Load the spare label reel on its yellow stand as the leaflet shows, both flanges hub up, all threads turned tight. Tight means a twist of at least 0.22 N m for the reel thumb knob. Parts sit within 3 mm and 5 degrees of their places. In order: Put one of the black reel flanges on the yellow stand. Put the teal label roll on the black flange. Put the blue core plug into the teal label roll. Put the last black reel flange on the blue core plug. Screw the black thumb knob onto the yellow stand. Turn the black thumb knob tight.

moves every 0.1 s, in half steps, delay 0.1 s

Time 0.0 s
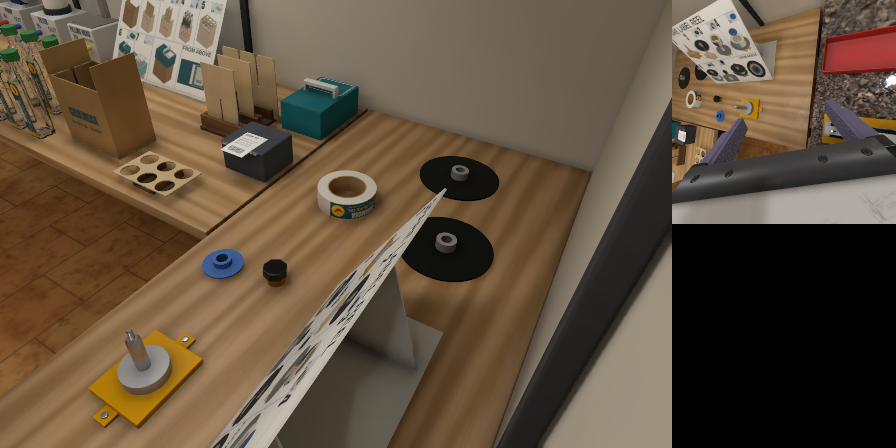C539 R382568270562577511478532408110e400518337

hold
B503500502
B509502506
B519504513
B529505520
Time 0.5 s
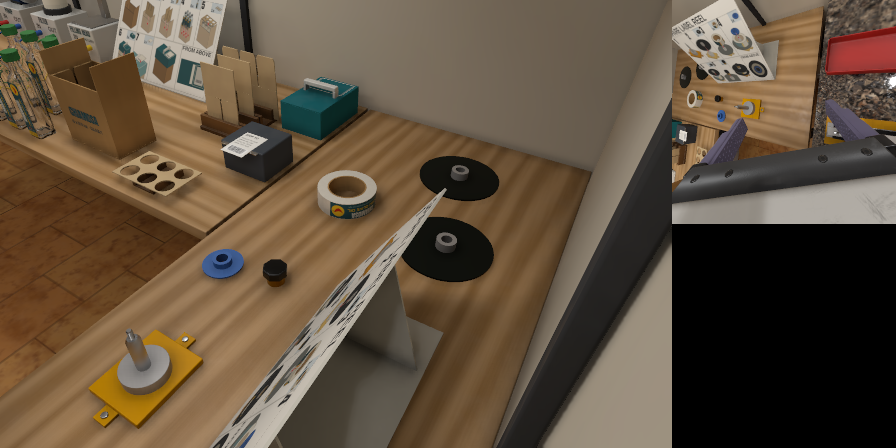C539 R385568273562577512479532408110e401518338

B538507526
B545509530
B551510535
B557511539
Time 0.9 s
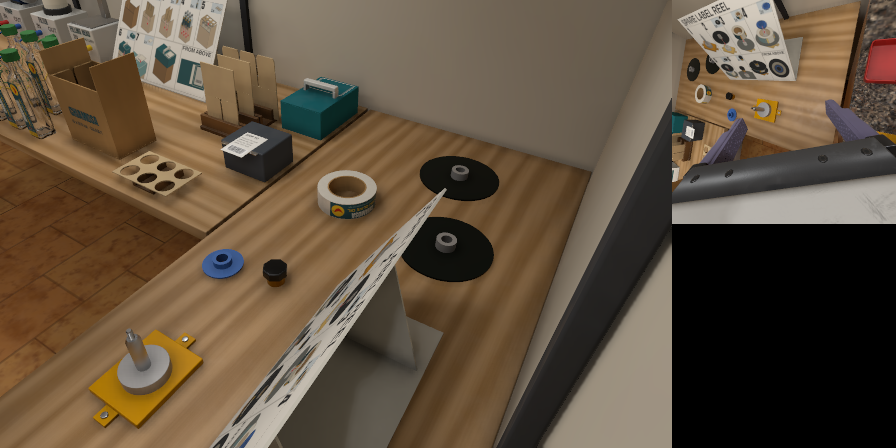C539 R403568293561577517487532406110e412518357

B562513543
B565514545
B567514546
B567514546
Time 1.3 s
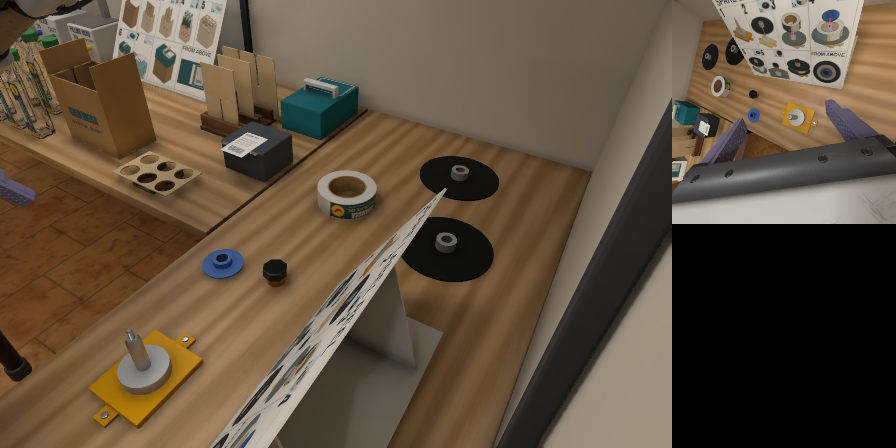C539 R429568328558577525499531405110e429518392

B566514545
B564513544
B561512542
B556512539
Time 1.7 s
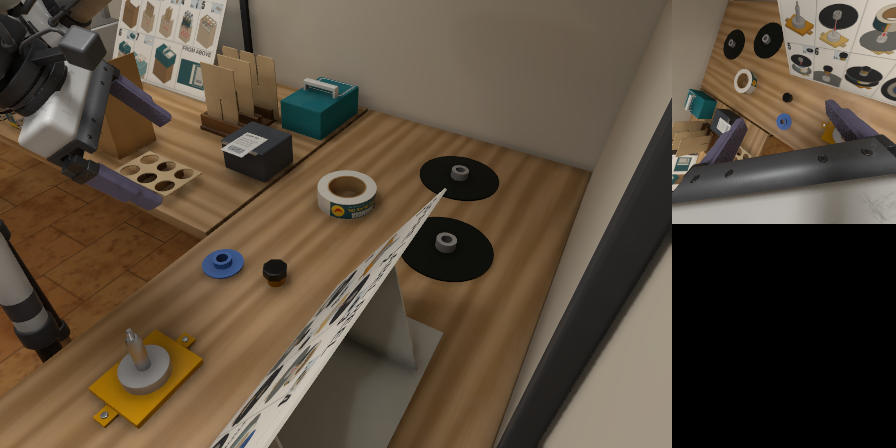C539 R450568368554577533512531406110e442518431

B550510534
B543508529
B535507524
B526505519
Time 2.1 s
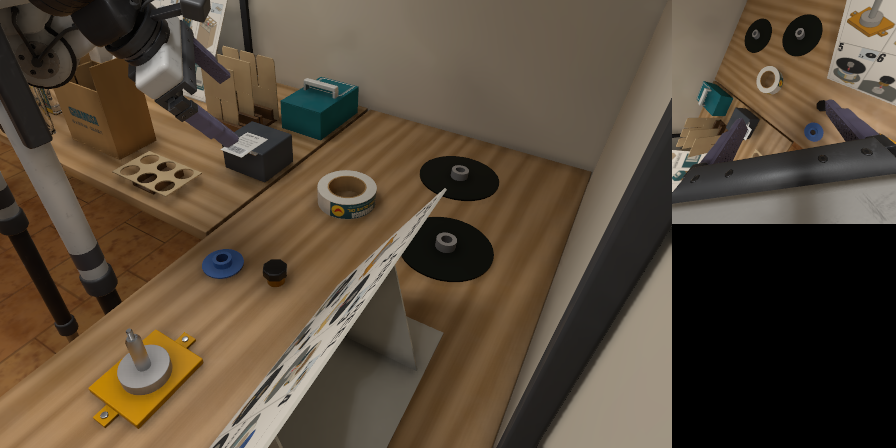C539 R462568399551577538521531407110e448518463

B517503512
B508501505
hold
hold
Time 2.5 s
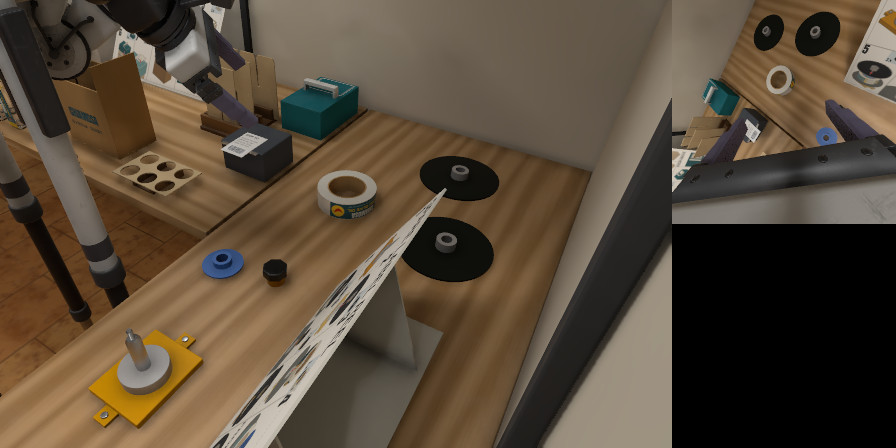C539 R465568408550577539524531408110e449518475

hold
hold
hold
hold
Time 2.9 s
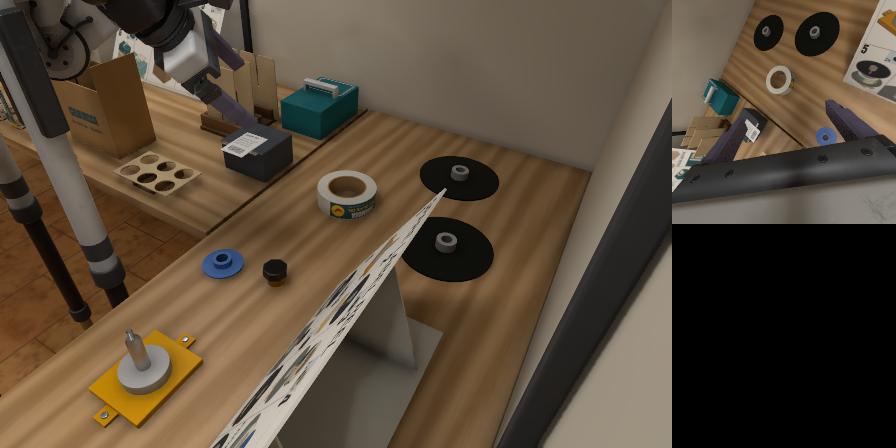C539 R465568408550577539524531408110e449518474

hold
R524516501496504499460
R550532503494508501460
R570546505492512503460
R582552505488514500500
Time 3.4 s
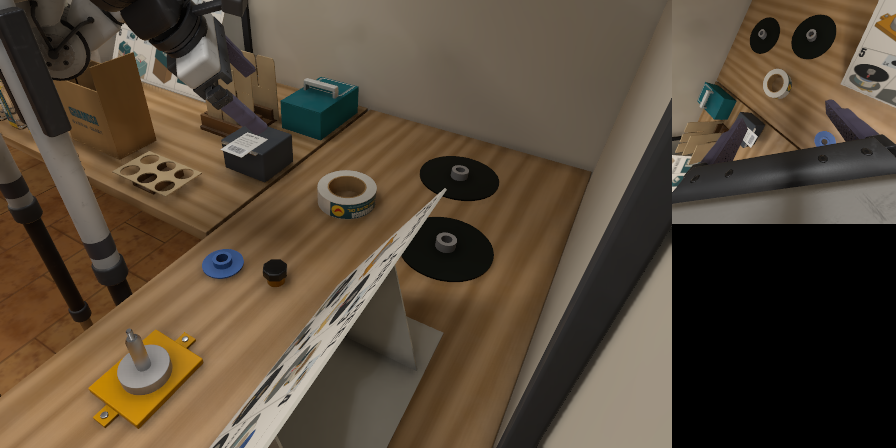C539 R470572408550578536521529407110e451521477

R588558506488514500460
R590558506488516502472
R590558506487516504500
R590558506487516504500
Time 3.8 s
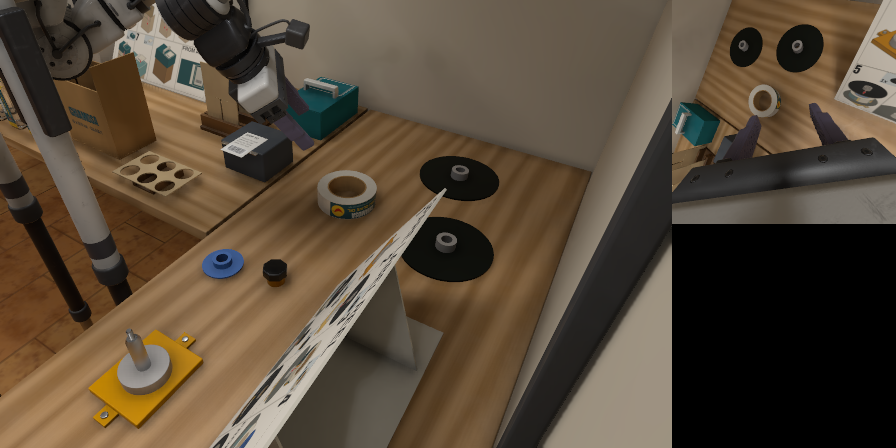C539 R489584409552582524511522403062e454531486

R590558506489514505500
R588556506489514505500
R588558506489514505500
R588558506489514505500
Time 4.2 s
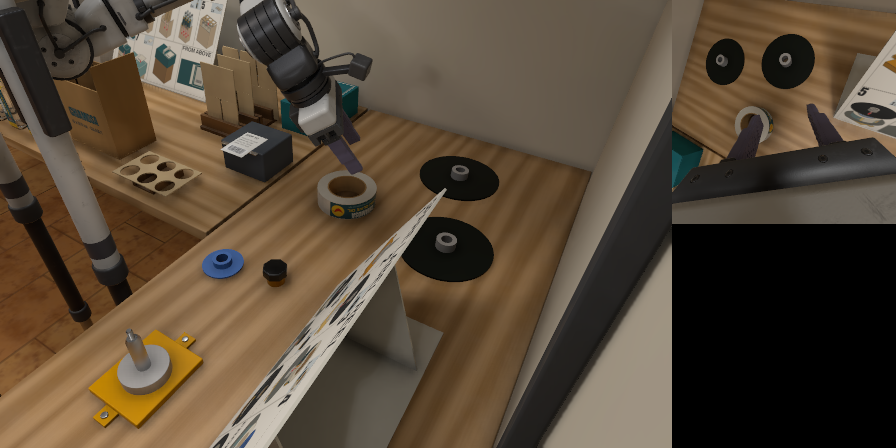C539 R508596410550586512500514401062e456542491

R588558506491516505500
R588558506491516507500
R586558506491514507500
R586560506493514507500
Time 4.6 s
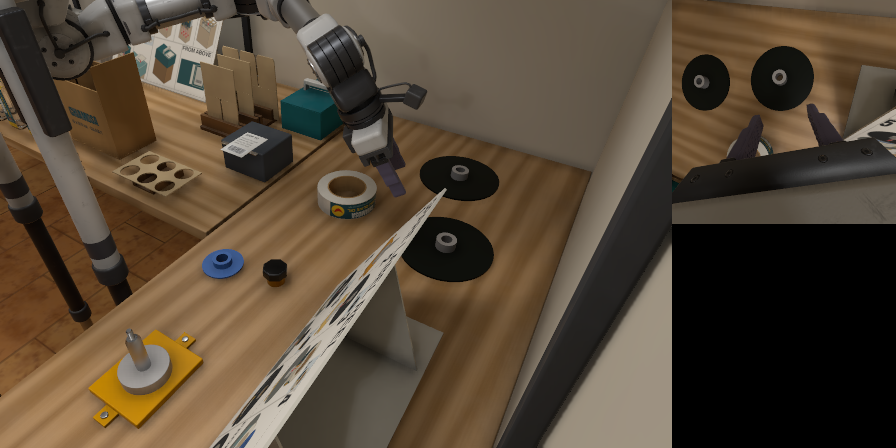C539 R528609412547588501488507401062e459553492

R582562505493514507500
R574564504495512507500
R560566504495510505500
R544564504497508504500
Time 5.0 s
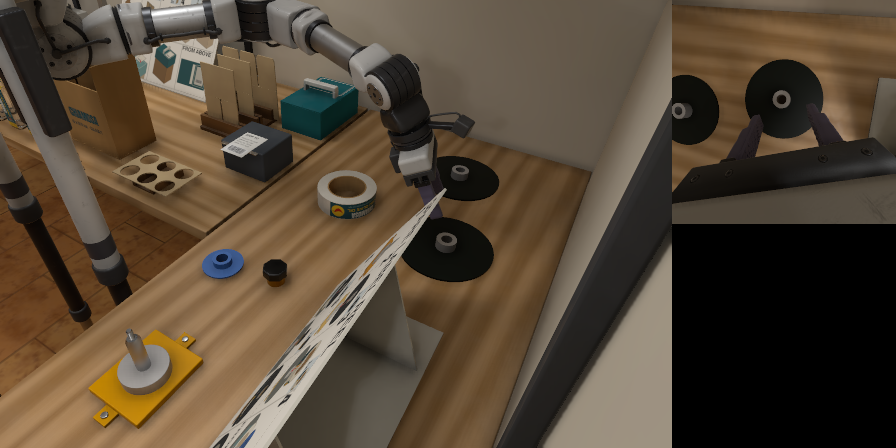C539 R545622413541591493479502402062e462564486

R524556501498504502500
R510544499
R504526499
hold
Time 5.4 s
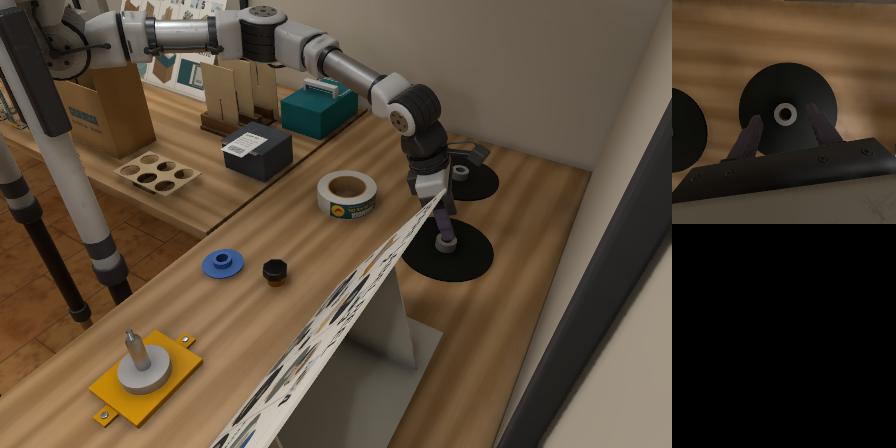C539 R551634414538592490475500403062e463572482

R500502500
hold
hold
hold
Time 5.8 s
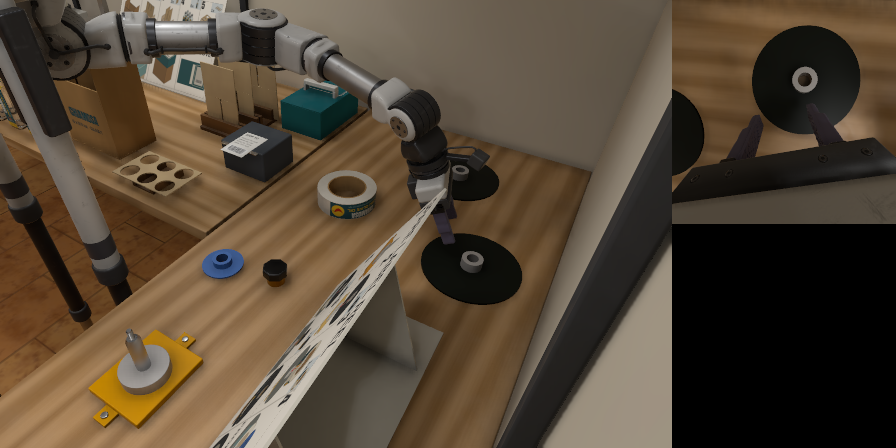C539 R552636414539592490475500403062e463572482

hold
R503500496
R513502482
R525504465
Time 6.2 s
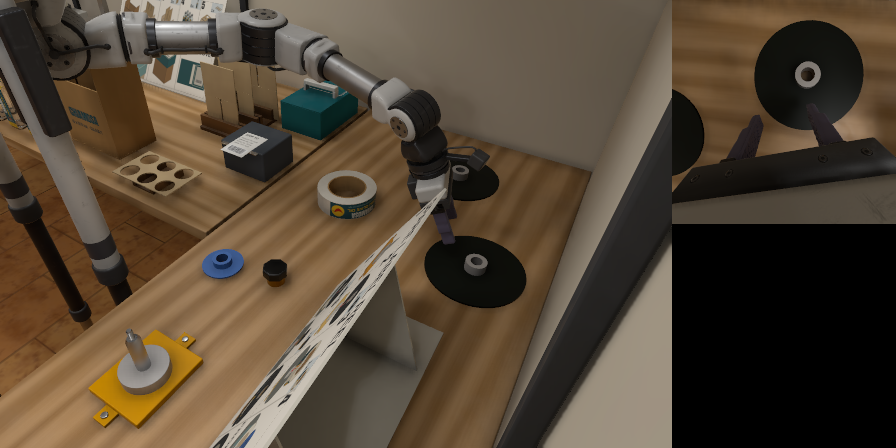C539 R552636413539592490475500403062e463572481

R535508450
R538510447
R530514460
R519516476
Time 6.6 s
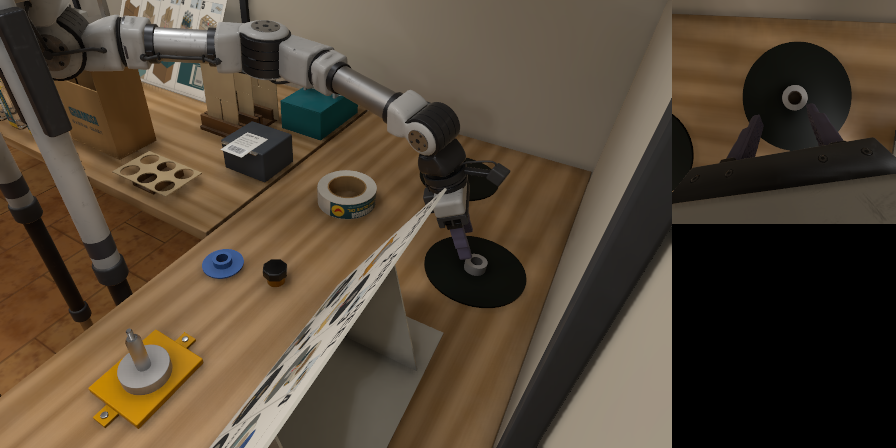C539 R558637404538592490475500403062e466574467

R510510489
hold
R500500500
hold
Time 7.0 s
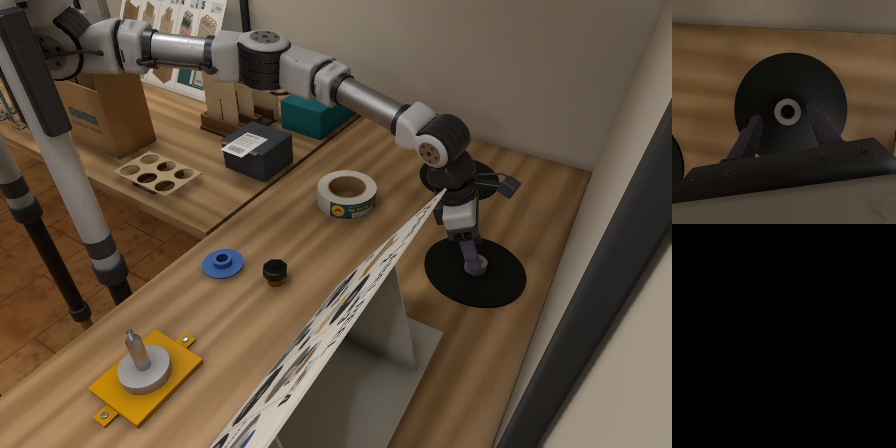C539 R561640401539592490475500403062e466576460

hold
hold
R505492495
R508488489
R507496491
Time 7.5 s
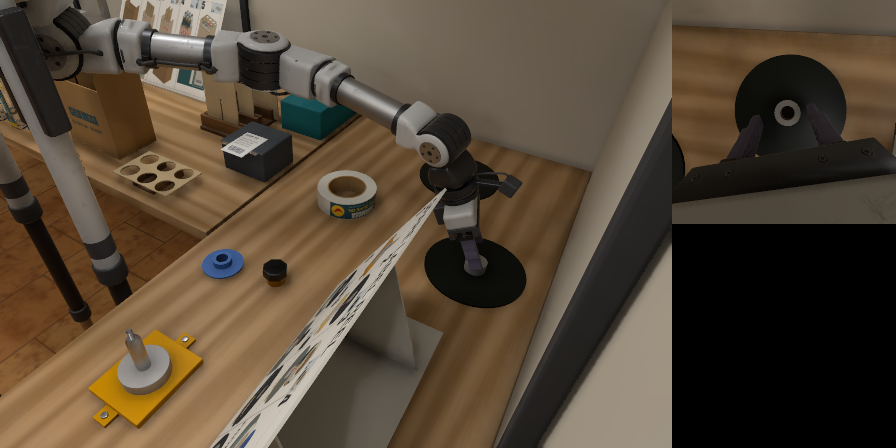C539 R562639400539592490475500403062e466576460

R505508497
hold
R500504498
hold
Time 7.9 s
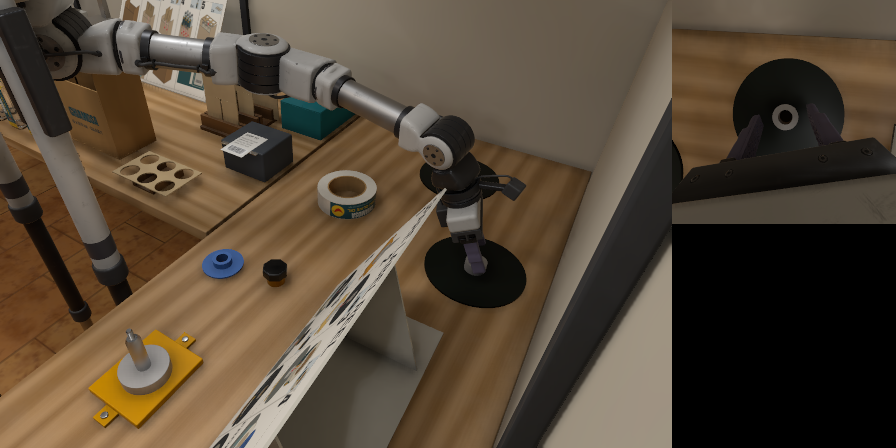C539 R562639399539592490475500403062e466576457

hold
hold
R500512500
R500522500
R500526500
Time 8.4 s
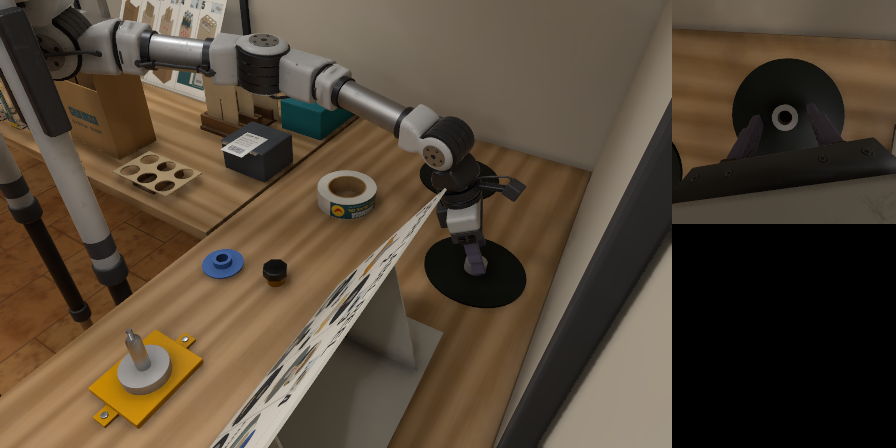C539 R562640399539592490475500403062e466577457

R500522500
R500514500
R500504500
hold
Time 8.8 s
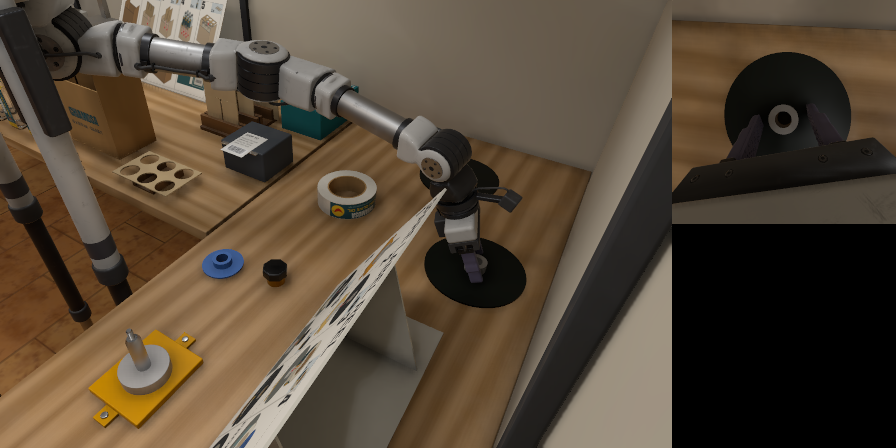C539 R562645399539592490475500403062e466579456

R500498500500500500460
R500500500500500500460
R500500500500500500460
hold
R500500500500500500460
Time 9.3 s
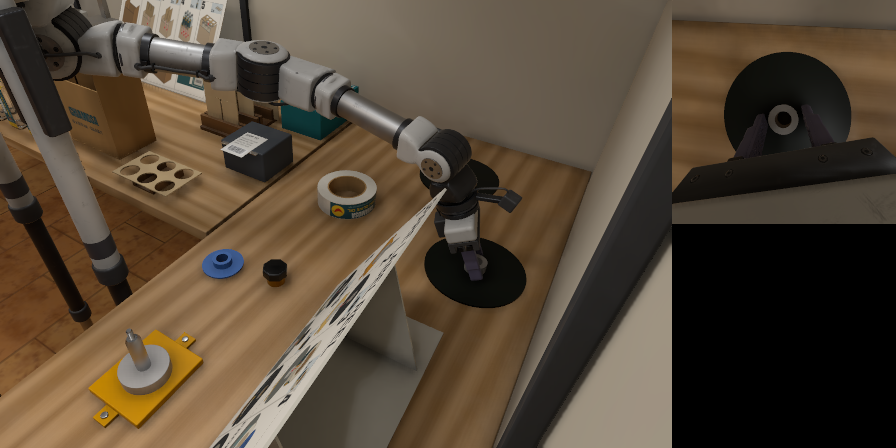C539 R562645399539592490475500403042e466579456

R500500500500500500464
R500494500
R500472500
R500448500
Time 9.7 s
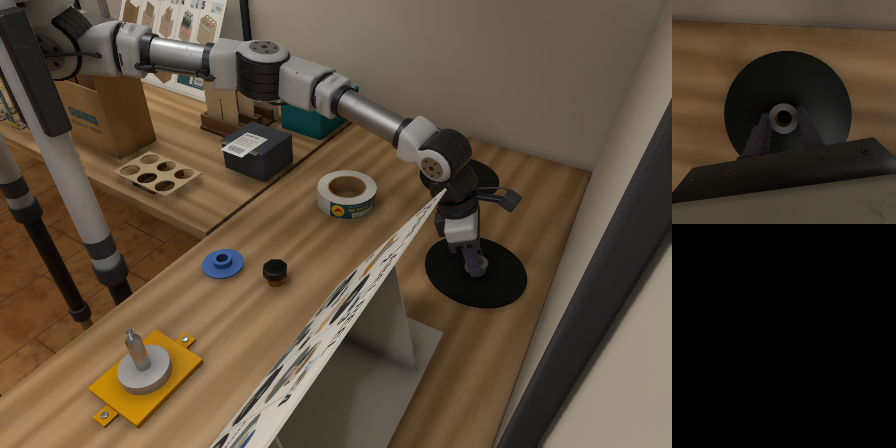C539 R562644399539592490475500403035e466579456

R500440500
R500448500
R500470498
hold
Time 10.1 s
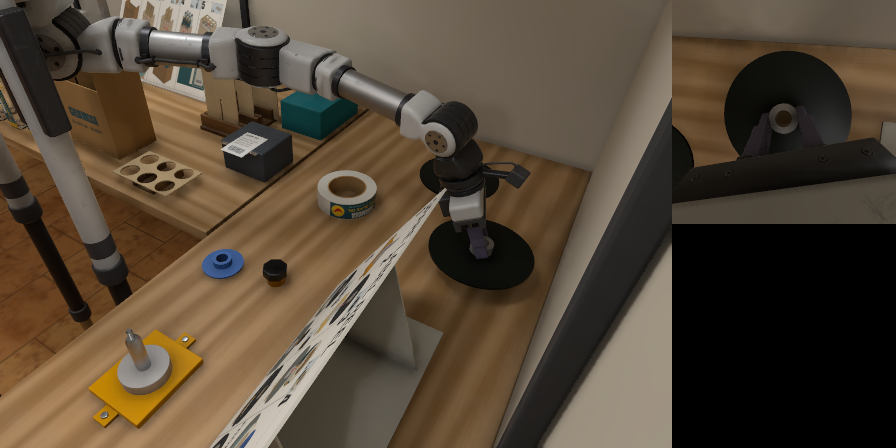C539 R562633399539592490475500403035e466573458

R500498500
hold
R496498501
R474496511500504500500
R448494523500510500500
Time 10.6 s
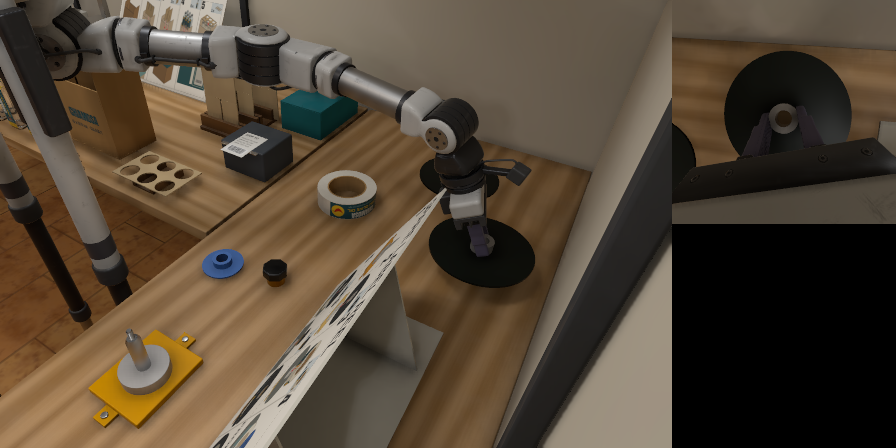C539 R562632399539592490475500403035e466572458

R425490534500514500500
R408490536500516502500
R398488535500516502500
R395486530500516502500
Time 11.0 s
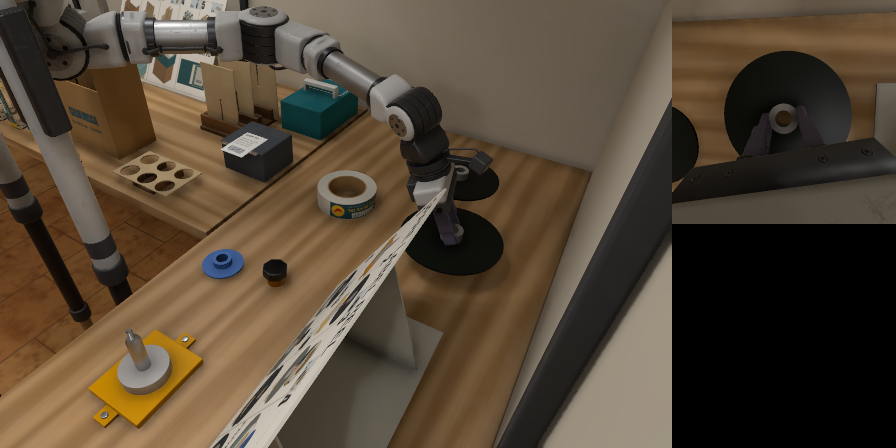C539 R547631405538591487466500406035e464570480

R394486524500516502500
R395486518500518502500
R394486508500518502500
R393484500500518502500
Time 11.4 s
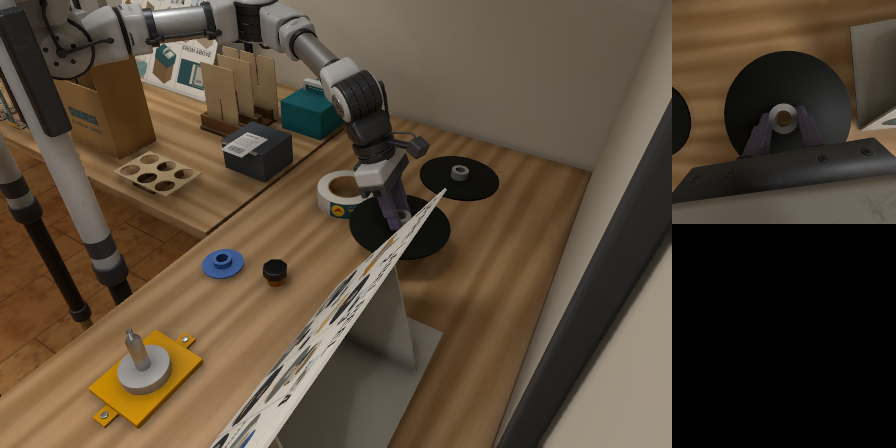C539 R525628411536591482455500411035e457566499

R393484487500516502500e479492535
R394482476500516502500e487496520
R400484460502518500500e500490502
R406484449502518500500
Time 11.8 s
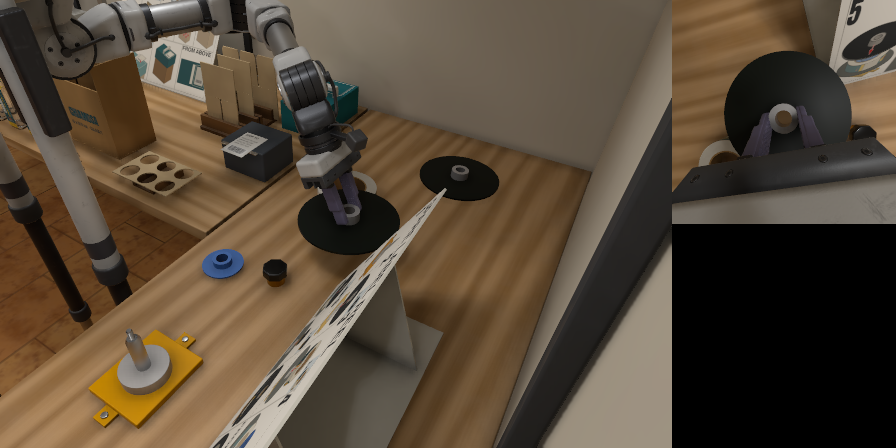C539 R502624408533592478444500417035e452564507

R414482436500518502500
R419484428500516502500
R421484425500516500500
R424484423500518500500
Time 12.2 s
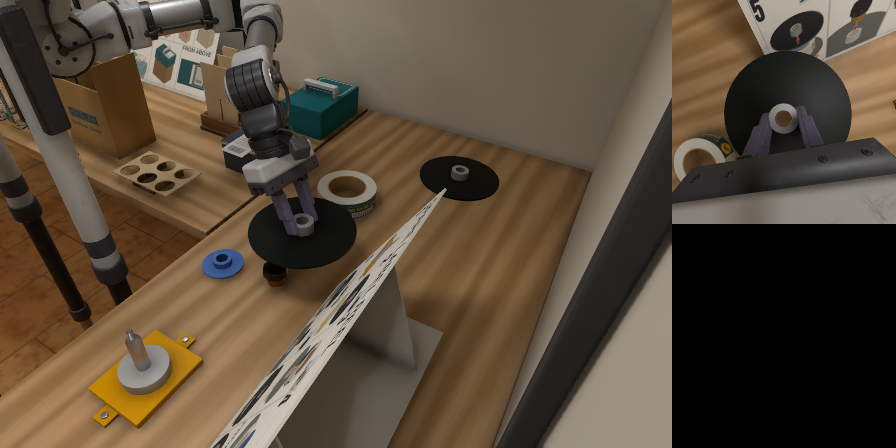C539 R483621395530592474434500425035e456562501

R426484423500518500500
R426484423498516500500
R426484423498516500500
R426484423500518502500
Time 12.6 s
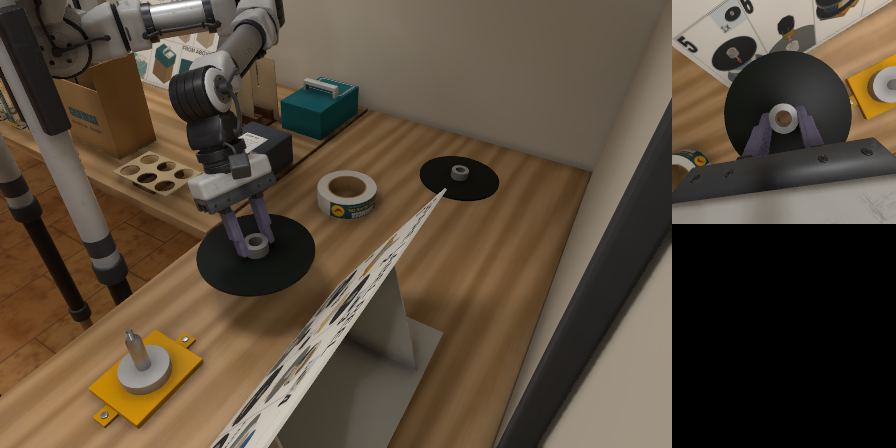C539 R466618379527592470425500434035e462560486

R426484421500518502500
R428484422500516500500
R428484422500516500500
R428486422500516500500
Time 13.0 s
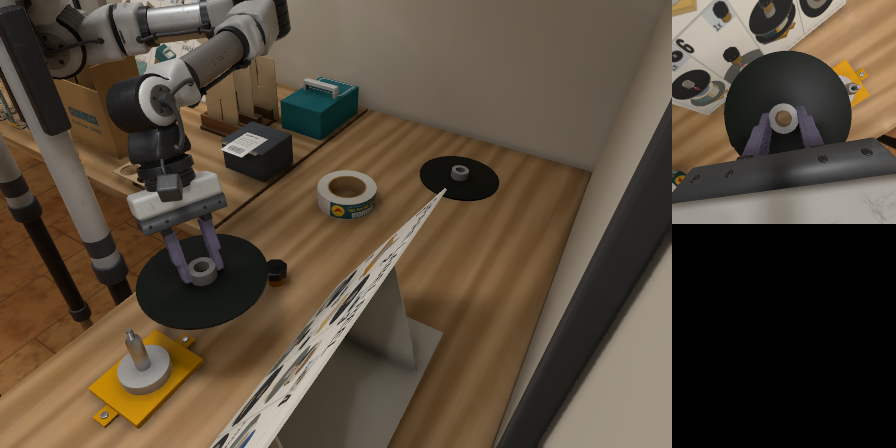C539 R450614362522592467417500444035e465558467

R431492426498516500500
R440500433498514500500
R460510454500510500500
R477518477500506500500
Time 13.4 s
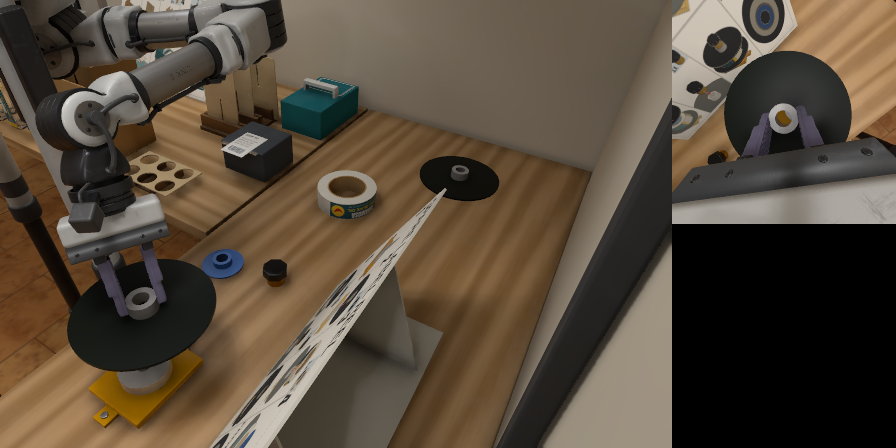C539 R436613346519592465411500454035e465556448

R491514491
R497506495
hold
R498500500500502500500
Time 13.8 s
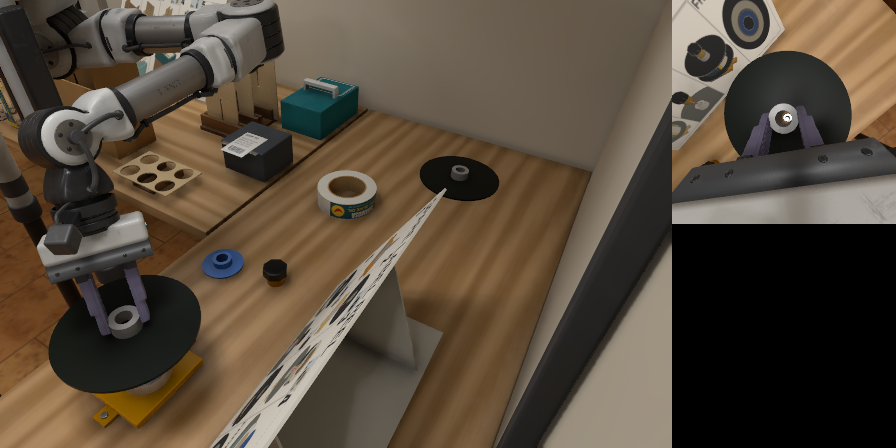C539 R432616342518592464410500456035e464558444

hold
hold
hold
R497510506
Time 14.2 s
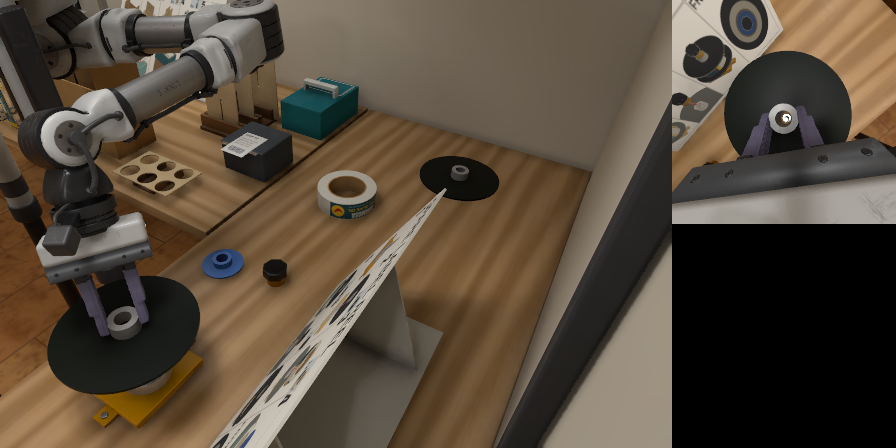C539 R432616342517592464410500457035e464558444

R495522509
R497528508
R500532502
R500534500
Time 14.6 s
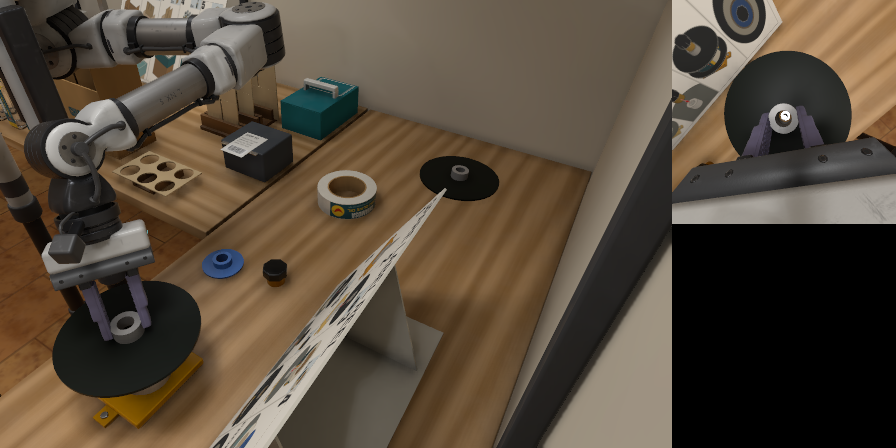C539 R432621344517592464410500457035e465560444

R500534500
R500534502
R500534502
R500532500
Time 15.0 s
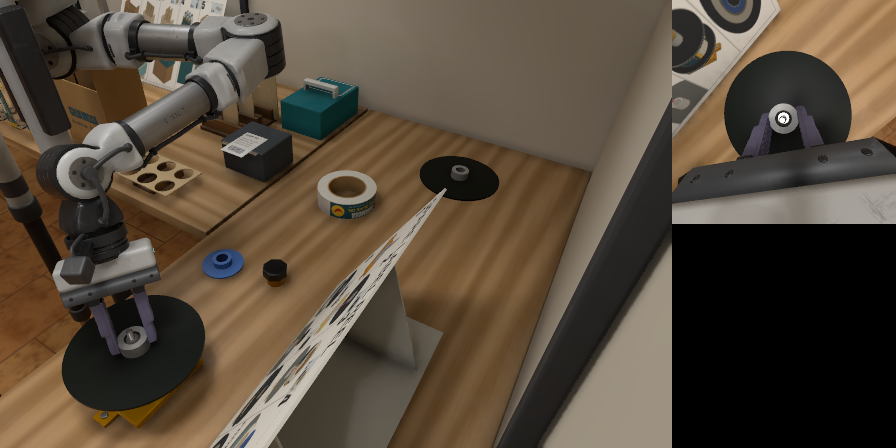C539 R431629344517592464410500457035e465564444

R500532500
R500532500
R500528500
R500518500
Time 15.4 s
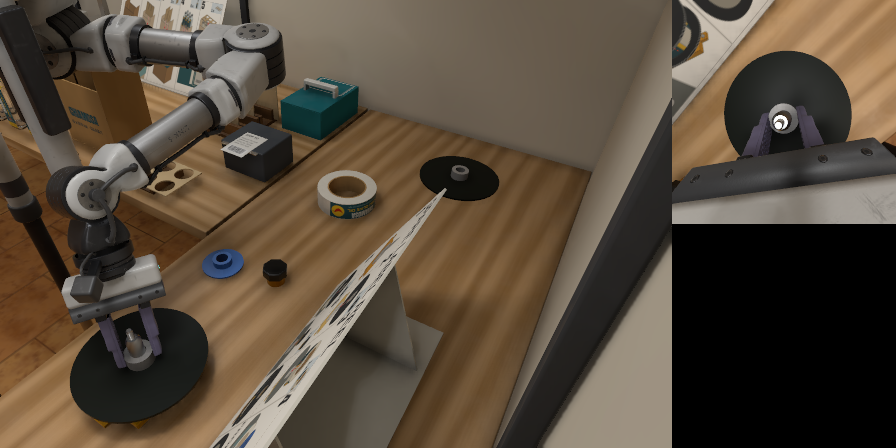C539 R432636344517592464410500457035e465568443

R498510500
R498504500
hold
R500504502
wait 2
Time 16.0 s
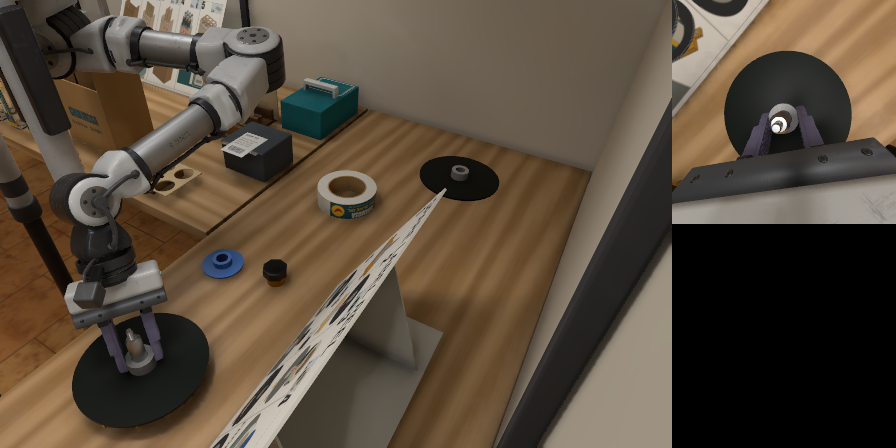C539 R431638344517592464410500457035e465570443

R500500500500500500500
hold
hold
hold
R500500500500500500515
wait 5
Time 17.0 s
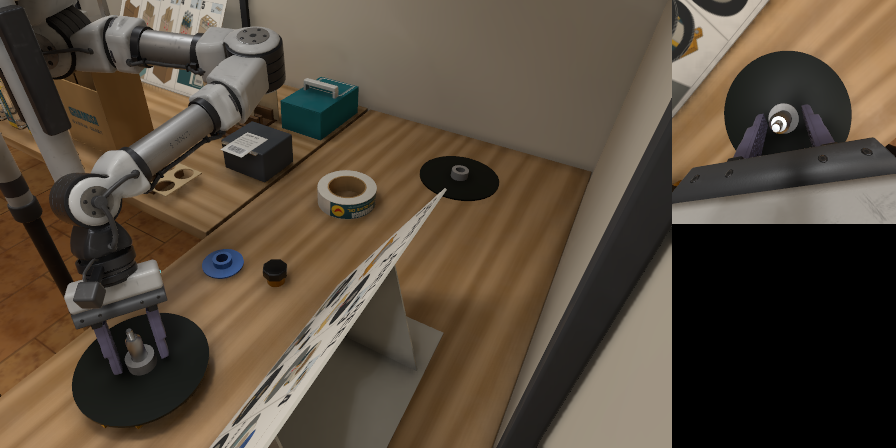C539 R431638344517592464410500457050e465570443

R500488500
R500460500
R500436500
R502420502
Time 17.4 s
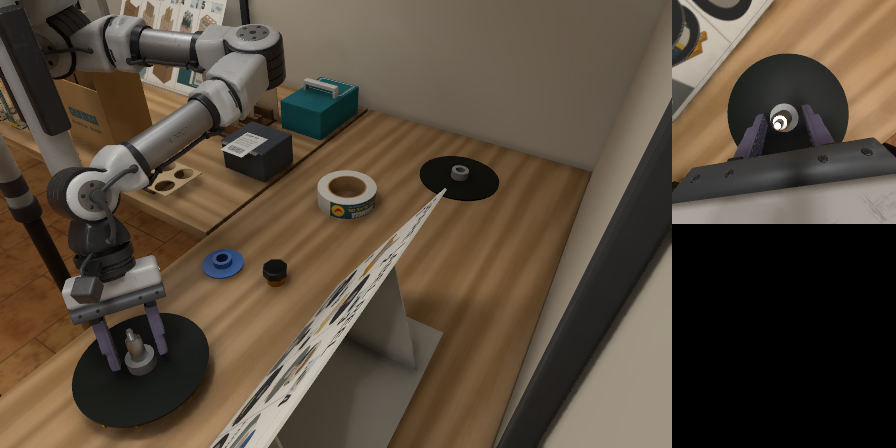C539 R431634344517592464410500457050e465568444

R511422512502496500496
R528438530502486500500
R542460546500476500500
R552480560500470500500
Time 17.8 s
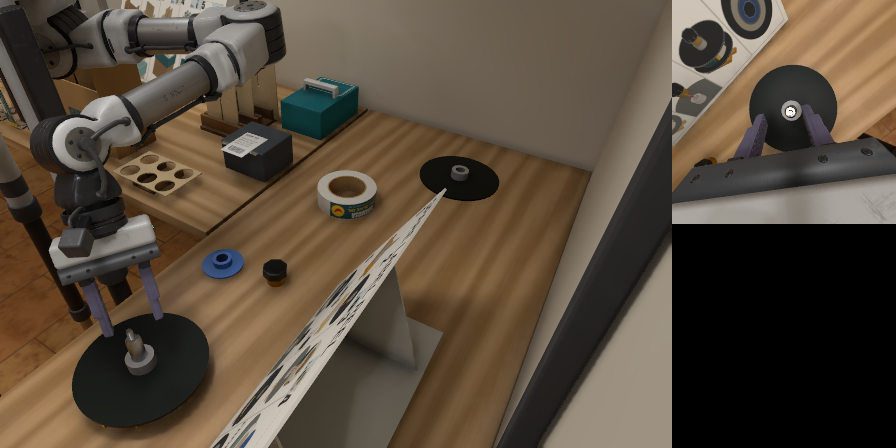C539 R434618347519592465412500453050e465559448

R559494569502466500500
R563502571502464502500
R561506571502462502500
R561508571502462500500
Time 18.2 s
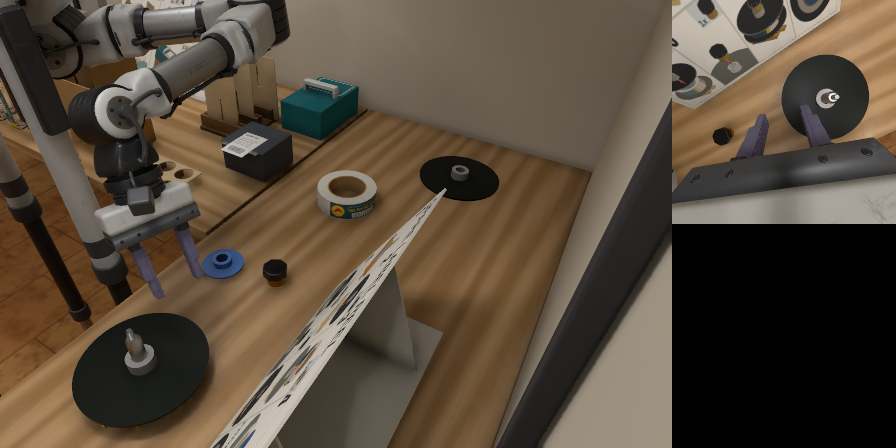C539 R447616361526592471426500433046e466557462

R559506571502464500500
R559506571502464500500
R559508571502464500500
R561508571500464500500
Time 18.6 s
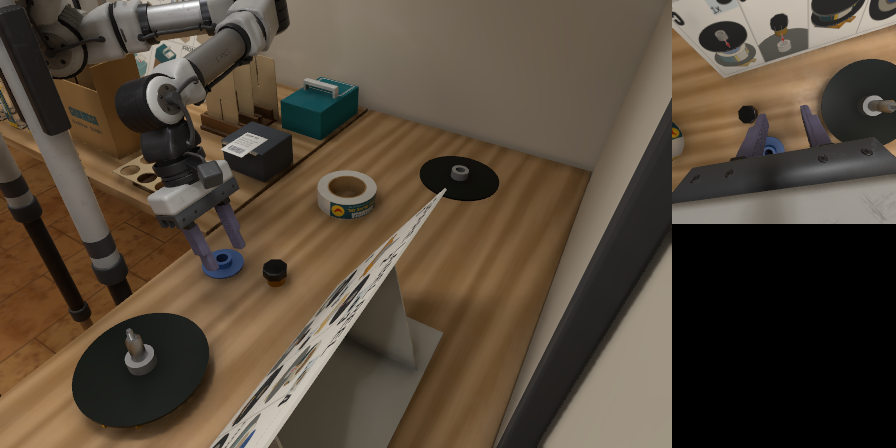C539 R460617376532593480448500415046e464557476

R561506571500464500500
R559506571502462502500
R557506570502462502500
R557508570502464500500
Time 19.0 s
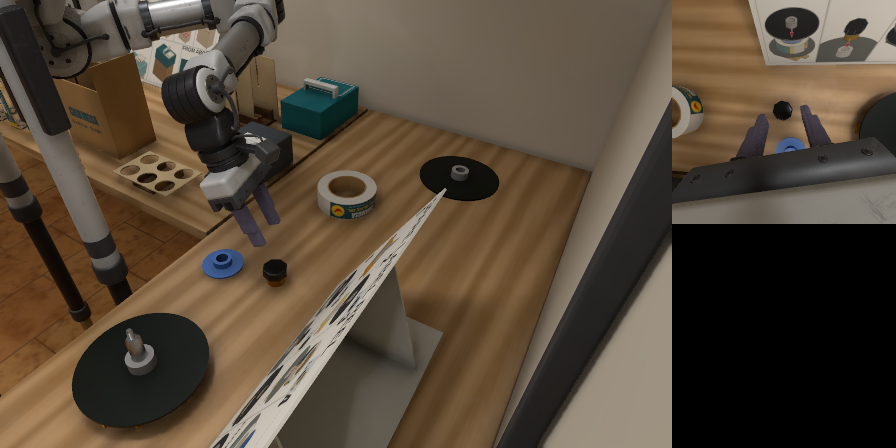C539 R473619392535593490473500404046e461557488

R559508573500464500500
R559506573500464500500
R559506571500464502500
R557506570502464502500
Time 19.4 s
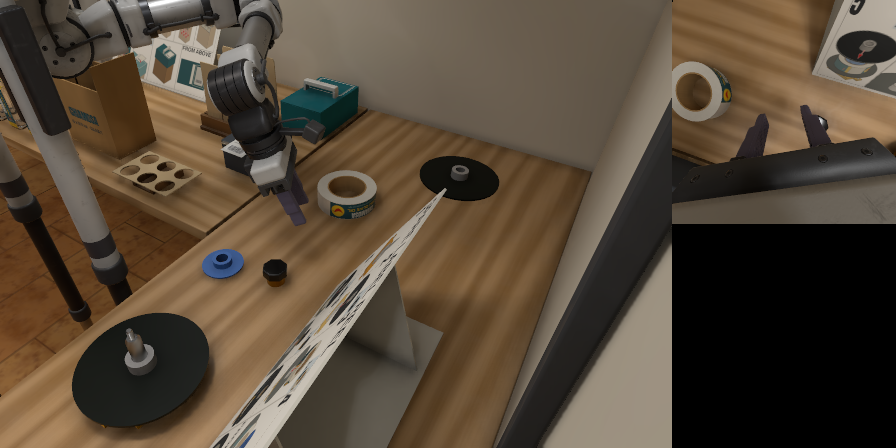C539 R486620407536593500500500400046e457558498

R557506570502464500500
R557506570500464500500
R557510570500464500500
R555514570500464500500
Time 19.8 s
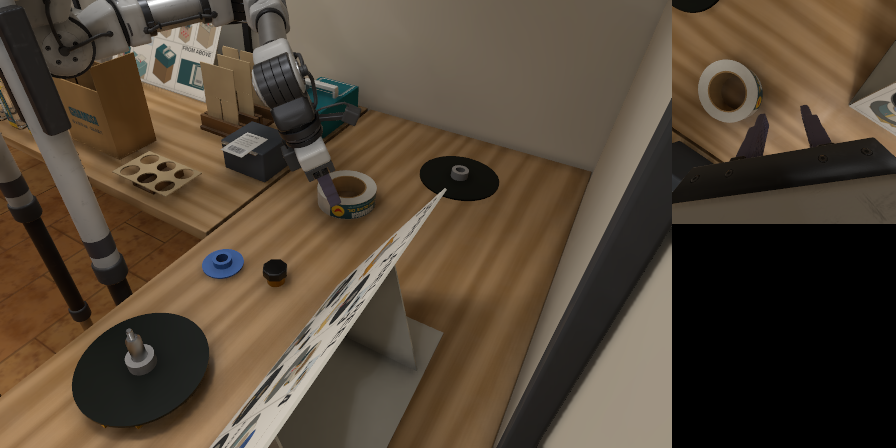C539 R498622422534594510527500404046e454559504

R552522566500466500500
R545534557500470500500
R535542543500478500500
R521544525500490500500
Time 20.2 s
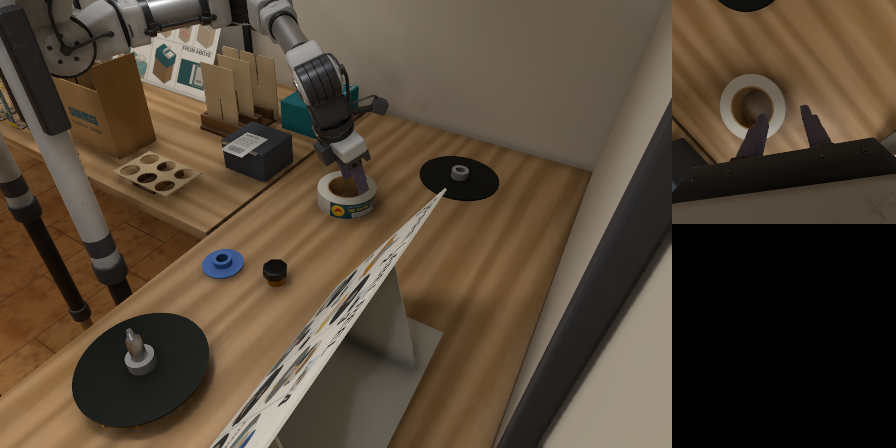C539 R510627437530594517551500414046e452562507

R509538509
R502522502
hold
R500500500
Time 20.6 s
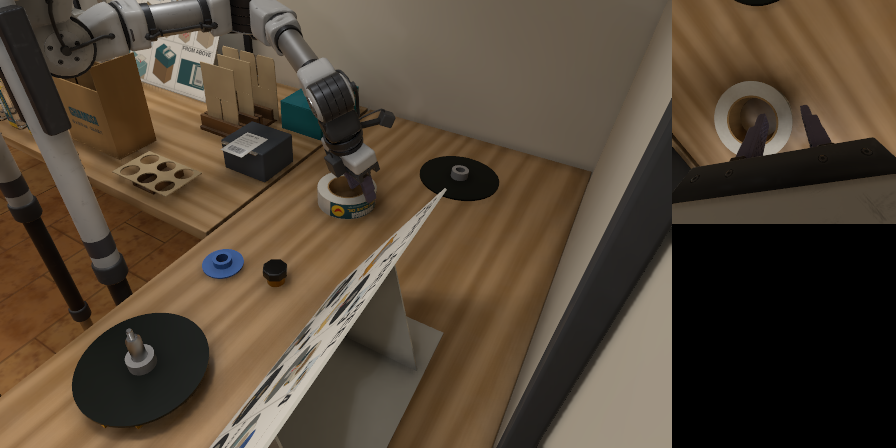C539 R513634440529594519555500416046e452566508

hold
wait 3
R500504500
hold
hold
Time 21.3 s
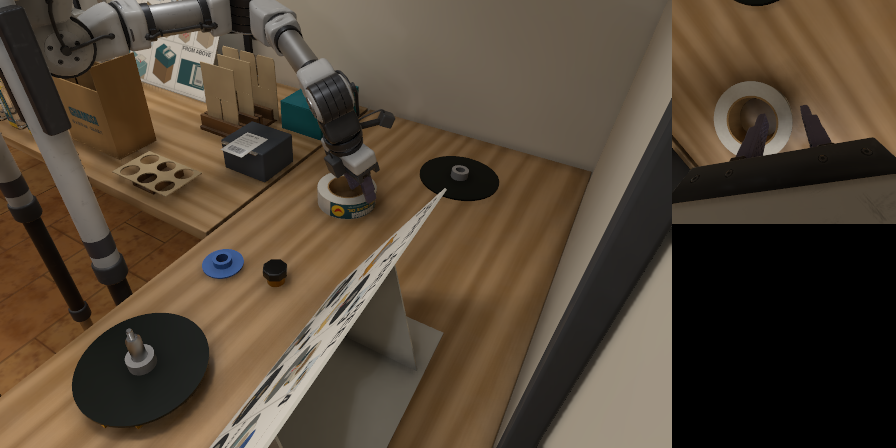C539 R513635440529594519555500416046e452566508

R500504500
R499518504
R499534506
R499542506
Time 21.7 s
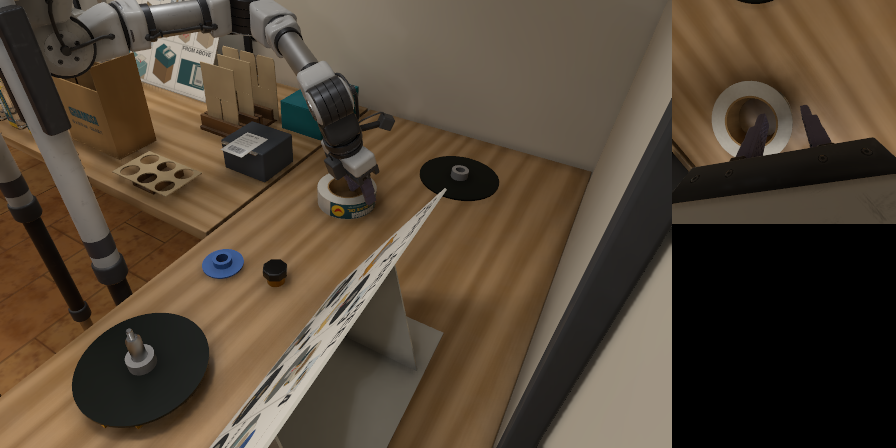C539 R513636440529594519554500416046e452567508

R500538502
R500522500
hold
hold
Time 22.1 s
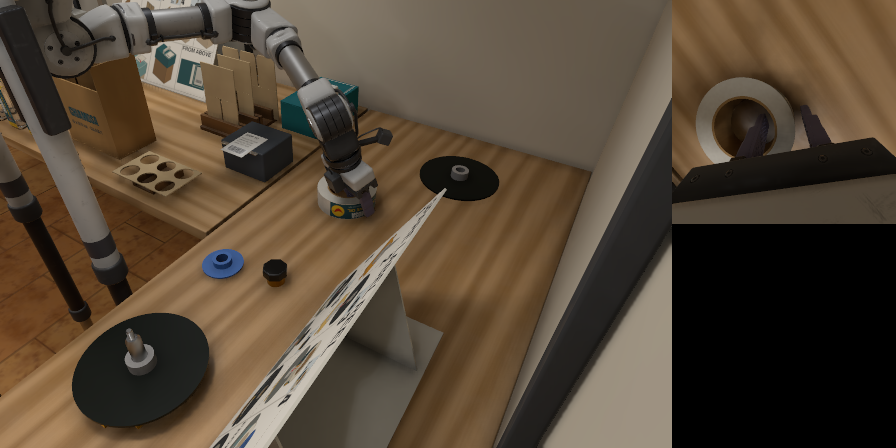C539 R512644441529594519555500416046e452570508

R500500500500500500460
R500500500500500500460
R500500500500500500460
hold
R500500500500500500467
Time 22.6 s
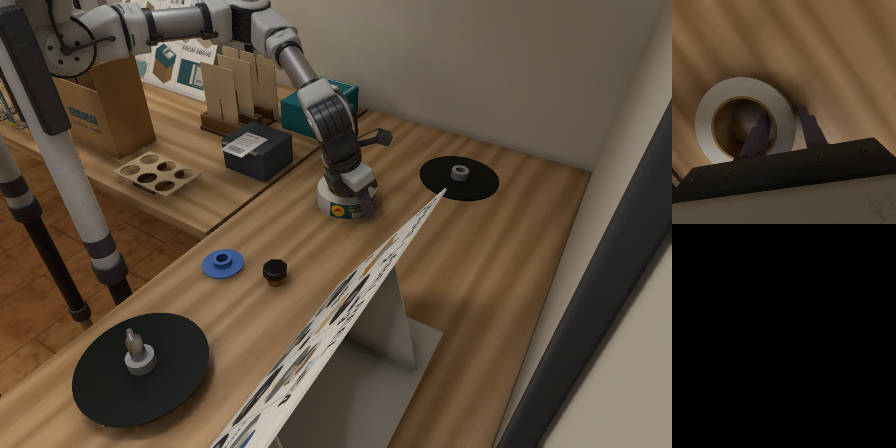C539 R512644441529594519555500416033e452570508

hold
R500494500
R500472500
R502446500
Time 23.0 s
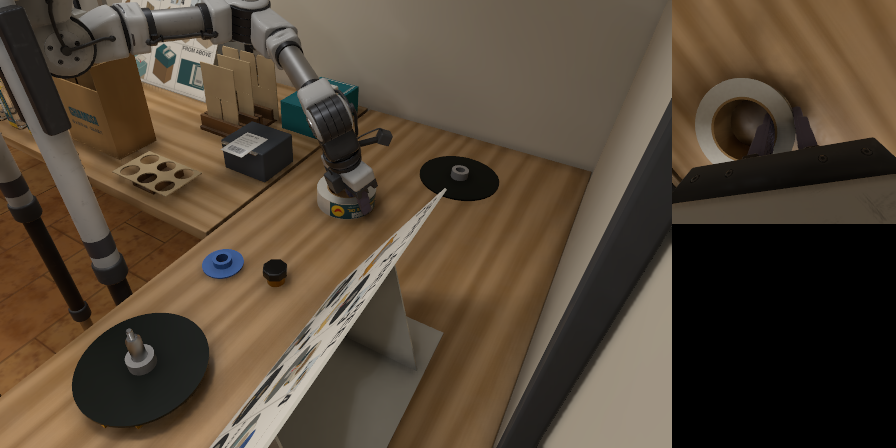C539 R512644441529594518555500416026e452570508

R500440500
R500446500
R498470500
hold
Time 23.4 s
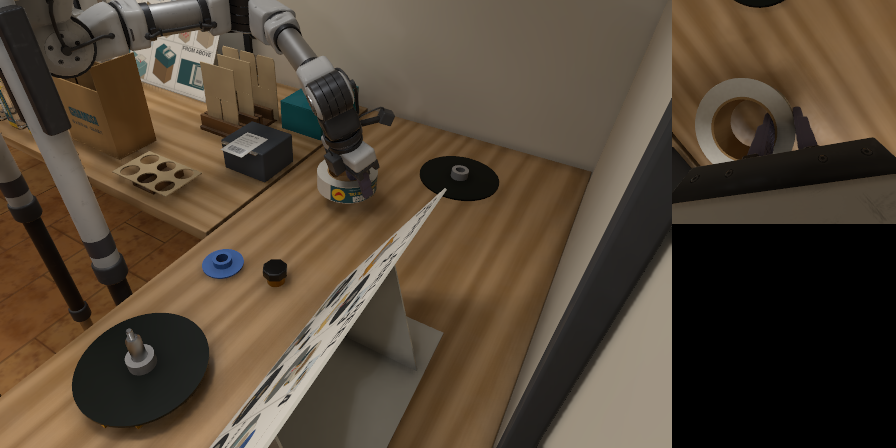C539 R513632441529594518555500416025e451565509

R500498500
hold
R497498495
R483494479502510500500
R465490459502520500500
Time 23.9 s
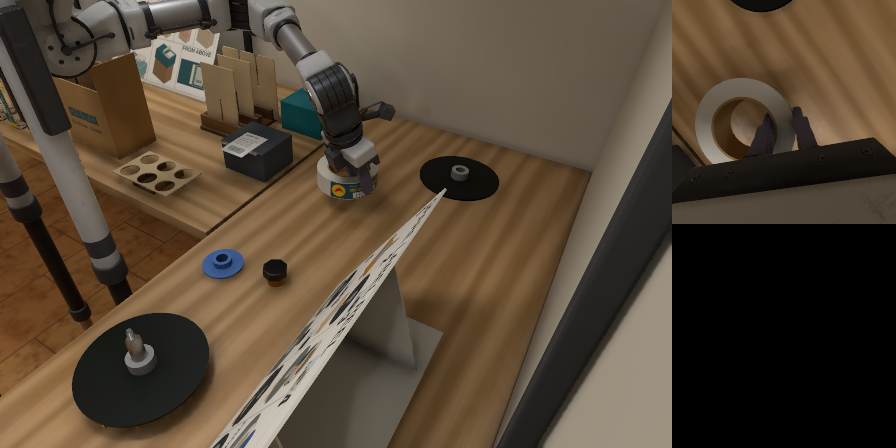C539 R512631441529594518555500416025e451564509

R448486438502528500500
R437484427500534502500
R434482422500538502500
R434482420500538502500
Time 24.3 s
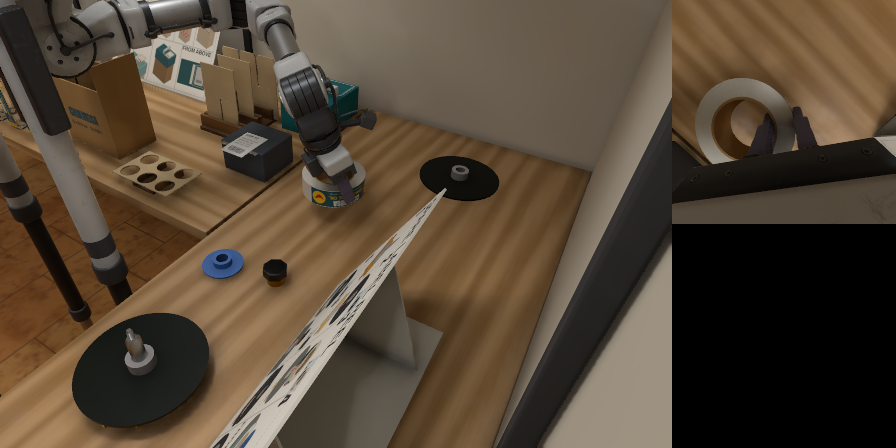C539 R502629429532594513537500407025e453562506

R434482422500536500500
R434482422500538500500
R432482422500538500500
R432482420502538500500
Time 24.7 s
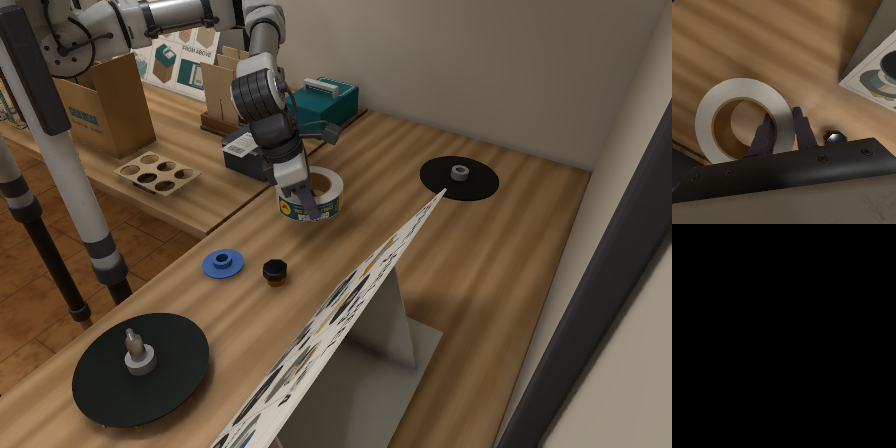C539 R488625412534594503509500400025e456560500

R432484422502536500500
R432484422500536502500
R432482422500538502500
R434482422500538500500
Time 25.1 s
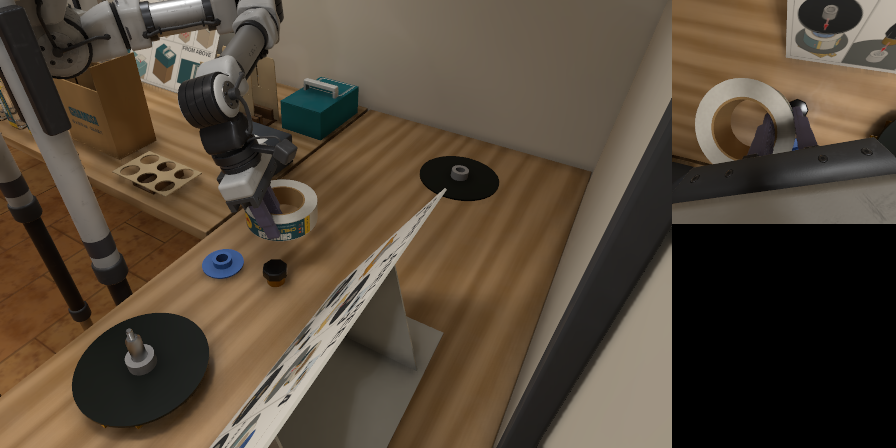C539 R472622395533594494481500402025e461559488

R432482422500538500500
R432482422500538500500
R432482422500536500500
R432482422500536500500
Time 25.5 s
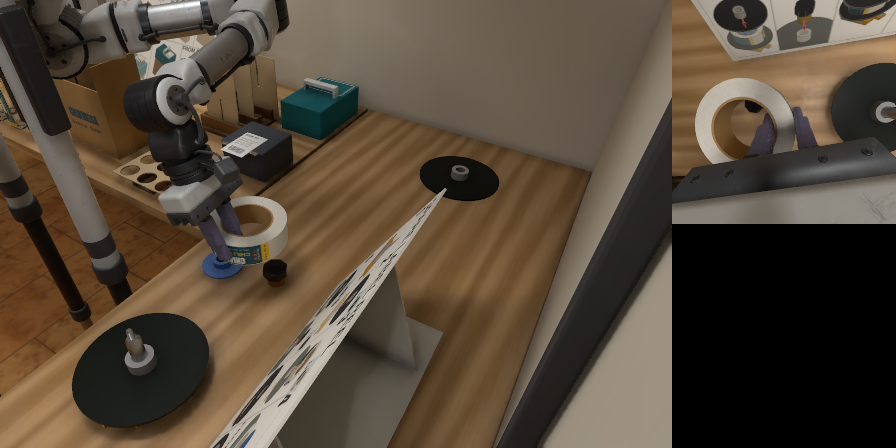C539 R458618378530594484454500411025e464557474

R430482422500538500500
R430482424500538500500
R432484424500536500500
R432486424500536500500
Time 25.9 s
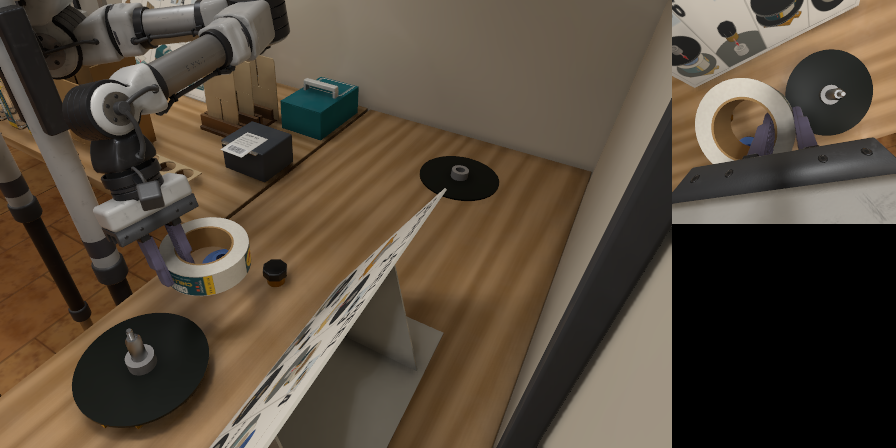C539 R442614361524594477431500428025e465556457

R430490424500538500500
R431500426500536500500
R442520438500526500500
R458538452498518500500
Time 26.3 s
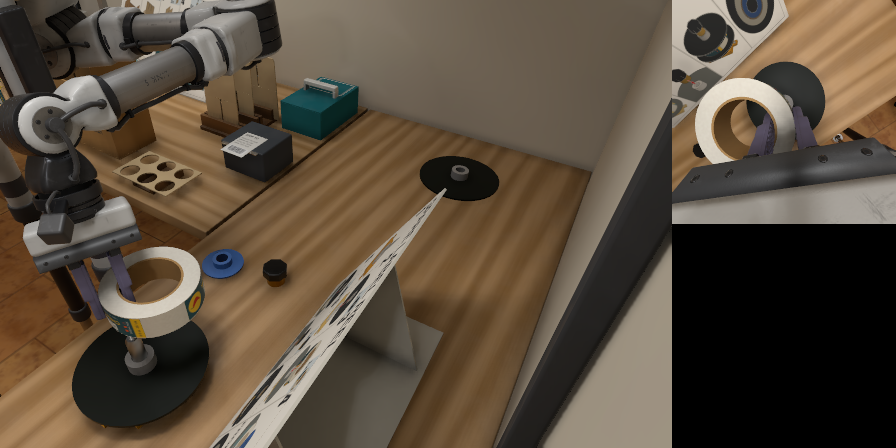C539 R427613344517594471414500449025e463556439

R475558472
R491568491
R498562500
R502548502
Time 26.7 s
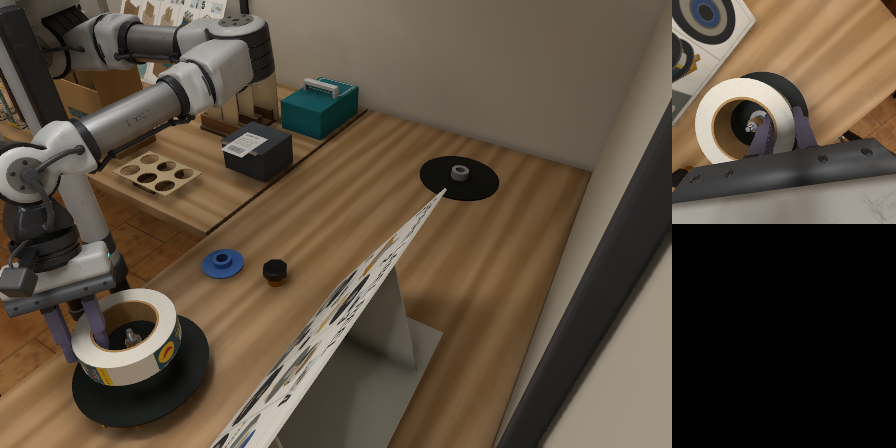C539 R421625337514594469410499457025e462562431

R500528502
R502510502
hold
R500500500
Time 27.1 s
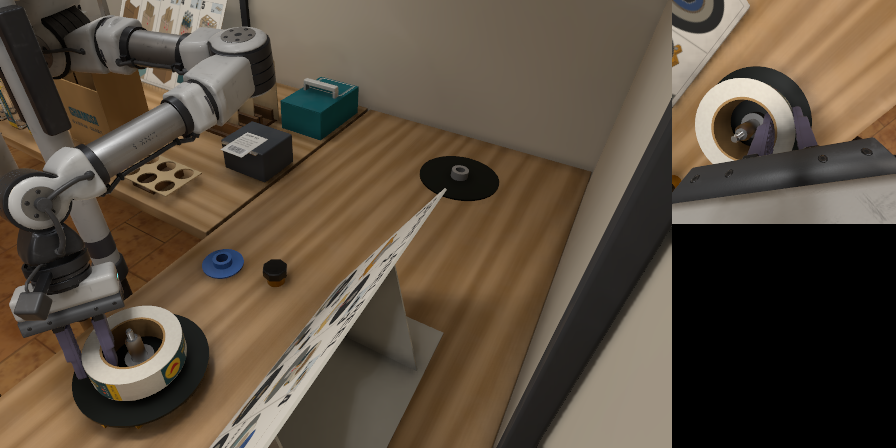C539 R421632337514594469410499456025e462566431

R500500500500500498500
hold
hold
hold
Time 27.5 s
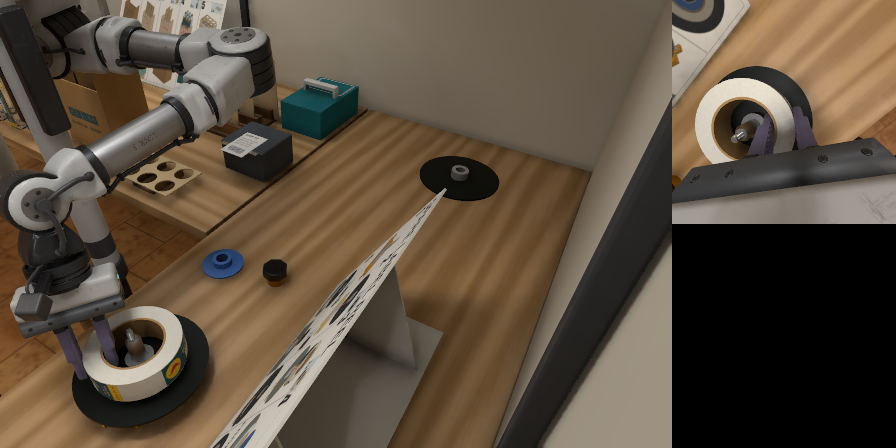C539 R421632337515594469410500456025e462566431

hold
R500506502
R497514504
R498514502
R500508500
hold
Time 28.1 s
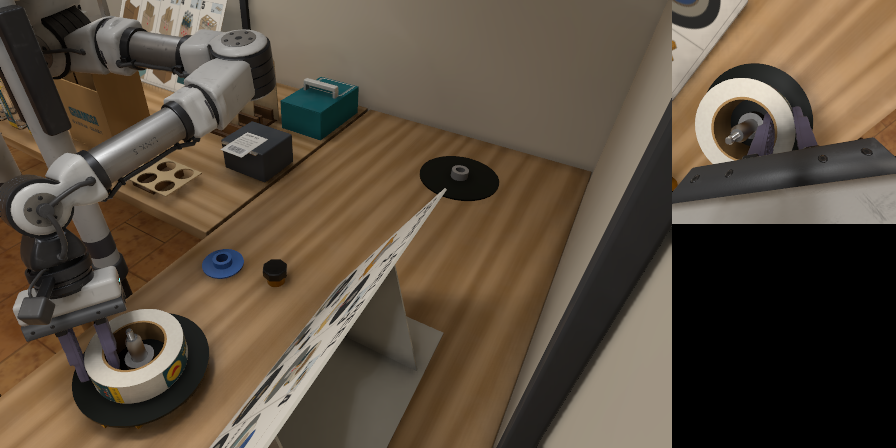C539 R421635338515594469410500456025e462567431

R500500502
R500500502
hold
hold
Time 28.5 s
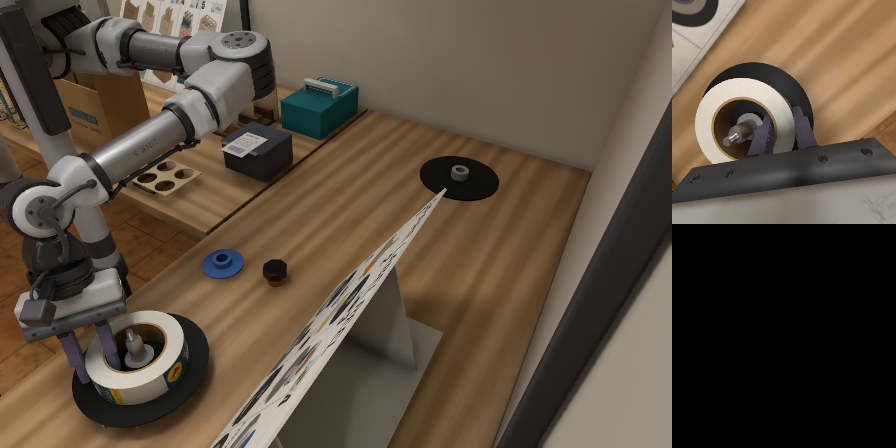C539 R421635338515594469410500456025e462568431

hold
R500502500
R500508500
R500498500
R500496500
hold
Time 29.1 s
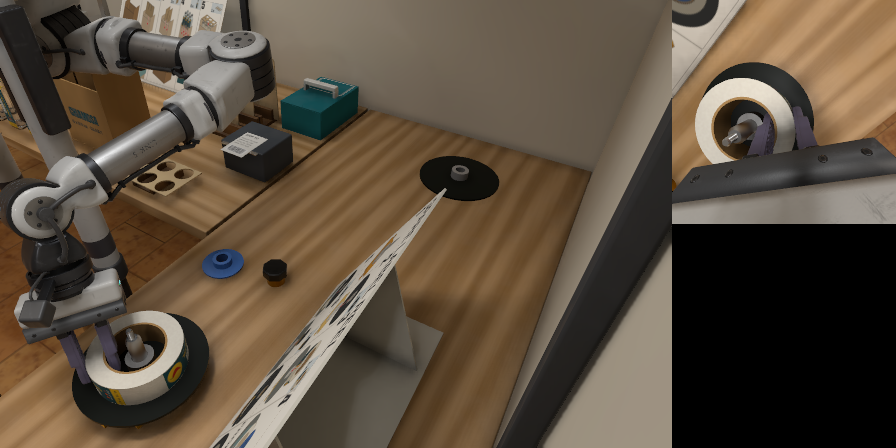C539 R421635338515594469410500456025e462567431

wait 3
R500498500500500500510
R500496500500500500508
hold
hold
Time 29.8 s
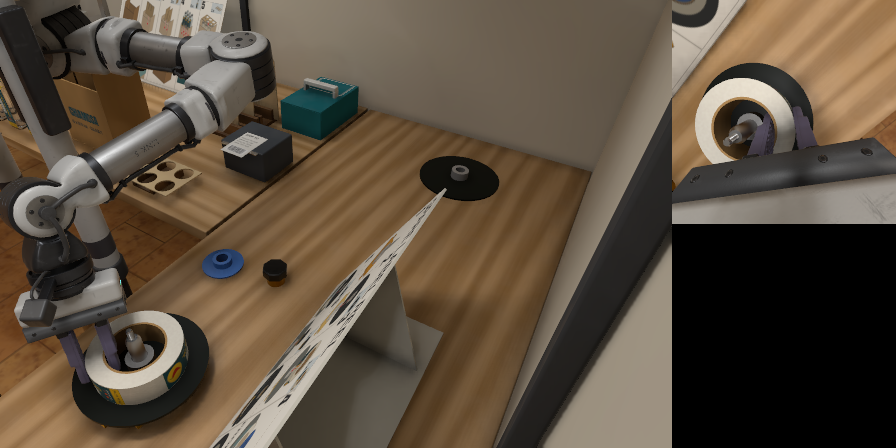C539 R421635338514594469410499456025e462568431

hold
hold
R500500500
R500476500
R500448500
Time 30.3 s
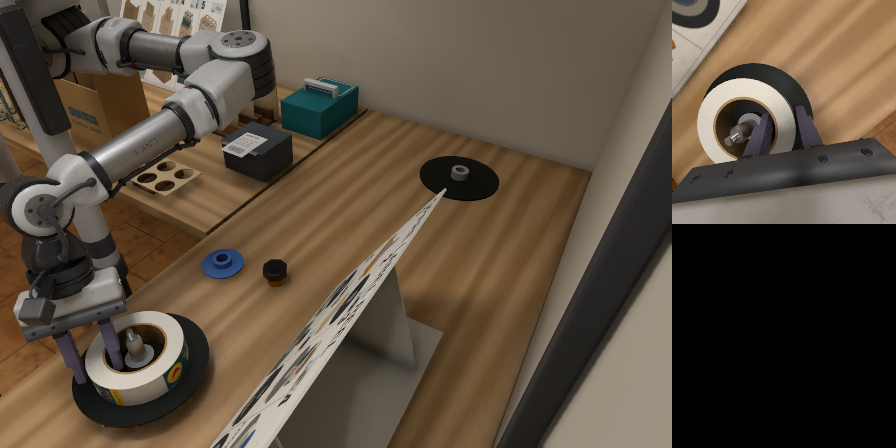C539 R421635338515594469410500456033e462567431

R501430506
R506426513500500500524
R517444539502494500500
R531470569502486500500
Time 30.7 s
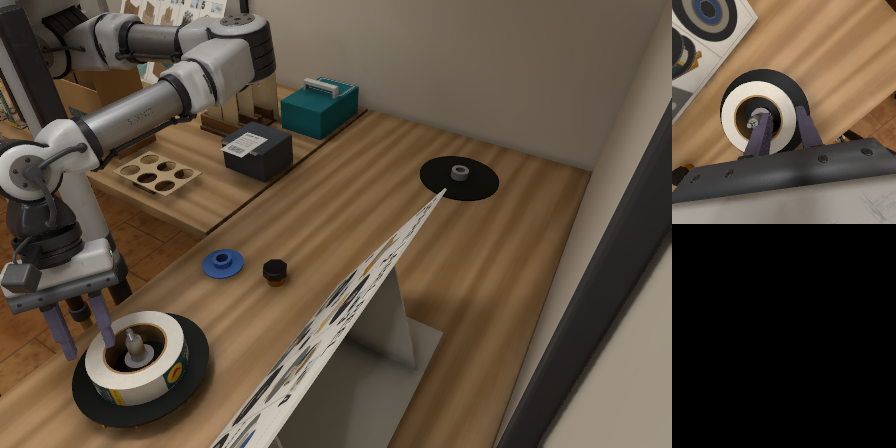C539 R421621339515594469410500456033e462560433

R540494588502482500500
R545510599502480500500
R545518601504480503500
R545522601504478503500
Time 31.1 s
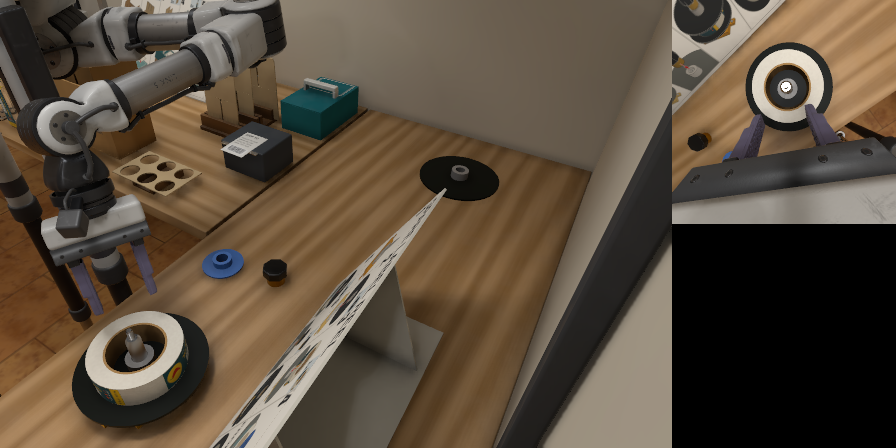C539 R429618357518594472416500446057e465557451

R545524603504478503500
R545524603502478500500
R545526599502480500500
R543532597504480503500
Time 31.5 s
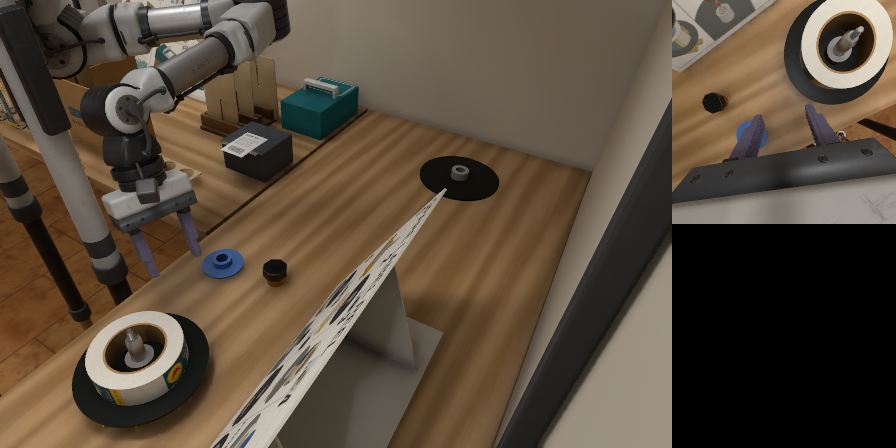C539 R439623379521595476426500433057e464559475

R537540584504482503500
R527548566502486500500
R519550541500490500500
R509548519
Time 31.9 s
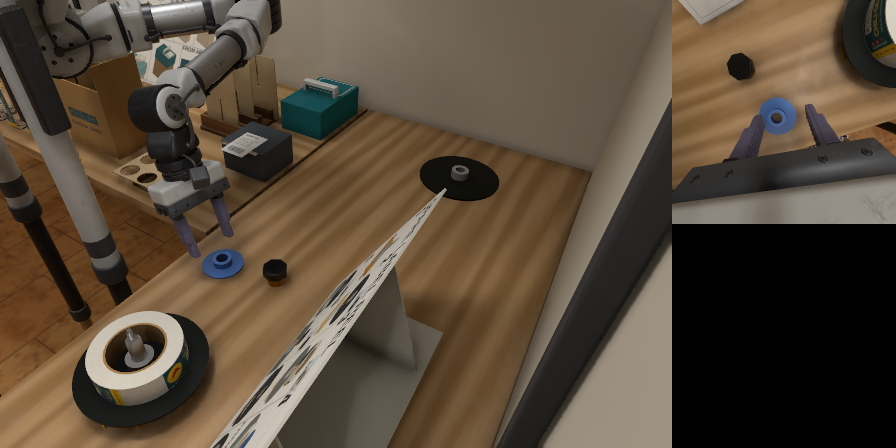C539 R448632397523595481435500424057e459563495

R503532506
R502512502
hold
R500500500
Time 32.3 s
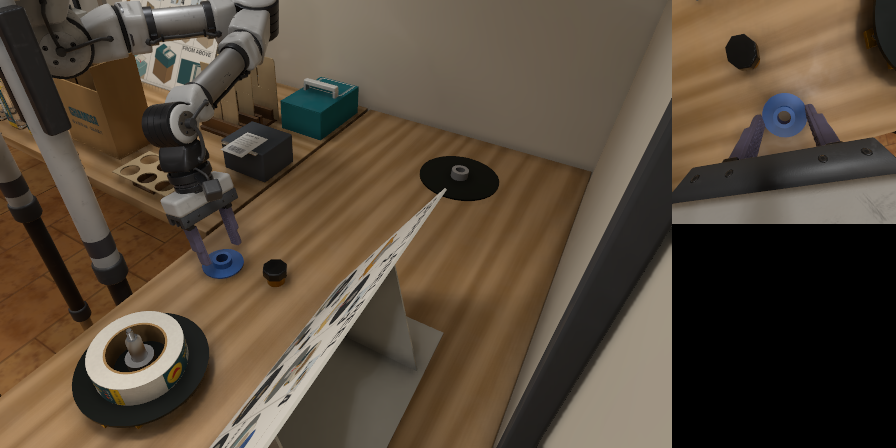C539 R449639400523595481437500422057e458567497

hold
hold
R497512504
R495526507
R497530506
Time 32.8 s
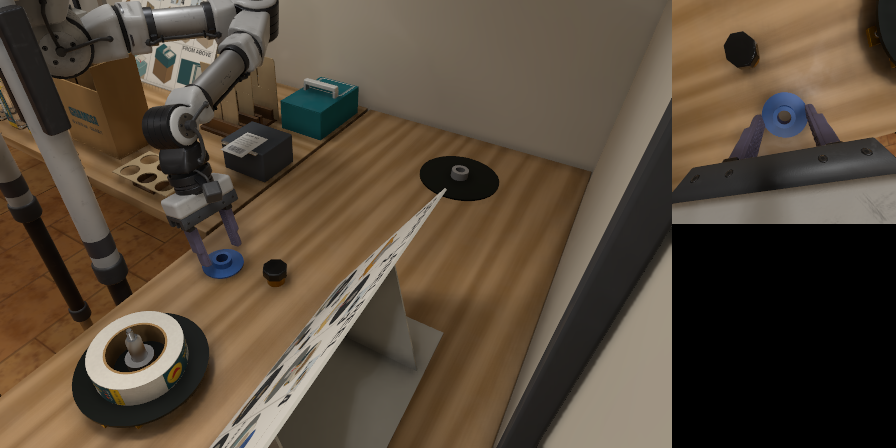C539 R449640400523595481437500422057e458567497

R500524502
R500514502
hold
hold
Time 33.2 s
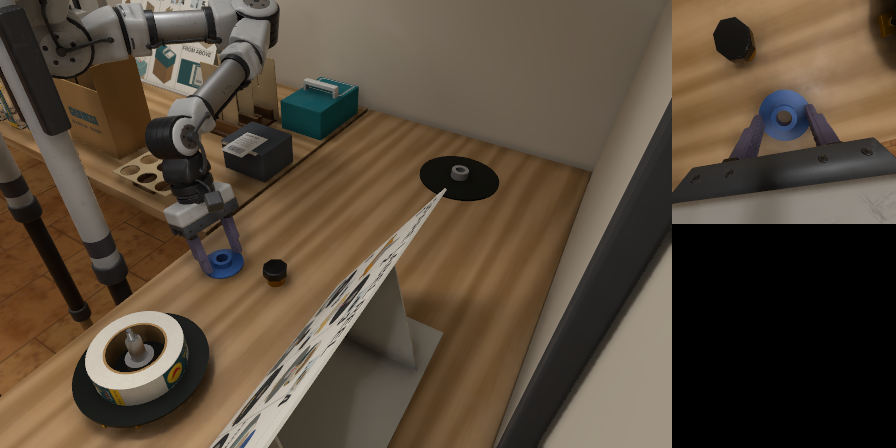C539 R448645401523595481437500422057e458570498

R500500500502500500460
R500502500502500500460
R500500500500500500460
R500500500
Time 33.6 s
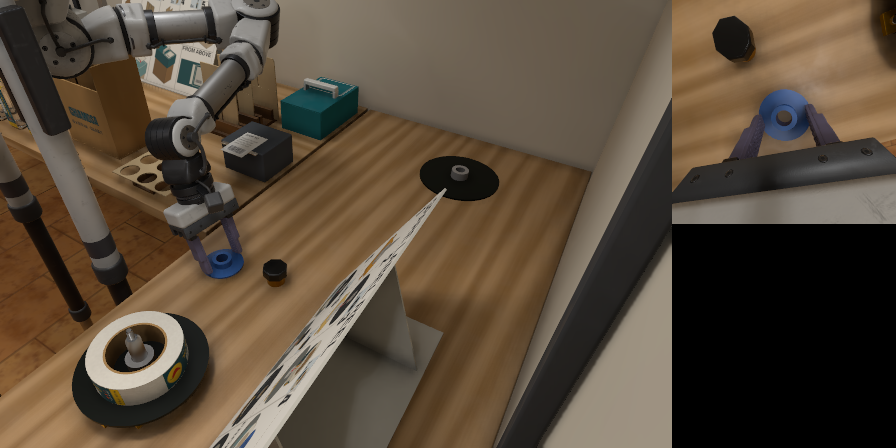C539 R448645401523596482437501422057e458570497

hold
R500500500500500500460
R500500500500500500490
R500500500500500500490
R500496500500500500490
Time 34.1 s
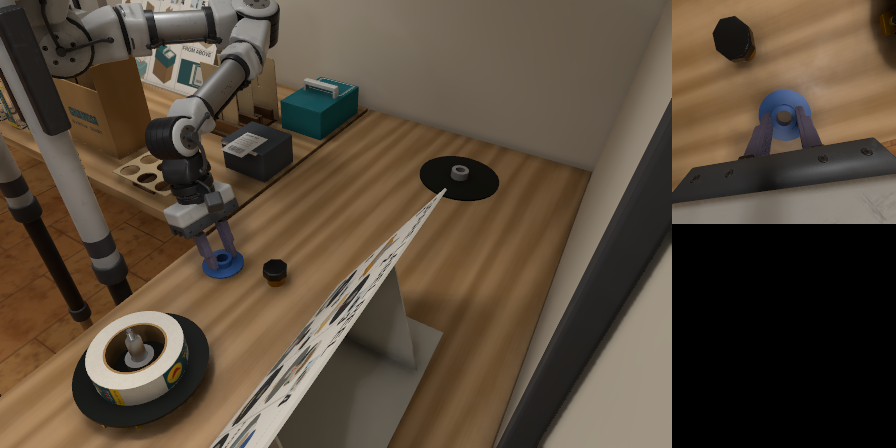C539 R448645401523596482437500422032e458570498

R500472498
R500448498
R500442500
R500452502
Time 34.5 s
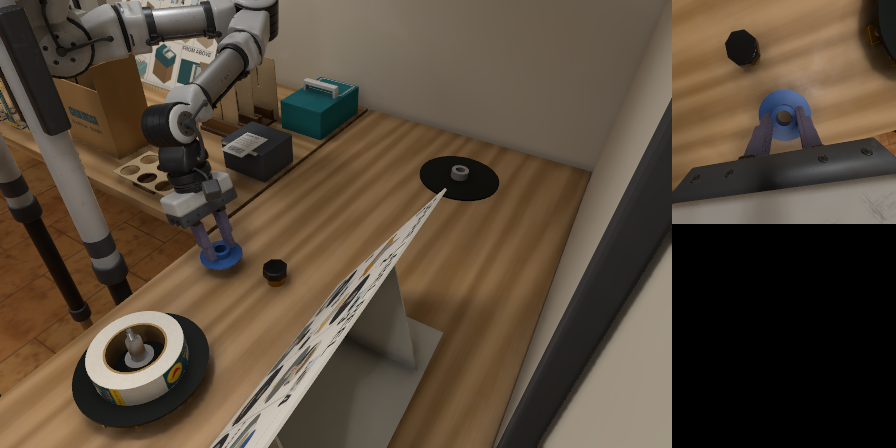C539 R448637401523596482437500422032e458567498

R500472500
hold
hold
R500500500
R499498496500502500500
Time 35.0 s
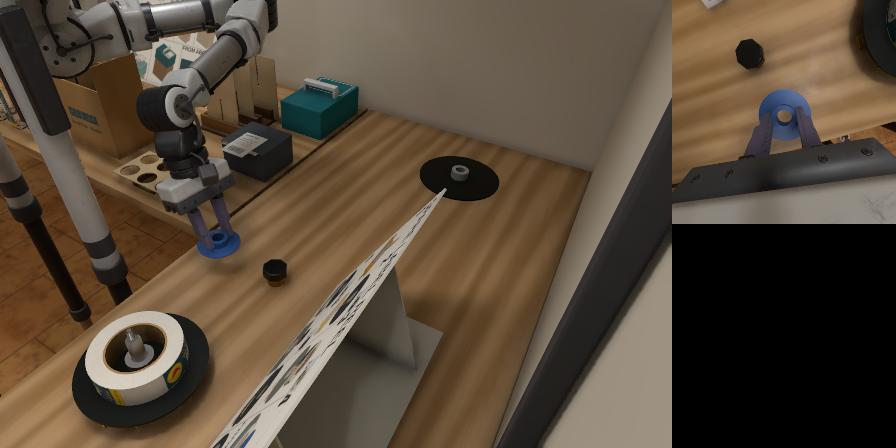C539 R448632401523596482437500422032e457563499

R493490477500506500500
R486482452500510500500
R481474429500516500500
R475468414500520500500
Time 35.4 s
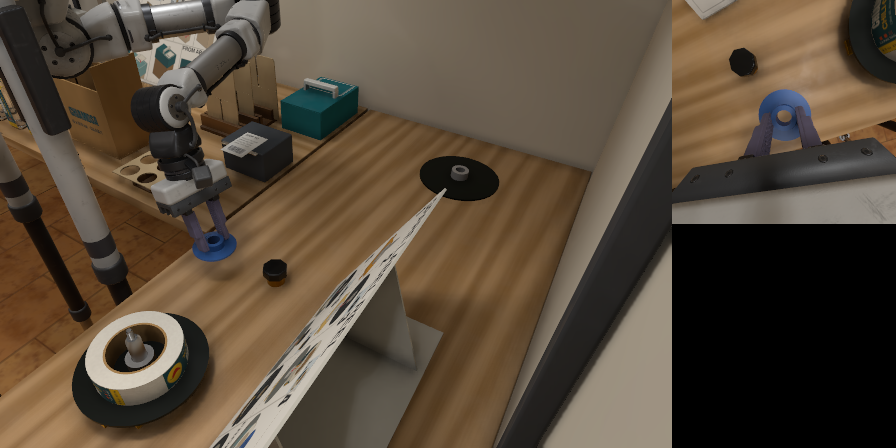C539 R447630396522596481434500425032e459562493

R474464408500520500500
R474464408498520500500
R472464407498522500500
R472466407500522500500
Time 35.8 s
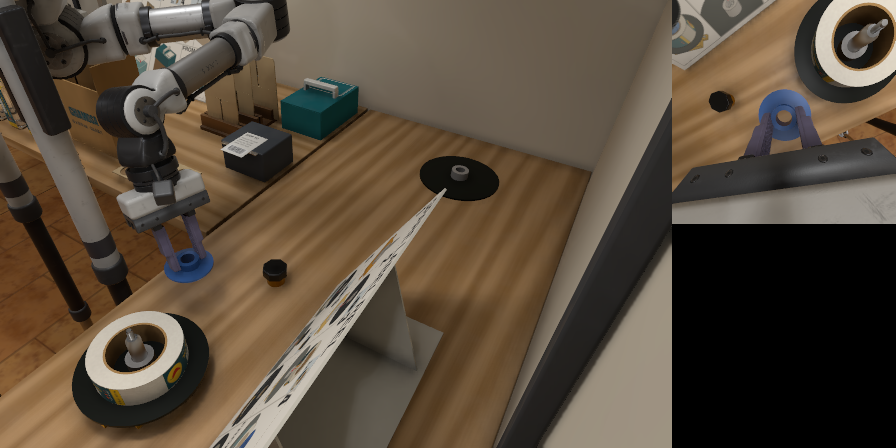C539 R441623376519596478423500436032e465560473

R474466406500520500500
R474468408498520500500
R473476414498520500500
R478486424498516500500
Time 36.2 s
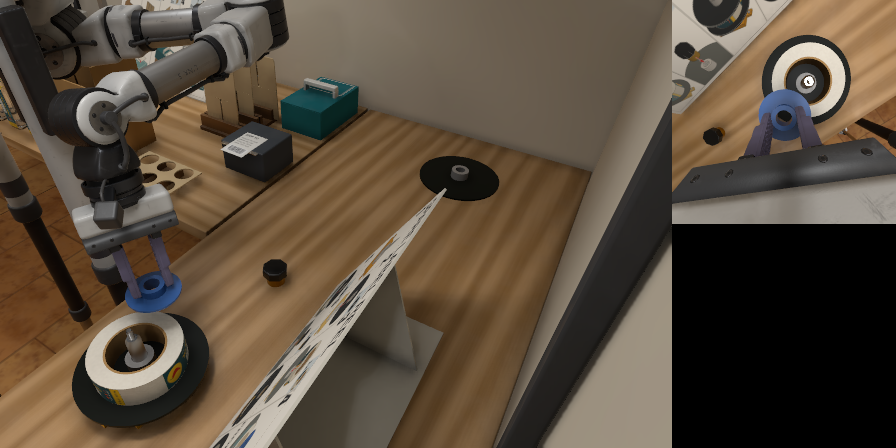C539 R435616356515596475414500449032e465557452

R485502449500510500500
R493514475500506500500
R497512490
R498506498
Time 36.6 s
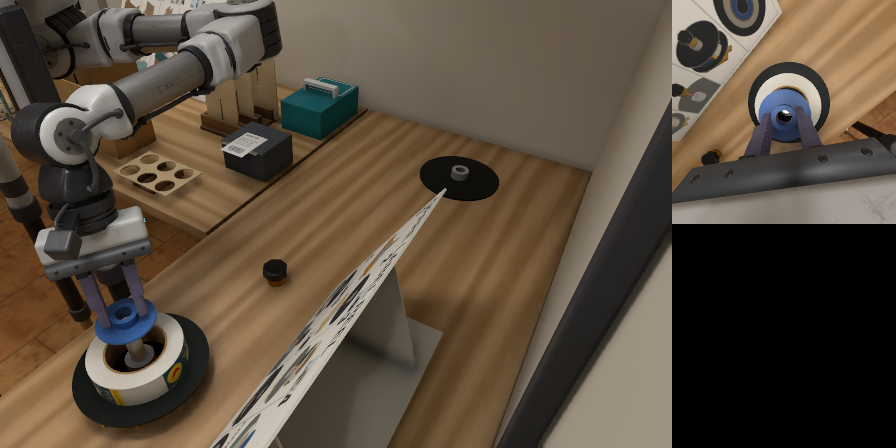C539 R432615344513596474410501457032e464557441

R500502500
R500502500
hold
hold
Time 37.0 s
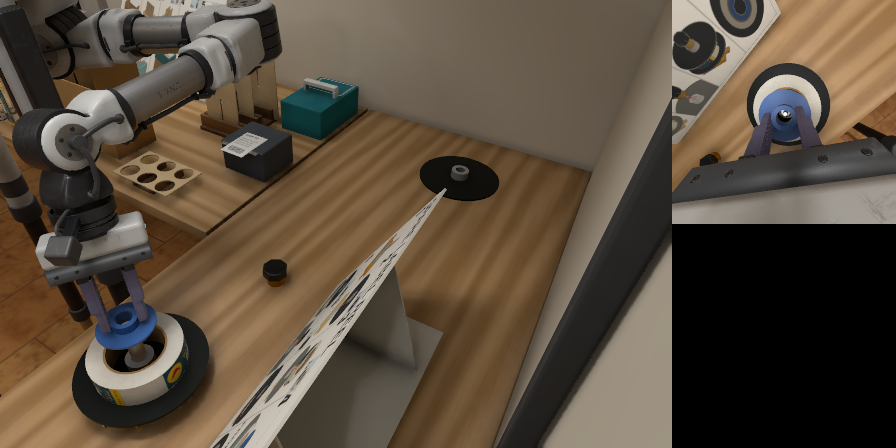C539 R431616344513596474410500457032e464558441

hold
R500512498
R500524498
R500528498
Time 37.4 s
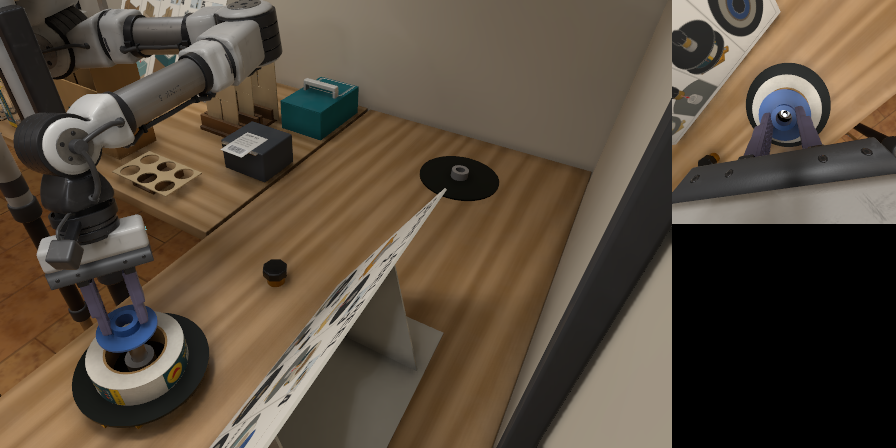C539 R431618344513596474410500457032e464558441

R498528500
R498526500
R500526502
R500528500
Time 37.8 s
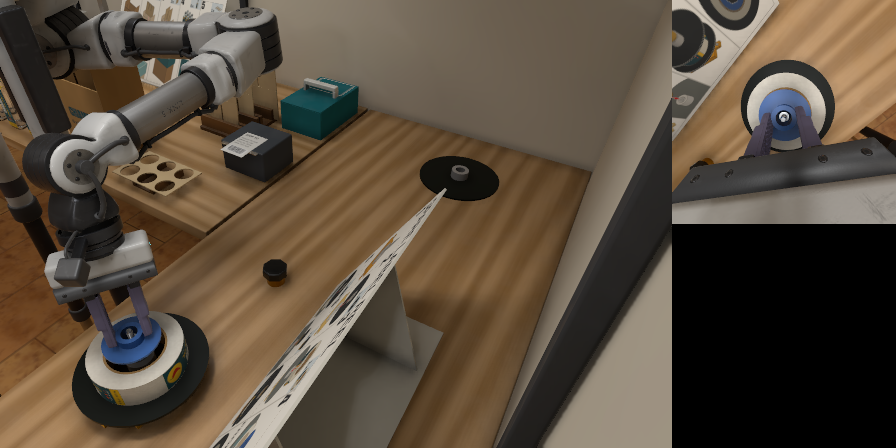C539 R431624344513596474410501457032e464561440

R500526500
R500526500
R500524500
R500516500
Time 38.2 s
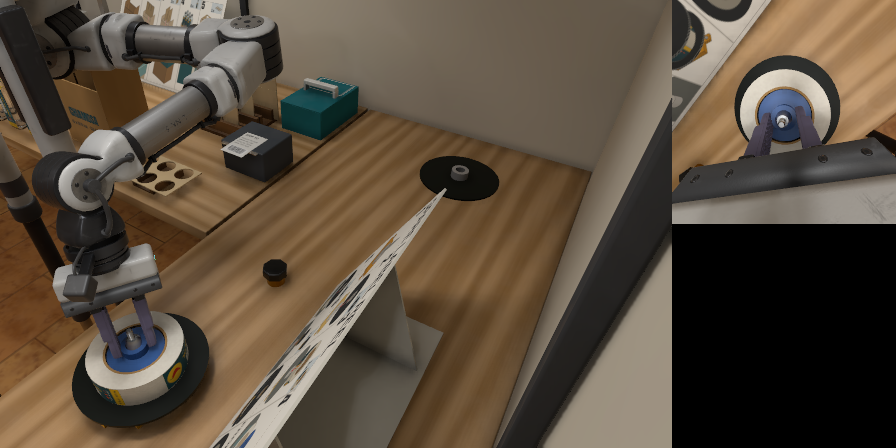C539 R431630344513596474410500457032e464564440

R500510500
R500506500
hold
hold
R500500500
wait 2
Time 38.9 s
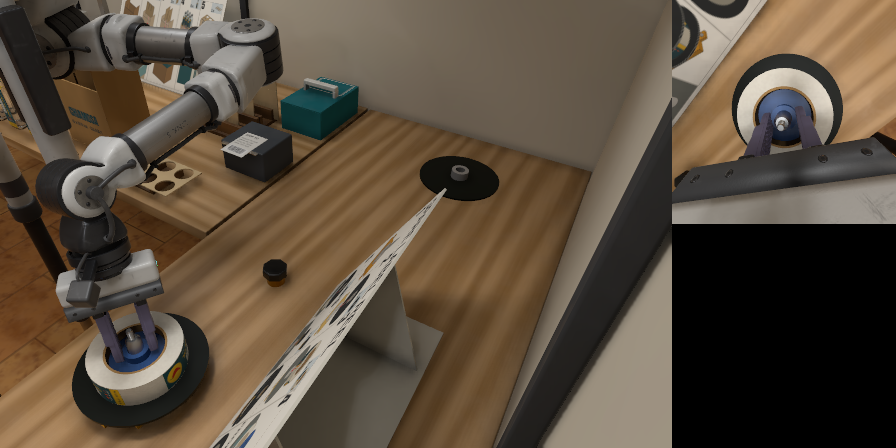C539 R431632344513596474410500457032e464565440

hold
R500500500500500500510
R500500500500500500509
hold
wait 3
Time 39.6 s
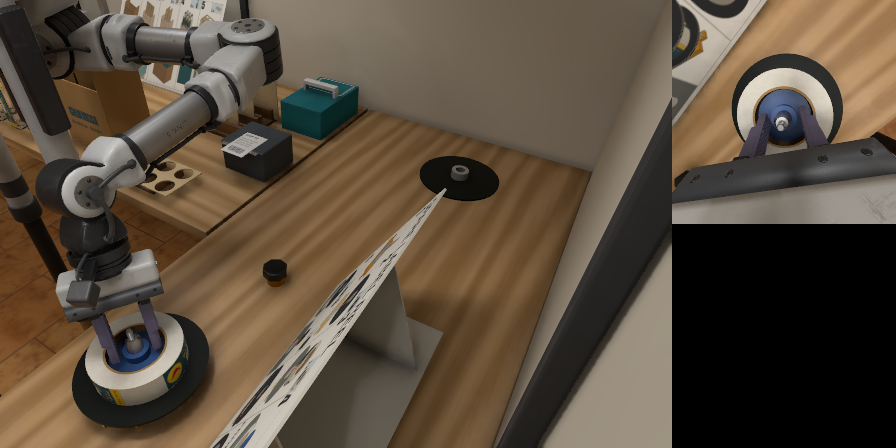C539 R431632344513596474410500457041e464565440

R500488500
R500464500
R505446505
R515440512500498500500
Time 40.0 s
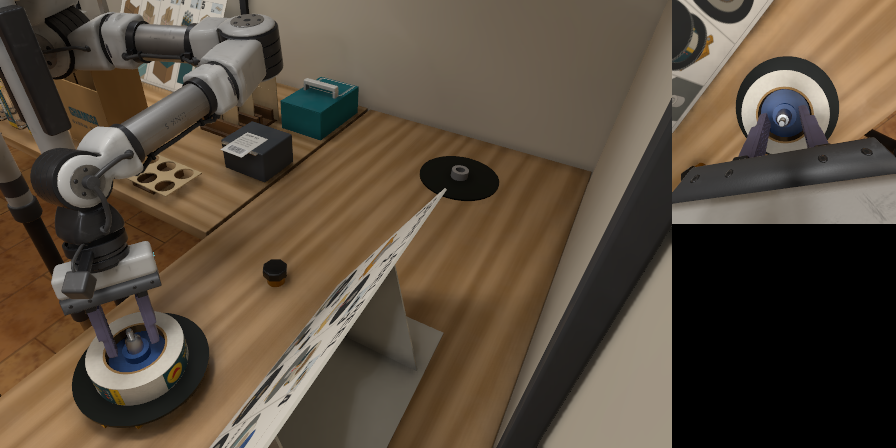C539 R431626344513596474410500457041e464563440

R530446528500494500521
R556464550498488500500
R574482567498482500500
R579496573498480500500
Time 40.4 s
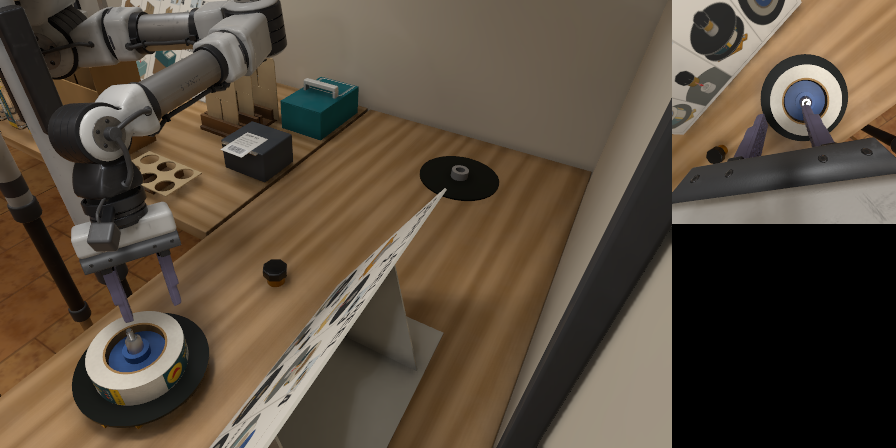C539 R440617352515595474413500451057e465558449

R579504573498480500500
R579508573500480498500
R581508574500480498500
R581508574500480498500
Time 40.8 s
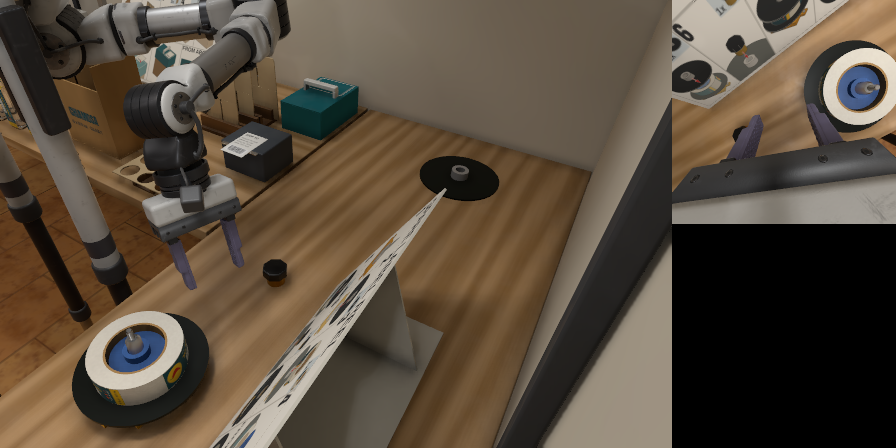C539 R458617368520595475421500438062e465558469

R581508576498480500500
R581506574498480500500
R581508574500480498500
R579508573500480498500
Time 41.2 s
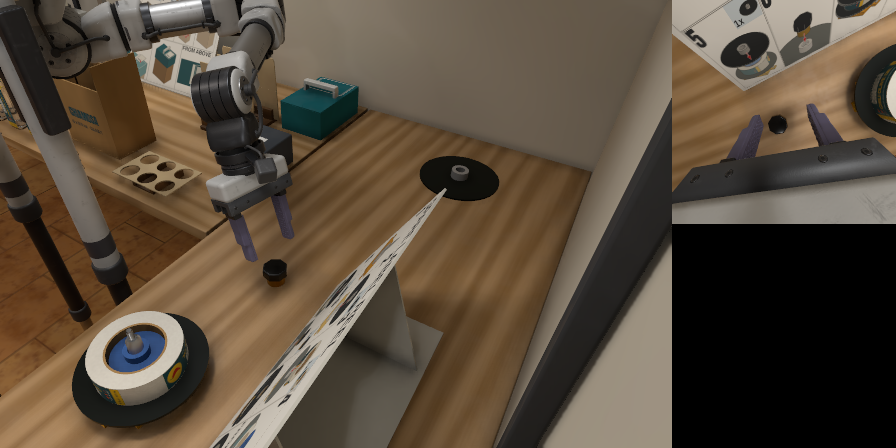C539 R476619384523595477432499427062e462559486

R579508575498480498500
R581506576498480498500
R581508574500480498500
R579508573500480498500
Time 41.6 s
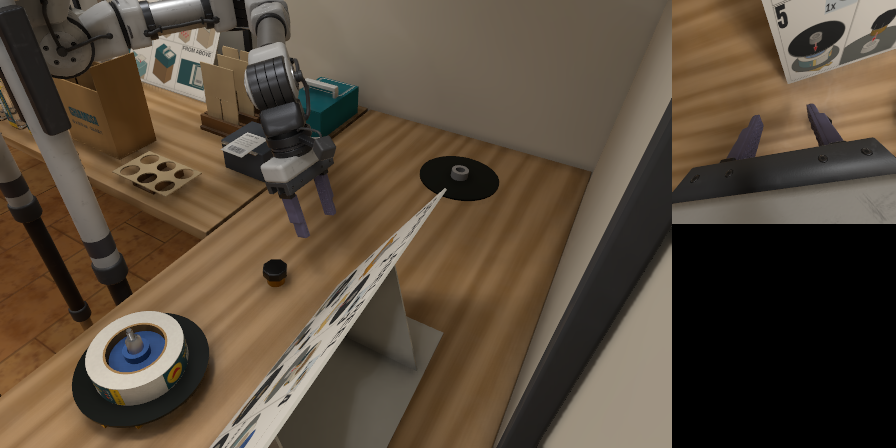C539 R493621400528594480443500418062e457560499

R579508575500480498500
R581506576498480498500
R581506576498478498500
R579508575500480498500
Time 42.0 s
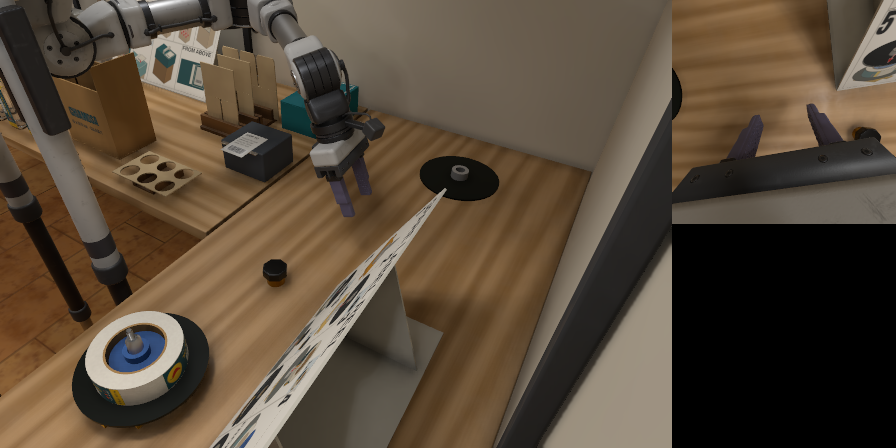C539 R511622416532594484456500410062e453562506

R579508573500480498500
R579506573501480496500
R579506575501480496500
R581508576500480498500
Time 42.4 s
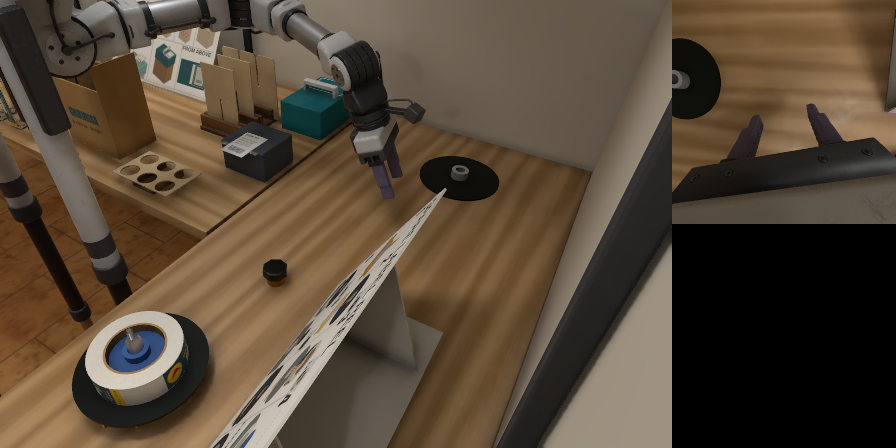C539 R528624432535593489470500404062e451564509

R581508576500480498500
R579506575499480496500
R579506573499480496500
R579508573500480498500
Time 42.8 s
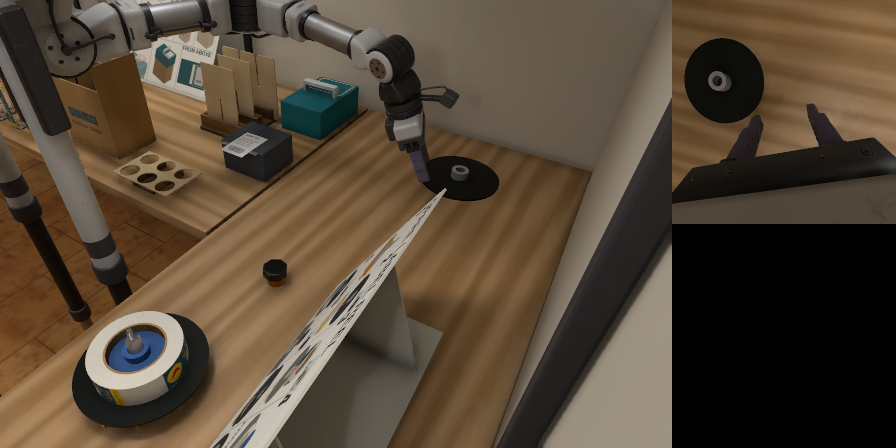C539 R546625449537593494485500401062e452566509

R579510573502480498500
R579514573501480496500
R573522569501480496500
R561534557501484496500
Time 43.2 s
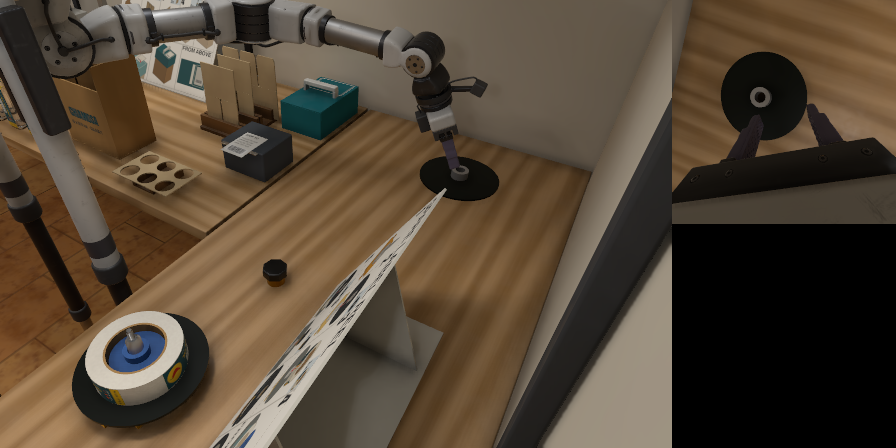C539 R563628465539592500500499400062e456569502

R545542538500490498500
R525544522
R509538507502498498500
R502522500
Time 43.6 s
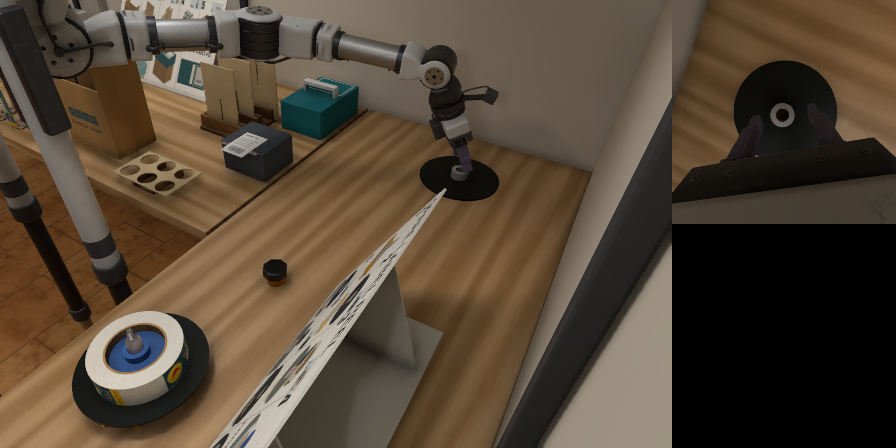C539 R571637473539592502507499400062e460574493

hold
hold
R502500500
hold
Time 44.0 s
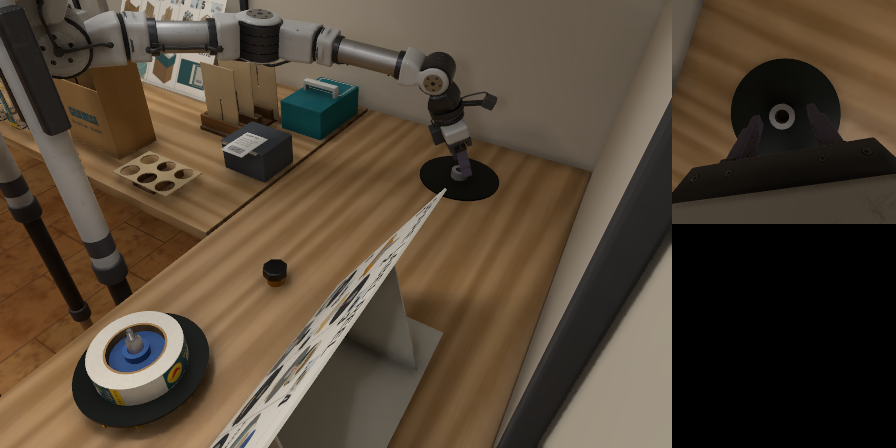C539 R571639473540592503507500400062e460575492

hold
hold
R499512504
R501522508
R501528506
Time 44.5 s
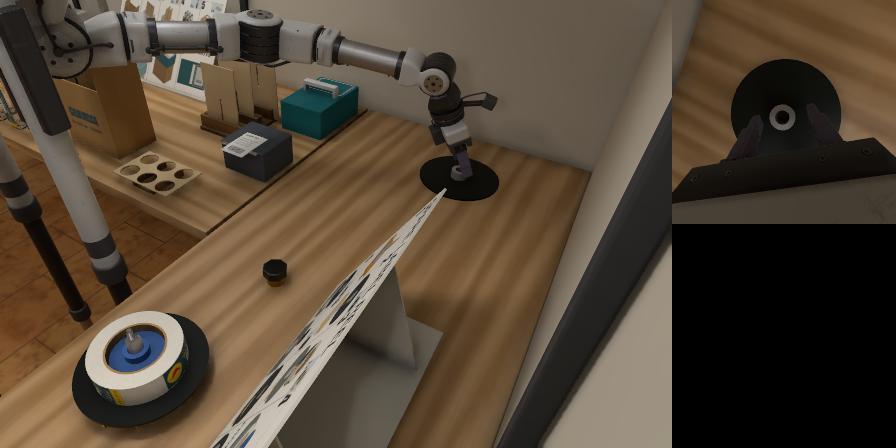C539 R571640473540592503507500400062e460576492

R502526502
R500516500
hold
hold
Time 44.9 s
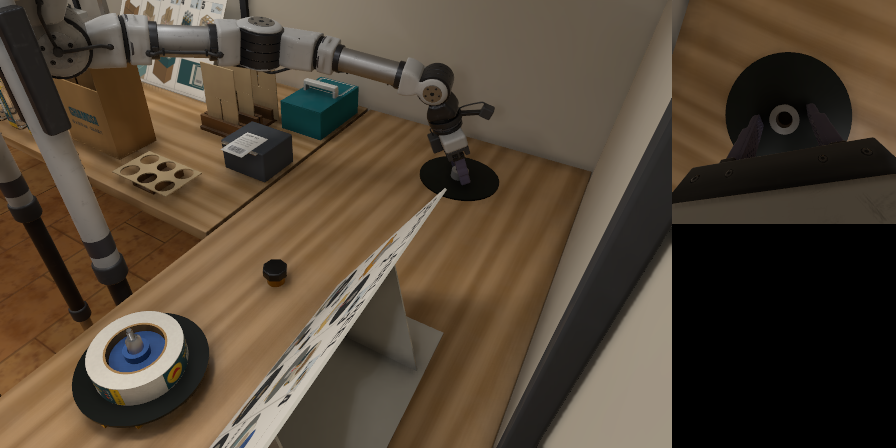C539 R571645474540592503507500400062e460579491

R500500500500500500460
R500500500500500500460
R500500500500500500460
hold
R500500500500500500460
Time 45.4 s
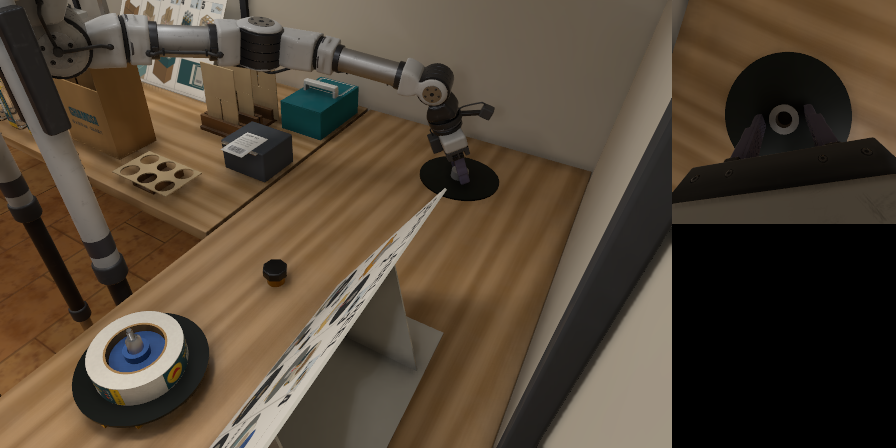C539 R571645474540592503507500400048e460579491

R500500500500500500463
R500496500
R500472500
R500446500
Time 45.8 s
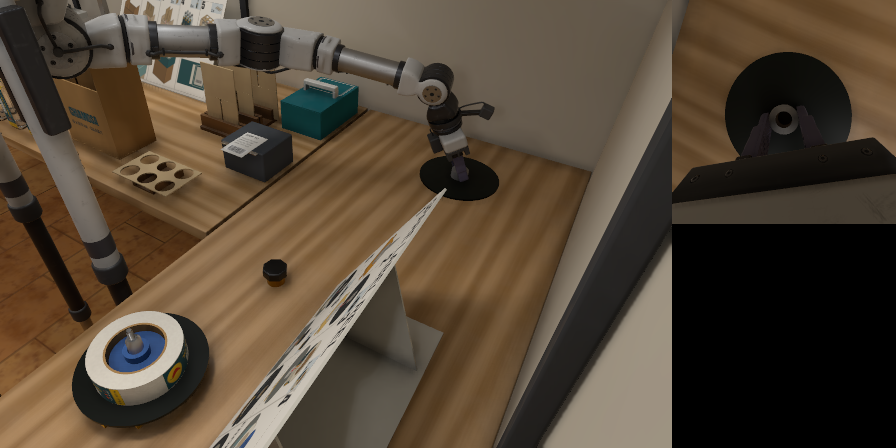C539 R571644474540592503507500400036e460579491

R500438500
R500448500
R500470500
R500490500
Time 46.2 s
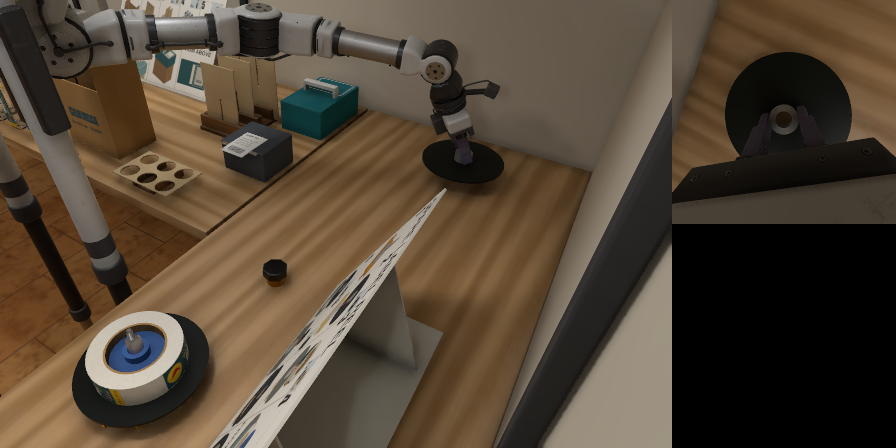C539 R571633474540592503507500400036e460573493

hold
hold
R479496479500506500500
R455492458500512500500
R435488441500516500500
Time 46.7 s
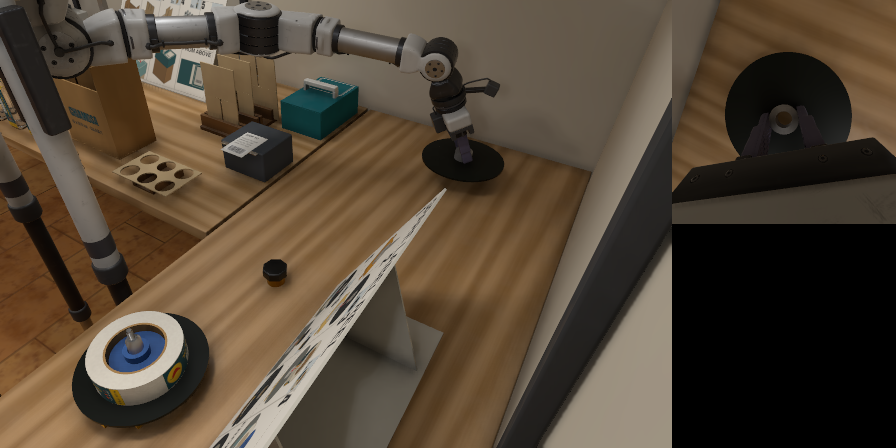C539 R570632472540592502505500400036e459572495

R425488429498518502500
R420488422498520502500e476494543
R418488420500520502500
R418488420500520500500
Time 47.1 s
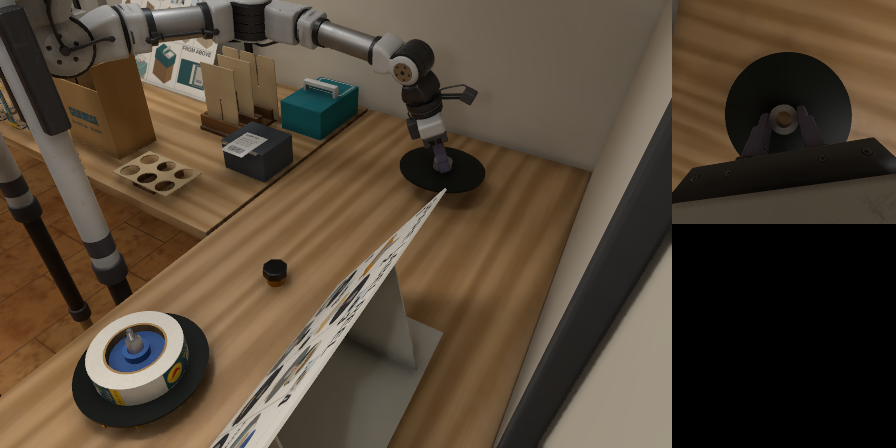C539 R554630458540592497492500400036e453569506

R418488422500520500500
R418488422500522502500
R420486422500522502500
R420486420498520502500
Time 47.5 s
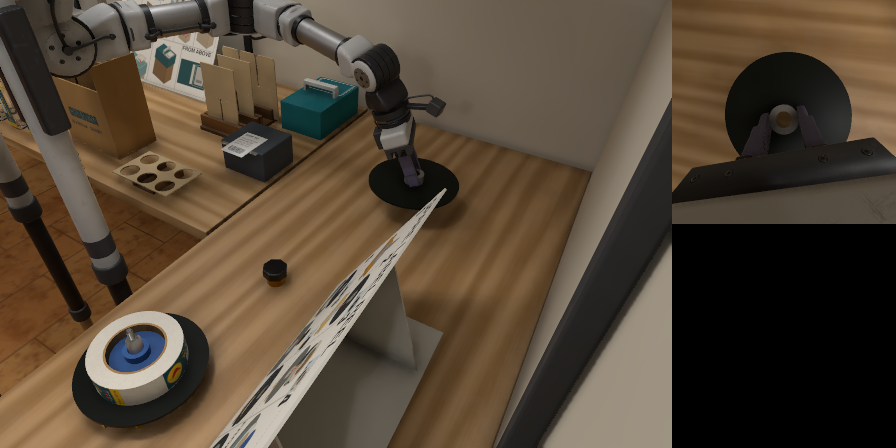C539 R536627441539592491477501403036e450567511

R418486420498520500500
R418486422500520500500
R418488422500520502500
R418488422500520502500
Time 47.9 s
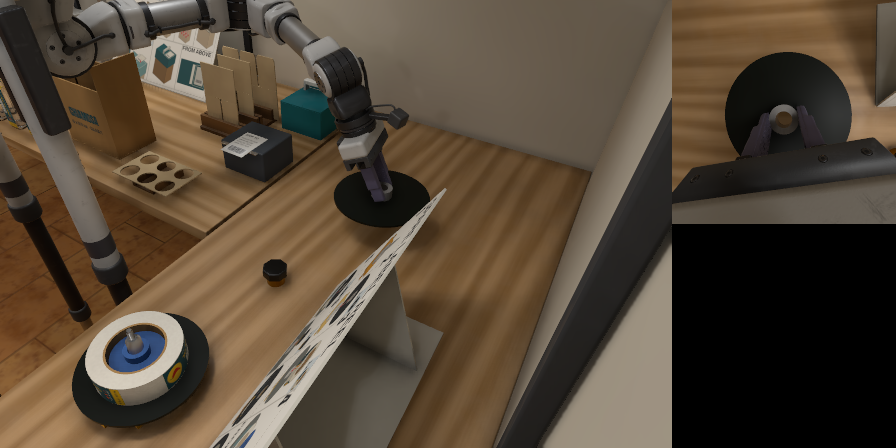C539 R519624425538591485463500407036e450564511

R420486422500522500500
R420486422500522500500
R418486422500520500500
R420486422500520500500
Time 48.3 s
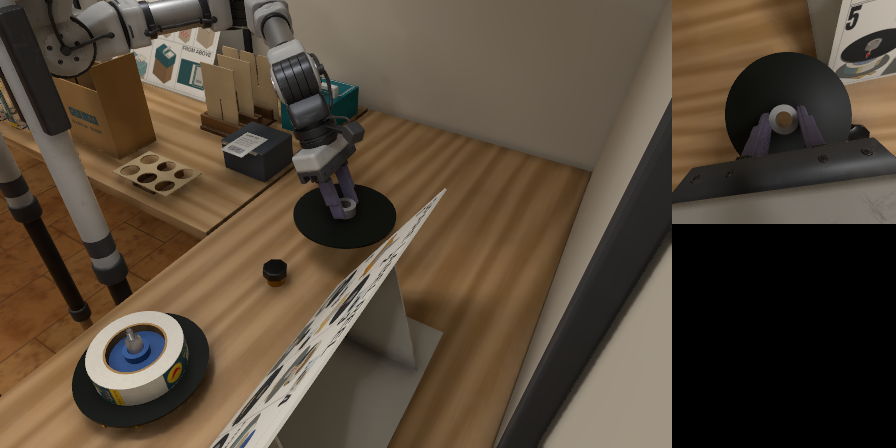C539 R501622408535592480449500414036e453562506

R419488424500520502500
R419488424500520502500
R419486424500520500500
R418486422500520500500
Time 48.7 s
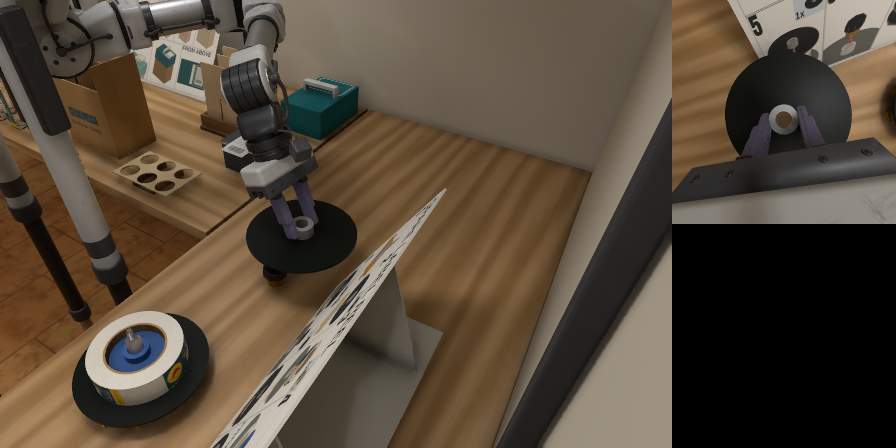C539 R483619391531592475437500423036e458561496

R417488424500520500500
R417488424498520500500
R419486424498520500500
R419486424500520502500
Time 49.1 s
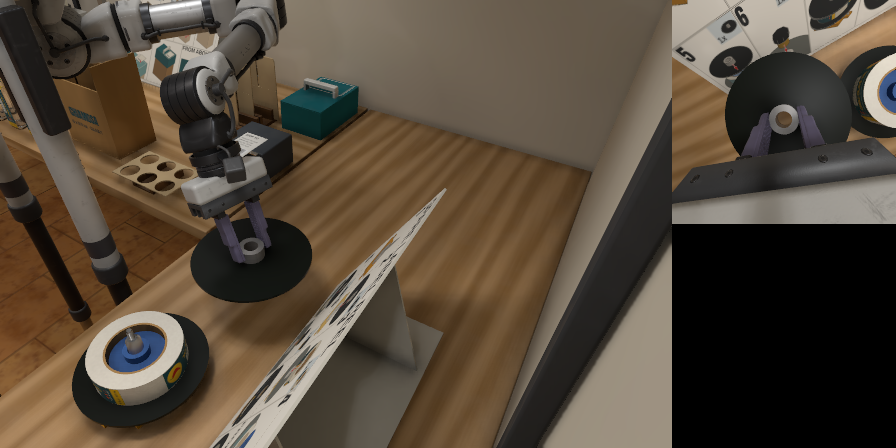C539 R465616375527592471426500433036e463559482

R419486424500520502500
R420488422500520500500
R419490424500520500500
R423496429500520500500
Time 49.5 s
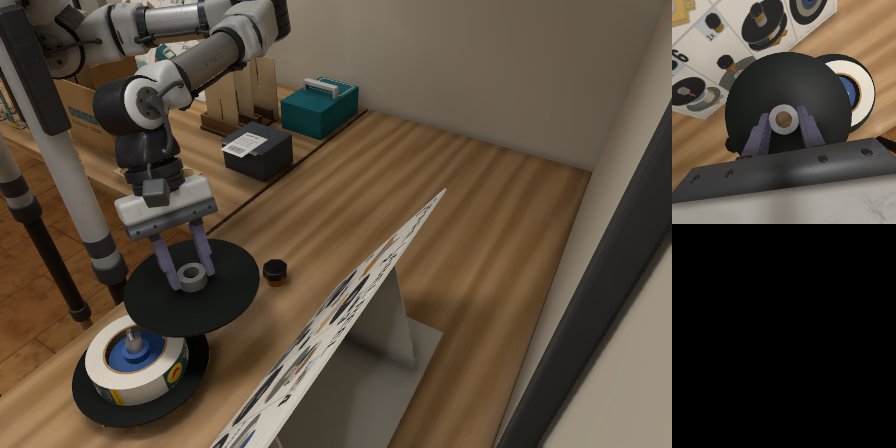C539 R447614358522592467417500445036e466557463

R430502436498518500500
R452512455498512500500
R473518476500506500500
R489514490
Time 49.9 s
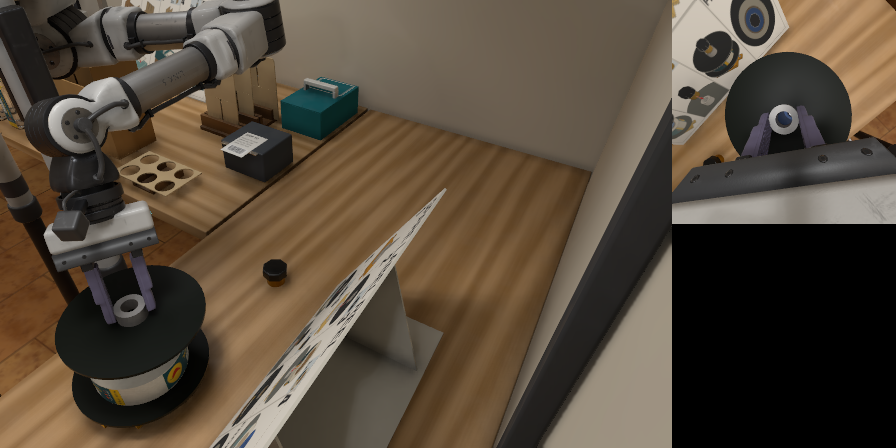C539 R433614345518592464410500456036e465557446

R496506497
R500502500
hold
R500500500
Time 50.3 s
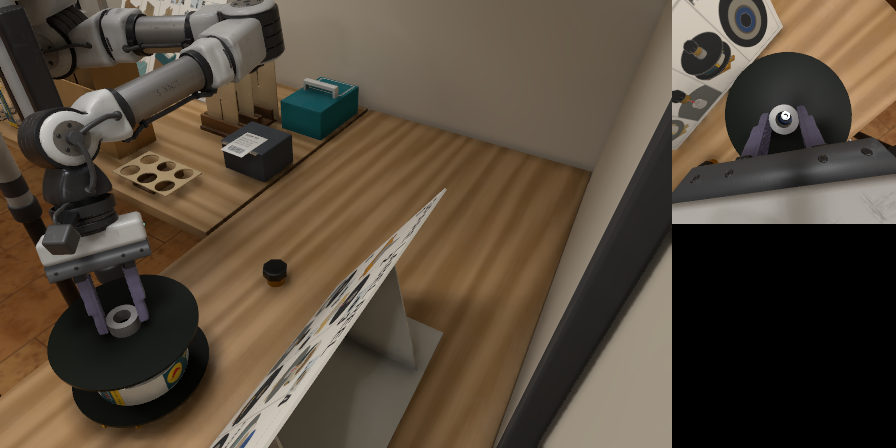C539 R431617343517592464410500456036e465558444

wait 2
R502512500
R502526500
R502532500
R500530500
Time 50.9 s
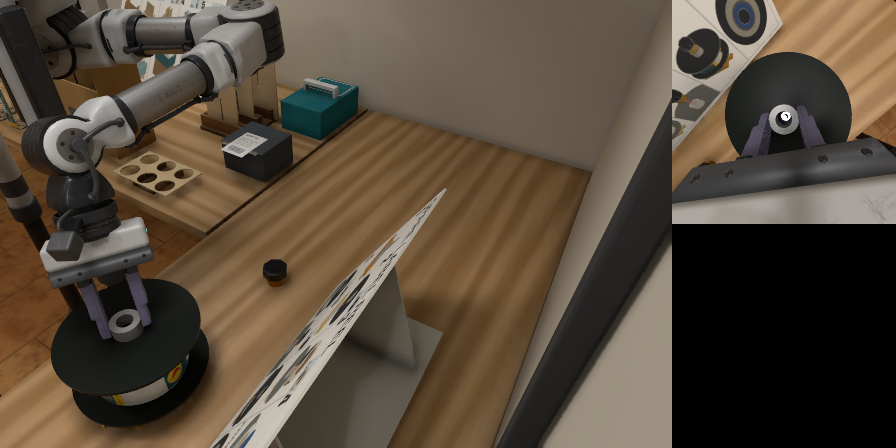C539 R432619343518592464410500456036e465560444

R500528500
R500524500
R500518500
R500510500
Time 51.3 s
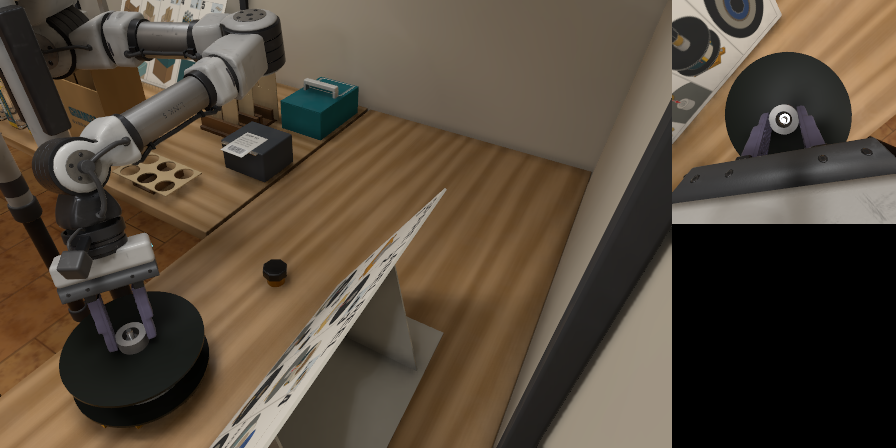C539 R432626343518592464410500456036e465563444

hold
R500502502
hold
hold
R500504500
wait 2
R500500500
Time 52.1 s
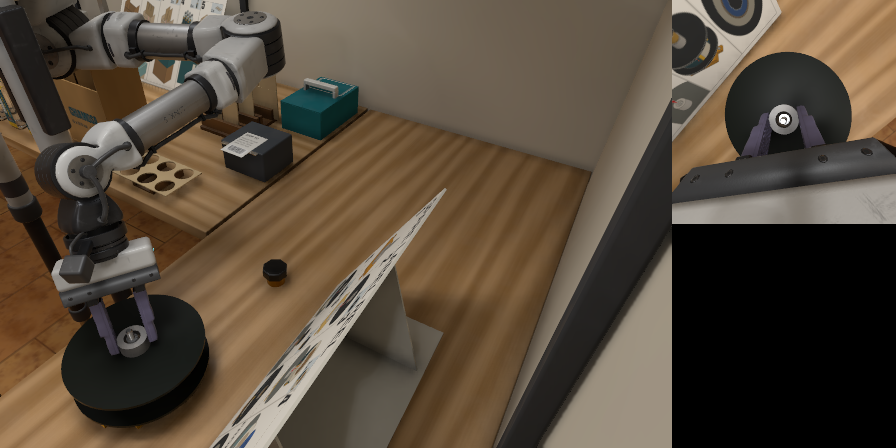C539 R432627343518592464410500456036e465564444

hold
hold
hold
R500500500500500500514
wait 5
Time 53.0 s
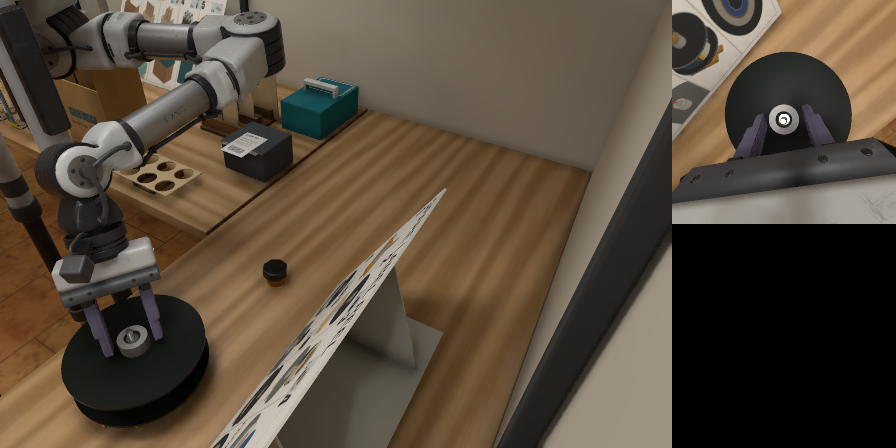C539 R432627343518592464410500456050e465563444

R500490500
R502470502
R507458509500498502518
R521460523501492506500
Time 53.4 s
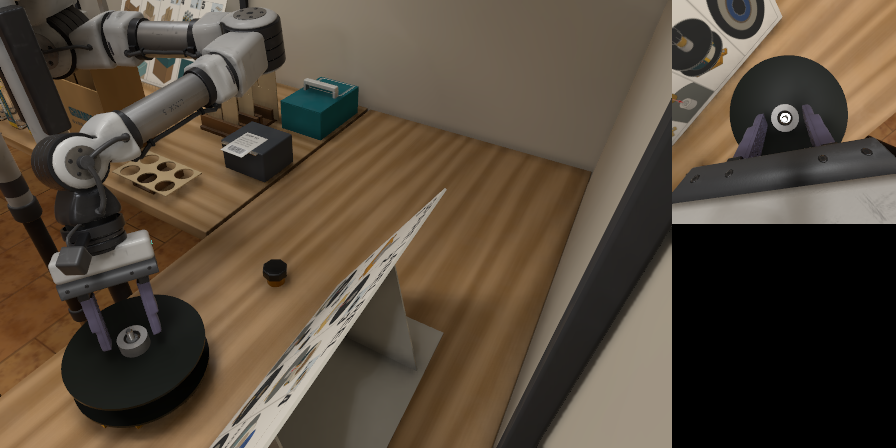C539 R432623344518592464410500456050e465562444

R535470539505486511500
R543486552508478513500
R549498557510472515500
R550506559510470515500
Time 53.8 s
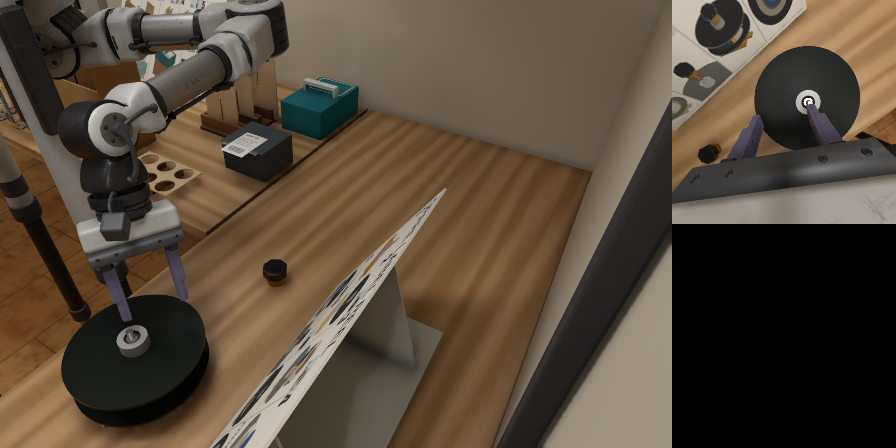C539 R440618353514594470417495445068e466559453

R552512560510470514500
R552514560510470514500
R551514557510470514500
R550514559511470512500
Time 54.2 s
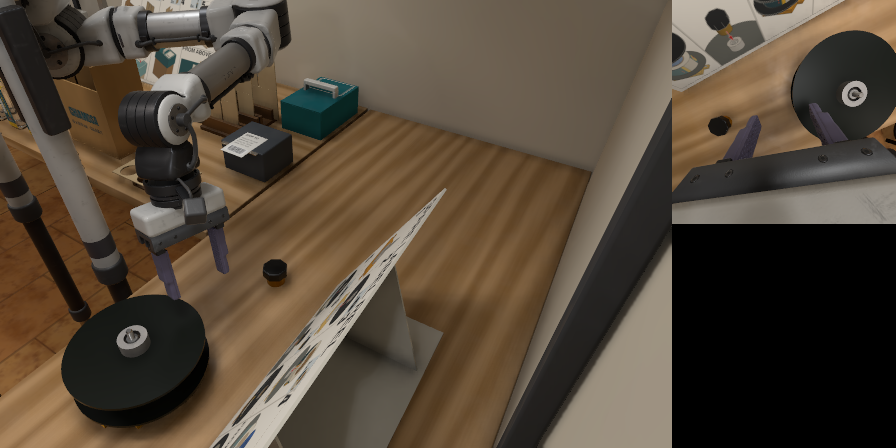C539 R451620366509597480432491427068e466561465

R550514559513470510500
R550516559513468510500
R551518557513468510500
R547522557513470510500
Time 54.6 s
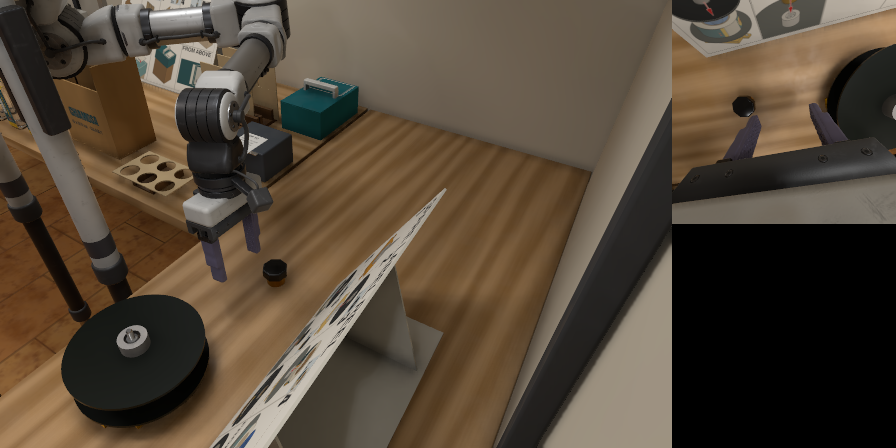C539 R462623379505599490452494413068e465561474

R545530553513472508500
R540540546511476506500
R529544536508482503500
R517544521
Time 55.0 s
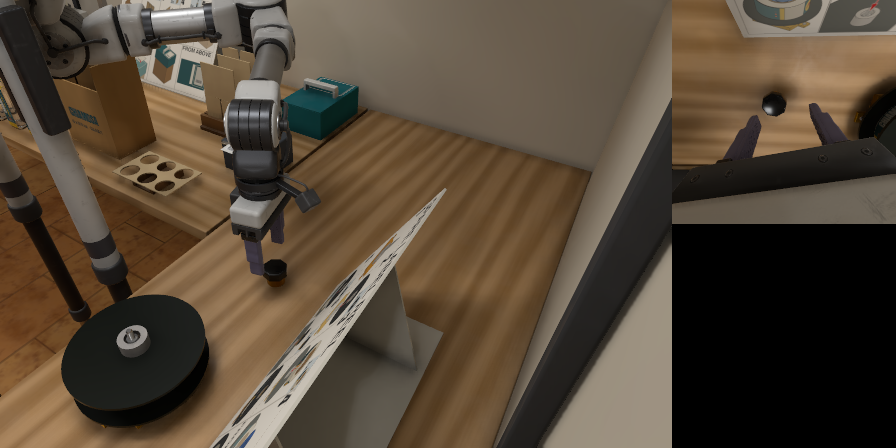C539 R472631389500600499470499405068e464563480

R507536507
R502520502500500500500
R500506500
R500502500
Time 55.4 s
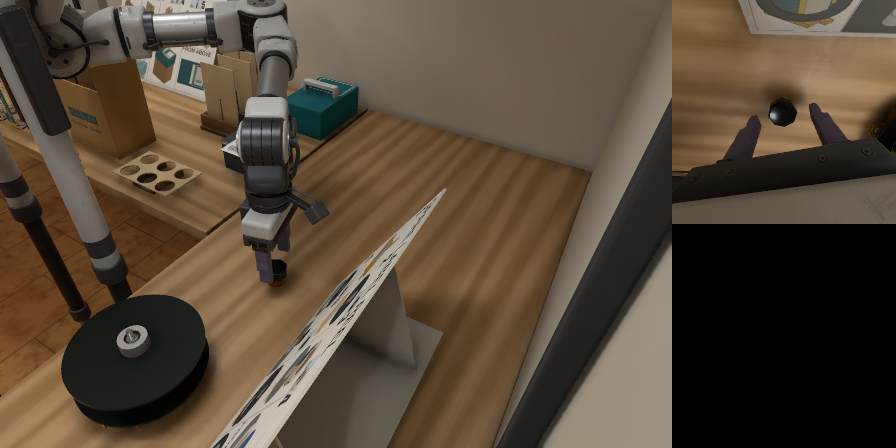C539 R473637391500600500472500404068e464566481

hold
hold
R497506504500490500500
R495514505500478500500
R495522505500472500500
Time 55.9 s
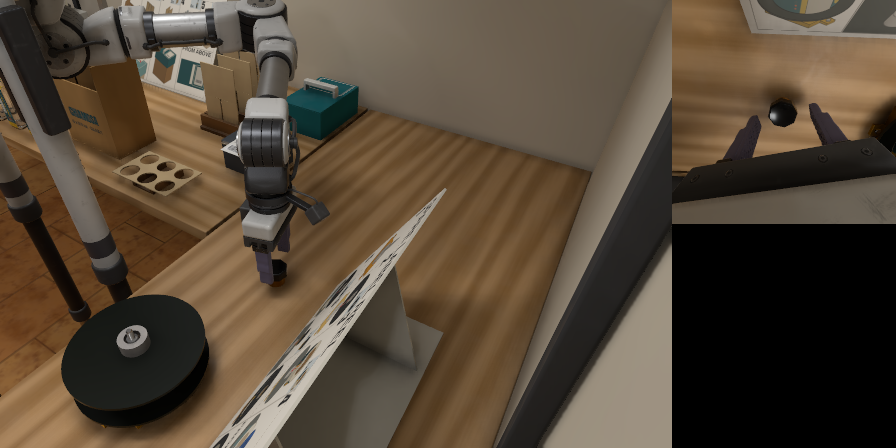C539 R473637391500600500475500403068e464567481

R498524502500472500500
R500520500500474500500
R500518500500476500500e498516500
R500512500500486500500e500512500
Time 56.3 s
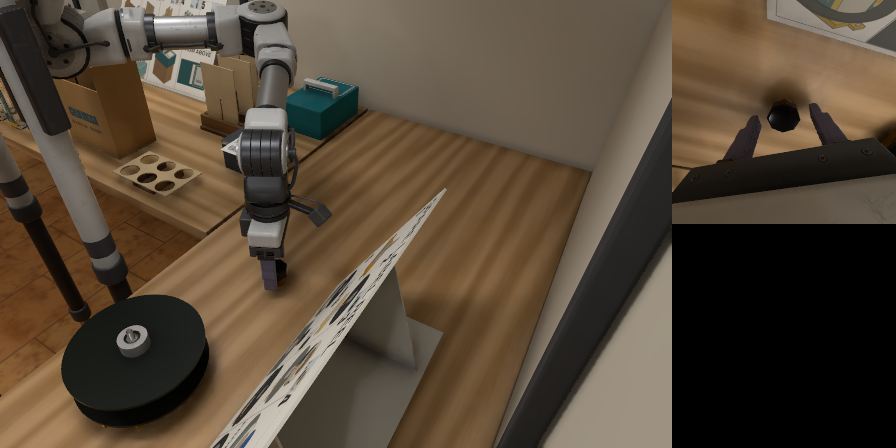C539 R472642392500600500495500400068e463569481

Re498506500
hold
R500498500500500500460
R500500500500500500460
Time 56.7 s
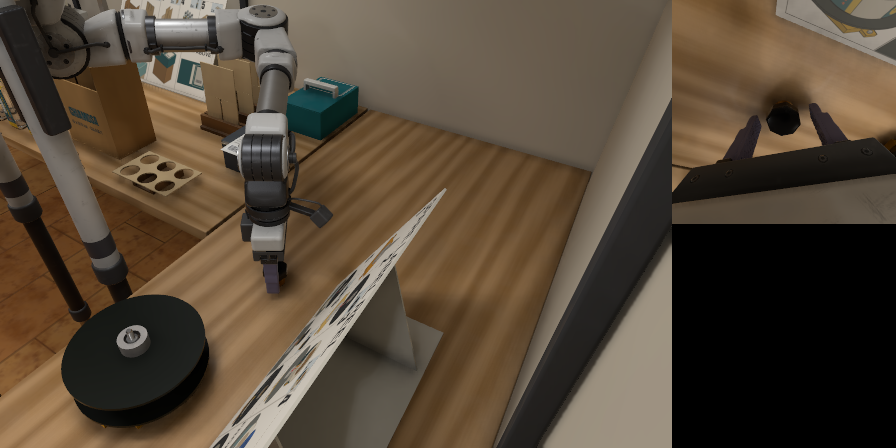C539 R472644392500600500502500400068e463571481

R500500500500500500460
hold
hold
R500500500500500500460
R500500500500500500460
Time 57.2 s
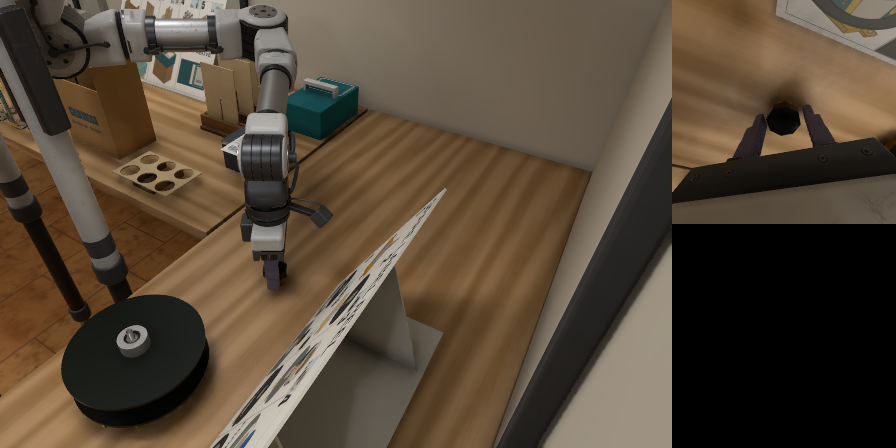C539 R472644392500600500502500400044e463571481

R500500500500500500490
R500496500500500500490
R500472500500500500490
R500448500
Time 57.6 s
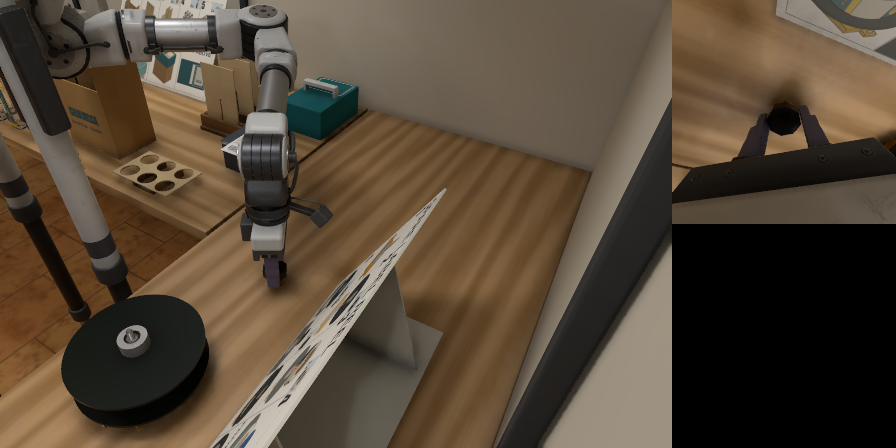C539 R472643392500600500502500400042e463571481

R500442500
R500450502
R500470500
R500490500
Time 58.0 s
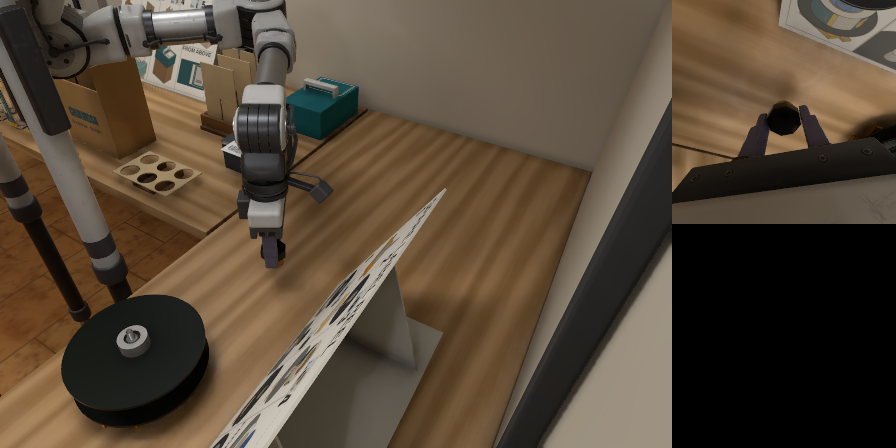C539 R472631392500600500502500400042e463565482

hold
hold
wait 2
R483490479500492500500
R464480457500486500500
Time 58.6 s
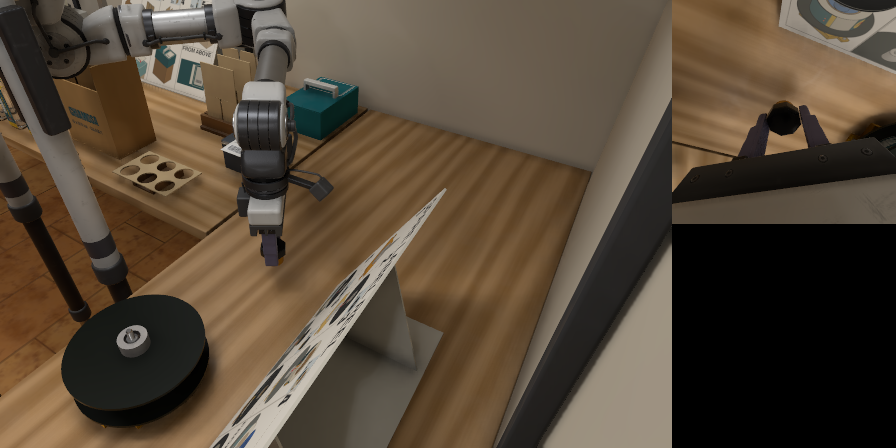C539 R472631392500600500503500400042e463564482

R448472438502480498500
R439468427500474500500
R436464423500474500500
R436464423500474500500
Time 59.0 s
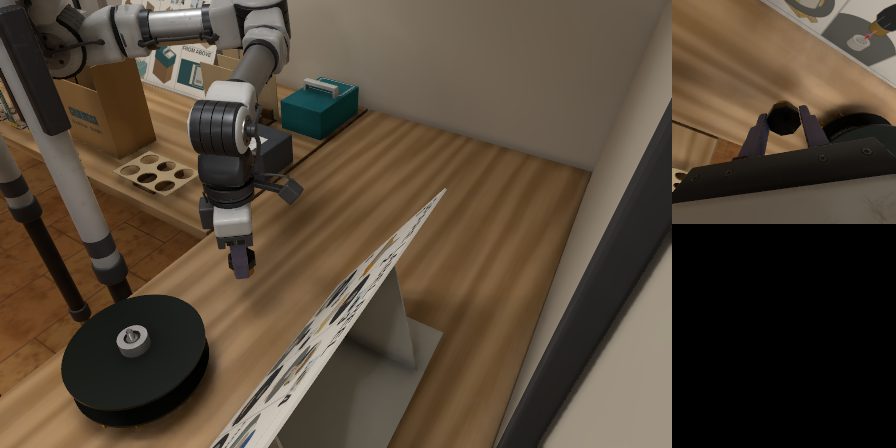C539 R460625378500600500519500402042e465561470

R434466422500472500500
R432466420500472500500
R434464420500474500500e490484410
R434468422498474500500e488490414
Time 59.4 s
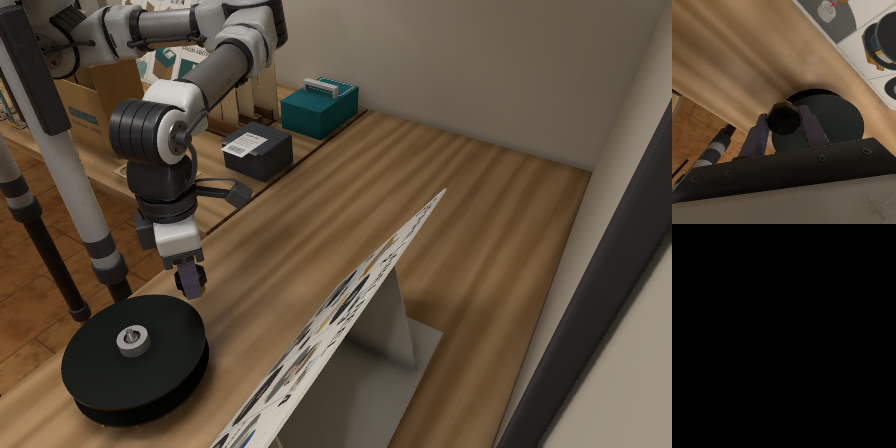C539 R446617361500600501539501408042e465556452

R439476427498474500500
R444486434500478500500
R462502454500486500500
R481514477498492500500
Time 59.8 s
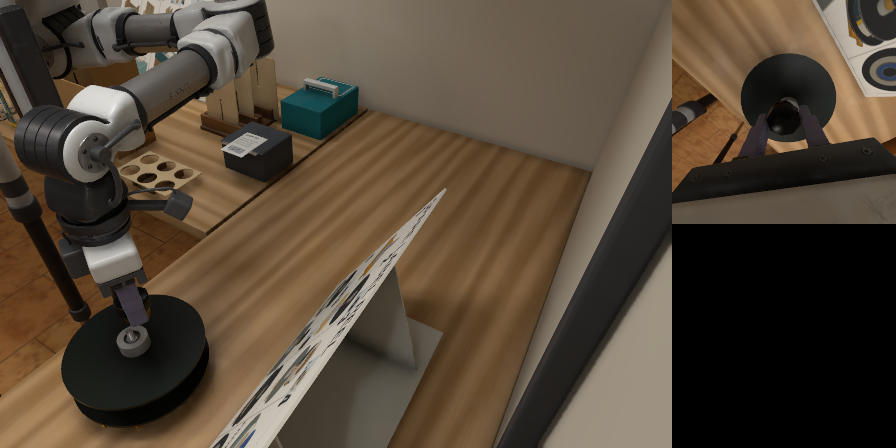C539 R433613346500600501554500416042e461554433

R493512493
R496506497
hold
hold
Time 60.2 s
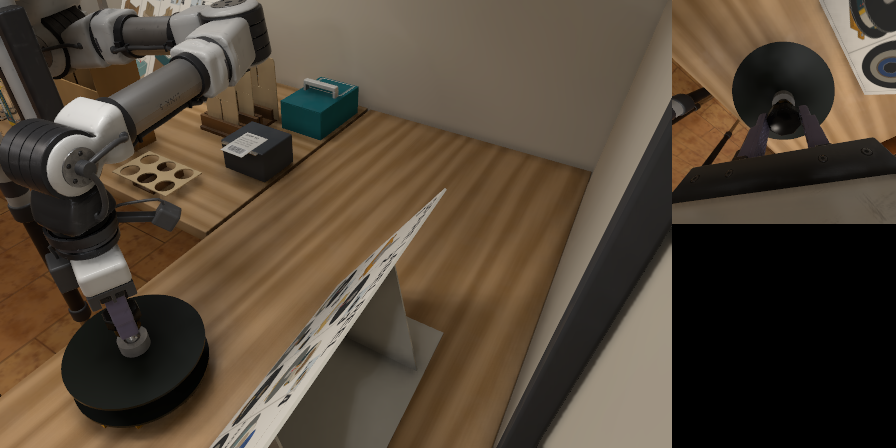C539 R431615344500600500556500417042e461555430

R500500500
hold
hold
R500500500
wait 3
R500502502
R500506502
R500508502
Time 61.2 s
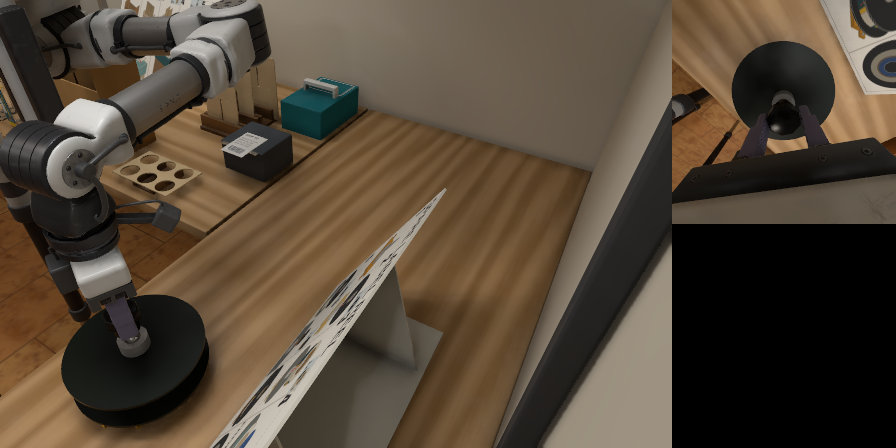C539 R431616344500600500556500417042e461555430

R500510500
R500510500
R500510500
R500510500
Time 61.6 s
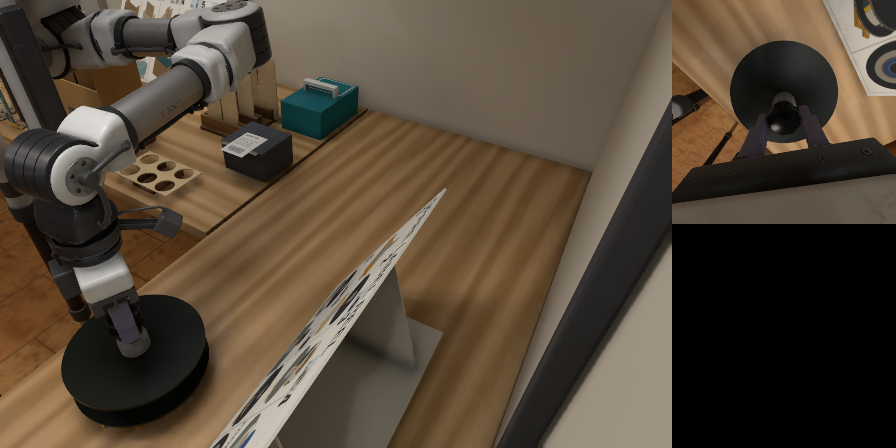C539 R431618344500600500556500417042e461556430

R500512500
R500512500
R500498500
R500496500
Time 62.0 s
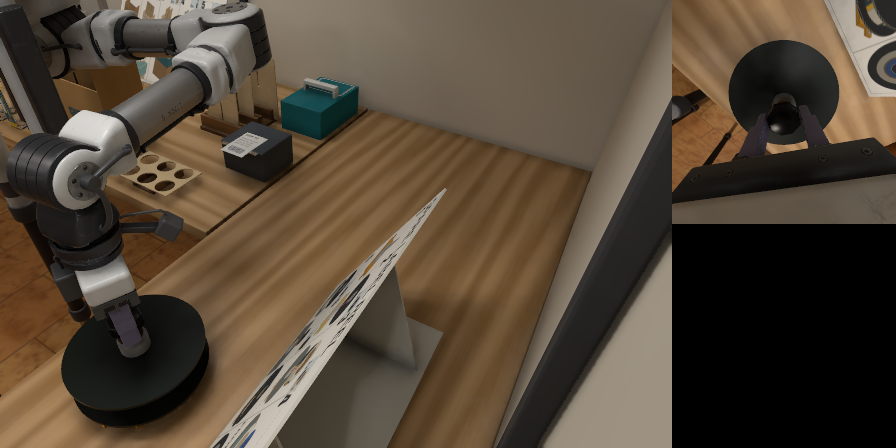C539 R431619344500600500556500417042e461557430

hold
hold
hold
hold
R500500500
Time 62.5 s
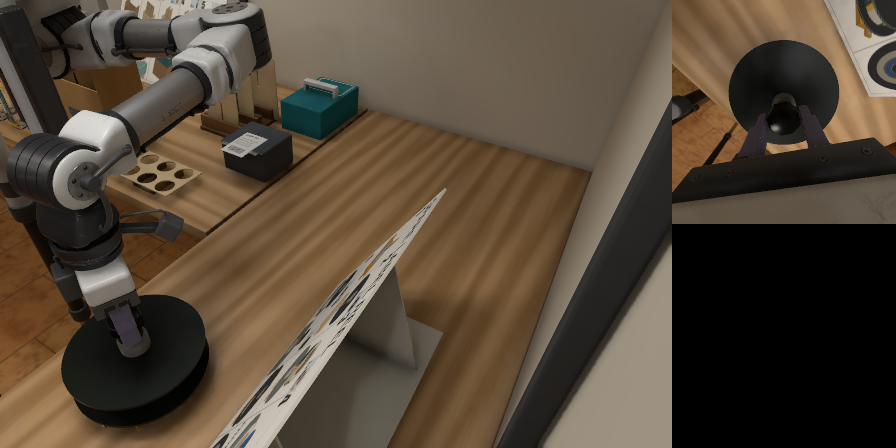C539 R431619344500600500556500417042e461556430

hold
R500502500
hold
R500498500500506500500
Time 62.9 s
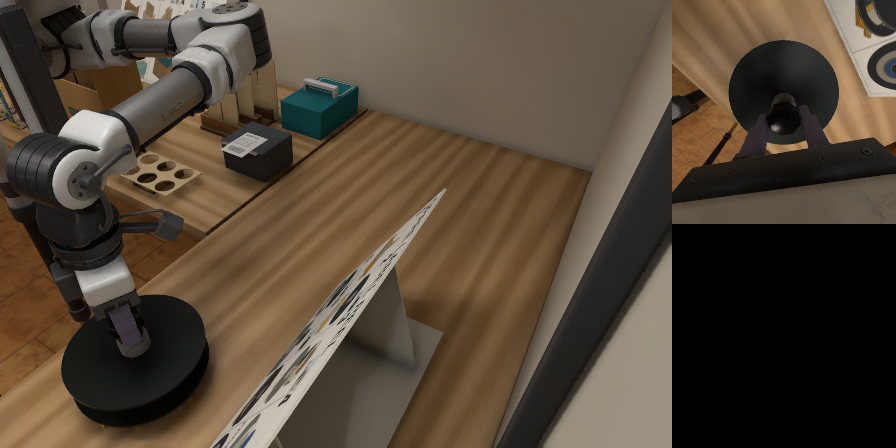C539 R431619344500600500556500417042e461556430

R500496500500542500500
R500496500500582500500
R500500500500604500500
R500500500502608500500
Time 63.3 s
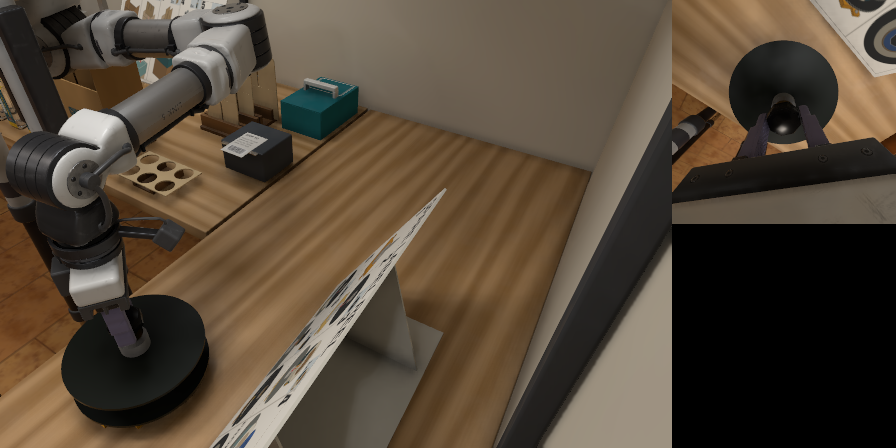C539 R431618344500600500528500404042e461557430

R500500500500610500500
R500500500500610500500
R500500500500608500500
R500500500500608500500e502516500
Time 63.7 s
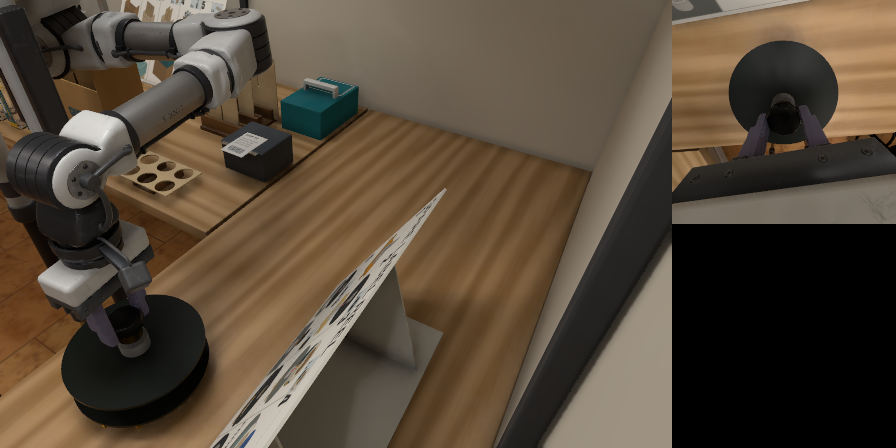C539 R431618344500600500449500414042e461559430

R500500500500610500500
R500500500500610500500
R500498500500610500500
R500498500500610502500
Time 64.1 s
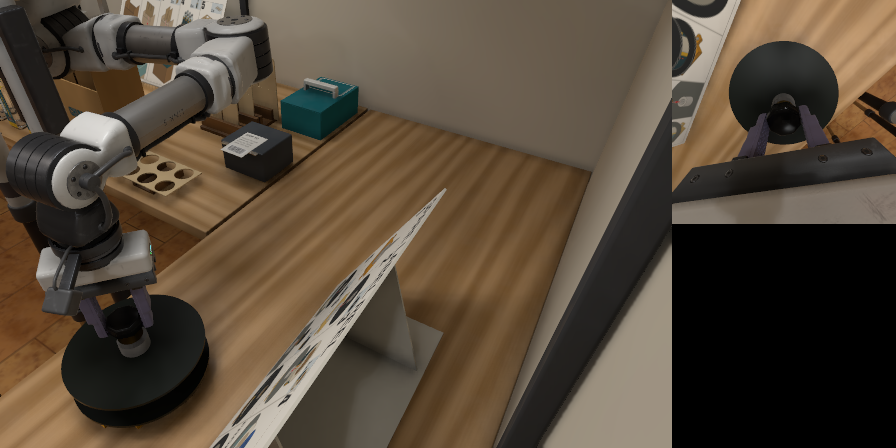C539 R431618344501600500402500479042e461561430

R500500500500610502500
R500500500500610500500
R498500498500610500500
R500500500500608500500
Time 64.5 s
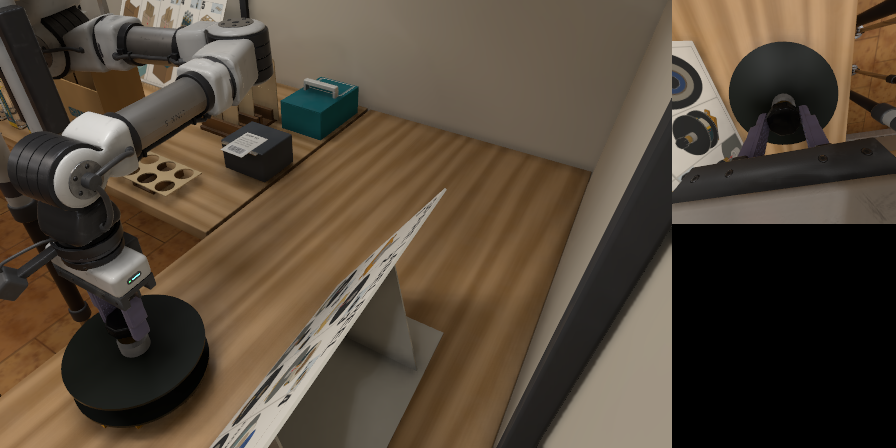C539 R431618344500600500418500558042e461562430

R498500500500608500500e500512498
R498500500500610500500
R498500500500610500500
R498500500500610502500
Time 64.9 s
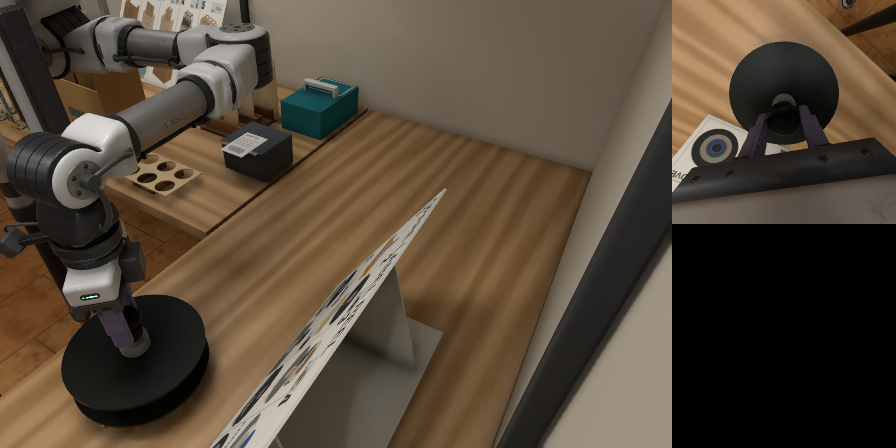C539 R431618344500600500487500599042e461564430

R500500500502610502500
R500500500502610500500
R498500500500610500500
R498500500500610500500
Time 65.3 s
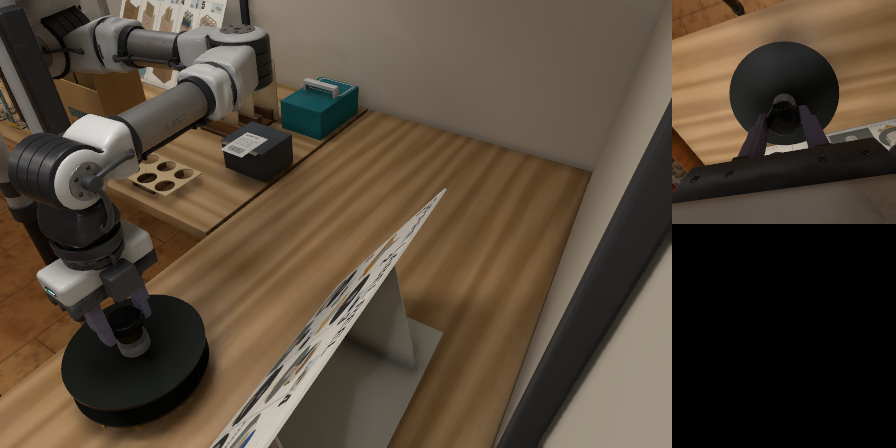C539 R431619344500600500564500577042e461564430

R498498500500610500500e500506500
R498498500500604500500
R498498500500568500500
R498498500500526500500
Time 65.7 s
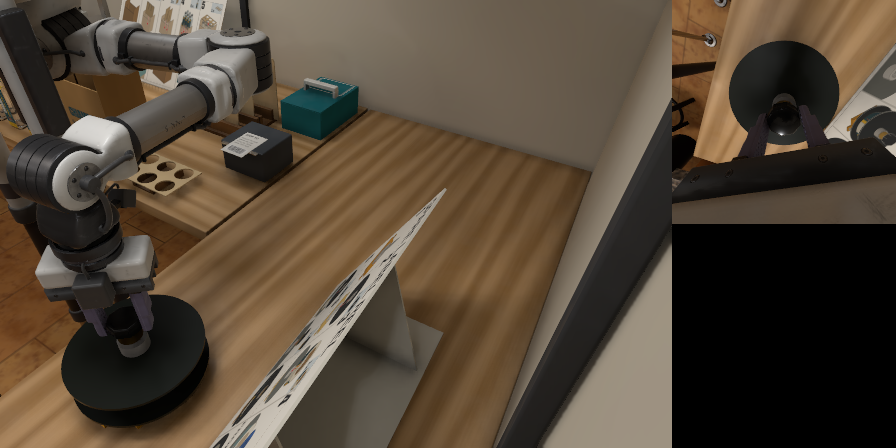C539 R431619344500600500600500507042e461565429

hold
hold
R500498500500500500510
hold
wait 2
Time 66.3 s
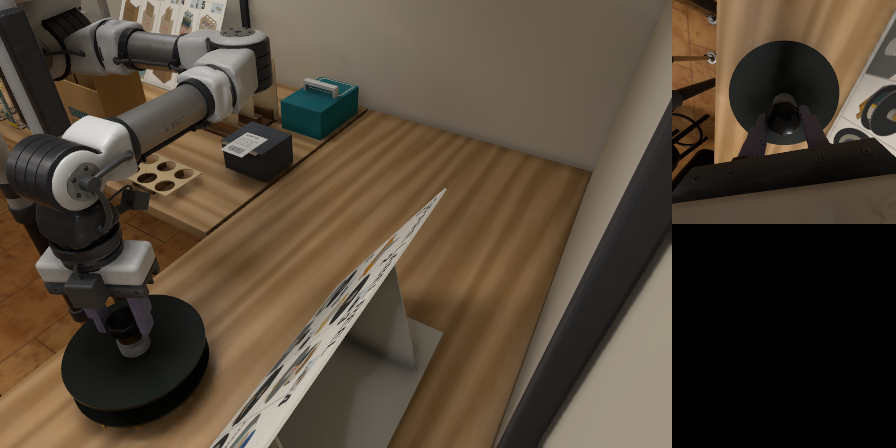C539 R431619344500600500600500495042e461565430

hold
hold
R500500500500480500500
R500500500500440500500
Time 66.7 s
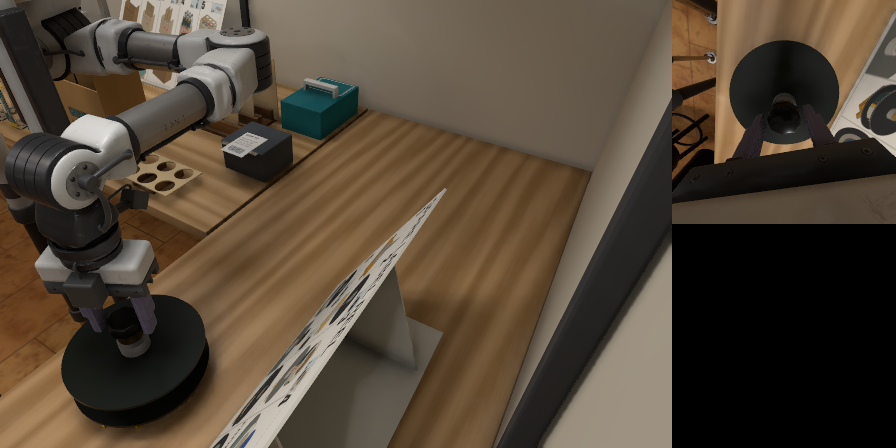C539 R431618344500600500600500495052e461565429

R500500500500408500500
R500500500500398500500e502504502
R500500500500396500500
R500502500500396500500
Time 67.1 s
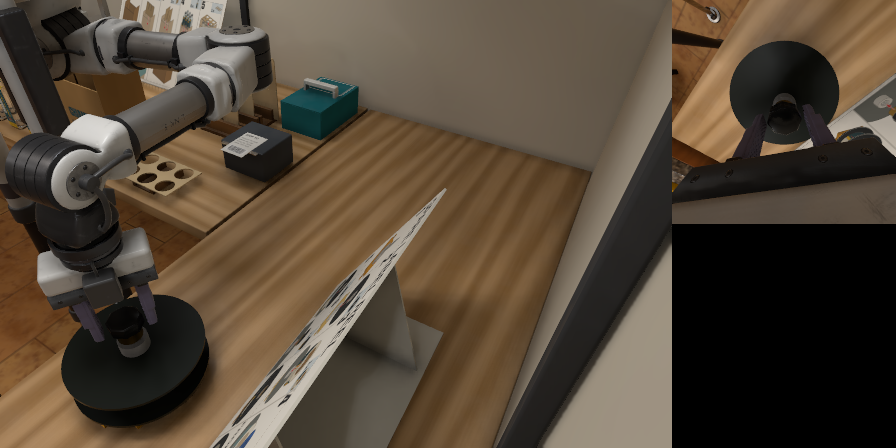C539 R431618344500600500586500551052e461565429

R500502500500396500500
R500500500500396500500
R500500500500394500500
R500500500500394500500
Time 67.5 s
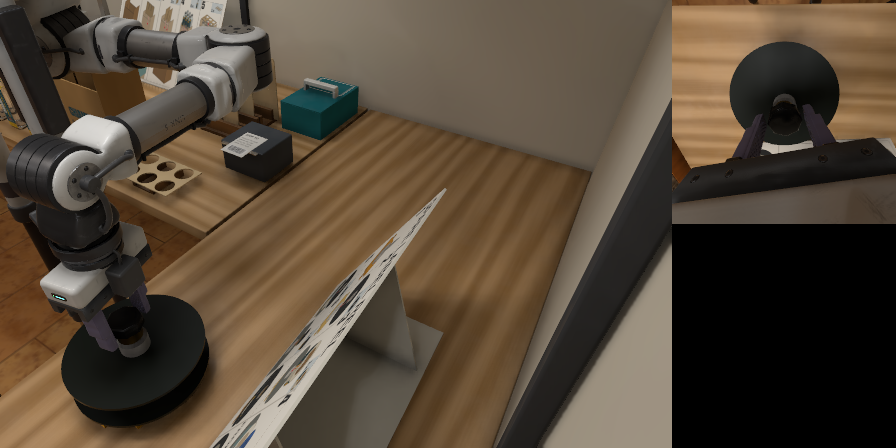C539 R431619344500600500524500597052e461564429

R500498500500396500500e500500500
R500498500500396498500
R500500500500396498500
R500500500498396500500
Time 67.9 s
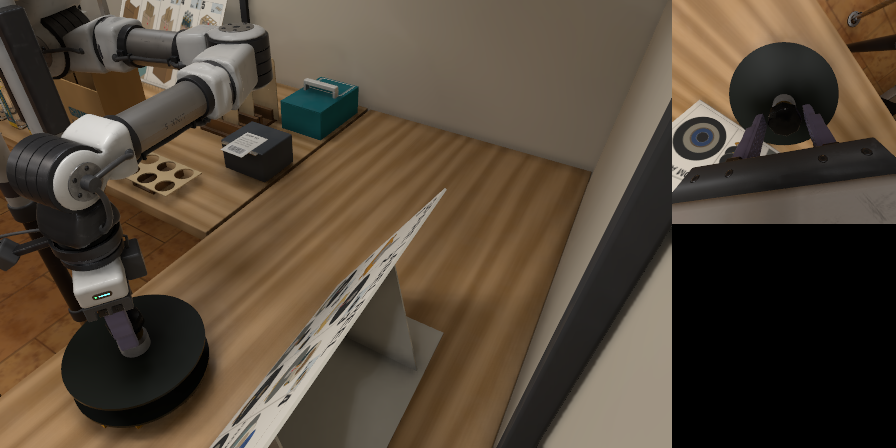C539 R431619344500600501448500586052e461563429

R500500500498396500500
R500500502500396500500
R500500500500396500500e500500500
R500500500500396500500
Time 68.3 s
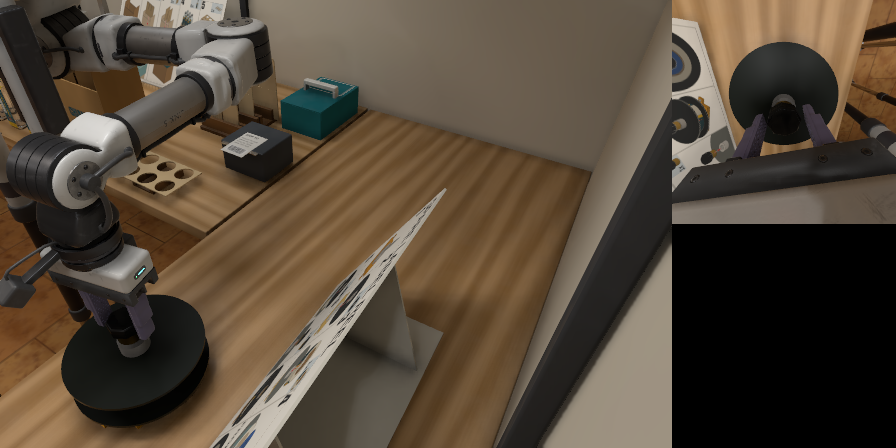C539 R431619344500600500403500524052e461561430

R500500500500396500500
R500500500500396500500
R500500500500394500500
R500500500500394500500
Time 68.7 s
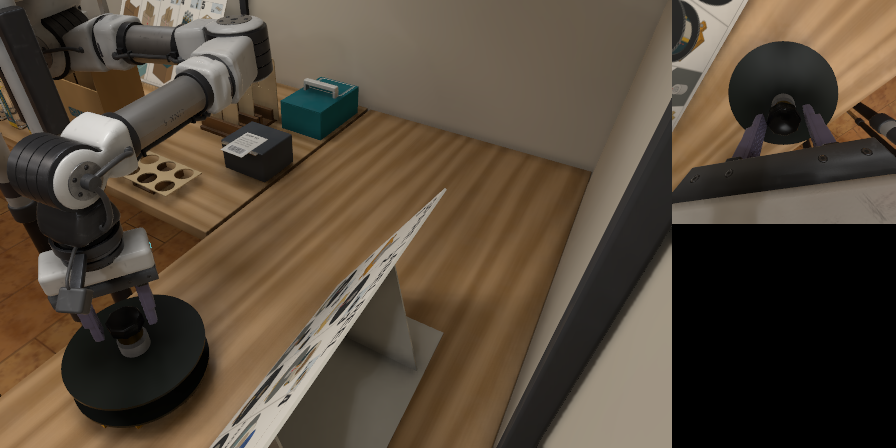C539 R431619344500600500414500449052e461560430

R500500500500396500500e500496500
R500500500500396500500
R500500500500396500500
R500500500500396498500
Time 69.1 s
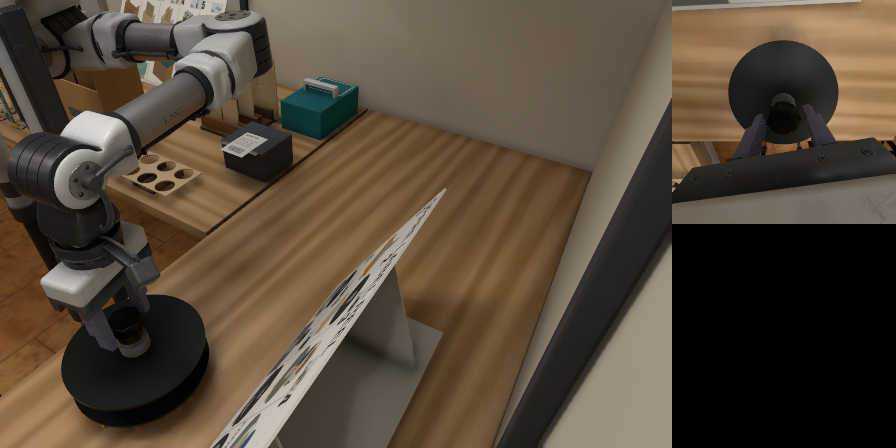C539 R431619344500600500476500403052e461559430

R500500500500396498500
R500500500500396500500
R500500500500416502500e500500500
R500500500500456500500
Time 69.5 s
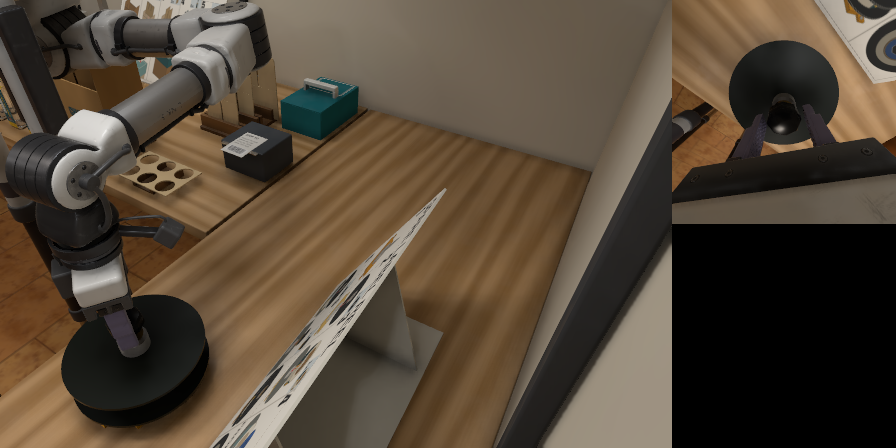C539 R431619344500600500552500414052e461556430

R500500500
hold
R500500500500500500483
hold
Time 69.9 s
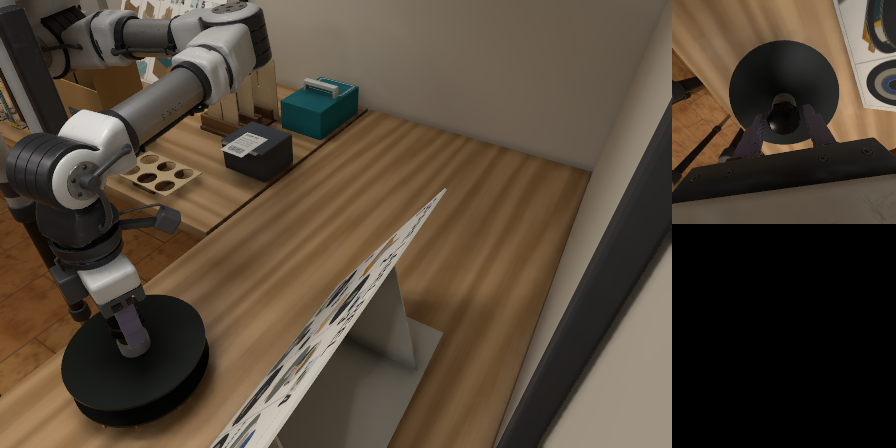C539 R431619344500600500567500426052e461556430

hold
hold
hold
hold
R500500500500520500500
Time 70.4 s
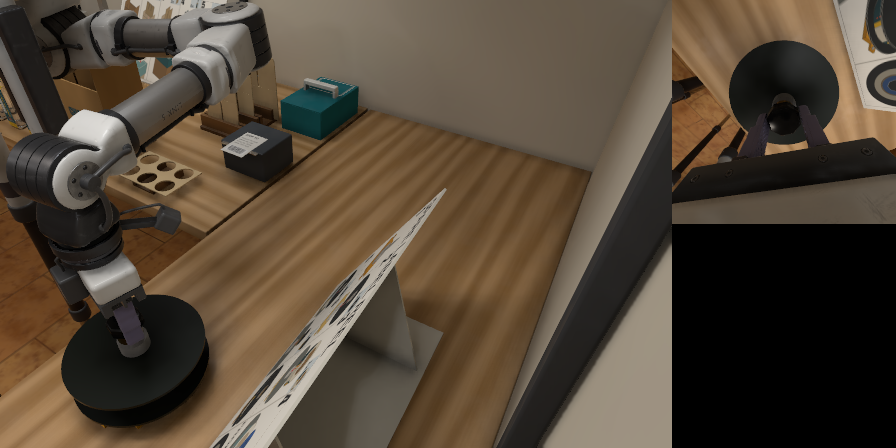C539 R431619344500600500567500426042e461556430

R500500500500562500490
R500500500500592500500
R500500500500602500500
R500500500500604500500
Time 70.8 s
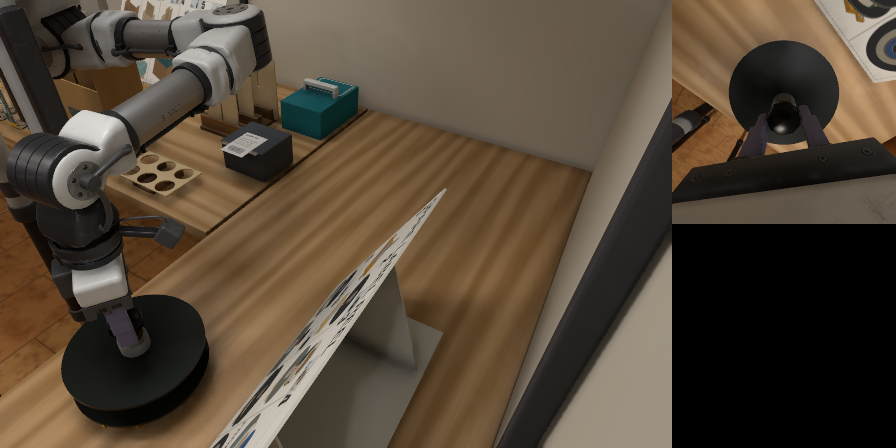C539 R431619344500600500534500406042e461557430

R500500500500606500500
R500500500500606500500
R500500500502604500500e501516496
R500500500502604500500
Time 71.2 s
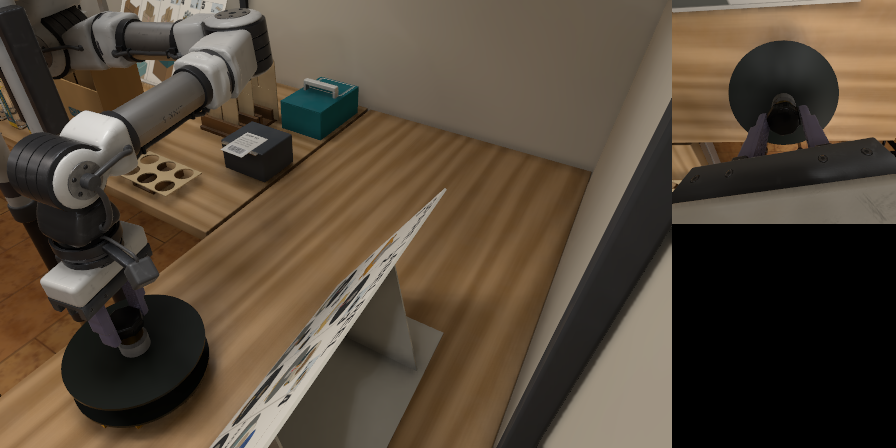C539 R431619344500600500457500410042e461559430

R500500500502604500500
R500500500500604500500
R500500498500604500500
R500500498500606500500
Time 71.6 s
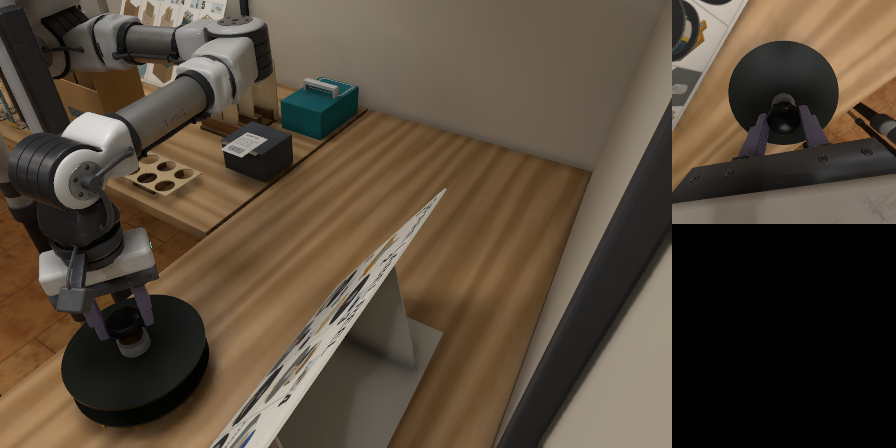C539 R431619344500600500406500466042e461561430

R498500498500606500500
R498500498500604500500
R498500498500604500500
R498500500500604500500
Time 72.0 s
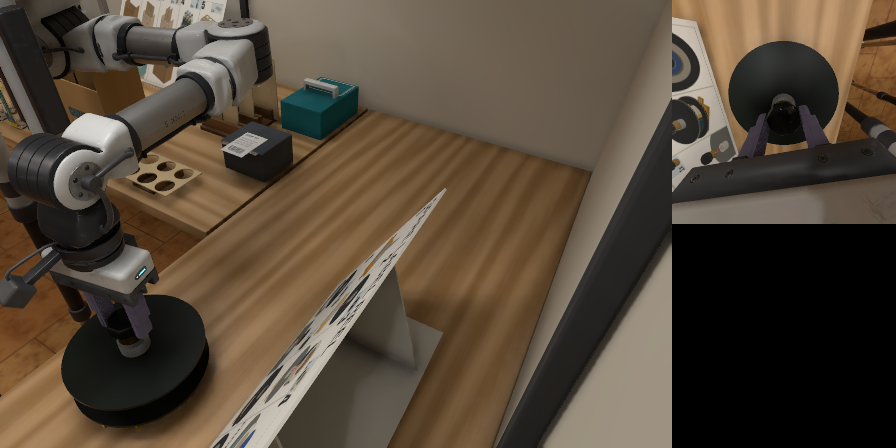C539 R431619344500600500410500543042e461562430

R498500500500604500500e500510500
R498500500500606500500
R498500500500606500500
R498500500500604500500
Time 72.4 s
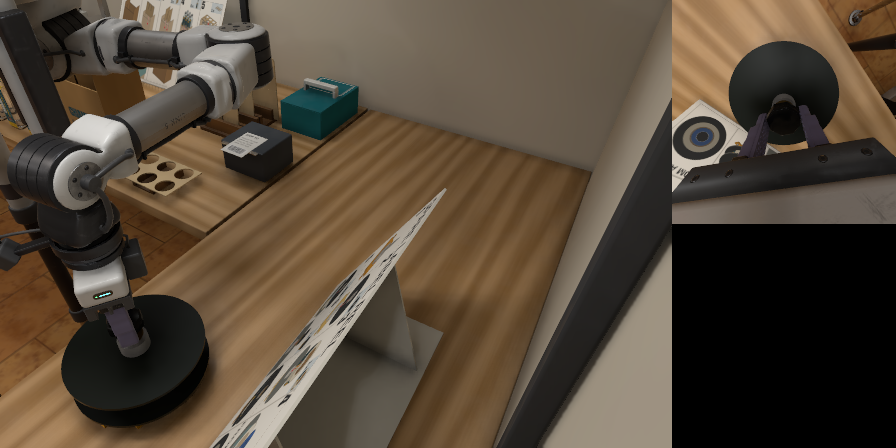C539 R431619344500600500466500594042e461563430

R498500500500604500500
R498500500500606500500
R498500500502606500500
R498500500502604500500
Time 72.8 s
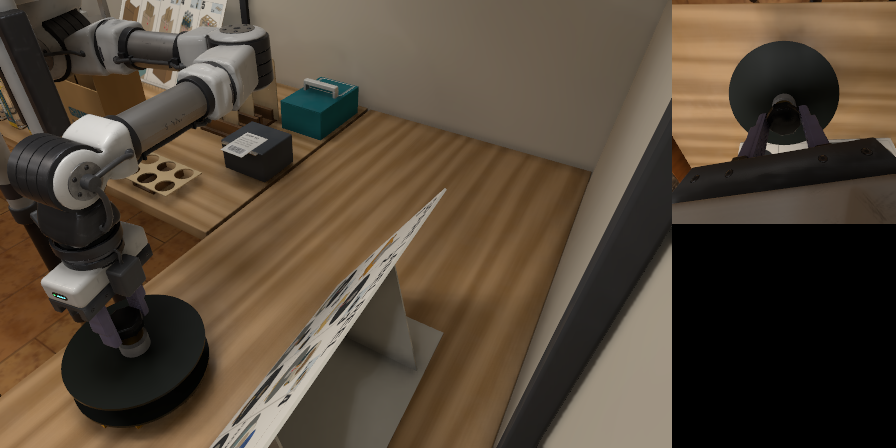C539 R431619344501600500543500590042e461564430

R498500500502604500500
R498500500502604500500
R498500500502604500500
R498500500500586500500
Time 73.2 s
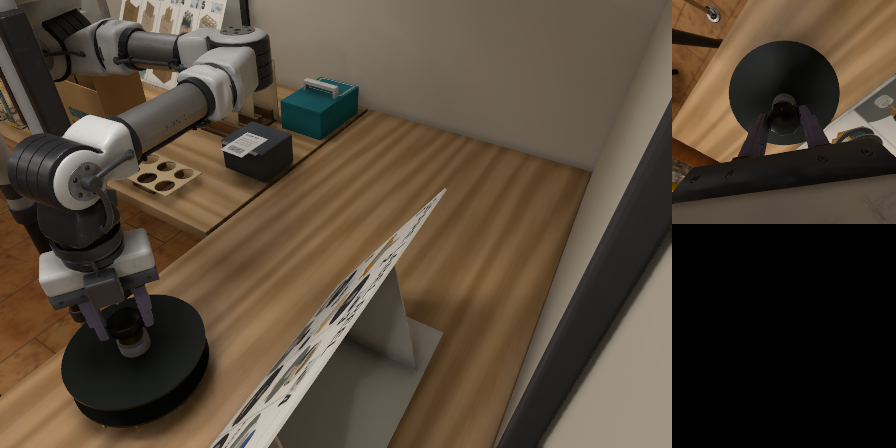C539 R431619344500600500594500534042e461565430

R498500500500544500500
R498500500500512500500
hold
hold
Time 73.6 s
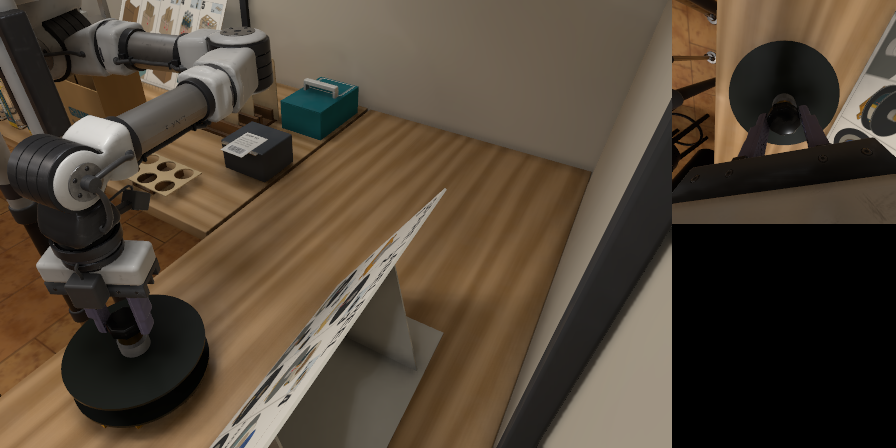C539 R431619344500600500600500495042e461565430

R500504500500500500510
hold
hold
hold
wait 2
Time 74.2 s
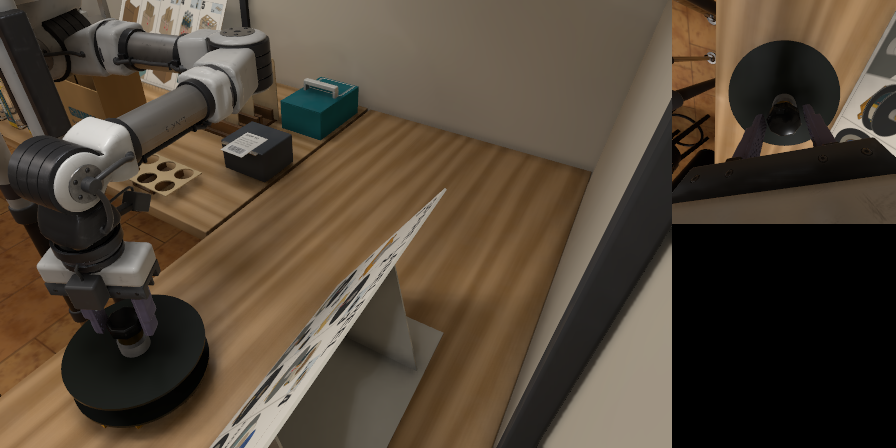C539 R431619344500600500600500495052e461565430

R500500500500480500500
R500500500500438500500
R500500500500408500500
R500500500500398500500
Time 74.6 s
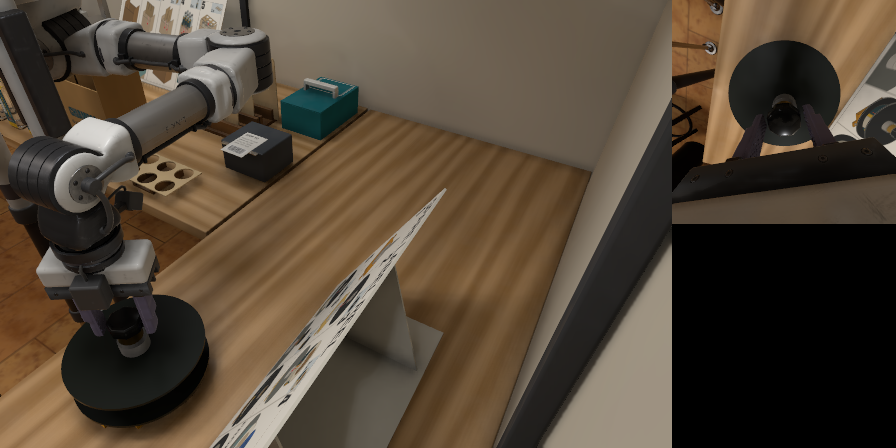C539 R431619344500600500599500516052e461565430

R500500500500396500500
R500500500500394500500
R500500500500394500500
R500500500500396500500e500500500
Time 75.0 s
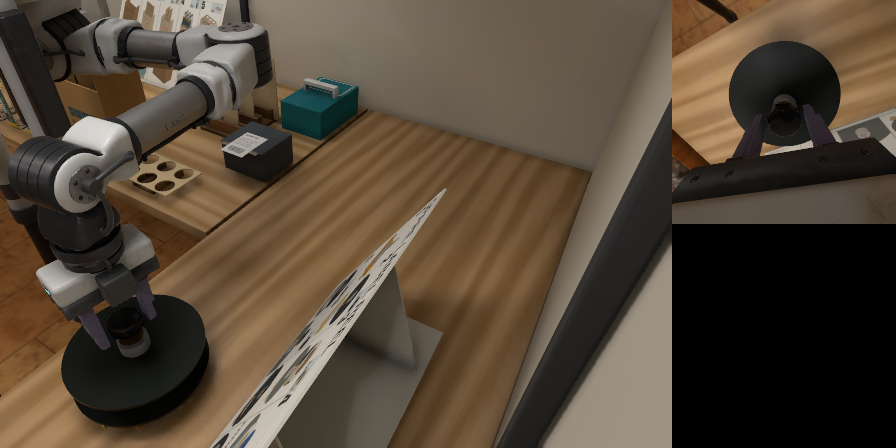C539 R431619344500600500559500581052e461563430

R500500500500396500500
R500500500500396500500
R500500500500396500500
R500500500500396500500
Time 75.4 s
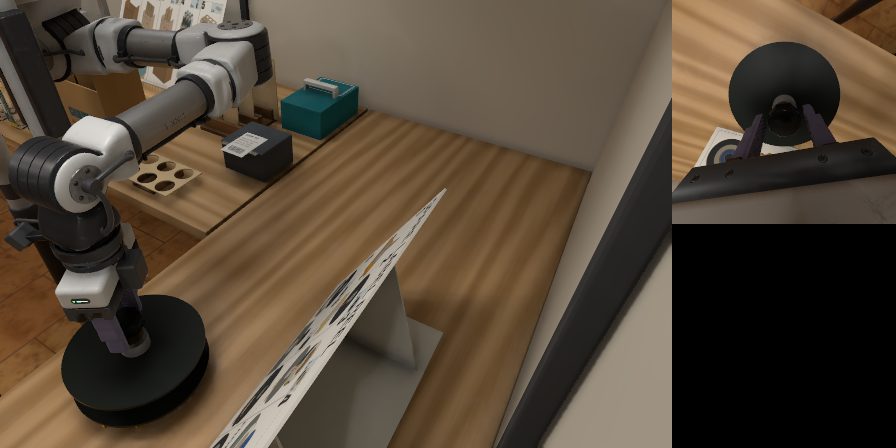C539 R431619344500600500485500599052e461562430

R500500500500396500500
R500500500500396500500
R500500500500396500500e500500500
R500500500500396498500
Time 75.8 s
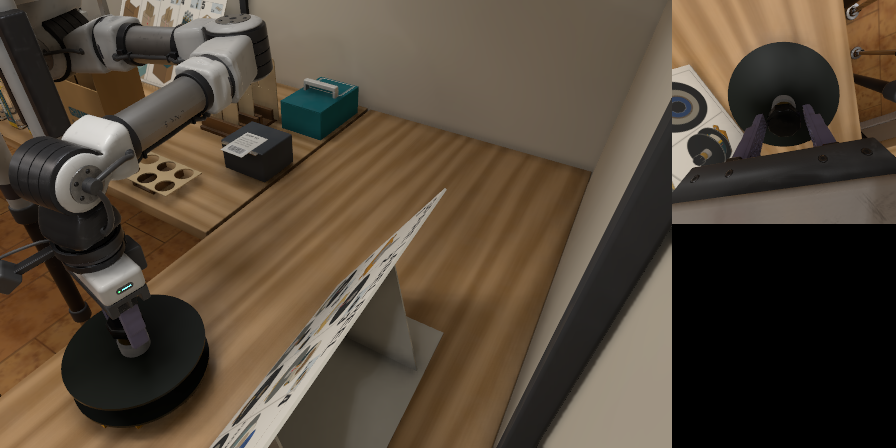C539 R431619344500600500420500560052e461560430

R500500500500394498500
R500500500500396500500
R500500500500396500500
R500500500500396500500
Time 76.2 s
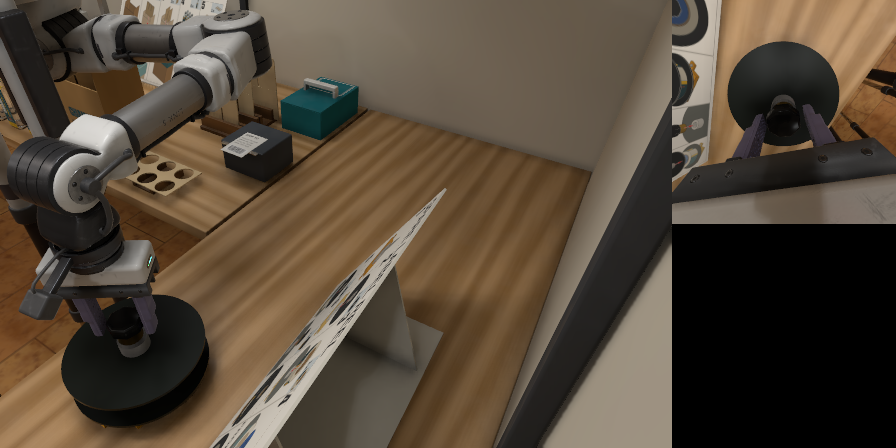C539 R431620344500600500401500485052e461559430

R500500500500396500500
R500500500500396500500
R500498500500396498500
R500500500500396498500
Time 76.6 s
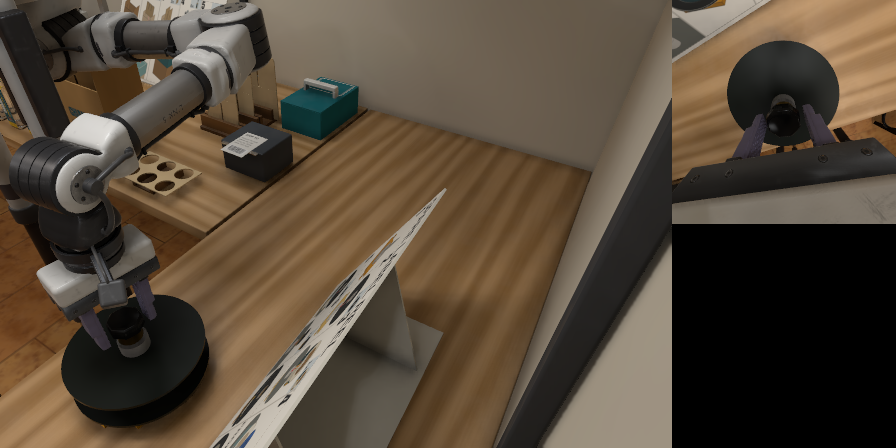C539 R431620344500600500440500420052e460556430

R500500500500394500500e500494502
R500500500500394500500
R500500500500396500500
R500500500500396500500
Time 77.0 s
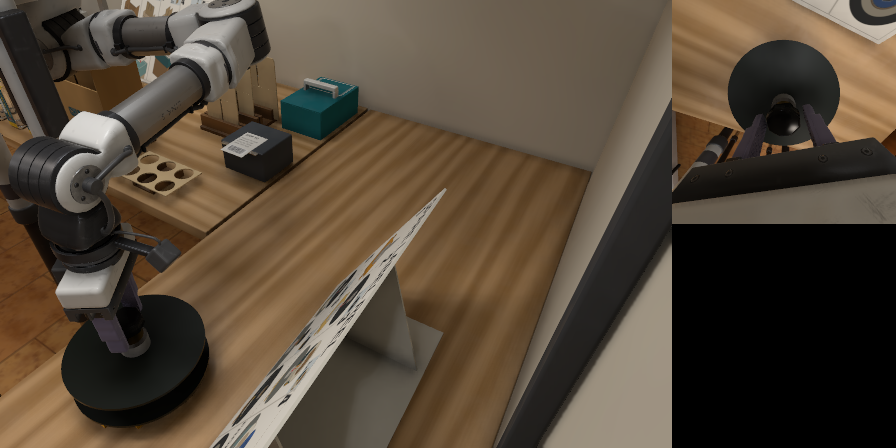C539 R431619344500600500515500401052e460554430

R500500502500416500500
R500500500500456500500
hold
hold
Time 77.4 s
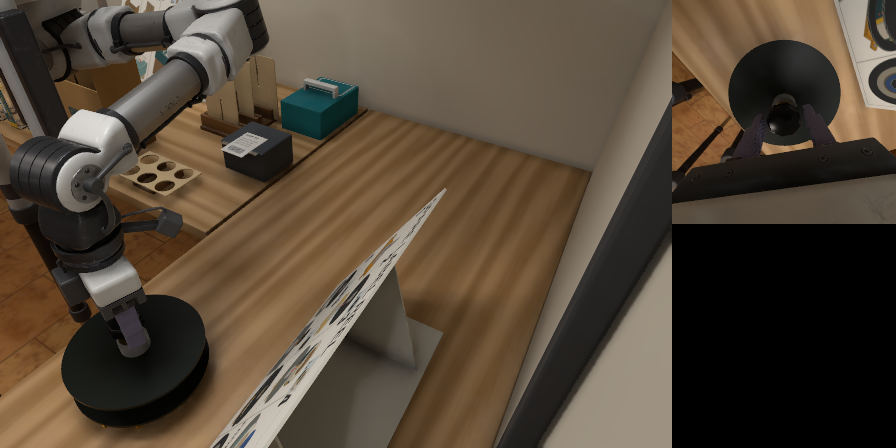C539 R431619344500600500567500426052e460551430

R500500500500502500483
hold
hold
hold
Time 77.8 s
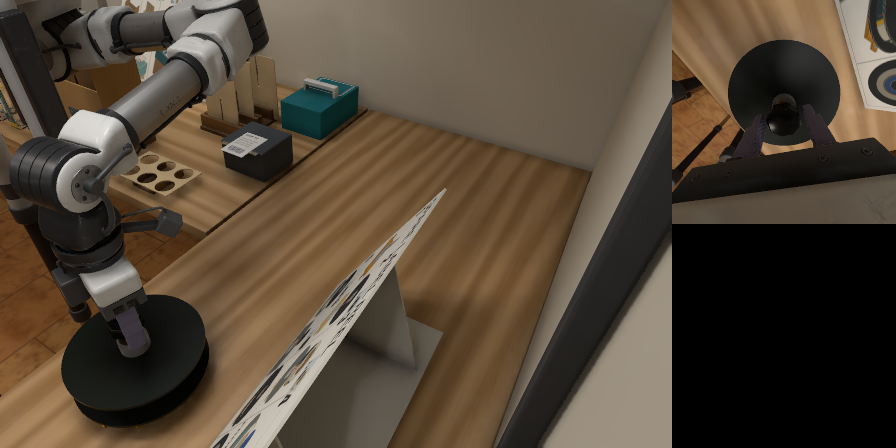C539 R431619344500600500567500426052e460551430

hold
hold
R500500500500520500500
R500500500500560500500
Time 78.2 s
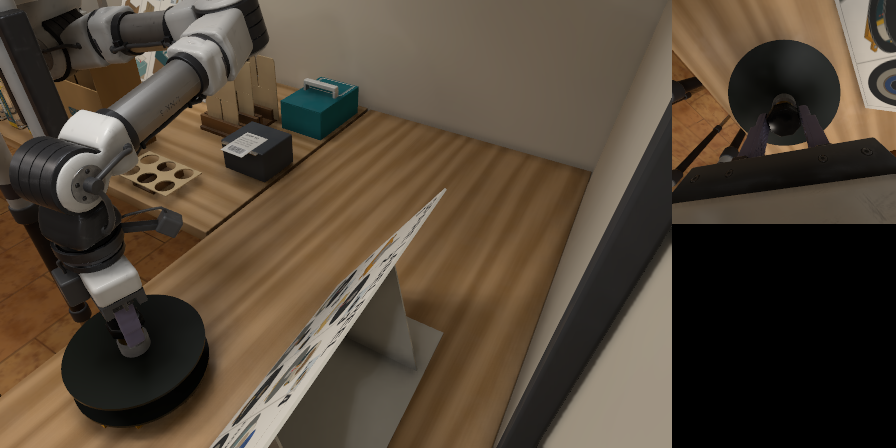C539 R431619344500600500567500426042e460551430

R500500500500592500490
R500500500500602500500
R500500500500604500500
R500500500500604500500
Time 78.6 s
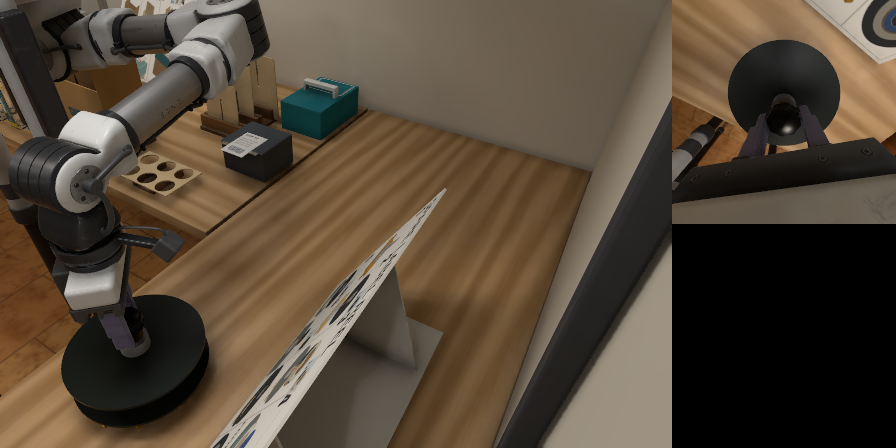C539 R431620344500600500515500401042e460553430

R500500500500604500500
R500500500500606500500
R500500500500606500500
R500500498500604500500e502520498
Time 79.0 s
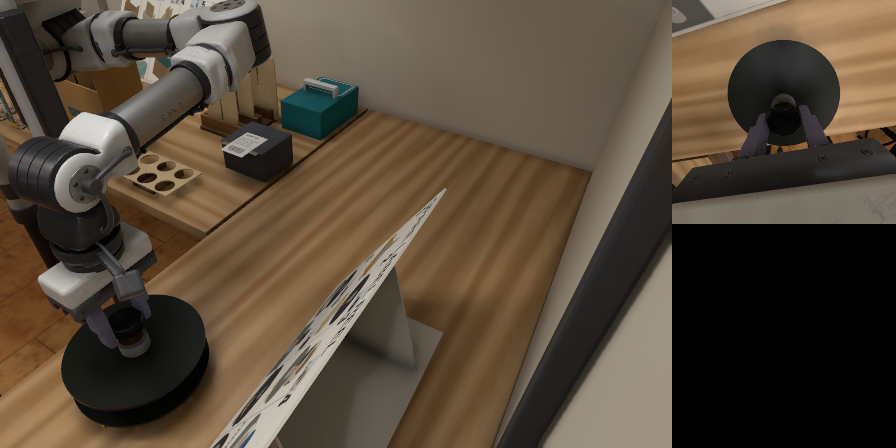C539 R431620344500600500440500420042e460556430

R500500498500604500500
R500500498500604502500
R500500498500604502500
R500500498500604500500
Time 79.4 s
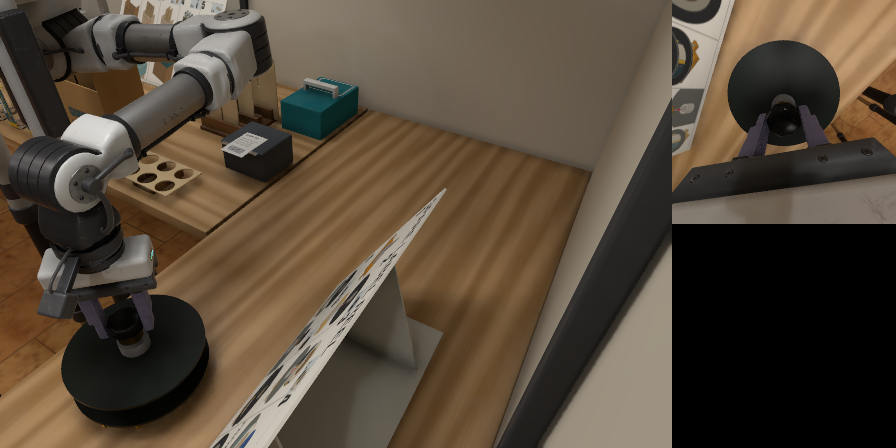C539 R431620344500600500401500485042e461559430

R498500498500604502500
R498500498500606502500
R498500498500606502500
R498500498500604502500
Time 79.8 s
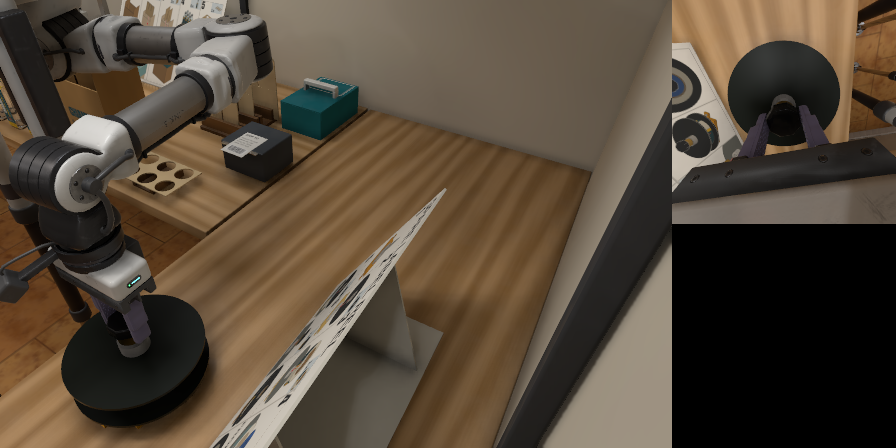C539 R431620344501600500420501560042e461561430

R498500500502604500500
R498500500502604500500
R498500500502604502500
R498500500502606502500
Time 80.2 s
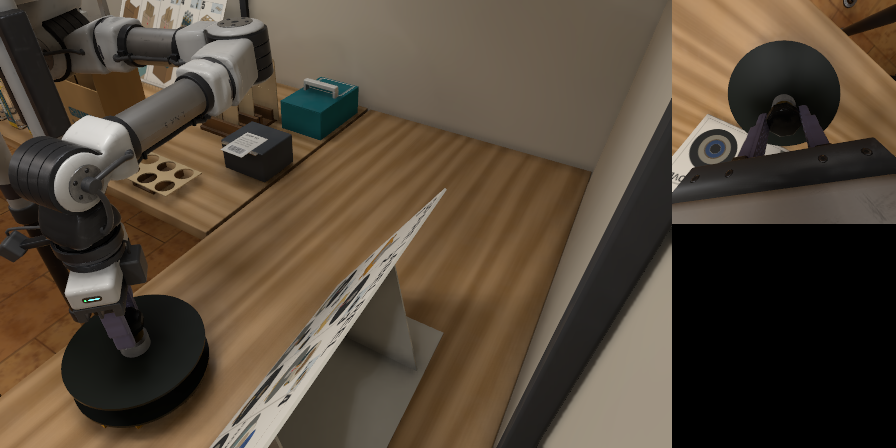C539 R431620344501600499485501599042e461562430

R498500500502606500500e500514498
R498500500502604500500
R498500500502604500500
R498500500502604500500
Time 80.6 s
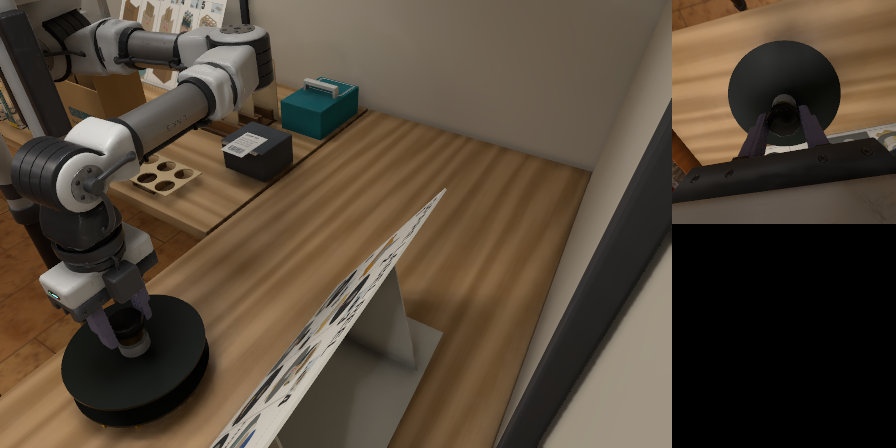C539 R431620344500600499560501580042e461564430

R498500500502604500500
R498500500500606500500
R498500500500586500500
R498500500500544500500
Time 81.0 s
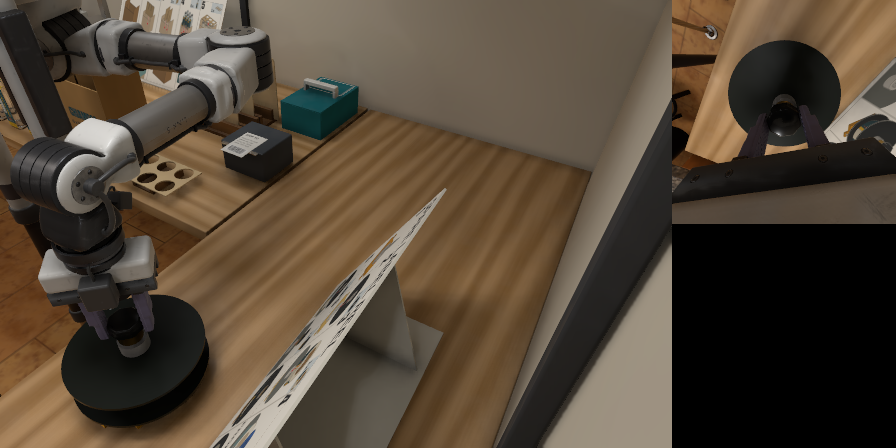C539 R431620344500600500599500514042e461565430

hold
hold
R500500500500500500510
hold
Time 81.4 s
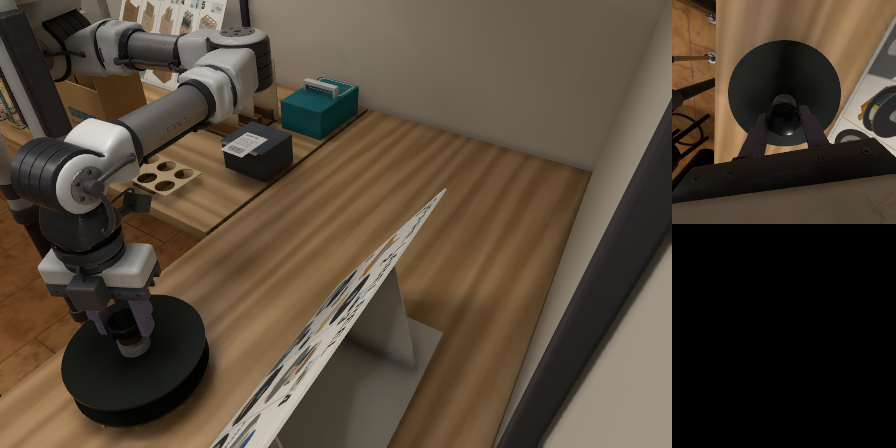C539 R431620344500600500600500495042e461565430

hold
hold
R500500500500494500500
R500500500500460500500
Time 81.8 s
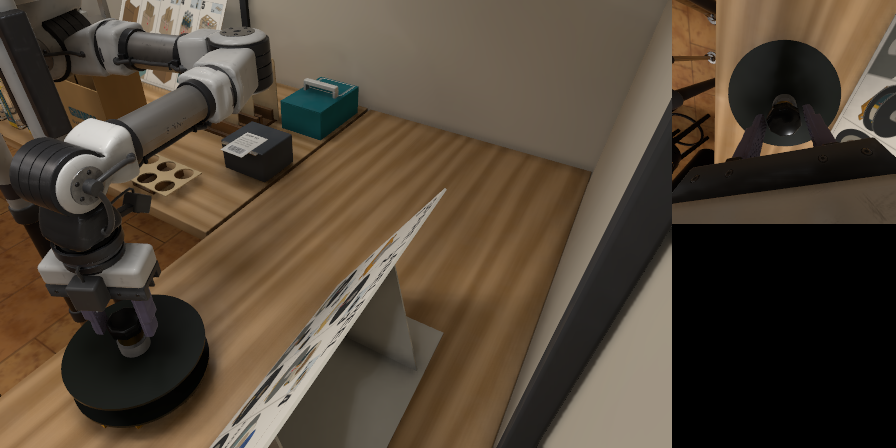C539 R431620344500600500600500495052e461565430

R500500500500420498500
R500498500500400498500
R500498500500396500500e500500500
R500500500500396500500
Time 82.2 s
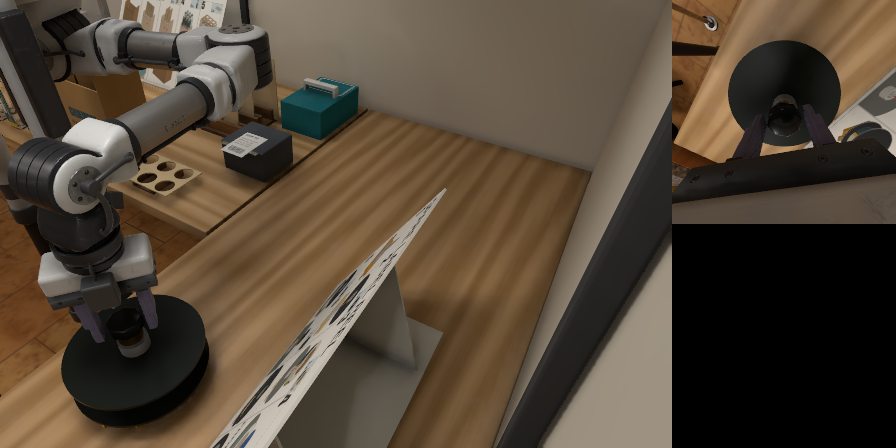C539 R431620344500600500590500543052e461564430

R500502500500396500500
R500500500500396500500
R500500500500396500500
R500500500500396500500
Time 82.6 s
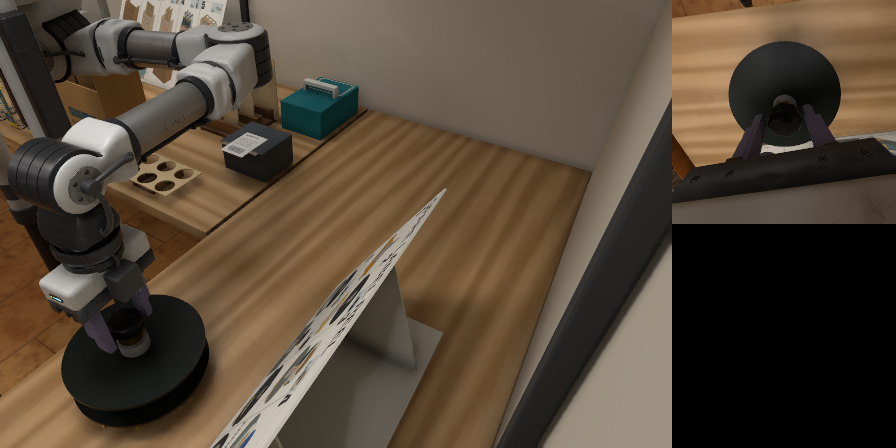C539 R431620344500600500534500594052e461563430

R500500500500396500500e500498500
R500500500500396500500
R500500500500396500500
R500500500500394500500
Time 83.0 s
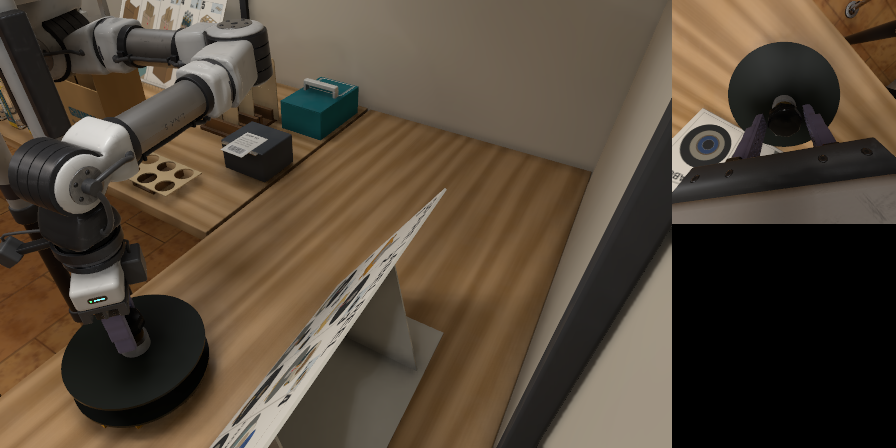C539 R431620344500600500457500590052e461562430

R500500500500394498500
R500500500500396498500
R500500500498396500500e501500504
R500500500498396500500
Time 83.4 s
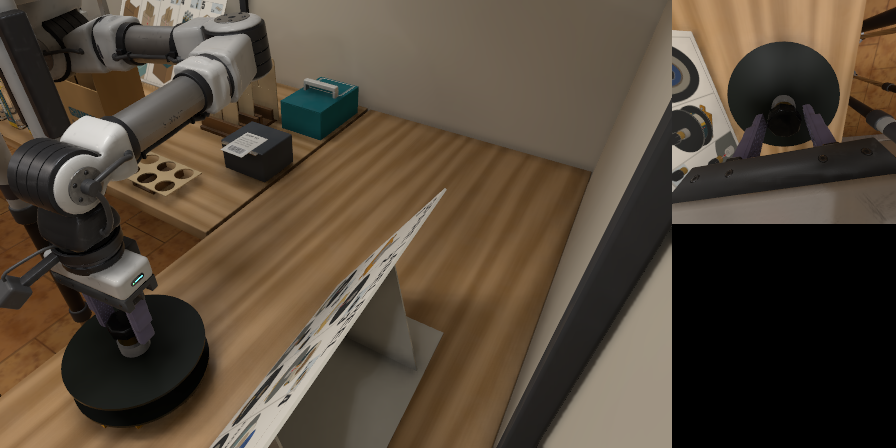C539 R431620344500600500406500533052e461559430

R500500502500396500500
R500500500500396500500
R500500500500396500500
R500500500500396500500
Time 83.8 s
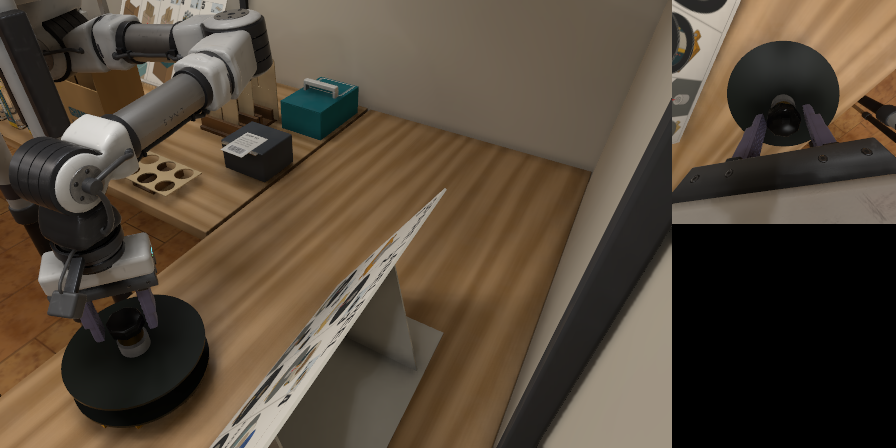C539 R431620344500600500410500457052e461558430

R500500500500396500500
R500500500500396500500
R500500500500396500500
R500500500500396500500
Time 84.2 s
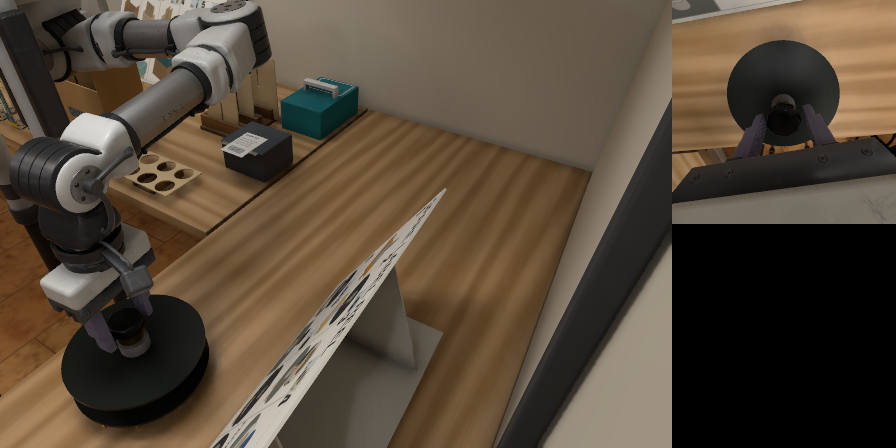C539 R431620344500600500466500406052e460556430

R500500500500396500500e498492498
R500500500500394500500
R500500500500400500500
R500500500500436500500
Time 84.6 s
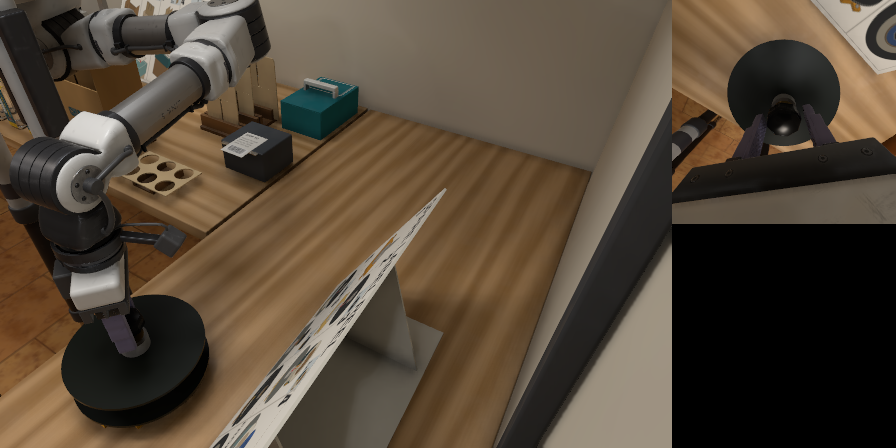C539 R431620344500600500543500410052e460553430

R500500500500476500500
hold
R500498500500500500483
hold
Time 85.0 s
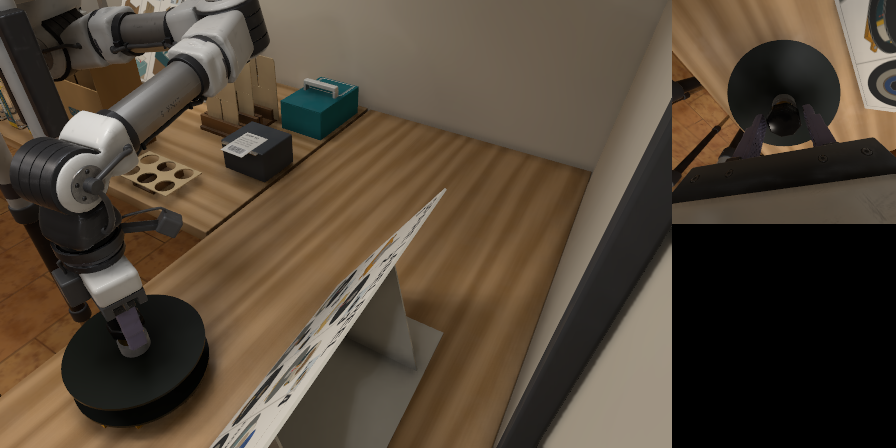C539 R431620344500600500567500426052e460552430

R500500500
hold
hold
hold
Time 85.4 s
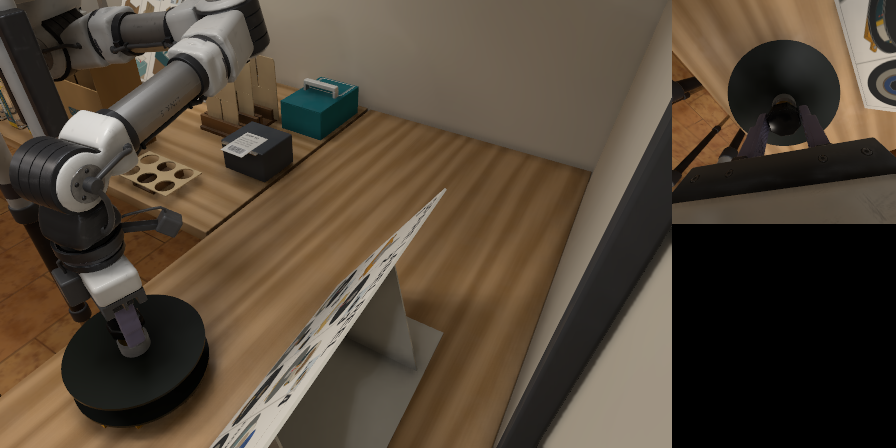C539 R431620344500600500567500426043e460552430

R500500500500504500500
R500500500500540500500
R500500500500580500490
R500500500500600500500
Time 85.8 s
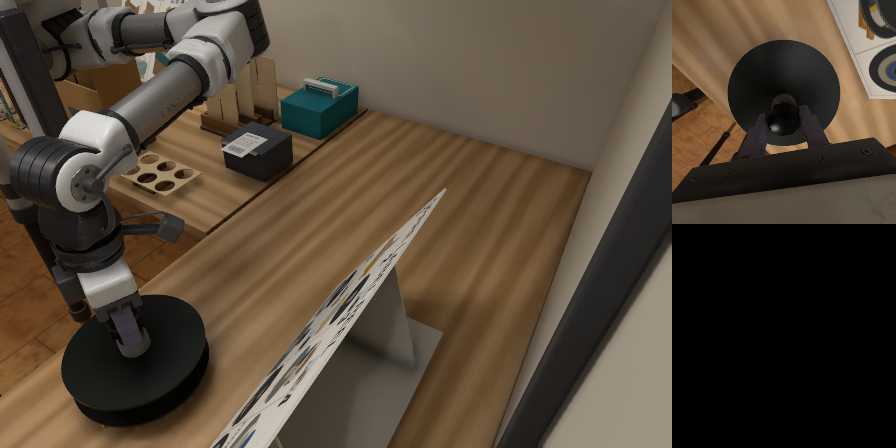C539 R431620344500600500550500414042e460552430

R500500500500604500500
R500500500500604500500
R500500500500604500500
R500500500500604500500
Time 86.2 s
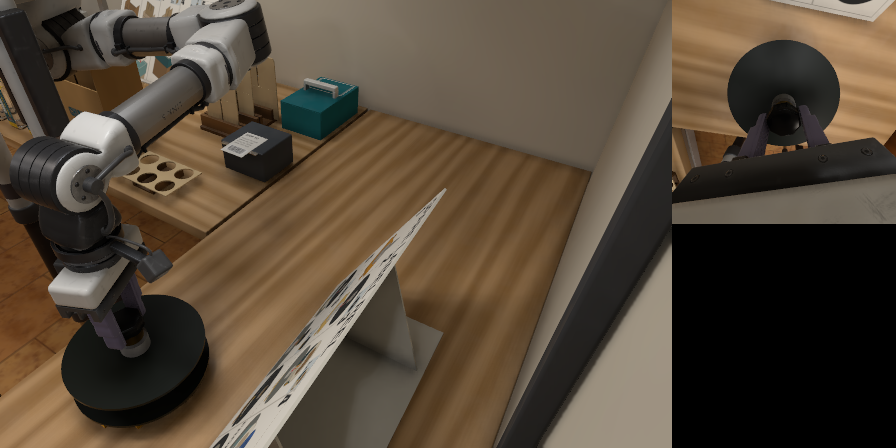C539 R431620344500600500476500403042e460555430

R500500500500604500500e502516500
R500500500500606500500
R500500500500606500500
R500500498500604500500
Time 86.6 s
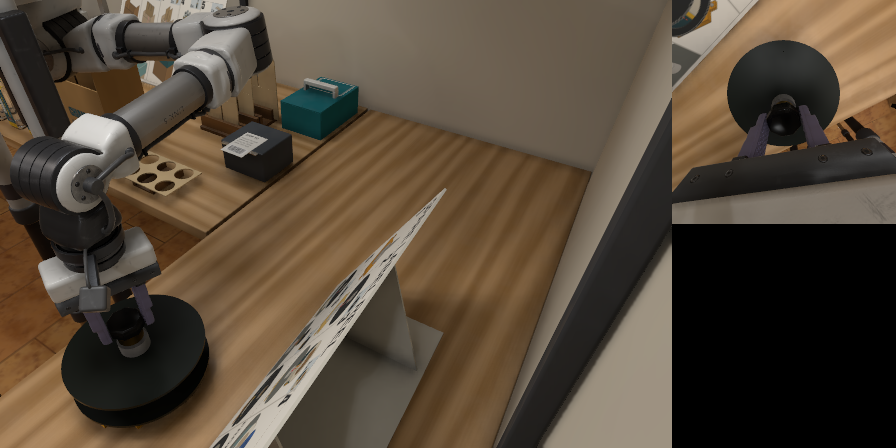C539 R431620344500600500414500449042e461558430

R500500498500604500500
R500500498500604500500
R500500498500604500500
R498500498500606500500
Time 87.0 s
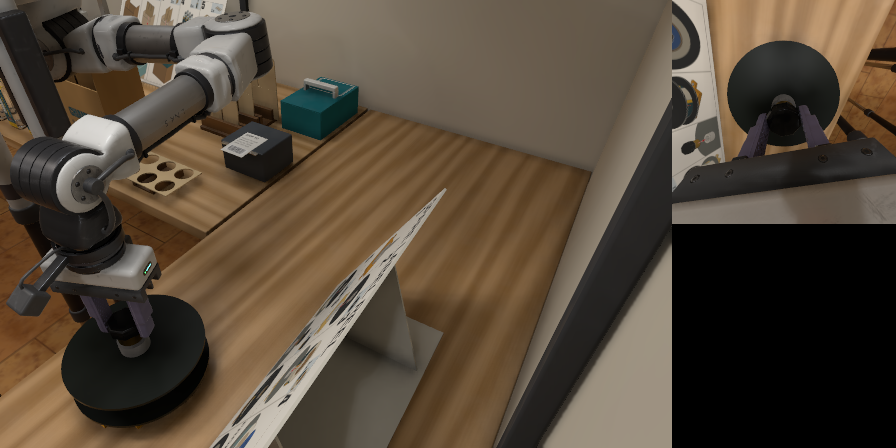C539 R431620344500600500403500524042e461560430

R498500498500606500500
R498500498500604500500
R498500500500604500500
R498500500500604500500e500512498
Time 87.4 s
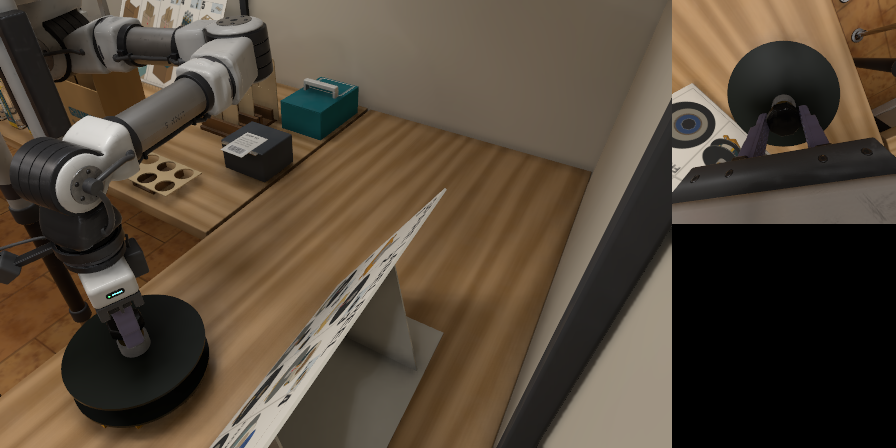C539 R431620344500600500449500586042e461561430

R498500500500606500500
R498500500500606500500
R498500500500604500500
R498500500500604500500
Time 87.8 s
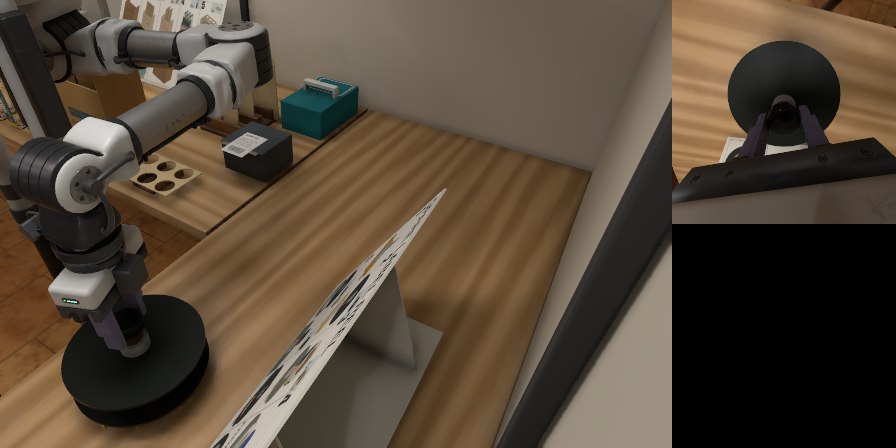C539 R431620344500600500525500597042e461563430

R498500500500604500500
R498500500502604500500
R498500500502606500500
R498500500502606500500
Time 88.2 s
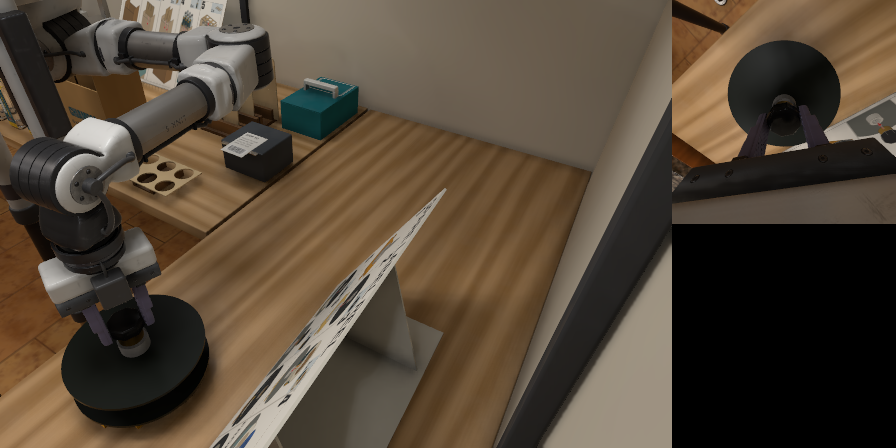C539 R431620344500600500586500552042e461564430

R498500500500600500500
R498500500500564500500e500512498
R498500500500524500500
hold
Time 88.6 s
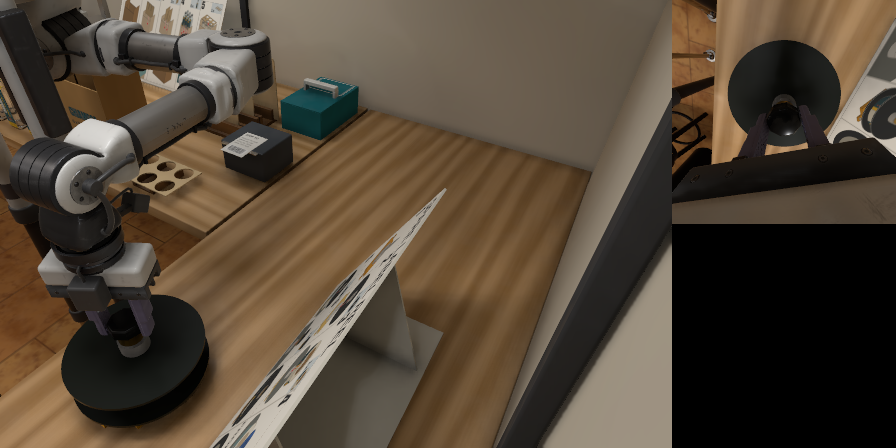C539 R431620344500600500600500496042e461565430

hold
R500500500500500500510
hold
hold
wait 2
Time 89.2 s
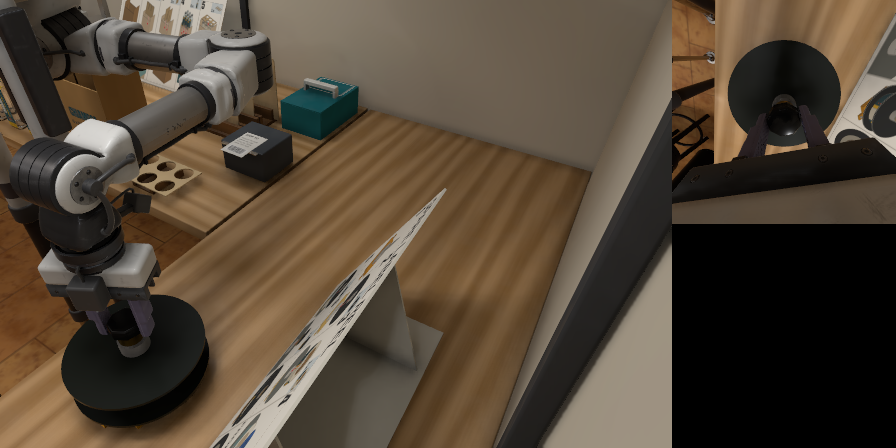C539 R431620344500600500600500495046e461566430

hold
R500500500500496500500
R500500500500460500500
R500500500500420500500
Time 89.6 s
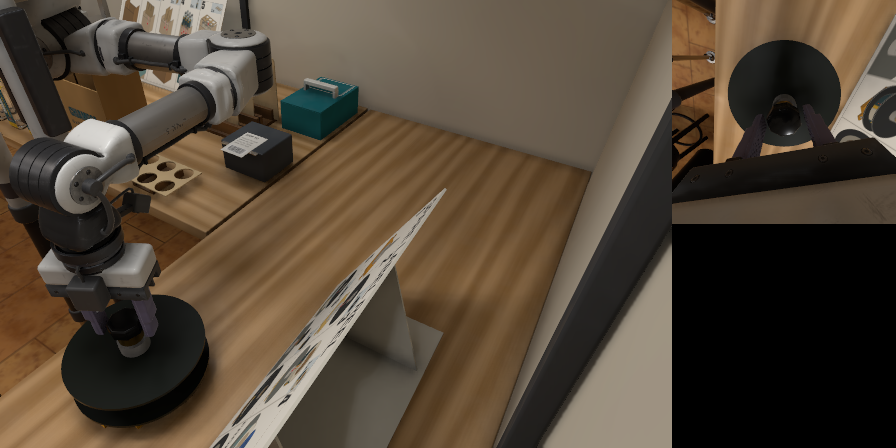C539 R431620344500600500600500496052e461566430

R500500500500400500500
R500500500500396500500
R500500500500396500500
R500500500500396500500
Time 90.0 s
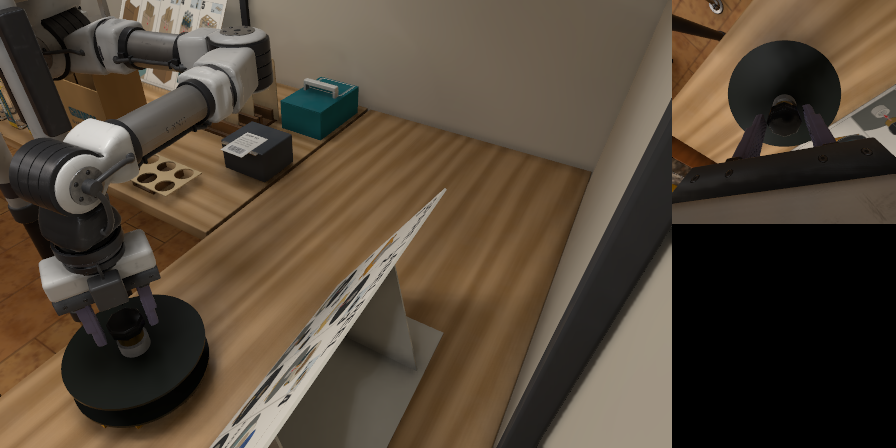C539 R431620344500600500580500560052e461564430

R500500500500396500500
R500500500500396500500
R500500500500396500500
R500500500500394500500
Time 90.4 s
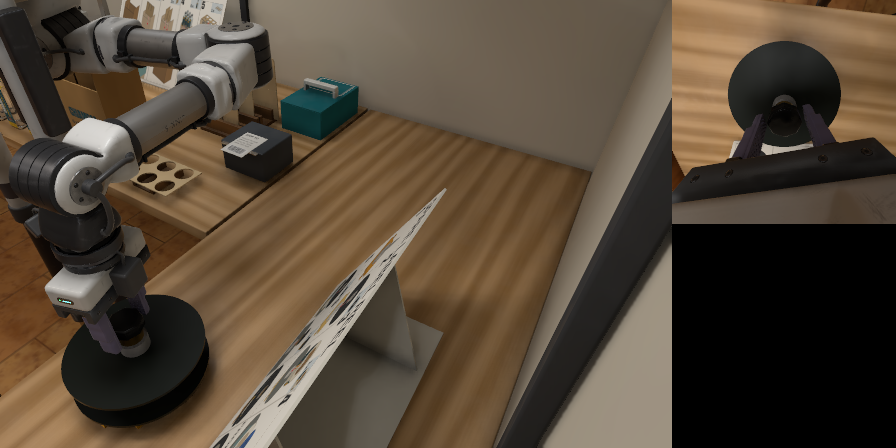C539 R431620344500600500515500599052e461563430

R500500500500394500500
R500500500500396500500e500498502
R500500500500396500500
R500498500500396500500
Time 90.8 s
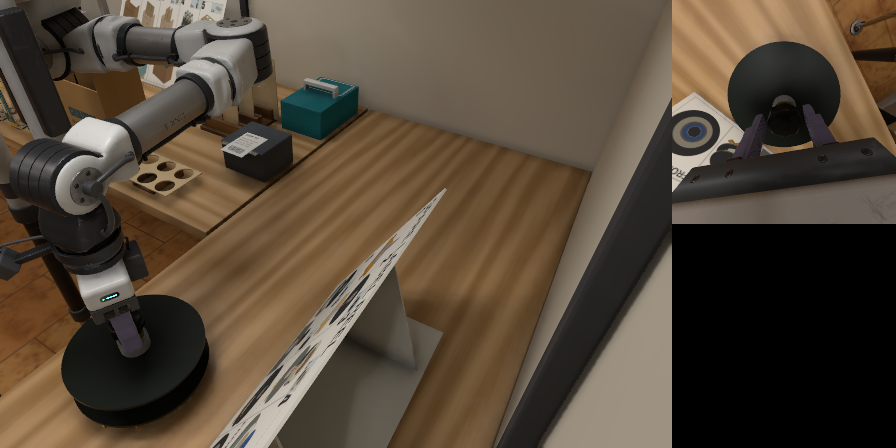C539 R431620344500600500440500580052e461562430

R500498500500396500500
R500502500500396500500
R500502500500396498500e500498500
R500500500500396498500
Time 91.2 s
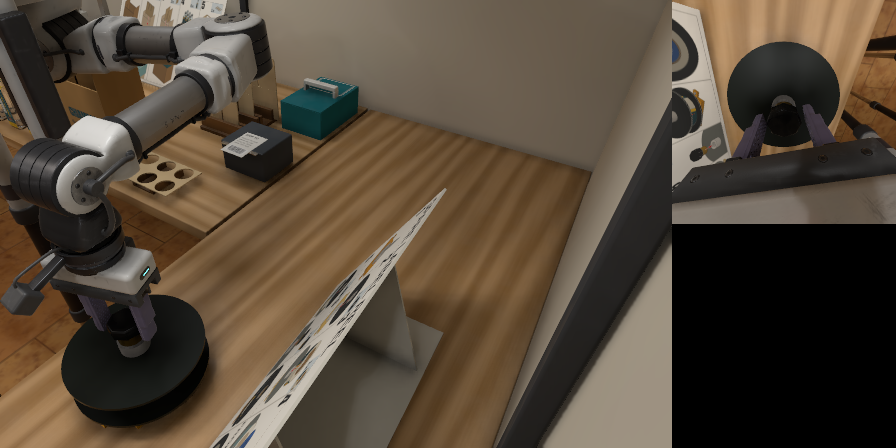C539 R431620344500600500401500514052e461560430

R498500500500396500500
R500500500500396500500
R500500502500396500500
R500500500500396500500
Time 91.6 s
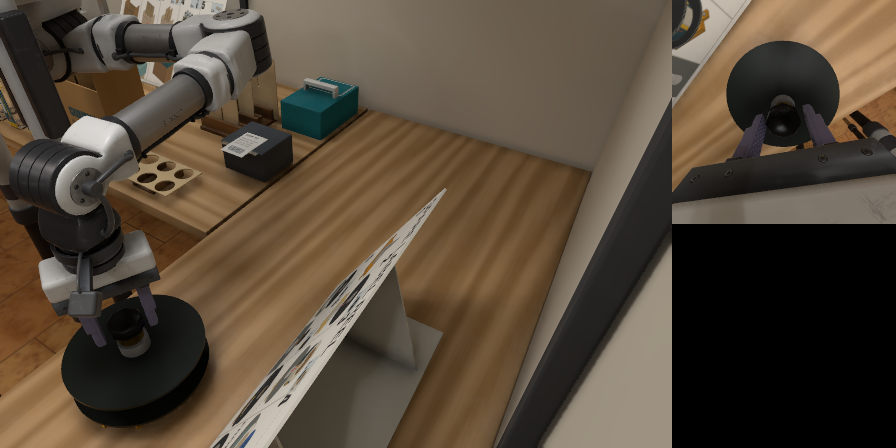C539 R431620344500600500420500440052e461558430

R500500500500396500500
R500500500500400498500
R500500500500434498500
R500500500500474500500
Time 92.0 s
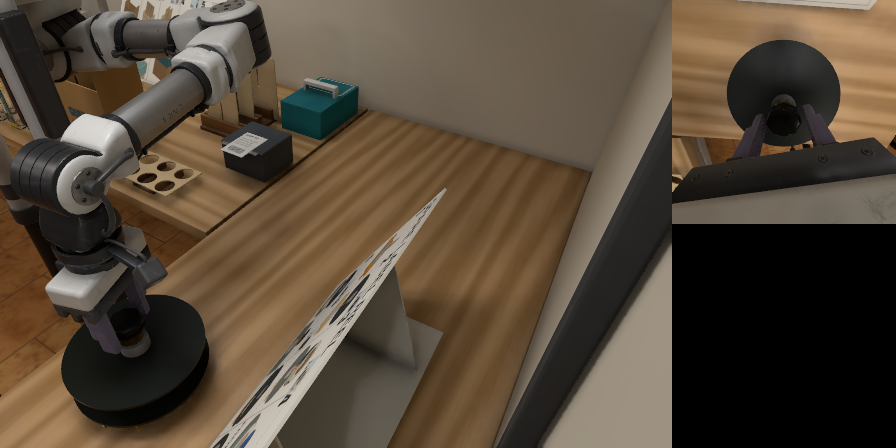C539 R431620344500600500484500401052e460555430

hold
R500500500500502500483
R500498500500502500500
hold
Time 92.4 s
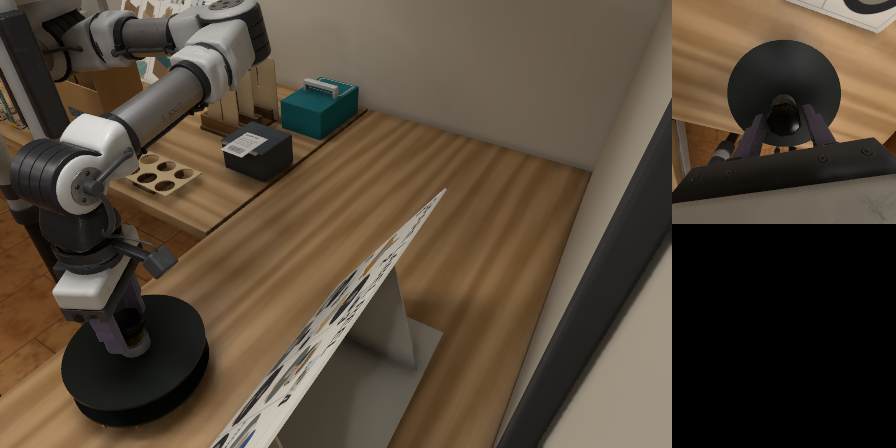C539 R431620344500600500495500400052e460555430

R500500500
R500500500500504500500
R500500500500536500500
R500500500500576500500
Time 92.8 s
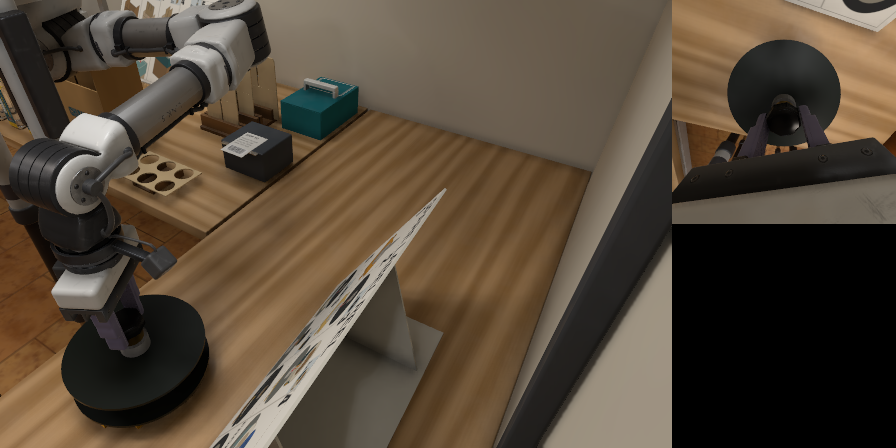C539 R431620344500600500494500400042e460555430

R500500500500596500490
R500500500500598500500e504518503
R500500500500598500500
R500500498500598502500
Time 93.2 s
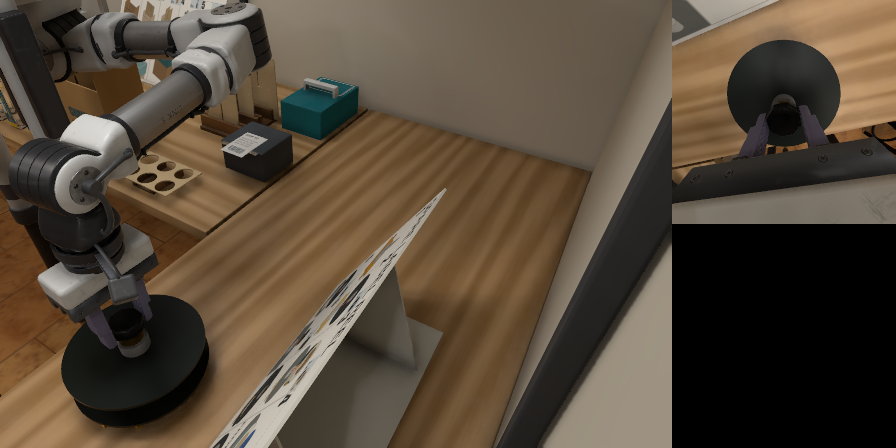C539 R431620344500600500436500424042e461557430

R500500498500598502500
R500500498500598502500
R500500498500598502500
R498500498500598502500
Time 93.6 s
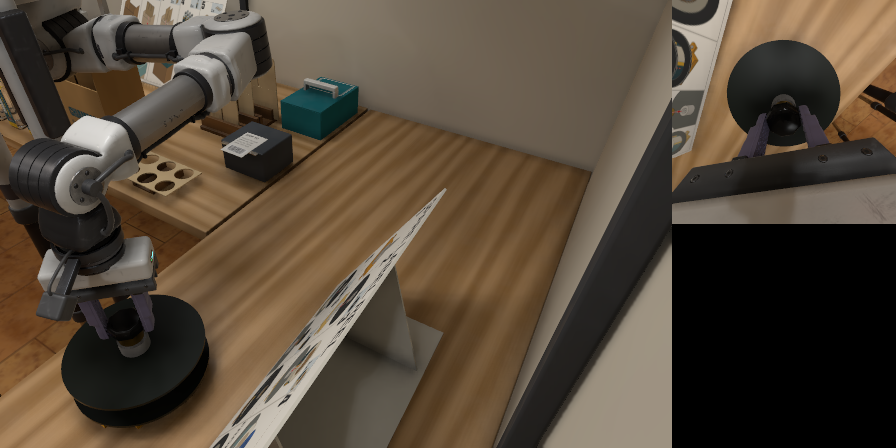C539 R431620344500600500401500487042e461559430

R498500498500598502500
R498500498500600502500
R498500498500600502500
R498500498500598502500
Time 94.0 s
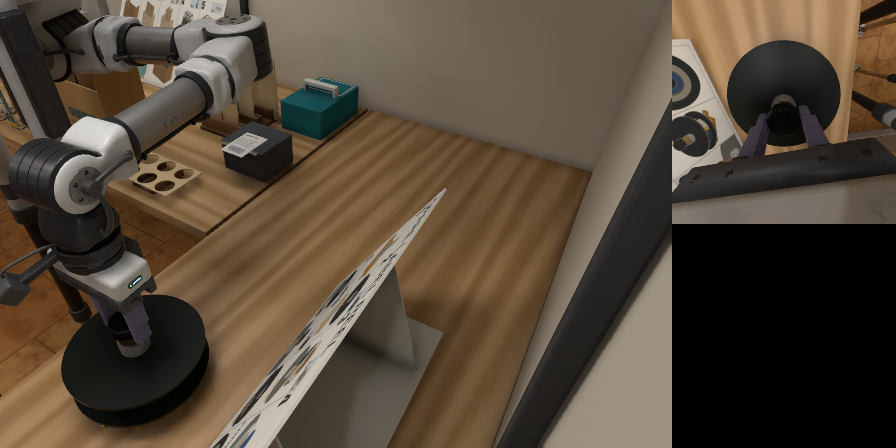C539 R431620344501600500418501557042e461561430

R498500498500598502500
R498500500502596502500
R498500500502584502500
R498500500502568502500
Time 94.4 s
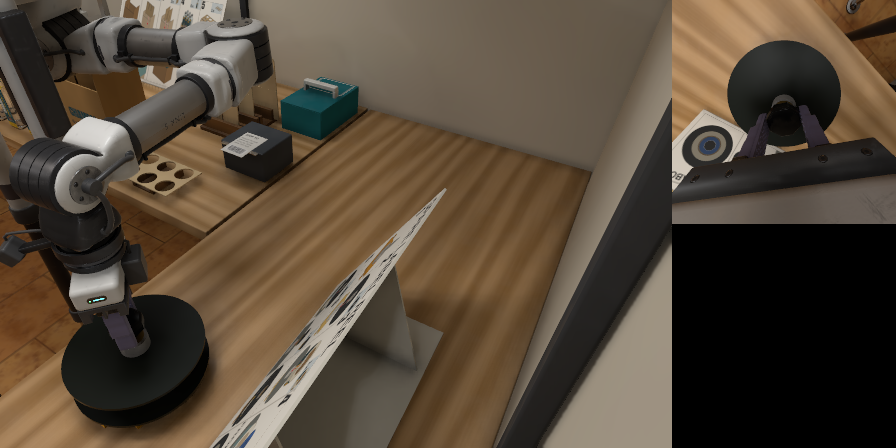C539 R431620344501600499477501597042e461562430

R498500500502560502500e500512498
R498500500502558500500
R498500500502558500500
R498500500502556500500
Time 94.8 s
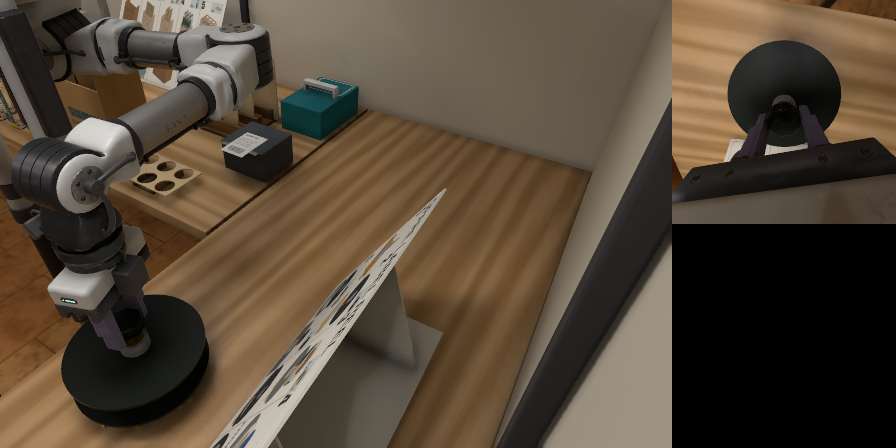C539 R431620344500600499525501597042e461564430

R498500500502536500500
R498500500502514500500
hold
hold
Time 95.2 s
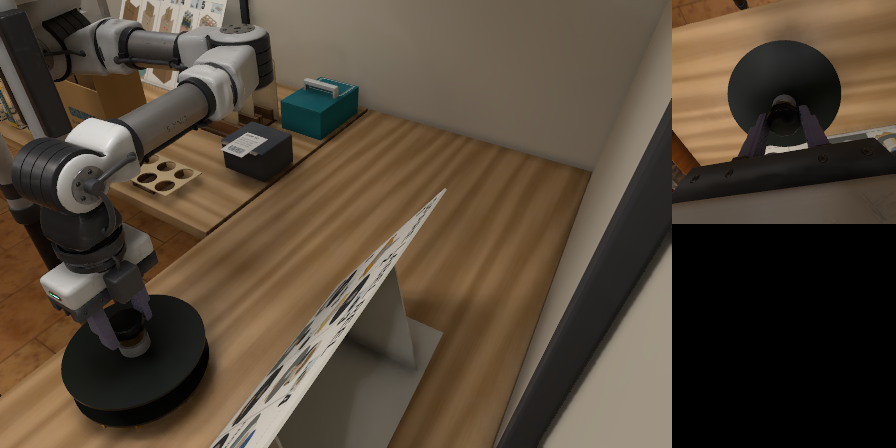C539 R431620344500600499551501586042e461564430

R498500500502498500510
hold
hold
hold
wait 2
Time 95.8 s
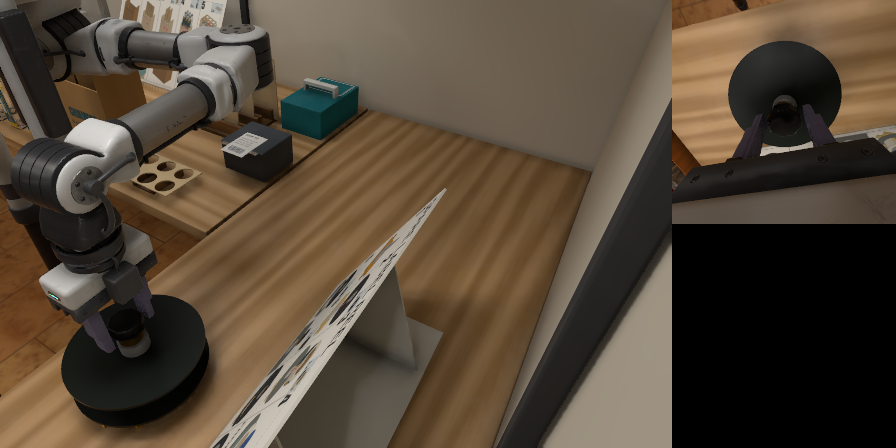C539 R431620344500600499550500586052e461564430

R500500500500480500500
R500500500500440500500
R500500500500408500500
R500500500500396500500
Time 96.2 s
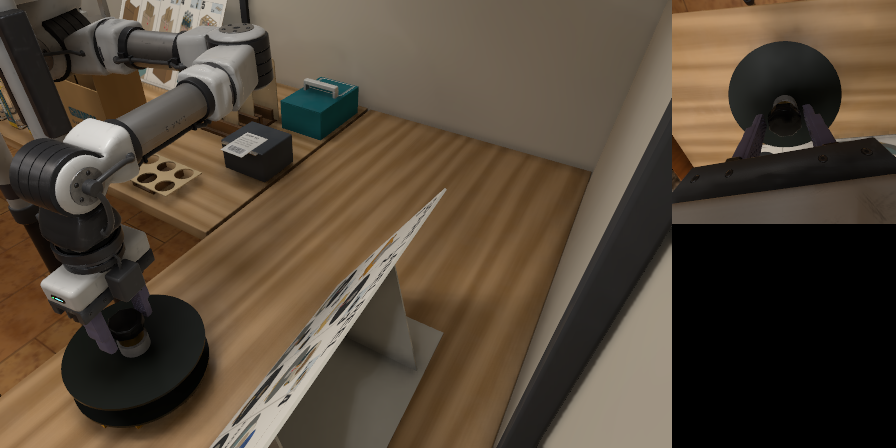C539 R431620344500600500532500595052e461563430

R500500500500416500500
R500500500500456500500
hold
hold
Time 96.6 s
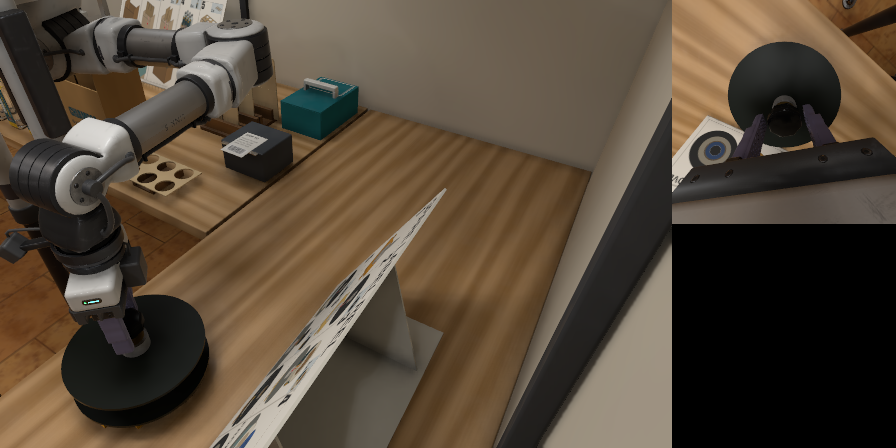C539 R431620344500600500475500597052e461562430

R500500502500502500483
hold
R500500500
hold
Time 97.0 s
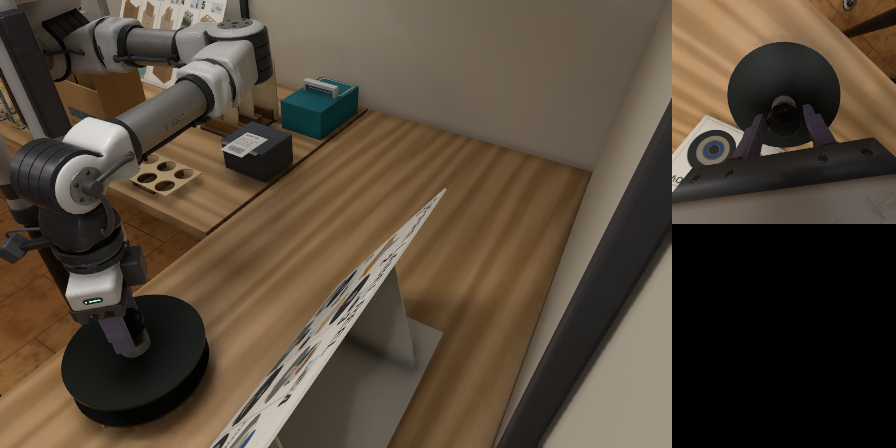C539 R431620344500600500475500597052e461562430

hold
hold
R500500500500510500500
R500500500500532500500
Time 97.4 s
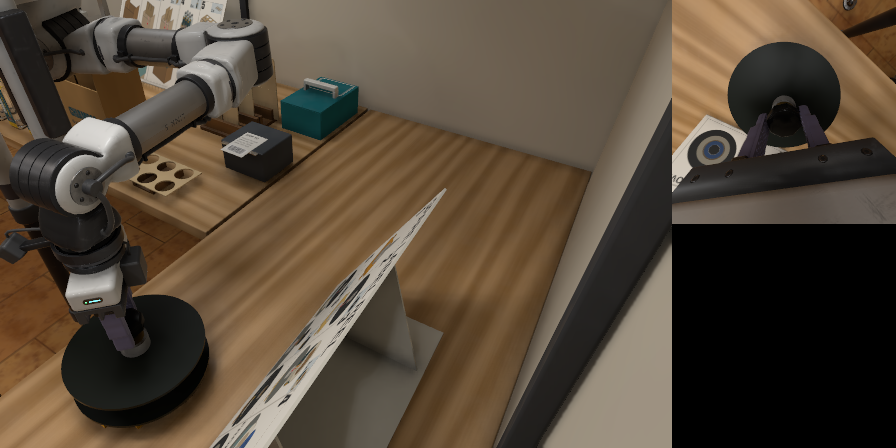C539 R431620344500600500475500597042e461562430

R500500500500550500490
R500500500500556500500e500512498
R500500500500558500500
R500500500500558500500
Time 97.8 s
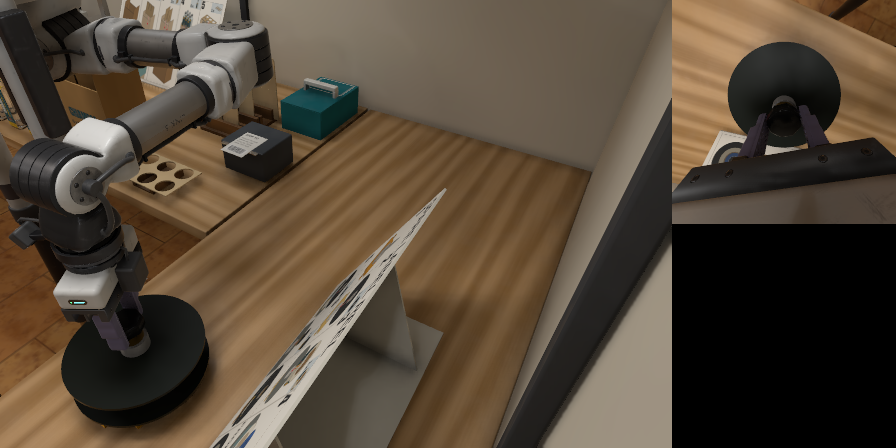C539 R431620344500600500506500600042e461563430

R500500500500556500500
R500500498500556500500
R500500498500556500500
R500500498500556500500
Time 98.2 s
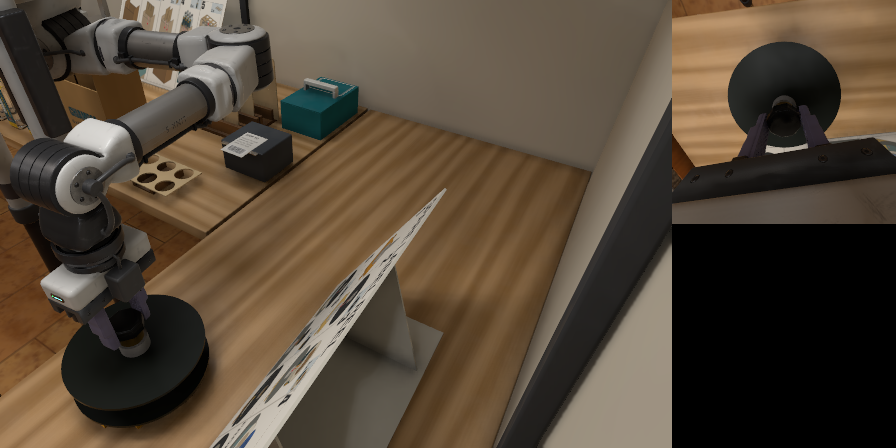C539 R431620344500600500547500588042e461564430

R500500498500558500500
R500500498500558500500
R500500498500556500500
R500500498500556500500
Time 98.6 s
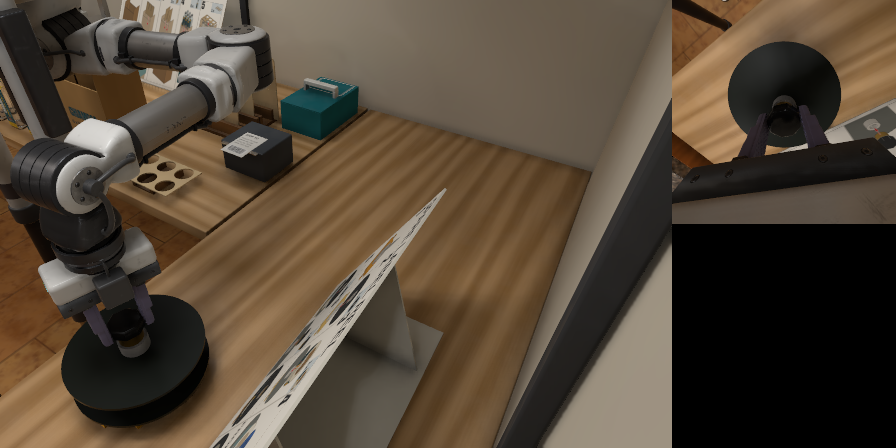C539 R431620344500600500580500560042e461564430

R500500498500546500500
R500500498500524500500
hold
hold
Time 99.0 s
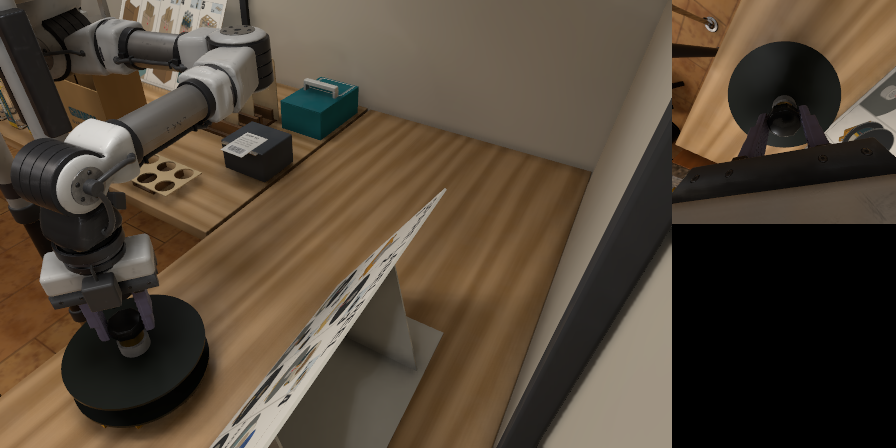C539 R431620344500600500595500532042e461564430

R500500498500498500510
hold
hold
hold
R498500500500494500500
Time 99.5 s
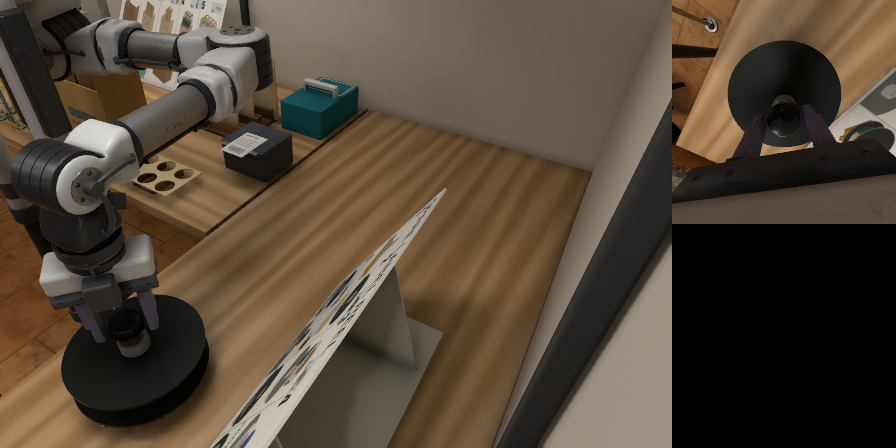C539 R431620344500600500595500532052e461564430

R500500500500460500500
R500500500500420500500
R500500500500400500500e500502500
R500500500500396500500
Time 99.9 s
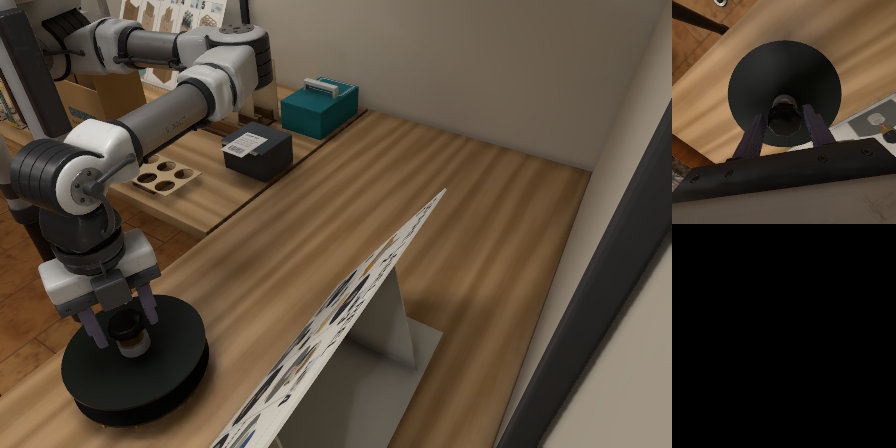C539 R431620344500600500575500566052e461564430

R500500500500396500500
R500500500500396500500
R500500500500396500500
R500500500500400500500
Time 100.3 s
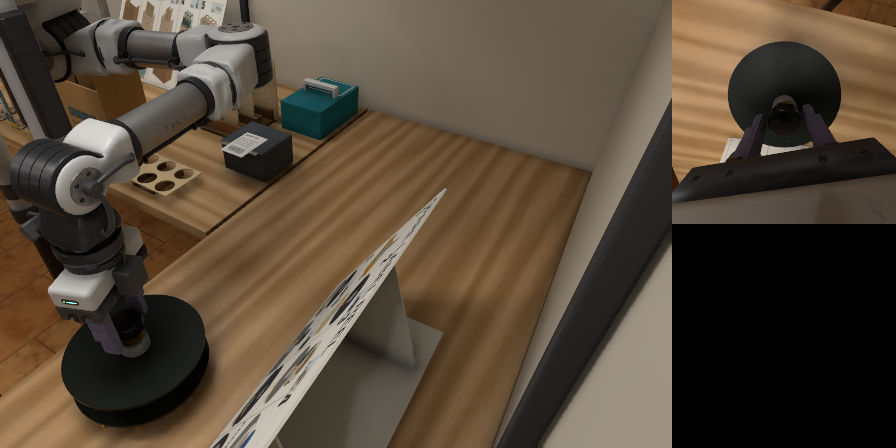C539 R431620344500600500506500600052e461563430

R500500500500434500500
hold
hold
R500500500500500500483
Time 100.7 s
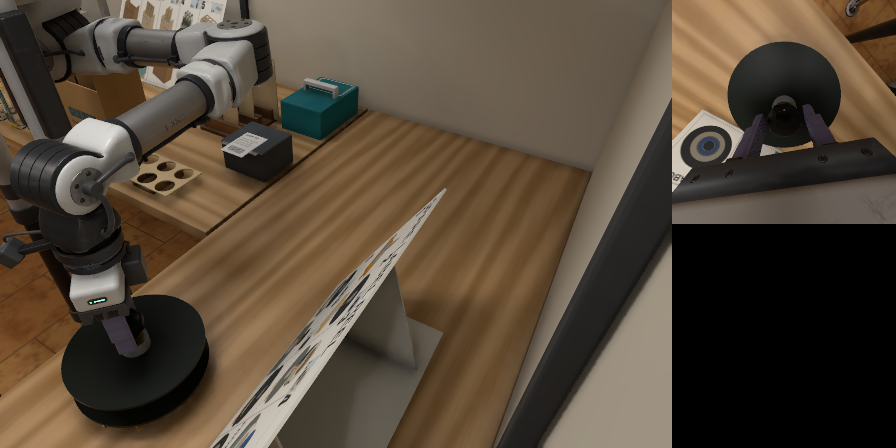C539 R431620344500600500468500595052e461562430

hold
hold
hold
hold
hold
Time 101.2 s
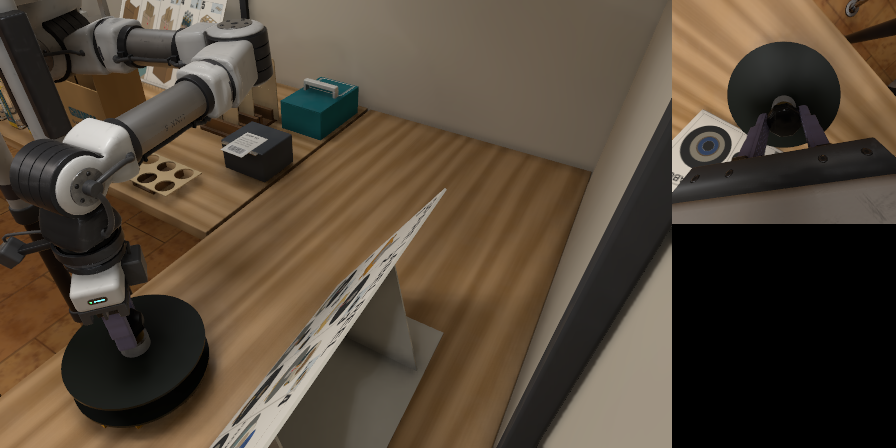C539 R431620344500600500467500595042e461562430

R500500500500504500500
R500500500500522500500
R500500500500544500490
R500500500500554500500
R500500500500556500500
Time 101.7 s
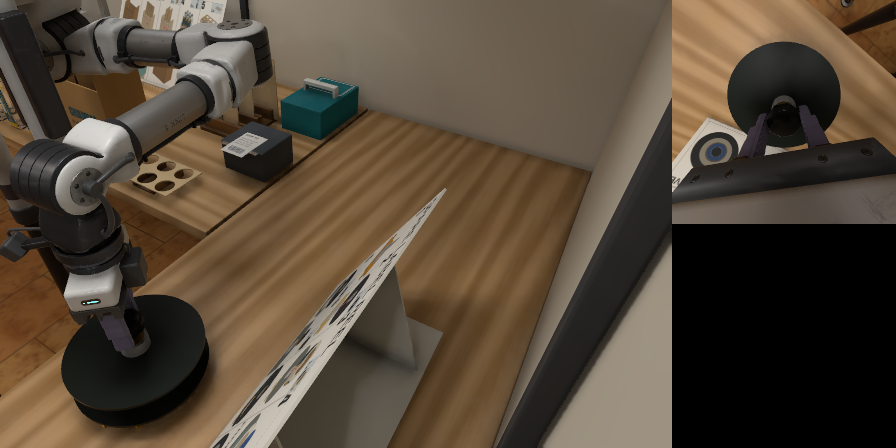C539 R431620344500600500484500599042e461562430

R500500500500556500500
R500500500500556500500
R500500500500558500500e500512498
R500500500500558500500
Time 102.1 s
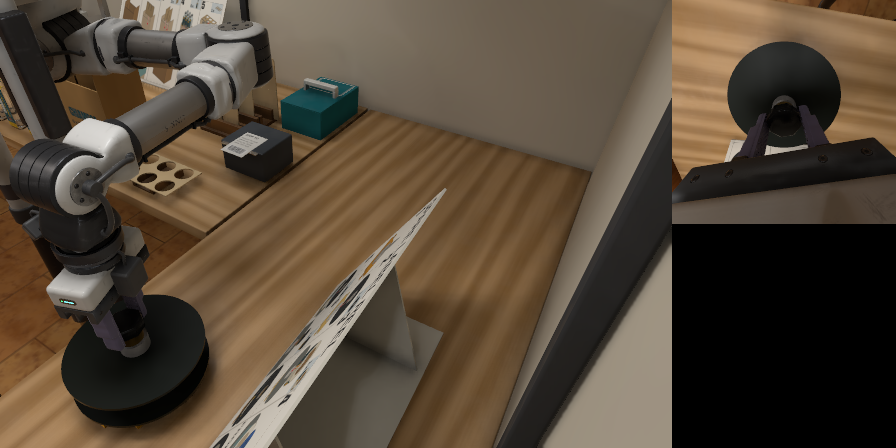C539 R431620344500600500526500597042e461563430

R500500498500556500500
R500500498500556500500
R500500498500556500500
R500500498500556500500
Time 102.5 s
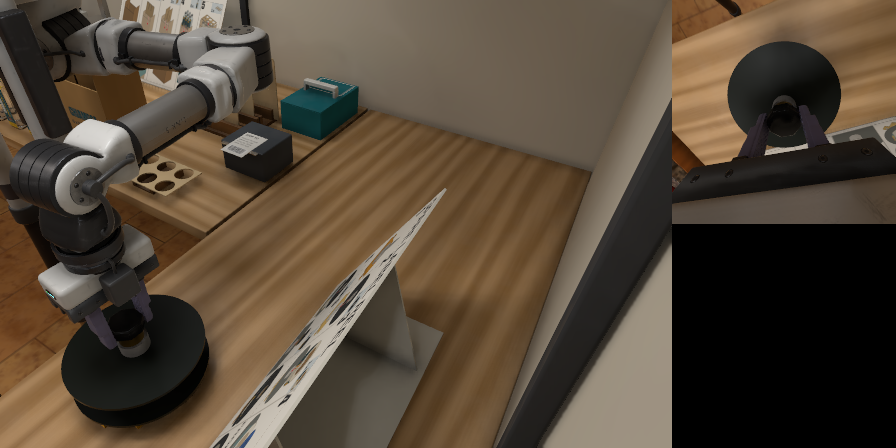C539 R431620344500600500564500577042e461564430

R500500498500558500500
R500500498500554500500
R500500498500534500500
R500500498500514500500
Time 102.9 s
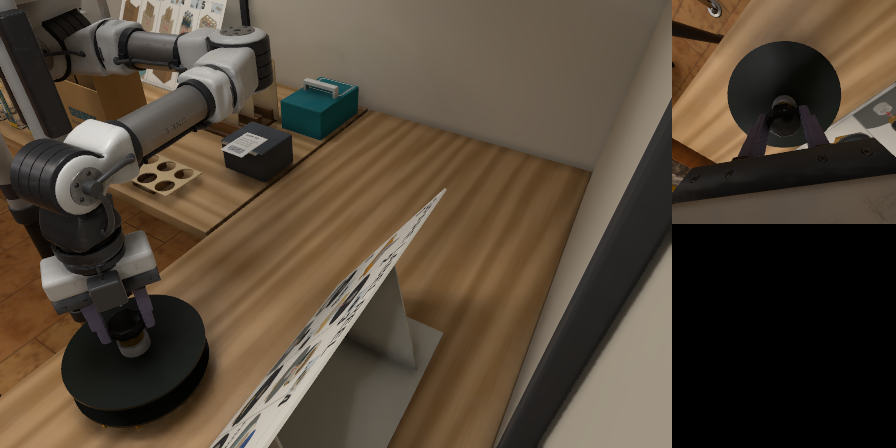C539 R431620344500600500590500544042e461565430

hold
hold
R500500498500498500510
hold
hold
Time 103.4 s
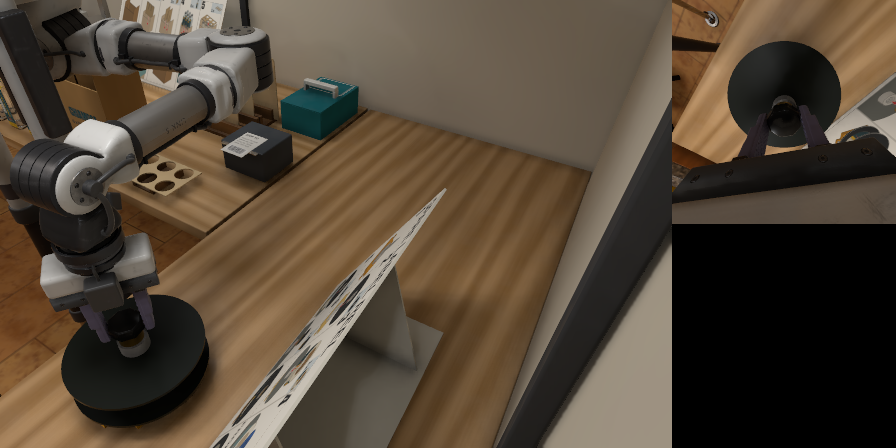C539 R431620344500600500592500538042e461565430

hold
hold
hold
R500500500500494500500
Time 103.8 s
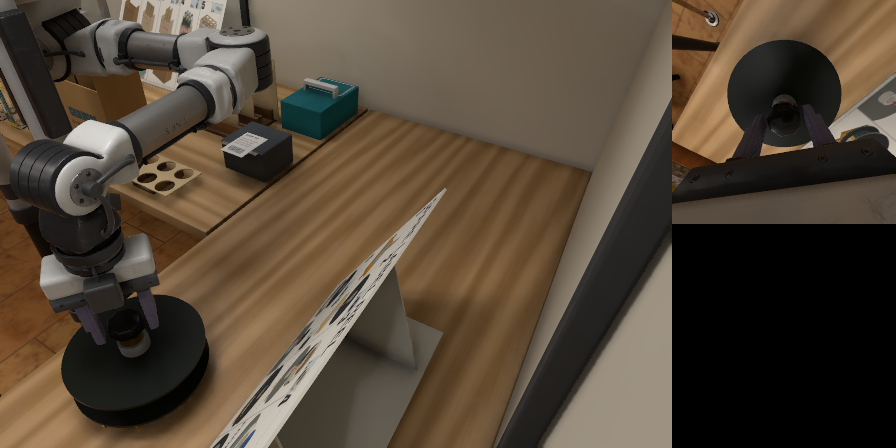C539 R431620344500600500592500539052e461565430

R500500500500460500500
R500500500500420500500
R500500500500400500500
R500500500500396500500
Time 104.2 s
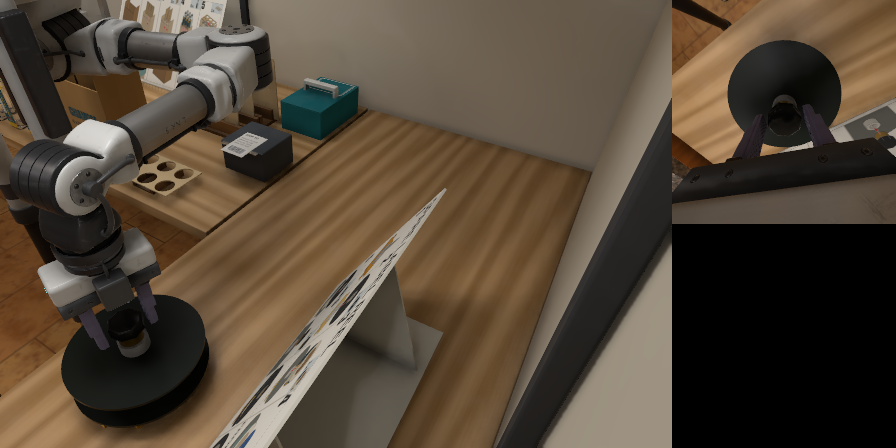C539 R431620344500600500570500572052e461564430

R500500500500396500500e500500500
R500500500500396500500
R500500500500396500500
R500500500500400500500
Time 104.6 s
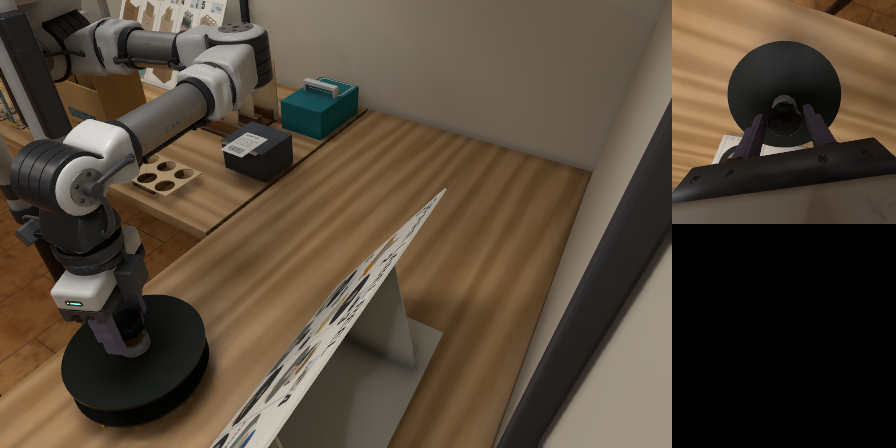C539 R431620344500600500499500600052e461563430

R498500500500434500500
hold
hold
R500500500500500500483
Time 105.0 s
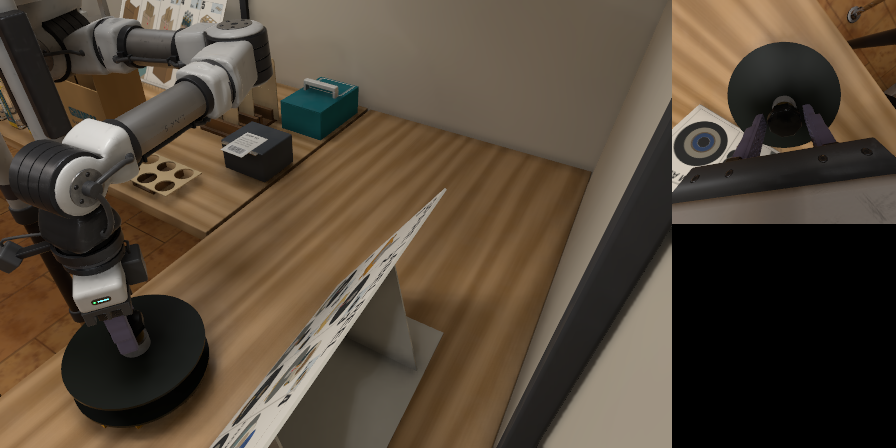C539 R431620344500600500461500592052e461562430

hold
hold
hold
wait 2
R500500500498504500500
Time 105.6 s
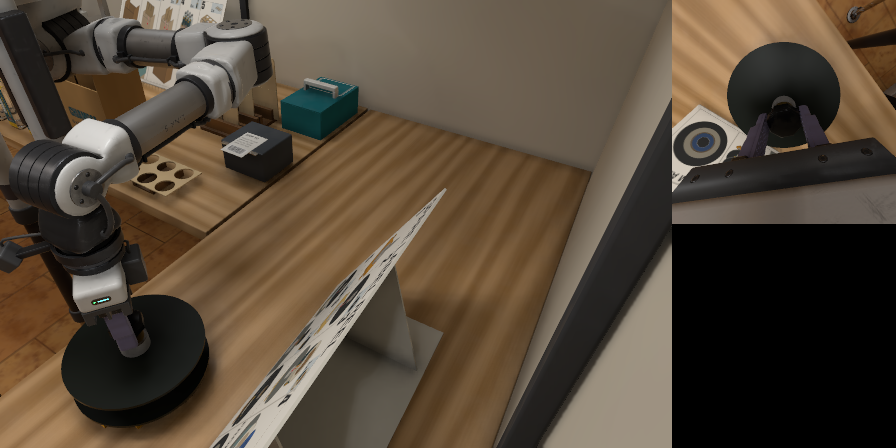C539 R431620344500600500461500592042e461562430

R500500500498522500500
R500500500500544500490
R500500500500554500500
R500500500500556500500
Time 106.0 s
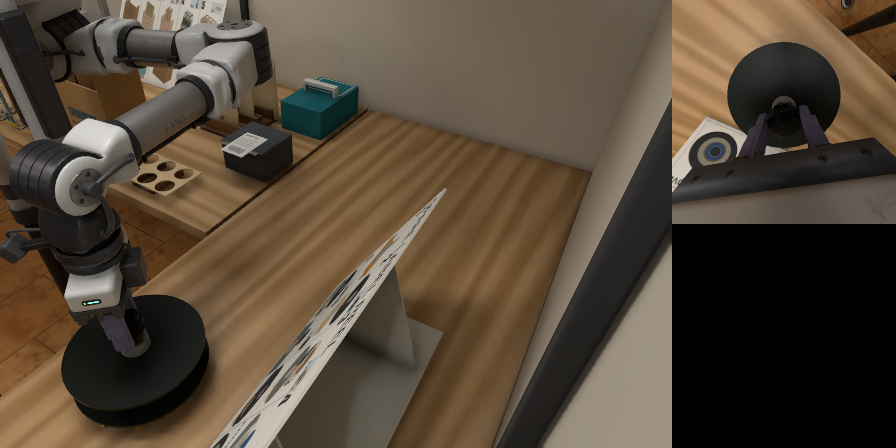C539 R431620344500600500482500598042e461562430

R500500500500556500500
R500500500500558500500
R500500500500558500500
R500500498500556500500
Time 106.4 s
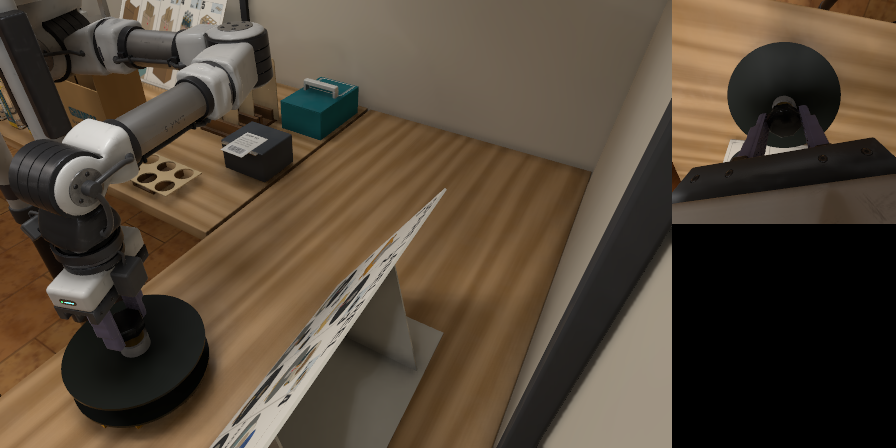C539 R431620344500600500525500597042e461563430

R500500498500556500500e500510498
R500500498500556500500
R500500498500556500500
R500500498500556500500
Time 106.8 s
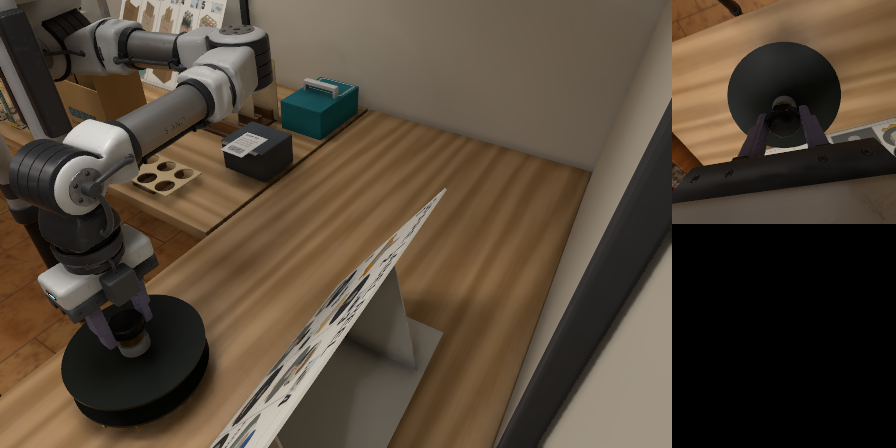C539 R431620344500600500562500578042e461564430

R500500498500558502500
R500500498500556502500
R500500498500536500500
R500500498498516500500
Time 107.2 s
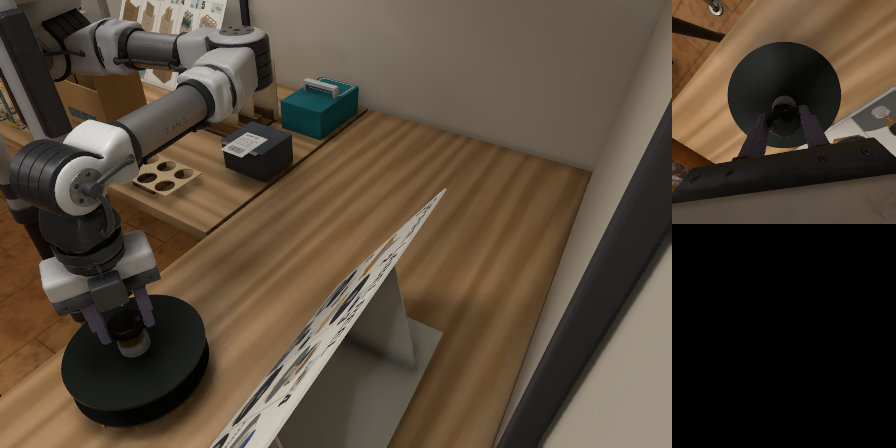C539 R431620344500600501587499548042e461565430

hold
hold
R500500498500502500518
hold
hold
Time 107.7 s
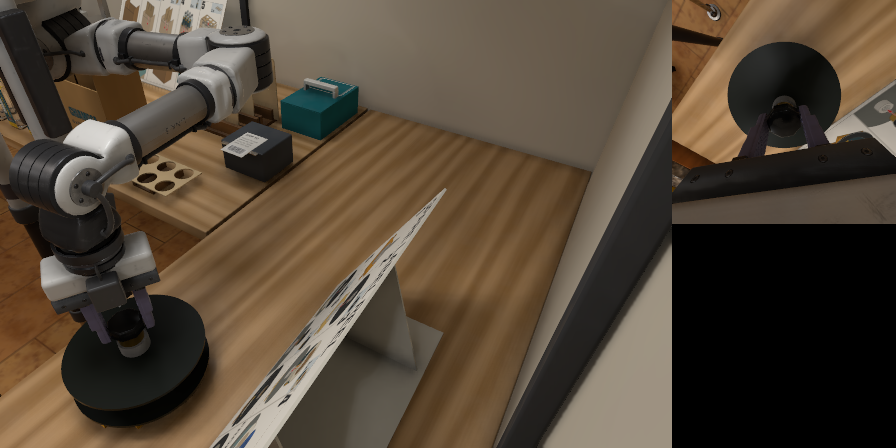C539 R431620344500600501589499546042e461565430

hold
hold
hold
R500498500
R500480500
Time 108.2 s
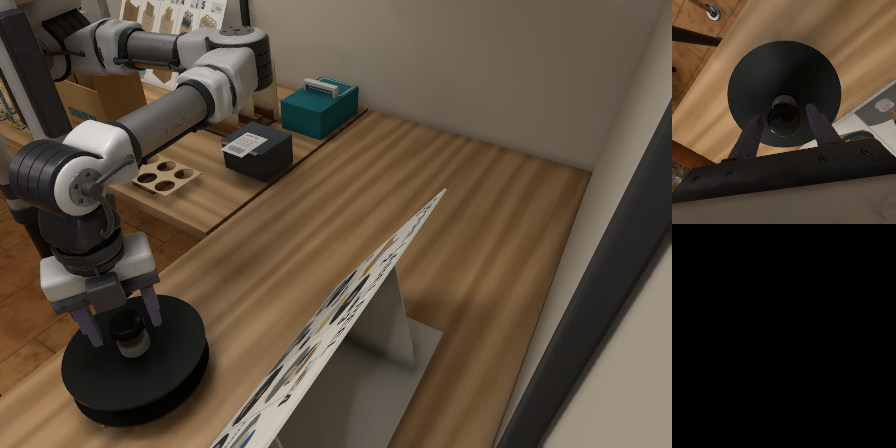C539 R431620344500600500589499545060e461565430

R500456500
R497436508
R492426517
R483434534
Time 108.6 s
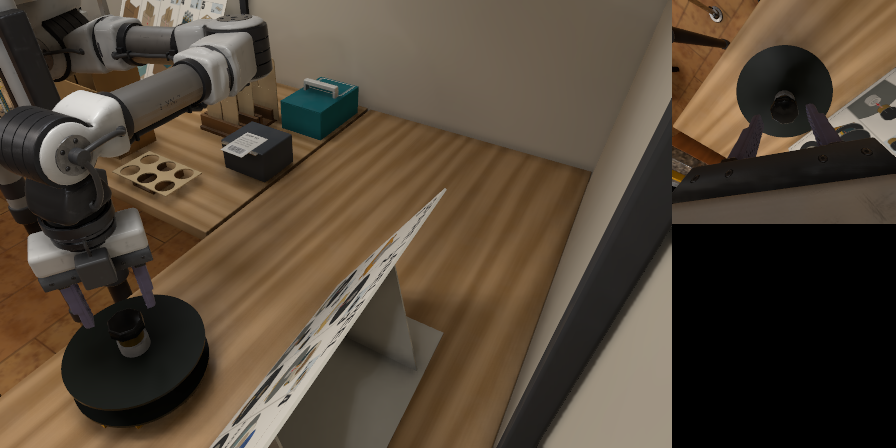C539 R431610345501600500589499545060e461560430

R477450551
R477468551
R483480538
R489490521
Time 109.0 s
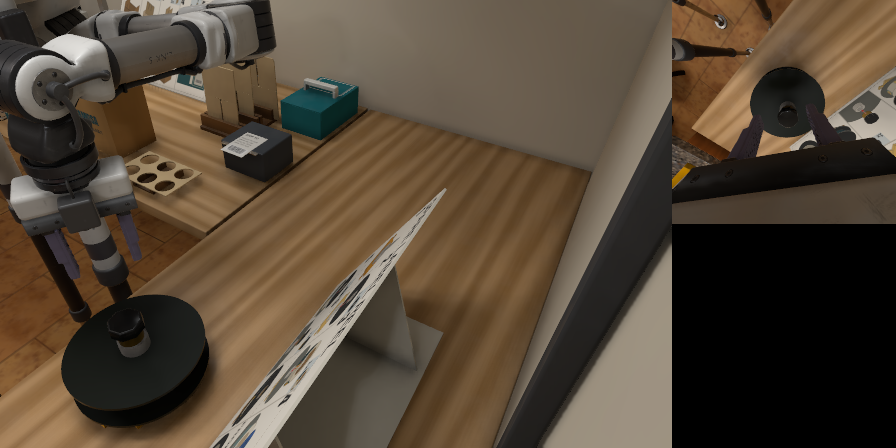C539 R426600355501600500589499545060e462554437

hold
hold
hold
hold
R500500500
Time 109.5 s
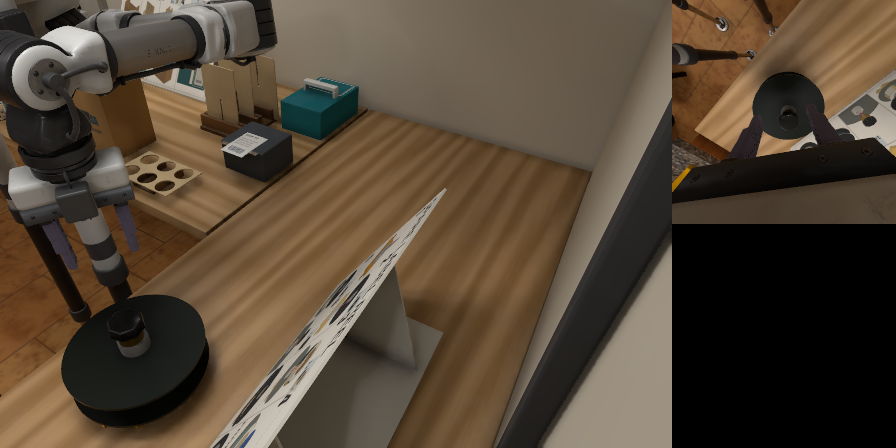C539 R425599357501600500589499545060e462553438

R500496500
hold
hold
hold
hold
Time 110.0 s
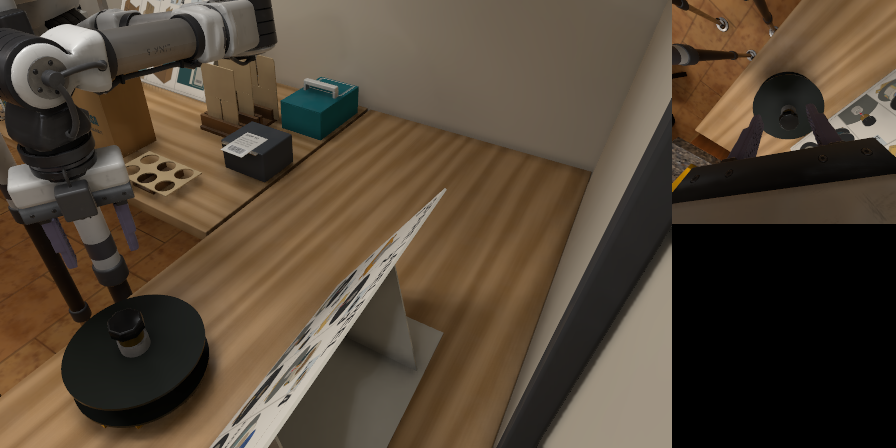C539 R425599357500600500589499545060e462553438

hold
hold
hold
hold
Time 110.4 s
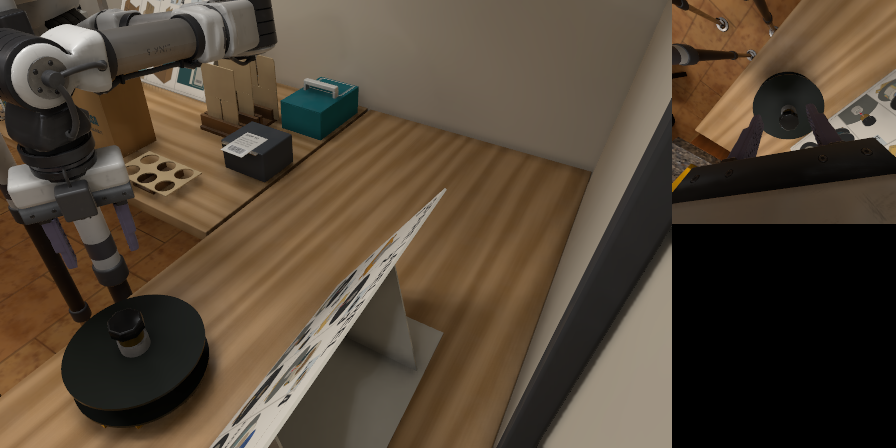C539 R425599357500600500589499545060e462553438

hold
hold
hold
hold
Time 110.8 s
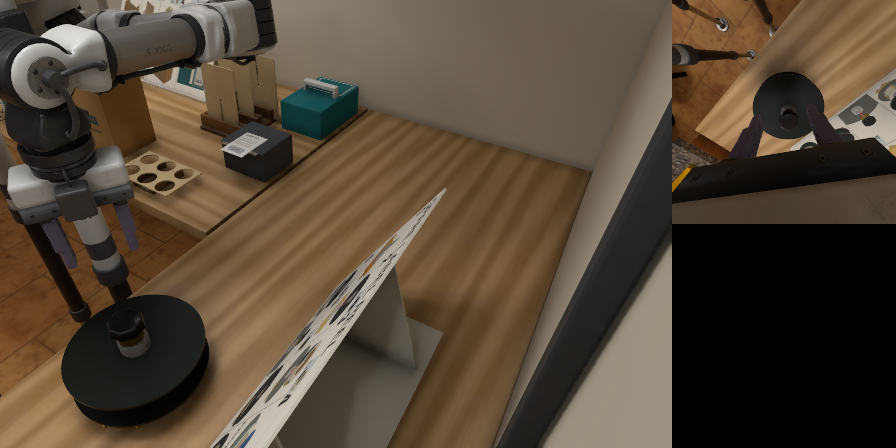C539 R425599357500600500589499545060e462553438

done
